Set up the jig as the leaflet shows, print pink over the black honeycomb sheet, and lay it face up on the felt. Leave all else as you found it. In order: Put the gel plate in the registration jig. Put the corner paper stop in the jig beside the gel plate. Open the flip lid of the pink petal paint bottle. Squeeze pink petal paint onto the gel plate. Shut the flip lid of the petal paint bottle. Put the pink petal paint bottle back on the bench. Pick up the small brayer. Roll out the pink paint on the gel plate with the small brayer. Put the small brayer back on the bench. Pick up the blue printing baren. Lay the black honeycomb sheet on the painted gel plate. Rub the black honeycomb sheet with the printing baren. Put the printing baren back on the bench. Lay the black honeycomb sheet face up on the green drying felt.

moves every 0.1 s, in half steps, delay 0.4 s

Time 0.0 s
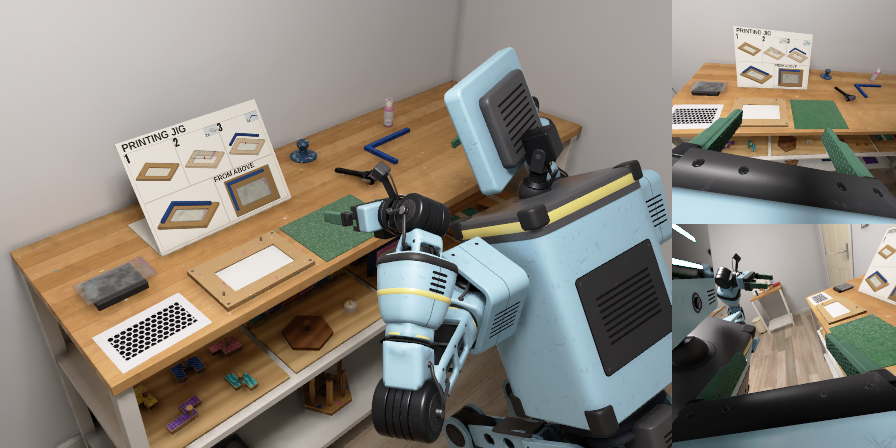C534 R581667595431518430431516571110e655725638 L507657509447541574584511553110e528687413

hold
R500496500 L500496500
R500484498e510478502 L502486498e488490504
R502470498e518460502 L502472498e484478504
R502458498e518448502 L500458498e484464504
R500450500e512444502 L500450500500500500500e480454508
R500450500e510444500 L500450500e484454506
R500454500e508448498 L500452500e490454502
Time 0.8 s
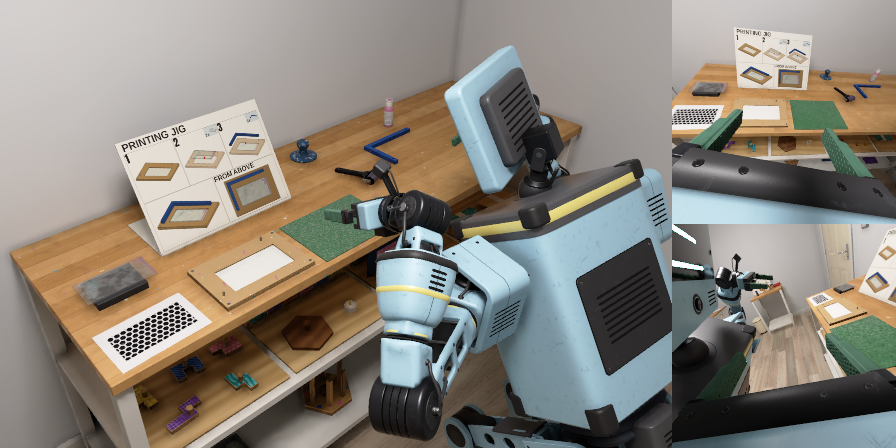C534 R581663594431518430431516571110e657720638 L507654508447541574584511553110e526685414

R500458500e508452498 L500456500e494458500
R500458500e508454498 L500460502e494460502
R500460500e508456498 L500460500e494462502
R500462500502500502500e508458496 L500462500e496464500
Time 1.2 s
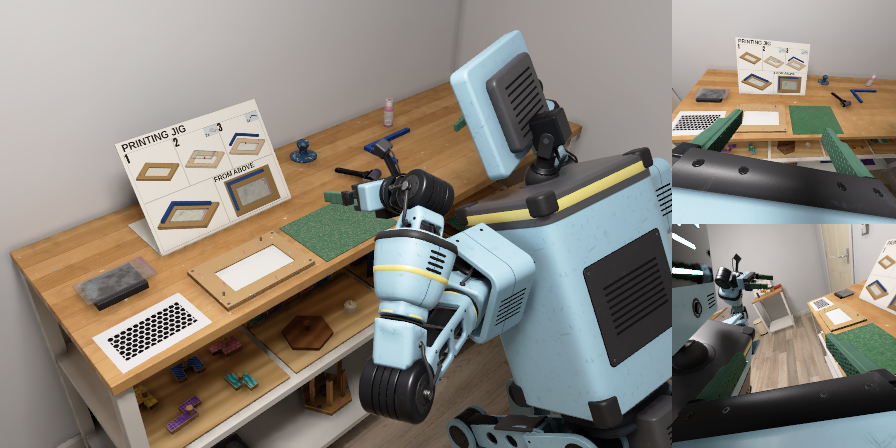C534 R582652594431518430431516571110e659708638 L507643508447541574584511554110e522675415

R500460500e508456496 L500460500e498460498
R500456500500500500500e508452496 L500458502e496456500
R500456502e508450496 L500456502e496454500
R500460502e510454496 L500458502e498456498
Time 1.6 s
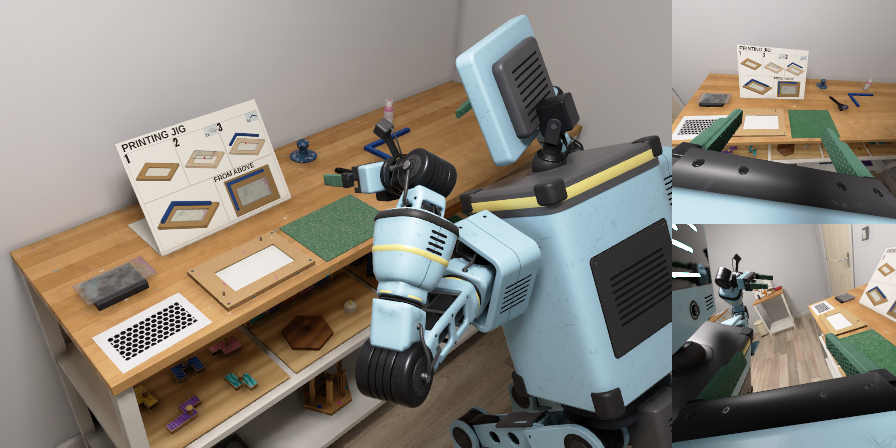C534 R582643594431518430431515571110e661698638 L507634508447541574584511553110e521666415

R498470502e514462494 L500468500e504462494
R498484502498500498500e514474492 L498482502e508474490
R498496502e510488496 L498496502e508488494
Le502498500
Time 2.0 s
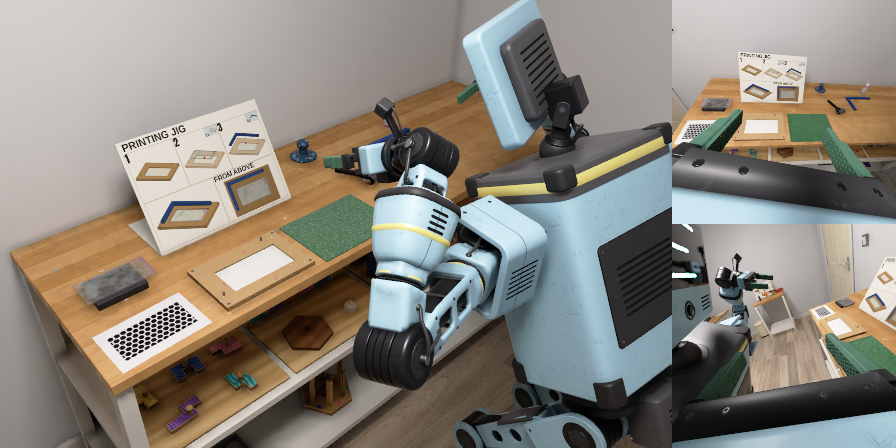C534 R582634594431518430431515571110e662688637 L507625509447541574584511553110e520656415

R500500500 L500500500500500500500
hold
hold
hold
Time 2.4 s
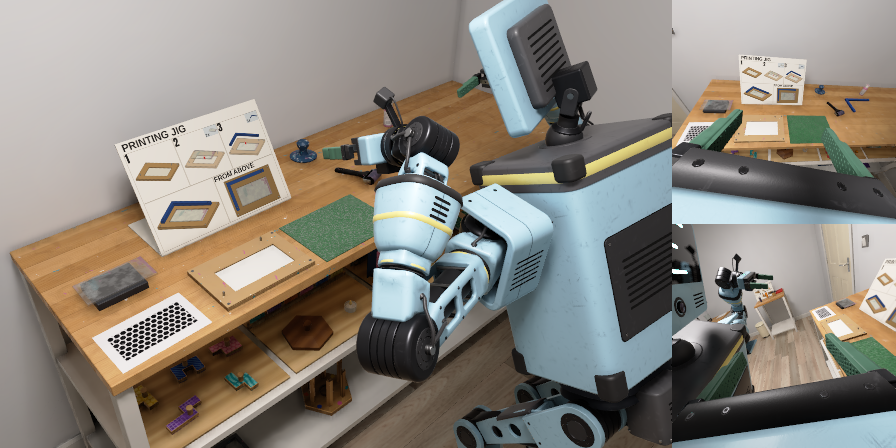C534 R581633595432518429431516571110e665685636 L507624509447541574584511553110e522653414

B502503501
B504507501
B506511502
B508514503
B510518504
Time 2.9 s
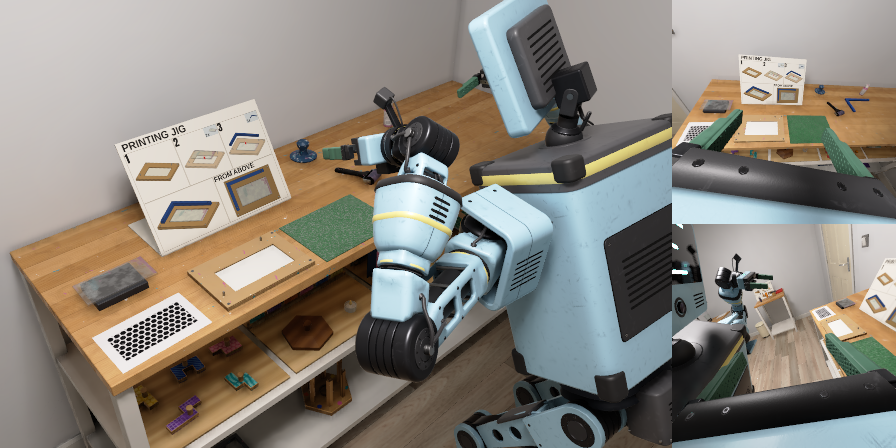C534 R581632595431518429431516571110e664685636 L507623509447541574584511554110e521653414

B512521504
B513525505
B515528506
L498500498 B517530506
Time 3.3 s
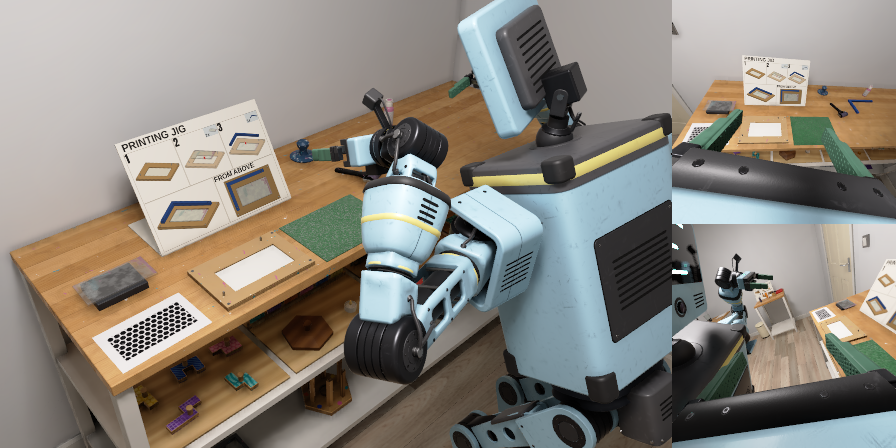C534 R574632593432518429431516570110e656685636 L500623507446541574583511554110e515653412

B518532506
B519535507
B520536507
B521537507
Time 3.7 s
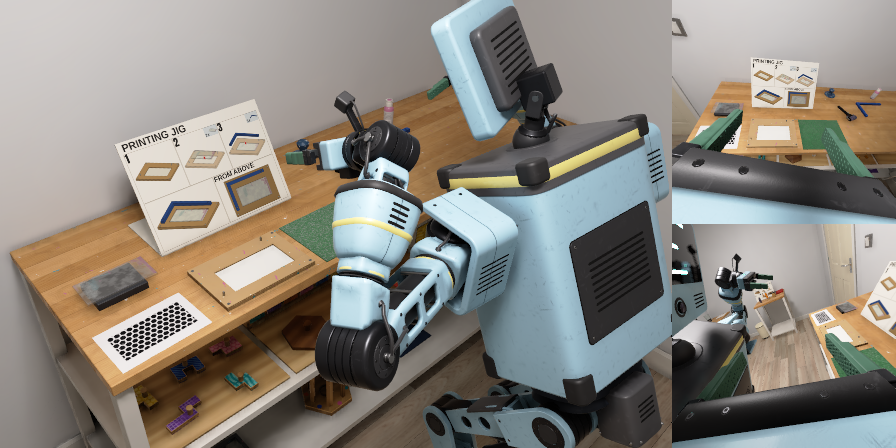C534 R559632591433518428430516569110e641685634 L486623503445541573582511556110e503653409

B521538508
B521539508
B521539508
B521539508
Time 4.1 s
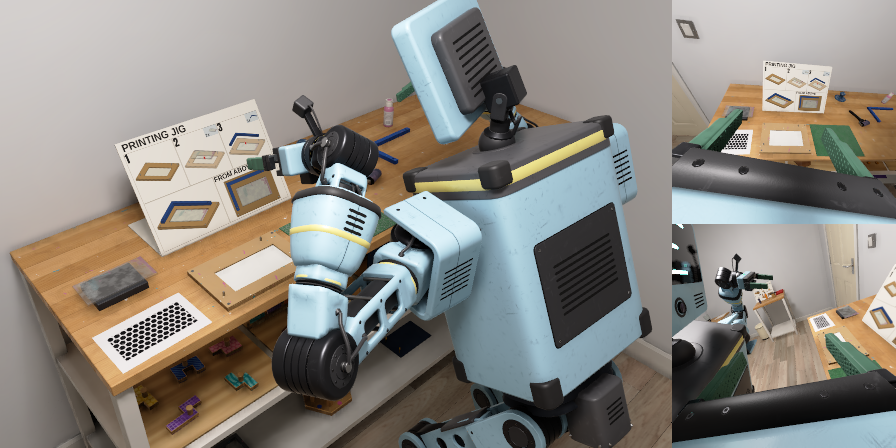C534 R539632587435518426428516568110e621685633 L469623498444541572581511557110e488653404

B521538508
B520536507
B519535507
B519534507
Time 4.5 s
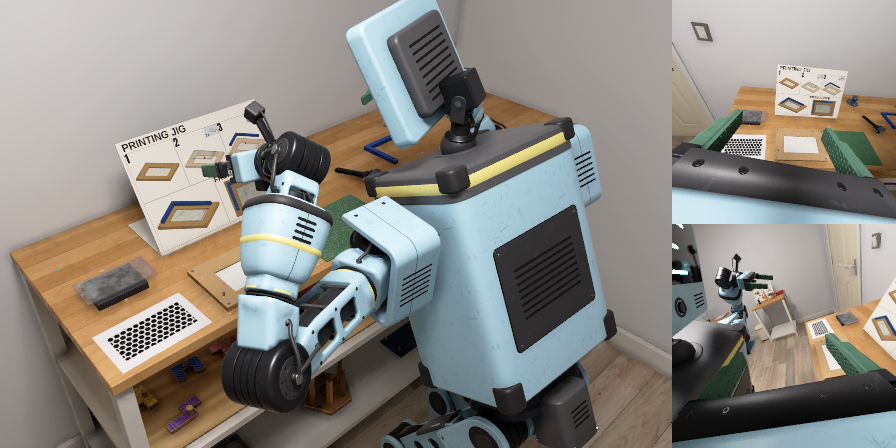C534 R518632583437518425426516566110e598684630 L450623492442541570580511559110e471653398

B518531506
B516528505
B514526505
B512523505
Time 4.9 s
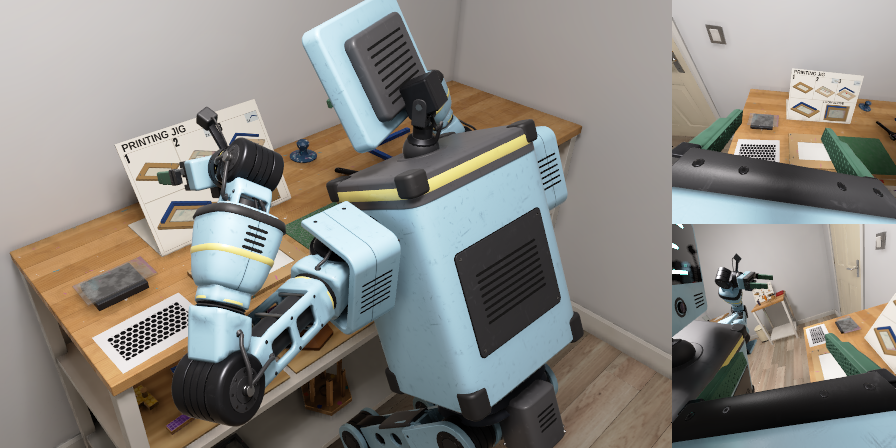C534 R499632578438518423425516564110e578684627 L433623486440541569578511561110e456653393

B510519504
B509516503
B507512503
B505508502
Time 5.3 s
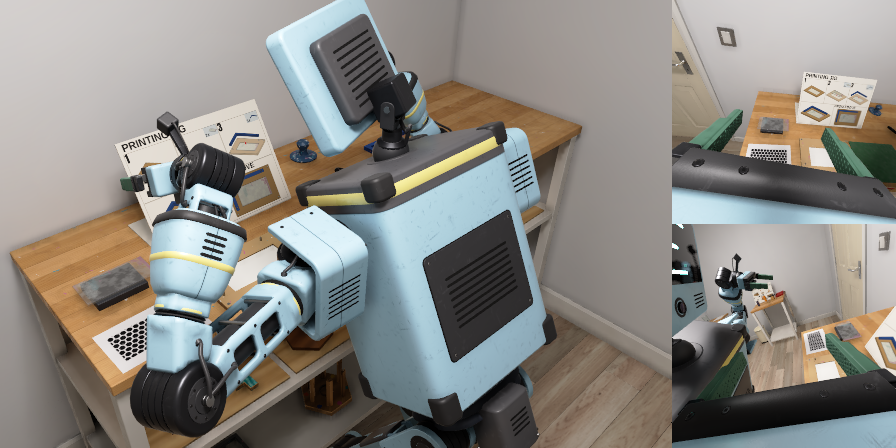C534 R485632575439518422424516563110e564684625 L420623482439541568578511562110e445653389

B502504501
hold
hold
hold
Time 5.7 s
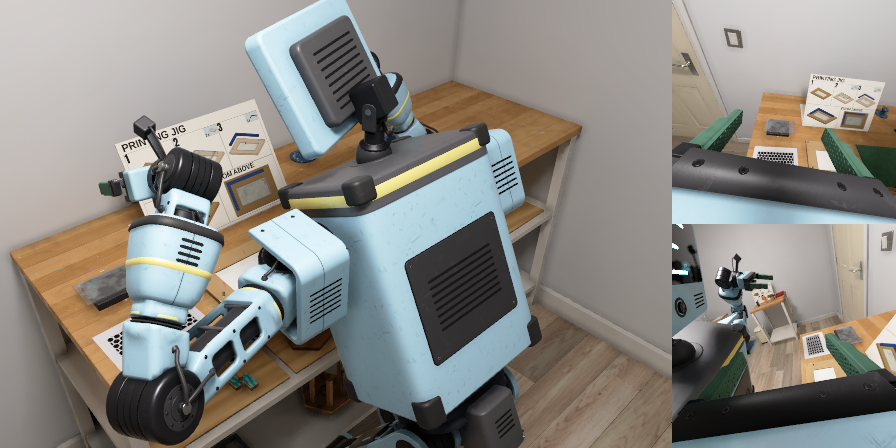C534 R478632573440518422424516562110e556684624 L414623479439541568577511563110e440653387

hold
hold
hold
hold
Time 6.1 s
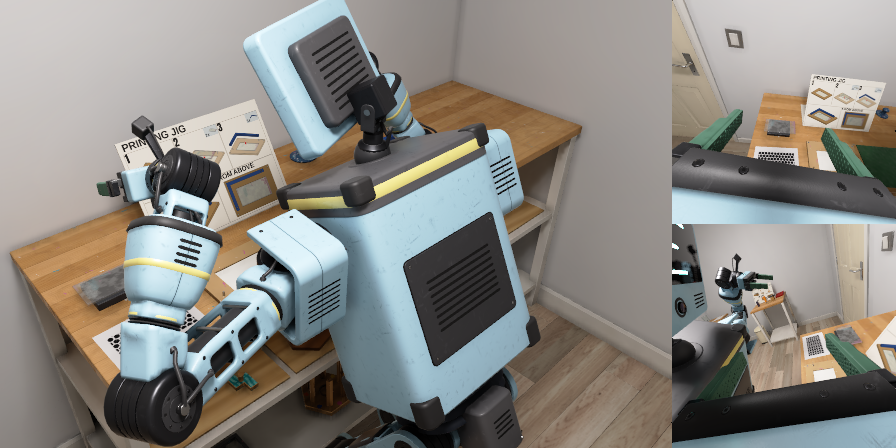C534 R478632573440518422423516562110e556684624 L414623479439541567577511563110e440653387

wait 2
L498496504502500502500
L496490508504502502500
L492486512508502504500
L490480516510504504500e496498502
L488476518512504506500e496498502
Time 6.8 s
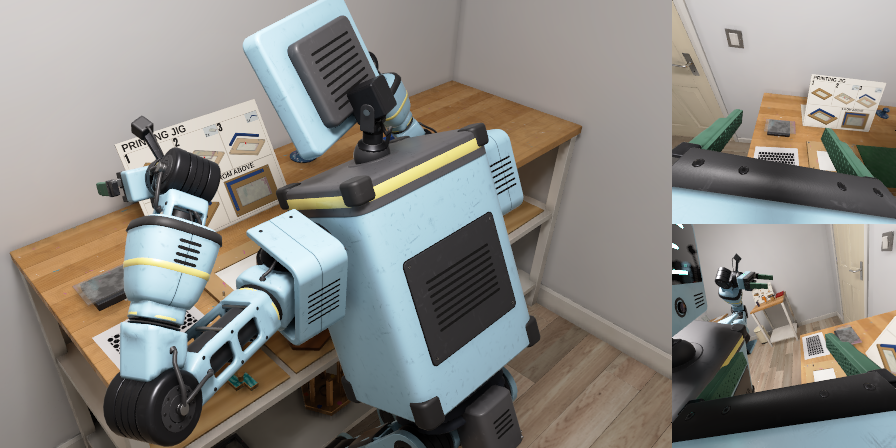C534 R478632573440518422423516562110e556684624 L414623479439541568577511563110e440653387

L486472522514504508500e492498504
L486468526516506508500e490496506
L484462528518508510500e488496508
L482458528520508512500e488498508
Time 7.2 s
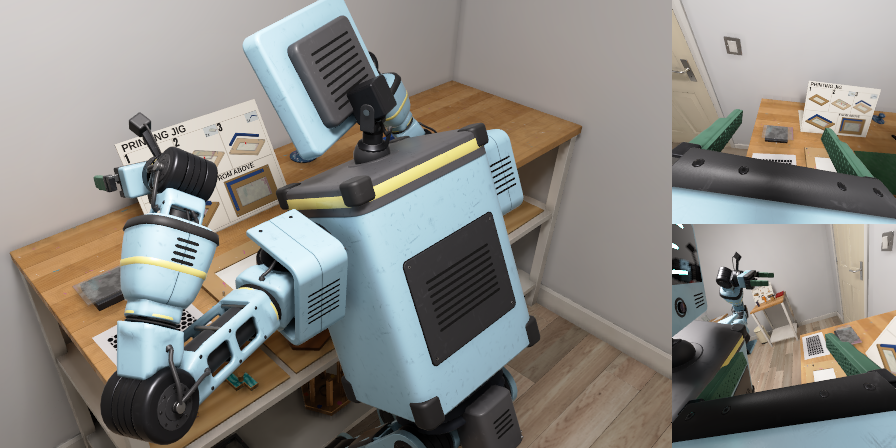C534 R478632573440518422424516562110e556685624 L412619482439535571578510562110e438653387

L482454530522508512500e486498508
L484450532522510514500e482498510
L484448532524512516500e484496512
L484446532524512516500e484496510
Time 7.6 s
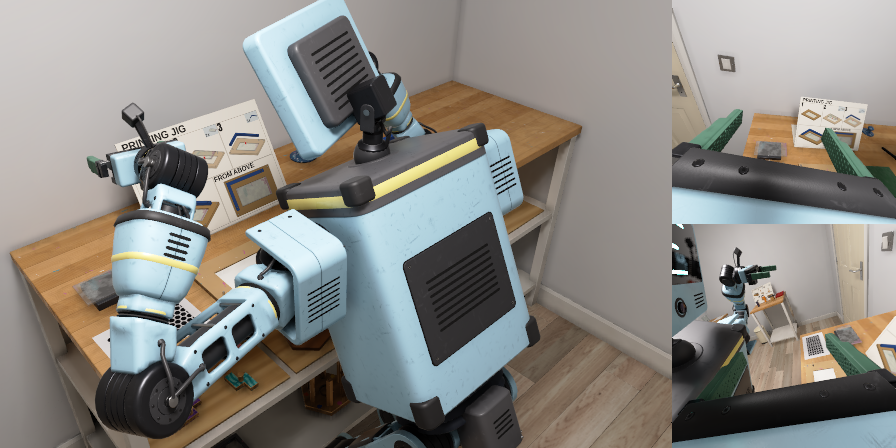C534 R478632573440518422424516562110e556684624 L409612488441522578580508559110e435652389

L488444532526514518500e484494512
L492444532526514520500e482496512
L494446530526516522500e480498516
L496450530526518522500e480500516
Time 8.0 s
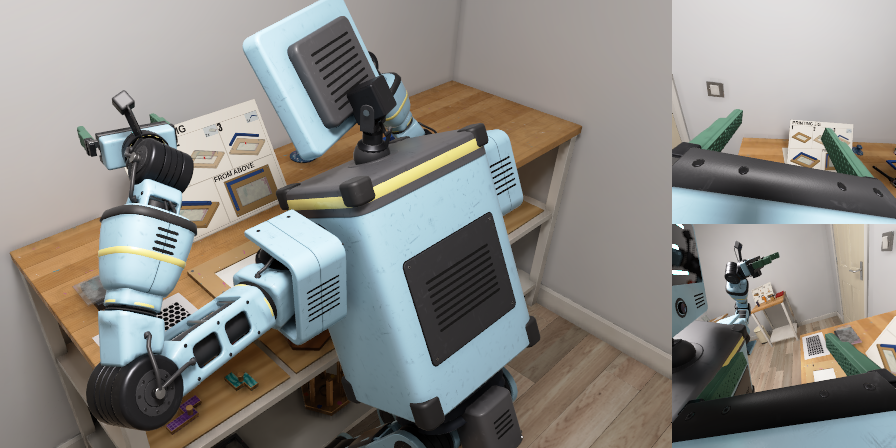C534 R478632573440518422423516562110e556685624 L406601495446502584584507553110e431651392

L500452530526520524500e478502516
L506456528526520526500e478502516
L510462526524522526500e478500518
L514472524522524528500e480500518
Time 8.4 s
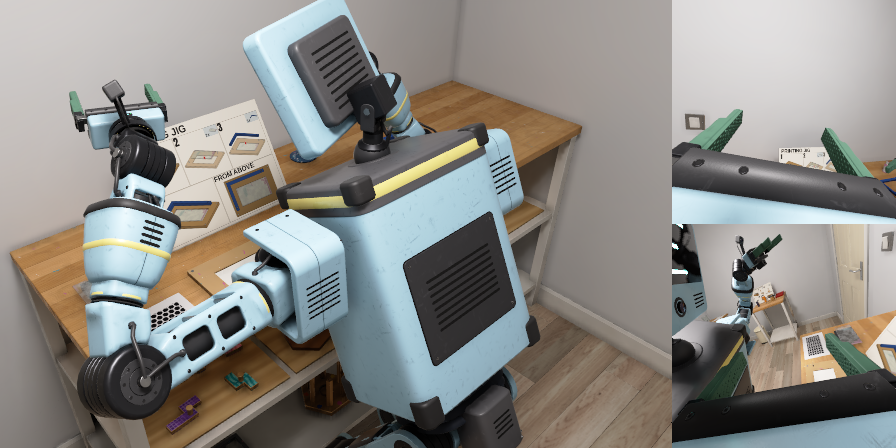C534 R478632573440518422424516562110e556685624 L404589501458479588589510545110e427651395

L522480522520524530500e478504520
L526490522518526530500
L528496520516528530500
L524506518514528530500e472508526
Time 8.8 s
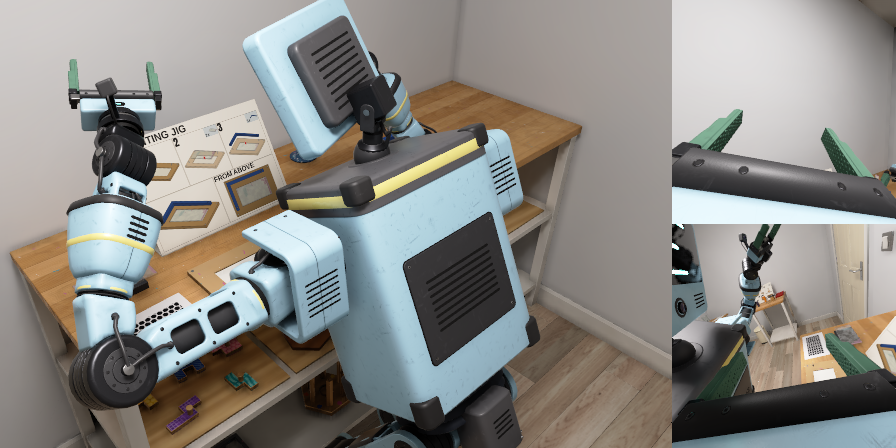C534 R478632573440518422423516562110e556684624 L406580507479457588592520533110e422651399

L518516514514528532500
L506524514510526534500
L488534518504522530500
L474542524498516528500
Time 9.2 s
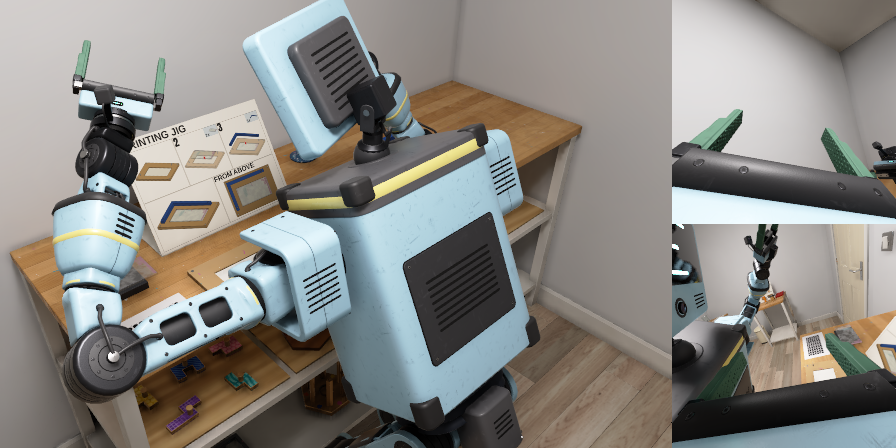C534 R478632573440518422423516562110e556684624 L411578512507444583591538518110e417652404

L464554530492512526500
L460566534484510524500
L456576540478508522500
L454588544474506520500e476508538
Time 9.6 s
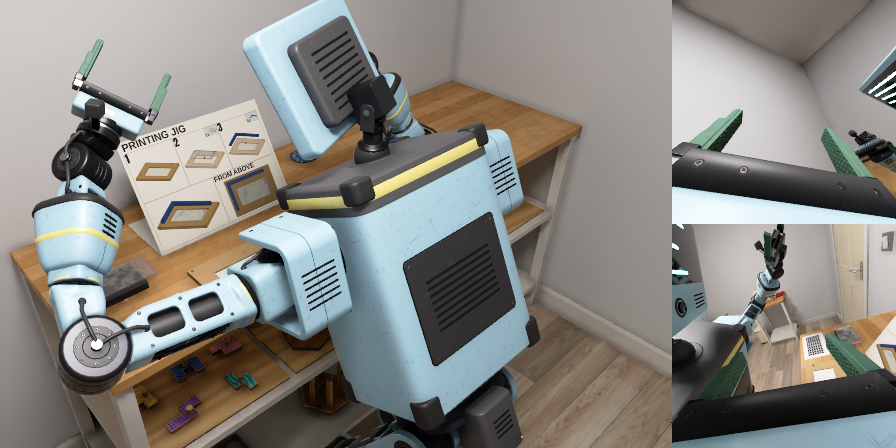C534 R478632573440518422424516562110e556684624 L411584515534444576582557505110e410655412

L454600546468504518500e480510538
L452608544464504518500e480514540
L450618542458502516500
L450622538456502512500
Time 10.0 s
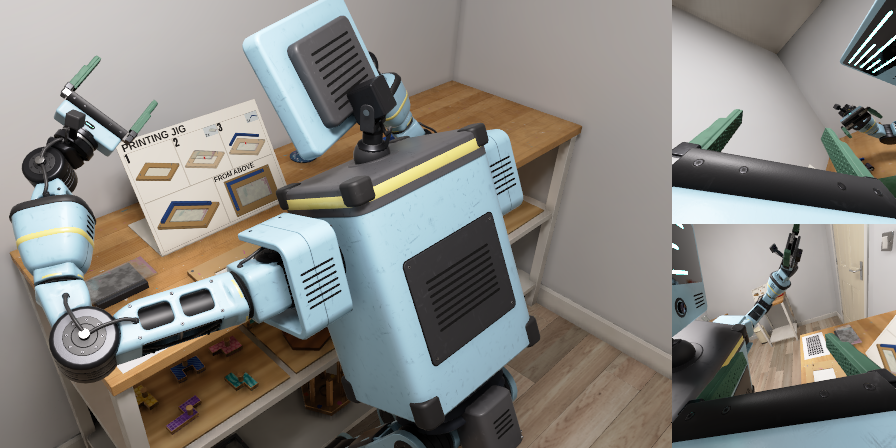C534 R478632573440518422424516562110e556684624 L402598523548461579570571492110e404659421

L450624532454500510500
L450626524452500508500
L452624516450498508500e488514538
L456622510450496506500e488516538
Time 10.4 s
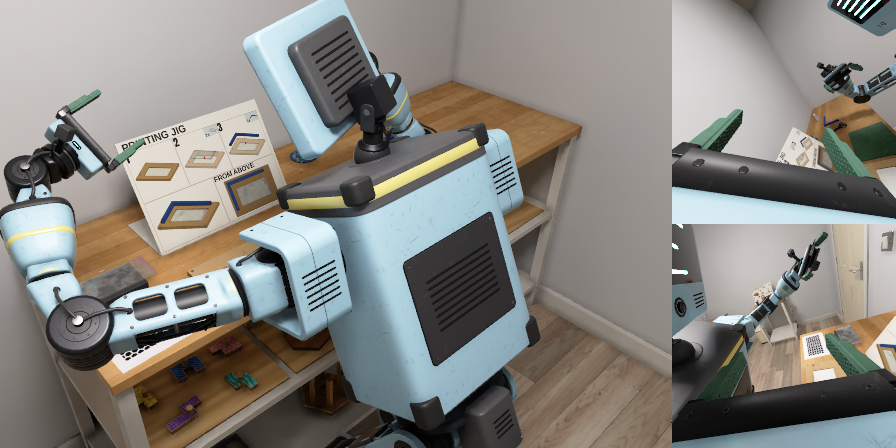C534 R478632573440518422424516562110e556684624 L391622533553490584561574470110e400661429

L456620504450496504500
L458612496450494502500
L464604488452494502500
L468596482454494502500e494510530
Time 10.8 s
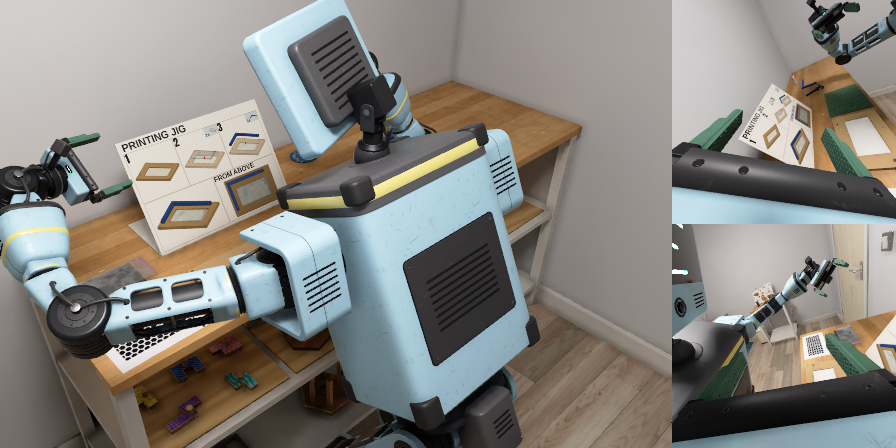C534 R478632573440518422424516562110e556685624 L380648538552523582557562446110e397664438

L470588480458494500500e496514530
L472578478460492500500e496510526
L476570476462492500500
L480560476466494500500
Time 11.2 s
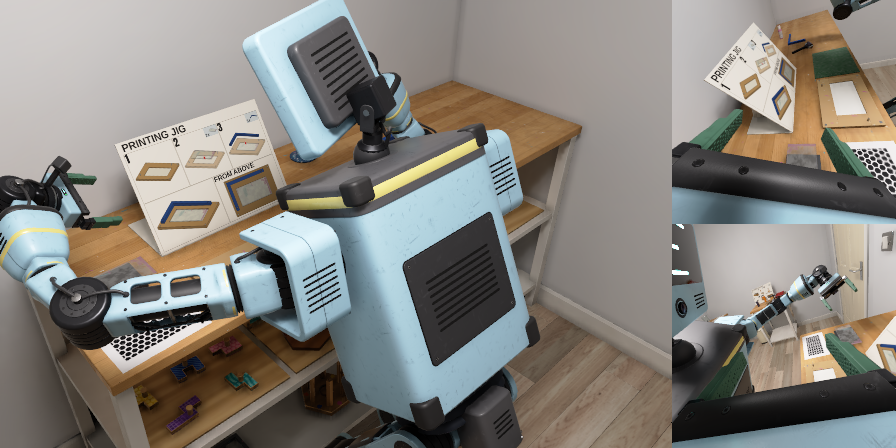C534 R478632573440518422423516562110e556684624 L371672537548552570559540430110e395666444

L482550478470494500500
L486542478474494500500
L490534480476496500500e500508516
L490528482480496500500
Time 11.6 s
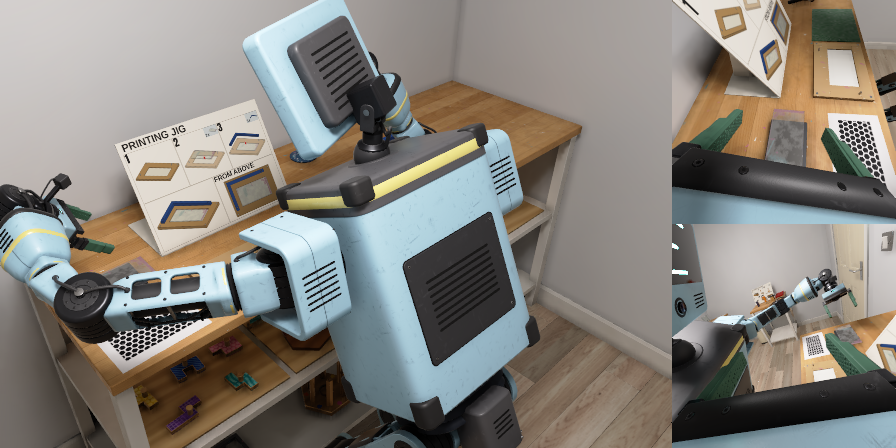C534 R478632573440518422424516562110e556685624 L365689532545570555563519425110e395667450

L494522488486496500500
L496514492490498500500
L498506496
hold
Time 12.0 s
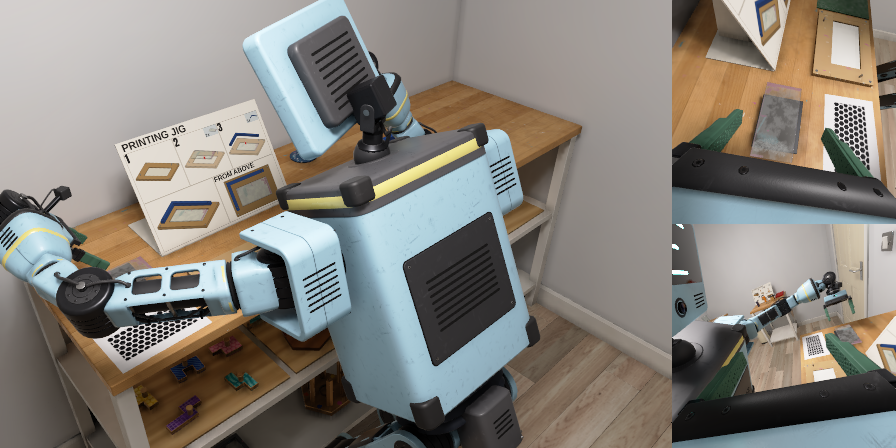C534 R478632573440518422423516562110e556684624 L362697528543579543566504425110e394668453

hold
L508520512500500502500
L516542526
L522558536500500502500
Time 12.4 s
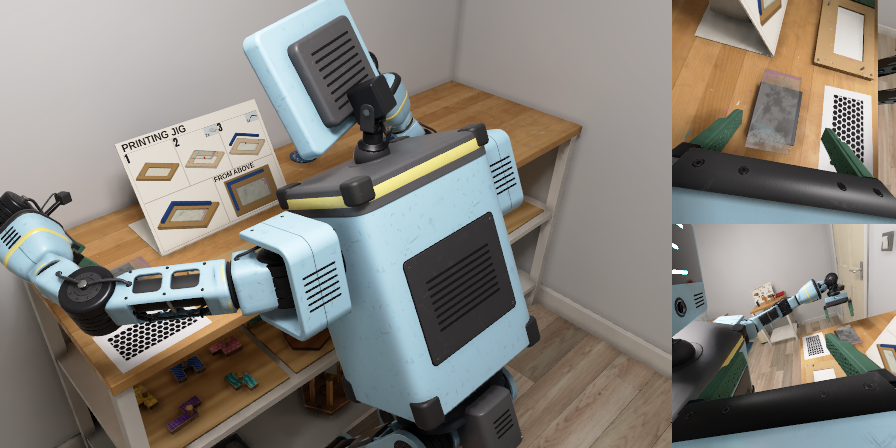C534 R478632573440518422423516562110e556684624 L361700526543582539567500426110e394668454

L522562538
L520556530500500502500
L514544518
L510534510
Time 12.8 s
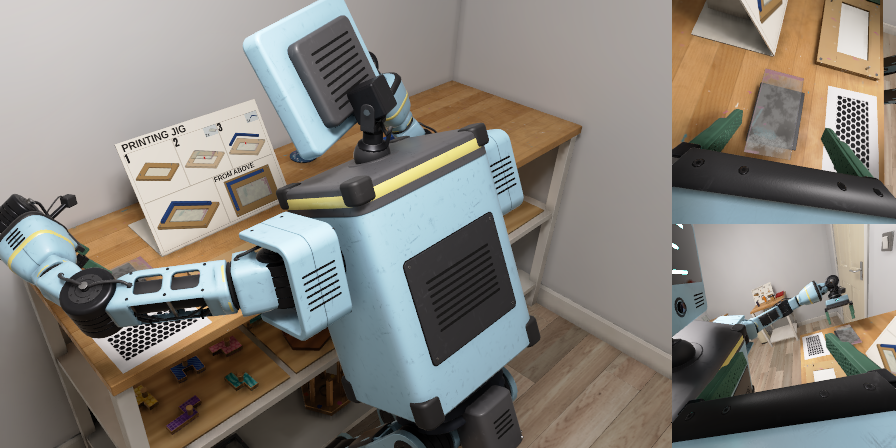C534 R478632573440518422423516562110e556684624 L364706530542582539567500426110e395672455

L508528508
L504516504
hold
L500500500
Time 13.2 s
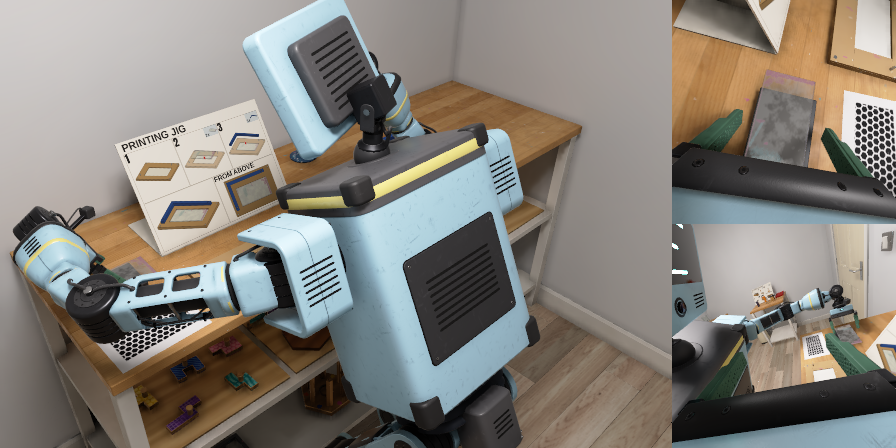C534 R478632573440518422424516562110e556684624 L367717536541583539567501426110e395676456

hold
hold
hold
hold
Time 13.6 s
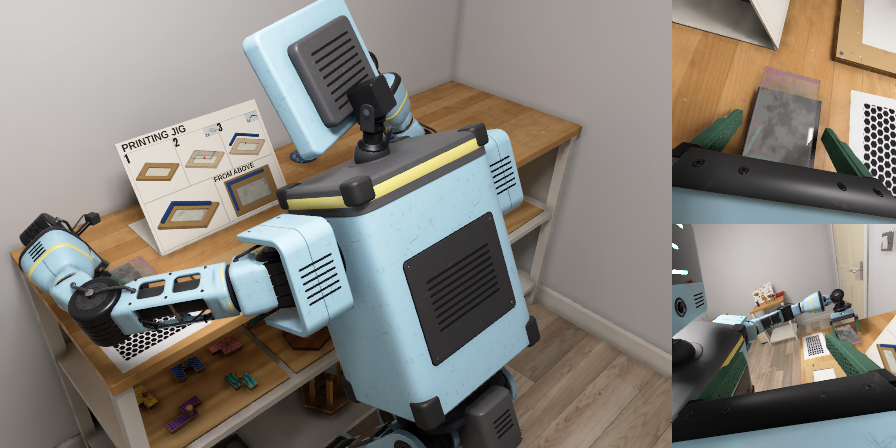C534 R478632573440518422423516562110e556684624 L368720537541583539567501426110e396677456

L500498500500500500460
L500500500500500500460
L500500500500500500460
L500500500500500500460
L500500500500500500490
L500500500500500500490
L500500500500500500490
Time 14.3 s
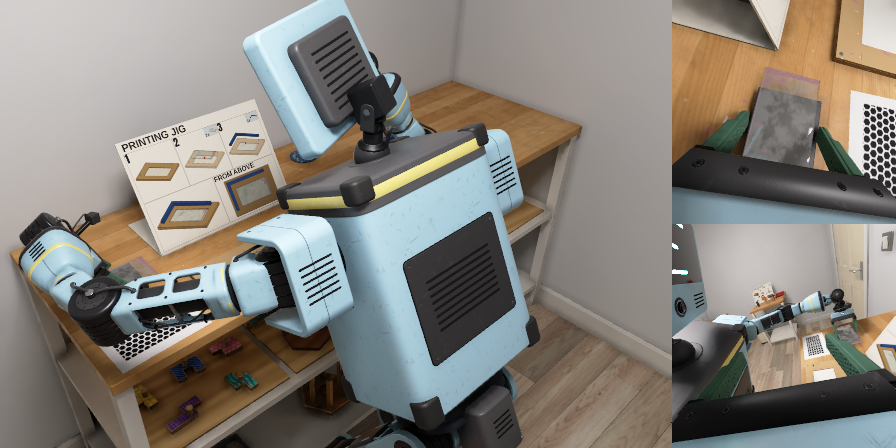C534 R478632573440518422423516562110e556684624 L368719537541583539567501426086e396677456

L500500500500500500490
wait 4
L508482502
L522462504
L554460512
L586470517
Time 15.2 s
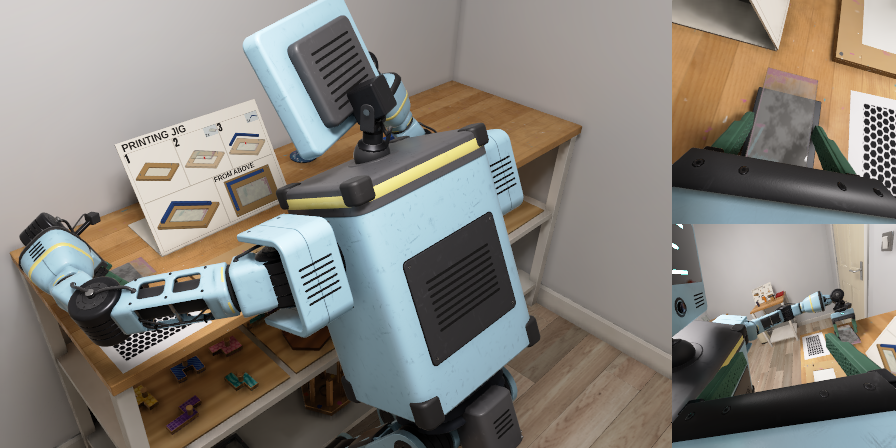C534 R478632573440518422423516562110e556684624 L368719537541583539567501426081e396677456

L610478523500500500500
L620484525
L624492525
L626500525
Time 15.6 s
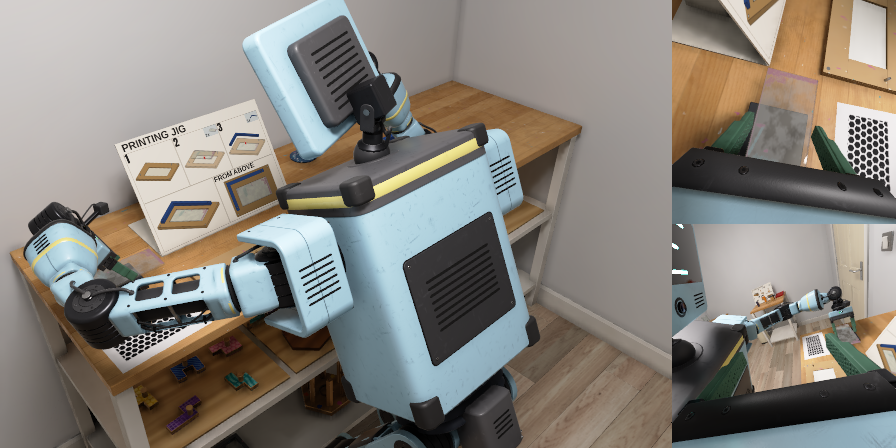C534 R478632573440518422423516562110e556684624 L379713539541583539567501426081e396675451

L624506525e500506502
L624512525e500508514
L616516523500500500500
L604520521
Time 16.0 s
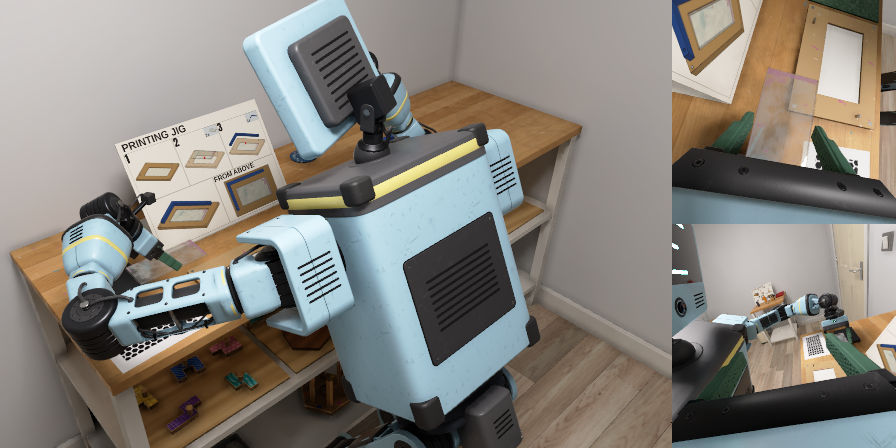C534 R478632573440518422423516562110e556684624 L406711544541583539568501426081e397676447

L578518513
L550512508
L522504506
L506502502
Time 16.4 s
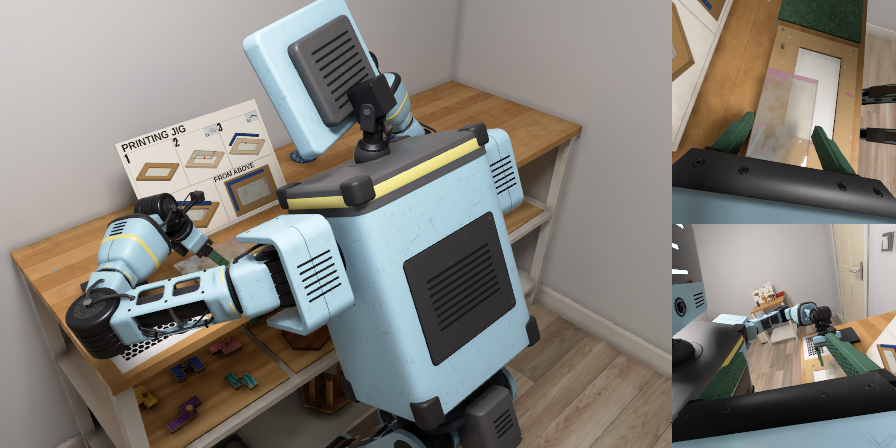C534 R478632573440518422423516562110e556684624 L431715549541583539568501426081e397679452

hold
hold
hold
hold
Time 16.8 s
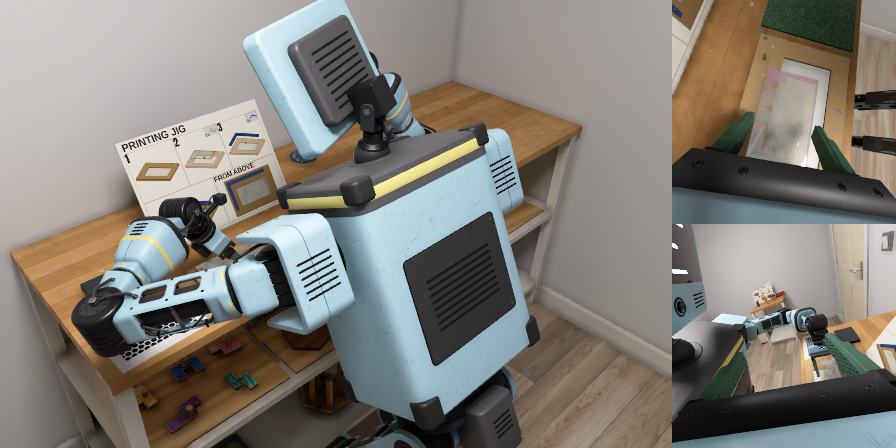C534 R478632573440518422423516562110e556684624 L437716550541583539568501426081e397681454

hold
L518504504502498500500
L536508506
L548512508502500498500
L548512510504502498500
L538514508
L524512504502500498500
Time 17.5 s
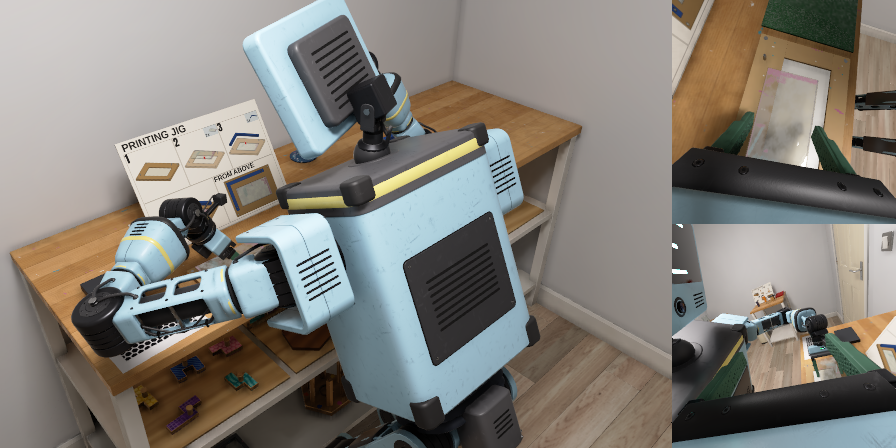C534 R478632573440518422424516562110e556684624 L440717551541582540568502427081e397682455

L510508502
hold
hold
hold
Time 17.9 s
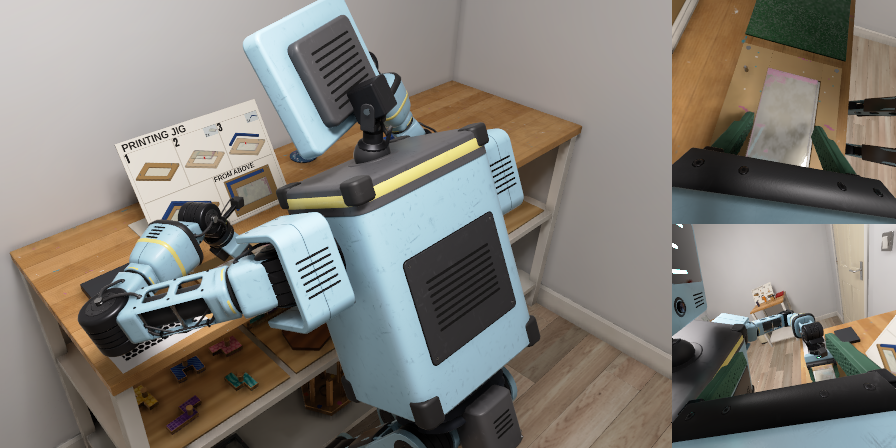C534 R478632573440518422424516562110e556684624 L449720552542581541568502426081e398686458

L500502500
L500506500
L500508498
L500508498
L500508500
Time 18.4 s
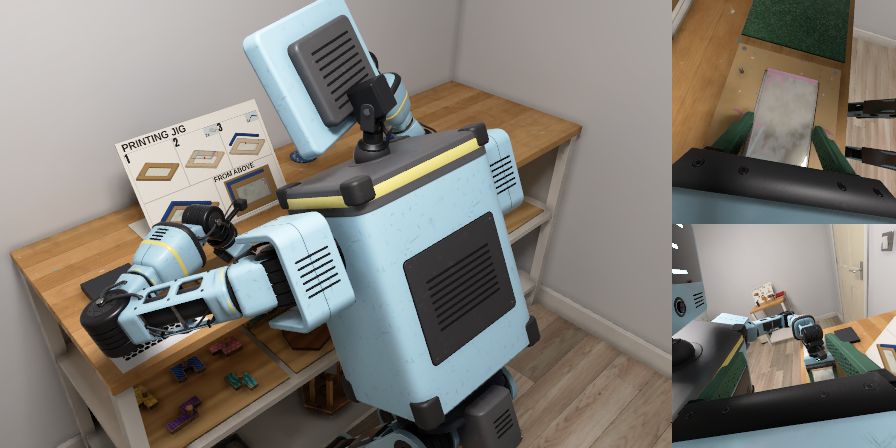C534 R478632573440518422423516562110e556684624 L449721553542581541568502427081e398686458

L500510500
L500500500
hold
hold
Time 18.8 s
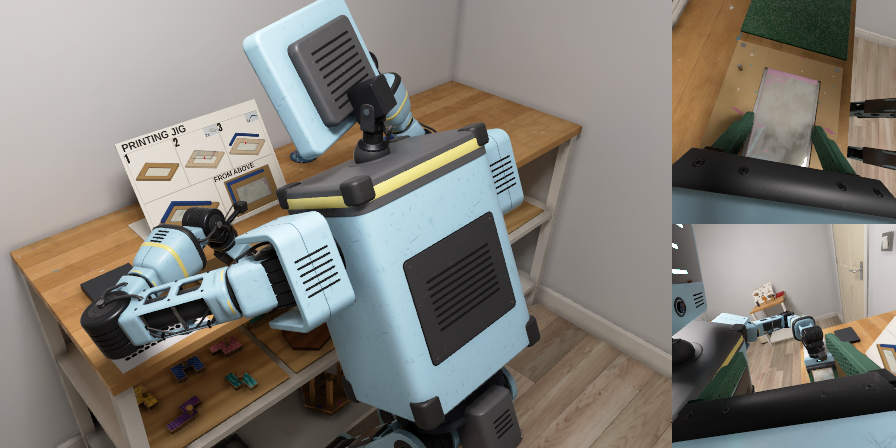C534 R478632573440518422423516562110e556684624 L449722552542581541568502426081e398687458

hold
hold
hold
L500500500500500500524
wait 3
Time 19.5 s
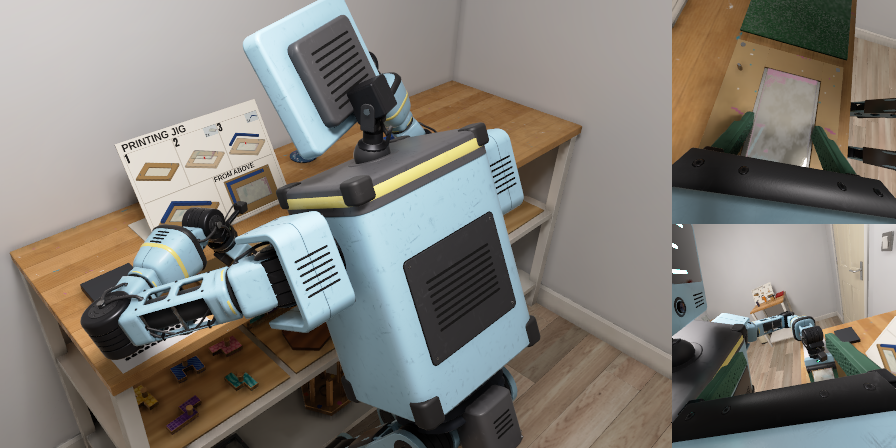C534 R478632573440518422423516562110e556684624 L449722552542581541568502426081e398687458

L502500500
L500494500
L498484498
L494466496
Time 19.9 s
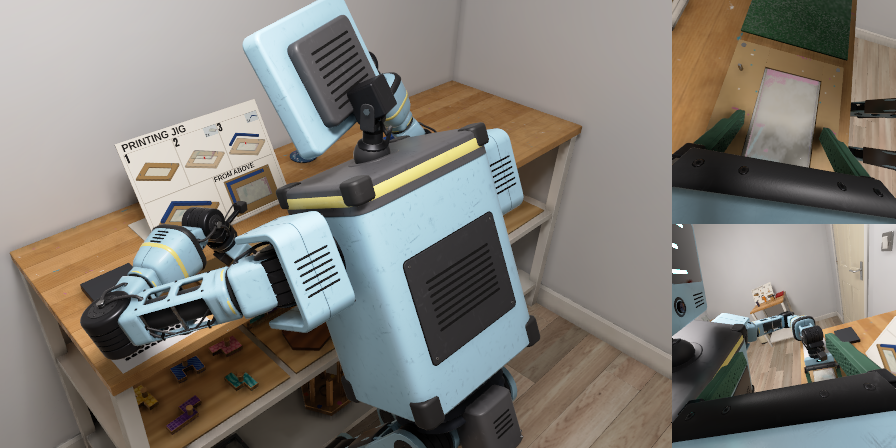C534 R478632573440518422423516562110e556684624 L449722552542581541568502427104e398687458

L492448494
L486432490
L480424482
L480430482
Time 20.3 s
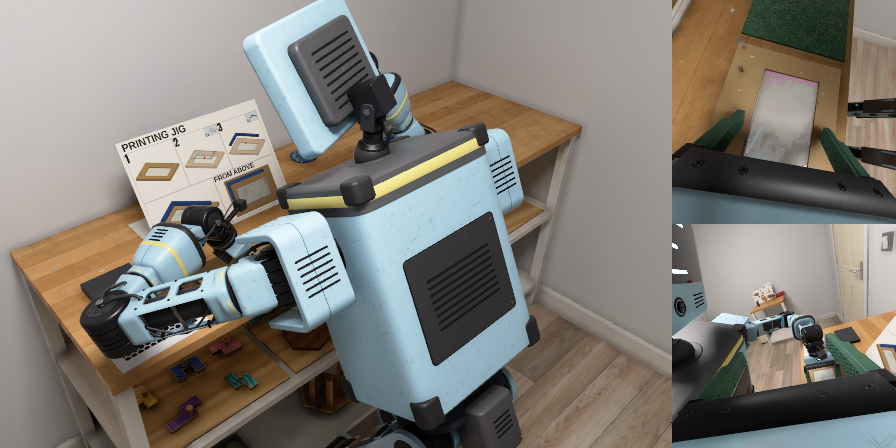C534 R478632573440518422423516562110e556684624 L449719552542581541568502427105e398685458

L484446486
L490468492
L496488496
hold
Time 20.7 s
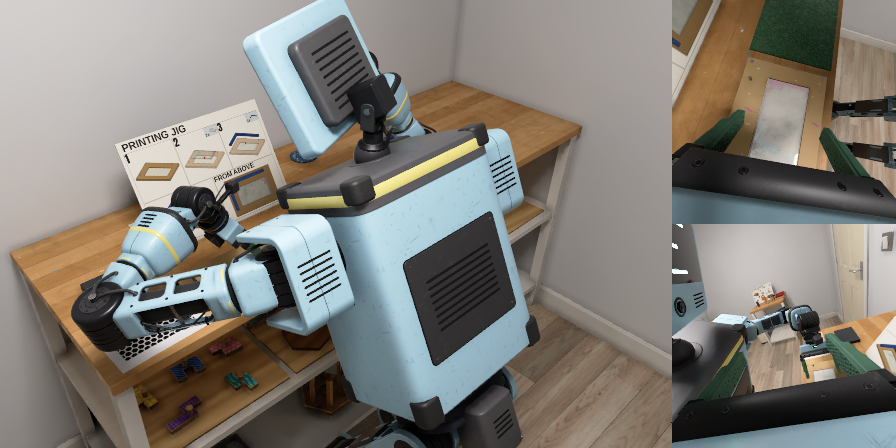C534 R478632573440518422423516562110e556684624 L445704548542581541568502427105e396678455

hold
L482494496500484500500
L462488490500466500500
L442482482500450500500
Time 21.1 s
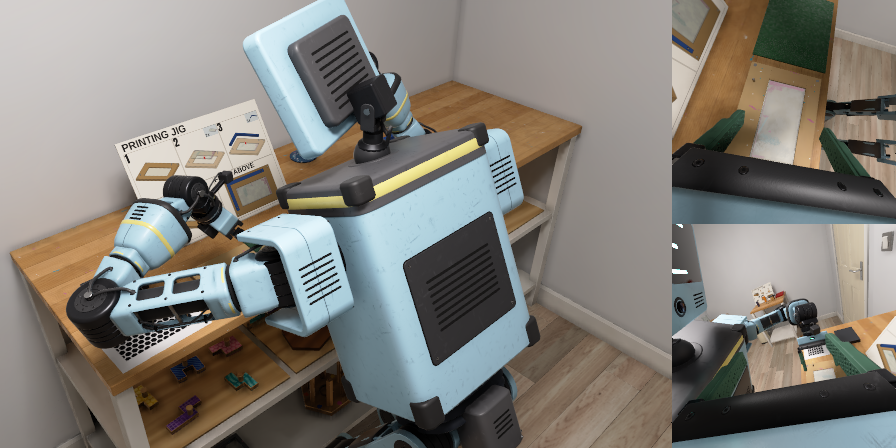C534 R478632573440518422423516562110e556684624 L444700547542581541568502426105e396676455

L428478478500440500500
L422474475498434500500e508464436
L420472473498432500500
L420474473500430500500
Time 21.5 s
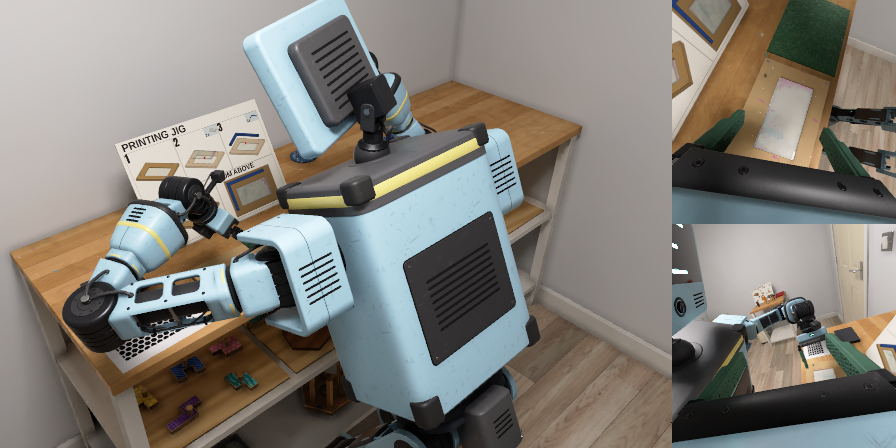C534 R478632573440518422423516562110e556684624 L437697545532581549582501443105e396674447

L420474473500432502500
L422474471498434502500
L428476470498436500500
L442482476500450500500
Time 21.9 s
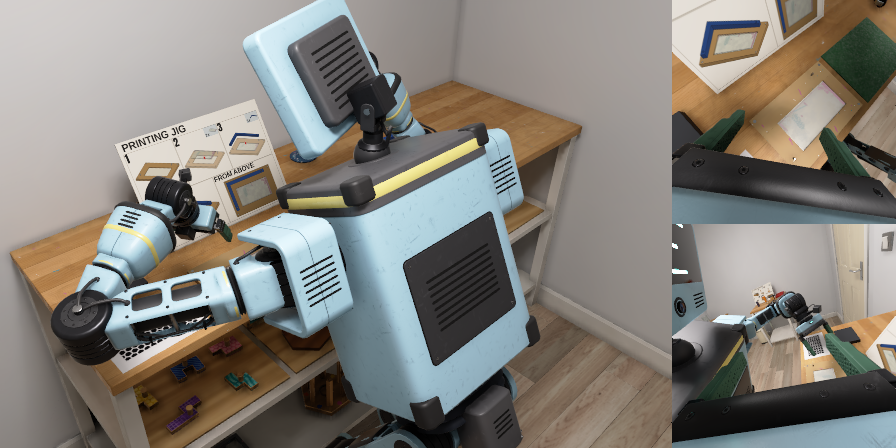C534 R478632573440518422423516562110e556684624 L420692540506581559599500490105e398667435

L462488484500468500500
L480494492500484500500
hold
hold
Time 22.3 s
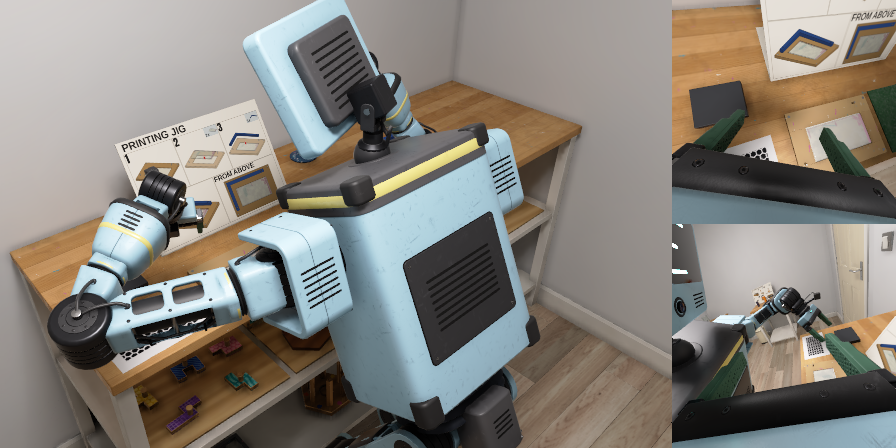C534 R478632573440518422423516562110e556684624 L405687534480581555594500534105e399664431

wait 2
B500498500
B500494500
B499491500
B499489500
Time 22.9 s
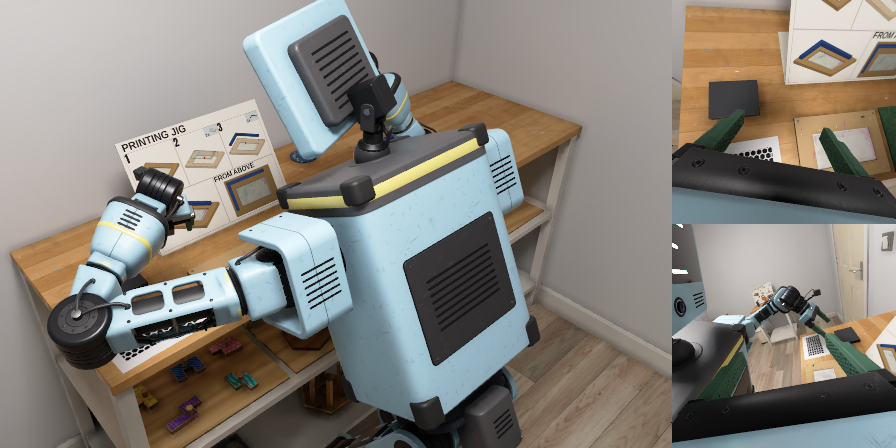C534 R478632573440518422423516562110e556684624 L402686533476581554591500541105e399664431

B499486500
B499484500
B498481500
B498479500
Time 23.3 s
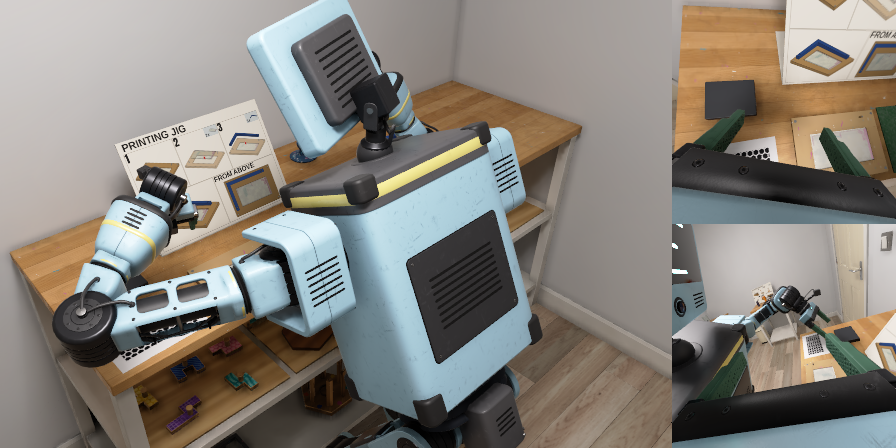C534 R481632575440518422423516562110e559684626 L405686535476581554591500540105e402664433

B498476500
B498474500
B498472500
B497470500
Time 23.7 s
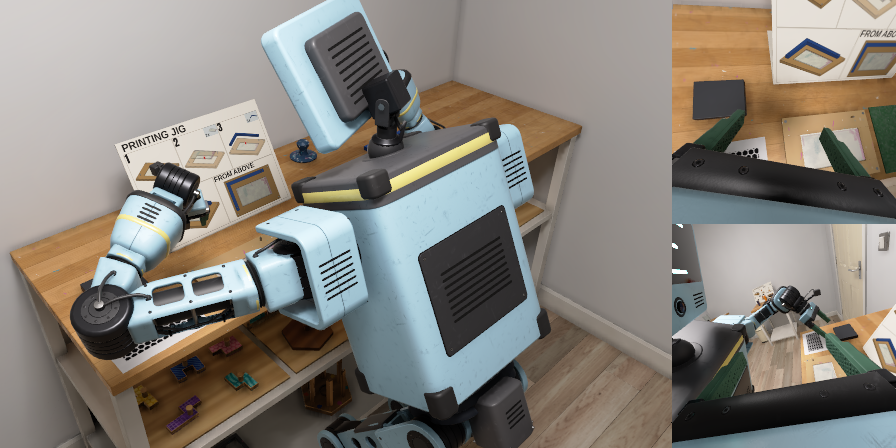C534 R487632580440518422423516562110e565684630 L411686539476581554591500540105e408664438

B497468500
B497467501
B497465501
B497464500
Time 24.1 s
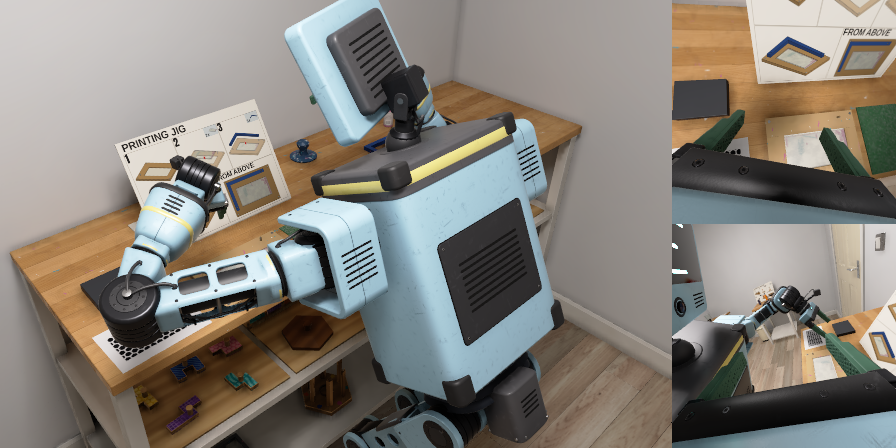C534 R497632587440518422424516562110e575684638 L421686547476581554591500540105e418664445

B497463500
B497461500
B497460500
B497460500
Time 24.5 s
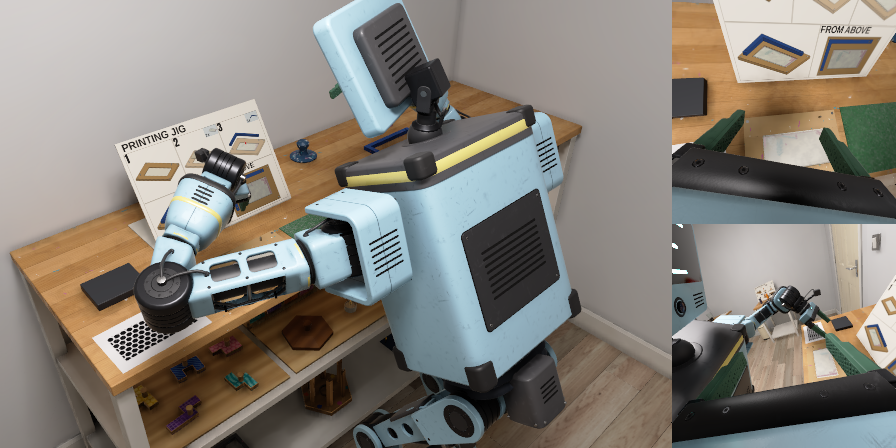C534 R508632596440518422423516562110e586684647 L433686556476581554591500541105e430664454

B497461500
B497461500
B497460500
B496460500
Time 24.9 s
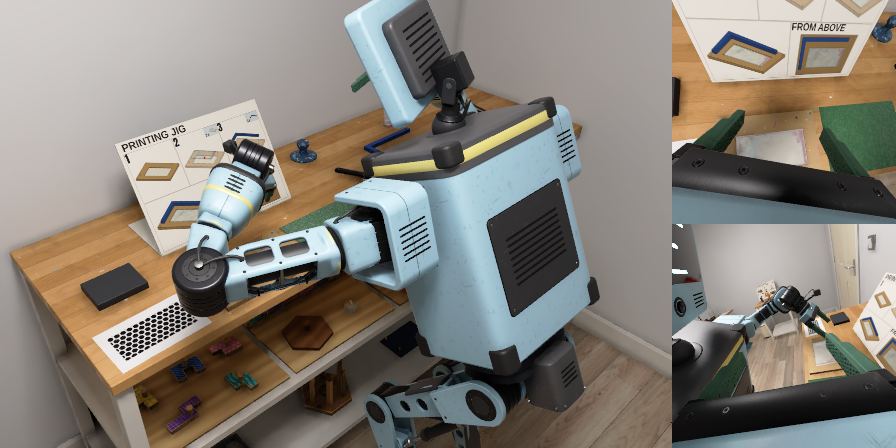C534 R522632607440518422423516562110e600684657 L446686566476581554591500541105e444664464

B496460500
B497461501
B497462501
B497463500
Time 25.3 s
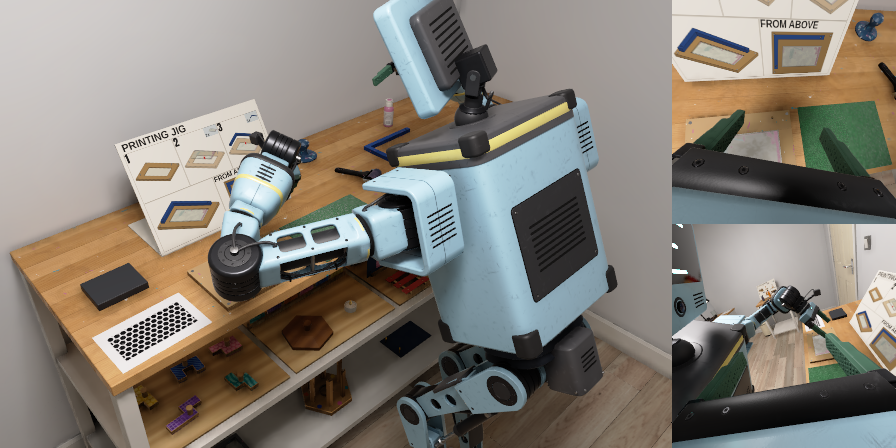C534 R536632617440518422423516562110e614684668 L460686577476581554591500541105e457664475

B497465500
B497466500
B497467500
B498469500
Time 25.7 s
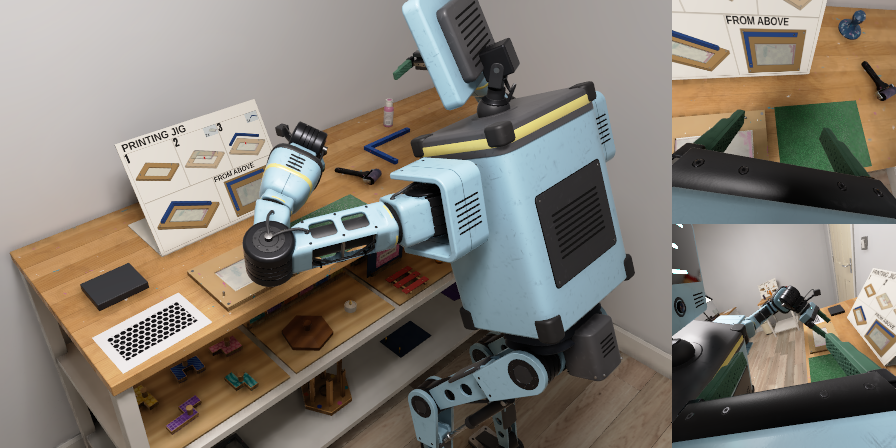C534 R549632627440518422423516562110e627684678 L473686587476581554591500541105e471664485

B498471500
B498473500
B498475500
B498478500
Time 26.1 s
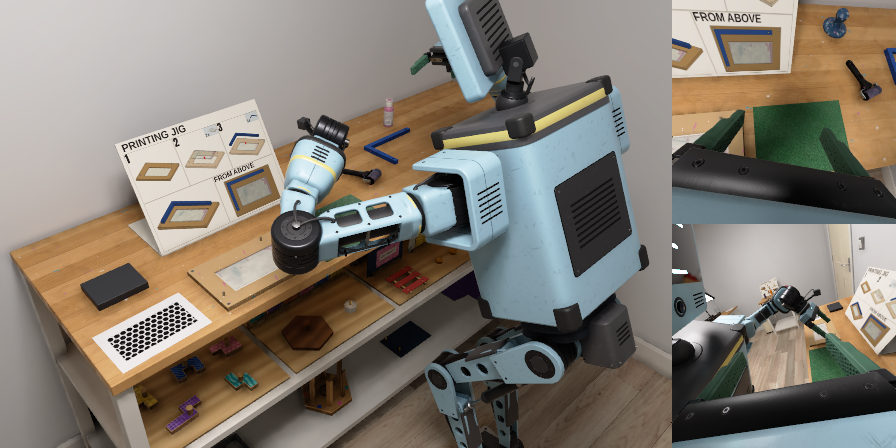C534 R560632636440518422423516562110e638684687 L485686595476581554591500541105e482664493

B498480500
B499482500
B499485500
L500500500 B499488500
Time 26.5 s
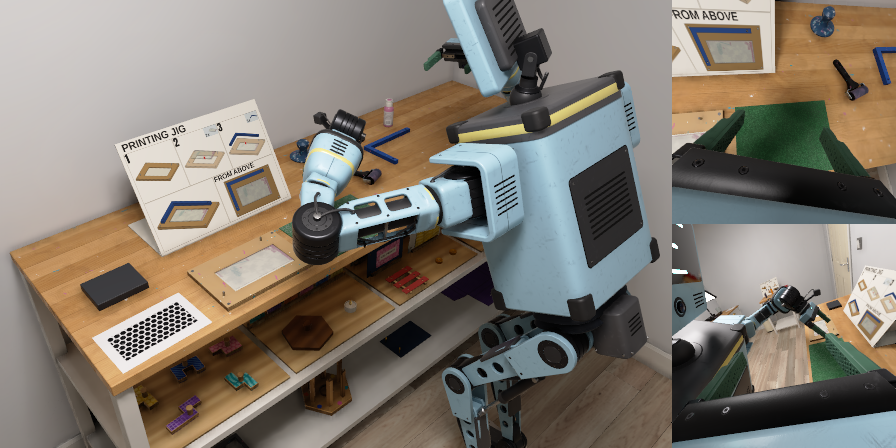C534 R569632643440518422423516562110e647684693 L493686602476581554591500541105e490664500

B499490500
B499493500
B500496500
hold
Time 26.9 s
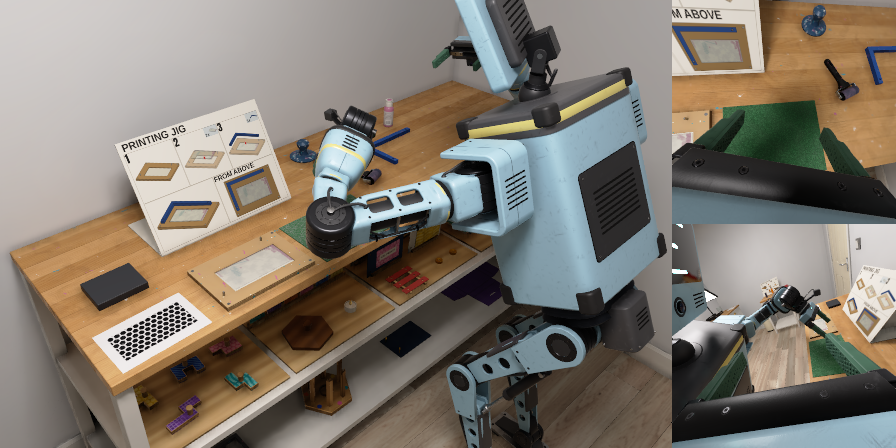C534 R574632647440518422423516562110e652684698 L499686606476581554591500541105e496664504

hold
hold
hold
hold
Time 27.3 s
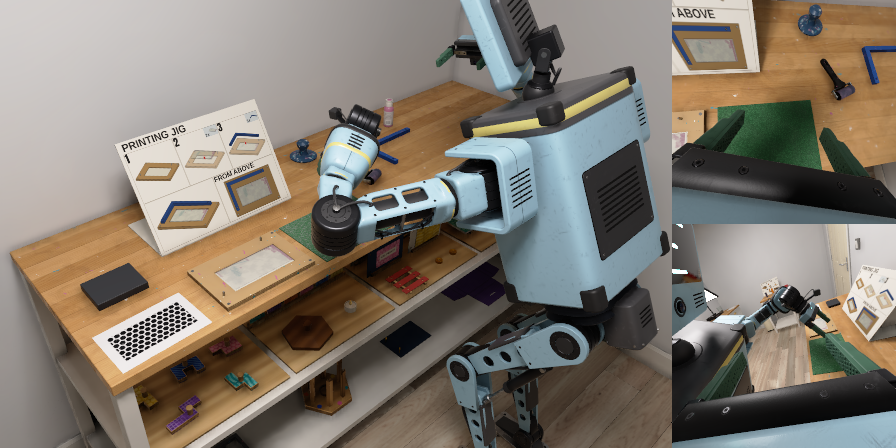C534 R576632648440518422423516562110e654684699 L500686607476581554591500541105e497664506

hold
hold
L508504522500498500505
L516510548500496500500
L527518578498492500500
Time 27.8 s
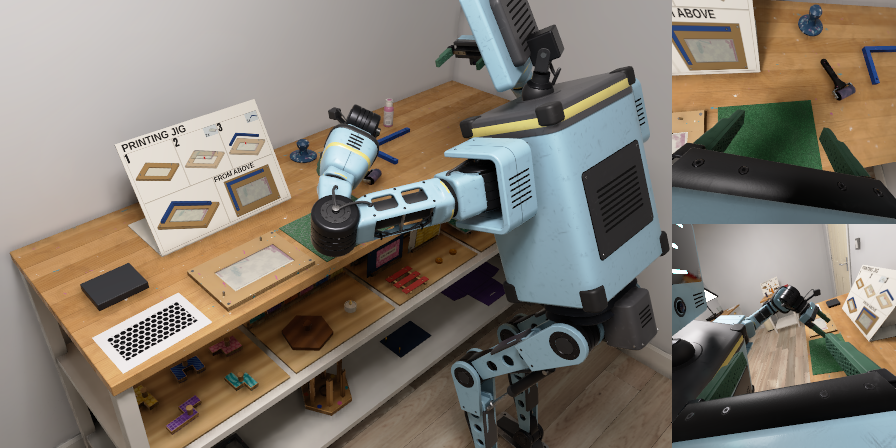C534 R576632648440518422423516562110e654684699 L500686607476581554591500541105e497664505

L533522598498490500500
L539524610498488500500
L539526614498488500500e501520642
L541526616498488500500e513512638
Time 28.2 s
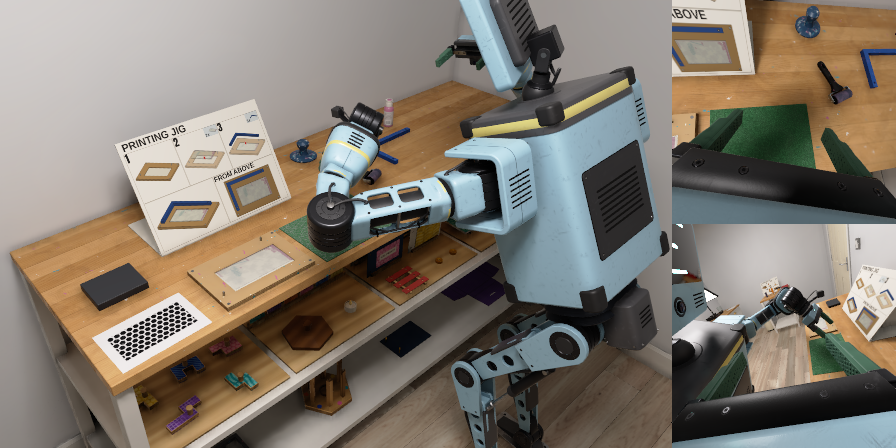C534 R576632648440518422423516562110e654684699 L503688617475581553590500544110e494668518

L541524616498488500500
L541524614500488500500
L539526614500488500500
L539526614500488500500
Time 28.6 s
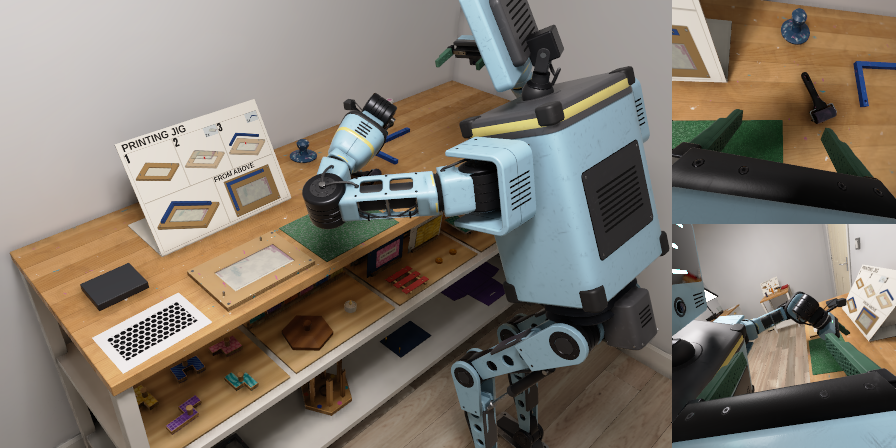C534 R576632648440518422423516562110e653684699 L511693641471582549586500551110e494672549

L539524616500490500500
L539524614500490500500
L539524612500488500500
L537524608500488500500
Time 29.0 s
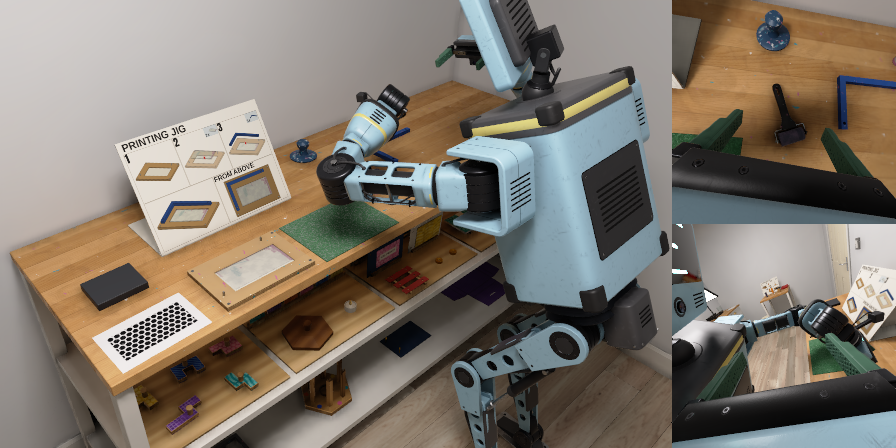C534 R576632648440518422423516562110e653684699 L520698666467583545581500559110e503675575

L533520596500490500500
L522516570500494500500
L514510546500496500500
L504504522
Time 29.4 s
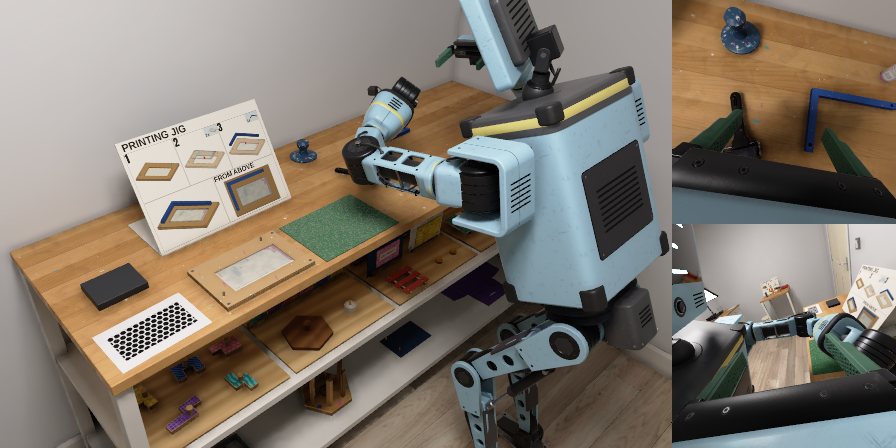C534 R576632648440518422423516562110e653684699 L528703690464584541575500566110e520673597

hold
L498500500
hold
hold
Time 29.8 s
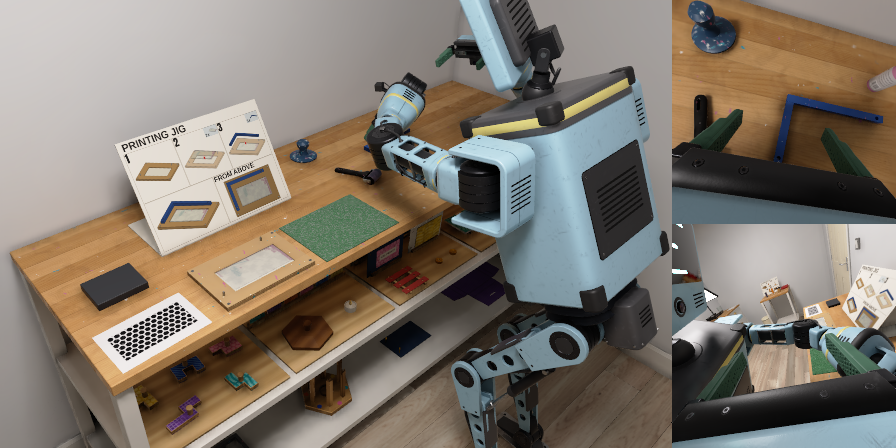C534 R576632648440518422423516562110e654684699 L532705701462584539573501569110e531671606

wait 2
L498520508502500498460
L494542514502502498460
L492558518502502500460
L492558520502502500462
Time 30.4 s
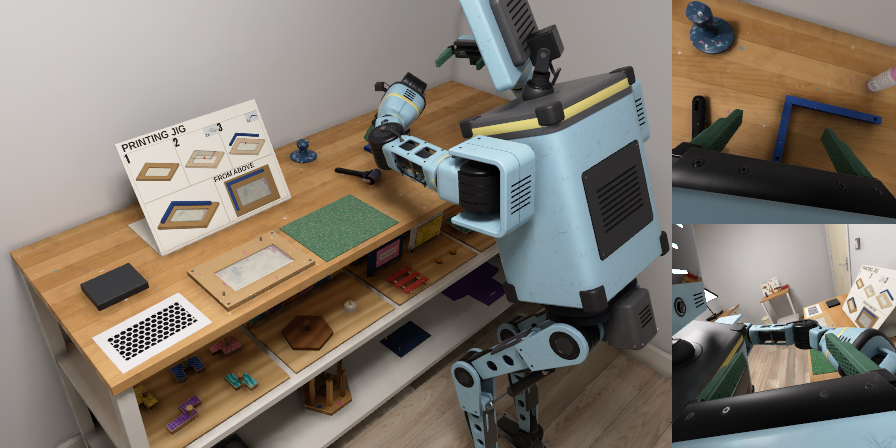C534 R576632648440518422423516562110e654684699 L532705701462584539573500568110e531671606

L494550516
L496536512
L496530506
L496526504
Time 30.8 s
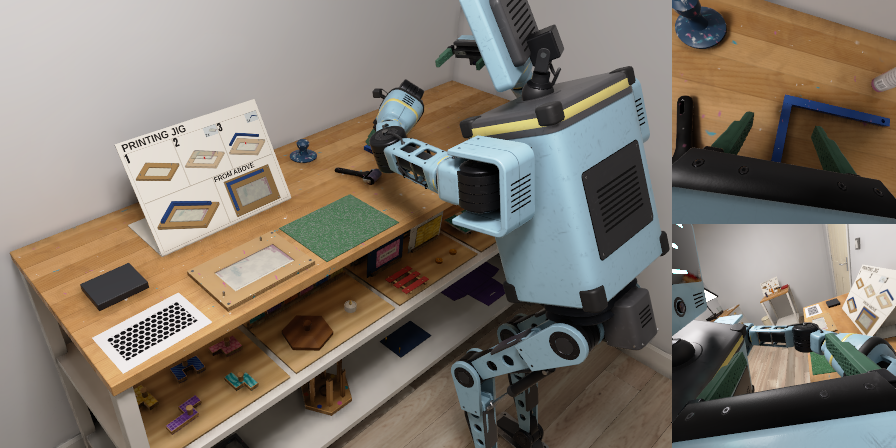C534 R576632648440518422423516562110e654684699 L530715705464584541574499568067e534676607

L496514504
hold
L500500500
hold
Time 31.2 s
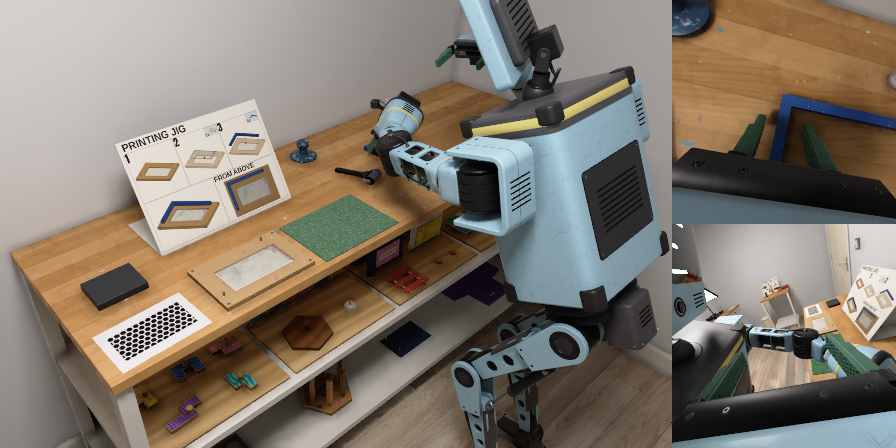C534 R576632648440518422423516562110e654684699 L529723707464584541574499568050e537678608

hold
hold
hold
L500500500500500500460
L500500500500500500460
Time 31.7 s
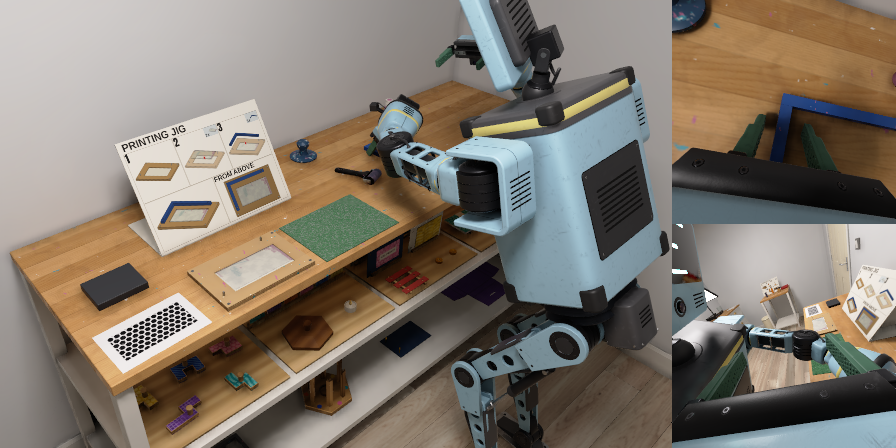C534 R576632648440518422423516562110e654684699 L529724707464584541574498567050e538678608

L500500500500500500460
L500500500500500500466
hold
hold
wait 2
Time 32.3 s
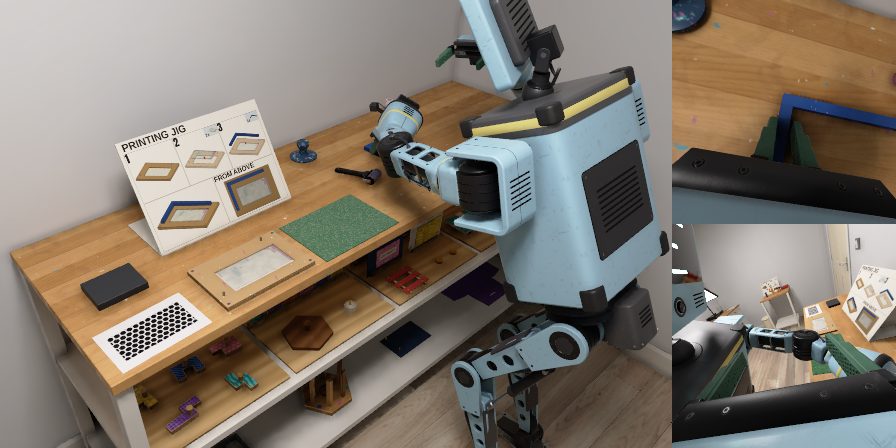C534 R576632648440518422423516562110e654684699 L529724707464584541574499567015e538678608

L498478496
L492458486
L474454460
L456462430
L439470408
L433474396500500498500
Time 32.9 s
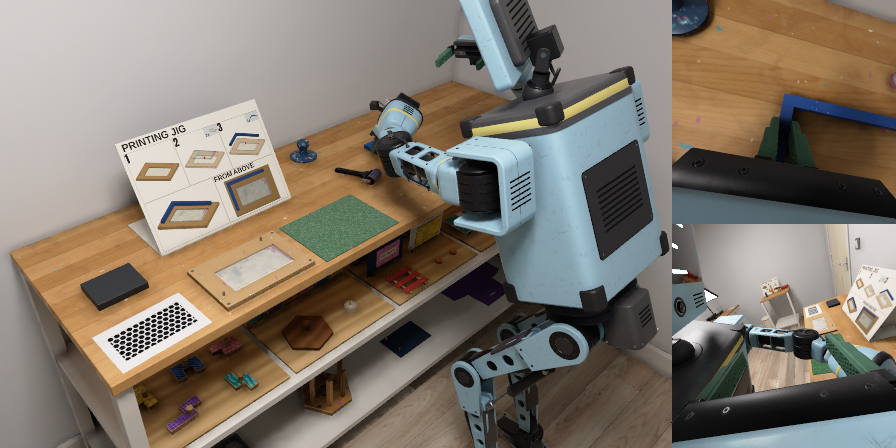C534 R576632648440518422423516562110e654684699 L528719706464583542574499567015e535677607

L431478390
L429478388
L429482388
L431484388
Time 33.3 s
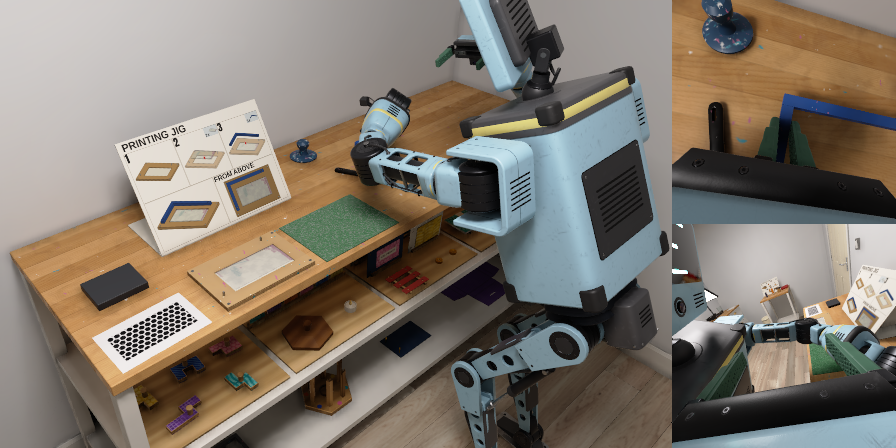C534 R576632648440518422423516562110e654684699 L517712688464583542574498567015e515678591

L429486386
L429486386
L429488386498500500500e467484380
L429490388e477480380
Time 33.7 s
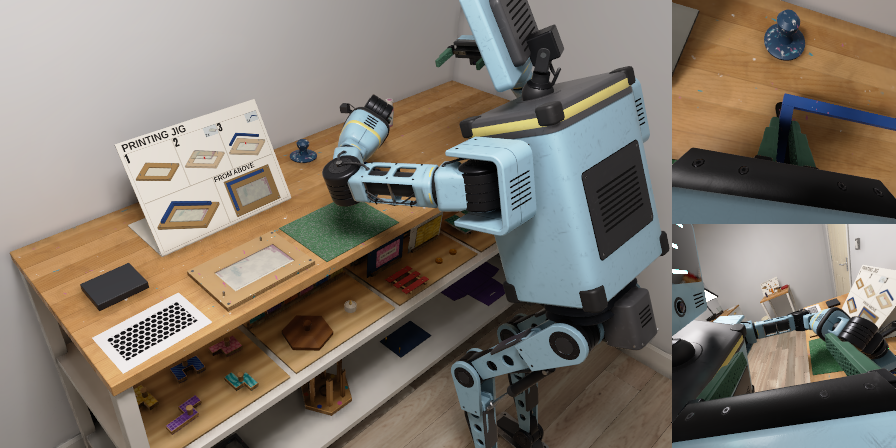C534 R576632648440518422423516562110e654684699 L502708664464583542574498567015e500678568

L431492388e487480378
L431494386
L431496386
L429498386
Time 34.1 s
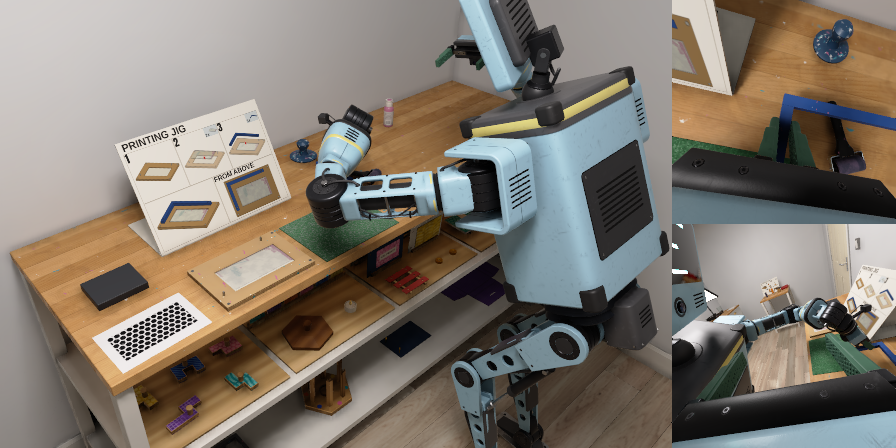C534 R576632648440518422423516562110e654684699 L487705640464583542574499567015e493675542

L431502388
L431502388
L431504388
L431506386
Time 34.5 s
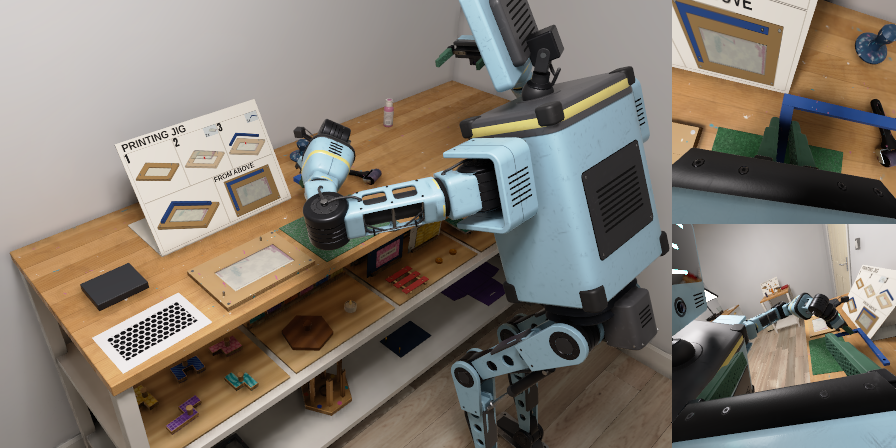C534 R576632648440518422423516562110e654684699 L473705615464584541574499567015e495671516

L433508386498500500500
L431510386
L431512388
L433514388
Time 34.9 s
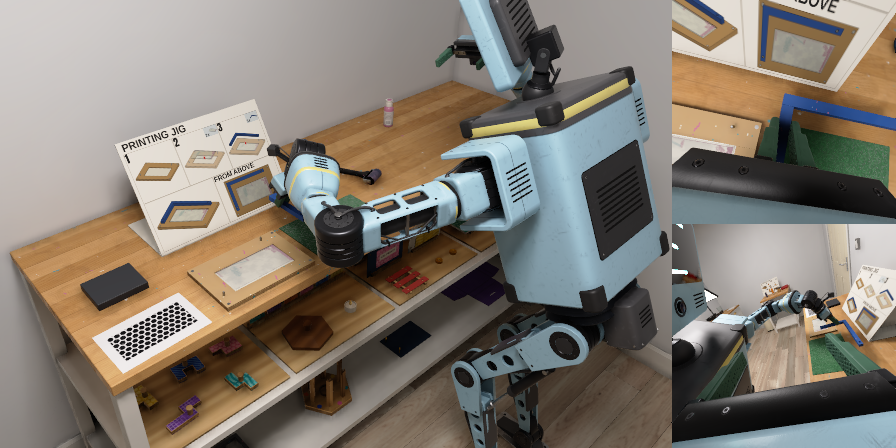C534 R576632648440518422423516562110e654684699 L458706591464584541574499567015e502664495

L433516388
L433518388
L437520394
L443520406
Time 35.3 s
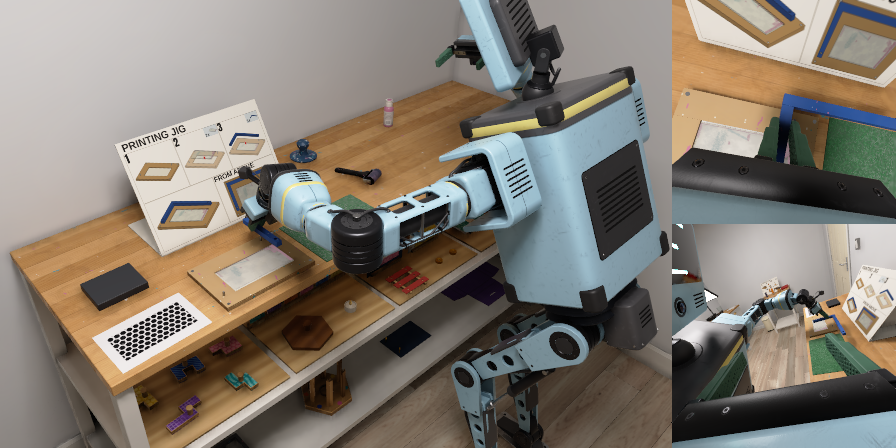C534 R576632648440518422423516562110e654684699 L443709567464584541574500567015e510657484

L458518430
L474510456
L488504478
hold
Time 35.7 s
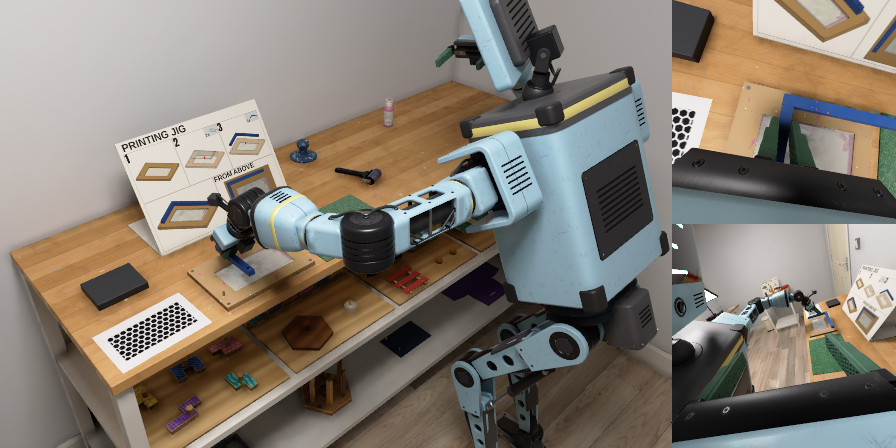C534 R576632648440518422423516562110e654684699 L429713545464584541574500567015e513655480

hold
hold
hold
hold
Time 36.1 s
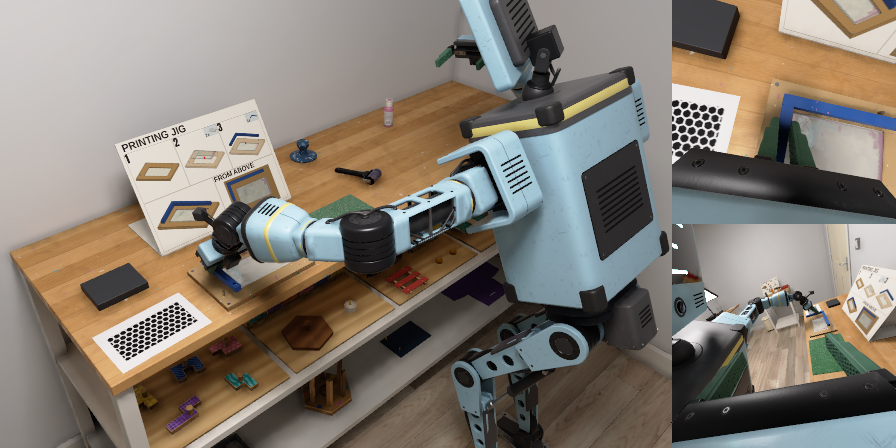C534 R576632648440518422423516562110e654684699 L426714539463584540574500567015e513655480

L500500500500502500500
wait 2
L482508508502500500500
L464514516504502500500
L464518516
L472516510
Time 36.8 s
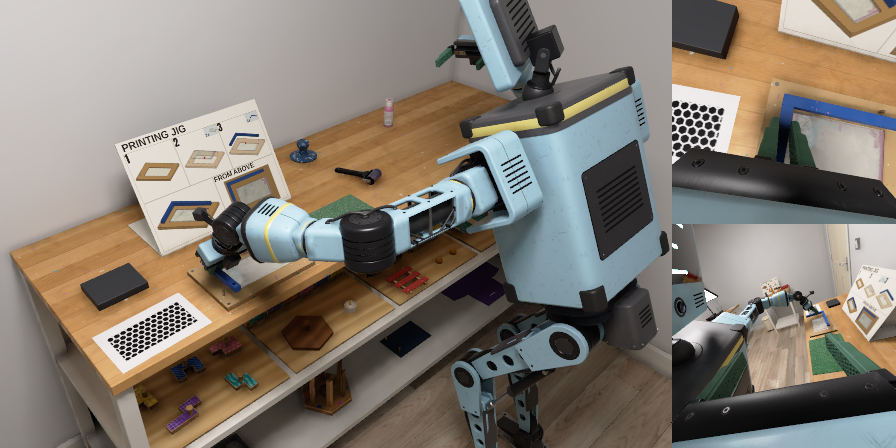C534 R576632648440518422423516562110e653684699 L426715539463584540574500567015e513655480

L486508504
L496502502
hold
L500500500502500500500
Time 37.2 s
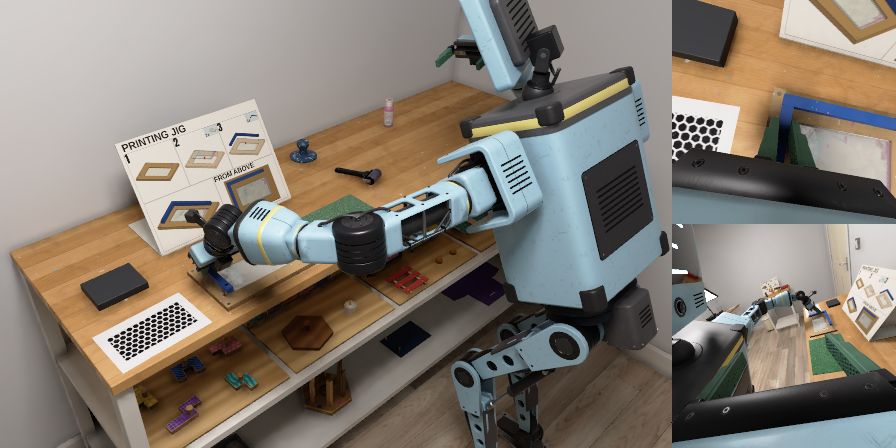C534 R576632648440518422423516562110e653684699 L419718541464583542575499566015e508660486

hold
hold
hold
L502504500
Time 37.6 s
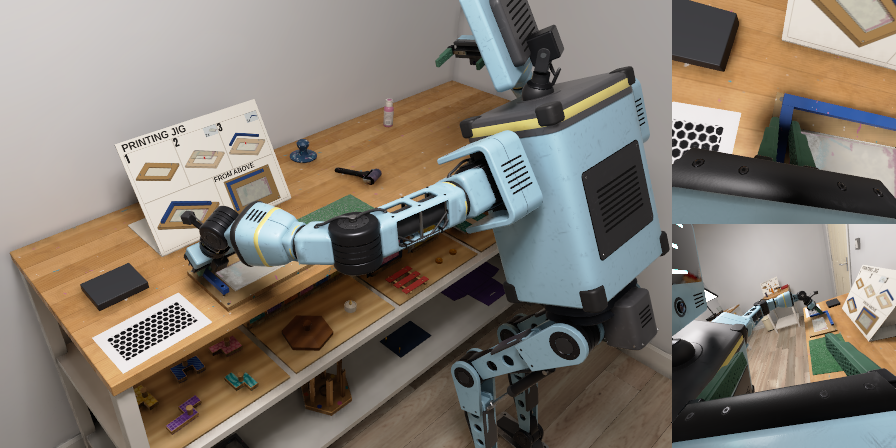C534 R576632648440518422423516562110e654684699 L418718542464583542575499566015e508661487

L500510500
L500512500
L500510500
L500510500
L500510500
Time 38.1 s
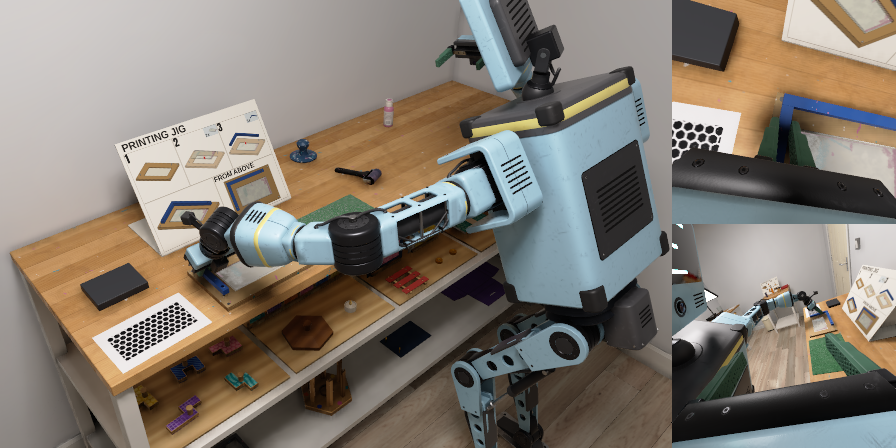C534 R576632648440518422423516562110e654684699 L418719542464583543575499566015e508661487

L500510500
L500510500
hold
L500500500
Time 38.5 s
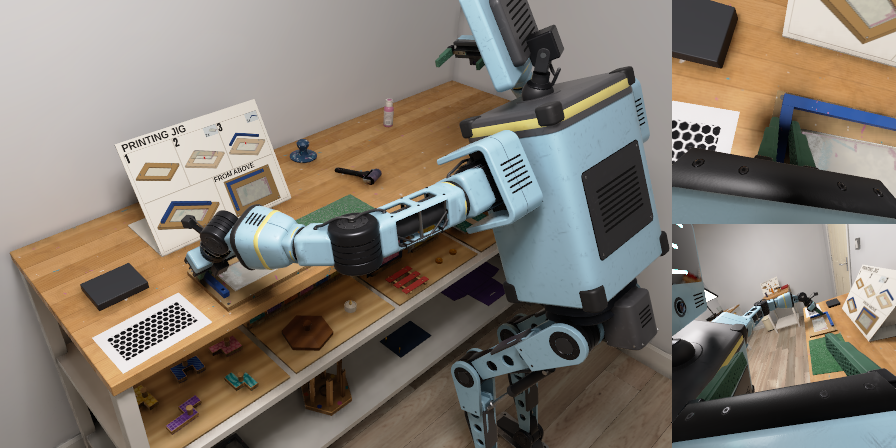C534 R576632648440518422423516562110e654684699 L418721542464583543575499566015e507662487

hold
hold
hold
hold
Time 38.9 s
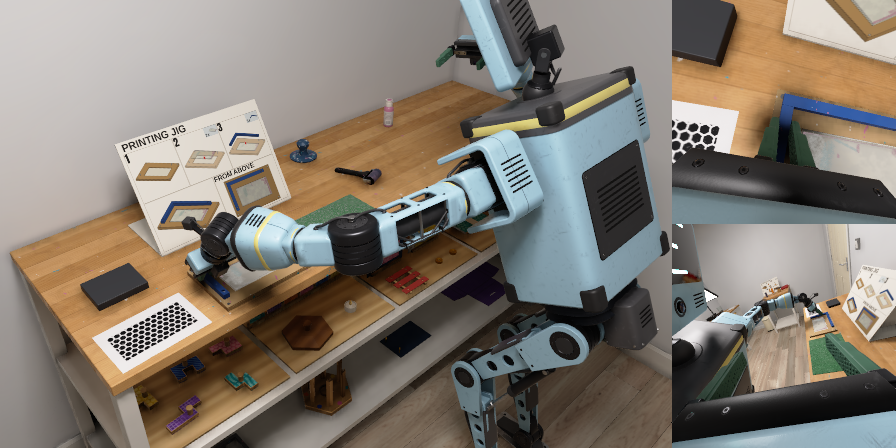C534 R576632648440518422423516562110e654684699 L418722542464583543575499566015e507662487

hold
L500500500500500500519
hold
hold
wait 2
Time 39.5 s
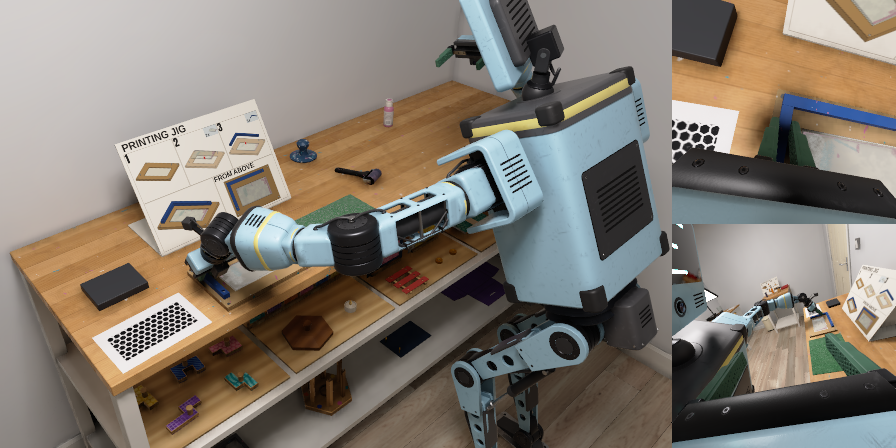C534 R576632648440518422423516562110e653684699 L418722542464583543575499566015e507662487

hold
L500494500
L502480500
L504464498
L506452494
L508442488
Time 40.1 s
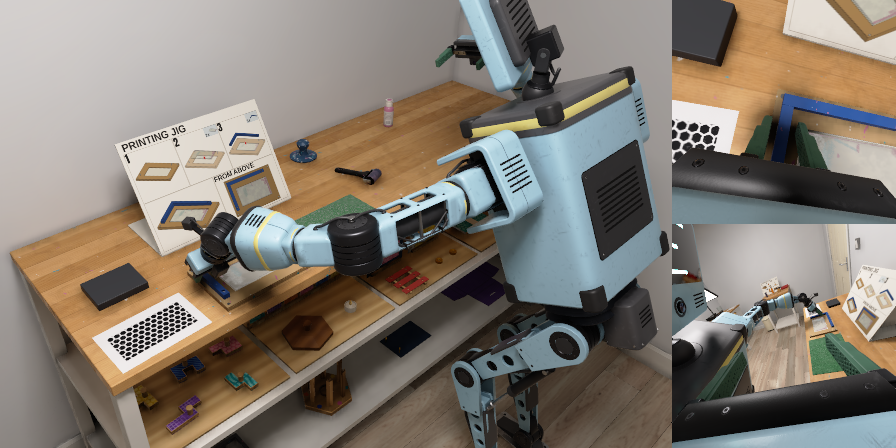C534 R576632648440518422423516562110e653684699 L418722542464583543575499566034e507661487

L514432484
L518430480
L516444482
L510462488
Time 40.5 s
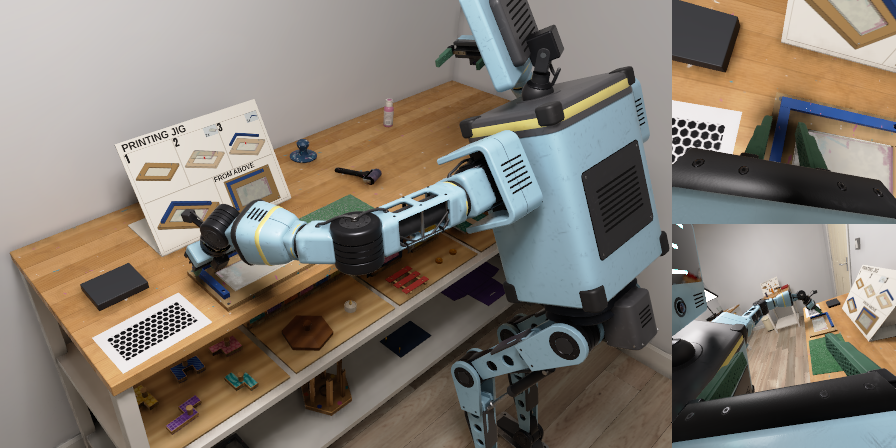C534 R576632648440518422423516562110e653684699 L419713541463583543575499566034e509658484

L504482496
hold
hold
hold
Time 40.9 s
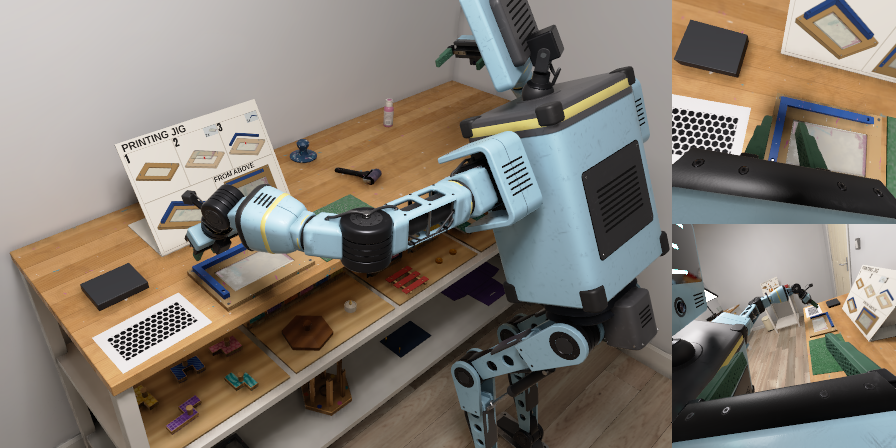C534 R576632648440518422423516562110e654684699 L423700537463583543575499566034e513654480

hold
Re522482510
Re540466516
Re544460516
Re542460514
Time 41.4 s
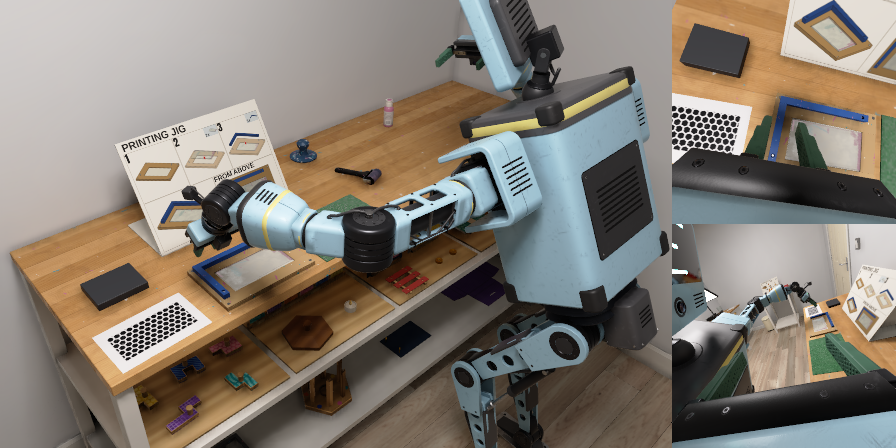C534 R576632648440518422423516562110e653684699 L423699536464583543575499566034e513654480

Re538462512
hold
hold
hold
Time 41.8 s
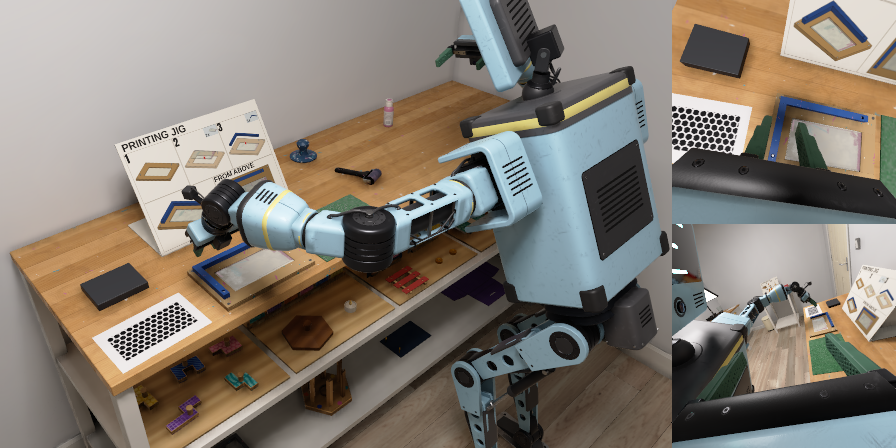C534 R576632648440518422423516562110e662677702 L423699536464583543575499566034e513654480

R494516522500508500500 L516496516500502500500
R486534546502518500500 L538494536500504500500
R480552572504530500500 L562488558500508502500
R477564592506538500500e564512494 L578486573500510502500
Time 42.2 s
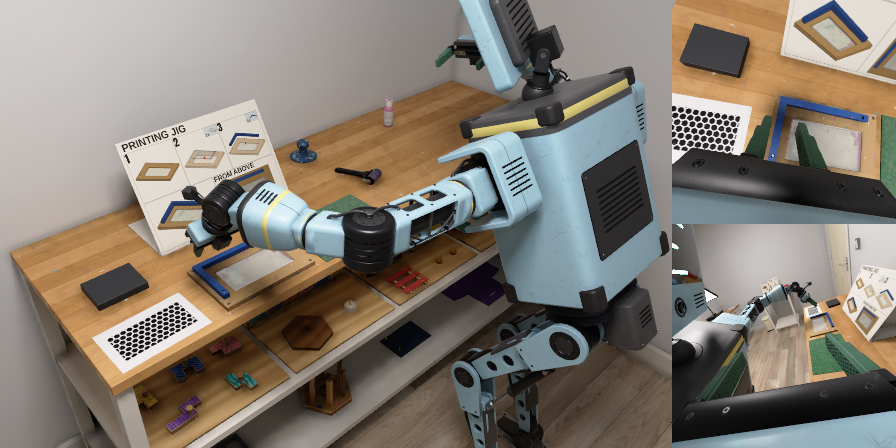C534 R576632648440518422423516562110e665674703 L423699536464583543575499566034e513654480

R473572606506542498500e564510492 L587486581500510500500
R471576610506544498500 L591486585502510500500
R471578612508546498500 L593484587502510500500e500502500
R473578612508546498500 L593484589502512500500e492512506
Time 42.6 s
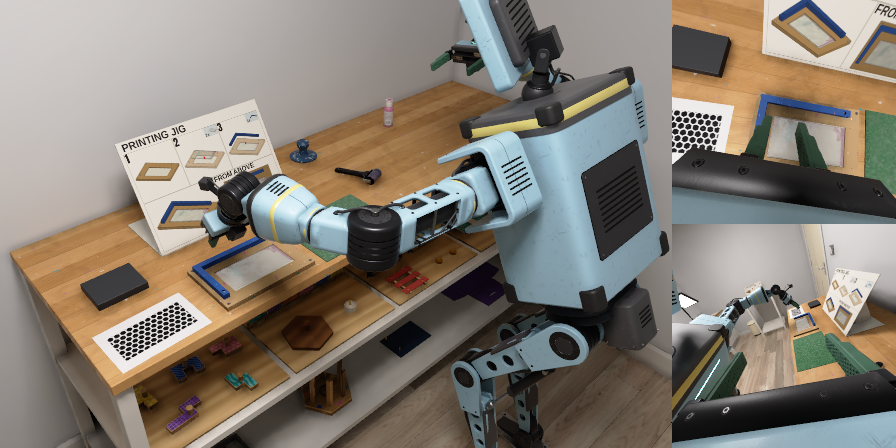C534 R572642662426520436437514577110e675677702 L435697548465582544578500562034e516650477

R473576614506546496500 L595484589502512500500
R473578614506546496500 L593484587500512500500
R475578614506546496500 L593486589500512500500
R477578614506546496500 L593486589502510500500
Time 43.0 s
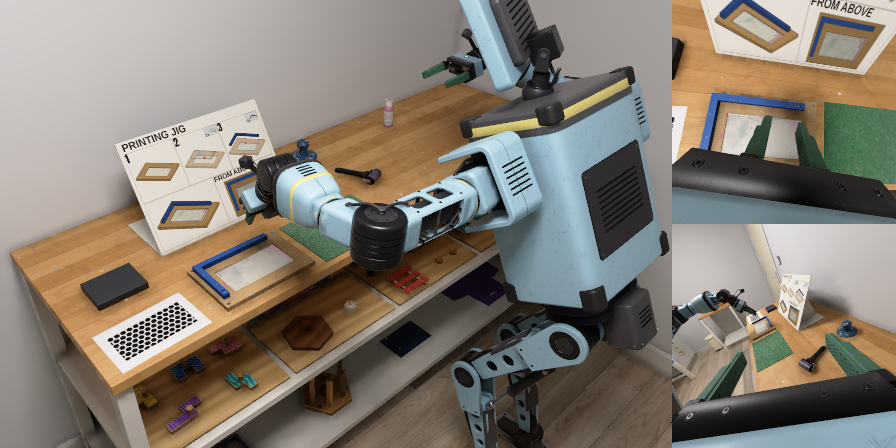C534 R566659686410524465466510594110e685679700 L455693566468582548583500556034e517650477

R477576614504546496500 L595484589502510500500
R477576614504546494500 L593484587500512500500
R477576614504546494500 L587486583500510500500
R479574612504546494500 L579488575502508500500
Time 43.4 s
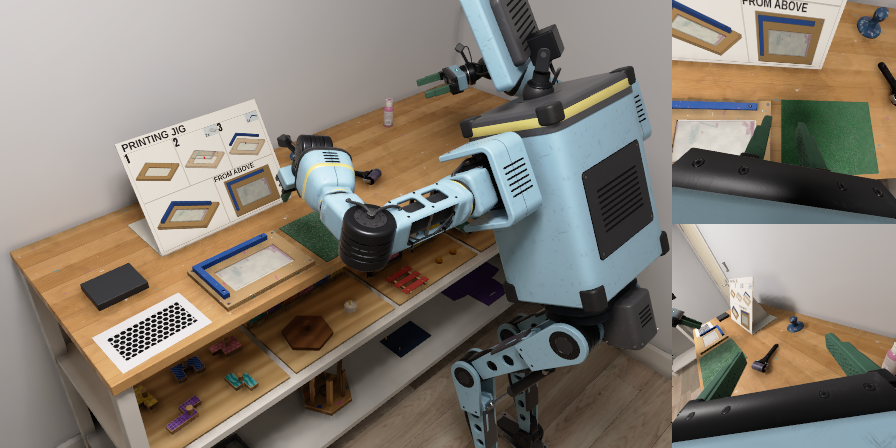C534 R560676711404528497499506600110e686681699 L476690585471582550587500549034e510655483

R481570606502544494500 L560490556502508500500e470524568
R483564596502540496500 L540494536
R488548572502532496500 L518496516
R492530546502522498500
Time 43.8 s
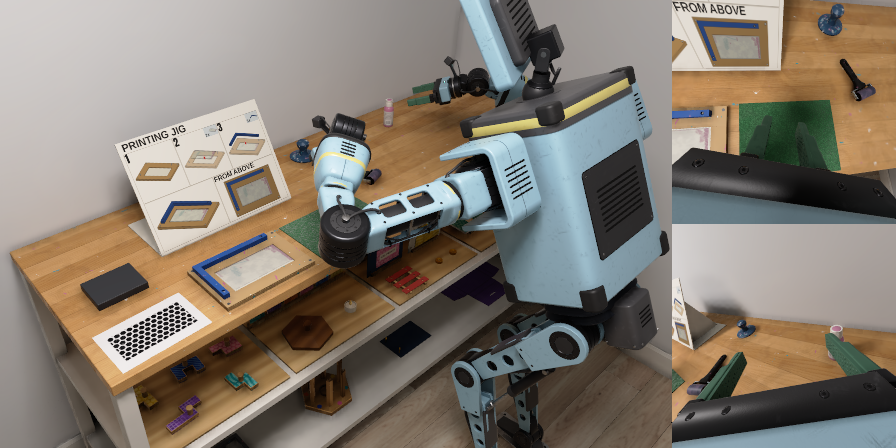C534 R556693735410532529532503595110e678689698 L494687603475581553590500543034e500666500

R496512522 L500500500
R498504506500504500500
hold
R498500500
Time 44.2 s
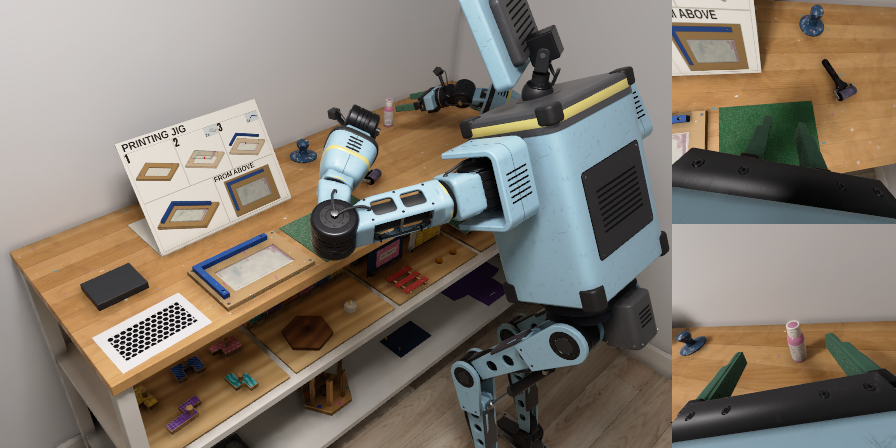C534 R553703751420534549552500585110e668696695 L500686607476581553591500541034e497667507

hold
hold
hold
R486516510500500500465e486494502
R472534522
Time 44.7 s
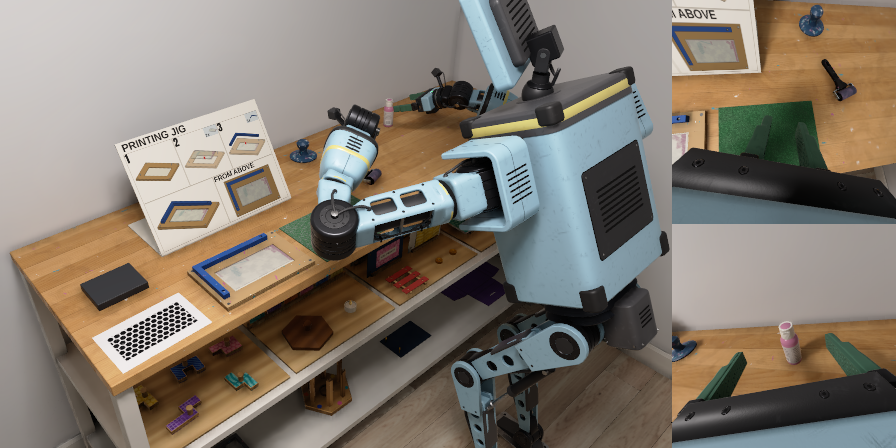C534 R553704752421534551554500584110e667697695 L500686607476581554591500541034e497667507

R460550530
R456556534498500500500
R460548532
R466538528
R470528522
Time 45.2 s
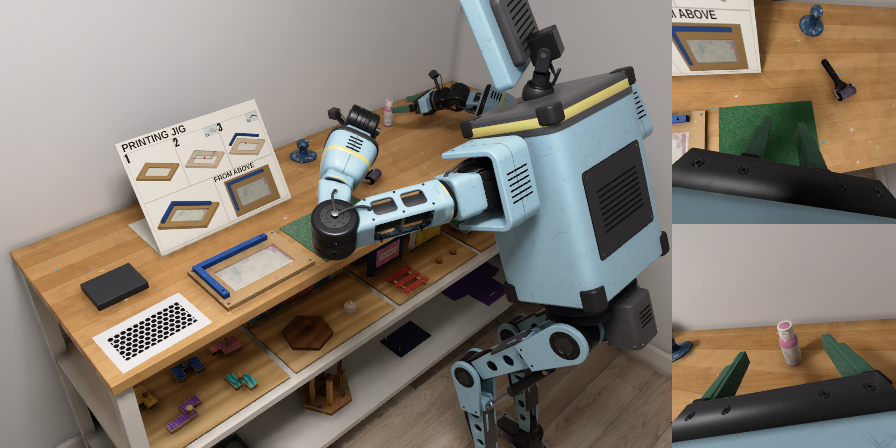C534 R549709755421534551554500584087e661697695 L500686607476581554591500541034e497667507

R474520518
R476516516
R480512514
R488506508
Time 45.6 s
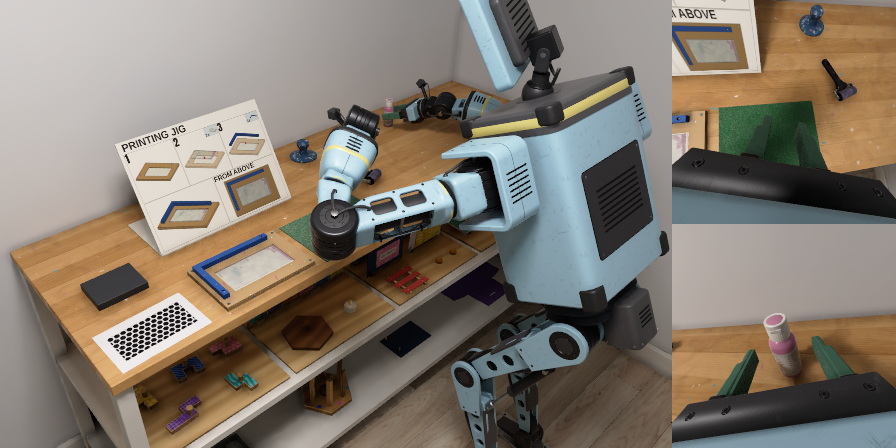C534 R541719761421534550554501584075e649695693 L500686607476581554591500541034e497667507

R498502504
hold
hold
hold
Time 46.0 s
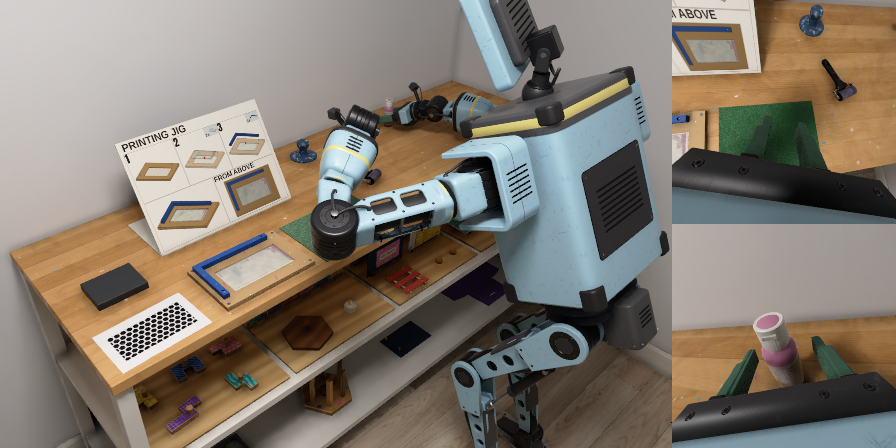C534 R536722764421534550554501584075e642692693 L500686607476581554591500541034e497667507

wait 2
R500500500500500500460
R500500500500500500460
R500500500500500500460
R500500500500500500469
hold
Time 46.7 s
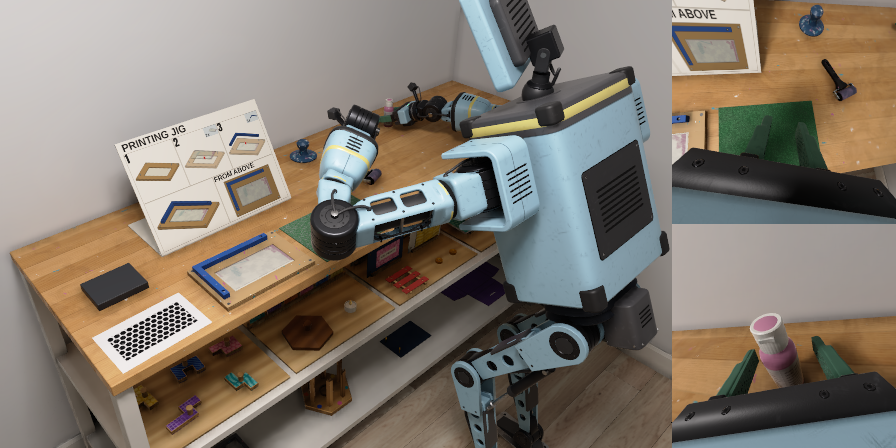C534 R536722764421534550554501584075e642692693 L500686607476581554591500541034e497667507

hold
hold
R500500500500500500495
hold
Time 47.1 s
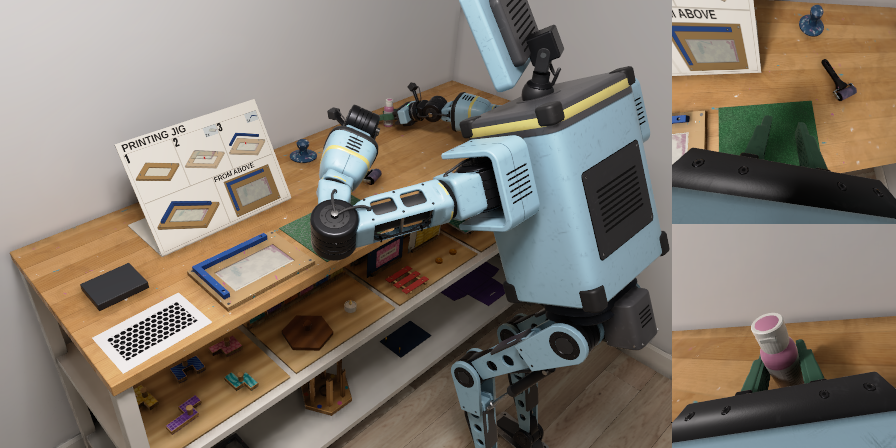C534 R536722764421534550554501584033e642692693 L500686607476581554591500541034e497667507

hold
R500478498
R498456486500496500500
R492456452500486500500
R485470414500476500500
R479482382500468500500e544502510
R475486362500462500500e540496510
R475488354500460500500
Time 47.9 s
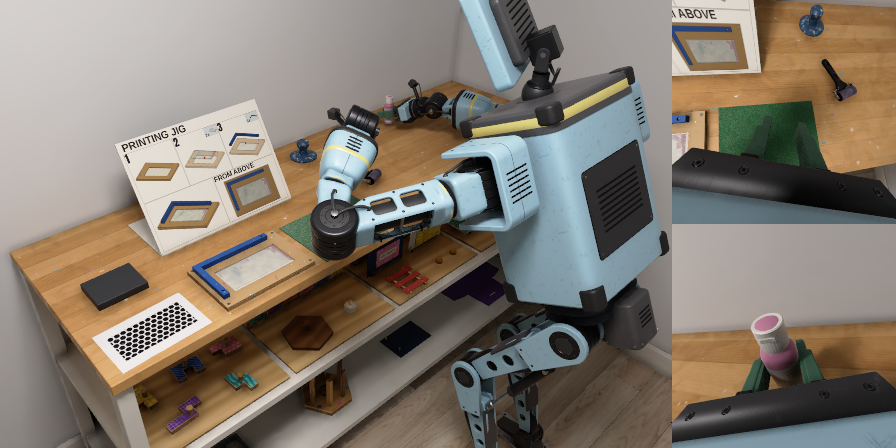C534 R536716762420534548552501586033e646691694 L500686608476581554591500541034e497667507

R477490352500458498500
R477488352500458500500
R479486352500458500500
R479488352500458500500e490488504
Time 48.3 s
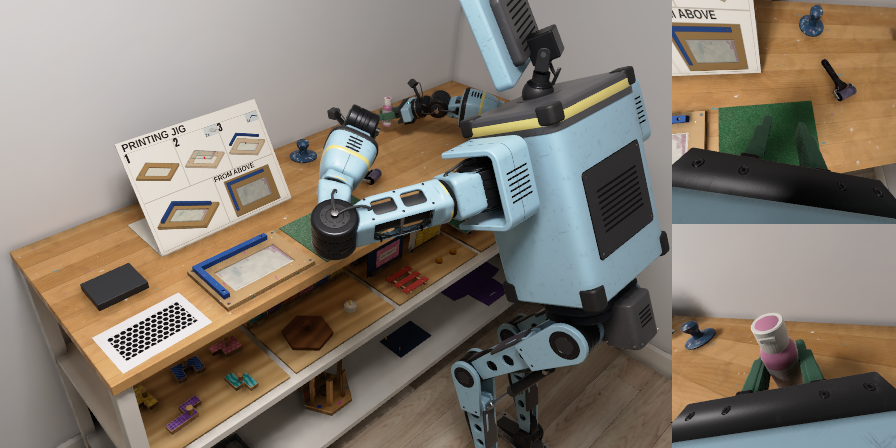C534 R531712737410534528530500595033e654692696 L500686608476581554591500541034e497667507

R479488354500460500500e480488502
R479488352500460500500
R479486352500458500500
R481486356500458500500
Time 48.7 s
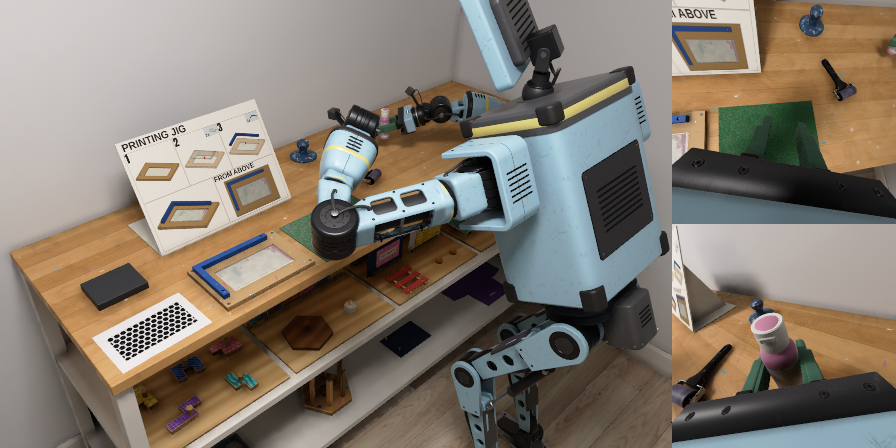C534 R526709706406534501501500600033e654690697 L500686607476581554591500541034e497667507

R483486356500460500500
R483486356500460500500
R483486358500460500500
R483486360500460500500
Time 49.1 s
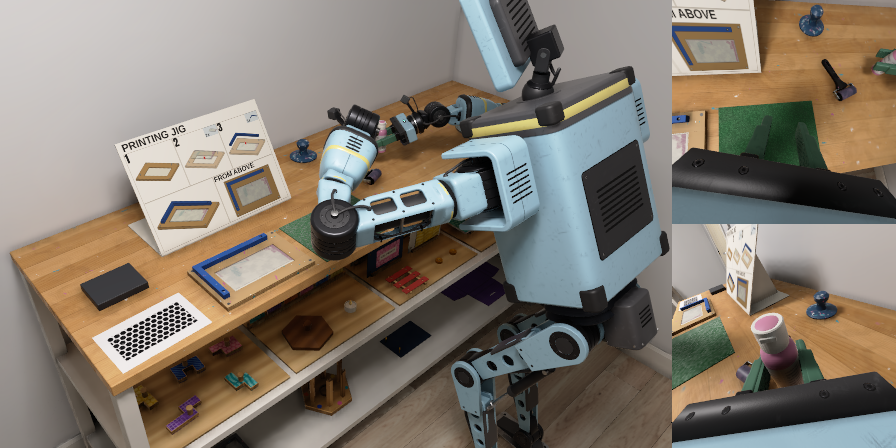C534 R522706675410534473471499596033e647690695 L500686607476581554591500541034e497667507

R485486362500462500500
R487488366500462500500
R487488378500466500500
R491490410500474500500
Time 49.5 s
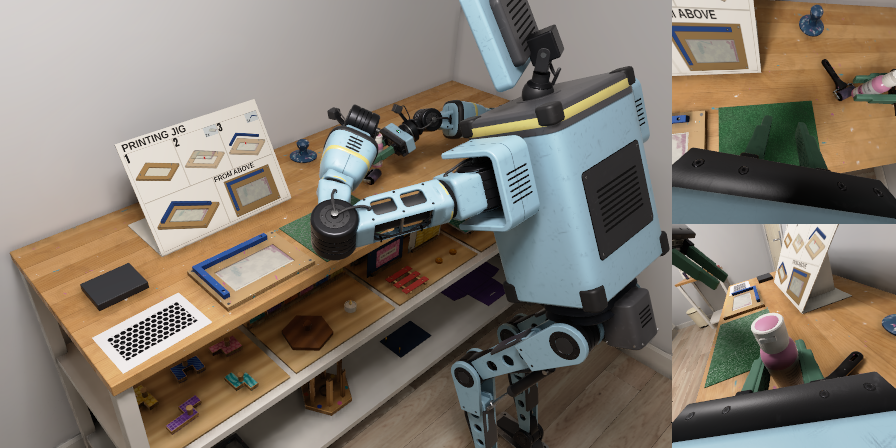C534 R518703643422534448444499583033e634692689 L500686607476581554591500541034e497667507

R494494442500484502500
R498498472500492502500
hold
hold
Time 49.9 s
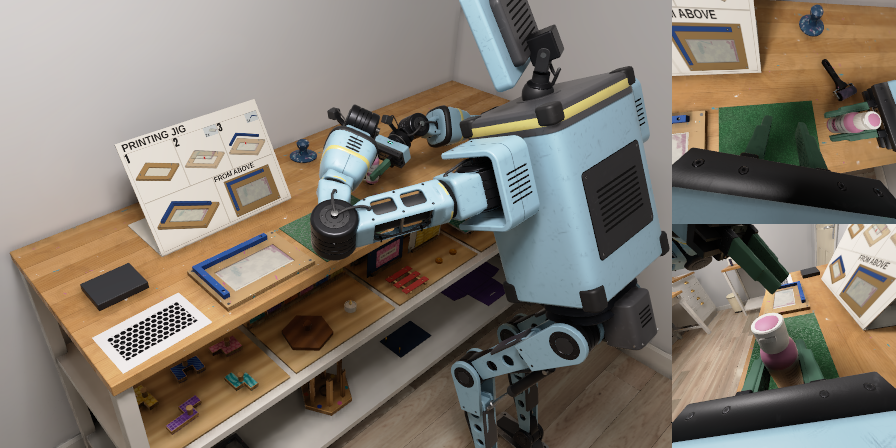C534 R515701616438534429424499565033e620693680 L500686607476581554591500541034e497667507

hold
B500501500
B500503500
B500506500
B500510500
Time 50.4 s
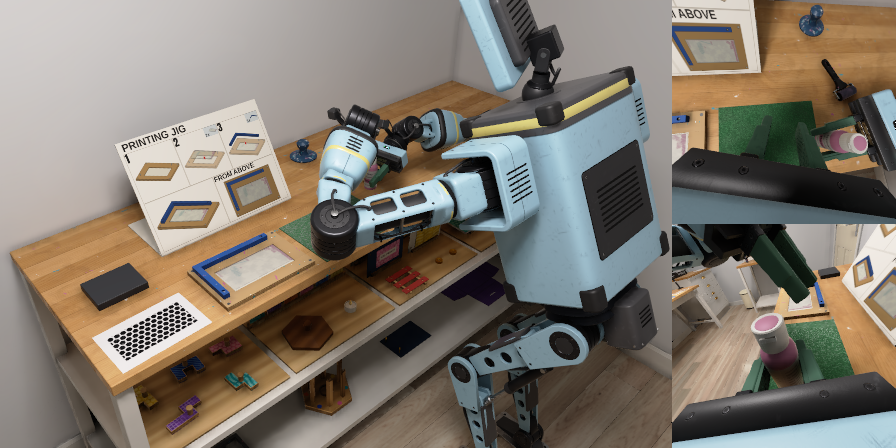C534 R515700611442534426421499561033e618694678 L500686607476581554591500541034e497667507

B499514500
B499517500
B499520500
B500522500
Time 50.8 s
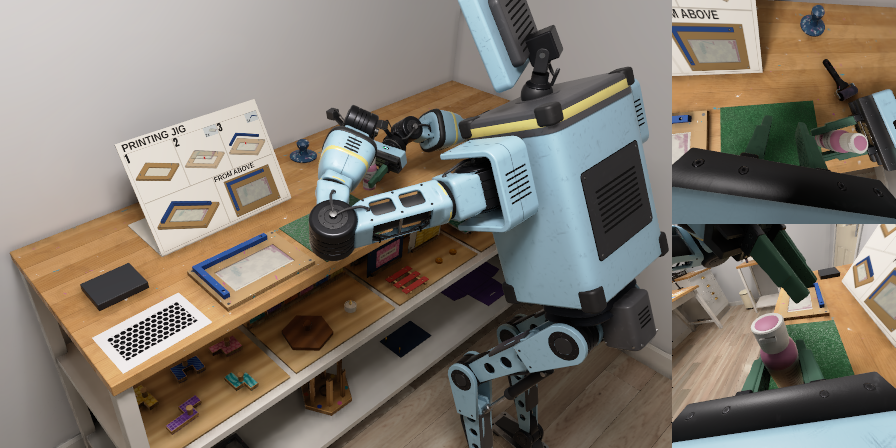C534 R513700609442534426421499561033e617694676 L498686606476581553591500541034e495667505

B500525500
B499528500
B499530500
B499532500
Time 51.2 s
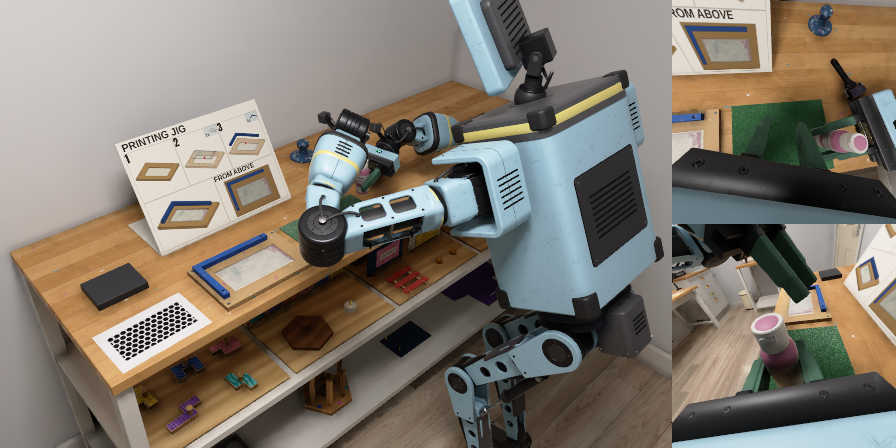C534 R507700603442534426421499561033e611694670 L492686600476581554591500541034e489667499

B499534500
B499536500
B499537500
B499538500
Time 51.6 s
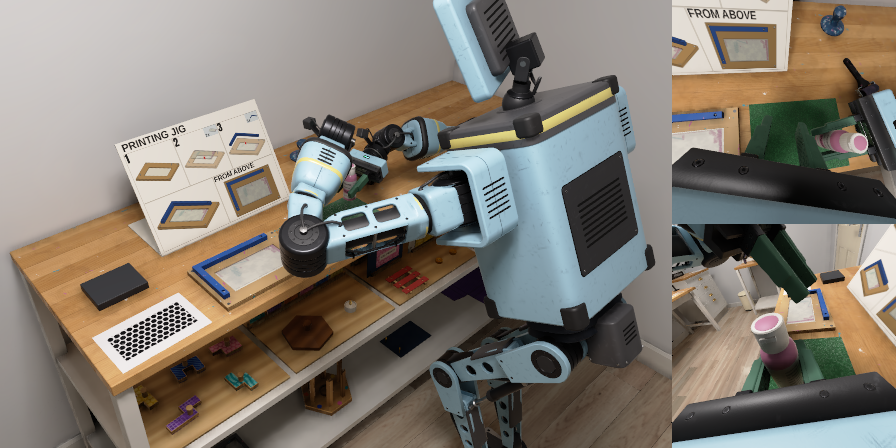C534 R498700594442534426421499561033e601694662 L483686591476581554591500541034e480667490

B499539500
B498540500
B498540500
B499539500
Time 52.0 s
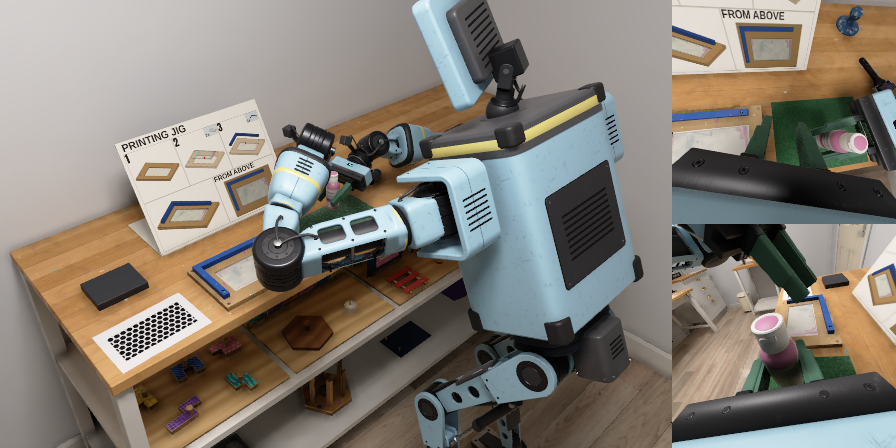C534 R486700583442534426421499561033e590694650 L471686580476581554591500541034e469667479

B499539501
B499538501
B499537500
B499535500
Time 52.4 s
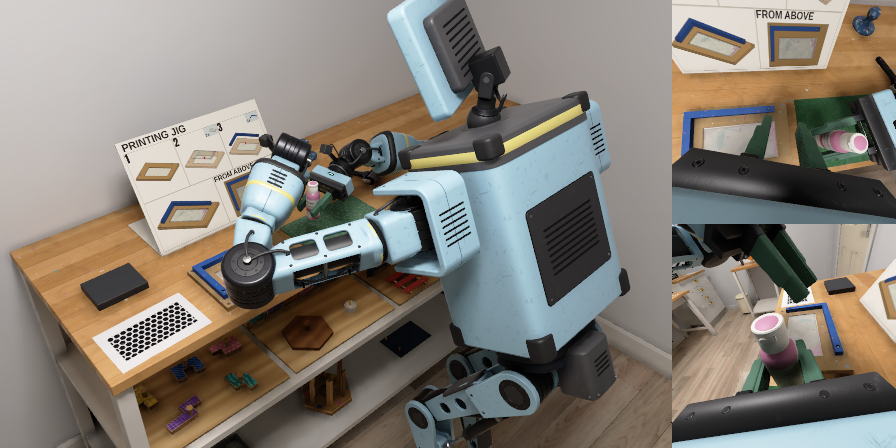C534 R474700571442534426421499561033e578694638 L459686568476581554591500541034e456667467

B499534500
B499532500
B499530500
B499528500
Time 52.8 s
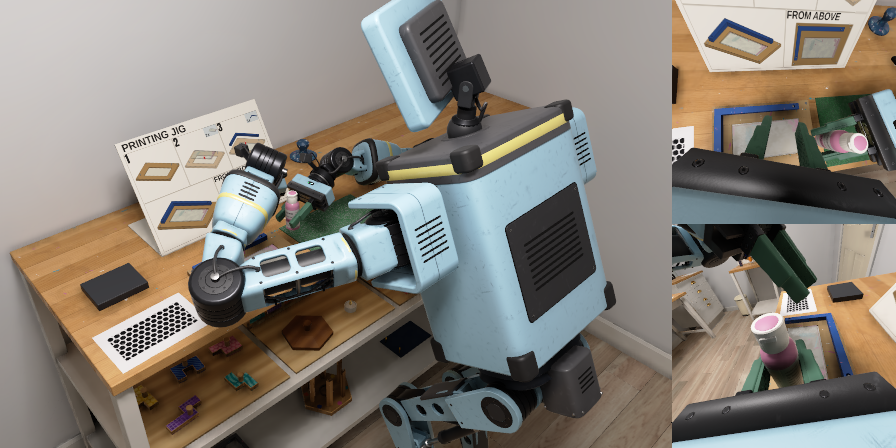C534 R462700560442534426421499561033e566694627 L447686557476581554591500541034e445667456

B499525500
B499522500
B500519500
B500516500
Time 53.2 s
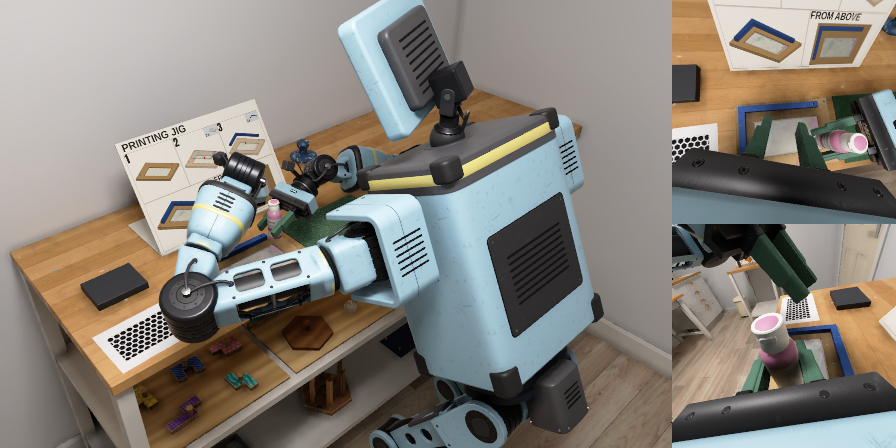C534 R453700551442534426421499561033e556694618 L438686547476581554591500541034e436667447

B500513500
B499510500
B499506500
hold
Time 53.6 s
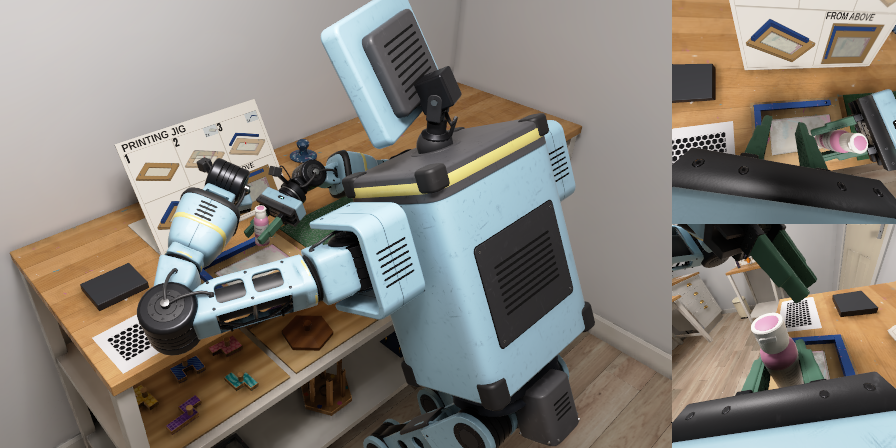C534 R447700545442534426421499561033e550694612 L431686542476581554591500541034e429667441

hold
hold
hold
hold
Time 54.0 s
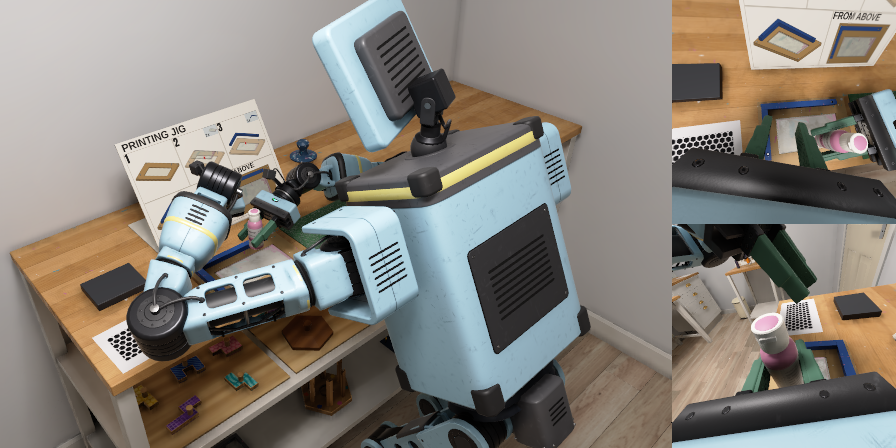C534 R445700542442534426421499561033e548694610 L429686539476581554591500541034e427667439

R498522498 L506496502506514502512
R498542498 L512492506510528502500
R498548496 L518486510516542502500
R496538496 L522484512520554502500
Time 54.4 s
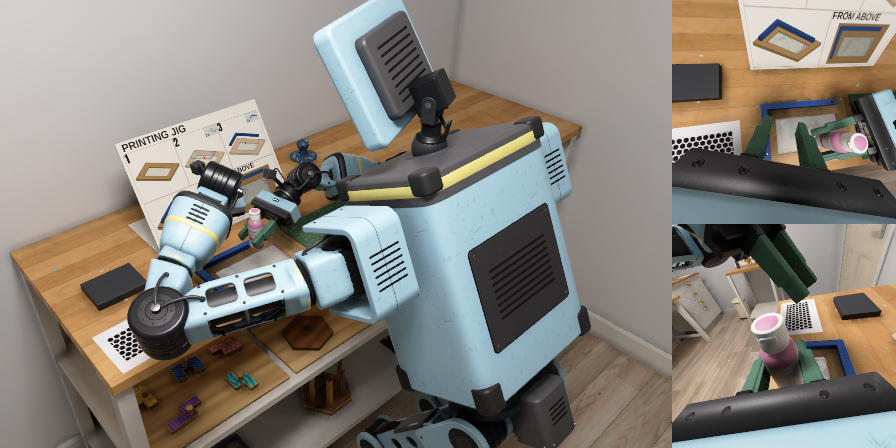C534 R445700543442534426421499561033e548694610 L430686539476581554591500541034e427667439

R498522498 L526482510522560502500
L528482508524560500500
L530480508524560496500
R500500500 L530480508524560494500
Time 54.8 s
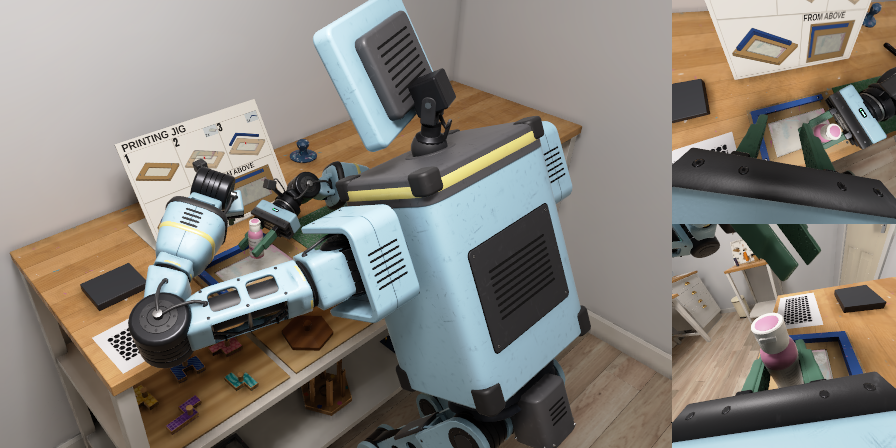C534 R444709542442534426421499561033e549699607 L433683541492574566599499513046e430665431

L530482508524562490500
L530484506522560490500
L530500508516548492500
L530520512510534494500
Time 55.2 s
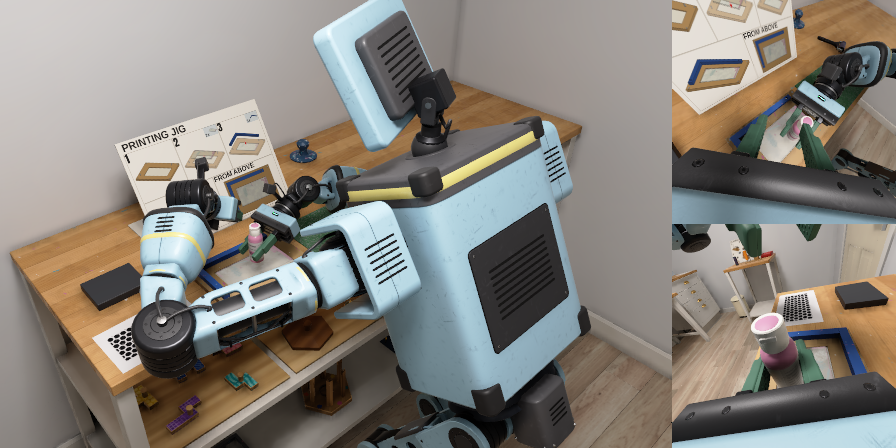C534 R444710542442534426421499561033e549699607 L440679543525562574595500469046e432665428

L526536514506518496500
L520542516502508498500
L514540514e498510508
L512534514
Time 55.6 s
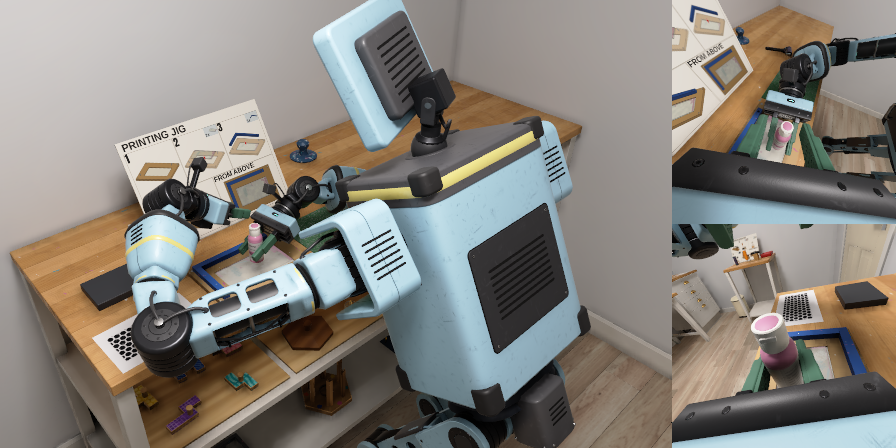C534 R444710542442534426421499561033e549699607 L446679545554551567578500437046e430672434

L506520506
L502506502
hold
hold
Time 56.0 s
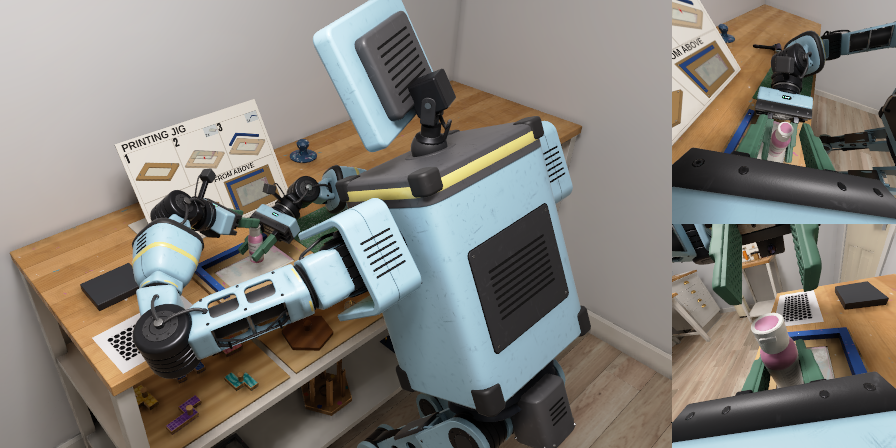C534 R444710542442534426421499561033e549699607 L449688548557550566576500435046e429675437

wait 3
L512508502
L520514504
L516510504
hold
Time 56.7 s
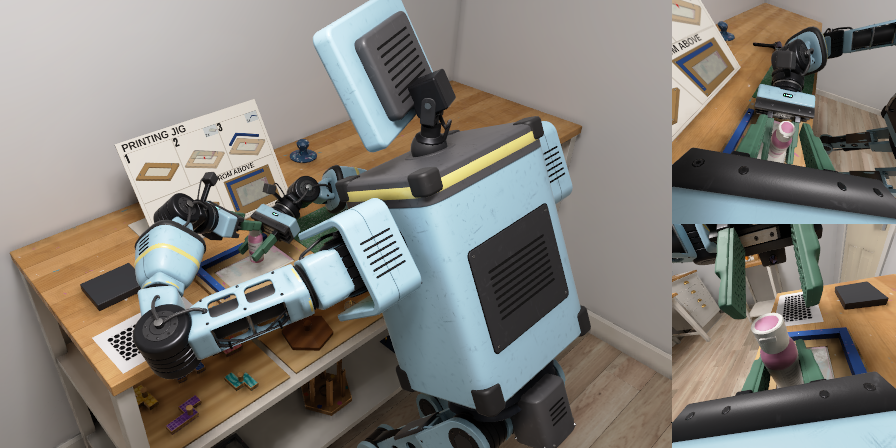C534 R444710542442534426421499561033e549699607 L449688548556550566576500435046e429676437

hold
hold
L500500500500500500474
hold
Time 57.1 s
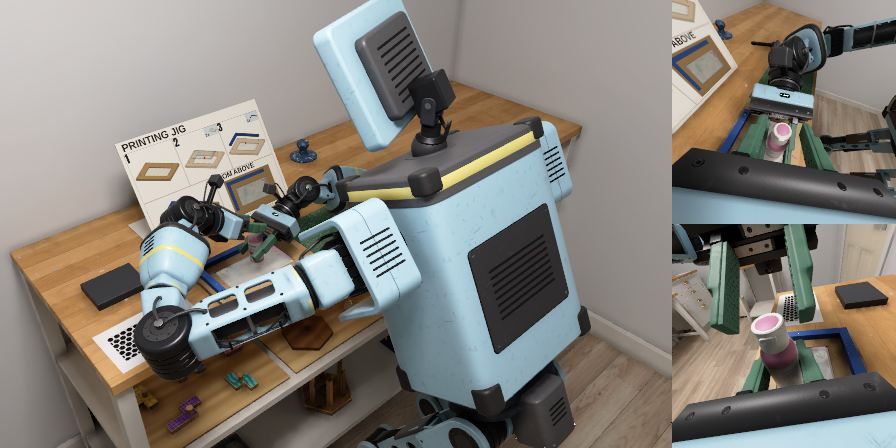C534 R444710542442534426421499561033e549699607 L452690549556550566576500435046e430676437

hold
hold
hold
hold
L500500500498500500494
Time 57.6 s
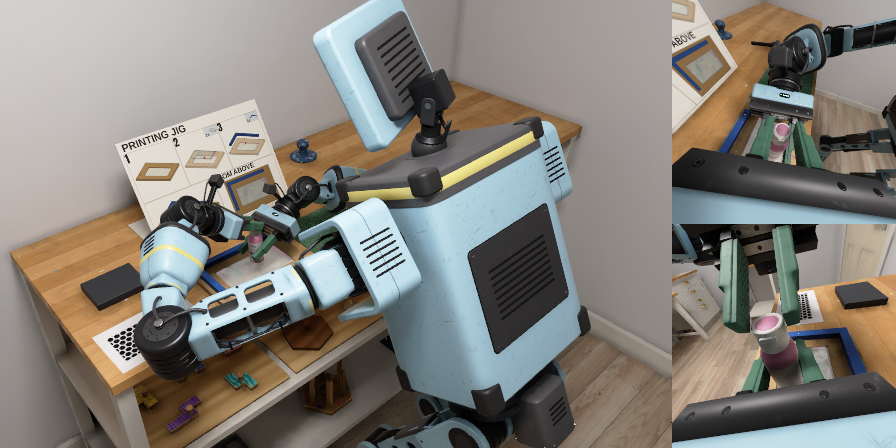C534 R444710542442534426421499561033e549699607 L452690549556550566576500435024e430676437

L500500500498500502500
L500500500496500504500
L502498502492500506500
L502494504486500510500
L504492504482500514500
L506492506480500518500
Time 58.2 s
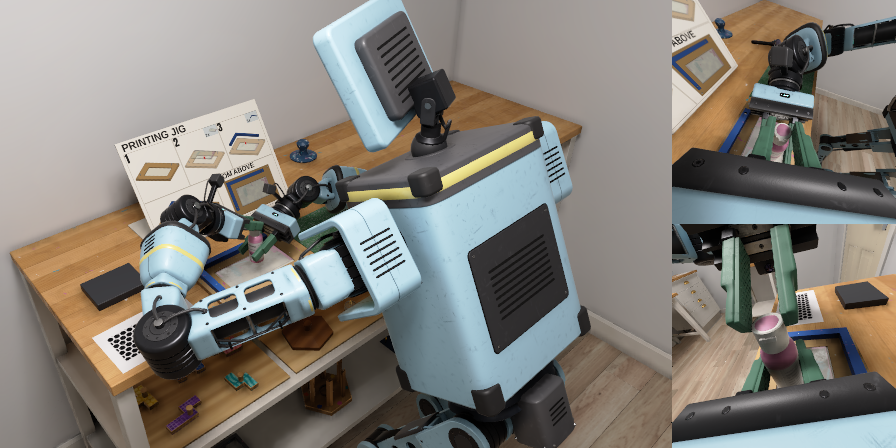C534 R444710542442534426421499561033e549699607 L452690549556552565576500435024e429676438

L508492508478502518500
L510492512476502520500
L510494512474500522500
L512498512472500522500
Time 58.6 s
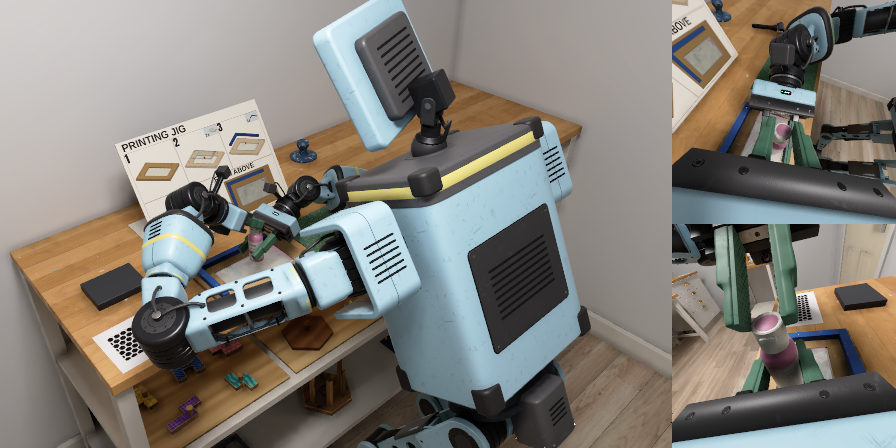C534 R444709542442533426421498561033e549699607 L453690550549566557576500435024e427675443

L512500512474502522500
L510502510476502518500
L508502508480500516500
L506502506486500510500
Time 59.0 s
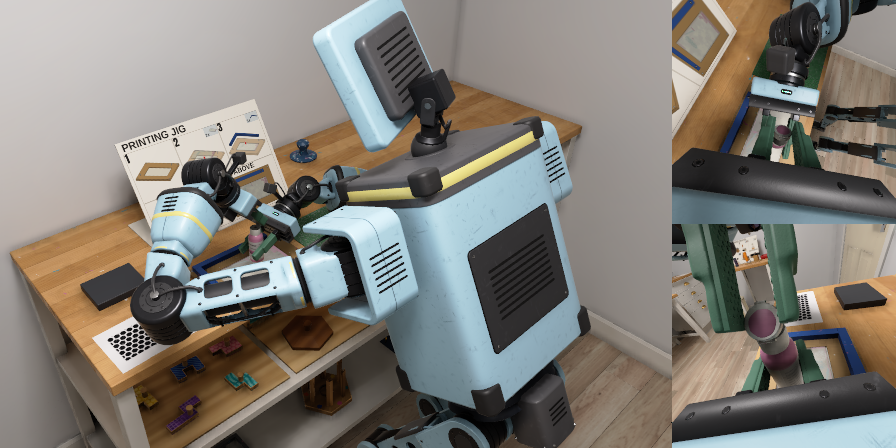C534 R444710542442533426421499561033e549699607 L454689552536583543576500435024e423672457

hold
L504500502
hold
hold
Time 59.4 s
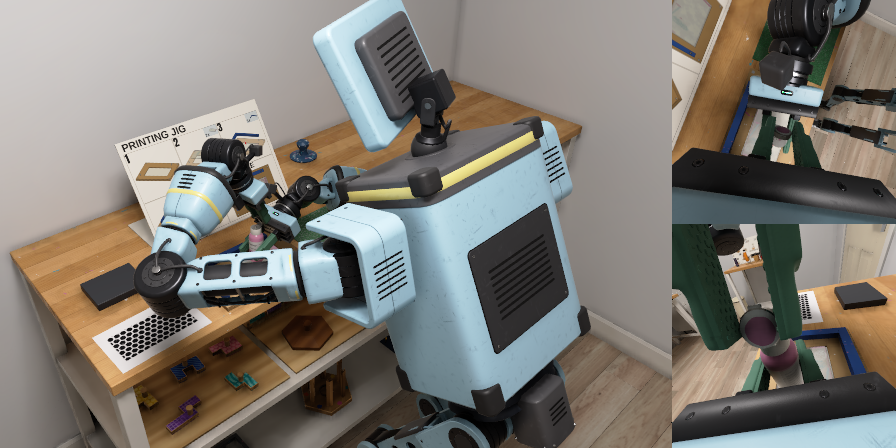C534 R445710542442533426421499561033e550700607 L455689553525592530576501435024e422669468

L500500500500500500500
hold
hold
hold
L500500500500500500500
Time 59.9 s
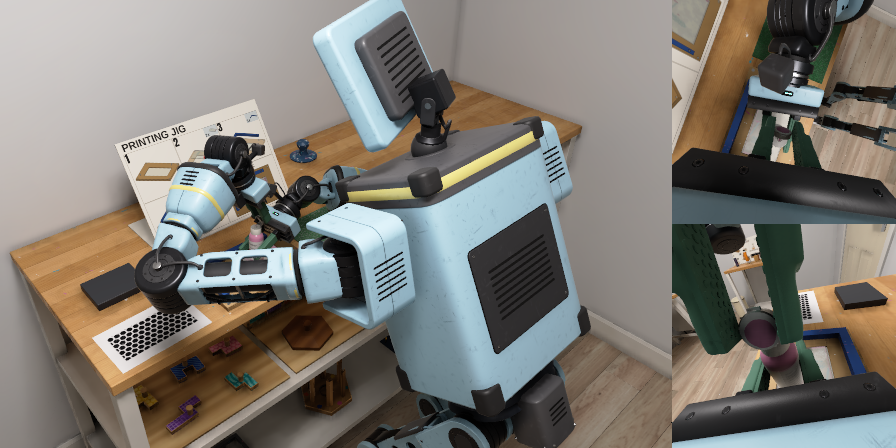C534 R444710542442533426421499561033e549699607 L455689553524593529576501435024e422669469

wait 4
R500500498502500500509 L500500502500500500510
L500500500500500500508
L500500500
hold
L500488500502500498500
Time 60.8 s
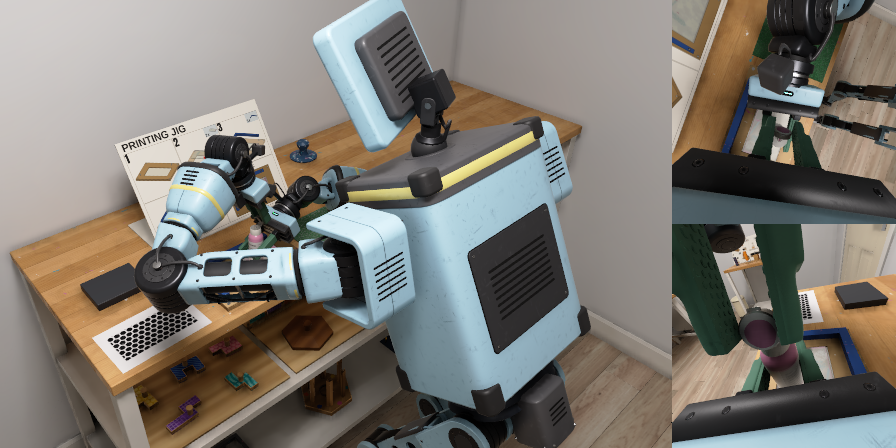C534 R444710542442534426421499561033e549699607 L455689553524593528576501435024e422669469

L500468498502500496500
L498444496
L494424494
R500498502494502494500 L494424494
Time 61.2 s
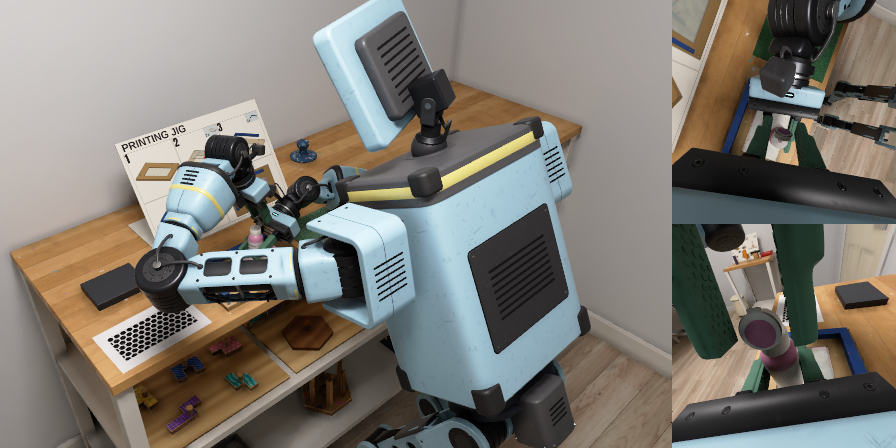C534 R444710542442534426421498561034e549699607 L455689553524593528576500435032e422669469

R500496502488506484500 L496442496
R502492502478514470500 L498466498
R504488502466522454500
R504486502456526442500
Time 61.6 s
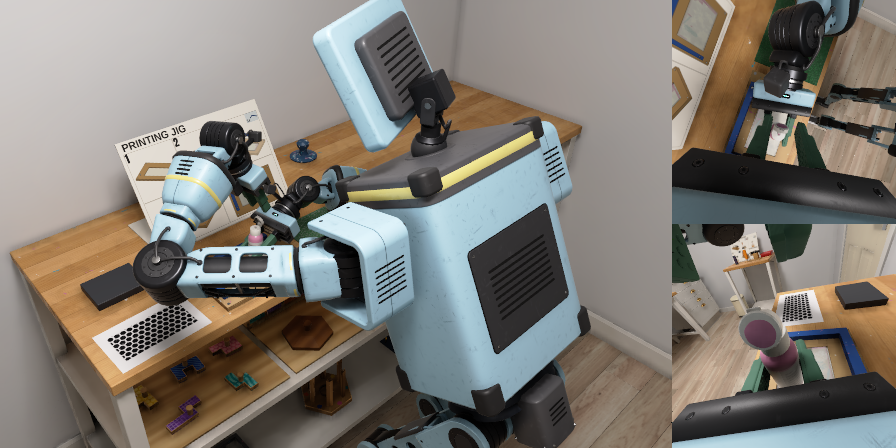C534 R444710542442534426421499561034e549699607 L454676552525592529576500435032e422663471

R504486502450528434500 L500500500
R504486502446532430500
R504488502446534430500
R504490502446532430500
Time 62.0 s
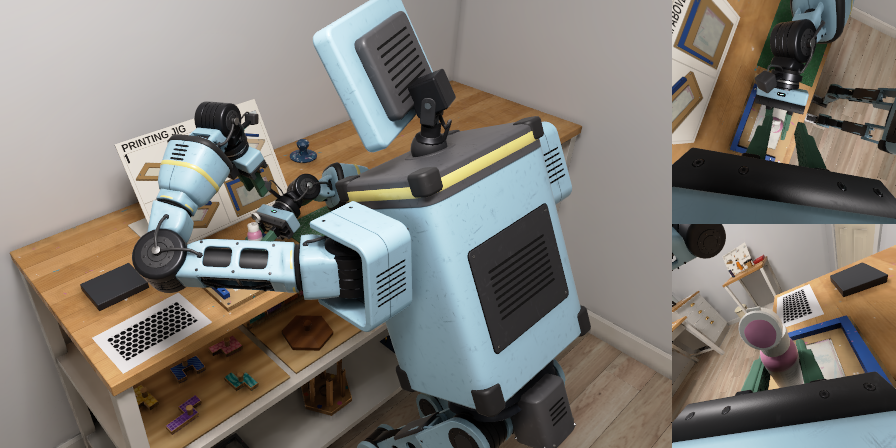C534 R445708542442534426433532567034e549696609 L454670551525592529576500435032e422661472

R504490502446532428500
R504494504446532428500
R504496504446532428500
R504498502446532428500
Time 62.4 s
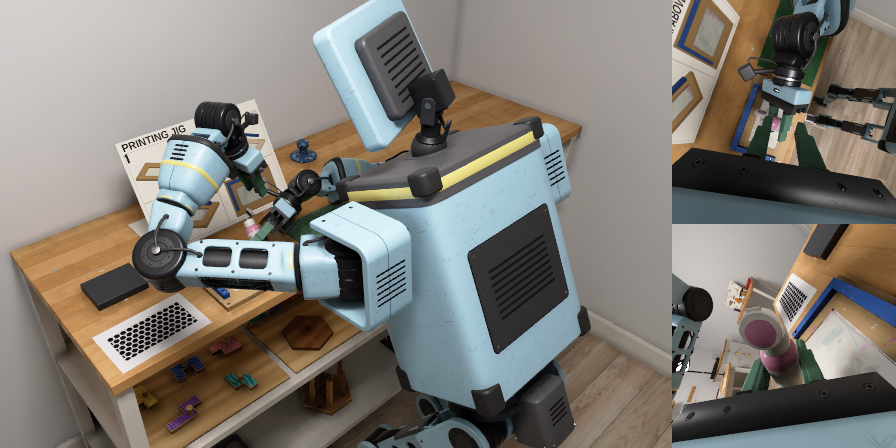C534 R445705543442534426478581554034e549691612 L454670551525592529576500435032e422661472

R504500502446534428500
R504504502446534428500
R502506504446532430500
R502506504450530434500
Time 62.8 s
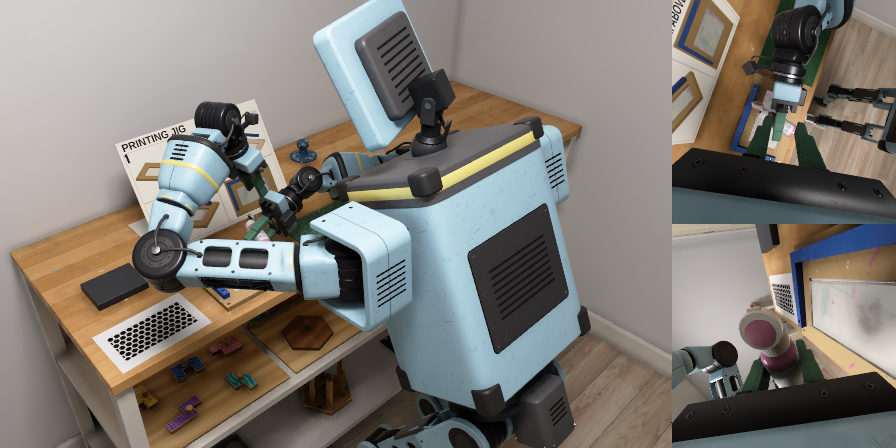C534 R446704543443534426535592515034e549686615 L454670551525592529576500435032e422661472

R504506502456526442500
R502504502466520454500
R502504502478514470500
R500502500488508484500
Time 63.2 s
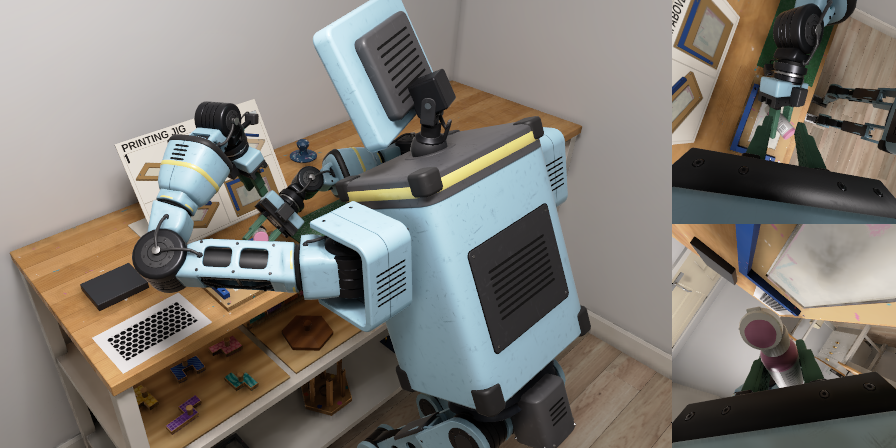C534 R447705544442534426574559469034e549680617 L454670551525592529576500435032e422661472

R500500500494504494500
hold
R502500500500500500500
hold
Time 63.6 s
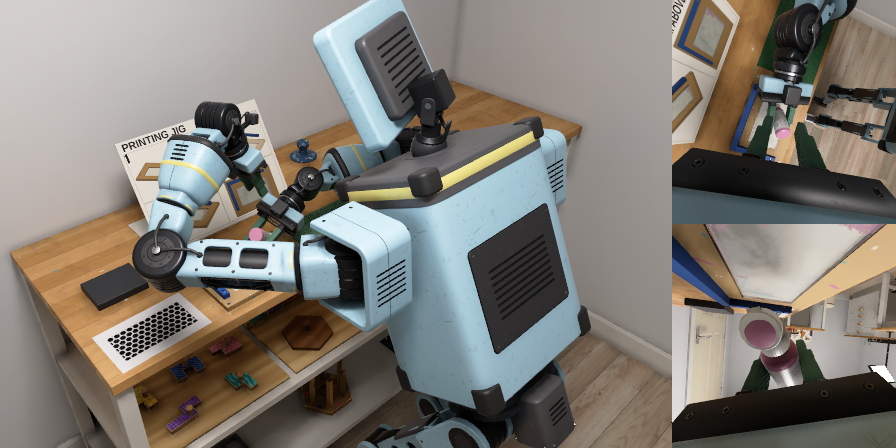C534 R447706544442534426582527449034e549677618 L454670551525592529576500435032e422661472

R500500500500500500507
hold
R492500502
R480500506
R476500506
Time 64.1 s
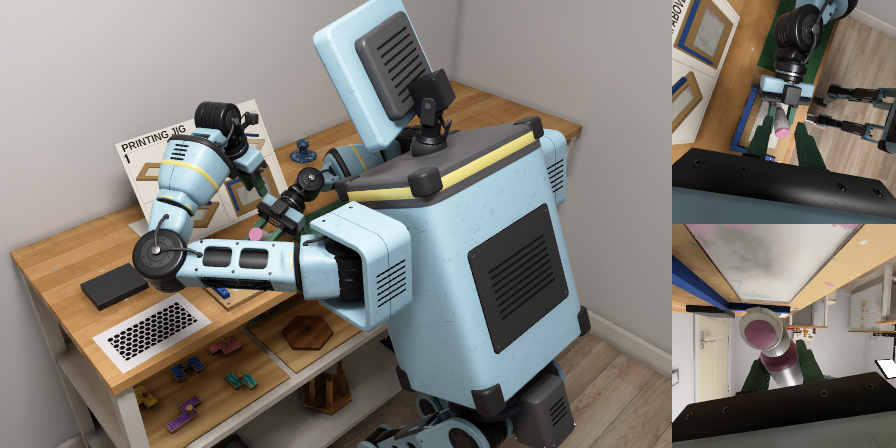C534 R448706544442534426582525448034e549677618 L454670551525592529576500435032e422661472

R480500498
R488500488
R496498480
R504500474
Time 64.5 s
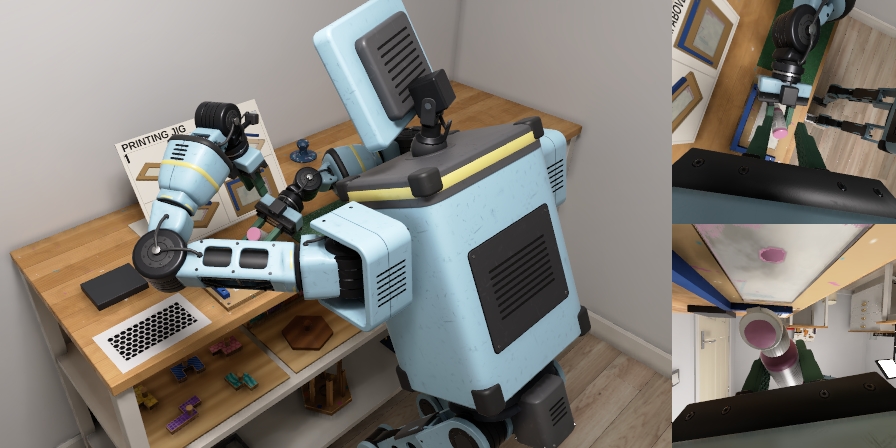C534 R445706545442534426582524448034e547679616 L454670551525592529576500435032e422661472

R508500468
R506500470
R502500474
R494500484
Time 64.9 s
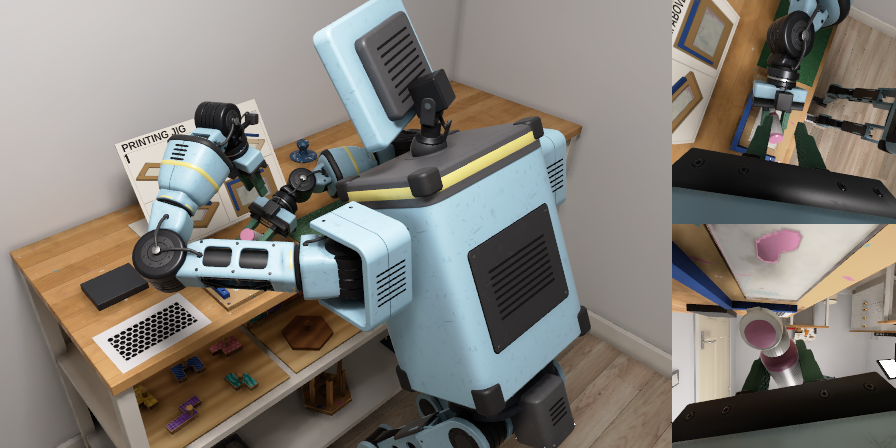C534 R443705542442534426582524448034e545678614 L454670551525592529576500435032e422661472

R482498494
R474500504
R470500510
R470500512
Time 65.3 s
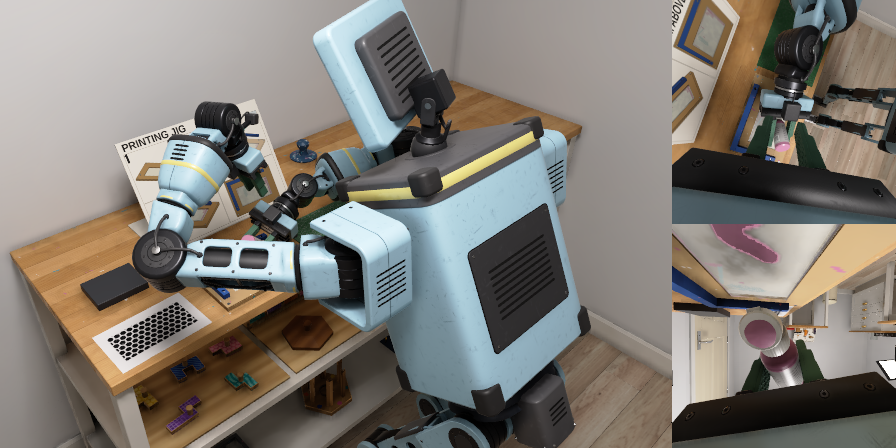C534 R444706536442534426582524448034e542676613 L454670551525592529576500435032e422661472

R472500508
R480500498
R488500488
R496500480
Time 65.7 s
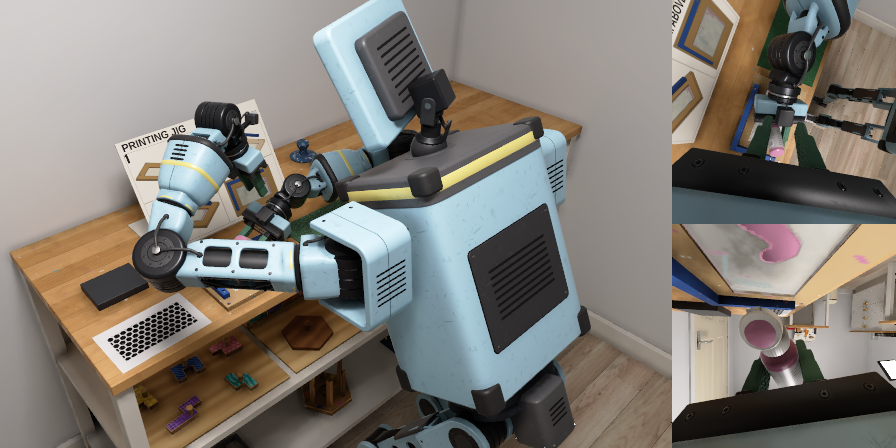C534 R438706537442534426582524448034e539678609 L454670551525592529576500435032e422661472

R504500472
R508500468
R506498470
R502500476
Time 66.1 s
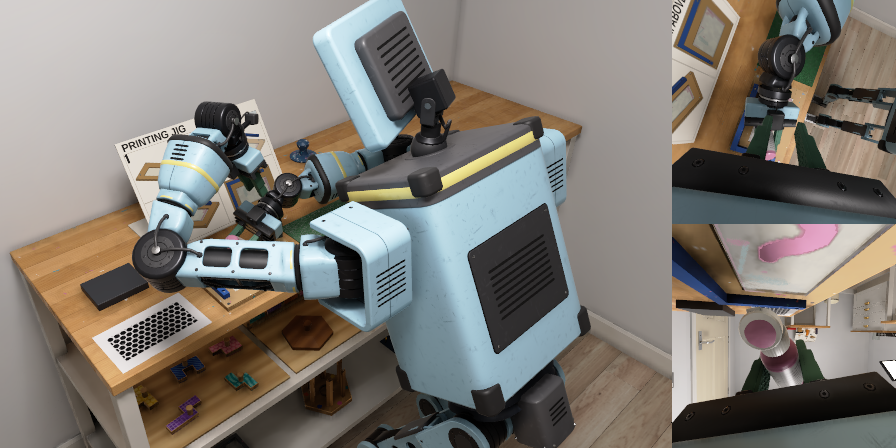C534 R434706536442534426582524448034e537679606 L454670551525592529576500435032e422661472

R494500484
R484500494
R474500504
R476500506
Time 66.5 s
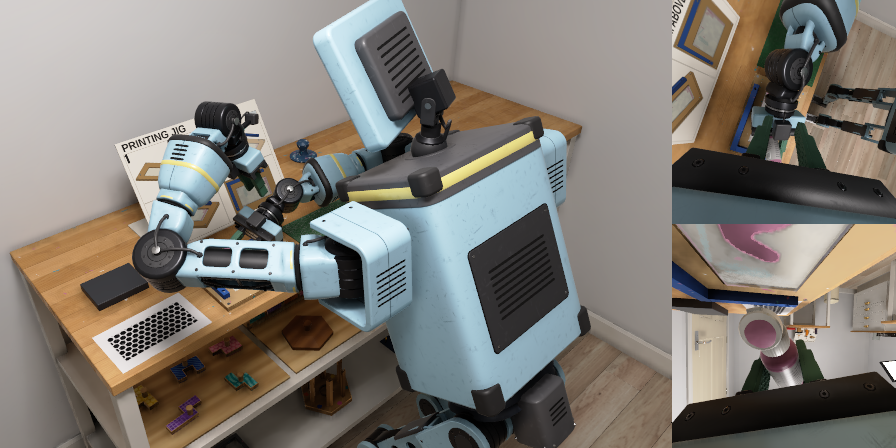C534 R435705529442534426582524448034e535677605 L454670551525592529576500435032e422661472

hold
R498498502
hold
hold
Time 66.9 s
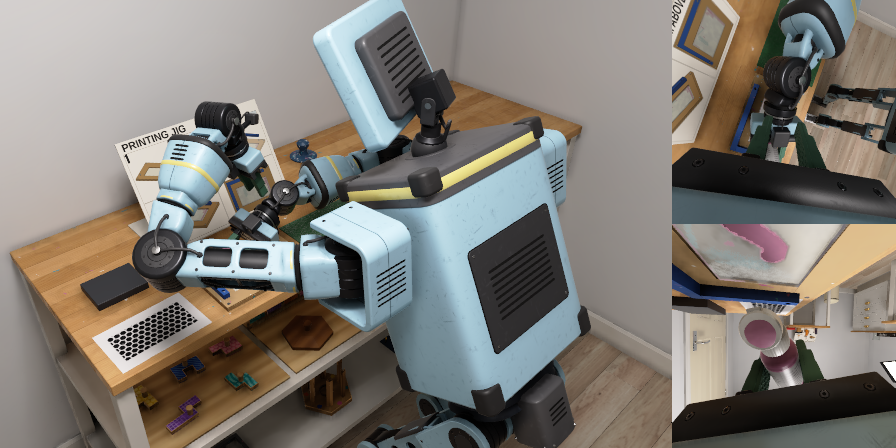C534 R431706529442534426582524448034e533678601 L454670551525592529576500435032e422661472

R500500500500500500509
R500500500502498502500
R502498502508494510500
R504496504518490522500
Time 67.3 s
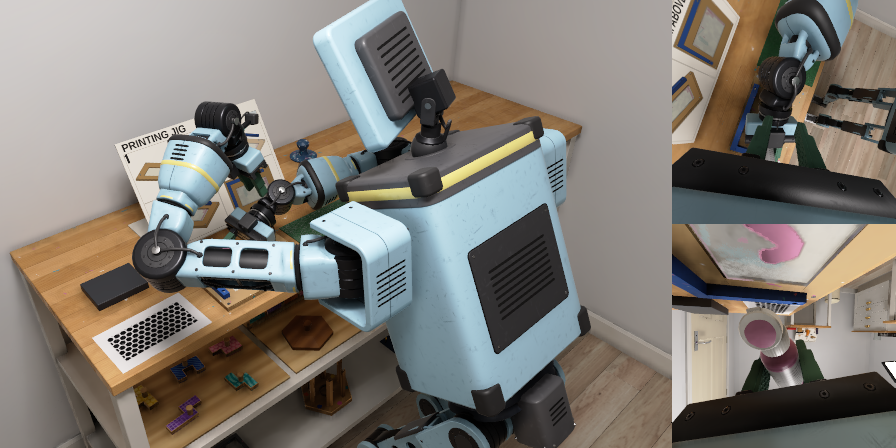C534 R431706529442534426582524448034e533678601 L454670551525592529576500435032e422661472

R508496508530484538500
R512494510538476552500
R514494512546470562500
R514494514552470568500
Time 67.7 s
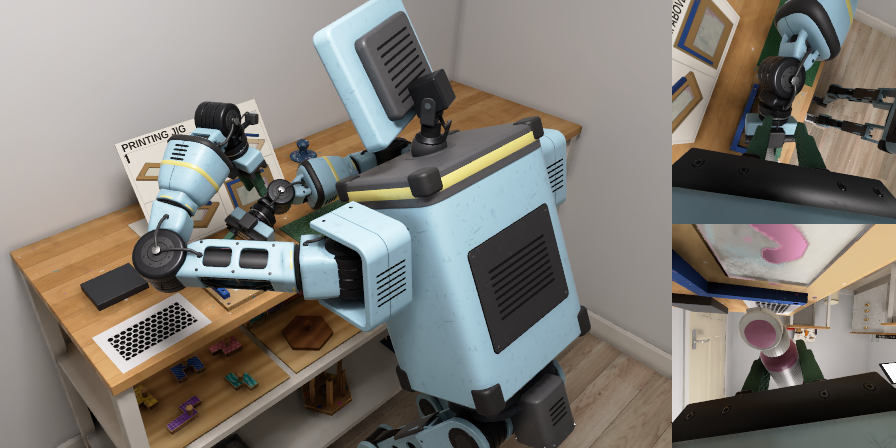C534 R431705529443534426582531451034e533678602 L454670551525592529576500435032e422661472

R516496514554468570500
R516498516554468570500
R516500514554466570500
R516502514554466572500
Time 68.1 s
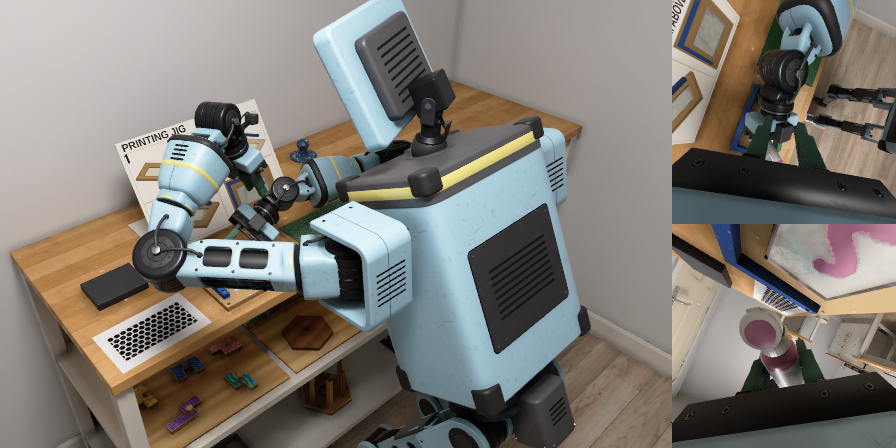C534 R433704532442534426567572482034e536682604 L454670551525592529576500435032e422661472

R516504514552468572500
R514506514554468572500
R514510514554468570500
R514512514554468570500
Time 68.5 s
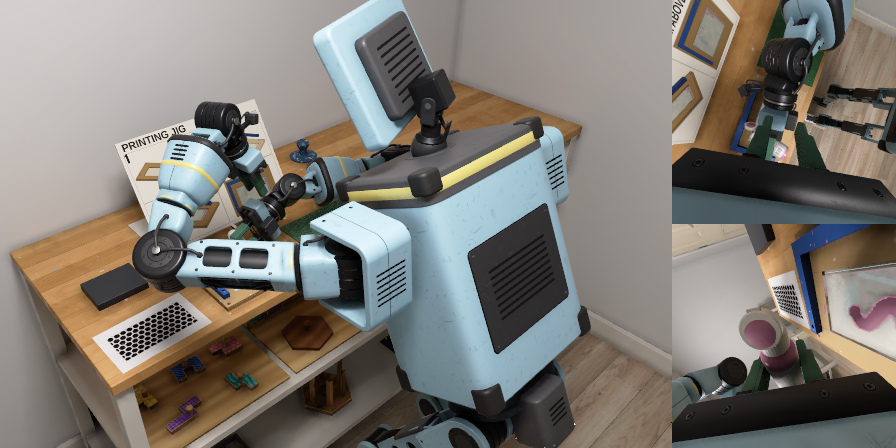C534 R437704535443535426520594528034e540687606 L454670551525592529576500435032e422661472

R516514514554466572500
R516514514554468570500 L502502500
R514514514548472562500 L508514506
R510512510540476552500 L512528514
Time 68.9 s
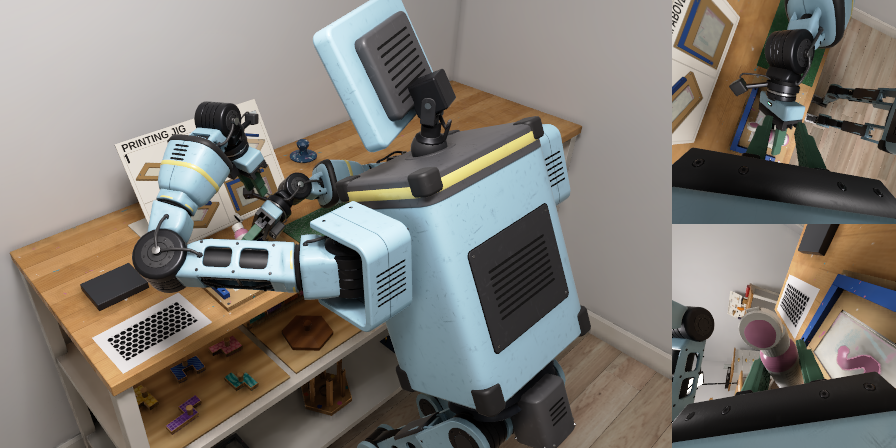C534 R440706538442534426464571561034e544693607 L454670551525592529576500435032e422661472

R508510506528482536500 L518542522502500498500
R504504506518488524500 L520550524
R502502504508494512500 L518542520
L512526514
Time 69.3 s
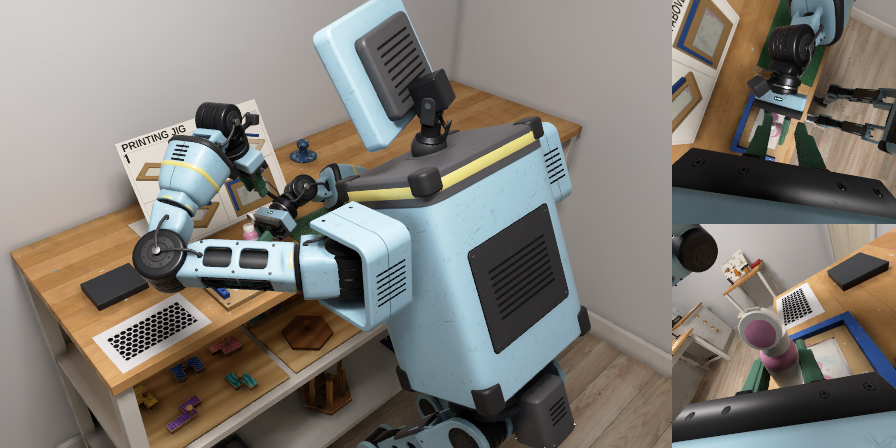C534 R443709541442534426427518566034e548698607 L455672552525592529576500435032e422662473

R500500498500500500500 L506514506
R500500498 L502504502
hold
hold
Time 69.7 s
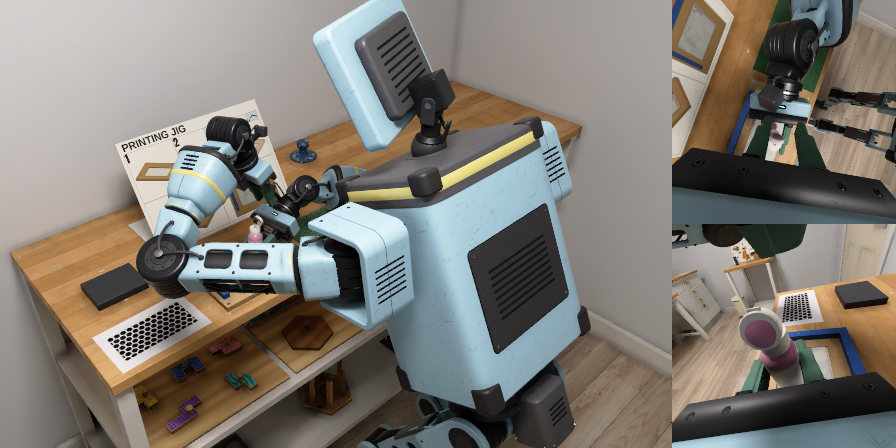C534 R444710542443534426421499561034e549700607 L459681557526592530576500435032e422667475

hold
R500500500500500500504 L500516500500500500468
L500534498
L496538494502500498500
L494526492506500496500
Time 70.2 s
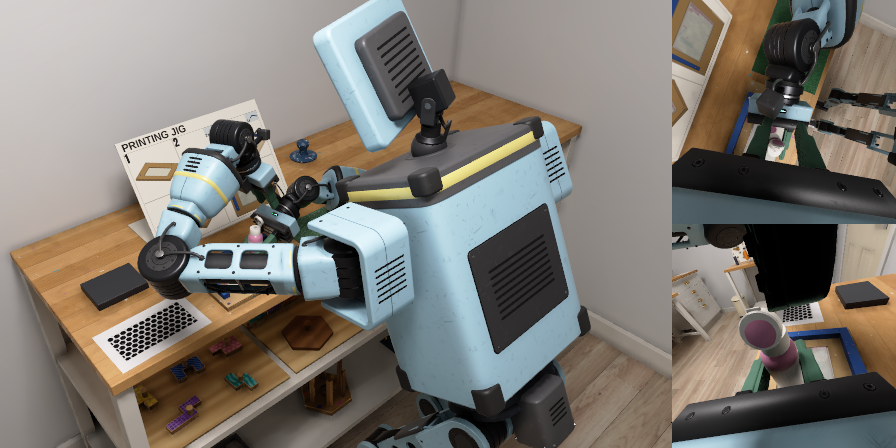C534 R444710542443534426421499561034e549700607 L459682557526592530576500435032e422667476

L488508486512500490500
L484494482520500484500e502506434
L482490480524500480500
R500500500 L484492480528500476500
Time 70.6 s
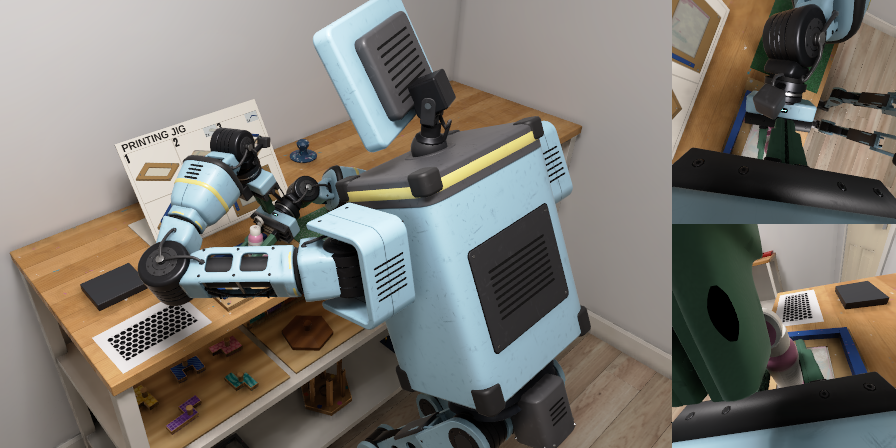C534 R444710542442534426421499561033e549700607 L459688557527591531576500435000e422671471

L484498480530500474500
L484502482530500474500
L488506484528500476500
L490510488526498478500
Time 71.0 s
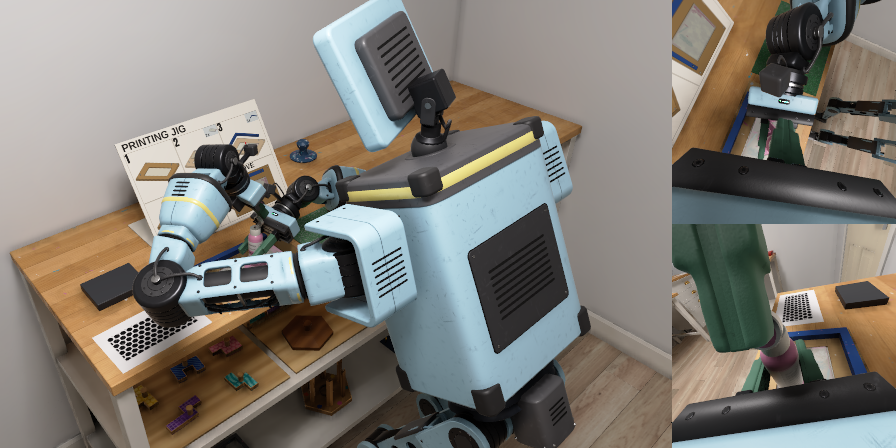C534 R444710542442534426421499561033e549699607 L456687553538582544576500435000e424673456

L492510492522498480500
L494506494518500484500
L494490494510500492500
L494476492
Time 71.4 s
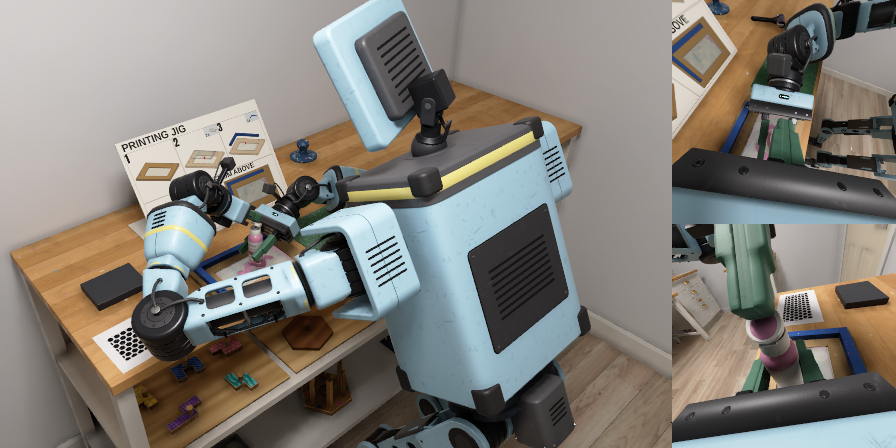C534 R444710542443534426421499561033e549700607 L453688549551562559576500435000e428676441

L494470492
L494476494
L496486496
hold
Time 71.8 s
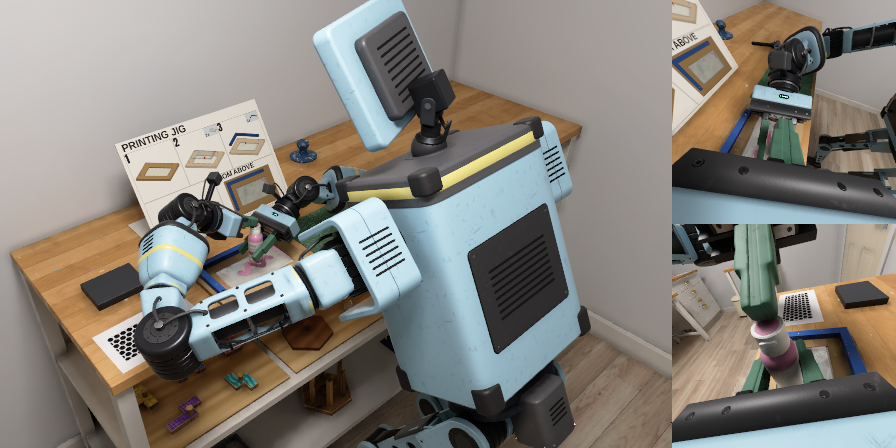C534 R444710542443534426421499561033e549700607 L451687548556550566576500435000e430676437

hold
hold
Re500506496
R500498500e502524484
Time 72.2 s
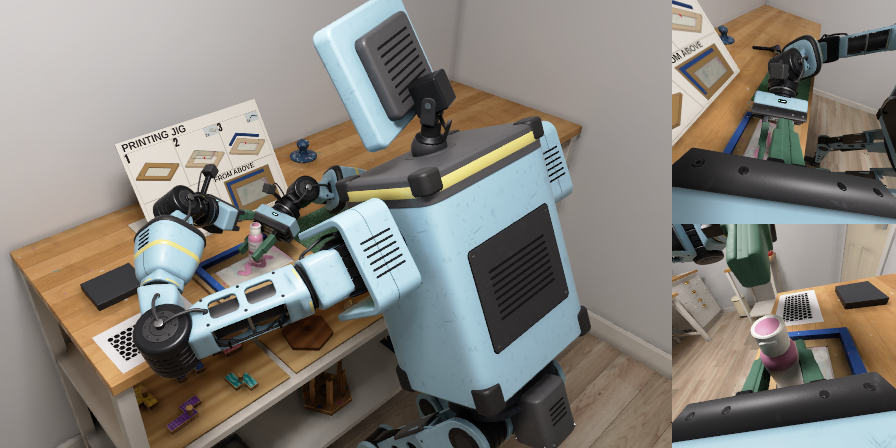C534 R444710542443534426421499561033e549700607 L450683547556551566576500435000e430675436

Re504540470
Re502544460
R498498500e502542456
R498498500502500502500e500540454
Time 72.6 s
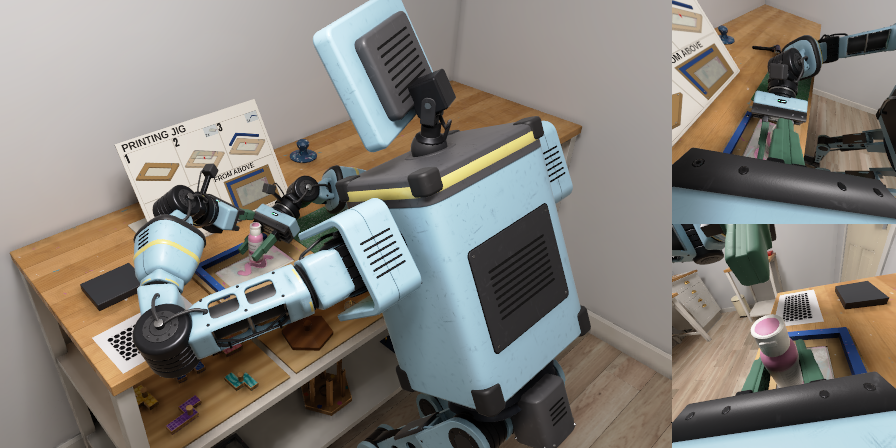C534 R444710542443534426421499561033e549702605 L450683547556551565576500435000e429675436

Re498538452
R506498506500502500500e504536460 L498500500500496500500
R522500524500510500500e528532490 L490500498496484504500
R544500546500516500500e556530520 L480502494490468506500
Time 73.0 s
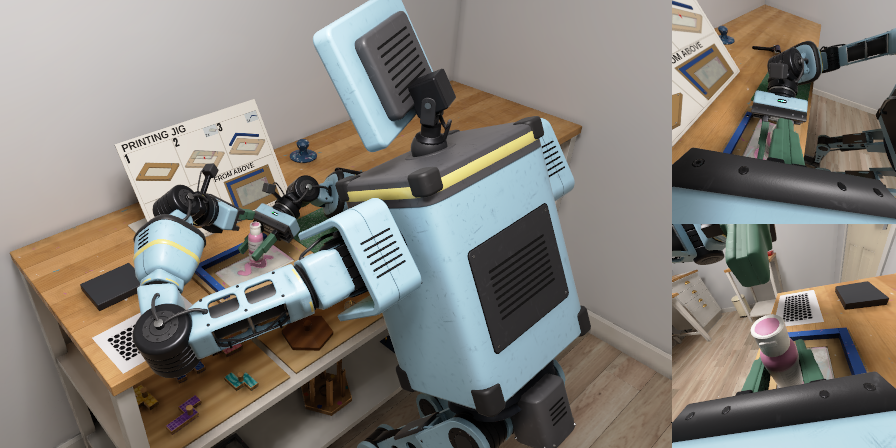C534 R444710542443534425421499561033e549711596 L450683547556551565576500435000e430675436

R570500572498522500500 L470504492484452510500
R587500587498528500500 L462506488480442510500
R597500593500532500500 L458506486478438508500
R599498593500532500500 L458506484476438506500
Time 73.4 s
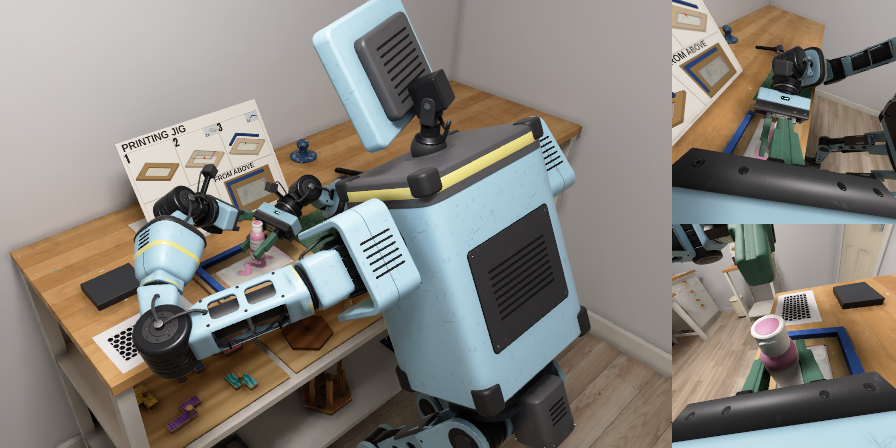C534 R447710545439534429424498564033e555718593 L449683546550553569581500441000e430672433

R601500593498532500500 L460506482476438504500
R603500593498532500500e630508511 L460504480476436502500
R605500591500532500500 L464504480478438498500
R605498591500532500500 L468504482480444496500
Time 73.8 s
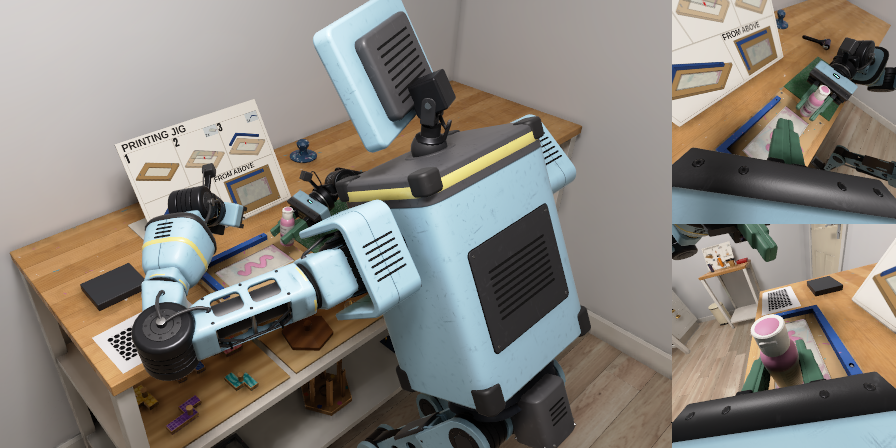C534 R466710565425534443439498579033e581724602 L441684544516565574598499480000e432666428

R605500589498532500500 L476504486484458498500
R607500591498532500500 L484504490488472498500
R607500591500532500500 L494504494494486498500
R607500587500532500500
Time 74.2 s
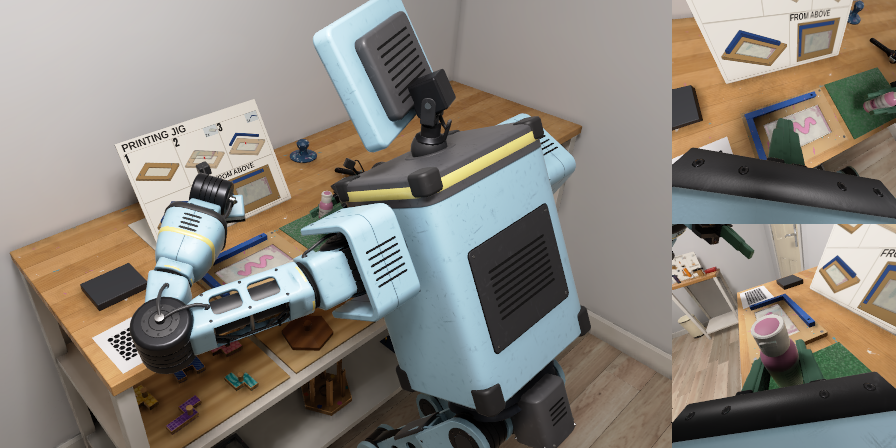C534 R489710585414534463460499592033e610724604 L433685540485577562597499525000e429667434

R605500583498532500500
R603500581498532500500e606438455
R601500579500530500500e590450443
R599502579500530500500 L500500500
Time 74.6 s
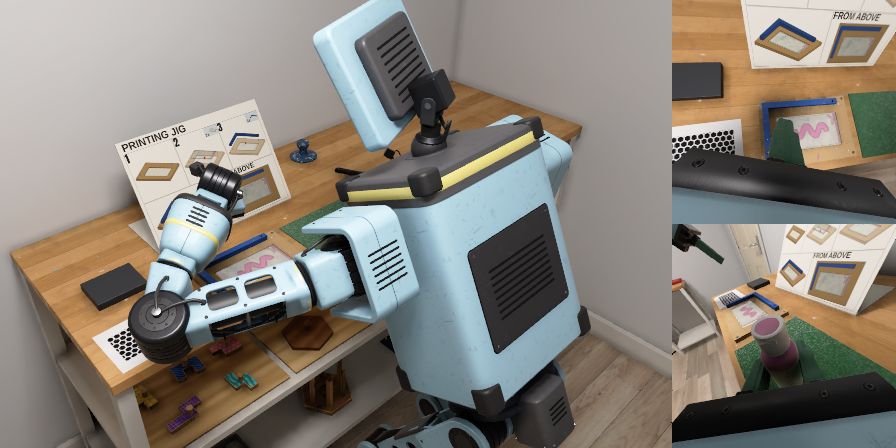C534 R512710605407534485483499599033e639713601 L430686538475581554591500542000e428668437

R605502581500532500500
R613502585500534500500
R619502587500534500500
R621502587498534500500
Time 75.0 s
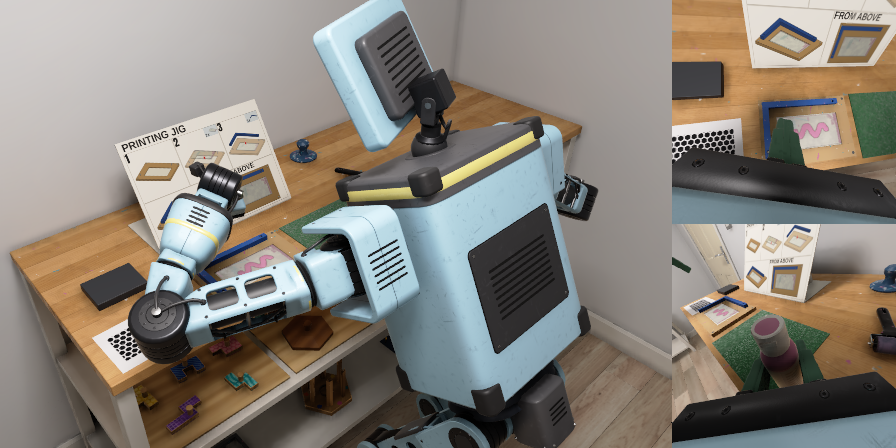C534 R534709621406534505505499600033e659702590 L430686538475581554591500542000e428668437

R623502587498534500500
R625502585500534500500
R627502581500534500500e512496456
R629502581500534500500e510492468
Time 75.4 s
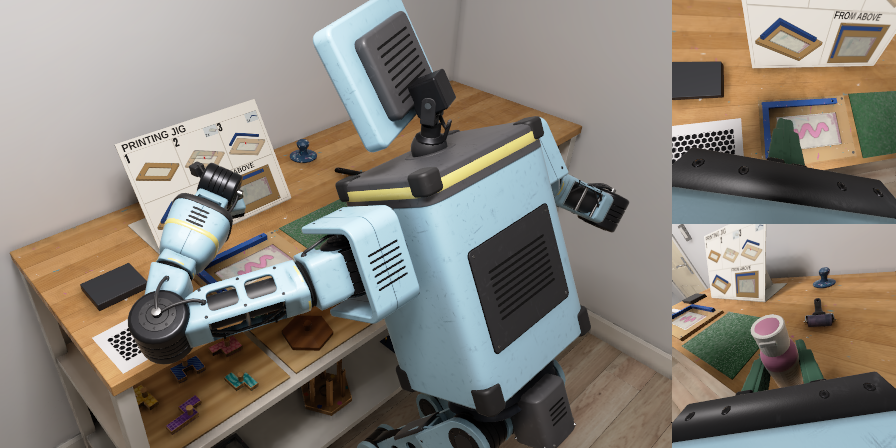C534 R558709639410535527528499596033e667702573 L430686538476581554591500542000e428668437

R629502579500534500500e506498476
R629502577500534502500e502502484 Le500494500
R631502575500534500500e500502492
R631500575500534500500e500498502
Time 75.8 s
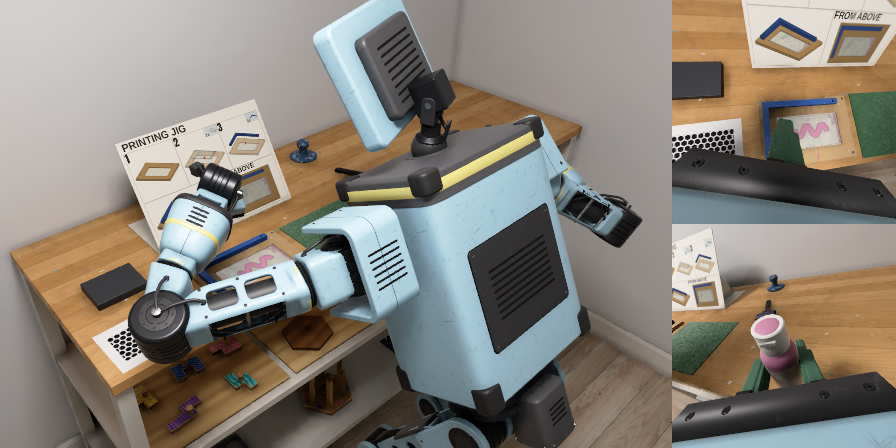C534 R585709656419535547550500586033e669702564 L430686538476581554591500542000e428668437

R630502573500534500500
R630502571500534500500
R632500569500534500500
R634500567500534500500
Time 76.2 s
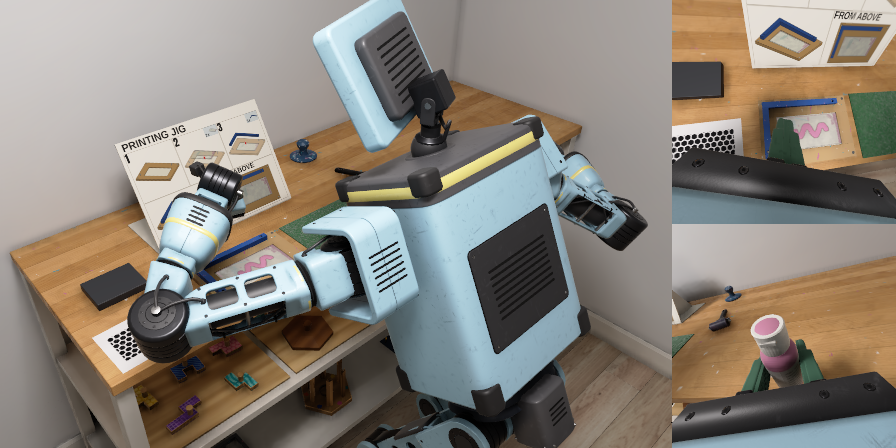C534 R612709672433535565570500572033e669702563 L430686538475581554591500542000e428667437

R636500565500534500500
R638502563500534500500
R634500561500532500500
R626500555500532500500
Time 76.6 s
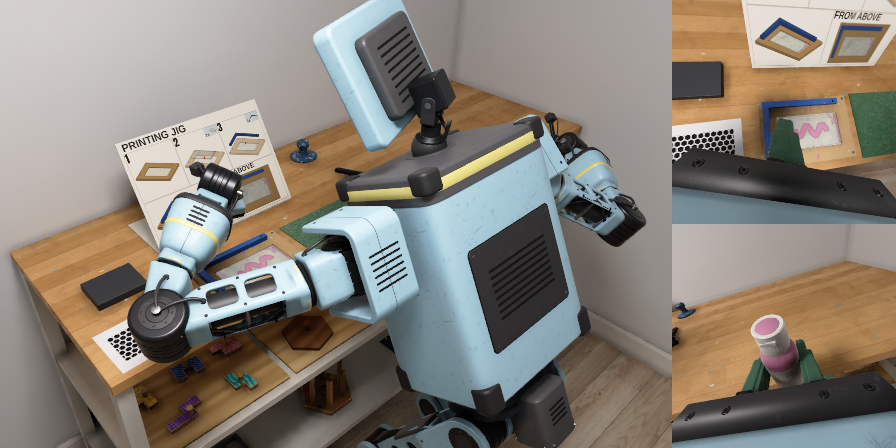C534 R640709687450534579584500554033e669700568 L430686538476581554591500542000e428667437

R602500543500526500500
R572502528500518500500
R540500514500510498500
R516502506
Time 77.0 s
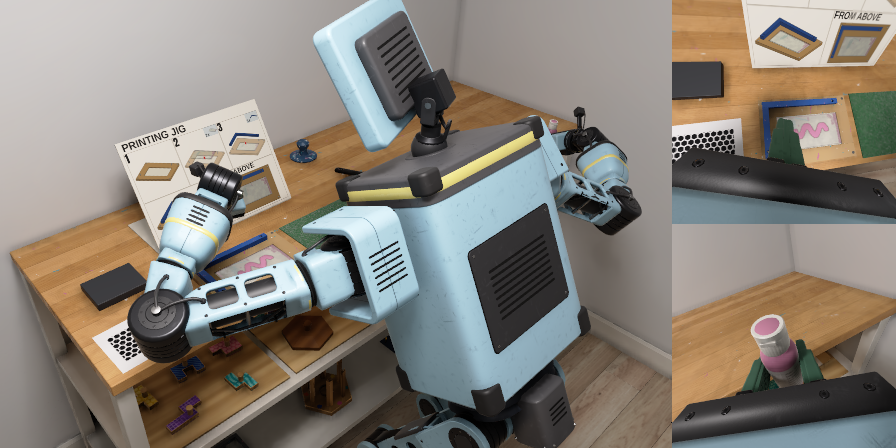C534 R668709700469534589594501533033e668697577 L430686538476581554591500542000e428667437

R502500502500502500500
hold
hold
hold
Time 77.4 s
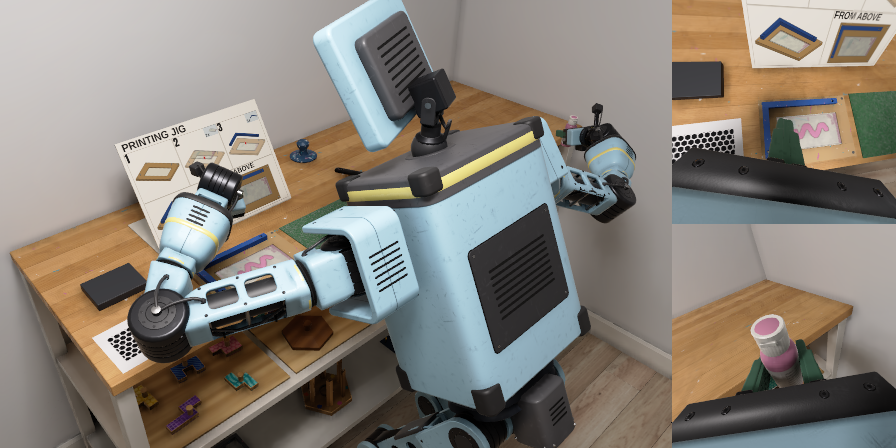C534 R681709705479534591597500522033e668695582 L430686538475581554591500542000e428667437

B499498504
B498495513
B497490524
B496484536
B494479546
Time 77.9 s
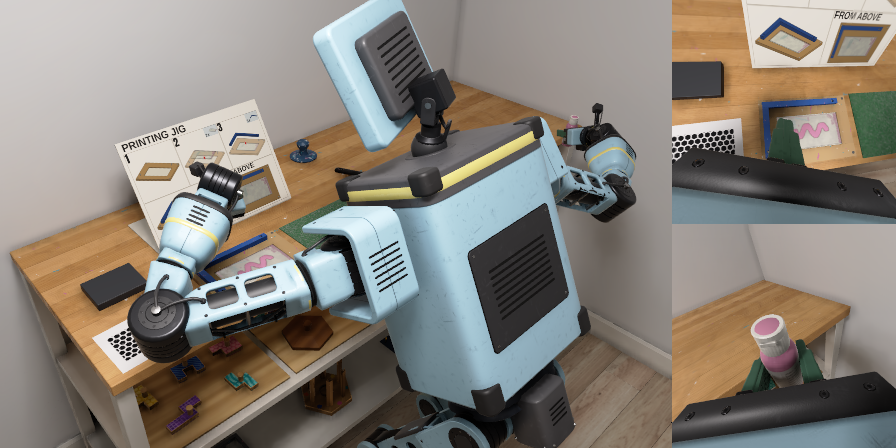C534 R681709705479534592598500522033e668695582 L430686538475581554591500542000e429667437

B493475555
B492472564
B492469571
B492468574
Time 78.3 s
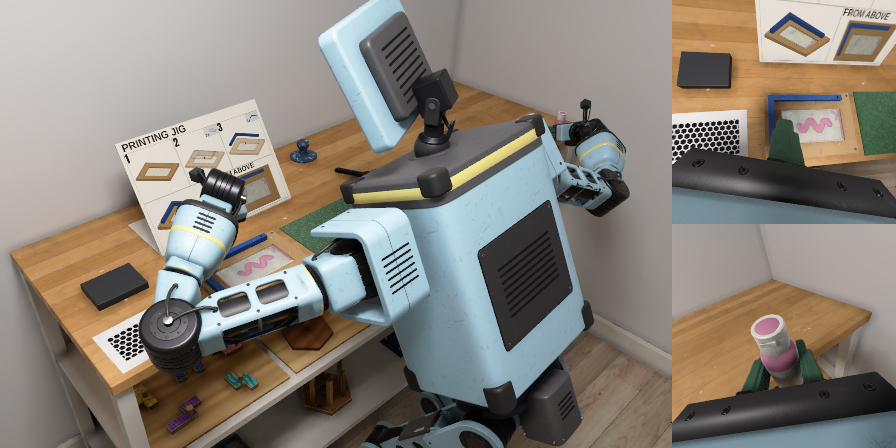C534 R668709716472534590595500530033e665695595 L431686529471581551587500549000e441667426

B491466577
B491465579
B491465579
B492467576
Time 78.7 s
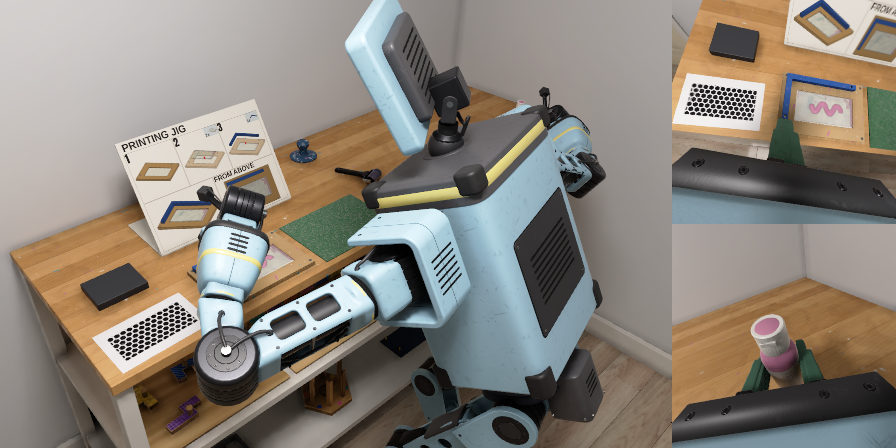C534 R635709739455534582588500548033e654695621 L440686509462581545576500565000e470667410

B492469571
B492471566
B493474559
B494478551
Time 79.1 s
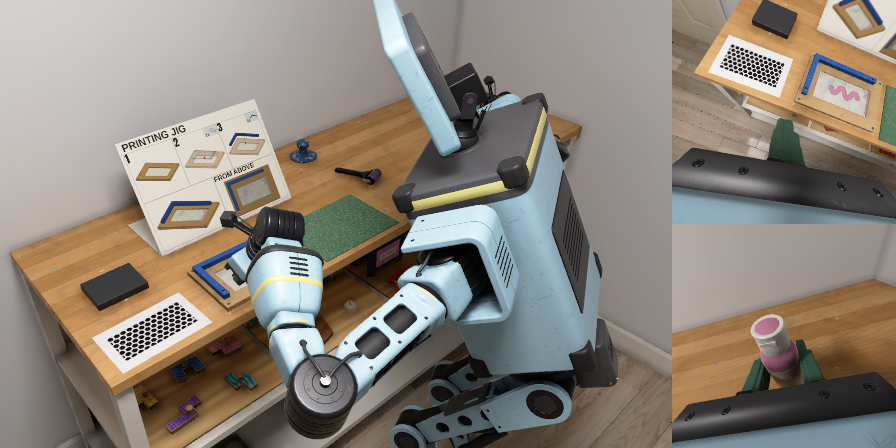C534 R590709758437534569574501567033e637695647 L454686488452581535558500581000e507667398

B495483540
B496488529
B498492518
hold
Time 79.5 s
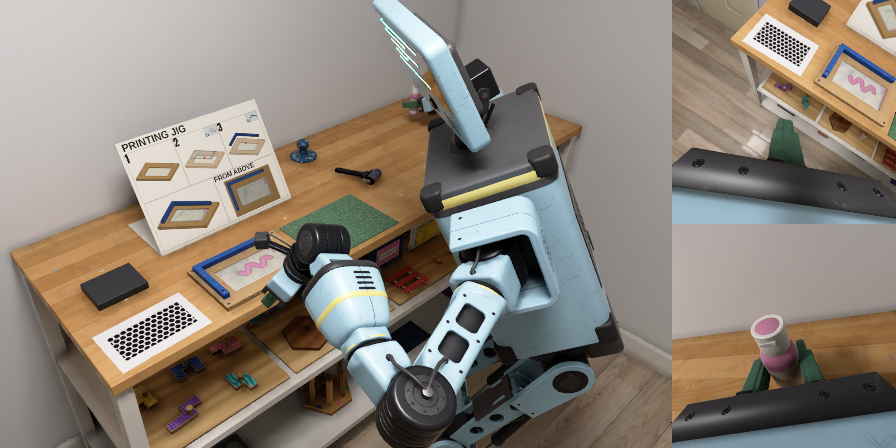C534 R551709764425534556560501580033e619695663 L469686474446581525542500591000e536667396

hold
hold
hold
hold
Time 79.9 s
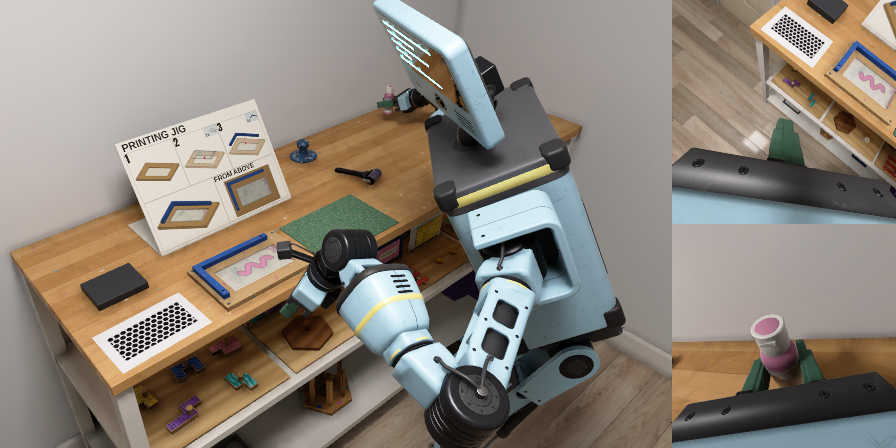C534 R535709765421534550553500585033e612695668 L476686469445581520534500594000e546667396

hold
hold
hold
R504520498
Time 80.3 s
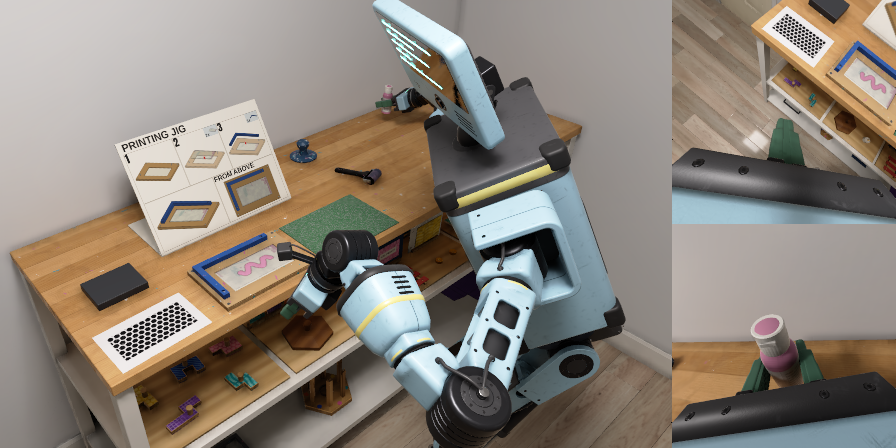C534 R535709764421534550554500584033e613695668 L475686469445581521535500594000e545667396

R508542498
R508548500500502500500
R504540502
R500524500
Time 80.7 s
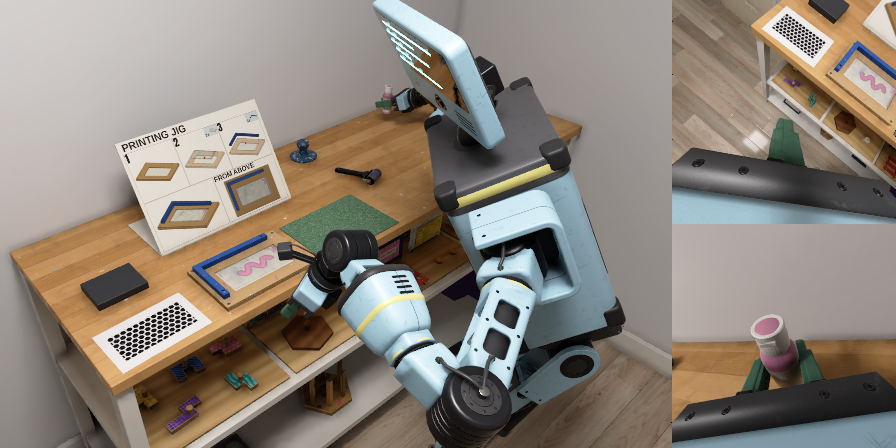C534 R535711764421535550553500585033e612695668 L475686469445581521535500594000e546667396

hold
hold
hold
R500500500
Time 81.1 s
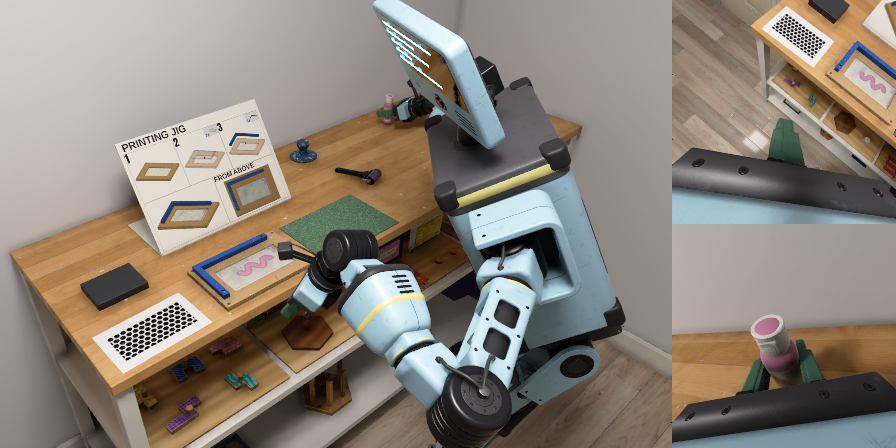C534 R536719764421535551554500584033e611699666 L475686469445581520535500594000e546667396

R500506500
R500510500
R500510500
R500510500
R500510500
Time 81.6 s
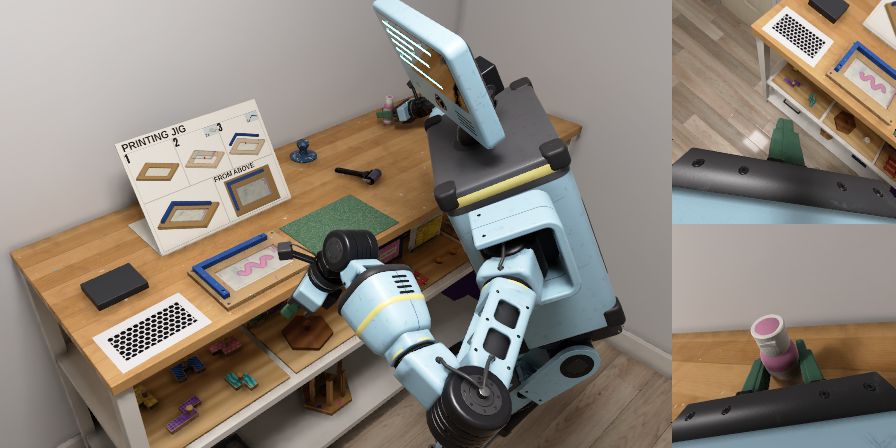C534 R536719764421535551554500584033e611700666 L475686469445581521535500594000e546667396

R500510500
R500512500
R500500500
hold
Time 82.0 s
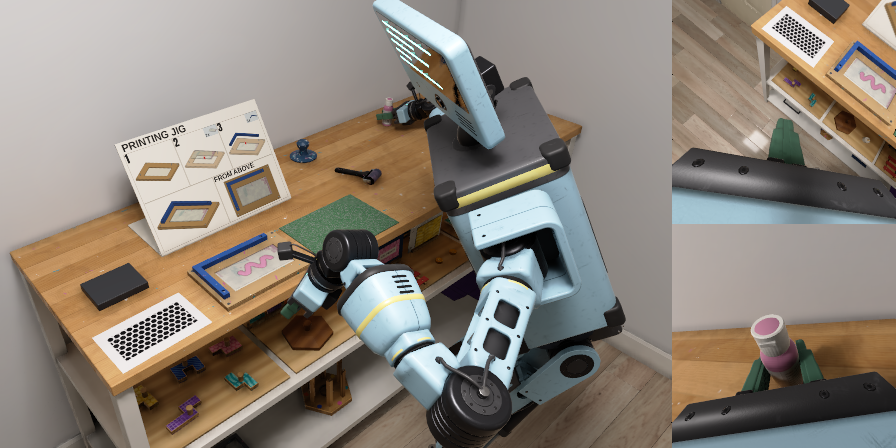C534 R536722764421535551554500584033e610700666 L475686469445581521535500594000e546667396

hold
hold
hold
hold
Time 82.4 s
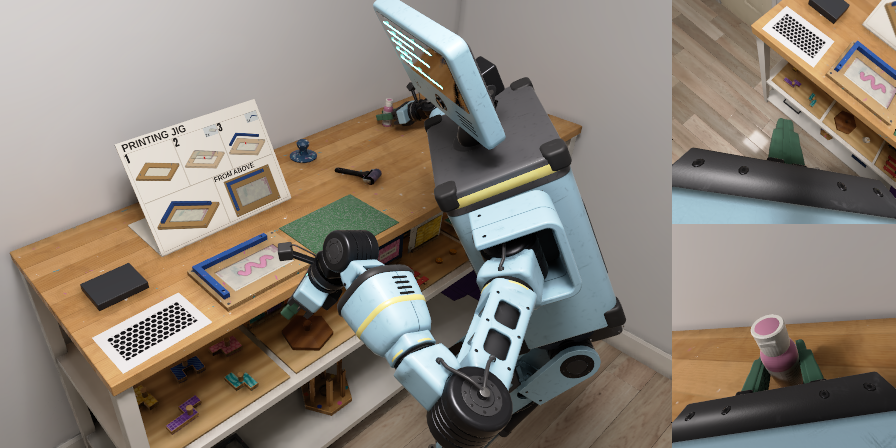C534 R536722764421535551554500584033e610700666 L475686469445581521535500594000e546667396

R500500500500500500537
hold
hold
hold
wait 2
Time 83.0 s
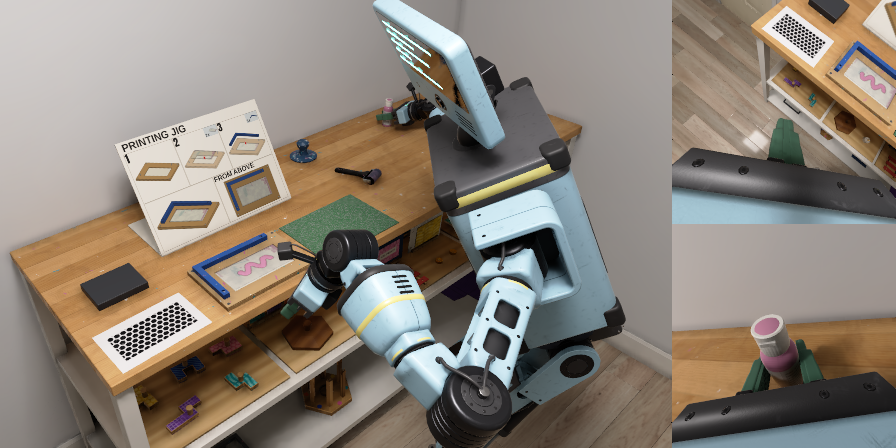C534 R536722764421535551554500584046e610700666 L475686469445581521535500594000e546667396

R508496496
R522488486
R536476476
R546460470
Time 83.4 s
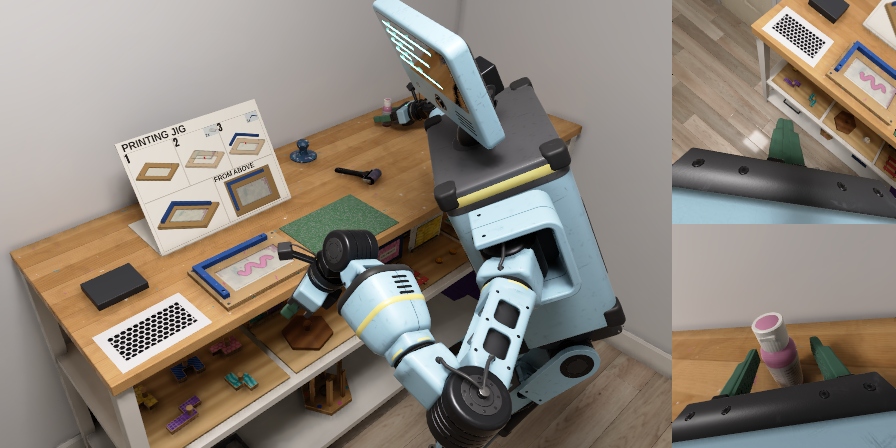C534 R536722764421535551554500584070e610700666 L475686469445581521535500594000e546667396

R552450466
R550446466
R542452472
R528466482
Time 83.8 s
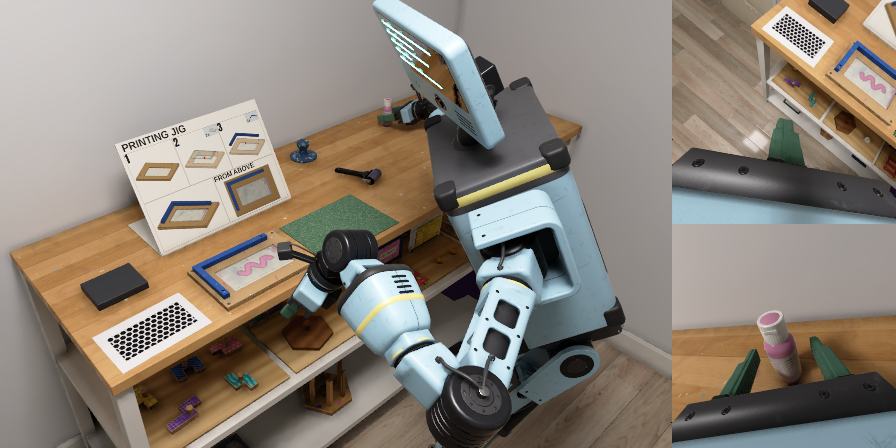C534 R542718761421535551554500584070e619699662 L475686469445581521535500594000e546667396

R516482490
hold
hold
hold
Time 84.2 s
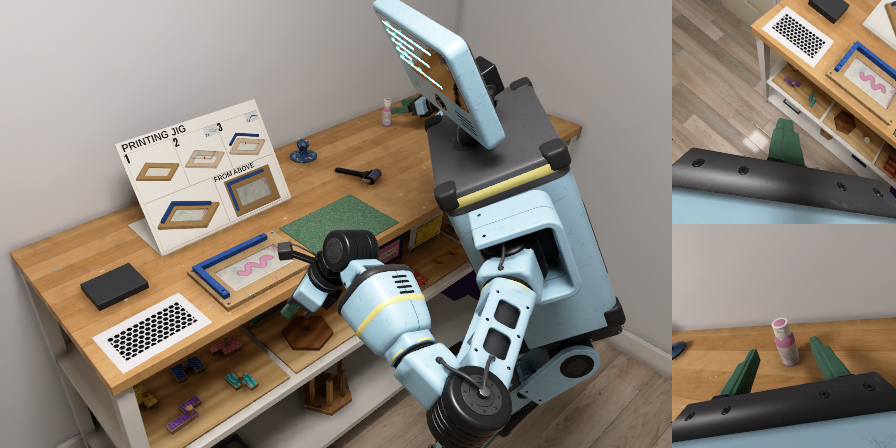C534 R552707754421535551554500584070e630696657 L475686469445581521535500594000e546667396

hold
R488500476496498496505
R476502450492498490500
R461502420490498482500e540456490
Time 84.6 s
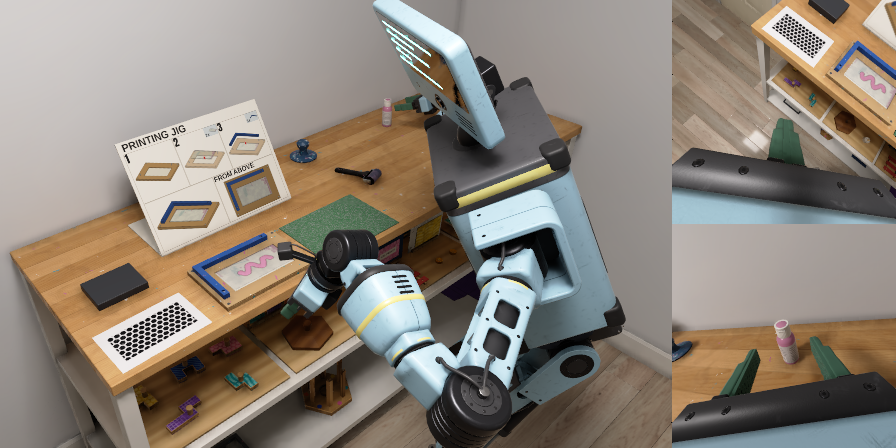C534 R553706754421534551554500584070e630696657 L475686469445581520535500594000e546667396

R449502396486496478500e538446494
R443500382486496476500e530444500
R443502378484496476500
R441502378484496476500
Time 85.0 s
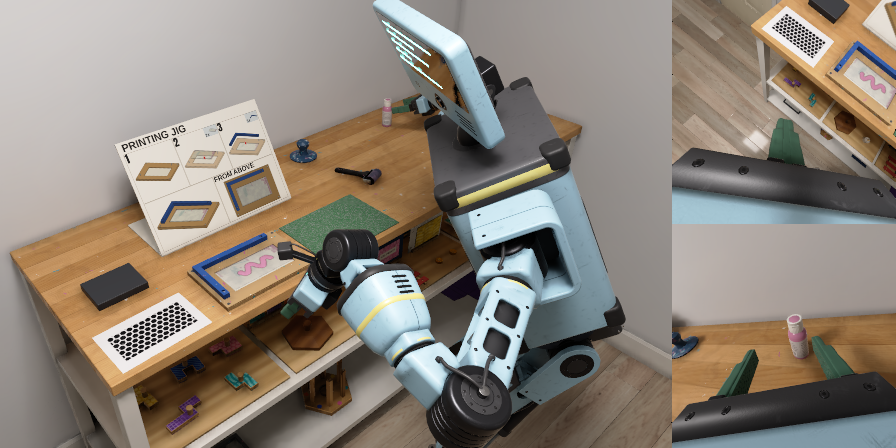C534 R548706744423543548553500585075e636690656 L475686469445581520535500594000e546667396

R441500380484496474500
R443500380484496474500
R445500378484496474500e454466546
R445500380484498474500e440466554
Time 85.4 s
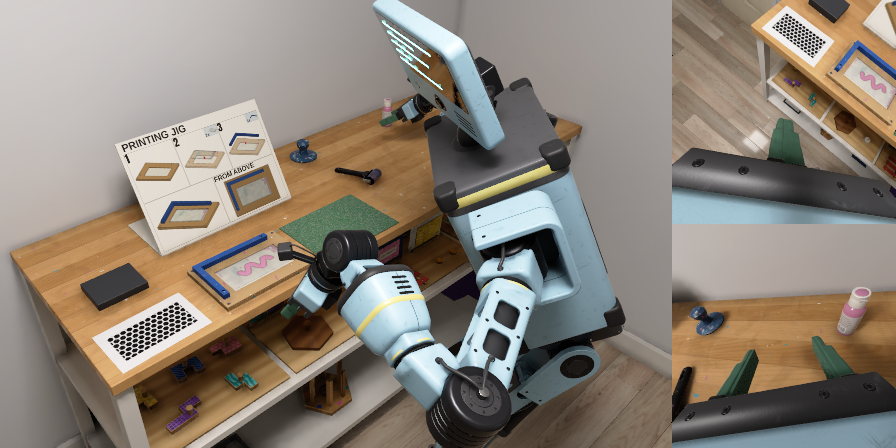C534 R536706718431560541551500586075e639680657 L475686469445581520535500594000e545667396

R445500382486498474500e420464561
R447500386486496474500
R453500396488496476500
R465498422490498482500
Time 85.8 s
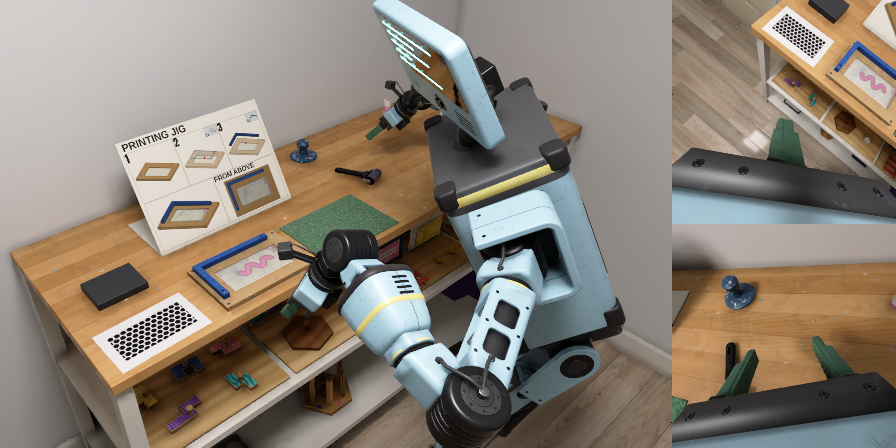C534 R523706692444576532549500587075e630674666 L475686469445581520535500594000e546667396

R478500450492498490500
R490500476496498496500
hold
hold
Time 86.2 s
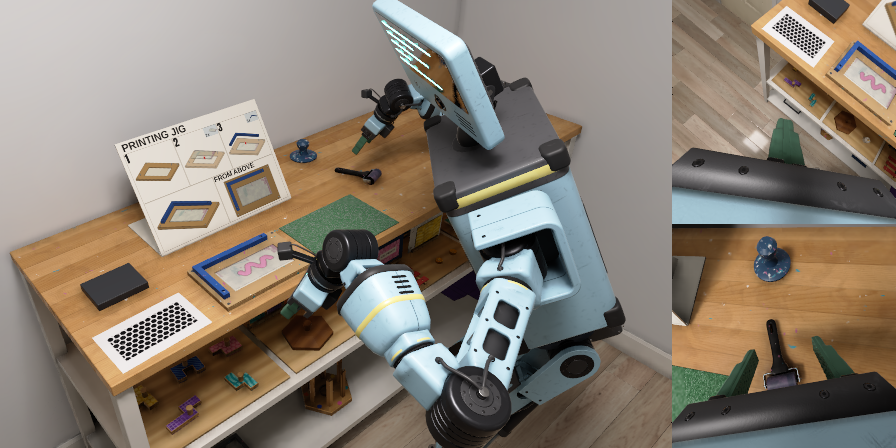C534 R513706671457587524548500588075e611668677 L475686469445581520535500594000e545667396

hold
hold
hold
hold
hold
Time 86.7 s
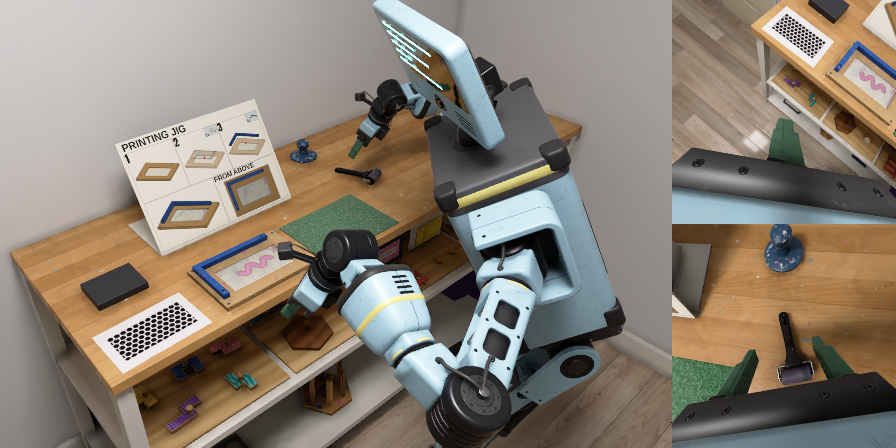C534 R512706668458588522547500588075e608667678 L475686469445581521535500594000e545667396

Re496516498
Re494530496
R498498500e494528498
Re490530496
Re494534496
Re492534494
Re492536494
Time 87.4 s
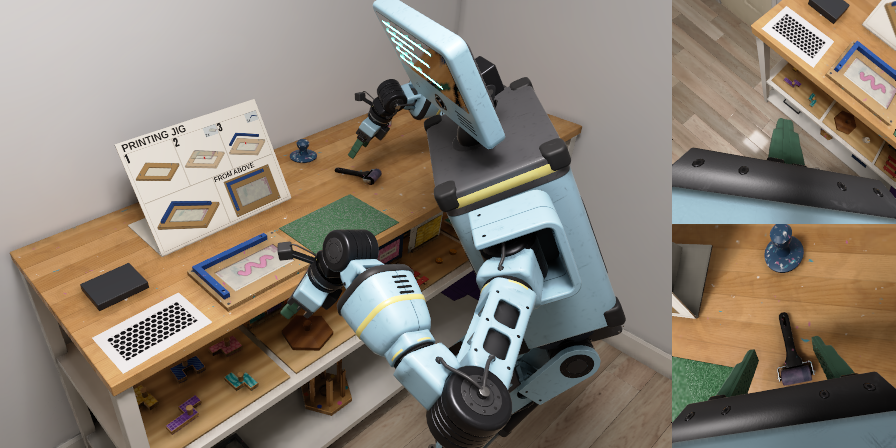C534 R512705667458588522547500588075e607671678 L475686469445581521535500594000e546666396

Re490538492
R500500502e490538492
Re486540490
Re484544488
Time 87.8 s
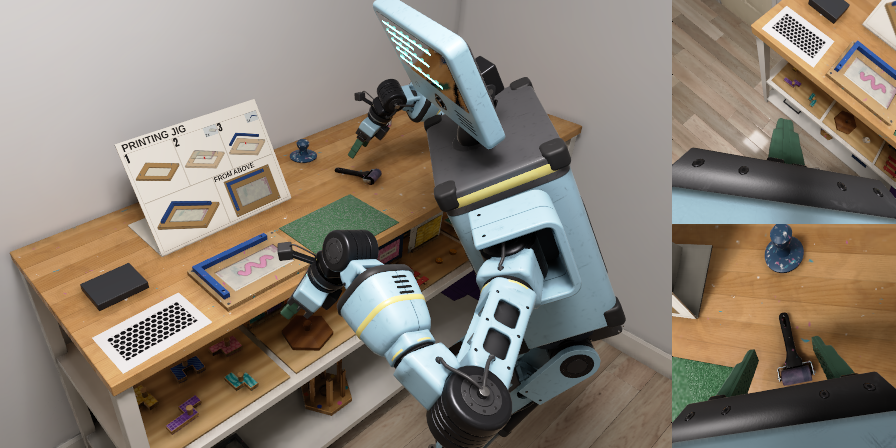C534 R512705668458588522547500588075e606679676 L475686469445581520535500594000e546667396

Re484542488
Re480544486
R500498500502500500500e478546484
Re480538486
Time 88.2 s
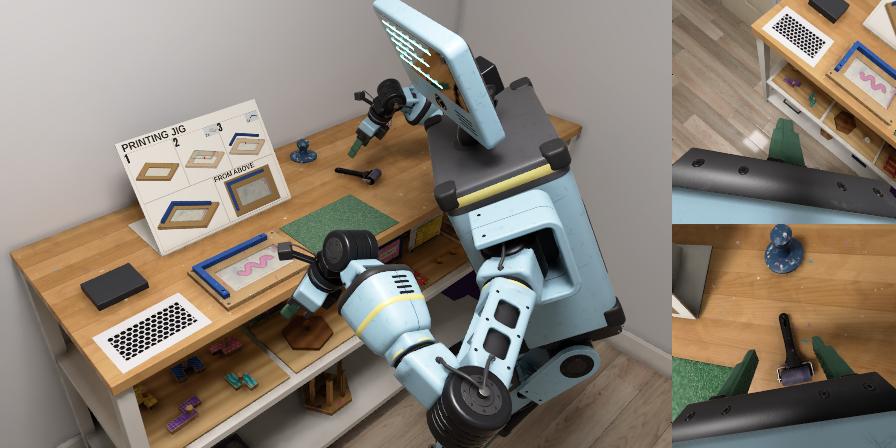C534 R512705668458588522547501588075e603688674 L475686469445581520535500594000e546667396

hold
R500502500
hold
hold
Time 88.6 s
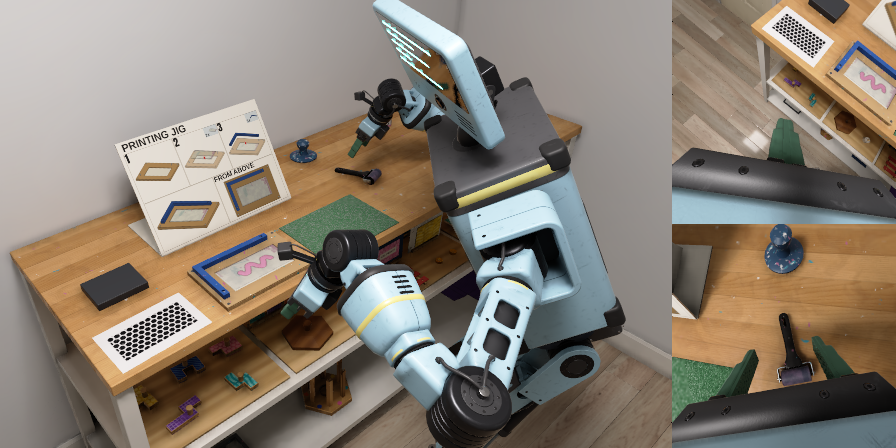C534 R512705668458588522547500588075e599697671 L475686469445581520535500594000e546667396

R496524504500500500480
R490550508
R488568510498498500500
R486572510
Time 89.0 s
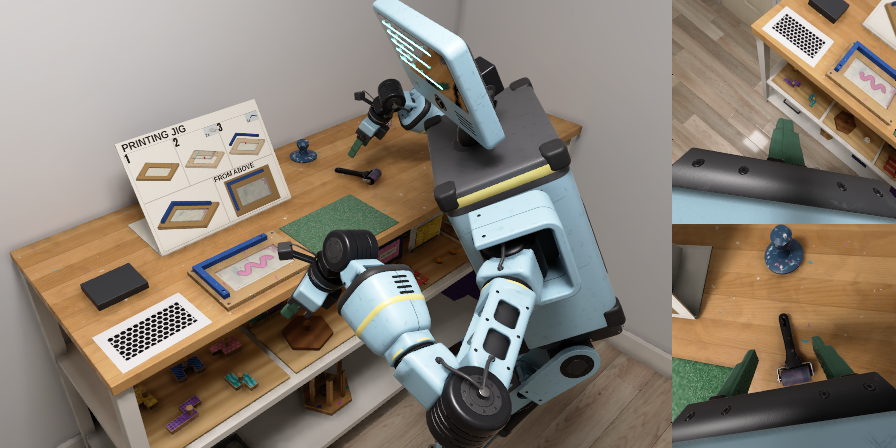C534 R512706668459588522547500588075e598698671 L475686469445581521535500594000e545667396

R488562508
R492546506
R494534504
R494528502
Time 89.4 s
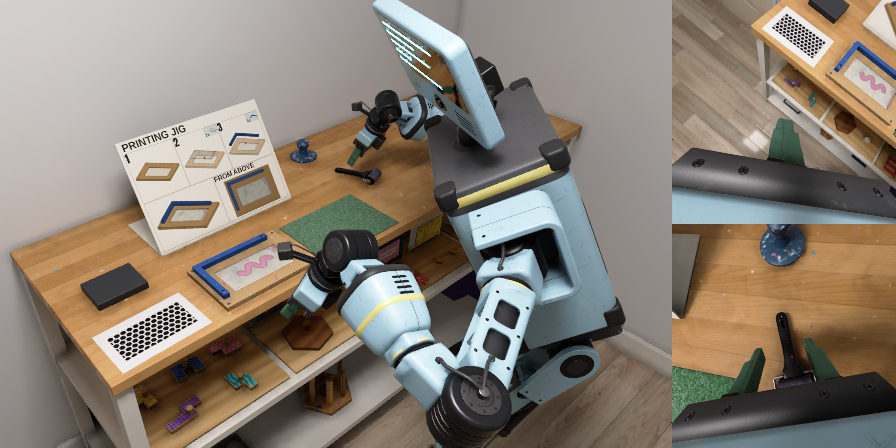C534 R510719670459589521546500589055e602702668 L475686469445581521535500594000e545667396

R496516500
hold
R500500500
hold
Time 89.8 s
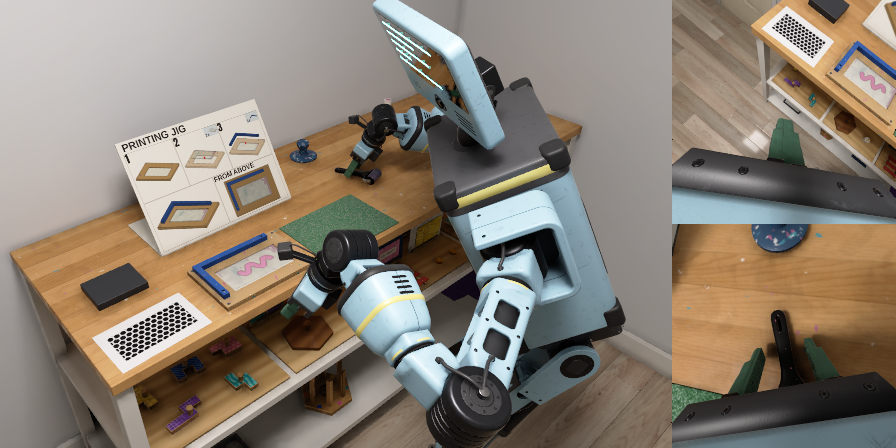C534 R508727671459589521546500589055e603704666 L475686469445581521535500594000e545667396

hold
hold
hold
R500500500500500500460
R500500500500500500460
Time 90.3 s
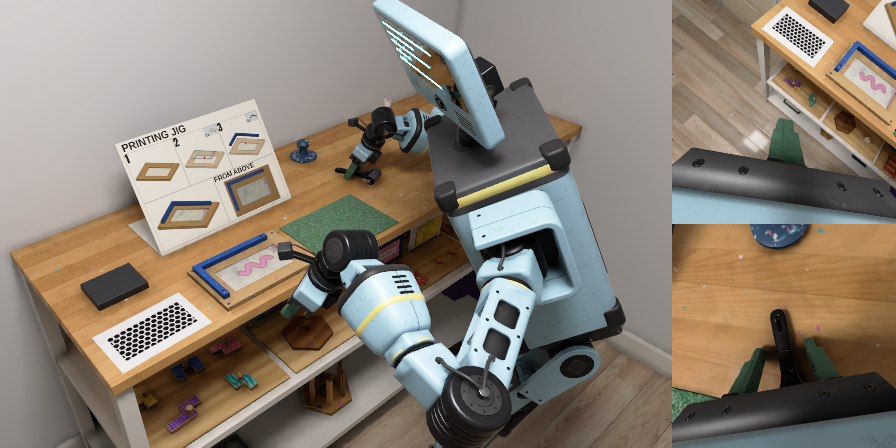C534 R508728671459588521546500589055e603704666 L475686469445581521535500594000e545667396

R500500500500500500460
R500500500500500500463
hold
hold
hold
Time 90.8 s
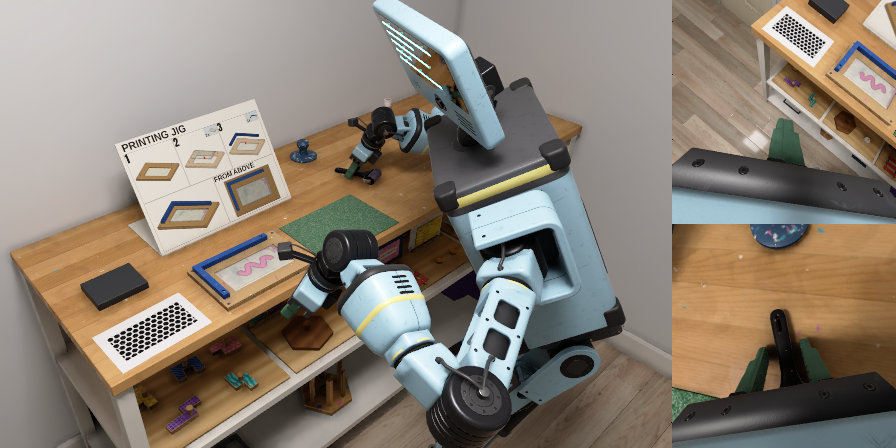C534 R508728671459588521546500589030e603704666 L475686469445581521535500594000e545667396

hold
R498478498500498500500
R496458490500496498500
R482456464498488494500
R466466434496480490500
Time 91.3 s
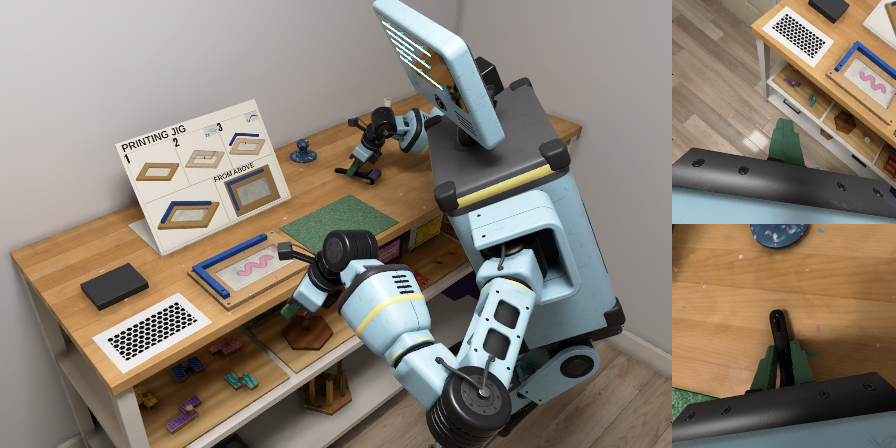C534 R508728671459588521546500589019e603704666 L475686469445581521535500594000e545667396

R457476418496476490500
R457482412496474492500
R459486416496474492500e428440528
R461488424496476494500e430458516
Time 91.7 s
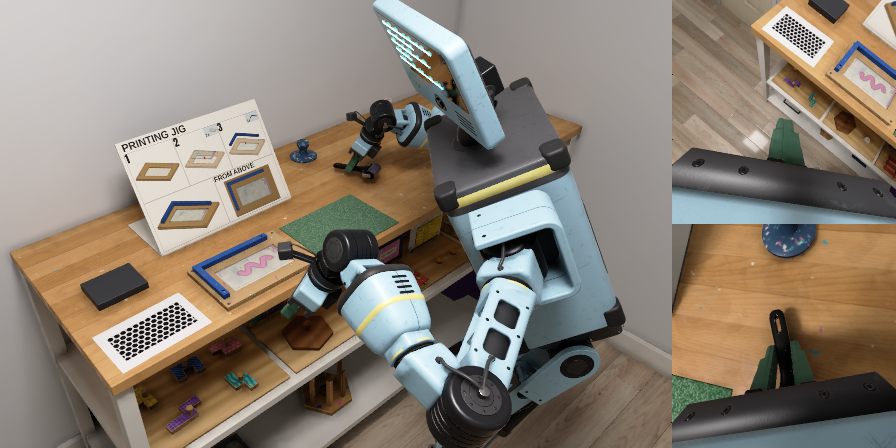C534 R505721665460590518541500591019e595698672 L475686469445581520535500594000e545667396

R464488432498480498500e432500496
R464488434498480498500e430532482
R457486422498476500500e416546469
R447484404500470502500
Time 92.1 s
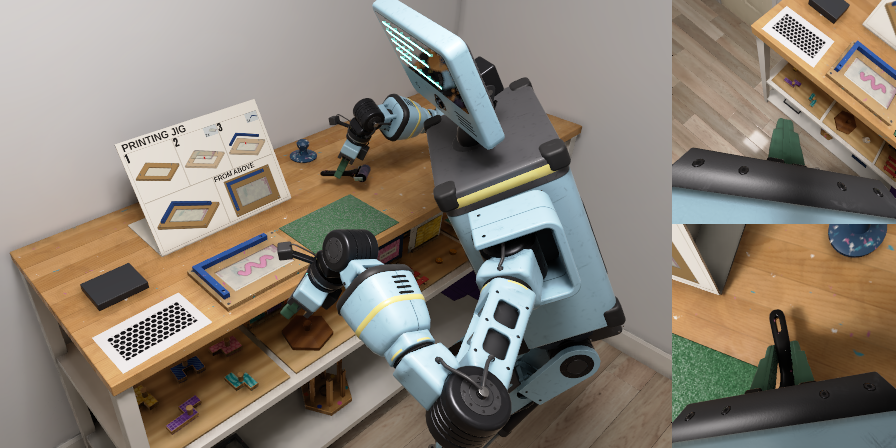C534 R496717647463592509523499597019e580686678 L475686469445581520534500594000e545667396

R441480390500466504500
R437478384498464508500e396526443
R435478382498464512500e406518441
R433476382496464514500
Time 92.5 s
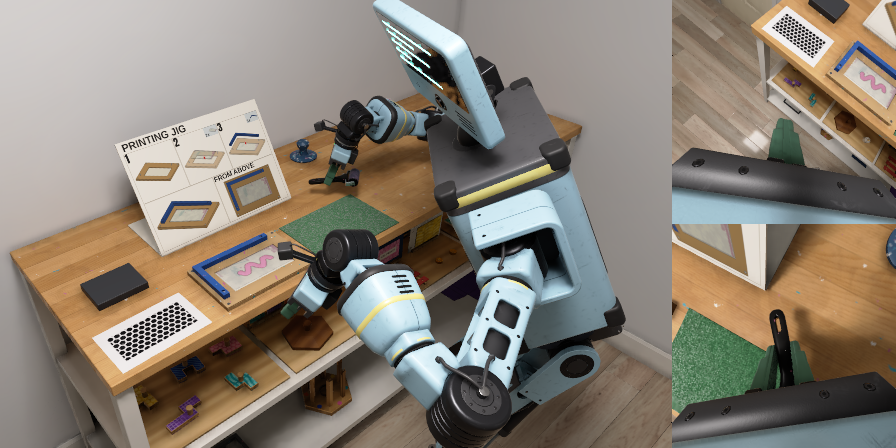C534 R487714631463593502507500600019e562694671 L475686469445581520535500594000e545667396

R433476380494464516500
R433478380492464520500
R435476380490464524500
R435474378486464526500
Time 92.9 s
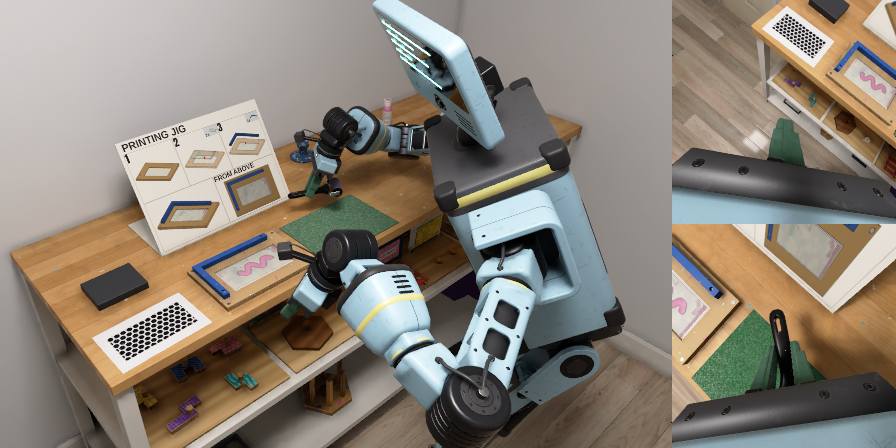C534 R474710606458590491480500598019e540699657 L475686469445581520535500594000e546667396

R435474380482466526500
R439476386480468528500
R451480408482474524500
R466486436486480518500
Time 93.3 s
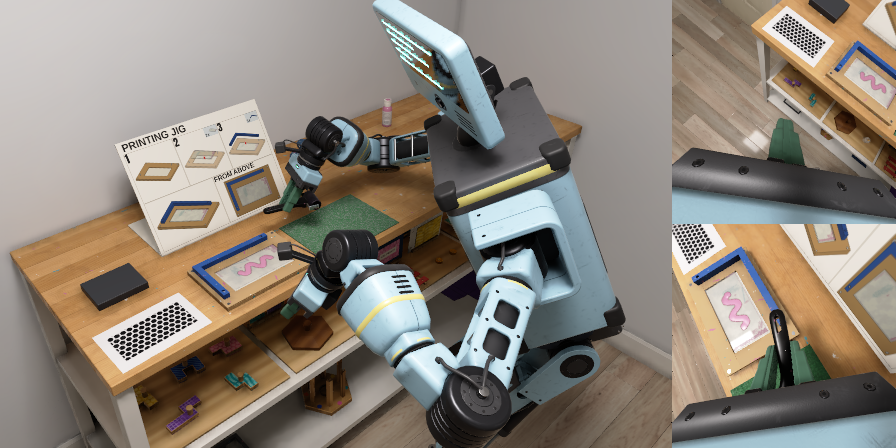C534 R460704580450583474454500589019e527701643 L475686469445581520535500594000e546667396

R480490466490488512500
R492496488
hold
hold
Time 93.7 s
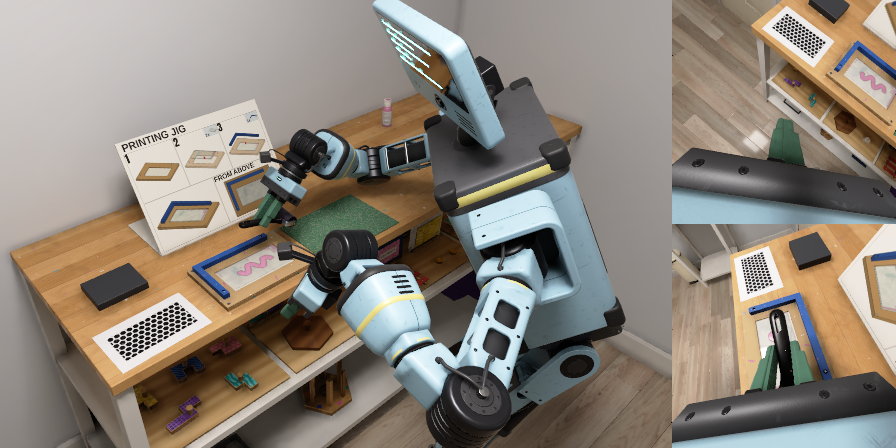C534 R448700558445569453436501577019e521703632 L475686469445581520535500594000e546667396

hold
hold
hold
R500500500
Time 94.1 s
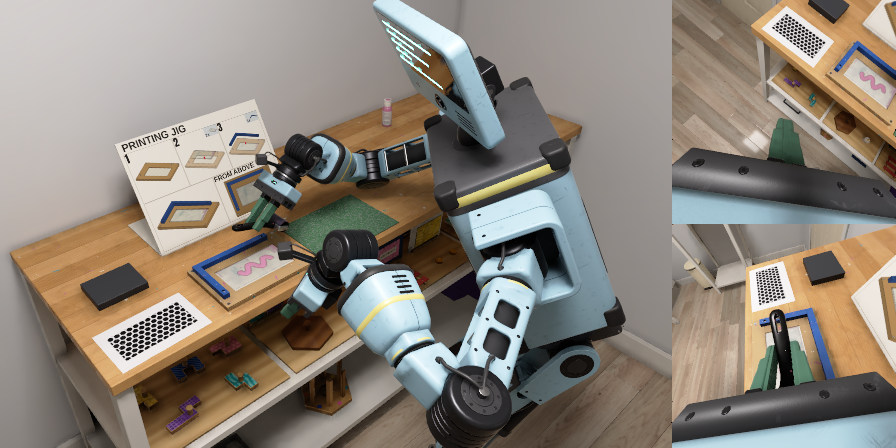C534 R446699555444566449433500574019e521703632 L475686469445581521535500594000e546667396

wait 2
Re498492508
Re494472524
R500500500e492456536
Re492450538
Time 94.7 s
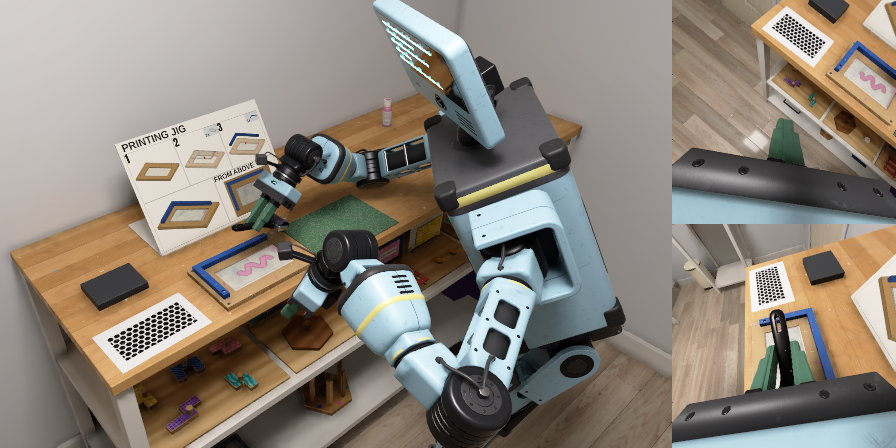C534 R446699555444566449433501574019e521703632 L475686469445581521535500594000e546667396

Re492448536
R502502502500500498500e494446534
Re494446528
Re494446524
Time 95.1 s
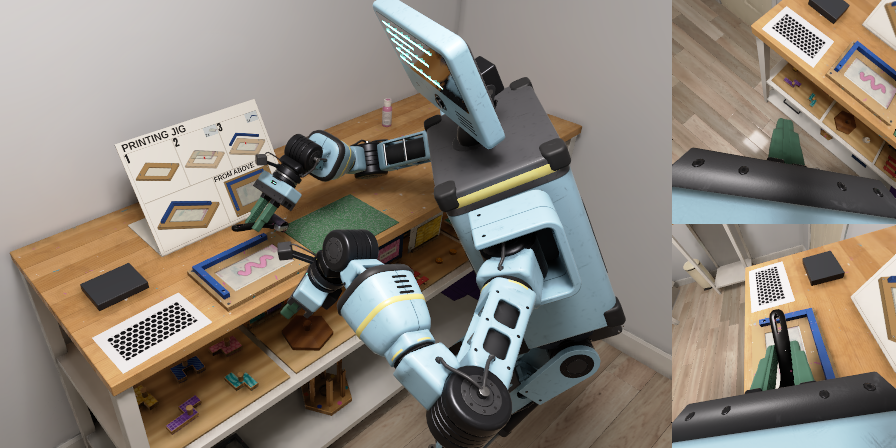C534 R446699555444565449433500574019e520696638 L475686469445581521535500594000e546667396

Re496458518
hold
hold
hold
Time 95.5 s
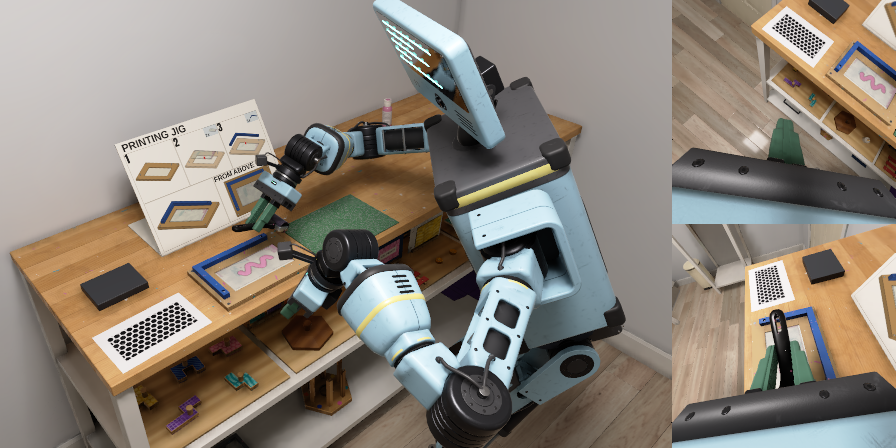C534 R446699555444566449433501575019e518684644 L475686469445581521535500594000e546667396

R498522504
R496544506
R494558508
R492558508500502500500
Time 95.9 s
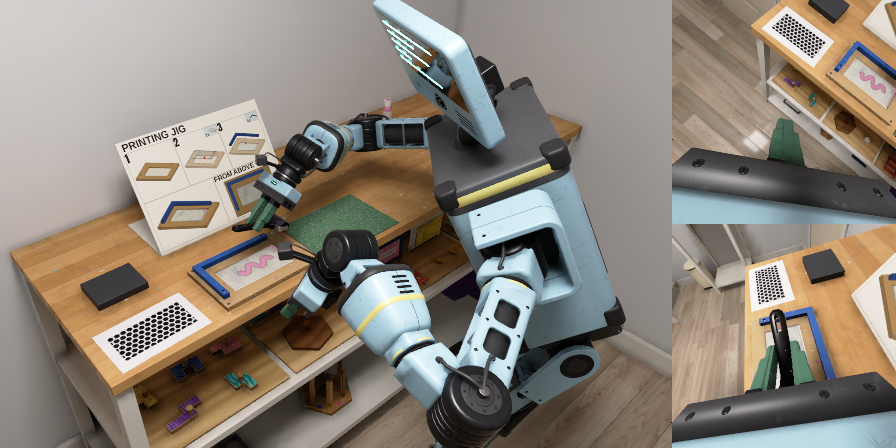C534 R446699555444566449433501574019e518682645 L475686469445581521535500594000e546667396

R494554506
R498540504
R500522502
hold
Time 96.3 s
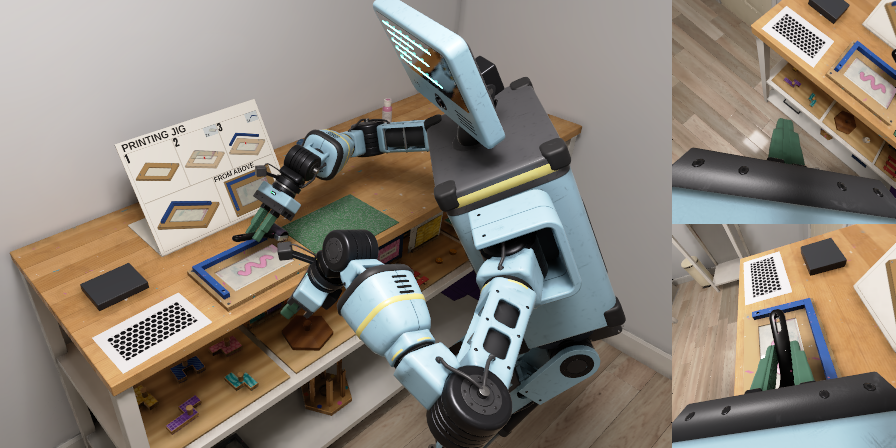C534 R445710556444566450434501575019e521687646 L475686469445581521535500594000e546667396

hold
hold
R500500500
R500502500
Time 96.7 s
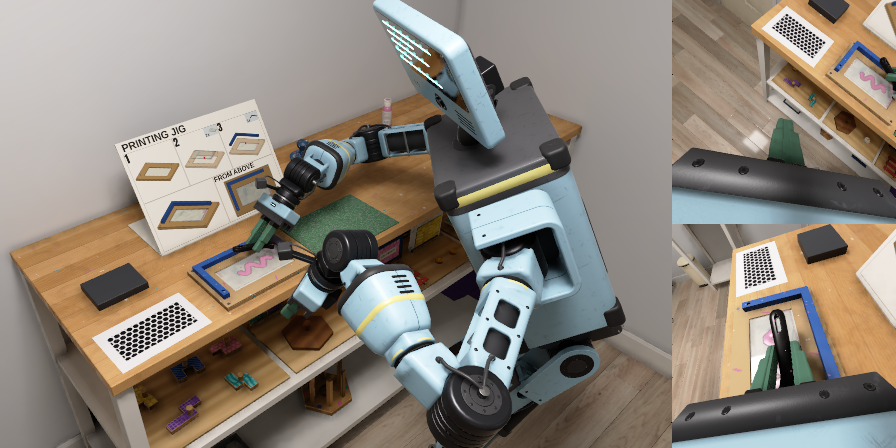C534 R444716557444566450434501575019e522690645 L475686469445581521535500594000e546667396

R500504500
R500504500
R490504486
R474504462
R462504438
R454504426
R451504420
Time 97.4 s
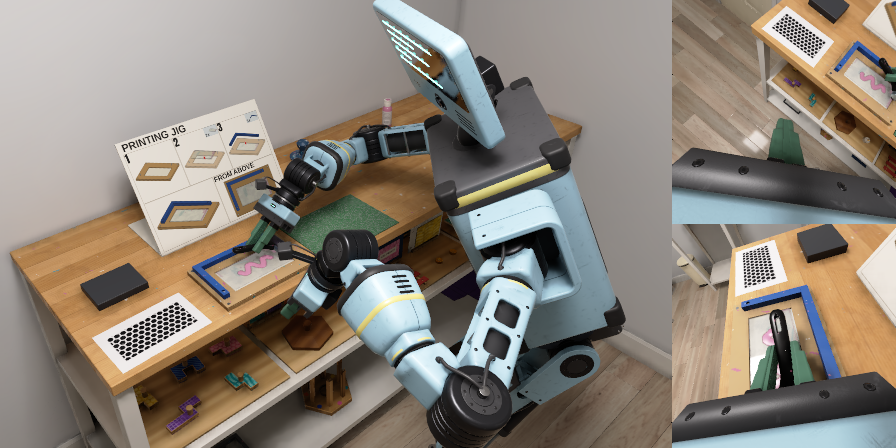C534 R444717557444566450434501575019e521690644 L475686469445581521535500594000e546667396

R451502418
R451502418
R449502420
R454502426
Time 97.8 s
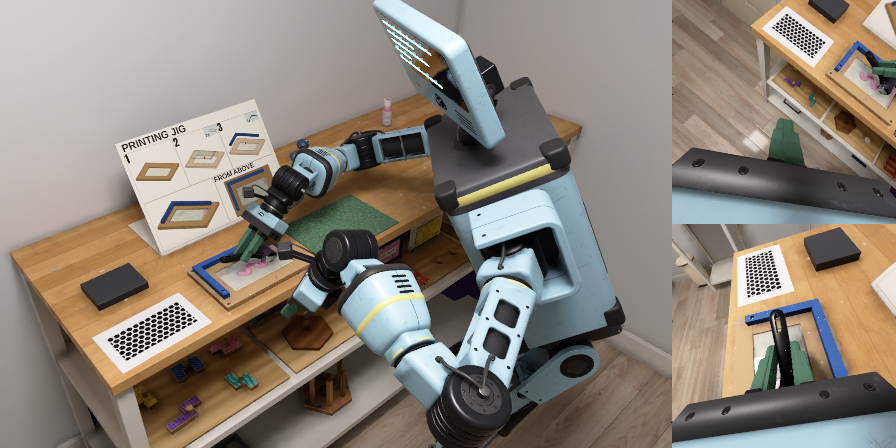C534 R435717544444566450434500575019e513690629 L475686469445581520535500594000e546667396

R462502436
R474504456
hold
R512504506
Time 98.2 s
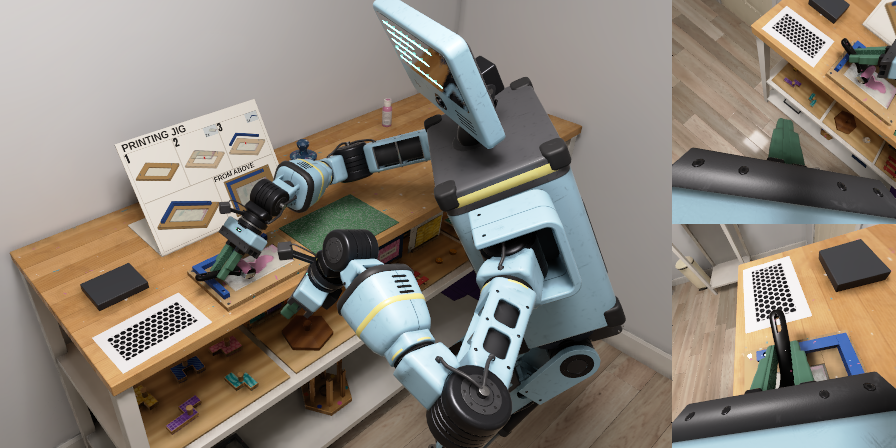C534 R425717527444566450433501575019e506688610 L475686469445581520535500594000e546667396

R536504528
R556504546
R568506556
R570504558
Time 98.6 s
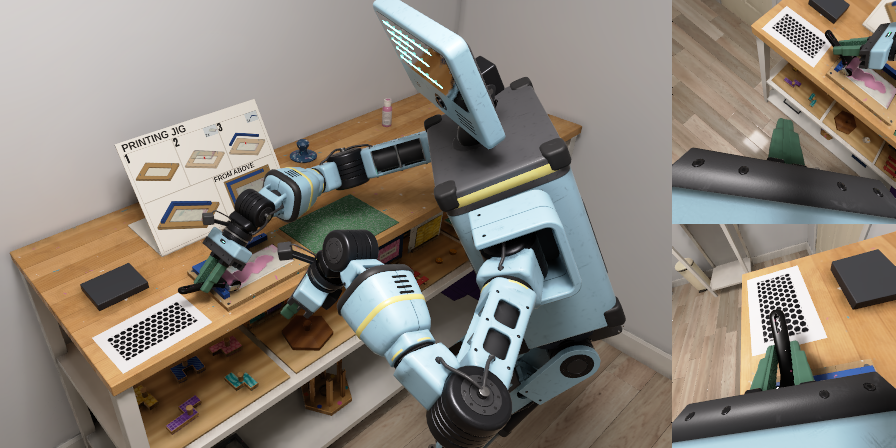C534 R420717520444566450434500575019e505686604 L475686469445581520535500594000e546667396

R572506558498500500500
R572506558
R572506558
R566504554
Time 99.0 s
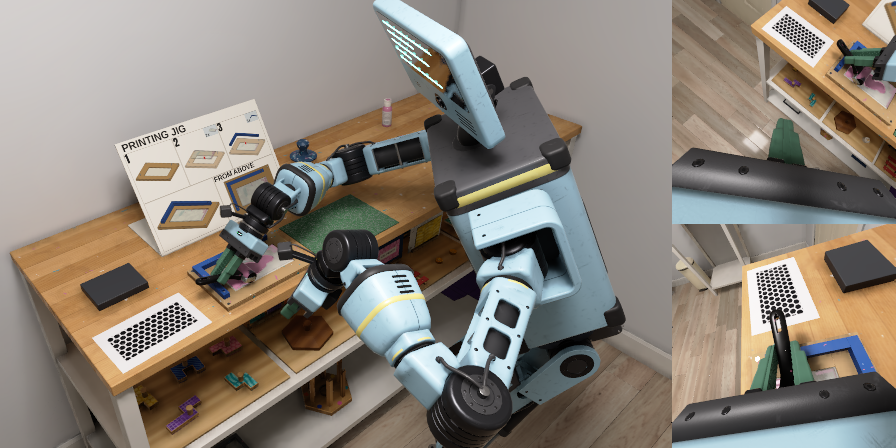C534 R432717531444566450434500575019e510691621 L475686469445581521535500594000e546667396

R558504544
R540504530
R520506514
R490506494
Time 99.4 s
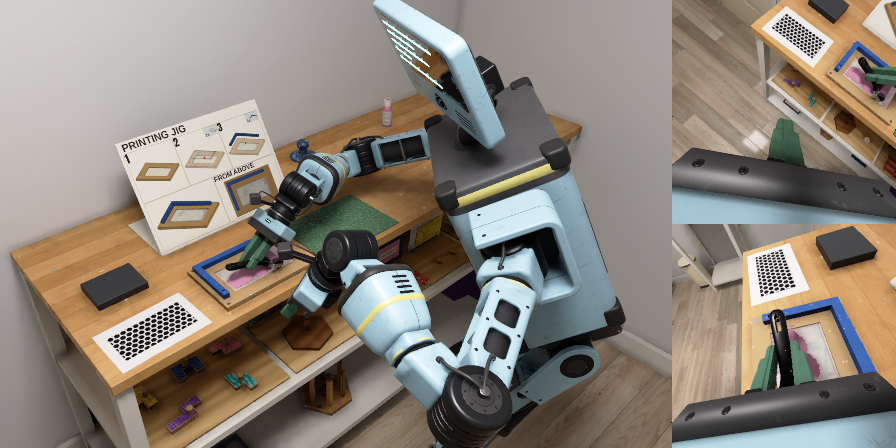C534 R446717544443566450434500575019e519694638 L475686469445581521535500594000e546667396

R458504476
R432504464
R418504463
R412504463
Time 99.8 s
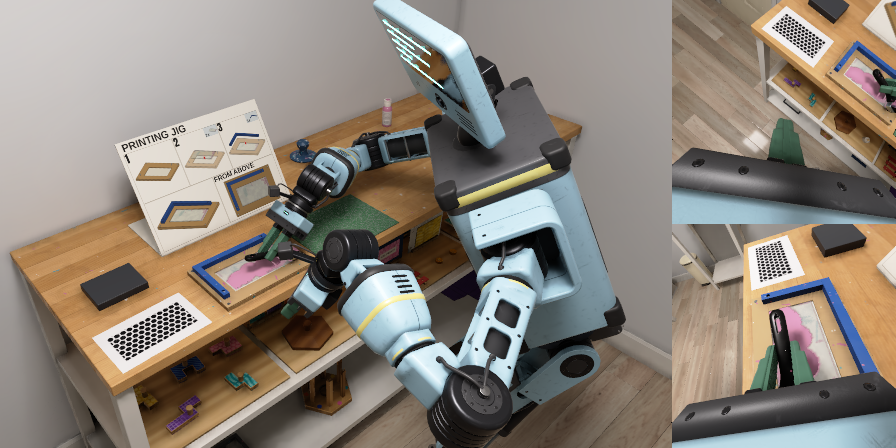C534 R453717549444566450434500575019e522694642 L475686469445581521535500594000e546667396

R412504463
R412502461
R412502461
R418502465
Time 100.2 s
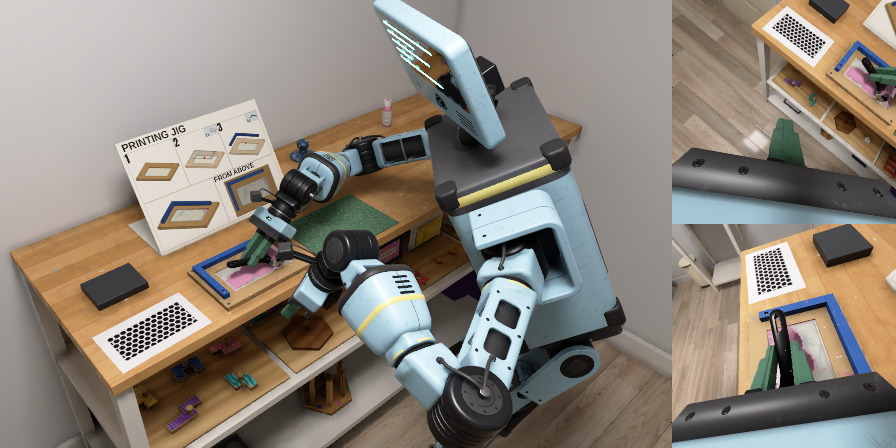C534 R439717541444566450434501575019e513693628 L475686469445581520535500594000e546667396

R430502470
R452502480
R476504494
hold
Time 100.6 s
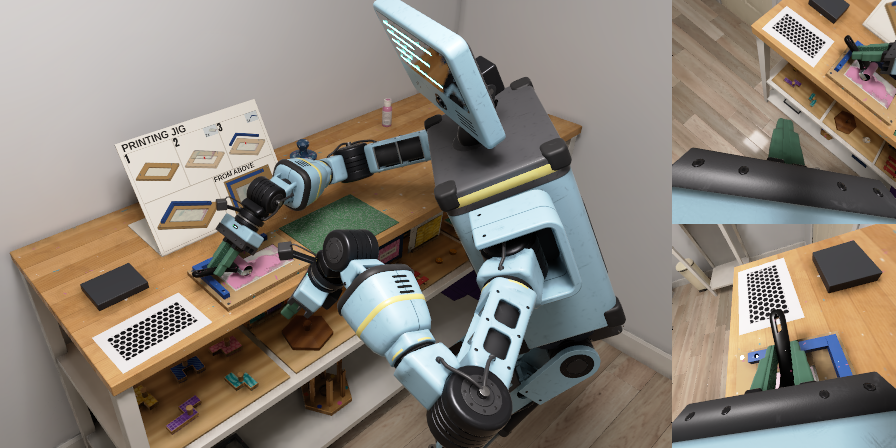C534 R420717532444566450434501575019e506688611 L475686469445581520535500594000e546667396

hold
hold
hold
R496504504500500502500
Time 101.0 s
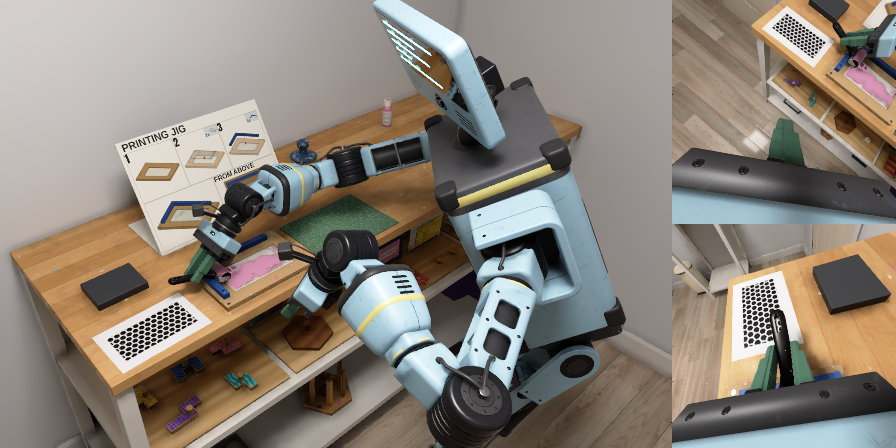C534 R413717528444566450434501575019e504685603 L475686469445581521535500594000e546667396

R500504510500500504500
R522504528
R546506548
R560506560
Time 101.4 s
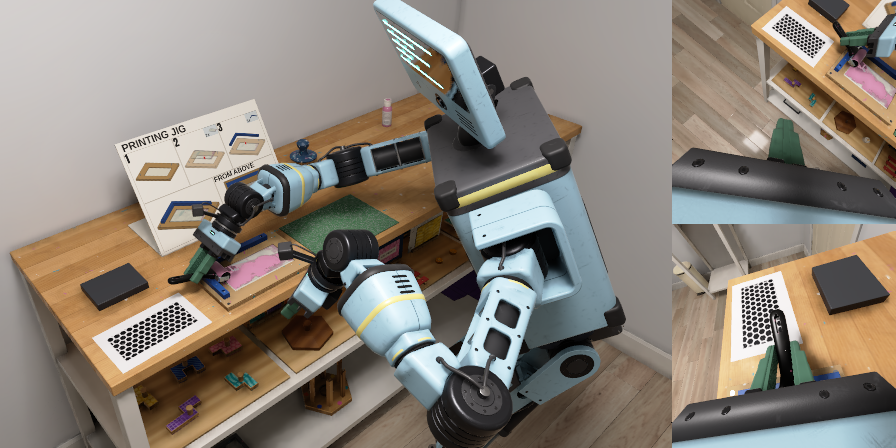C534 R413717528444566450434501575019e504685603 L475686469445581521535500594000e546667396

R566506564
R568506564
R568506566500498500500
R568506564
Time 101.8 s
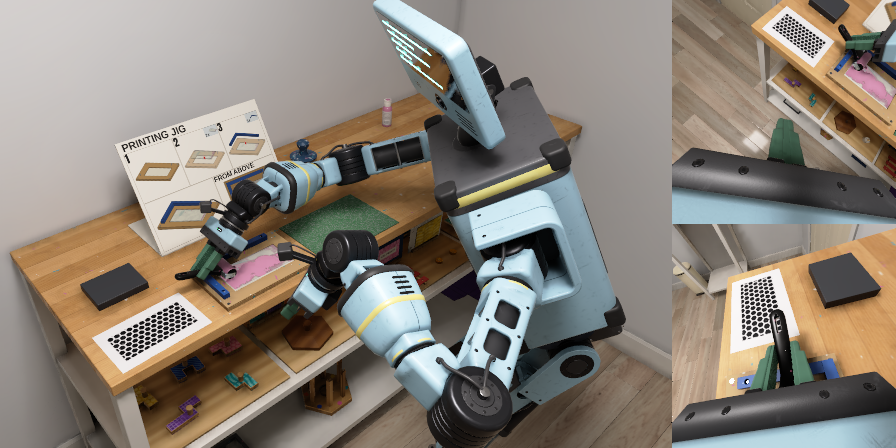C534 R419717535443565450435500576019e508689617 L475686469445581521535500594000e546667396

R564506562
R556506554
R544506544
R524506526
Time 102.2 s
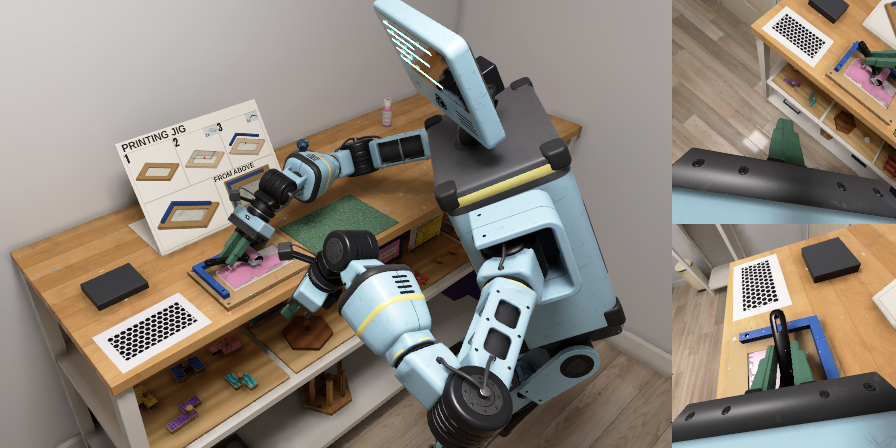C534 R434717548443565450435501576019e517693635 L475686469445581521535500594000e546667396

R502504504
R478504472
R462504446
R454504428
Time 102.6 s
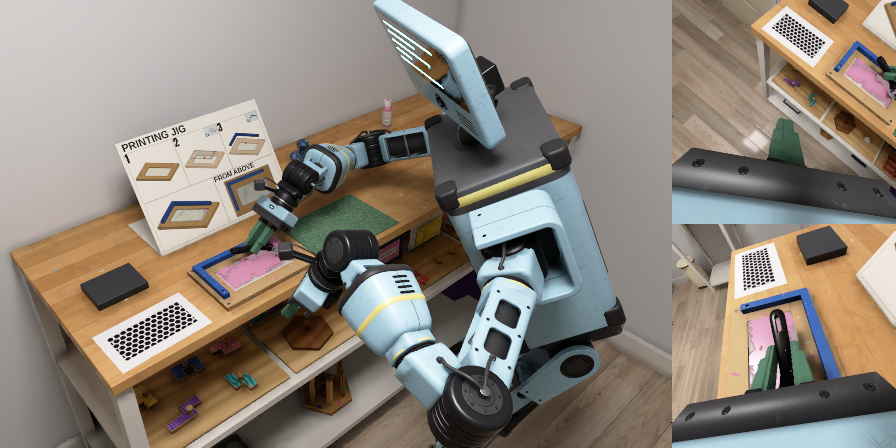C534 R445717558443565450434500575019e524693645 L475686469445581521535500594000e546667396

R451504420
R449502416
R449502416
R449504418
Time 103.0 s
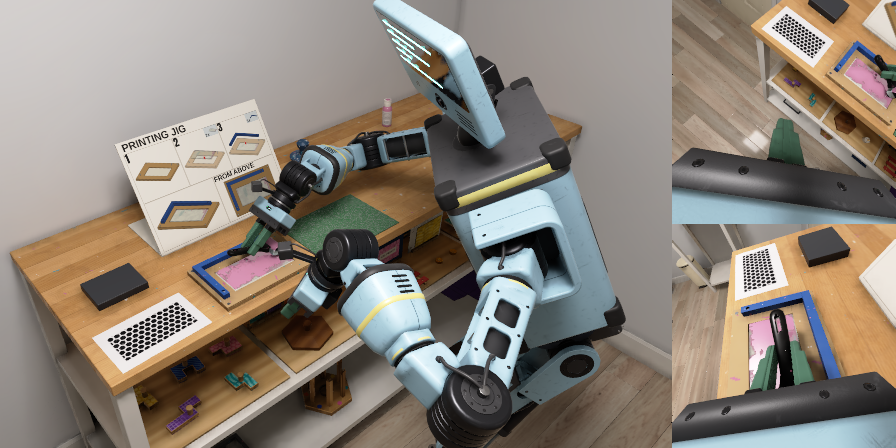C534 R439717551443565450434500575019e517694635 L475686469445581520535500594000e545667396

R451502420
R458502430
R466502444
R482502468
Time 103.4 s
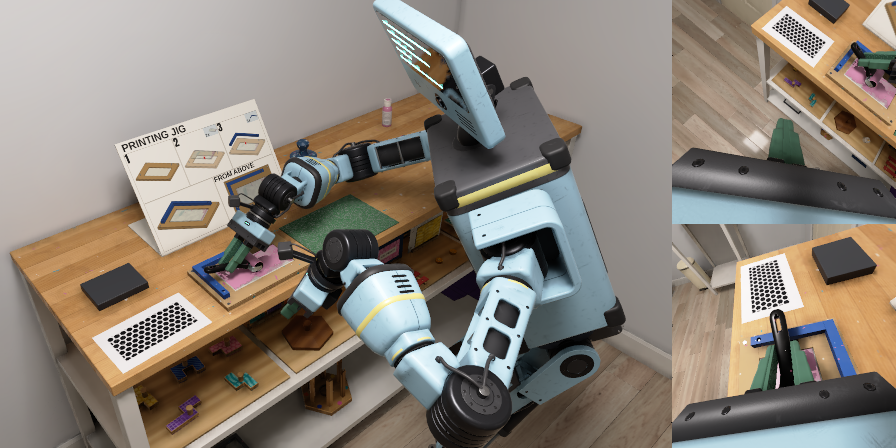C534 R428717534443565450434500575019e509692616 L475686469445581520535500594000e546667396

R502504494
R526504522
R548504542
R564506554
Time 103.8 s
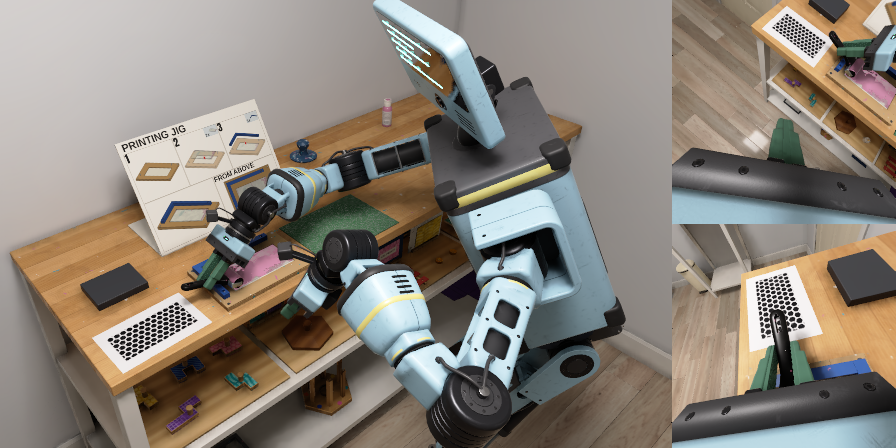C534 R420717521444565450433500575019e506688602 L475686469445581520535500594000e546667396

R570506558
R572506560
R570506560
R570506560
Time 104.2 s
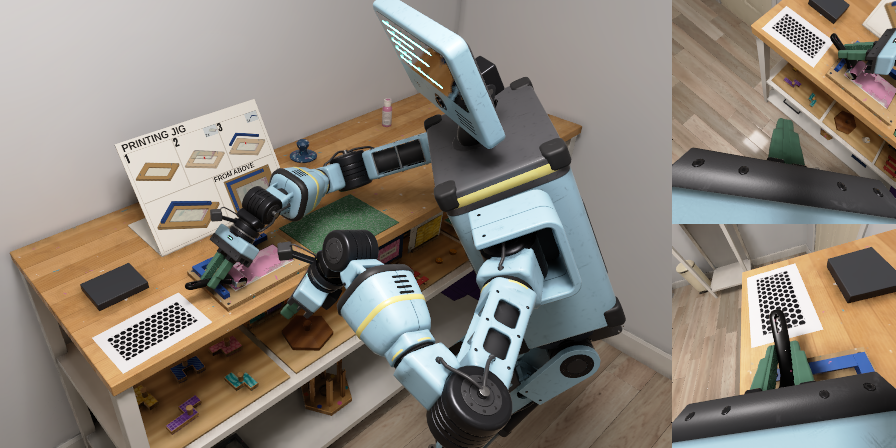C534 R426717527443565450434500575019e509692614 L475686469445581521535500594000e546667396

R570506558
R560506550
R546504538
R526504520
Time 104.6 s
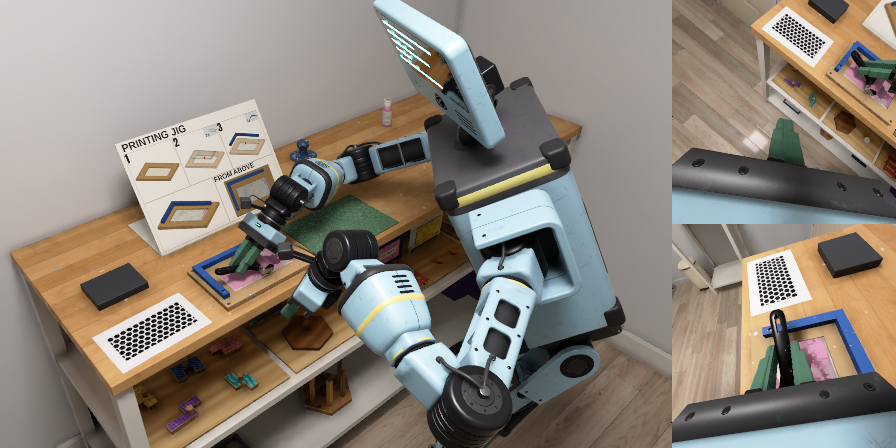C534 R441717540443565450434500575019e517696631 L475686469445581521535500594000e546667396

R504504502
R470504482
R442504468
R422504463
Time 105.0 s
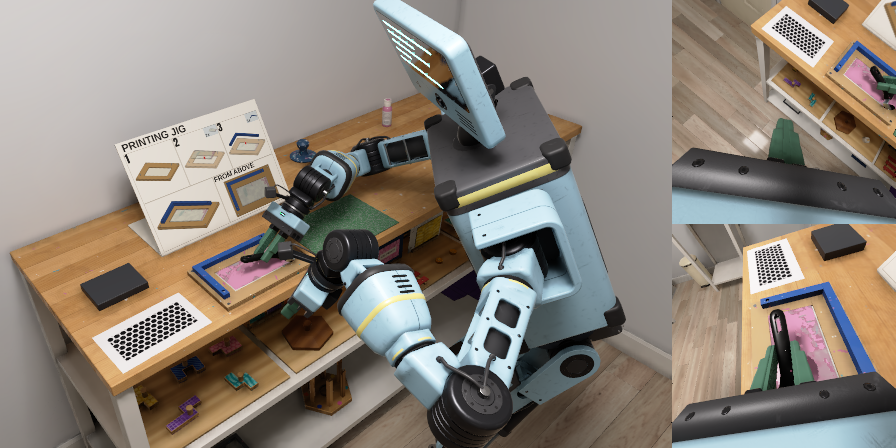C534 R452717550443565450434500575019e523697641 L475686469445581521535500594000e546667396

R414504463
R412504463
R412504463
R412504461
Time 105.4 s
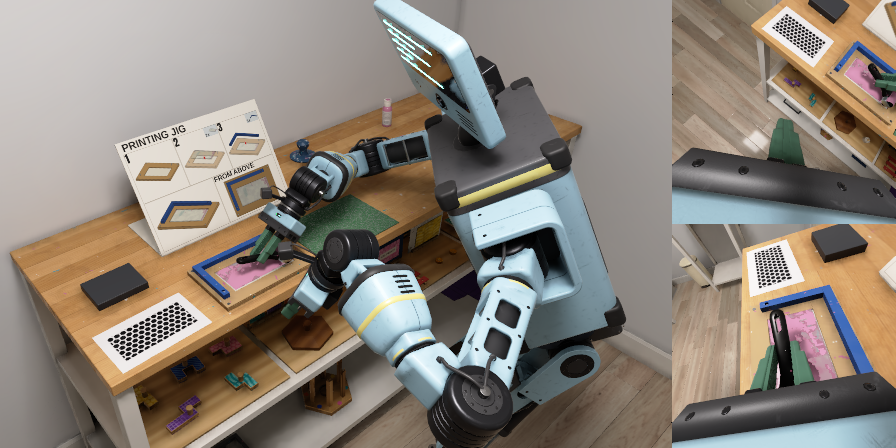C534 R445717545443565450434501575019e517696633 L475686468445581520535500594000e546667396

R416504463
R426502468
R440502476
R466504488
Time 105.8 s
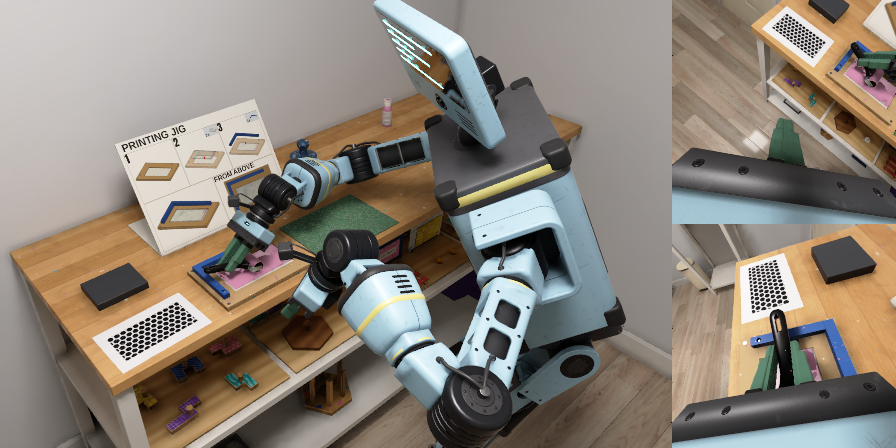C534 R426717536444566450434501575019e509692616 L475686469445581520535500594000e546667396

R494504504
R522504528
R546504546
R562506558
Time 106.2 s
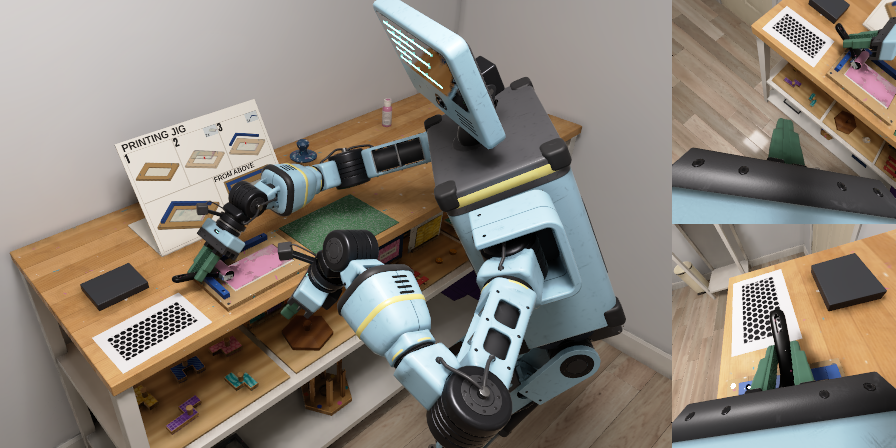C534 R413717529444566449434501575019e505686603 L475686469445581520535500594000e546667396

R568506562
R568506564
R568506564
R568506564
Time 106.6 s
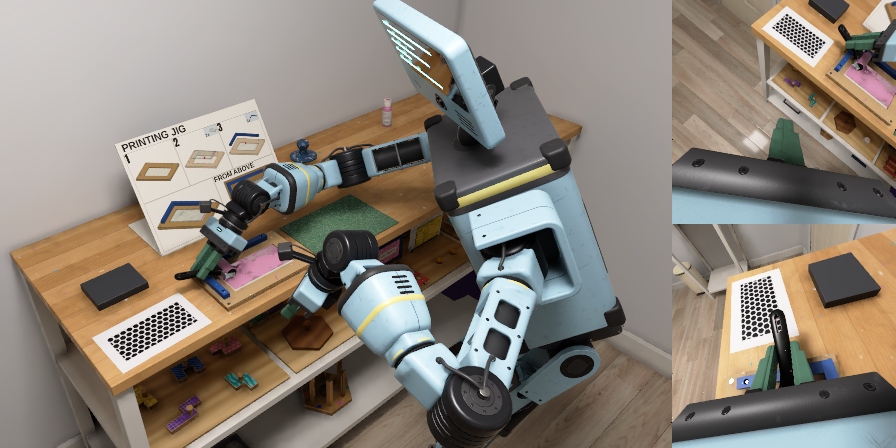C534 R419717535443565450434501575019e508691616 L475686469445581521535500594000e546667396

R568506562
R558506554
R544506542
R524506524
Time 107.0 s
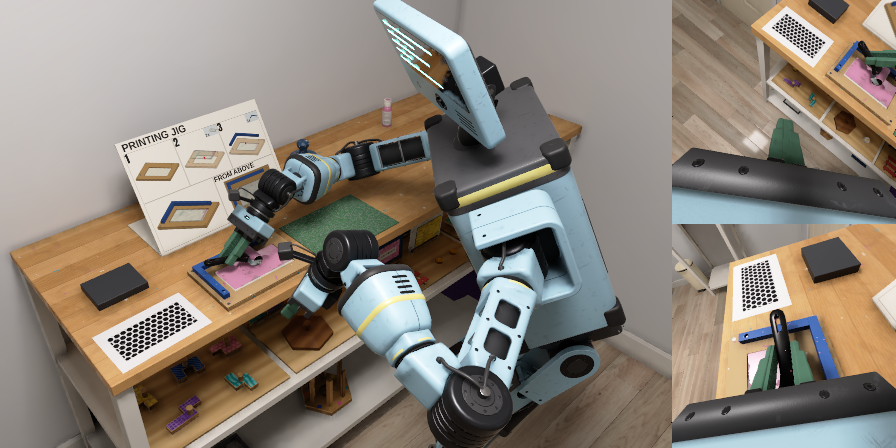C534 R434717548443565450434500575019e517695634 L475686469445581521535500594000e546667396

hold
hold
hold
R498488502
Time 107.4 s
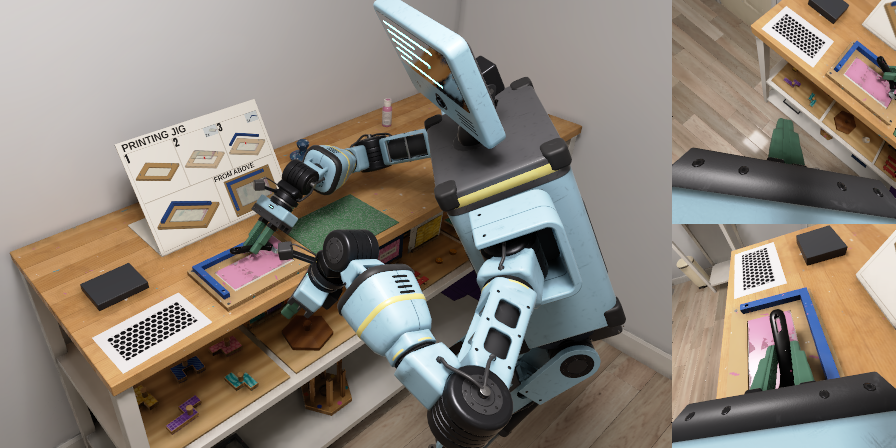C534 R445717558443565450434500575019e524696644 L475686469445581521535500594000e546667396

R498472502
R500466500
R502472498
R502482500
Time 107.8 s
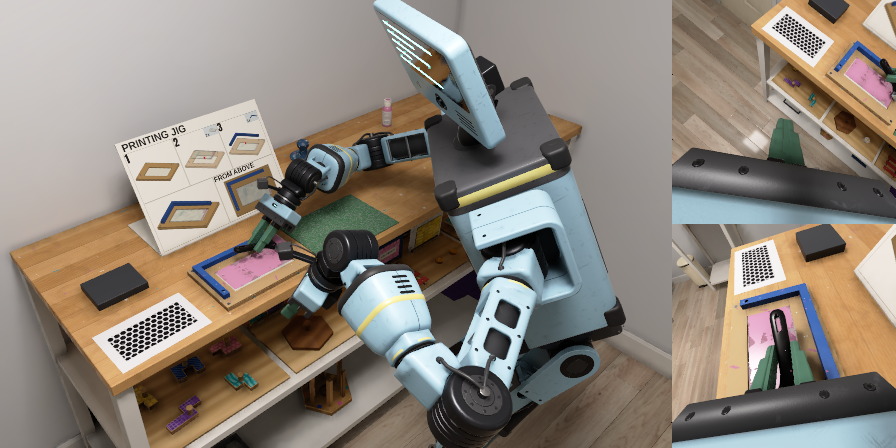C534 R445717558443566450434501575019e524696644 L475686469445581521535500594000e546667396

R500494500
hold
hold
hold
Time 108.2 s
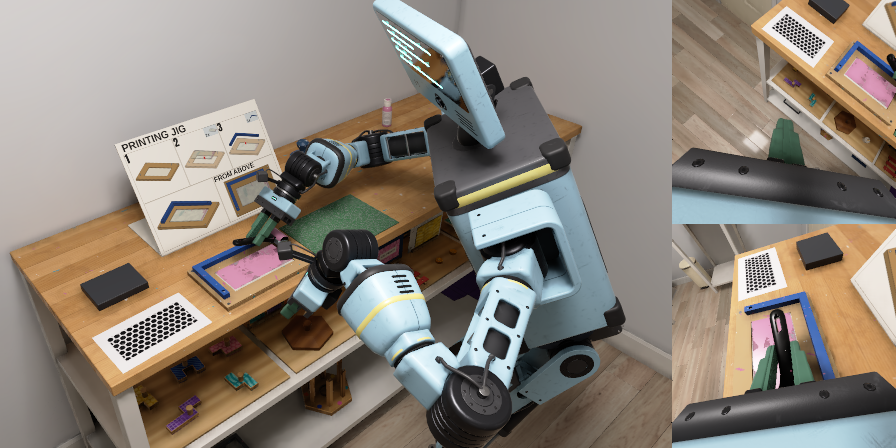C534 R445711558443565450434500575019e523693645 L475686469445581521535500594000e546667396

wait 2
R512498522506506494500
R526498548510514486500
R543496578514522480500
R557498600518530476500
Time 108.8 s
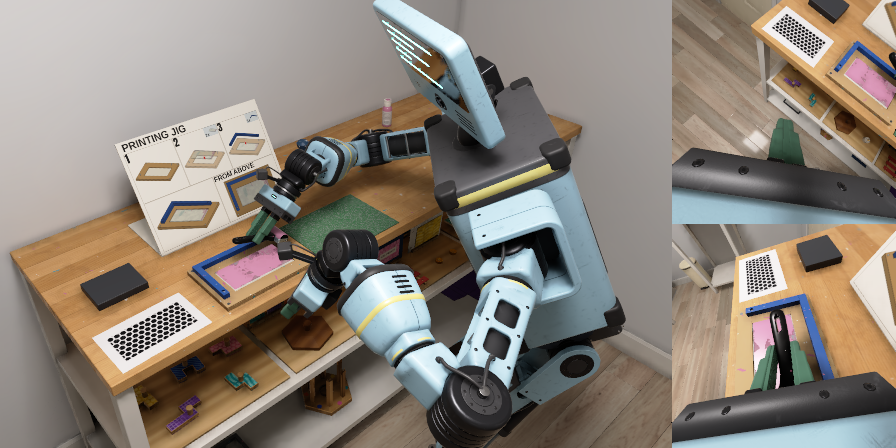C534 R445711558443565450434500575019e523693645 L475686469445581521535500594000e546667396

R563498614518534474500e536462558
R565500618516534472500
R567500618512534474500
R569502618508536476500
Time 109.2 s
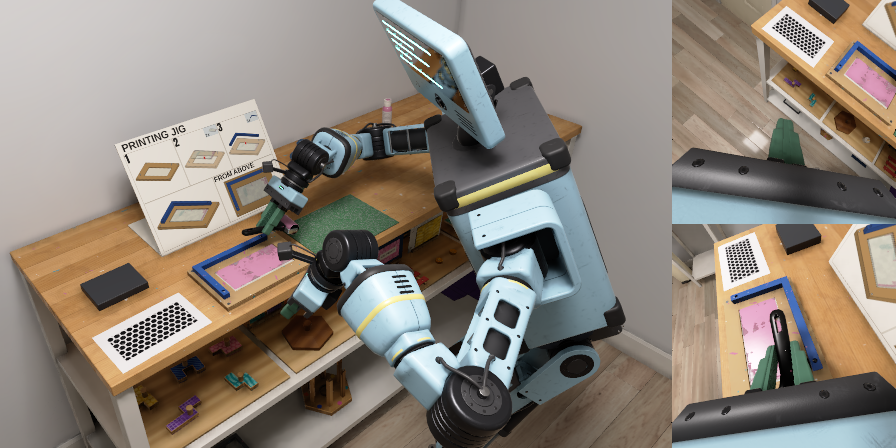C534 R453710574446576465447501585019e528689652 L475686469445581521535500594000e546667396

R569506616506536480500
R569508616506536482500
R567508614504536486500
R567508614502536488500
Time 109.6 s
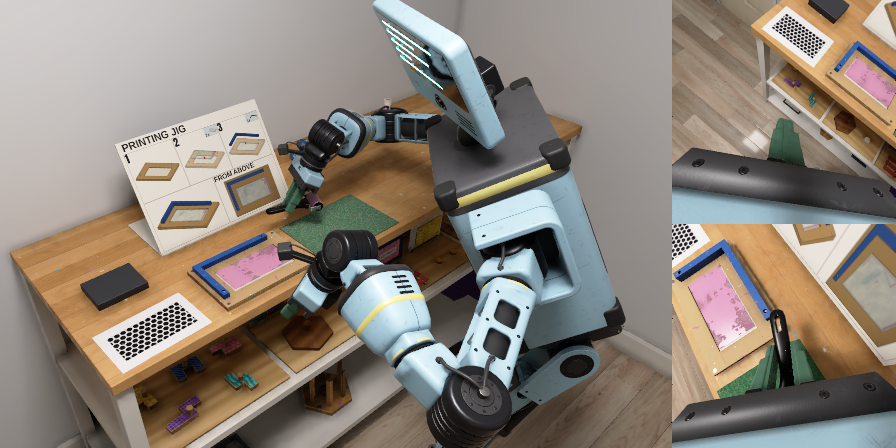C534 R467710599454587485470501595019e539682665 L475686469445581521535500594000e546667396

R567512614500536492500
R567512614500536496500
R565514612500534500500
R563516610500534502500
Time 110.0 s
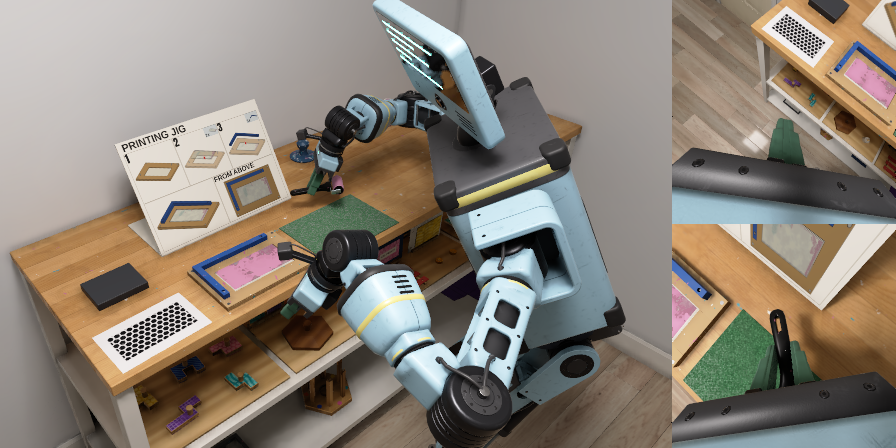C534 R482712623461592499497500600019e558674677 L475686469445581521535500594000e546667396

R563518610502536504500e602414499
R561520610502534508500
R553524596504530510500
R542530574504524510500
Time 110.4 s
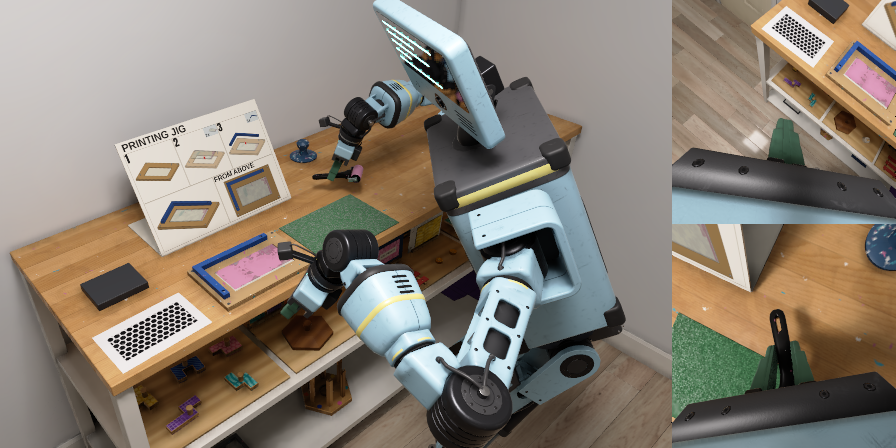C534 R495715648462592508522500597019e582657682 L475686469445581521535500594000e546667396

R524536544504514506500
R510534520502506502500
R502522504
hold
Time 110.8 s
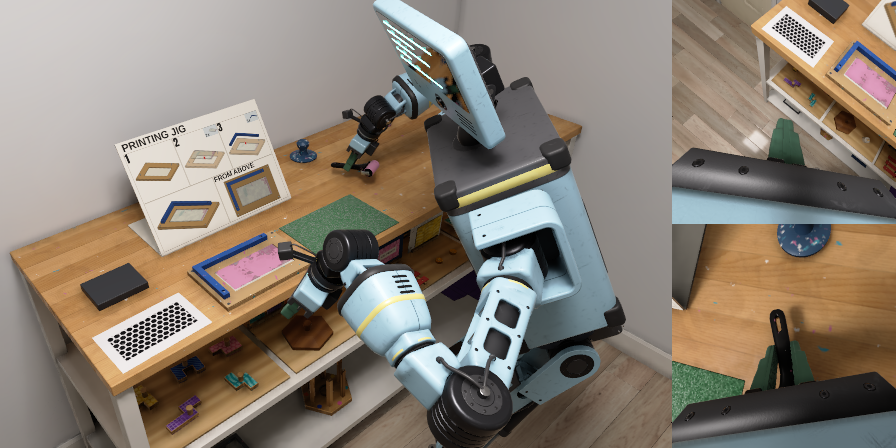C534 R507720668459589519543500590019e598643679 L475686469445581521535500594000e546667396

hold
hold
R500502500
R500506500
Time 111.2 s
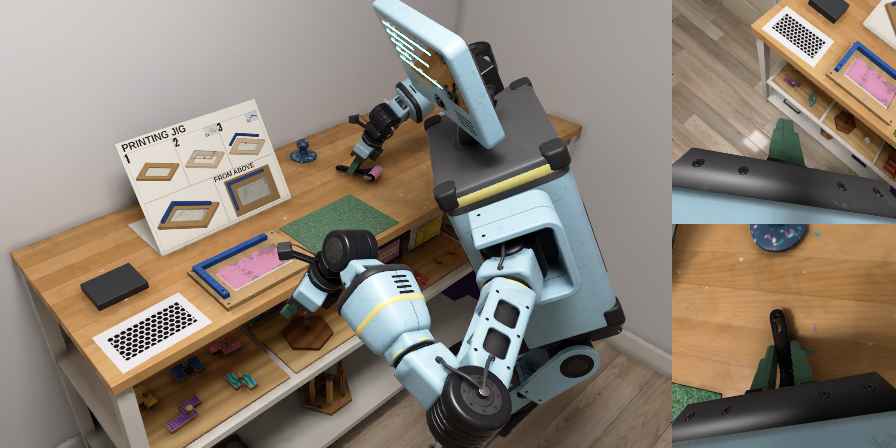C534 R508725671459588521546500589019e597643680 L475686469445581520535500594000e546667396

R500510500
R500510500
R500510500
R500510500
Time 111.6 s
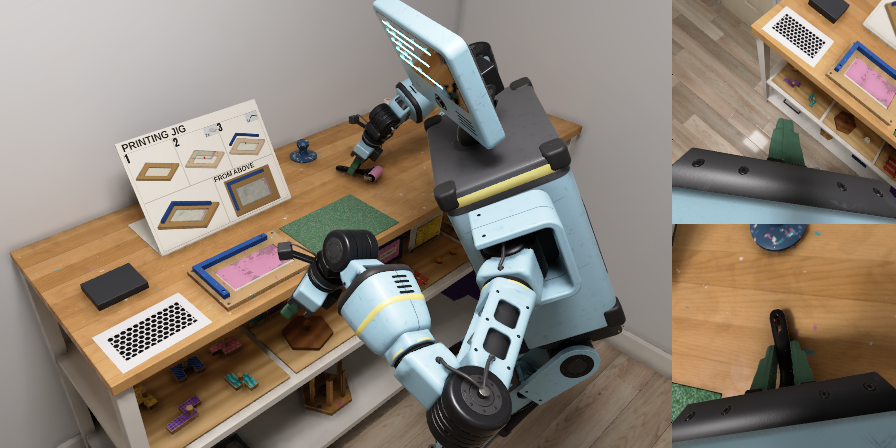C534 R508726671459589521546500589019e597643680 L475686469445581521535500594000e546667396

R500500500
hold
R500498500
hold
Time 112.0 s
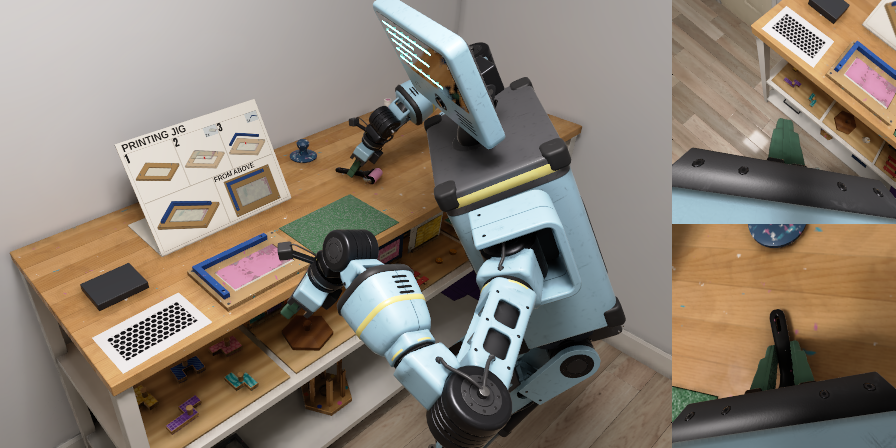C534 R508727671458588522546500589019e597644680 L475686469445581521535500594000e546667396

hold
R500500500
R500500500500500500531
hold
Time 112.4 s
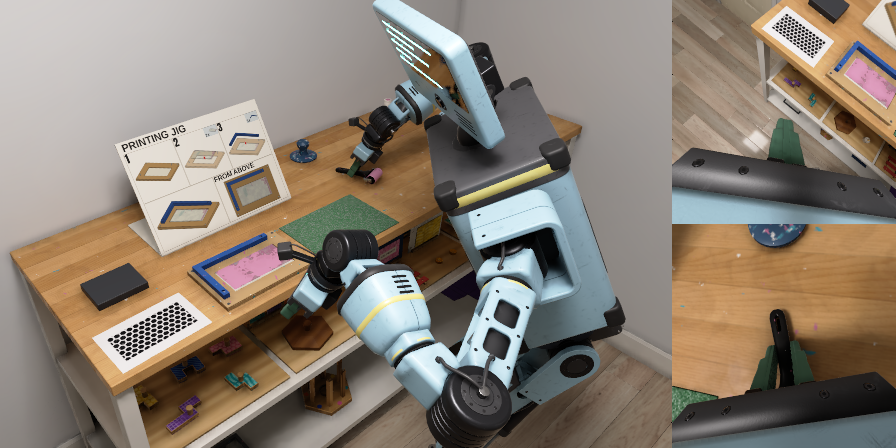C534 R508727671459589521546500589019e597644680 L475686469445581521535500594000e546667396

hold
hold
hold
hold
R500498500
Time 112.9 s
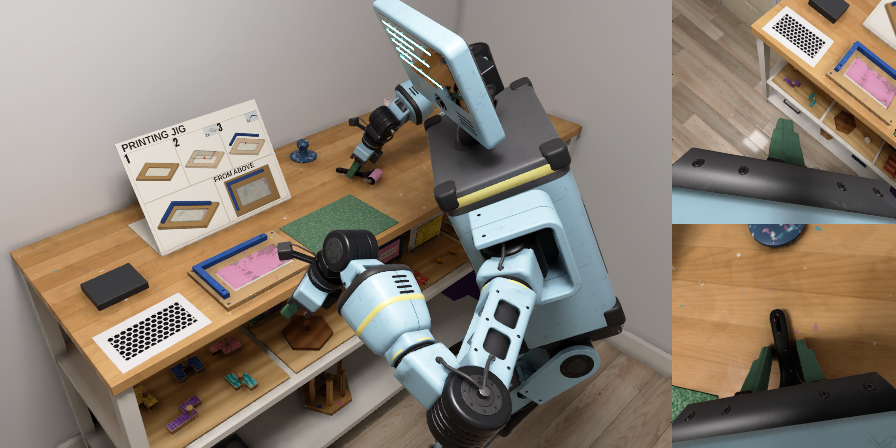C534 R508727671459589521546500589049e597644680 L475686469445581521535500594000e546667396

R502480498
R506458498
R510436496
R512426494
R512434494
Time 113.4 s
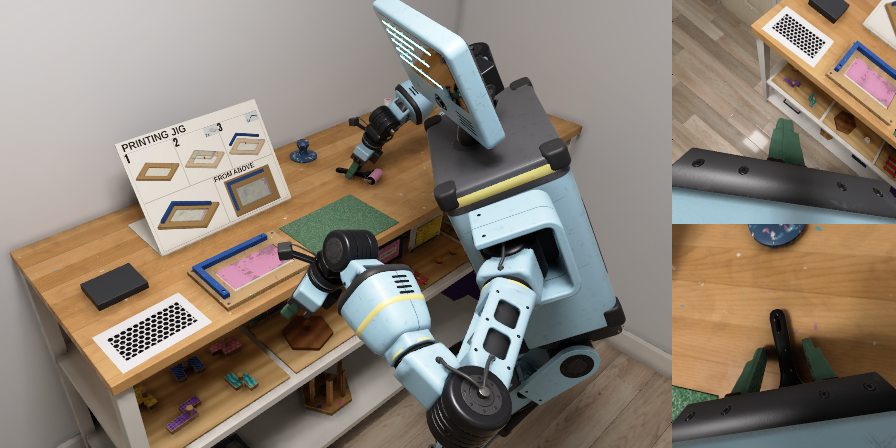C534 R508727671459589521546500589050e597643680 L475686469445581521535500594000e546667396

R508454496
R504476496
hold
hold
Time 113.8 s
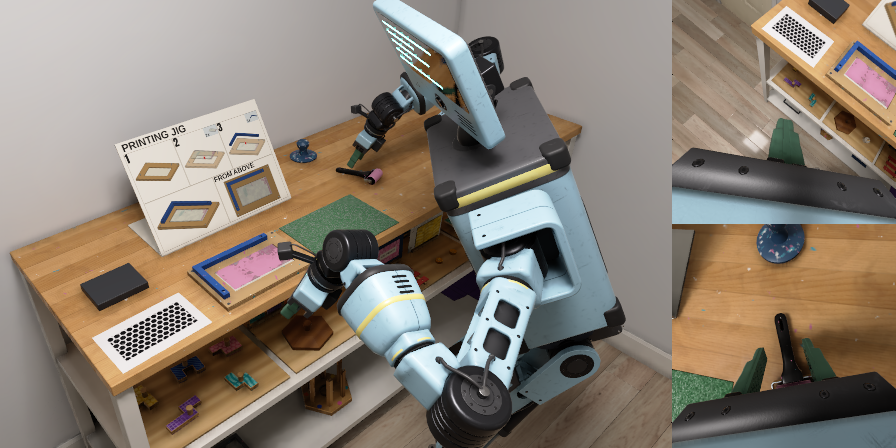C534 R510713670458588521546500589050e604637677 L475686469445581521535500594000e546667396

hold
R482496516502494504525
R460494532504488510500
R434490550504480514500
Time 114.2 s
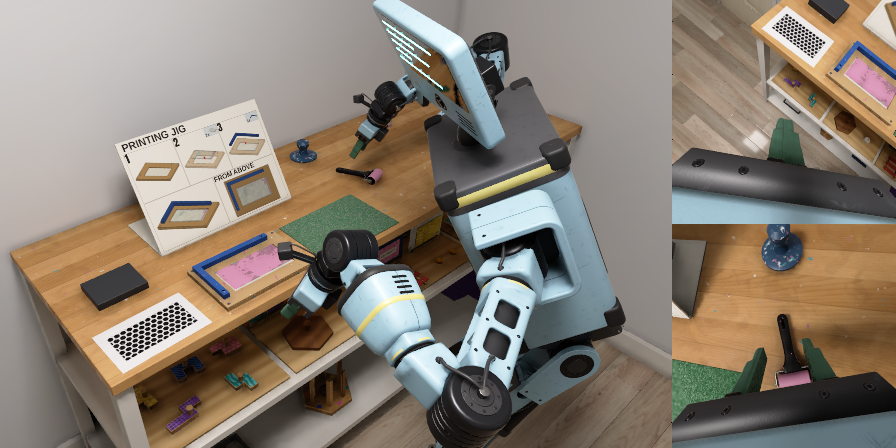C534 R511708669459589521546500589050e605635676 L475686469445581521535500594000e546667396

R414486565506472518500
R404484573506468522500
R402484575506468522500
R406482571506470522500
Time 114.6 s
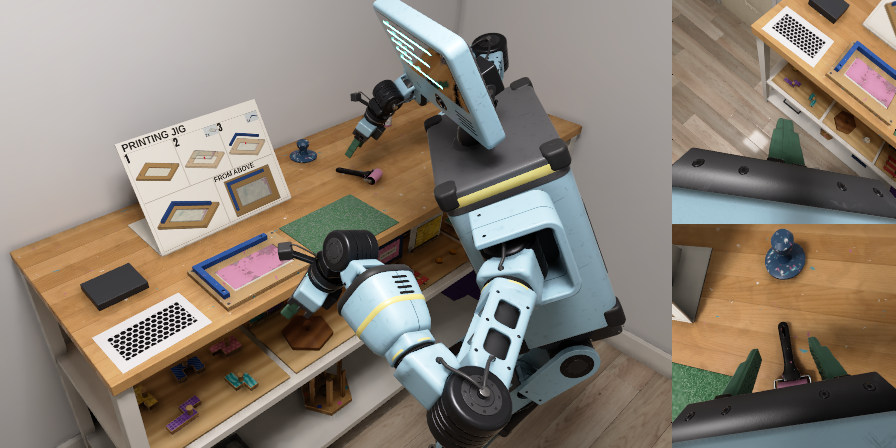C534 R505707674453586520540500592075e603638677 L475686469445581521535500594000e546667396

R416484563504474520500
R436488546502480516500
R458490530502488512500
R480494514502494506500
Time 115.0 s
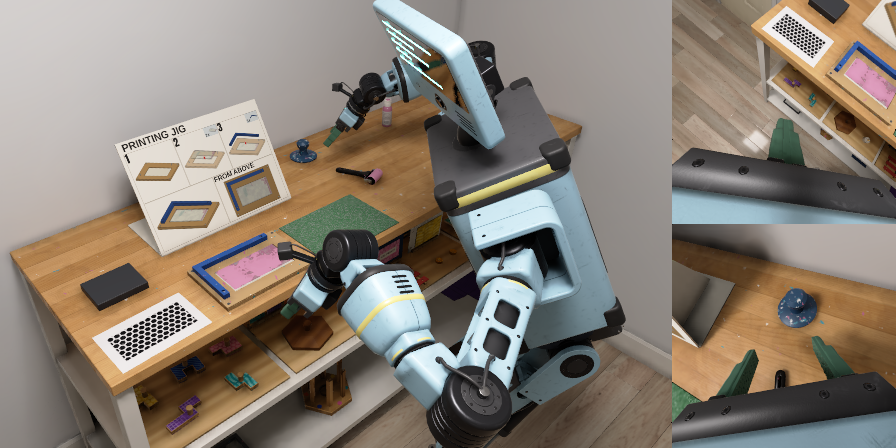C534 R485704689438578511518501598075e593646681 L475686469445581521535500594000e546667396

hold
R500500500
hold
hold
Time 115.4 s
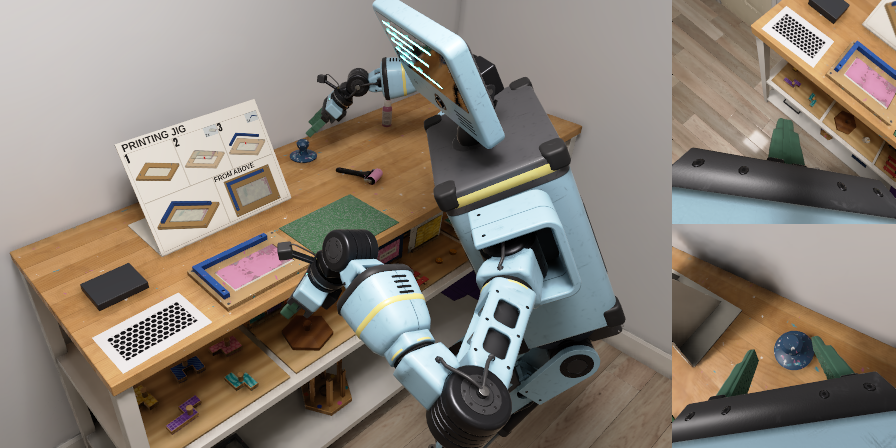C534 R473701698429571503505500600075e587653682 L475686469445581520535500594000e546667396

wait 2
R490520502
R478540504
R470556506
R468560508500502500500
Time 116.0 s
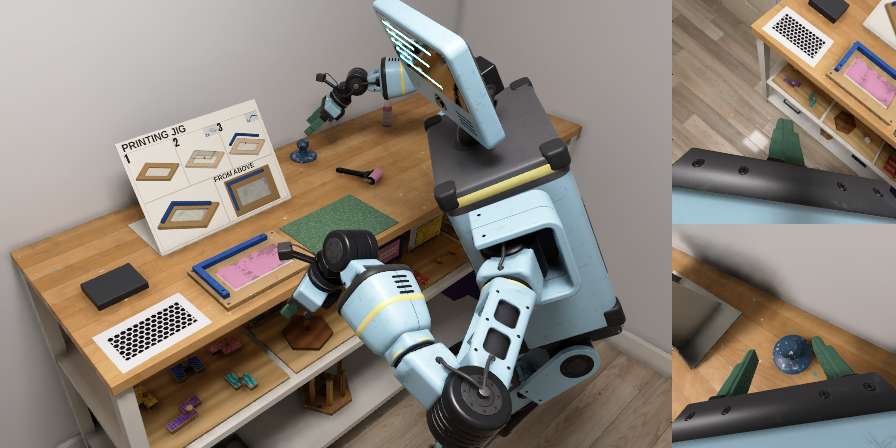C534 R473701698429571503505500600075e587653682 L475686469445581521535500594000e546667396

R474552506
R480538504
R486528502
R490524500
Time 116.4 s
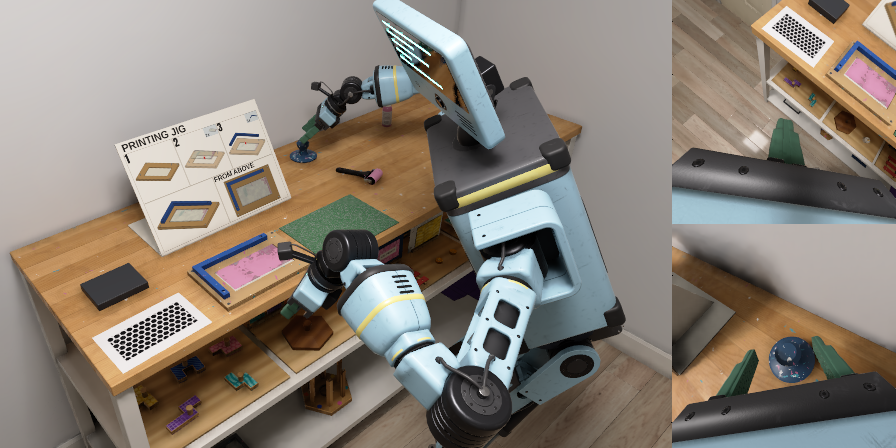C534 R467712699430571503505500600075e581659682 L475686469445581520535500594000e546667396

R494514500
hold
hold
hold
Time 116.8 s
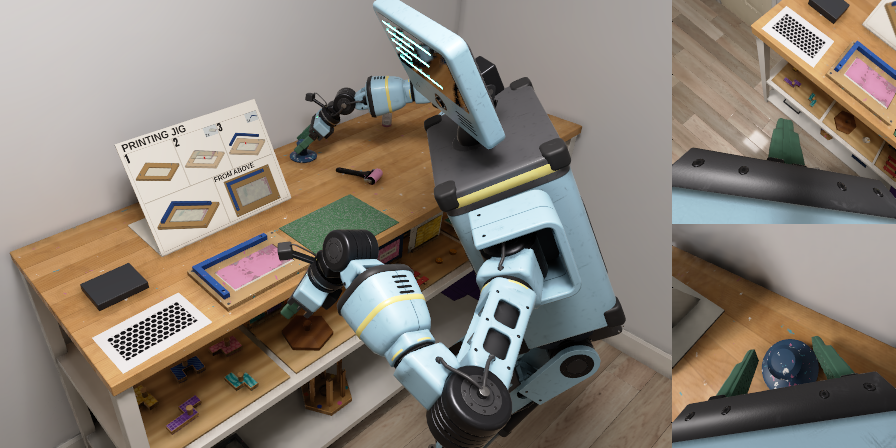C534 R464719700430571504505500600075e577664682 L475686469445581521535500594000e546667396

hold
hold
hold
R500500500500500502460
R500500500500500502460
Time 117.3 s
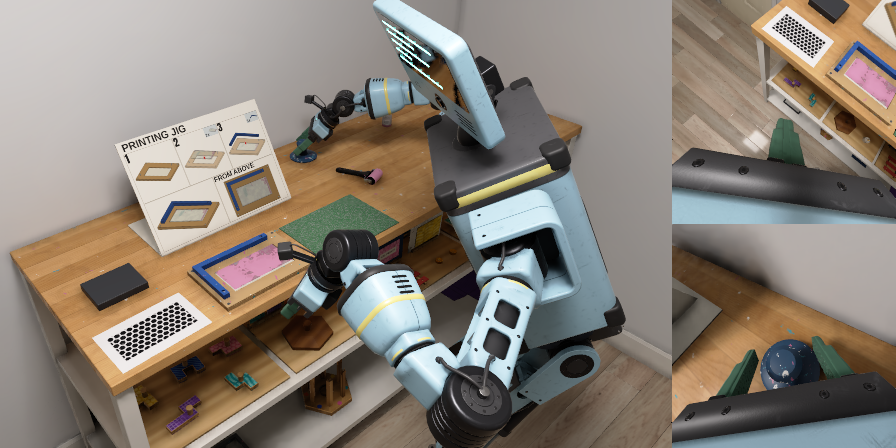C534 R464720700429571504505500600075e576664682 L475686469445581521535500594000e546667396

R500500500500500500460
R500500500500500500460
R500500500500500500460
hold
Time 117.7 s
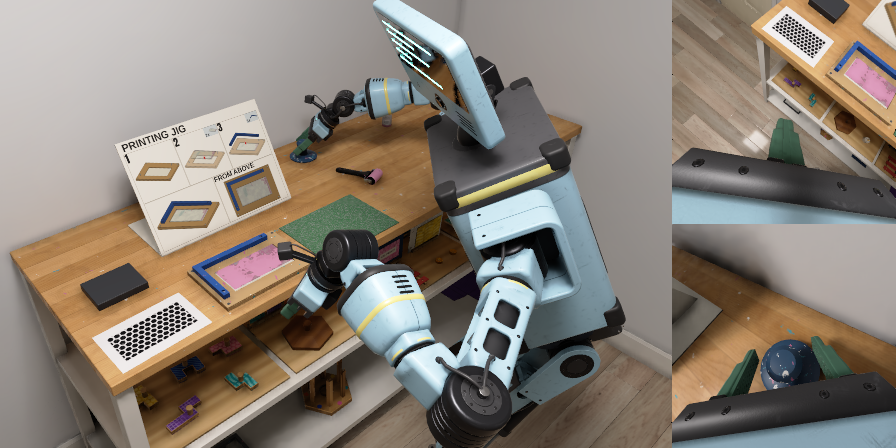C534 R464720700429570504505500600060e576664682 L475686469445581521535500594000e546667396

hold
hold
R502478498 L480510500510492500540
R504458492 L456522498524482500540
R516452468500494500500 L434536498538474500540
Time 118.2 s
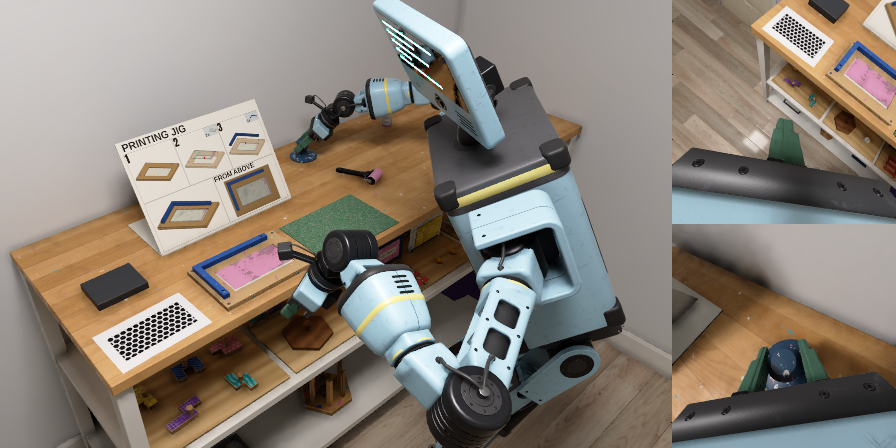C534 R464720700429570504505500600040e576664682 L475686469445581521535500594000e546667396

R530458438500488500500 L418542497546468500540
R543466412500484500500 L410546497552468498540
R551472392498482498500e550456498 L410546499554468494540
R551478380498480498500e548466496 L412546499556470490540
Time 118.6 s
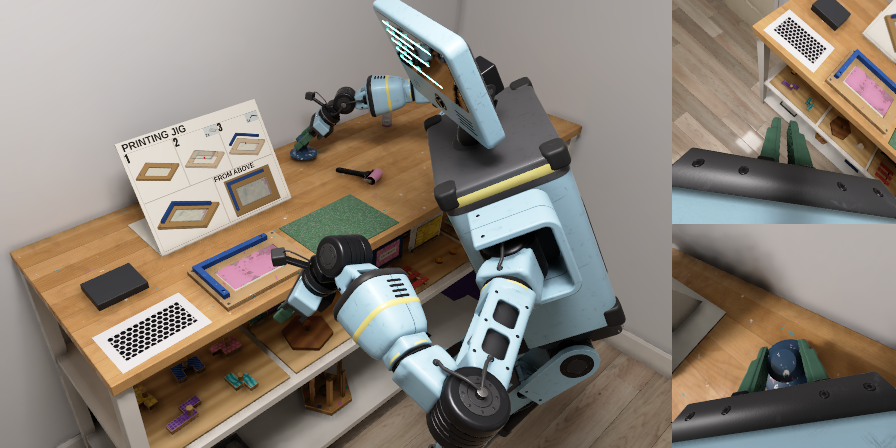C534 R464714698429570503505500600040e579661682 L469689469443578525526488596025e546670396

R547482378498478500500e536468494 L412544501556472488535
R543488374500476500500e528474496 L414544501556474484500
R539490372500476500500 L416544501556478482500
R523488370498476500500 L418540499556480480500
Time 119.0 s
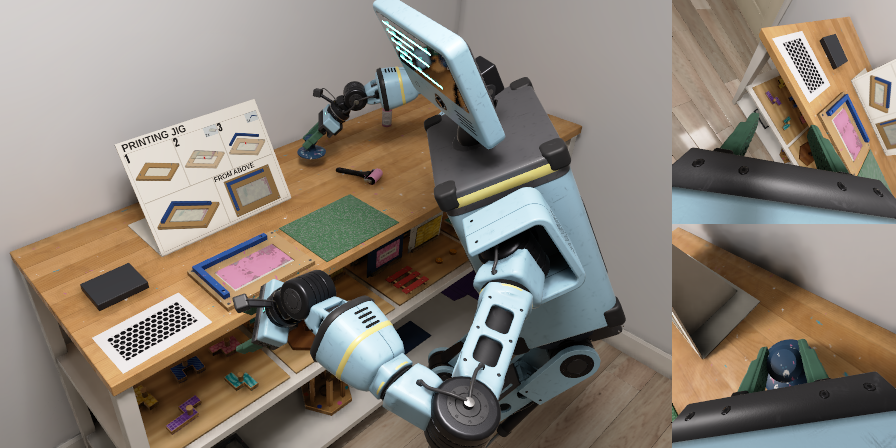C534 R474707678429571495493500600040e589651682 L450698468439568540504451587083e542678400

R507494368498476498500 L426540500552484478500
R489494368500476500500 L442528502540488482500
R477494372500476500500 L462518502526492488500
R461494378500476500500 L482508500
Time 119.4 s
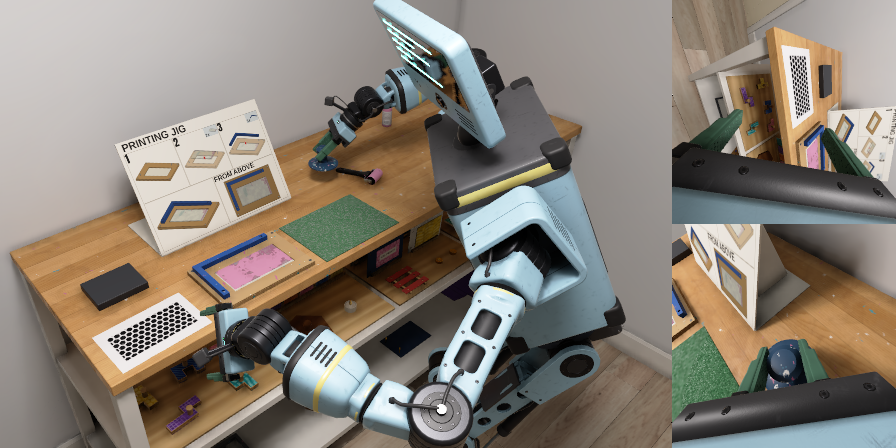C534 R483704652431570484477500597040e592648681 L431707468439556556482421559110e534688408

R445496384500478500500
R433498398500482500500 L500500500500500500500
R431498414500484502500e390564463
R448498438500488502500
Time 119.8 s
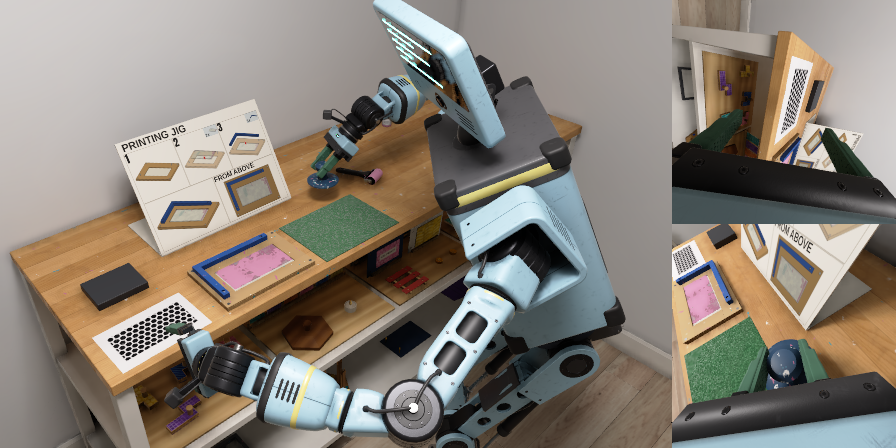C534 R480703624435571472460500592040e576662682 L420712468441547565469412535110e528693415

R468498460500492502500
R486498482
hold
R500500500
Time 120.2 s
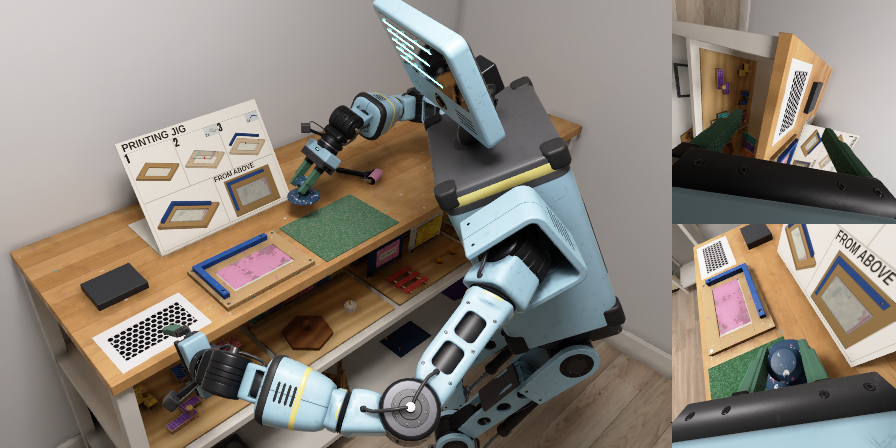C534 R466703603440571463448500585040e553676675 L420712468441547565468412535110e528694415

hold
hold
hold
hold
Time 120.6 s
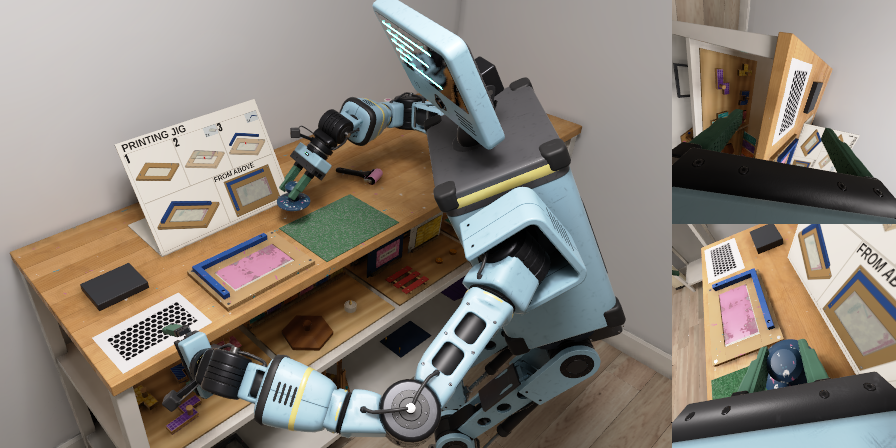C534 R463703599440570462446500584040e551678673 L420712468441547565468412535110e528694415

L492518514500498500500
L484536530
L476554544500498502500
L472562548500496504500
L472568552
L474564550500496502500
L478552540500496502500
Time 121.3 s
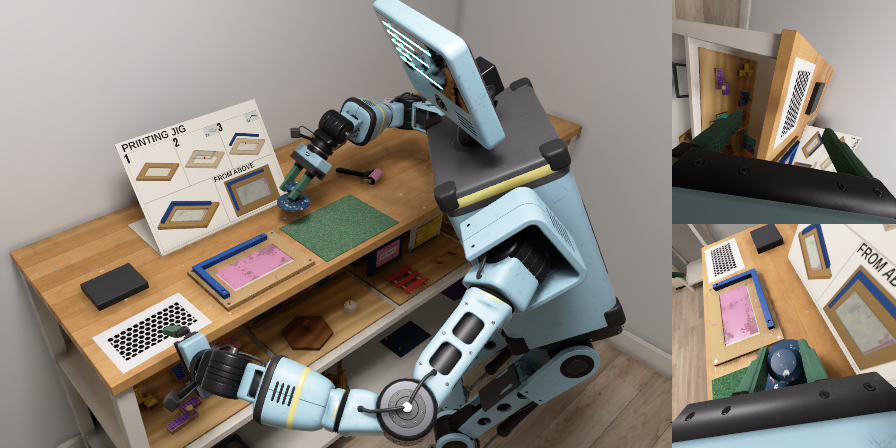C534 R463703599440570462446500584040e551678673 L418717472440547565468412534110e526697420

L484540526
L488528516
L492522510
L496512506
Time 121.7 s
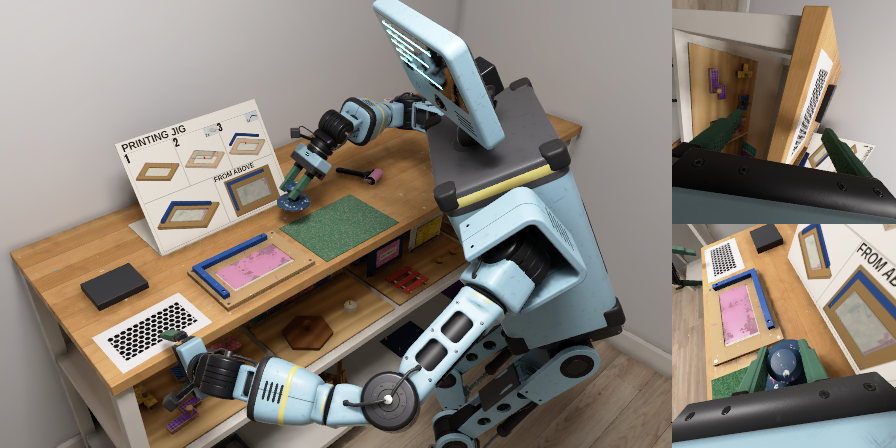C534 R463703599440570462446500584040e551678673 L411731483438545564469411533110e521703430

hold
hold
hold
hold
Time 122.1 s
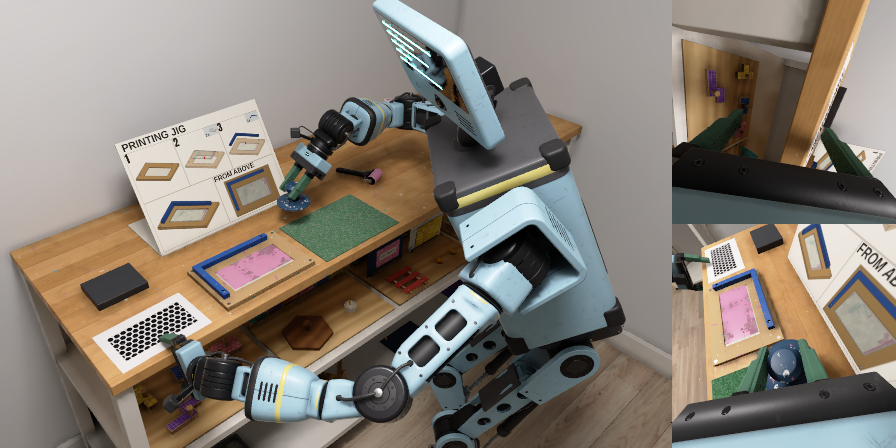C534 R463703599440570462446500584040e551678673 L409736486437545563469411533110e519705435

L500502500
hold
L500504500
hold
L502504500
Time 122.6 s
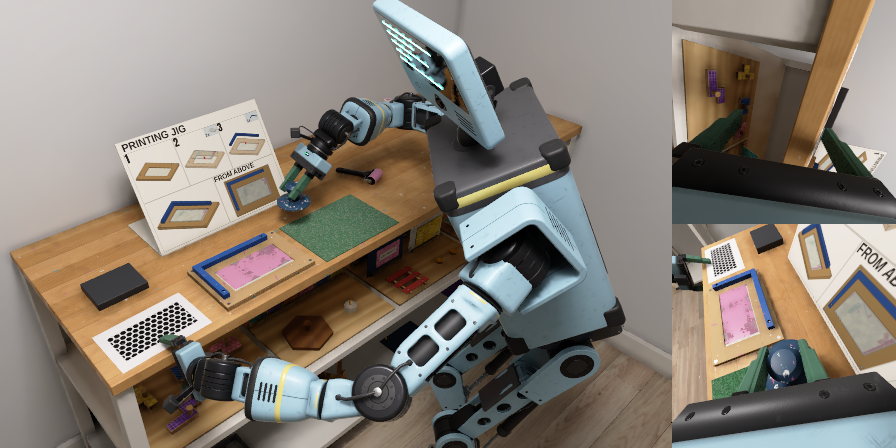C534 R463703599440570462446500584040e551678673 L409737486437545563469411533110e519705435

L506504492
L514504484500500500500
L518504480
L518504480
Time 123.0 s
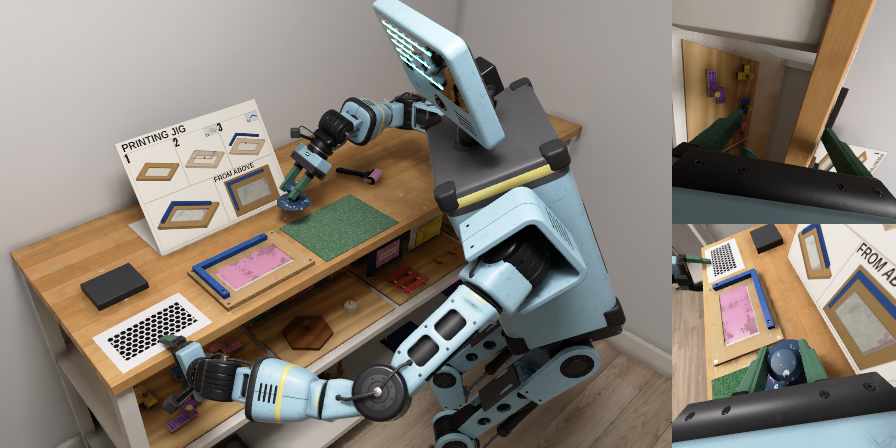C534 R463703599440570462446500584040e551678673 L409737486437545563470411533110e519705435

L518504482
L516504480
L516504480
L516504482
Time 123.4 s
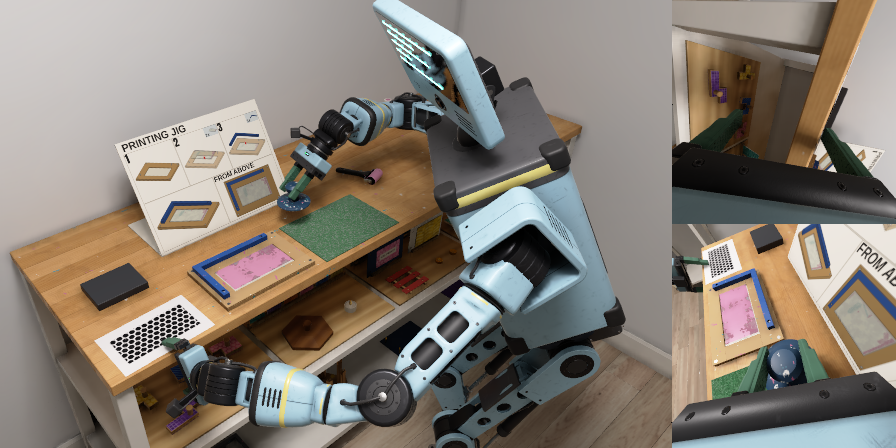C534 R463703599440570462446500584040e551678673 L412737483436544563470410532110e523706431

hold
hold
hold
L500488500502500500500
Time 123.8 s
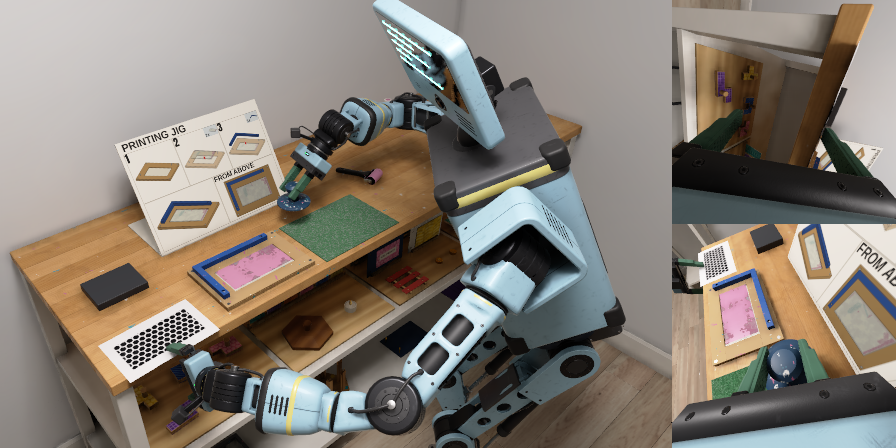C534 R463703599440570462446500584040e551678673 L415737480436544563470410532110e526706427

L498474500506500504500
L494468502516500516500
L492474504526500526500
L490476504532500532500
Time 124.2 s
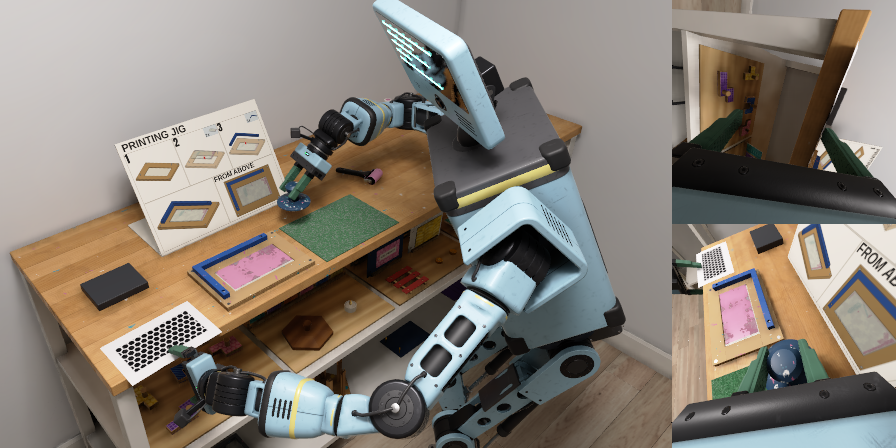C534 R463703599440570462446500584040e551678673 L416736479437544564470410532110e526706427

L488474502532500532500
L488474504522500522500
L490474508510500510500
L494482506
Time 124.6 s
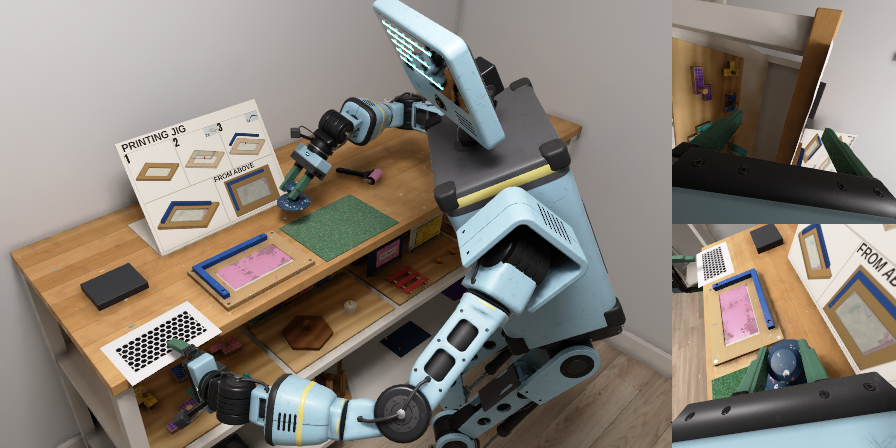C534 R463703599440570462446500584040e551678673 L414730479431521569486402516110e529713432

hold
hold
L500500500500500500460
L500500500500500500460
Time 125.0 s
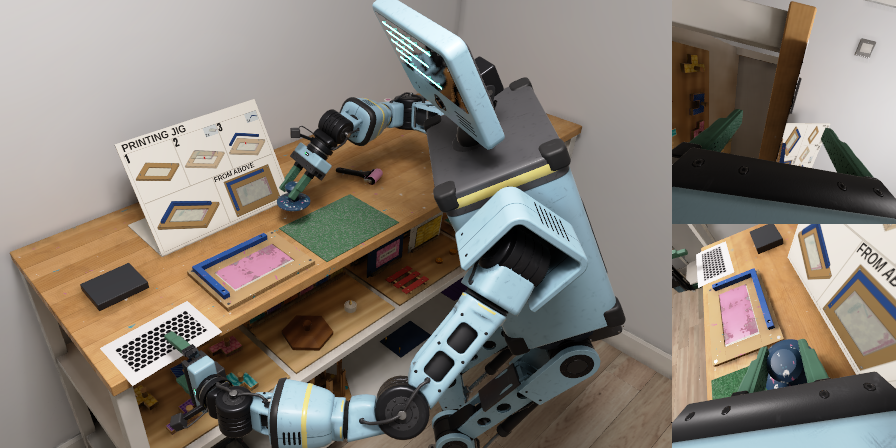C534 R463703599440570462446500584040e551678673 L412725480430507571496400506110e528716437

L500500500500500500460
L500500500500500500460
L500500500500500500460
L500500500500500500460
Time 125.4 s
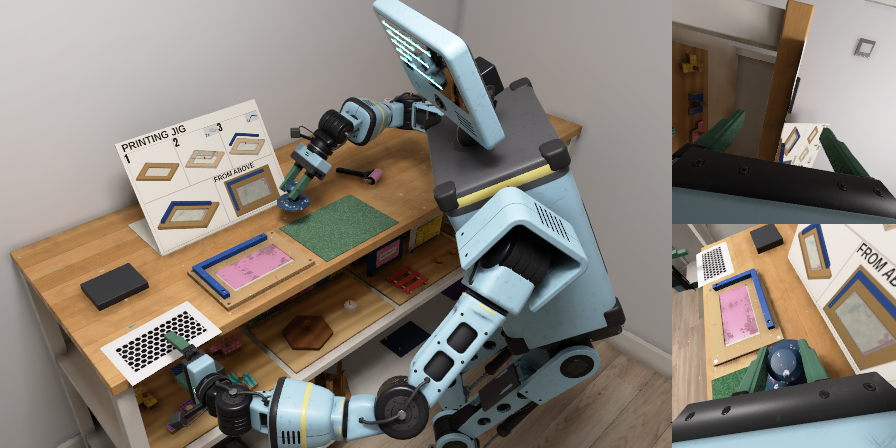C534 R463703599440570462446500584040e551678673 L412725480430507571496400506090e528716437

L500500500500500500460
L500500500500500500468
hold
hold
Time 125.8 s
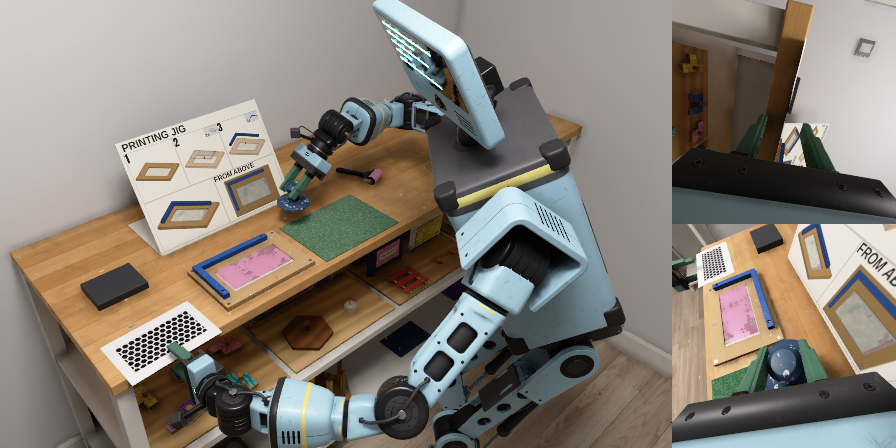C534 R463703599440570462446500584040e551678673 L412725480430507571496400506032e528716437

hold
hold
L498478502
L494454504
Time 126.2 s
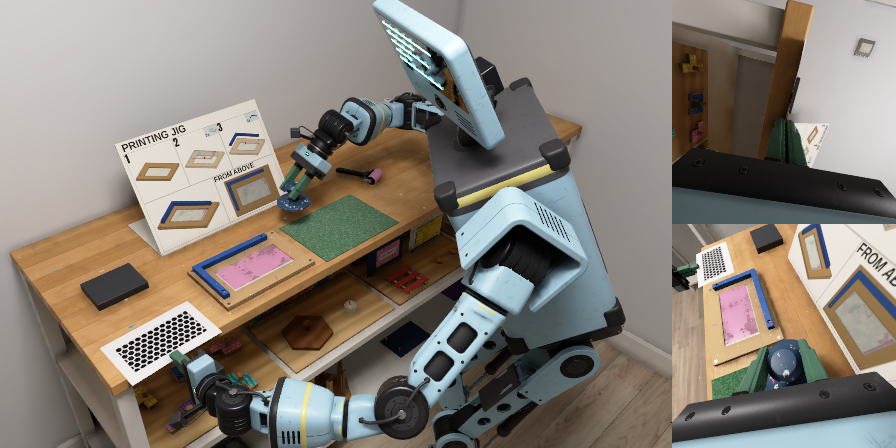C534 R463703599440570462446500584040e551678673 L412725480430507571496400506001e528716437

L490432506
L488420512496504498500
L488404520488506498500
L492396526478508500500
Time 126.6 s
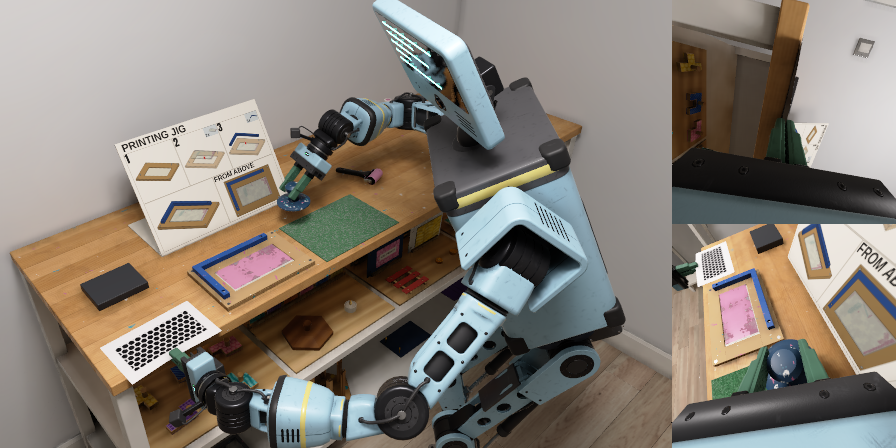C534 R463703599440570462446500584040e551678673 L412720481430507571496400506001e528714435

L508412536458512512500
L522432546442516524500
L530446552434518528500e480440480
L530450552434522530500
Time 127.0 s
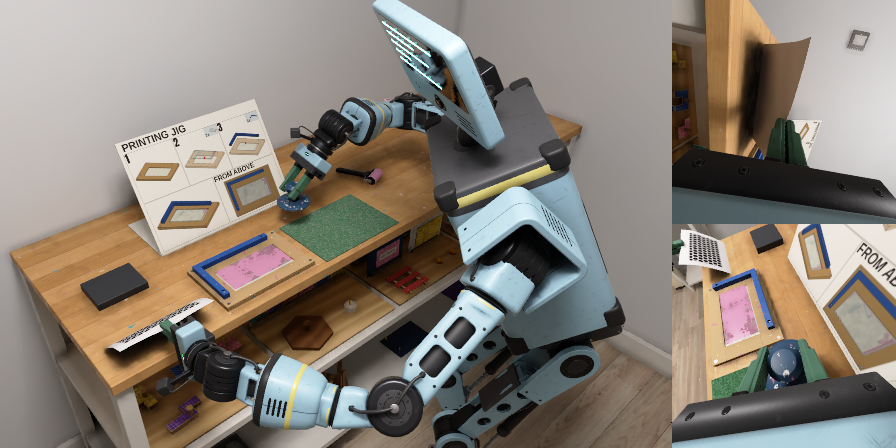C534 R463703599440570462446500584040e551678673 L410701485433514573495401515001e522703428

L530454552436526530500
L530458550438530530500
L532460552440532532500
L532464554442536532500
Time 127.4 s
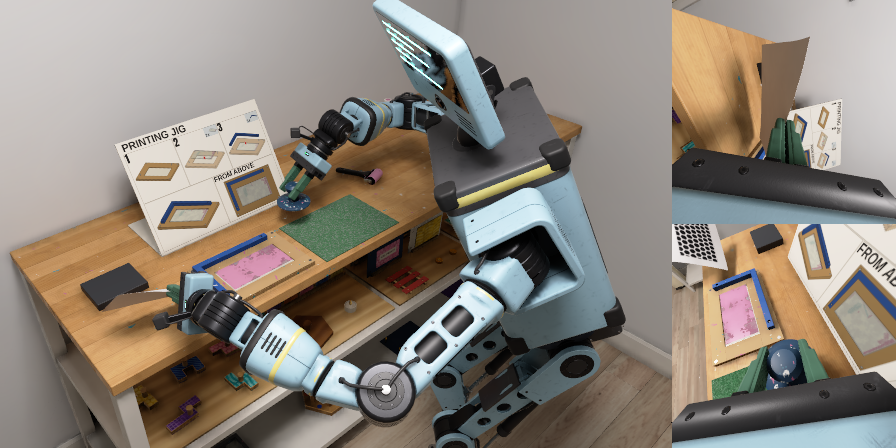C534 R463702599440570462446500584040e551677673 L416688496437534569519419556001e518689423

L532468556442538530500
L532472554444540530500
L532480556446544532500
L532486554448546530500
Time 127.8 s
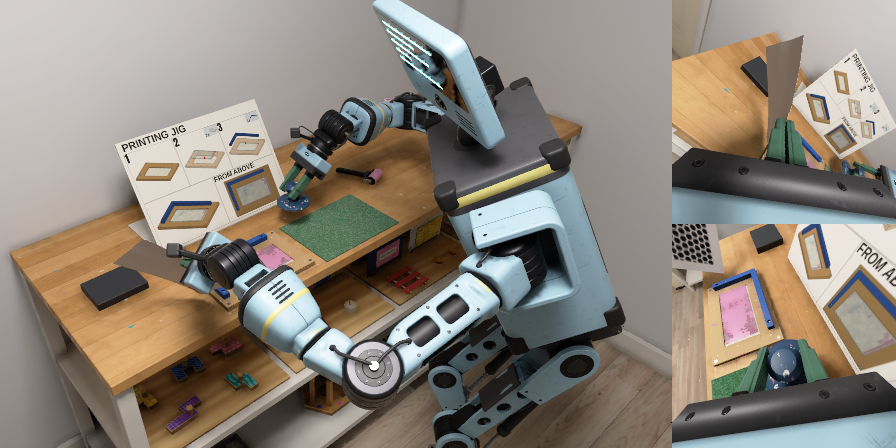C534 R463703599440570462446500584040e551677673 L423680507441550564549459577001e512679426

L534492556452546530500
L534496556454548530500
L534504554454550532500
L534510556454552532500
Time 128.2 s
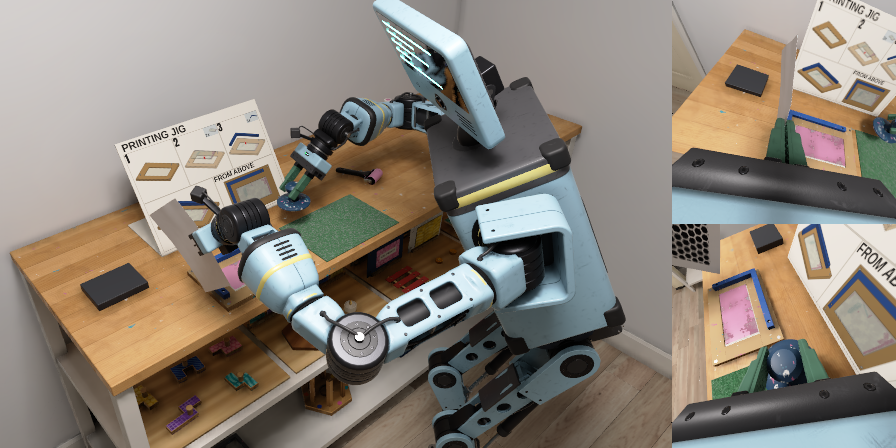C534 R463703599440570462446500584040e551677673 L430675519447562558576505565001e506671432

L534516556458554532500
L534518556460554532500e486478530
L534524556460554532500
L534526556462556534500
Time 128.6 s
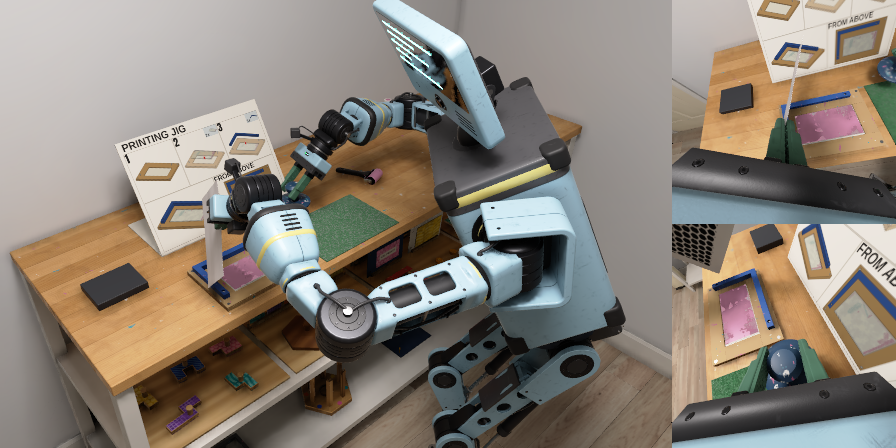C534 R463703599440570462446500584040e551677673 L437676531451569553587542526001e502666439

L532530552466554532500
L528526548470548530500
L522520536476536522500
L514514524486524514500
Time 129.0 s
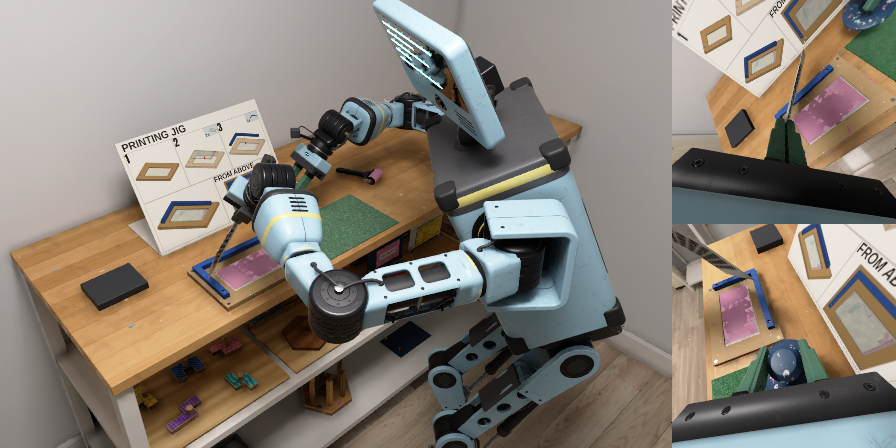C534 R463703599440570462446500584040e551677673 L445681543454573550574563476001e499662446

L508508512494512508500
hold
hold
hold
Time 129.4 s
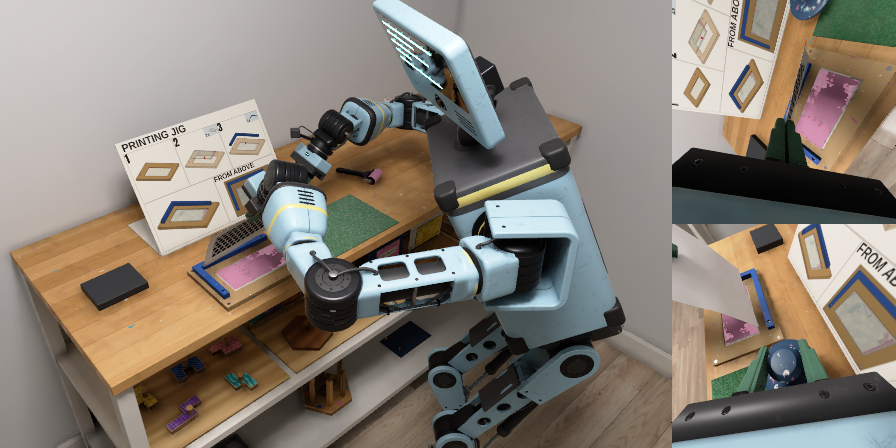C534 R463703599440570462446500584040e551677673 L449686551455574550552567447001e497661451

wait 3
L500520508500502498500
L502542514502504498500
L512550504
L524546484
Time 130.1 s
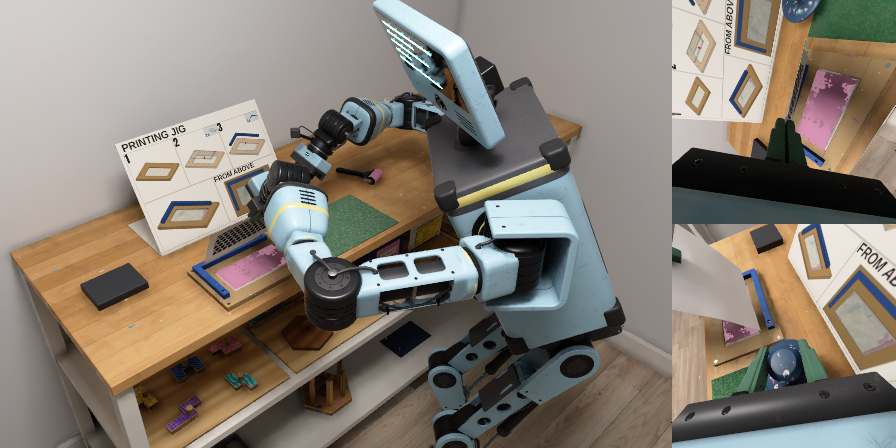C534 R463703599440570462446500584040e551677673 L450686551454574550550568446001e497662451

L530544472504500502500
L530542470506500504500
L524540474508500508500
L518534480508502508500
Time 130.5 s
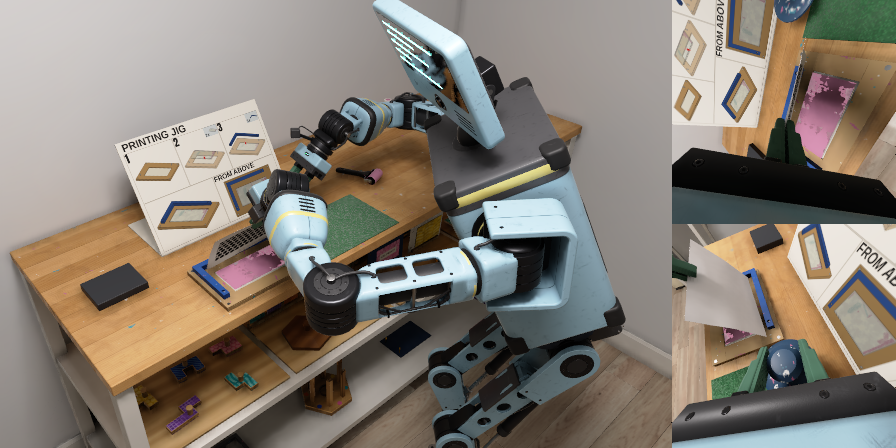C534 R463703599440570462446500584040e551677673 L451695552456574551550568446001e498667450

L510520488
L504506496502500502500
hold
hold
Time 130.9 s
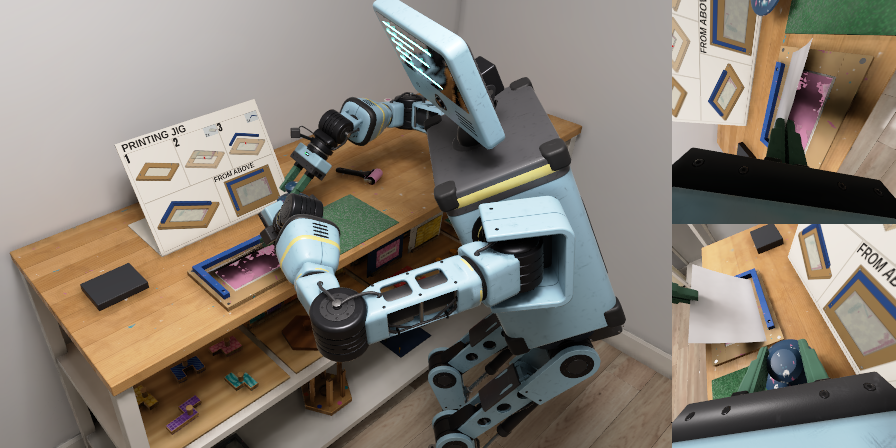C534 R463703599440570462446500584040e551677673 L457704546453569555547572449001e502674441

hold
hold
hold
L494516498502498506500
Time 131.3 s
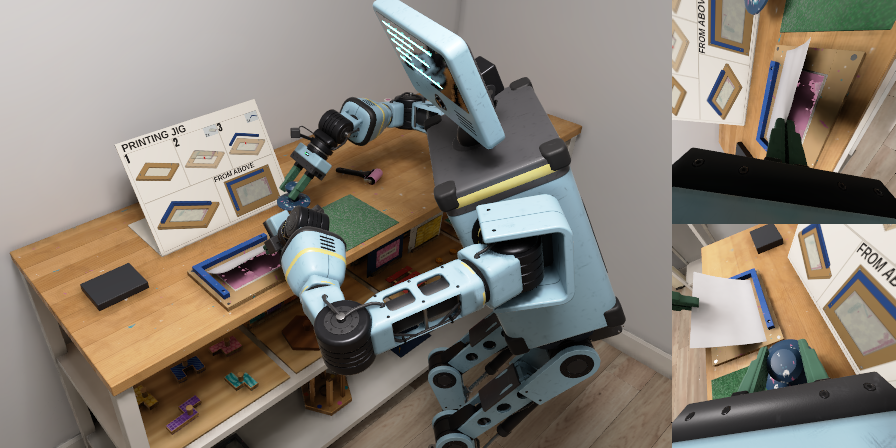C534 R463703599440570462446500584040e551677673 L458705545452567556546574450001e503675440

L492530494504498510500
L496538492506498510500
L502536490508498510500
L506536492508500510500
L506532494508500508500
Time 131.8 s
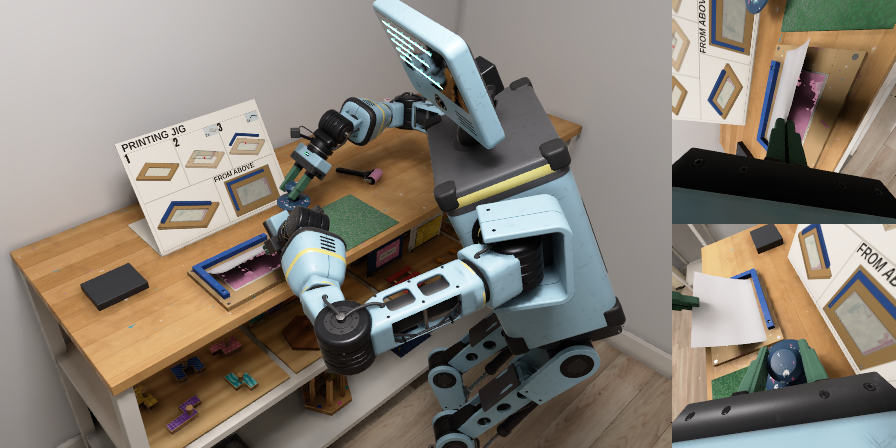C534 R463703599440570462446500584040e551677673 L457707545450566557544575451001e504678439

L504528496
L502524496504500504500
L502522498
L502518498502500502500
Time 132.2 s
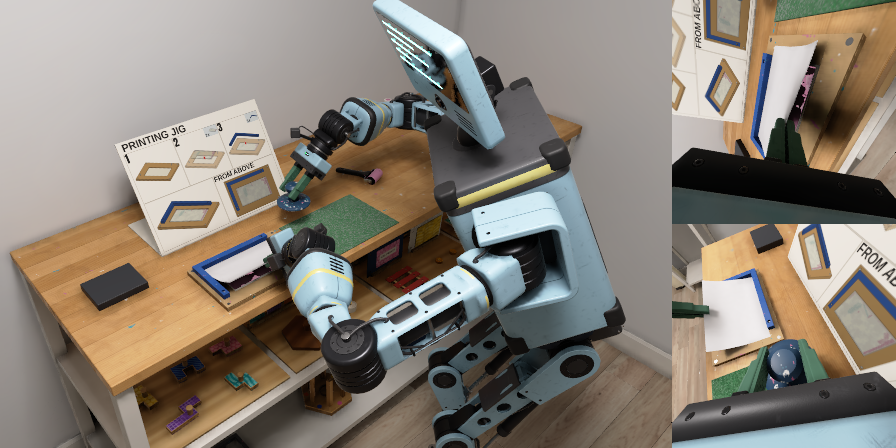C534 R463703599440570462446500584040e551677673 L458715544446559560539581456001e508686436

L502510498e502502498
Le500496498
hold
hold
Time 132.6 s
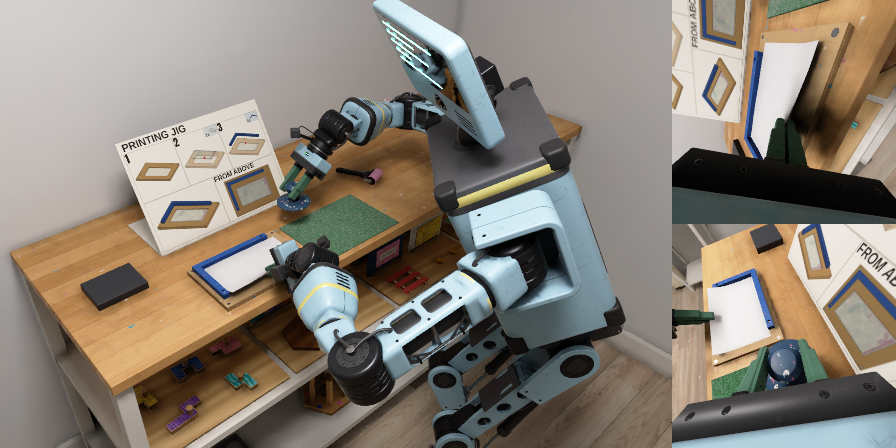C534 R463703599440570462446500584040e551677673 L458720543444556561537583458001e510690435

R494504480
R486508456
R476512430
R469514412
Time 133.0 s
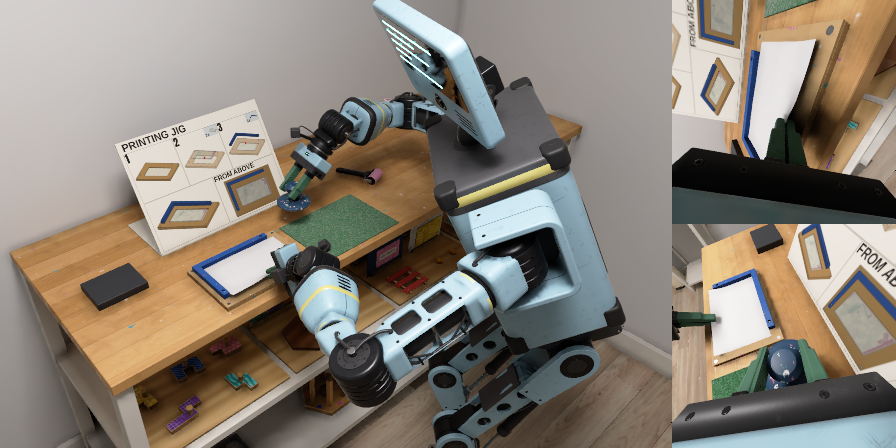C534 R463703599440570462446500584040e551677673 L458721543444556562537583459001e510689435

R467516398
R467520394e421530425
R469524402
R473526418
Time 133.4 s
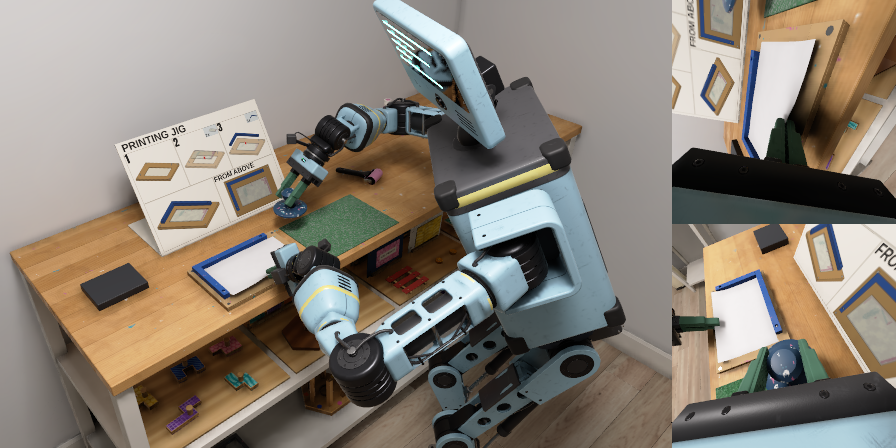C534 R460705588440571462446500584040e539684665 L458721543444556561537583459001e510689435

R484528442
R492524466
R498514486
hold
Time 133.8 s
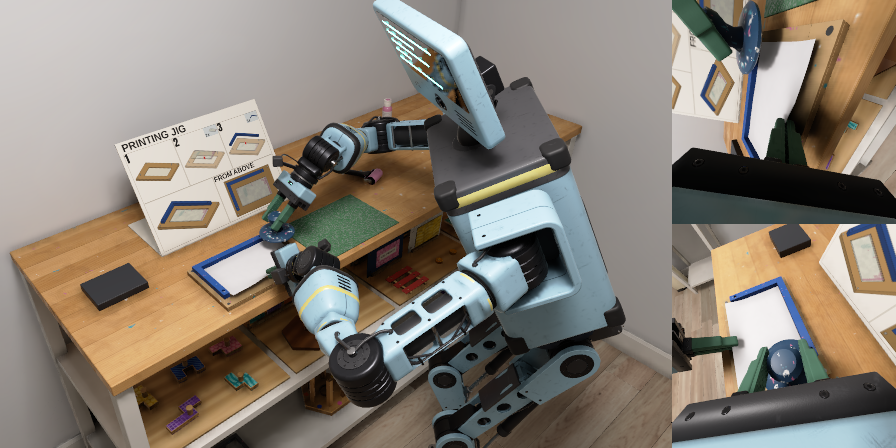C534 R453710566440571462446500584040e525690649 L458721543444556562537583459001e510690435

hold
hold
hold
hold
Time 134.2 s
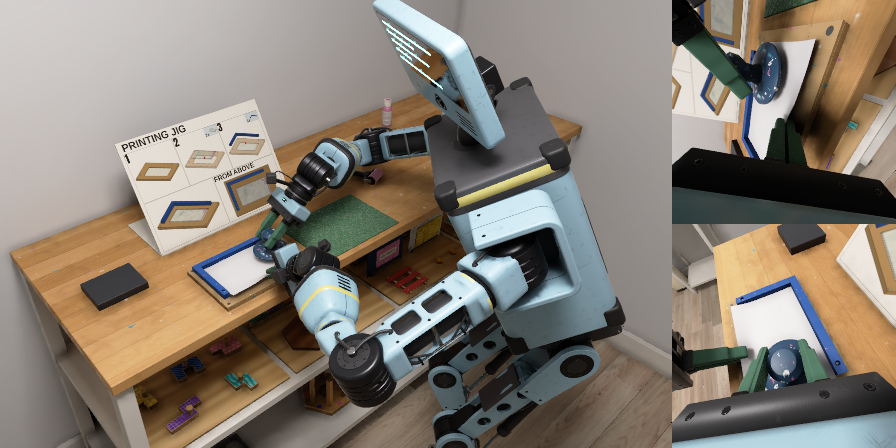C534 R451714560440571462446500584040e523693645 L458721543444556562537583459001e510689434

hold
R500506500
R500520498
R500530496
R500526498
R502528500
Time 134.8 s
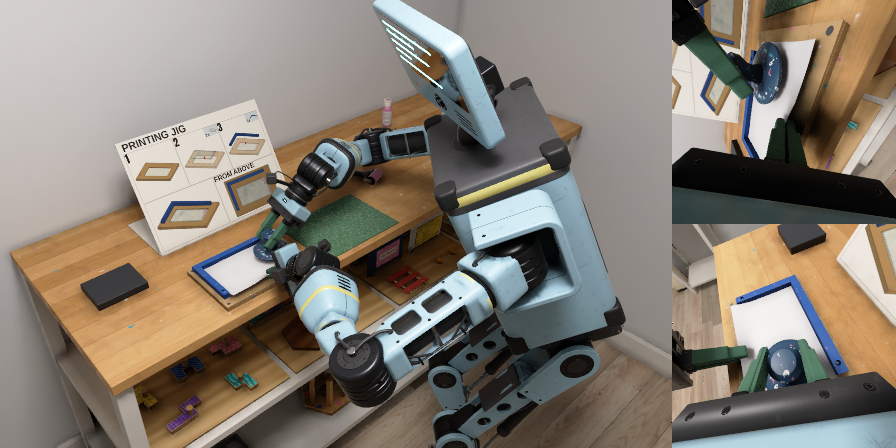C534 R451714560440571462446500584040e523693645 L458721543444556562537583459001e510689434

R502526504
R504524514
R510524528
R494524516
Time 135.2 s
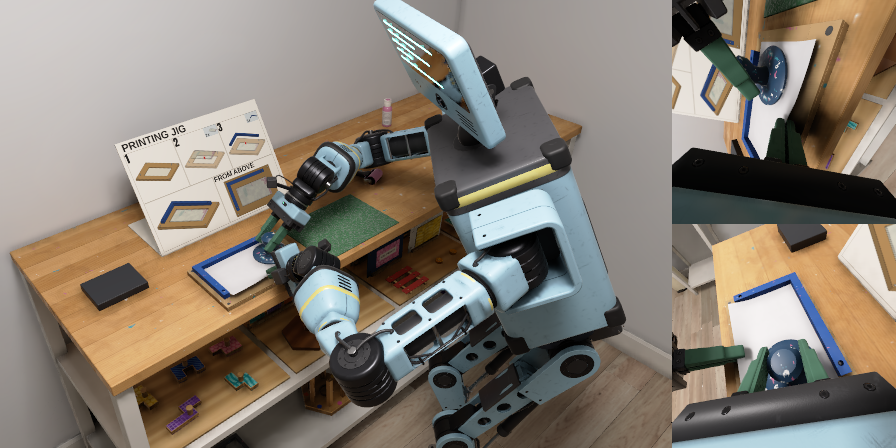C534 R451716560439570461446500584040e524694645 L458721543444556561537583459001e510689435

R458524476
R430524442
R420522427
R421522425
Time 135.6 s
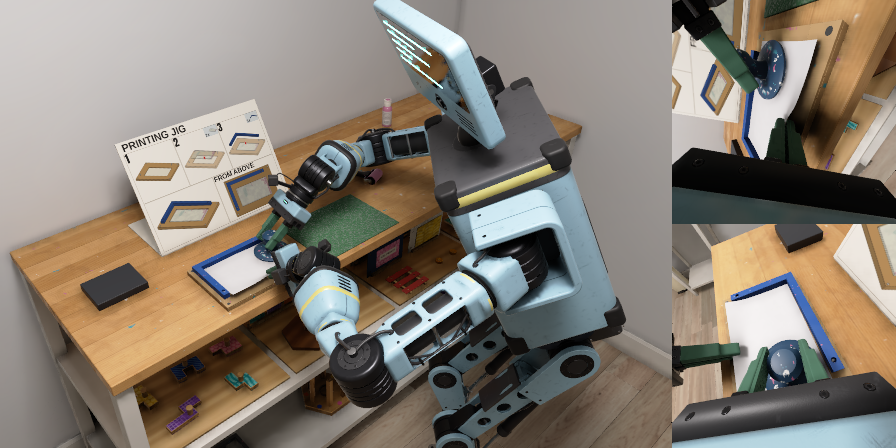C534 R450716563439569461446500584040e526694647 L459721543444556561537583459001e510690434

R424524427
R448524434
R490524448
R520524458
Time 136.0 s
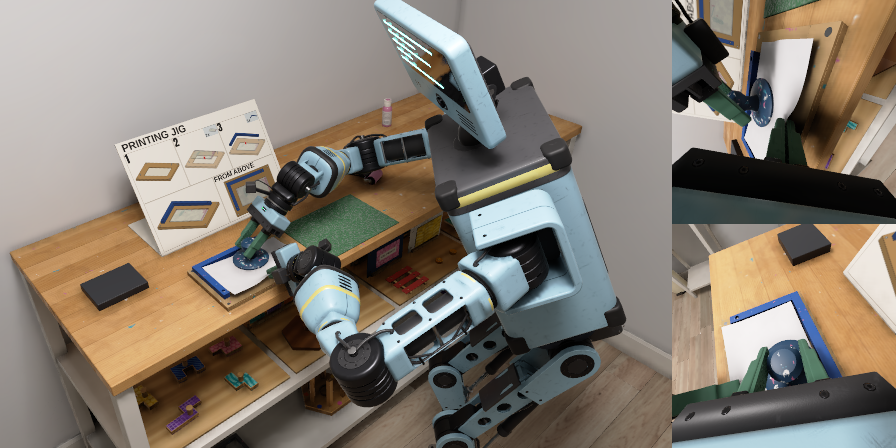C534 R435716550440570461446500584040e515693631 L459721543444556561537583458001e510690435

R534524460
R540524482
R544524522
R548524554
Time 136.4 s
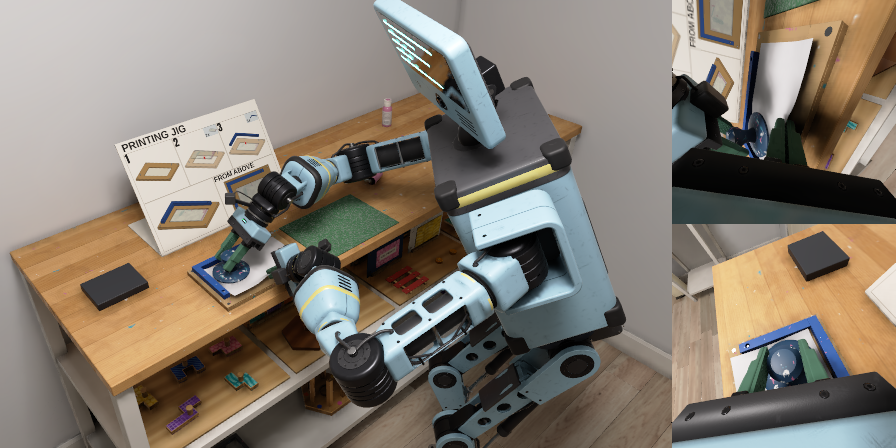C534 R430716540439570462447500585040e510692620 L459721543444556561537583458001e510689434

R554524564
R556524564
R562524558
R568524552
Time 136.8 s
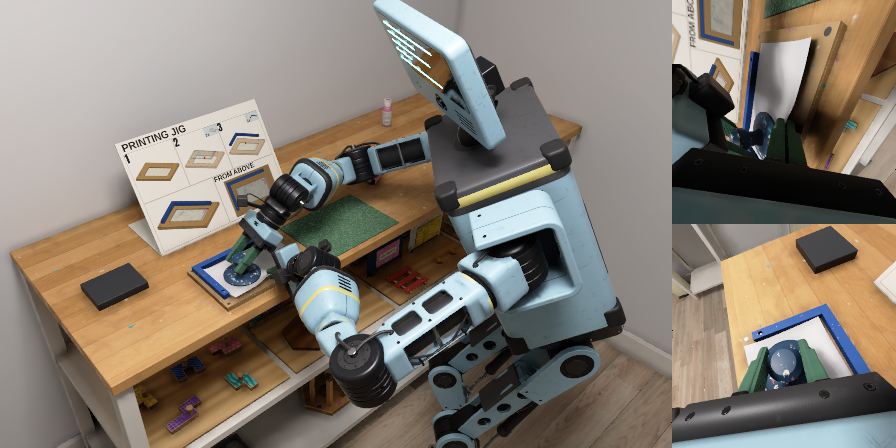C534 R439716541439569461446501584040e513695626 L459721542444556562537583459001e510689434

R574524544
R554524538
R514524538
R484524538
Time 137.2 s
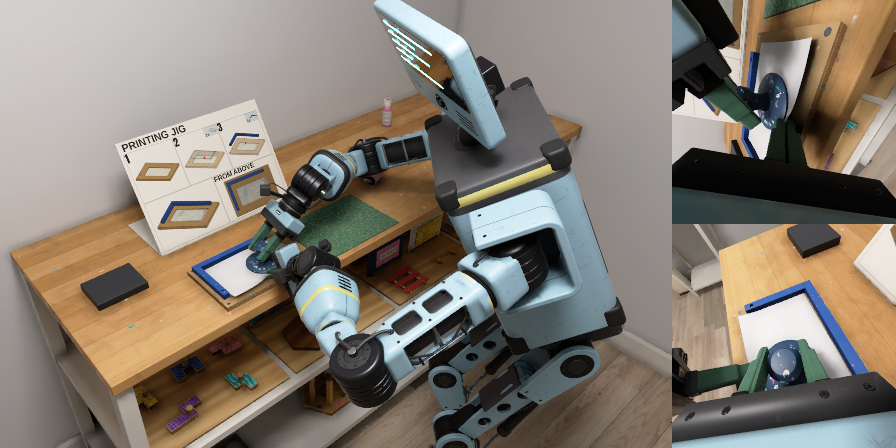C534 R451716553439569461446500584040e522697640 L459721543444556562537583458001e510689434

R470524540 L496502502
R452524520
R432524480
R418524449
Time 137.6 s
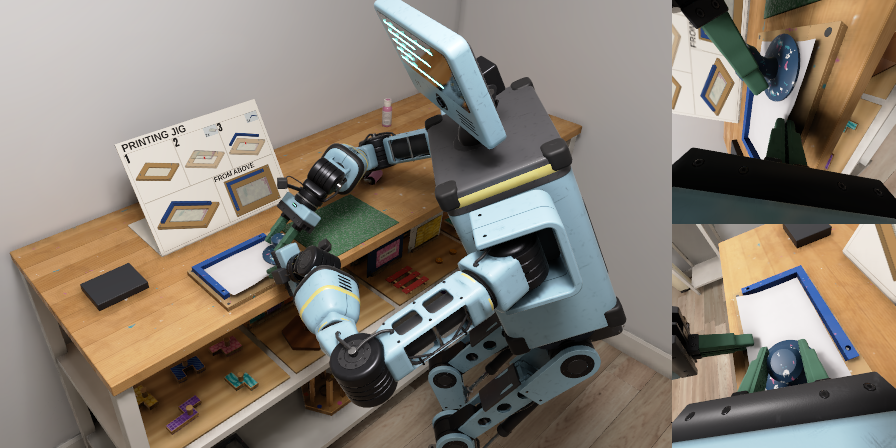C534 R456716560440569461446501584040e527696647 L459720543444556562537583459001e510689434

R414524435
R418524431 L498502500
R424524427
R448524432
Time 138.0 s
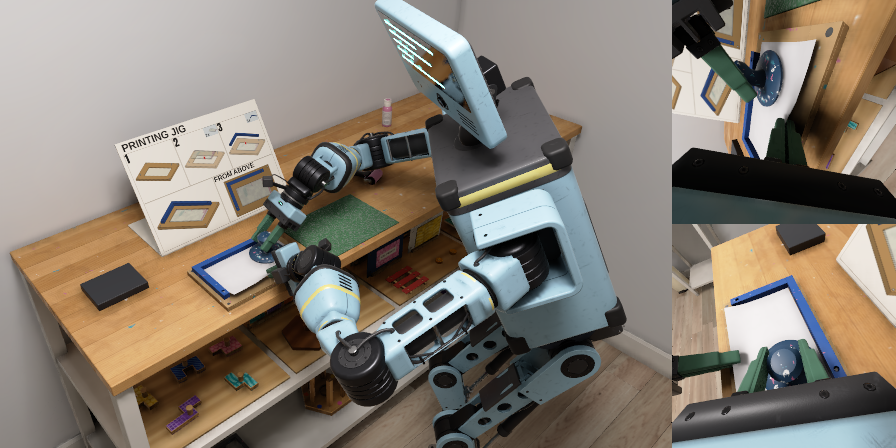C534 R444716557440570461446500584040e521695639 L459720543444556561537583458001e510690435

R490524446
R520524458
R534524458
R538524482
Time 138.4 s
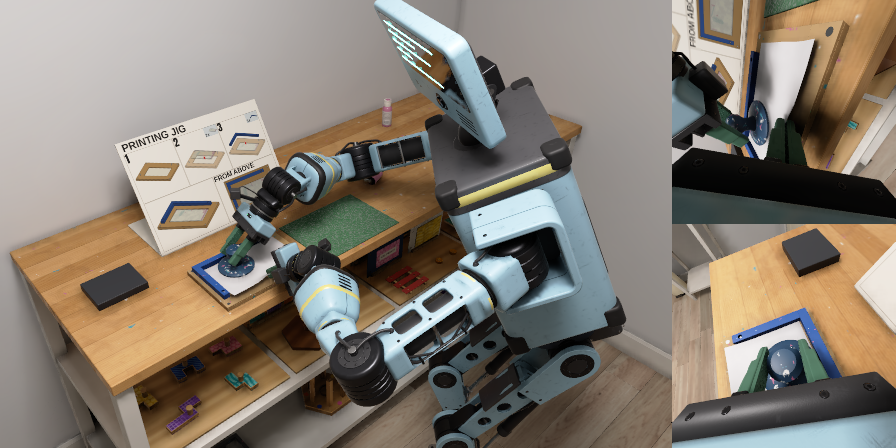C534 R429716543440570462446500584040e511693622 L458721543444556561537583458001e510689435

R544524520
R550524552
R554524562
R556524564
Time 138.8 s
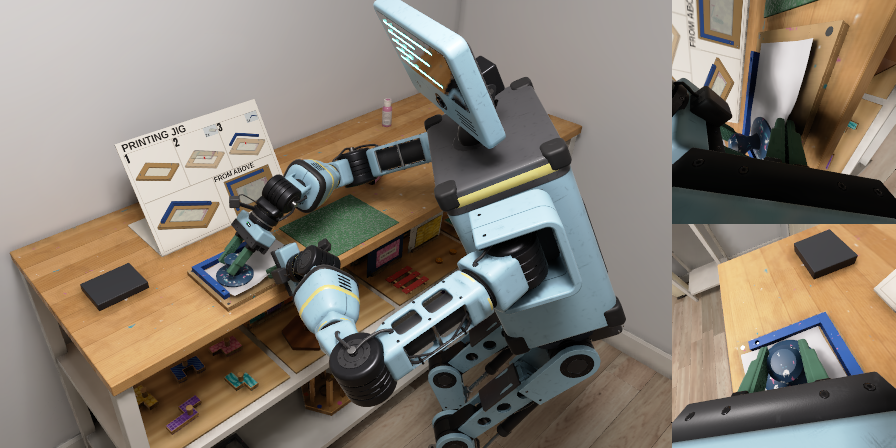C534 R433716537439569462447500585040e511695619 L458721543444556561537583459001e510689435

R564524558
R570524552
R574524542
R554524538
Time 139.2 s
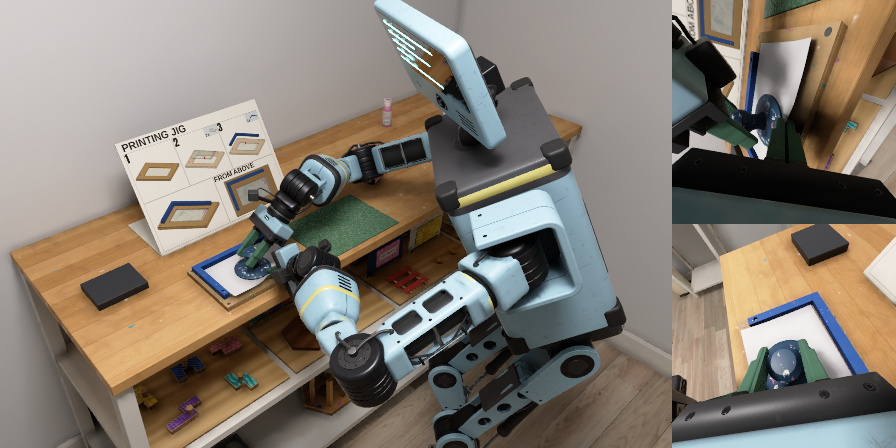C534 R444716548439569461446500584040e518697632 L459721543444556562537583459001e510689435

R514524536
R484524536
R470522538
R452524520
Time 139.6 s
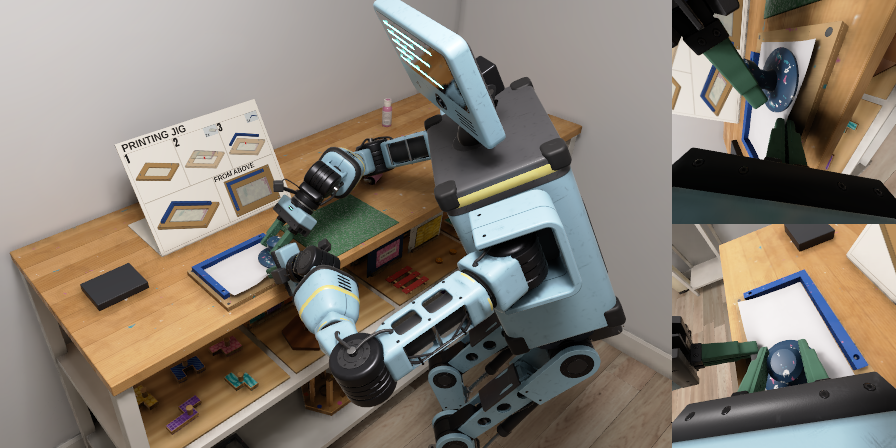C534 R457716557439569461447500585040e526699644 L459720543444556562537583458001e510689435

R430524480
R418524449
R414524435
R418524431
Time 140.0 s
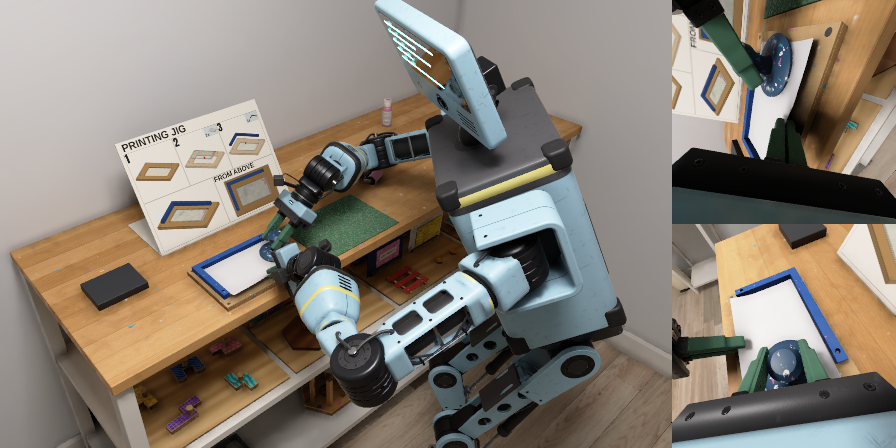C534 R452716562440569461446501584040e527697646 L459720543444556561537583459001e510689435

R424524427
R448524432
R490524446
R520524458
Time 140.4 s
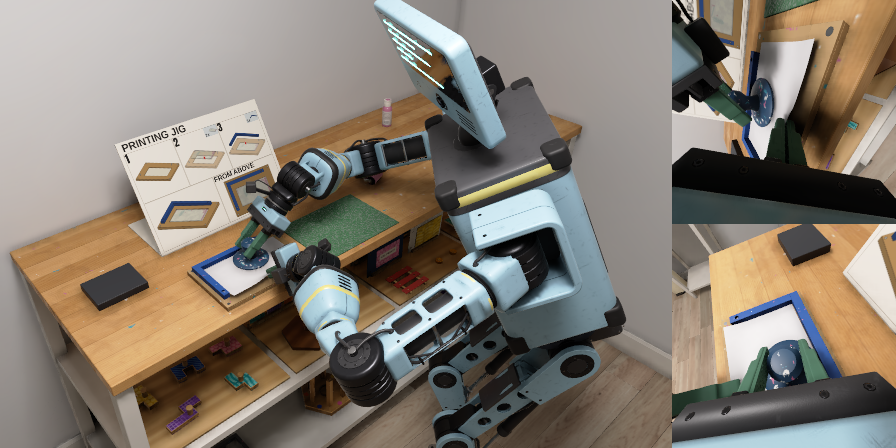C534 R435716551440570462446500584040e516696630 L458721543444556561537583458001e510690435

R534526460
R540526482
R544526520
R548526552
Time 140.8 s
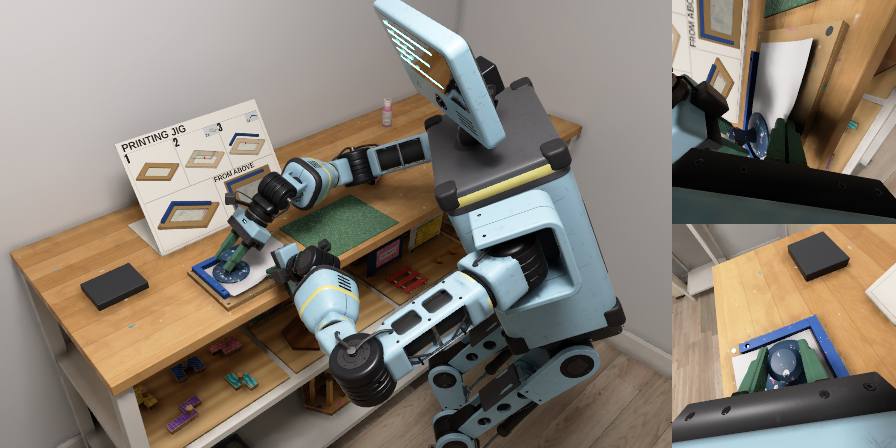C534 R430716540439569462447500585040e511695619 L458721543444556561537583458001e510689435

R554526564
R558526566
R566526558
R570526550
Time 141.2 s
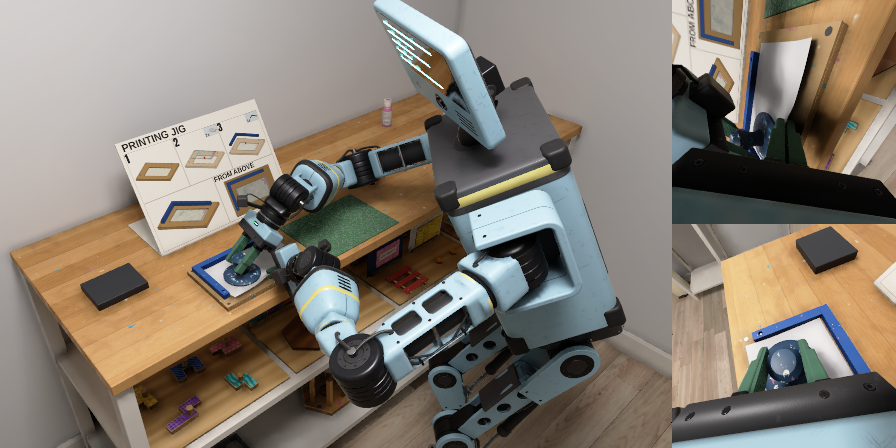C534 R439716541439569461446500584040e514697625 L459721543444556562537583459001e510689434

R574524542
R554524538
R514524536
R484524536
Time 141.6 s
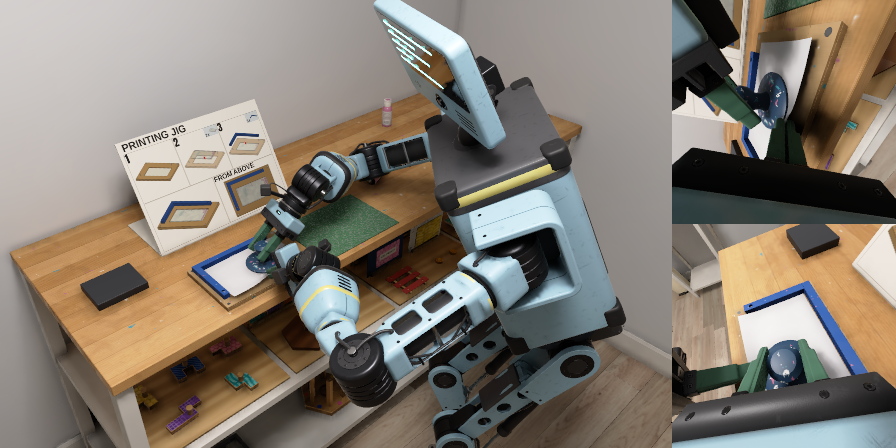C534 R451716553439569461446500584040e523700638 L459721543444556562537583458001e510689435

R466524540
R464522526
R468524498
R478524482
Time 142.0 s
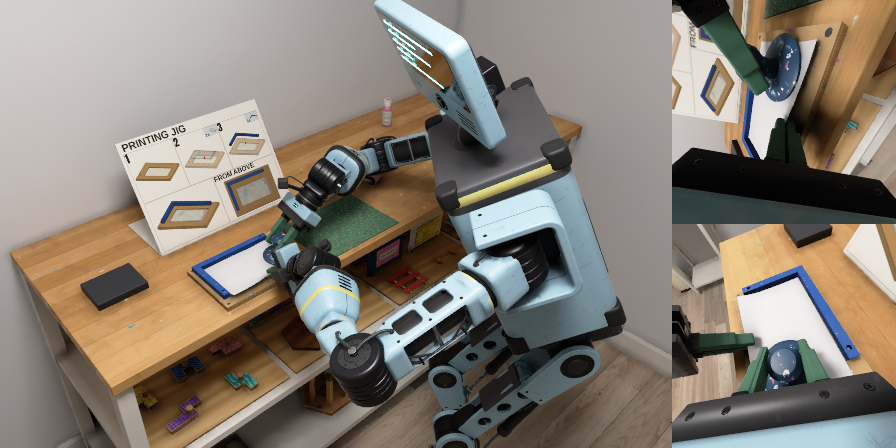C534 R456716560439569461446500584040e528699645 L459720543444556562537583459001e510689435

R488524486
hold
hold
hold
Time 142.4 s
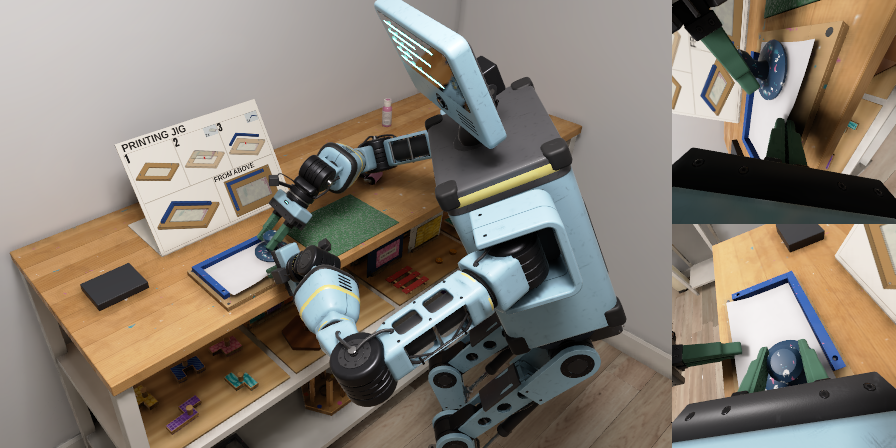C534 R451716561440569461446500584040e526699644 L459720543444556561537583459001e510689435

R496502504
R498480508
R508464528502502498500
R524460552500504498500
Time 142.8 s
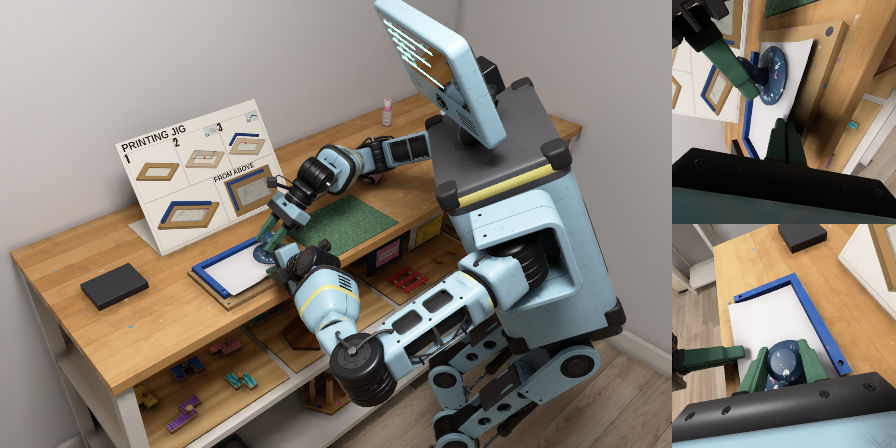C534 R451716560439569461446500584040e525699643 L458720543444556561537583459001e510690435

R543472582500506498500
R553482604500506498500
R559488614502506498500e587462593
R559488614502508498500e597450589
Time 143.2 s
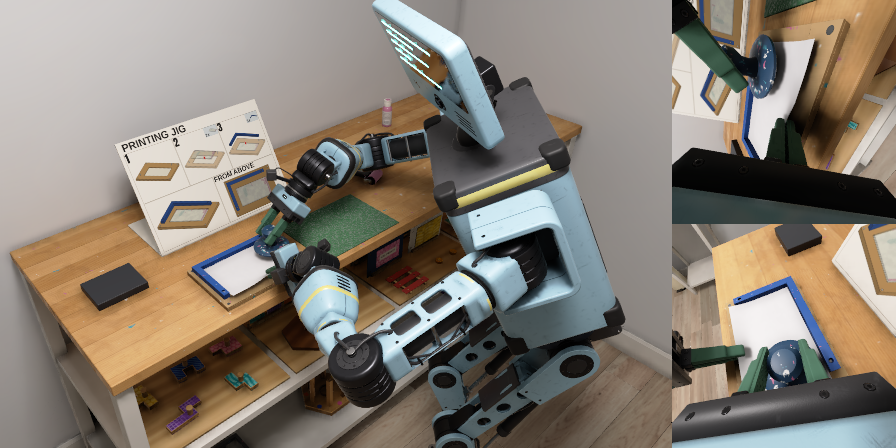C534 R453710566440571463448500585040e527695647 L458721543444556562537583459001e510689435

R559490614500510498500
R559492616500510498500
R559498618500512498500
R555500618500514500500
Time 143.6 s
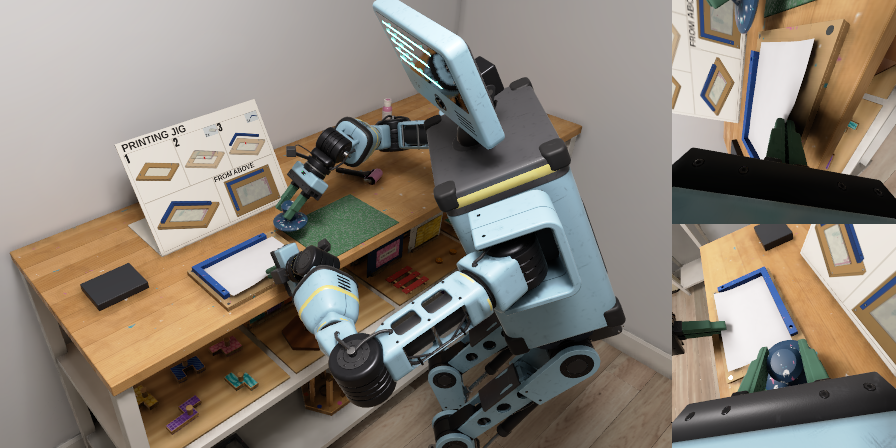C534 R465707589439572467452500588040e544688666 L458721543444556561537583458001e510689435

R549502622500514500500
R539502624500516500500
R525504628500518500500e582398499
R513506630500520498500
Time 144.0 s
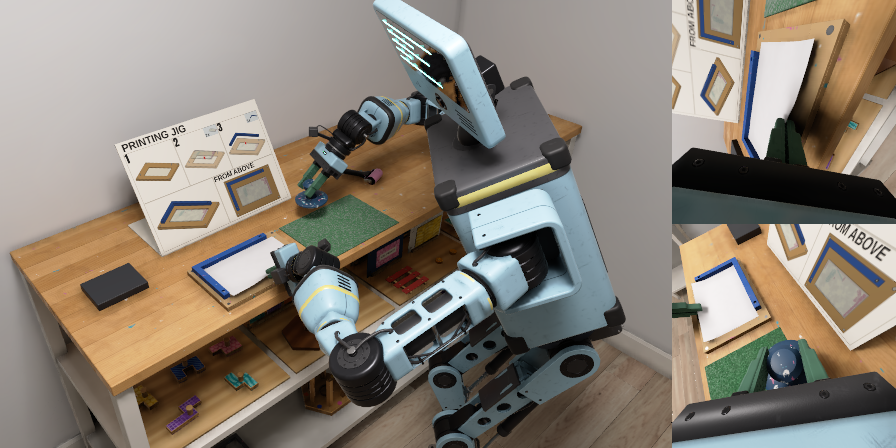C534 R477706615436572472460500592040e570670680 L458721543444556561537583459001e510689435

R497506632500520498500
R483508632502522500500
R467510628502522500500
R457510626502522500500
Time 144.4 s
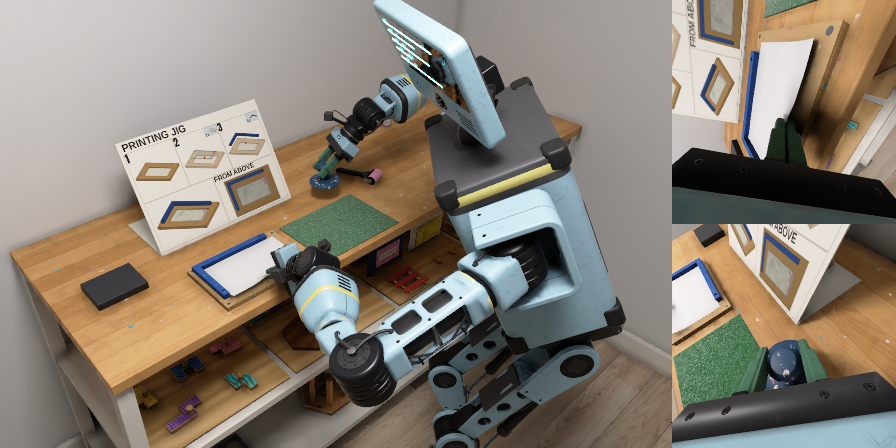C534 R483706642433572480472501596040e589648681 L458721543444556562537583459001e510689435

R451514622500522500500
R451520620502522500500
R449526612502520500500
R453528598502516500500
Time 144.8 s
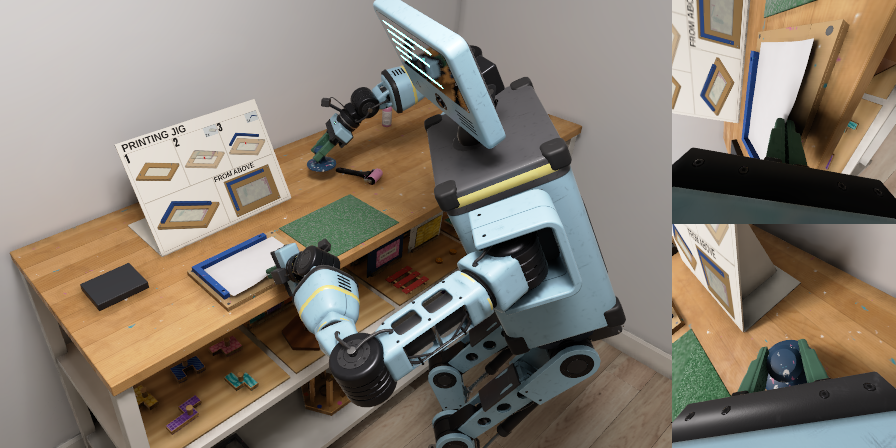C534 R477708670431572491488500599040e589648681 L458721543444556561537583459001e510689435

R462522572502512500500
R476514546502510500500
R488506520
R496502504
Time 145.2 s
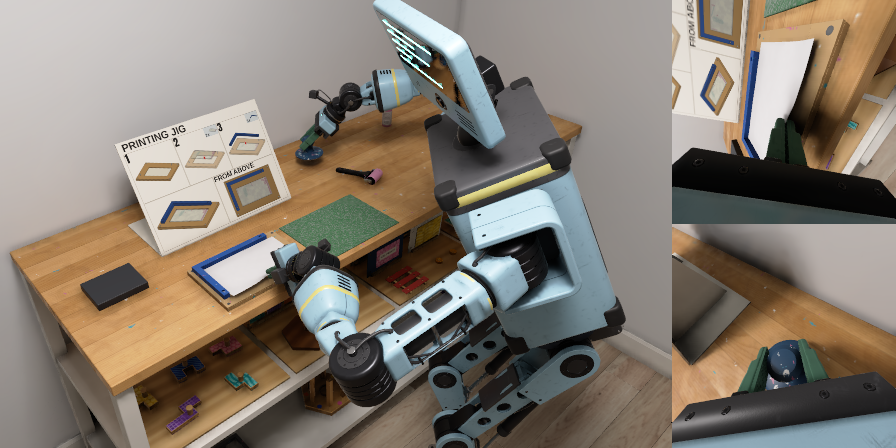C534 R466713694431572501502500600040e580660682 L458721543444556561537583458001e510689435

hold
hold
R502512498498500504500
R502522498498498506500
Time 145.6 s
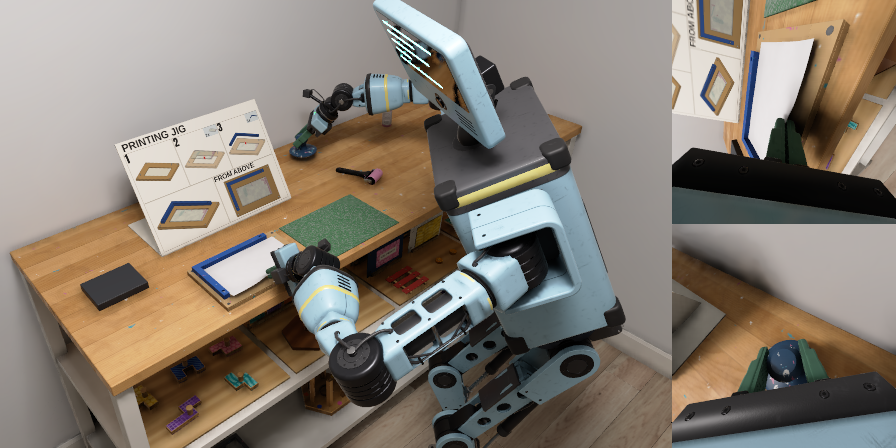C534 R463715700431572505506499600040e576665682 L458721543444556561537583459001e510689435

R502524500
R502516500
R500510498
hold
R500502500
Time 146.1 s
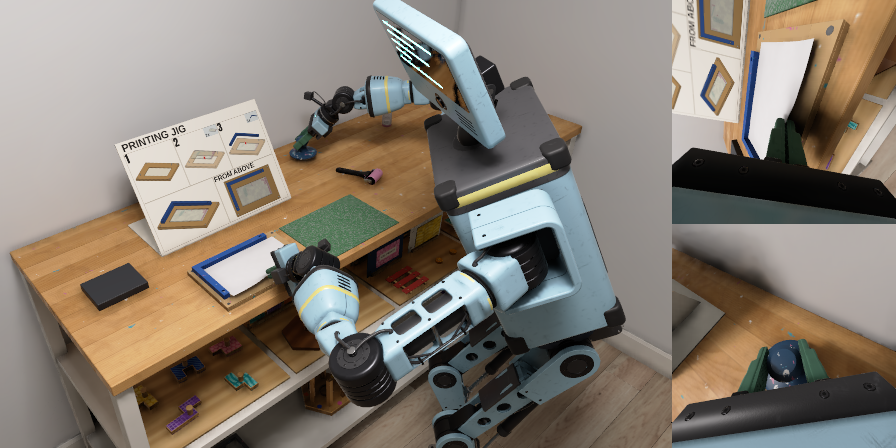C534 R463718700429570504505500600040e576665682 L458721543444556561537583459001e510689435

hold
R500502500500500500530
hold
hold
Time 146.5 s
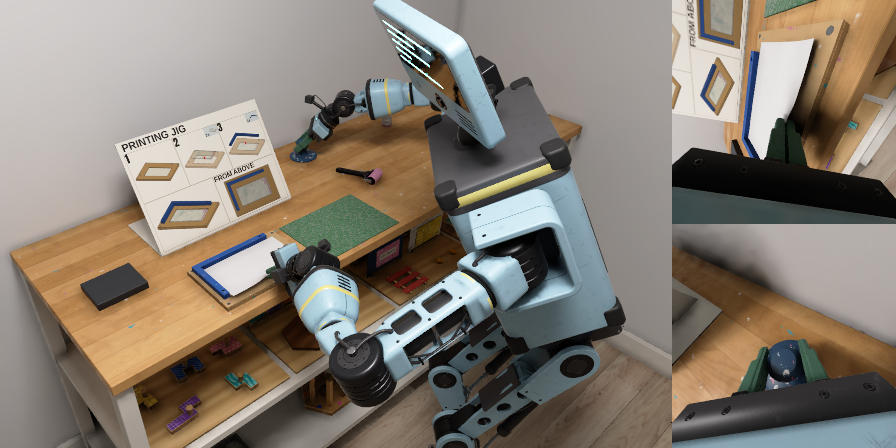C534 R463720700429570504505500600040e576665682 L458721543444556561537583459001e510689435

hold
hold
hold
R500496500
R506476500
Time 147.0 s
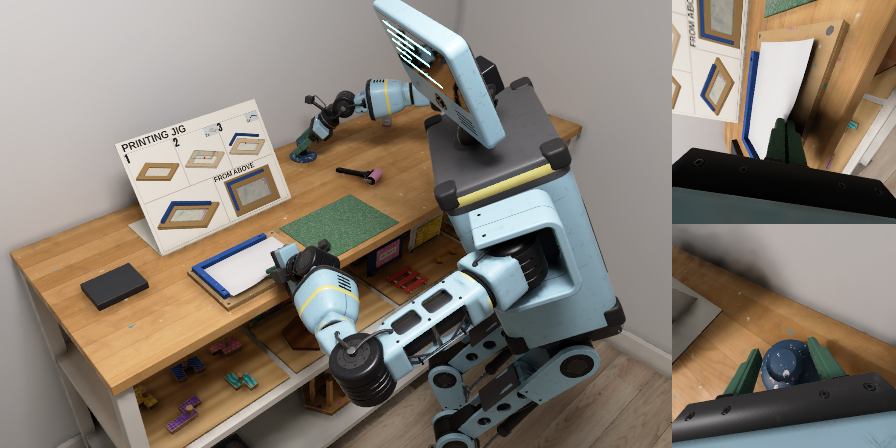C534 R464720700429570504505500600070e576665682 L458721543444556561537583459001e510689435

R512450500
R526426498
R544414494500500498500
R568416480500500496500e566414494
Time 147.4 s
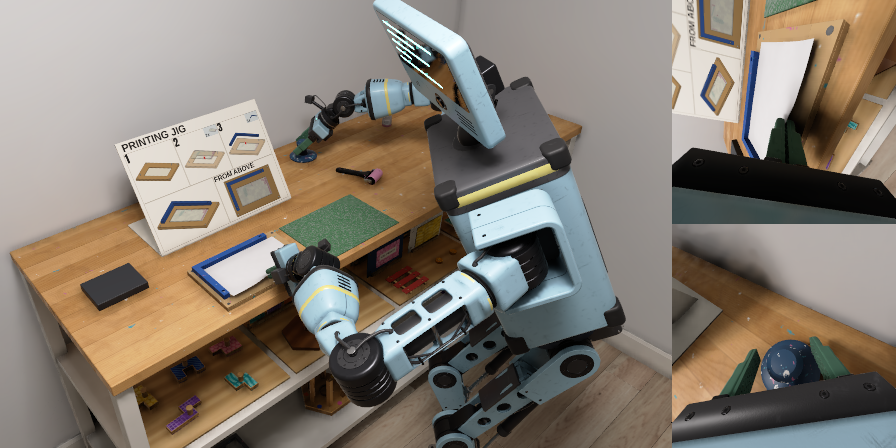C534 R464718700429570504505500600070e577664682 L458721543444556561537583459001e510689435

R586430463498500492500e578406483
R596448451498498490500e578410475
R594462445498498488500
R572476456
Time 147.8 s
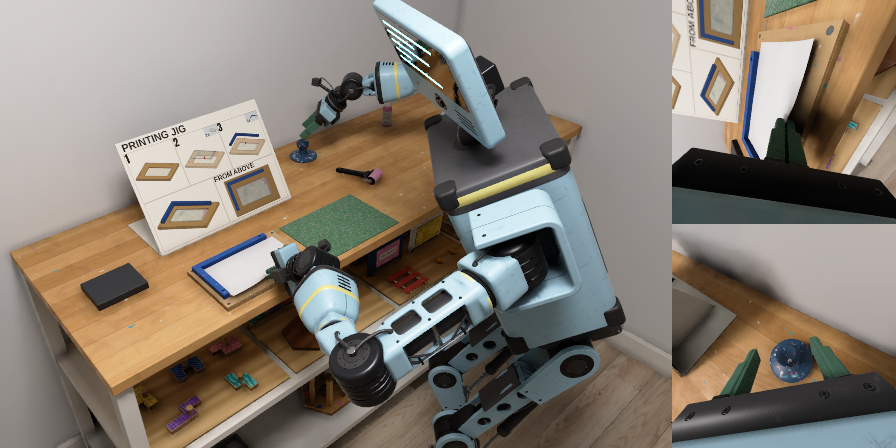C534 R473701698429571504505499600070e587650682 L458721543444556561537583459001e510689435

R548488470498498494500
R522496486
R506500496
R500500500498500498500
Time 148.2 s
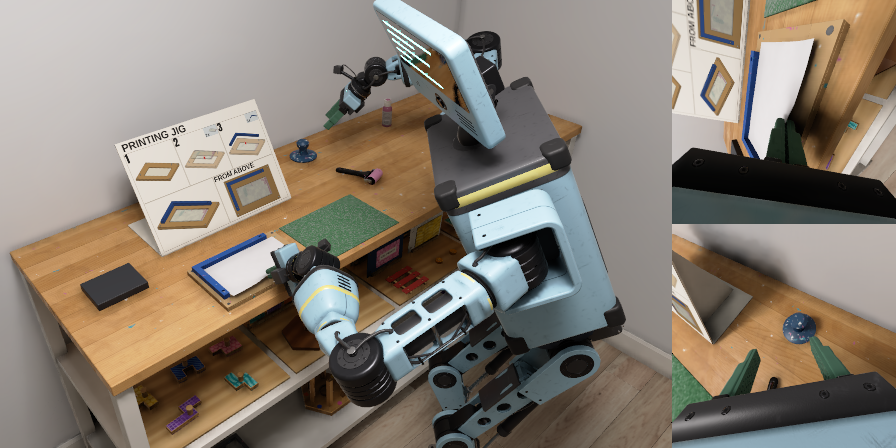C534 R492691688434575504505500600070e603632676 L458721543444556562537583459001e510689435

R500500500
hold
L500498500
L498490502
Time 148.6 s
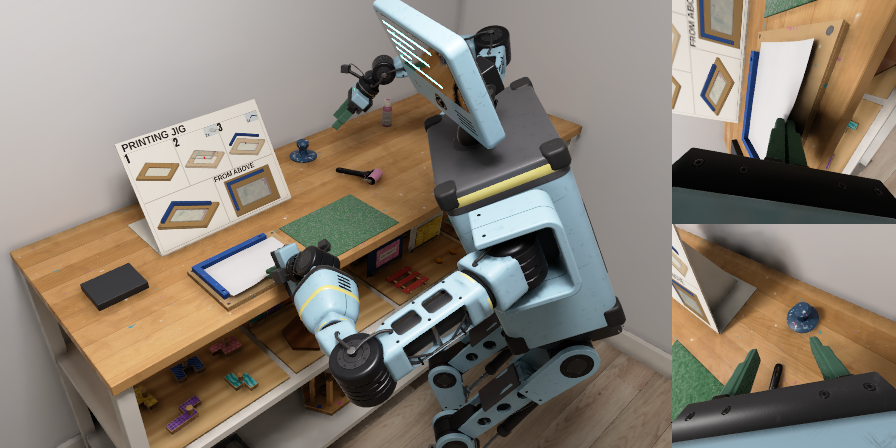C534 R495691686436576502504501600070e605631674 L458721543444556561537583459001e510689435

L498476502498500498500
L496466504496500496500
L494464506494500494500
L492462508492500492500
L490456512490500490500
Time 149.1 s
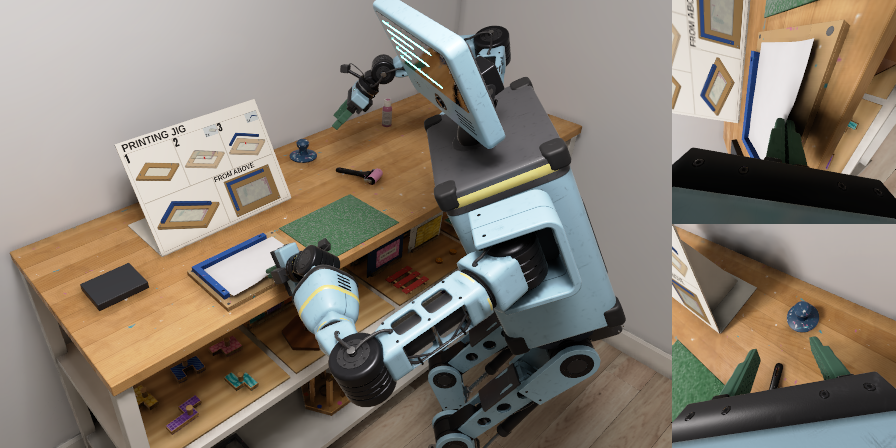C534 R495691686436577502504501600070e605631674 L458719543444556561538583458001e509688435

L486450516488500488500
L480448522486500488500
L470444532488500490500e468440554
L464440538490500492500
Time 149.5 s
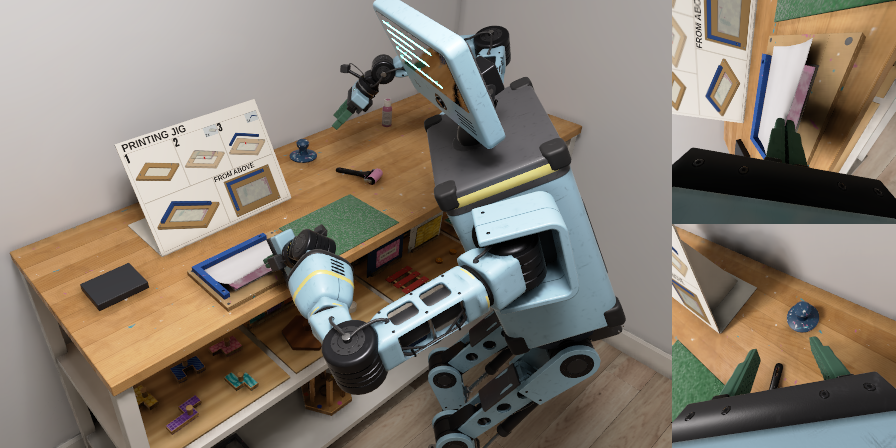C534 R495691686436577502504501600070e605631675 L457711544447562558542579454001e505680438

L472430532494500494500
L484424520
L494434506
L500454500
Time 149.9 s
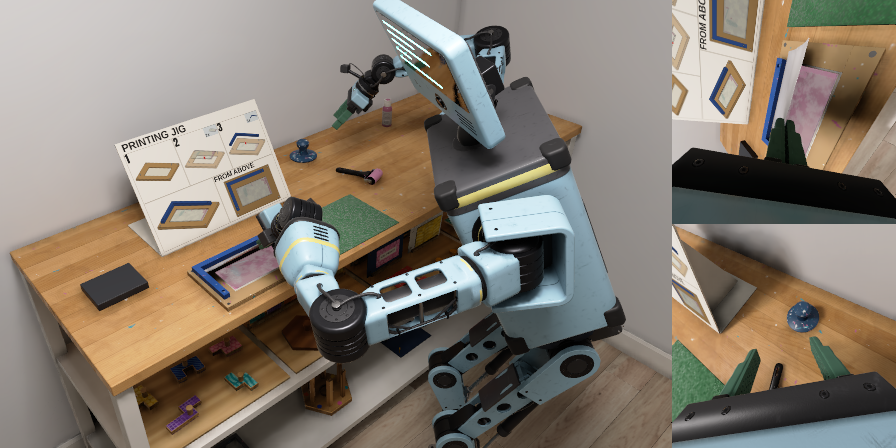C534 R495691686436577502504501600070e605631675 L452700550452571552548570447001e498668449

L500478498
L498492500
hold
hold
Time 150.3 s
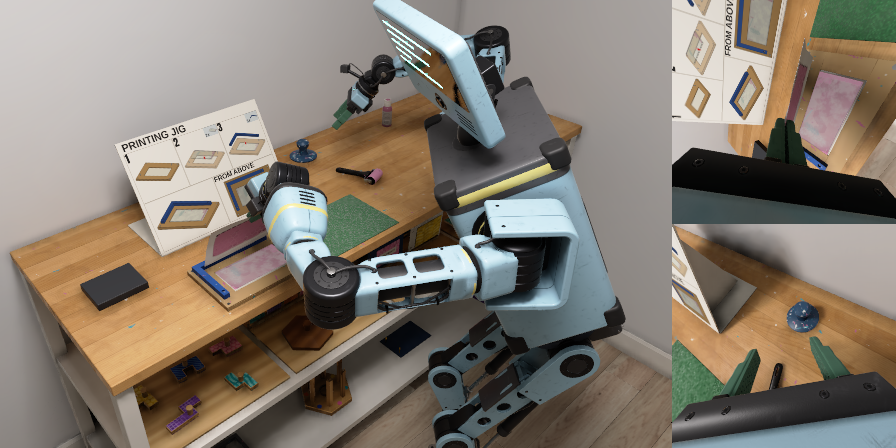C534 R495691686436577502504501600070e605631675 L449685553454573551549569446001e497660453

hold
hold
hold
hold
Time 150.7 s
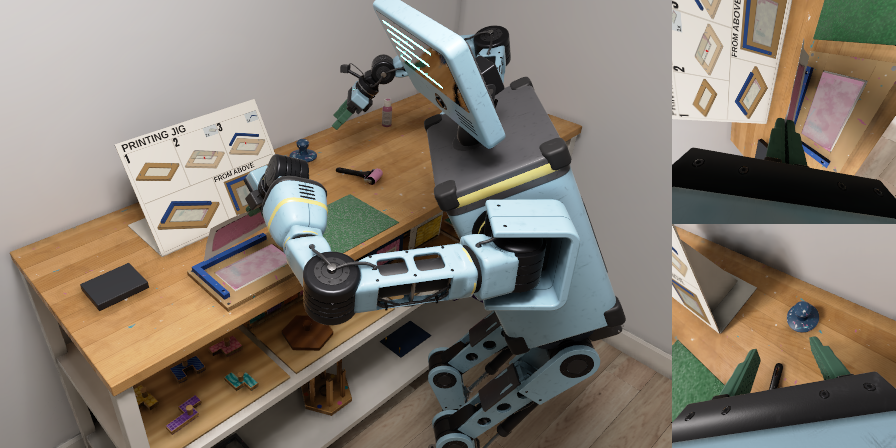C534 R495691686436577502504501600070e605631675 L449684553454573551549569446001e497660453

hold
hold
hold
hold
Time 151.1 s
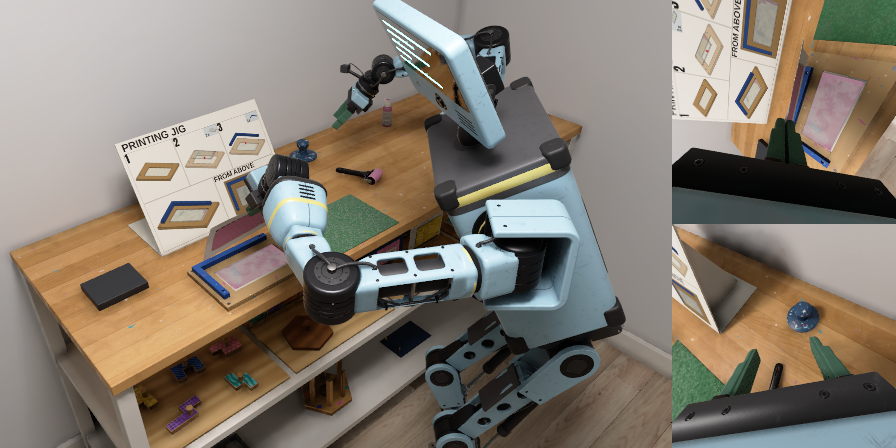C534 R495691686436577502504501600070e605631675 L449684553454573551549569446001e497660453

B496498500
B488493500
B477487500
L508496504 B465481500
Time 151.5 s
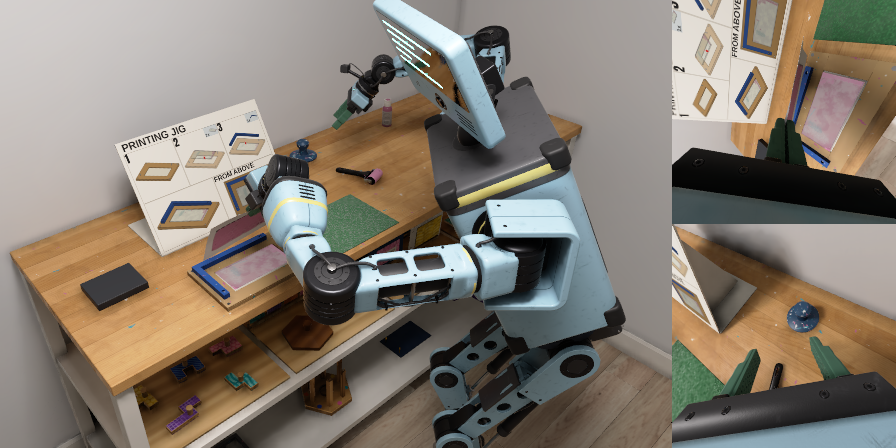C534 R495691686436577502504501600070e605631675 L449684553454573551549569446001e497660453

B456476501
B450472501
B446470501
B444469500
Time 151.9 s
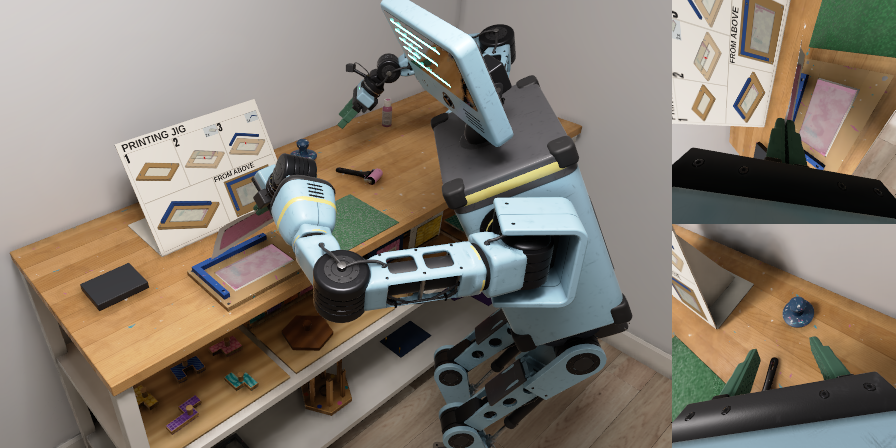C534 R503691690436577502504501600070e614631679 L457684558454573551549569446001e506660458

B445469500
B448471500
B453474501
B460478501
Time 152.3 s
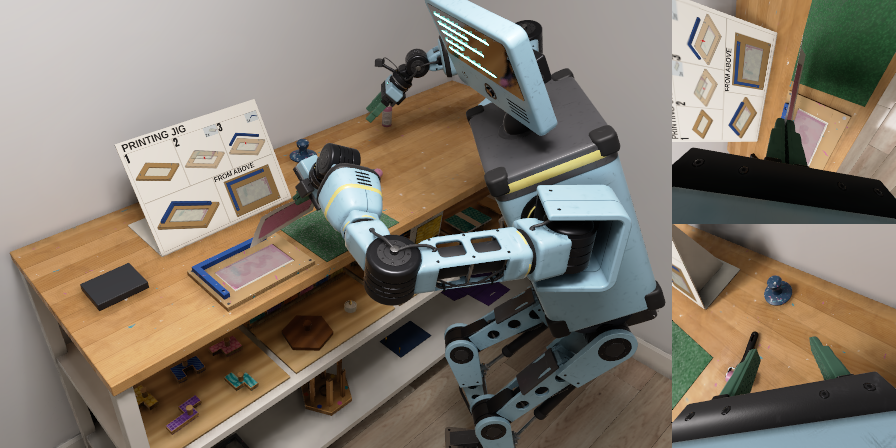C534 R527691702436577502504501600070e637631691 L481684569454573550549569446001e529660469

B470483500
B481489500
B492496500
hold
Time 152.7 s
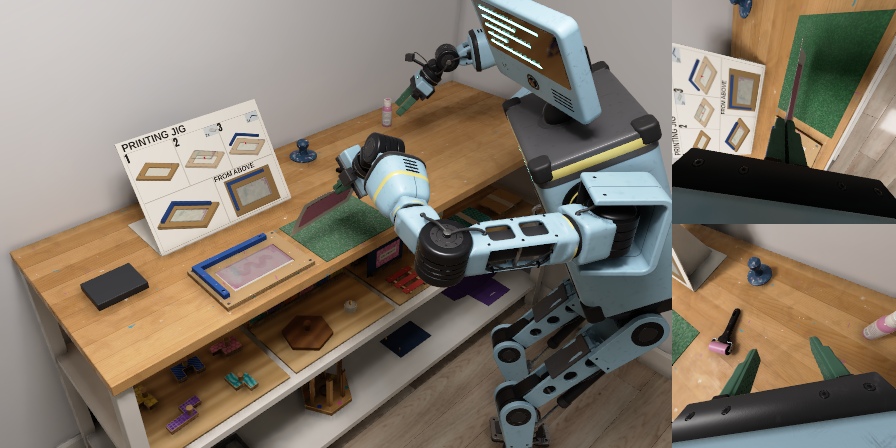C534 R548691713435576502504501600070e658631701 L503683580453573550549569446001e551660479

hold
hold
hold
hold
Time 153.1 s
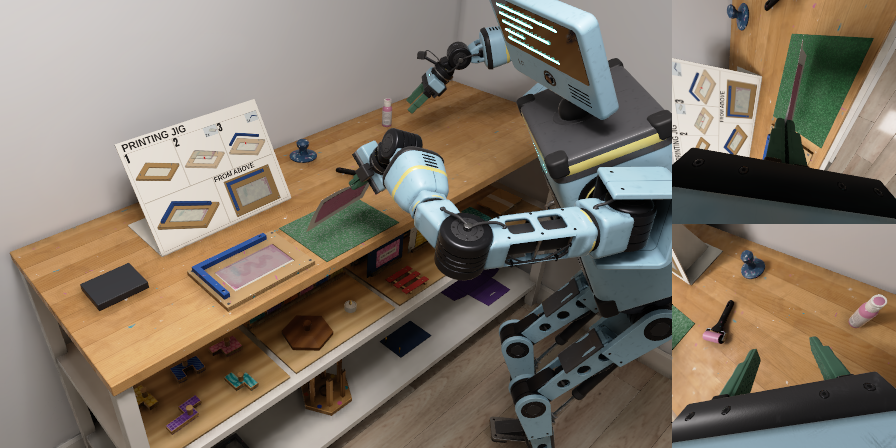C534 R553691715436576502504501600070e663631704 L508684582453573550549569446001e556660482

hold
hold
L498494502506488492500
L498486506514476484500
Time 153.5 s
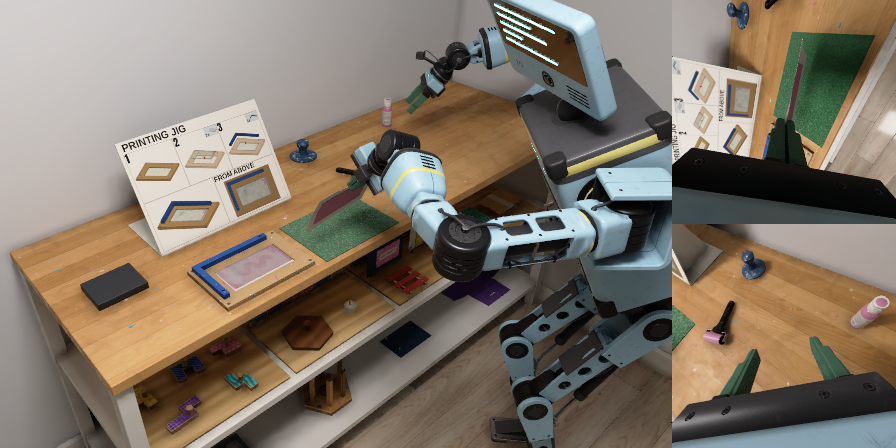C534 R553691715436576502504501600070e663631704 L508684582453573550549569446001e556660482

L496478510524462474500
L494476514530450466500
L492474516534444462500
L492474514536442462500
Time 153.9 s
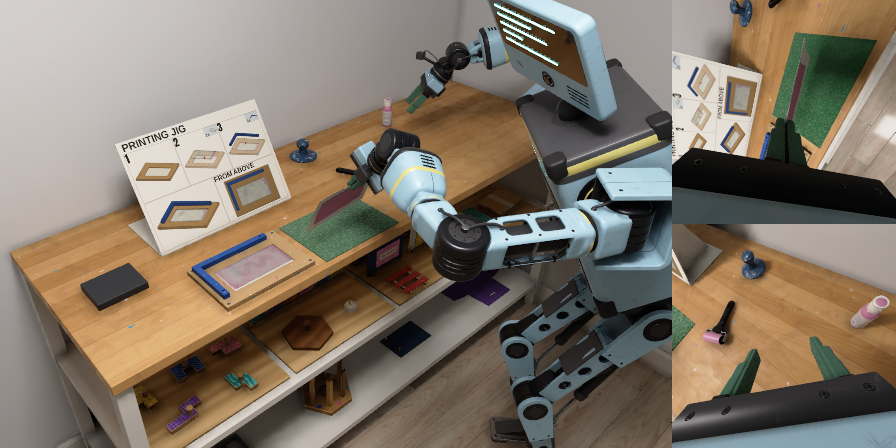C534 R553691715436577502504501600070e663631704 L508682583453573550557568454001e556660483

L494476514536440462500
L494482514534440462500
L494486516534442462500
L492490514536442462500
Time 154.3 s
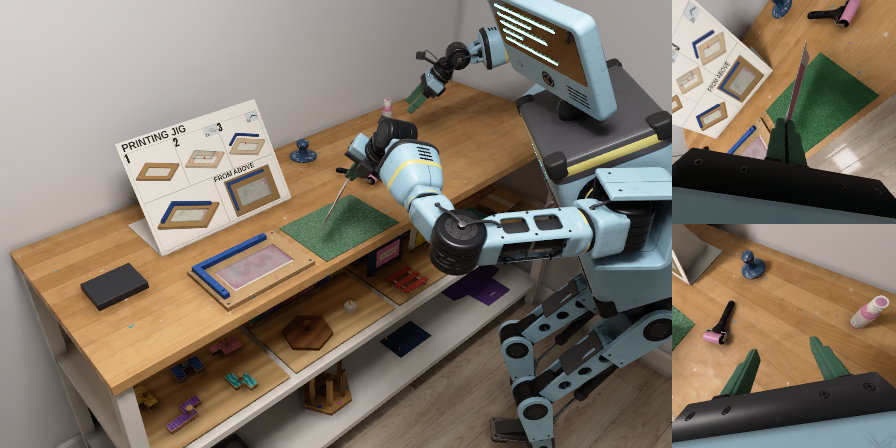C534 R553691715436577502504501600070e663631704 L506677586454573550584554498001e555661488

L492494514536440462500
L494500514536440462500
L494506516534440462500
L492510514534440462500
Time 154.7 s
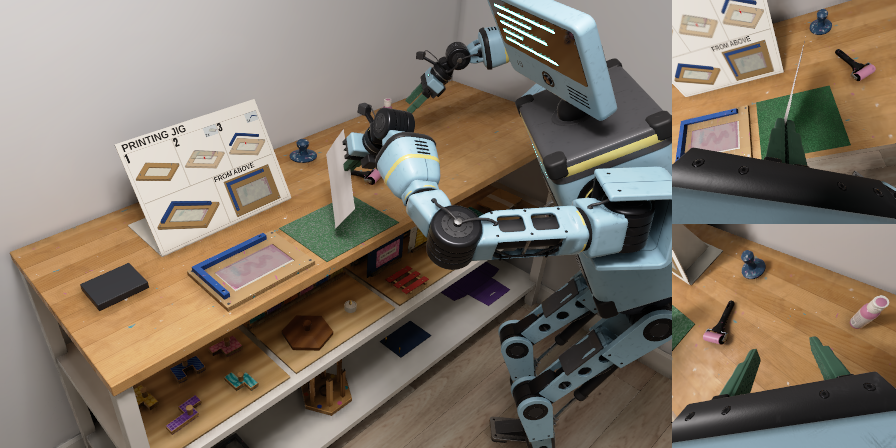C534 R553691715436577502504501600070e663631704 L505673589454574550586522546001e554662493

L494516514536440462500
L494522514536440462500
L494526514534440462500
L494530514534440462500
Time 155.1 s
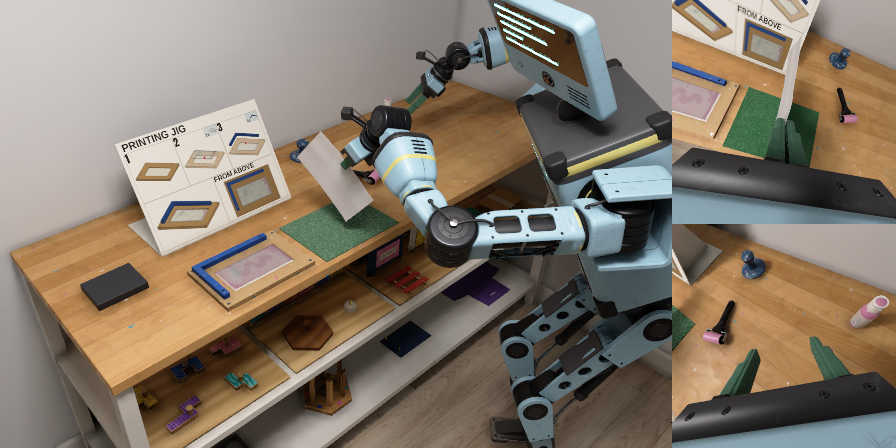C534 R553691715436577502504501600070e663631704 L503674592454574549558483580001e554666499

L494534516536440462500
L494538514534440462500
L496538514532444464500
L496536512530448468500
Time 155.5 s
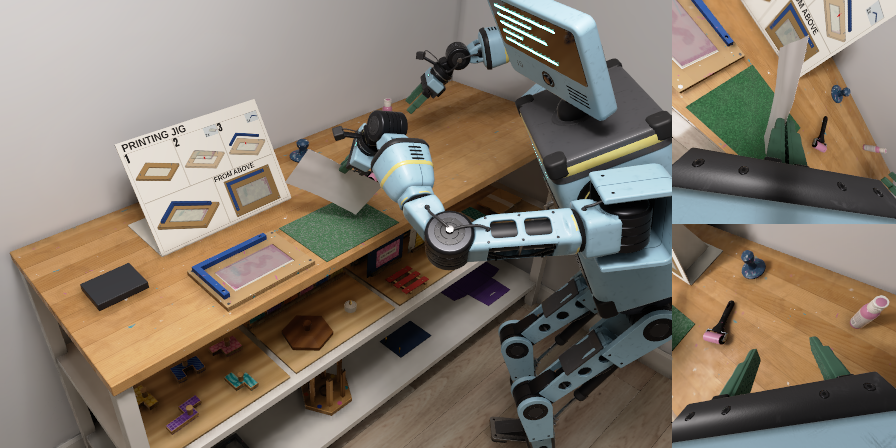C534 R553691715436577502504501600070e663631704 L502679595454574549511450586001e555673504

L496528510524460476500
L498518506516474484500
L500508504508488492500
hold
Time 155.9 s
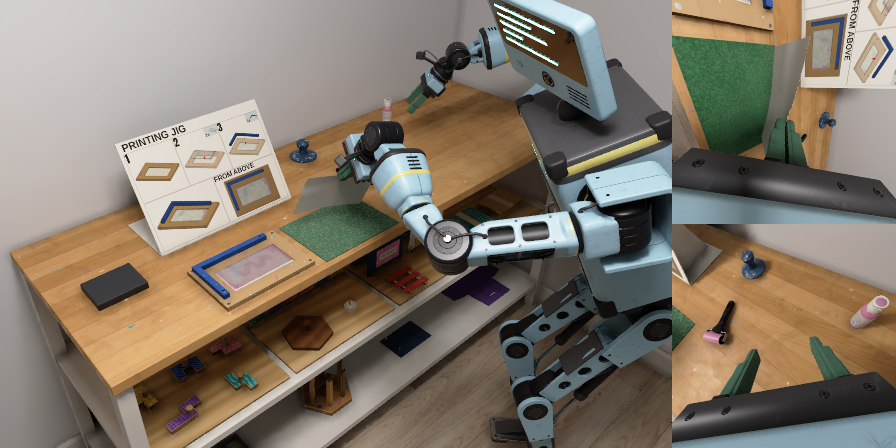C534 R553691715436577502504501600070e663631704 L500687598455574549462434565001e557681508

hold
hold
hold
hold
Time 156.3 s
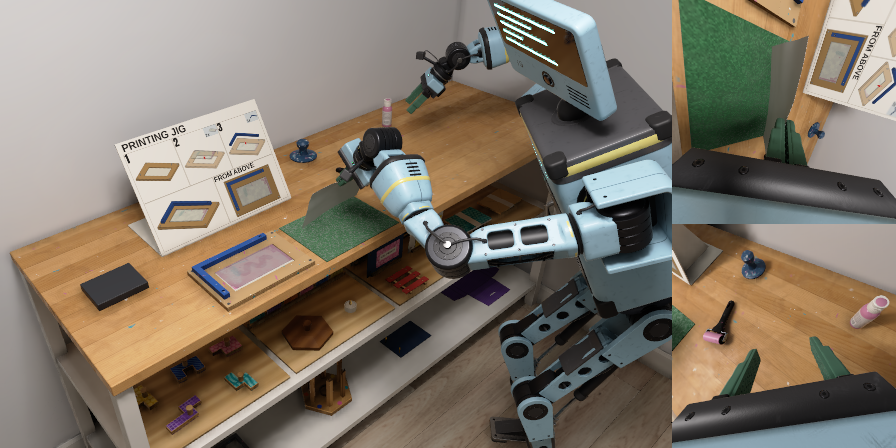C534 R553691715436577502504501600070e663631704 L500689599455574550450433555001e558683510

hold
L492520506
L488540510502500502500
L500552500
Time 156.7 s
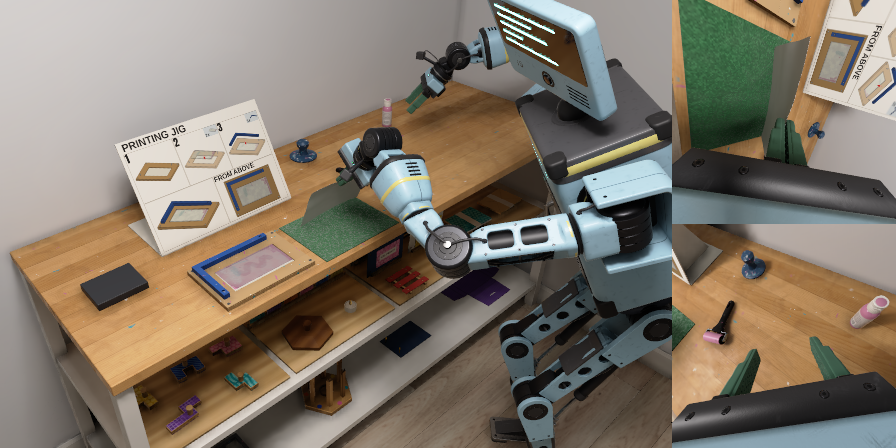C534 R553691715436577502504501600070e663631704 L500689599455574550450433555001e558683510

L516554484502500504500
L526556470506500506500
L530554468512500510500
L526554472514500512500
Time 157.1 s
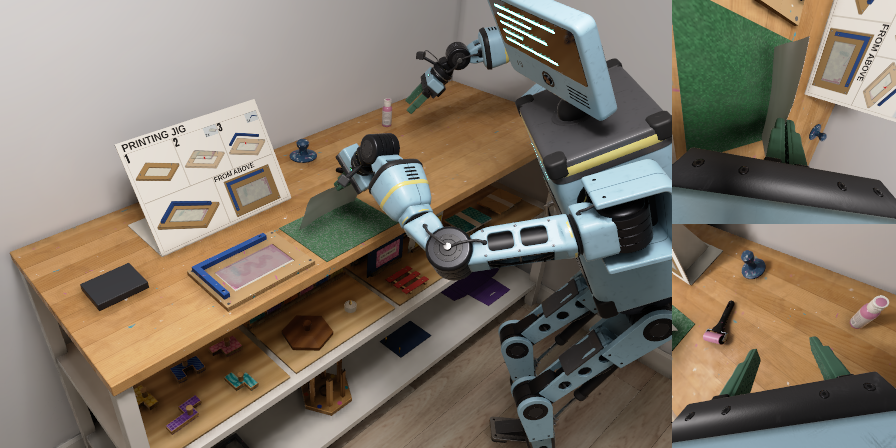C534 R553691715436577502504501600070e663631704 L499696600454573550451432554001e559687510

L520552480512500512500
L514548486512500510500
L510542490510500510500e528534470
L508536492510500508500e524528476
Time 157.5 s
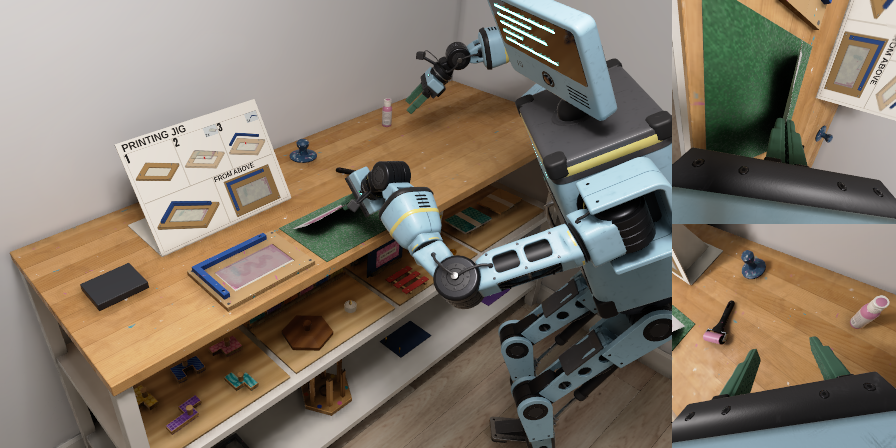C534 R553691715436576502504501600070e663631704 L504708593449566555456425549001e565700498

L506530494508500506500
L504520496504500504500
hold
hold
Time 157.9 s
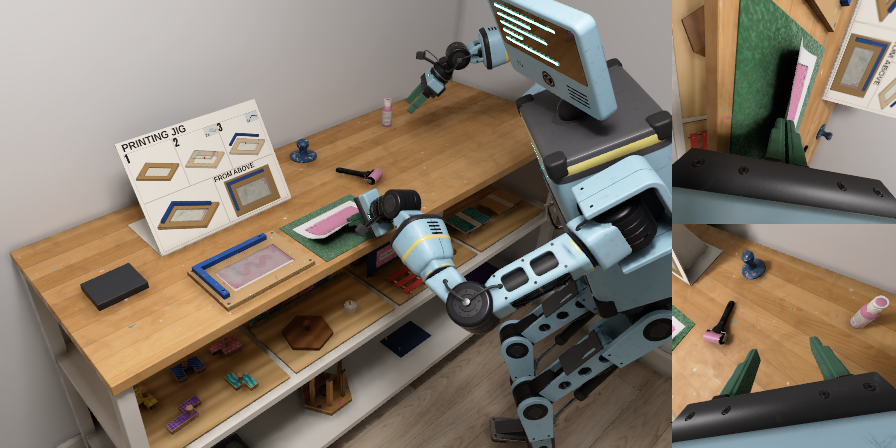C534 R553691715436576502504501600070e663631704 L507717591445558560461418543001e571708492

hold
L500500500500500500514
hold
hold
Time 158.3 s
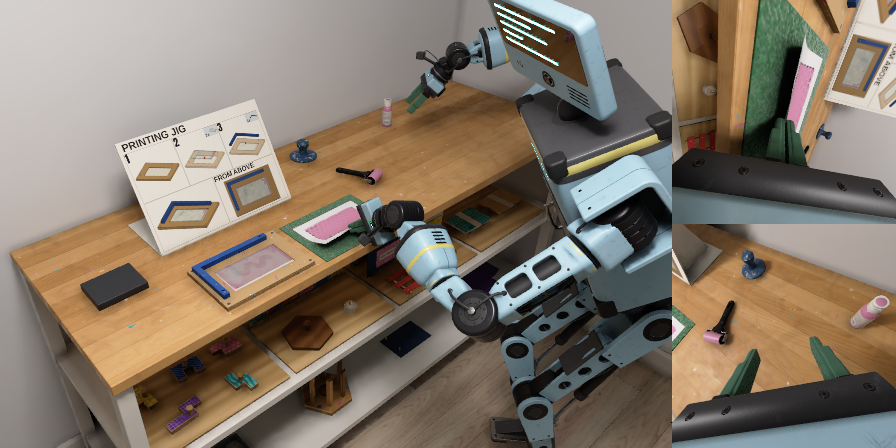C534 R553691715436577502504501600070e663631704 L507719590444556561463417542001e573710490

hold
L500498498
L504494494
L508490490
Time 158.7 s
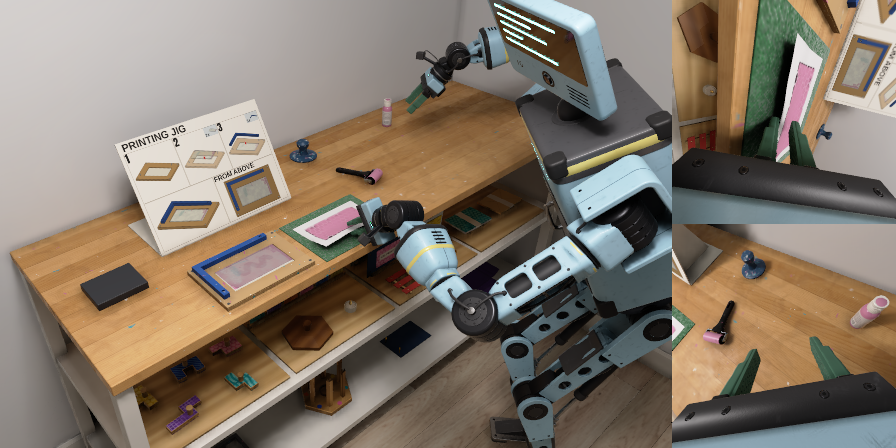C534 R553691715436577502504501600070e663631704 L507719590444556561463417542015e573710490

L510490490
L512486488
L514482484
L514476482
L514476484
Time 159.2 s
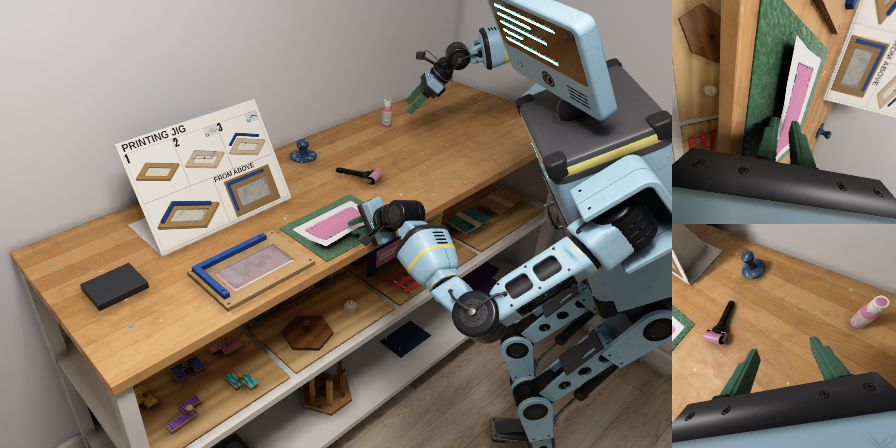C534 R553691715436577502504501600070e663631704 L508718589444556561463417542015e573710489

L512480488
L506490494
hold
hold
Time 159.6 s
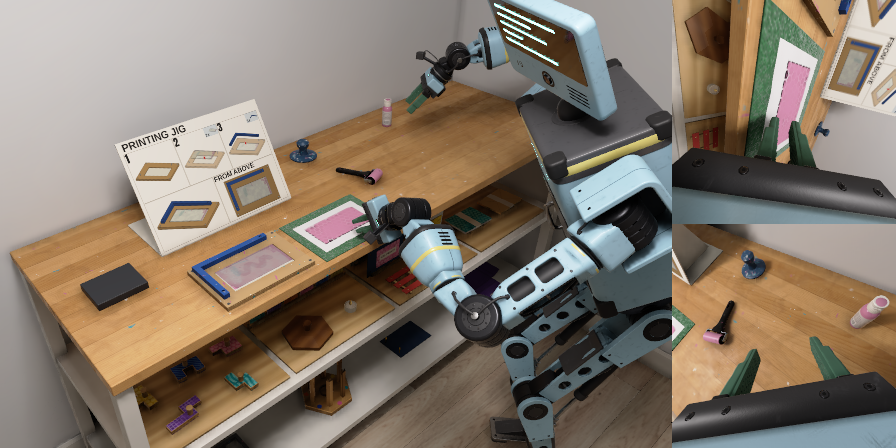C534 R553691715436577502504501600070e663631704 L511714585444556561463417542015e573710485

hold
L504478494500500500540
L510454488500500500540e486480488
L516426482502500500540e480468484
L518410478500500500540e476460486
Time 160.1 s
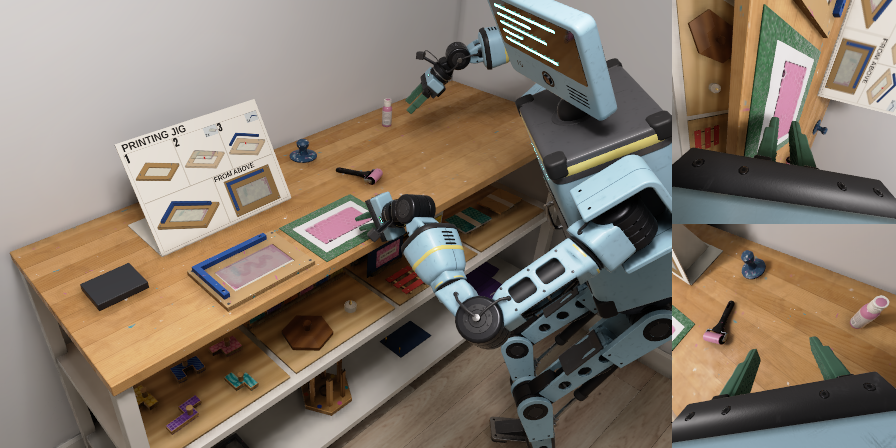C534 R553691715436577502504501600070e663631704 L513712584444556561463417542015e573709484

L520402476500500500533e474456490
L520410478e476458494
L514432484e482466496
L508456490
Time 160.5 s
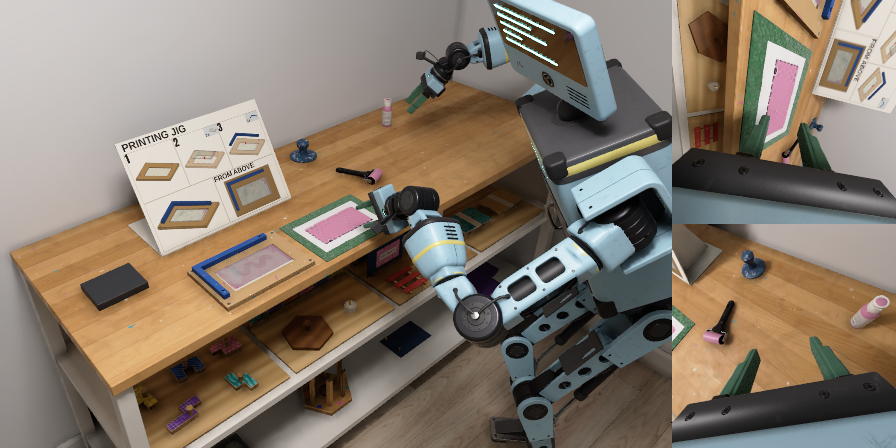C534 R553691715436577502504501600070e663631704 L515700581444555561463417541054e570703482

L504478496
hold
hold
hold
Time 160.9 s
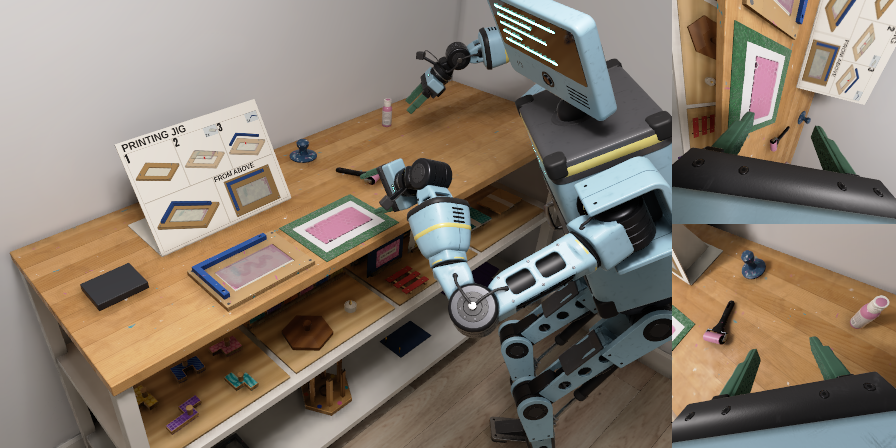C534 R553691715436576502504501600070e663631704 L519683577444556561463417542080e566696481

hold
hold
hold
hold
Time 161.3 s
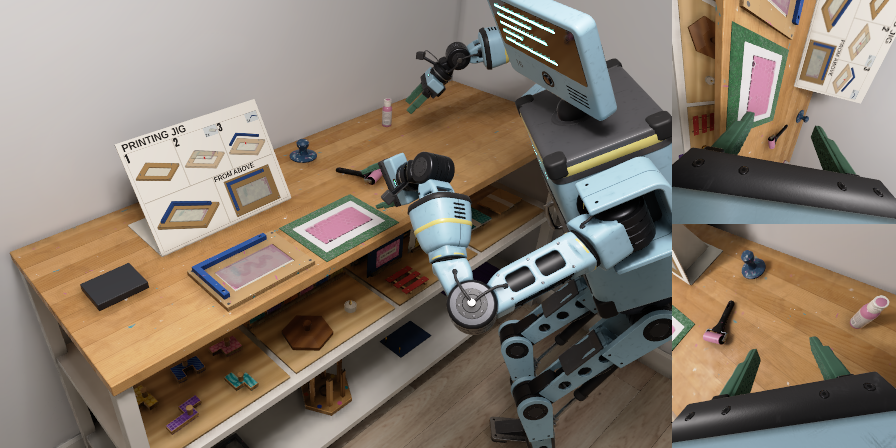C534 R553691715436577502504501600070e663631704 L520682577444556561463417542080e565696481

hold
hold
hold
hold
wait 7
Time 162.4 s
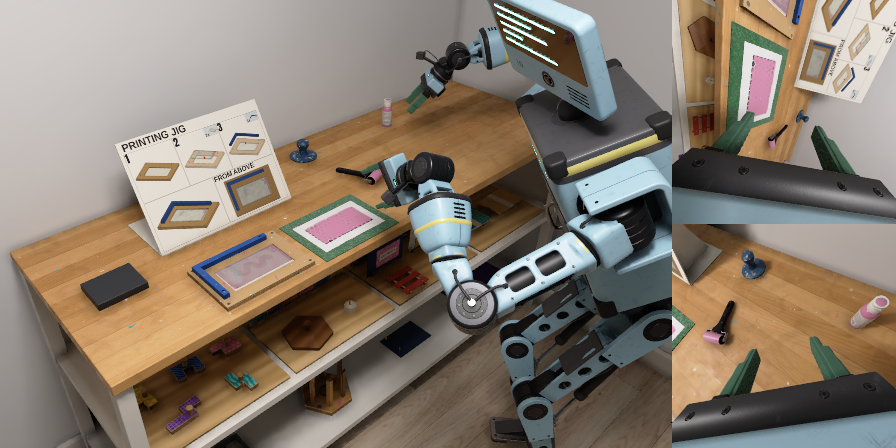C534 R553691715436577502504501600070e663631704 L520682577444556561463417542080e565696481

done
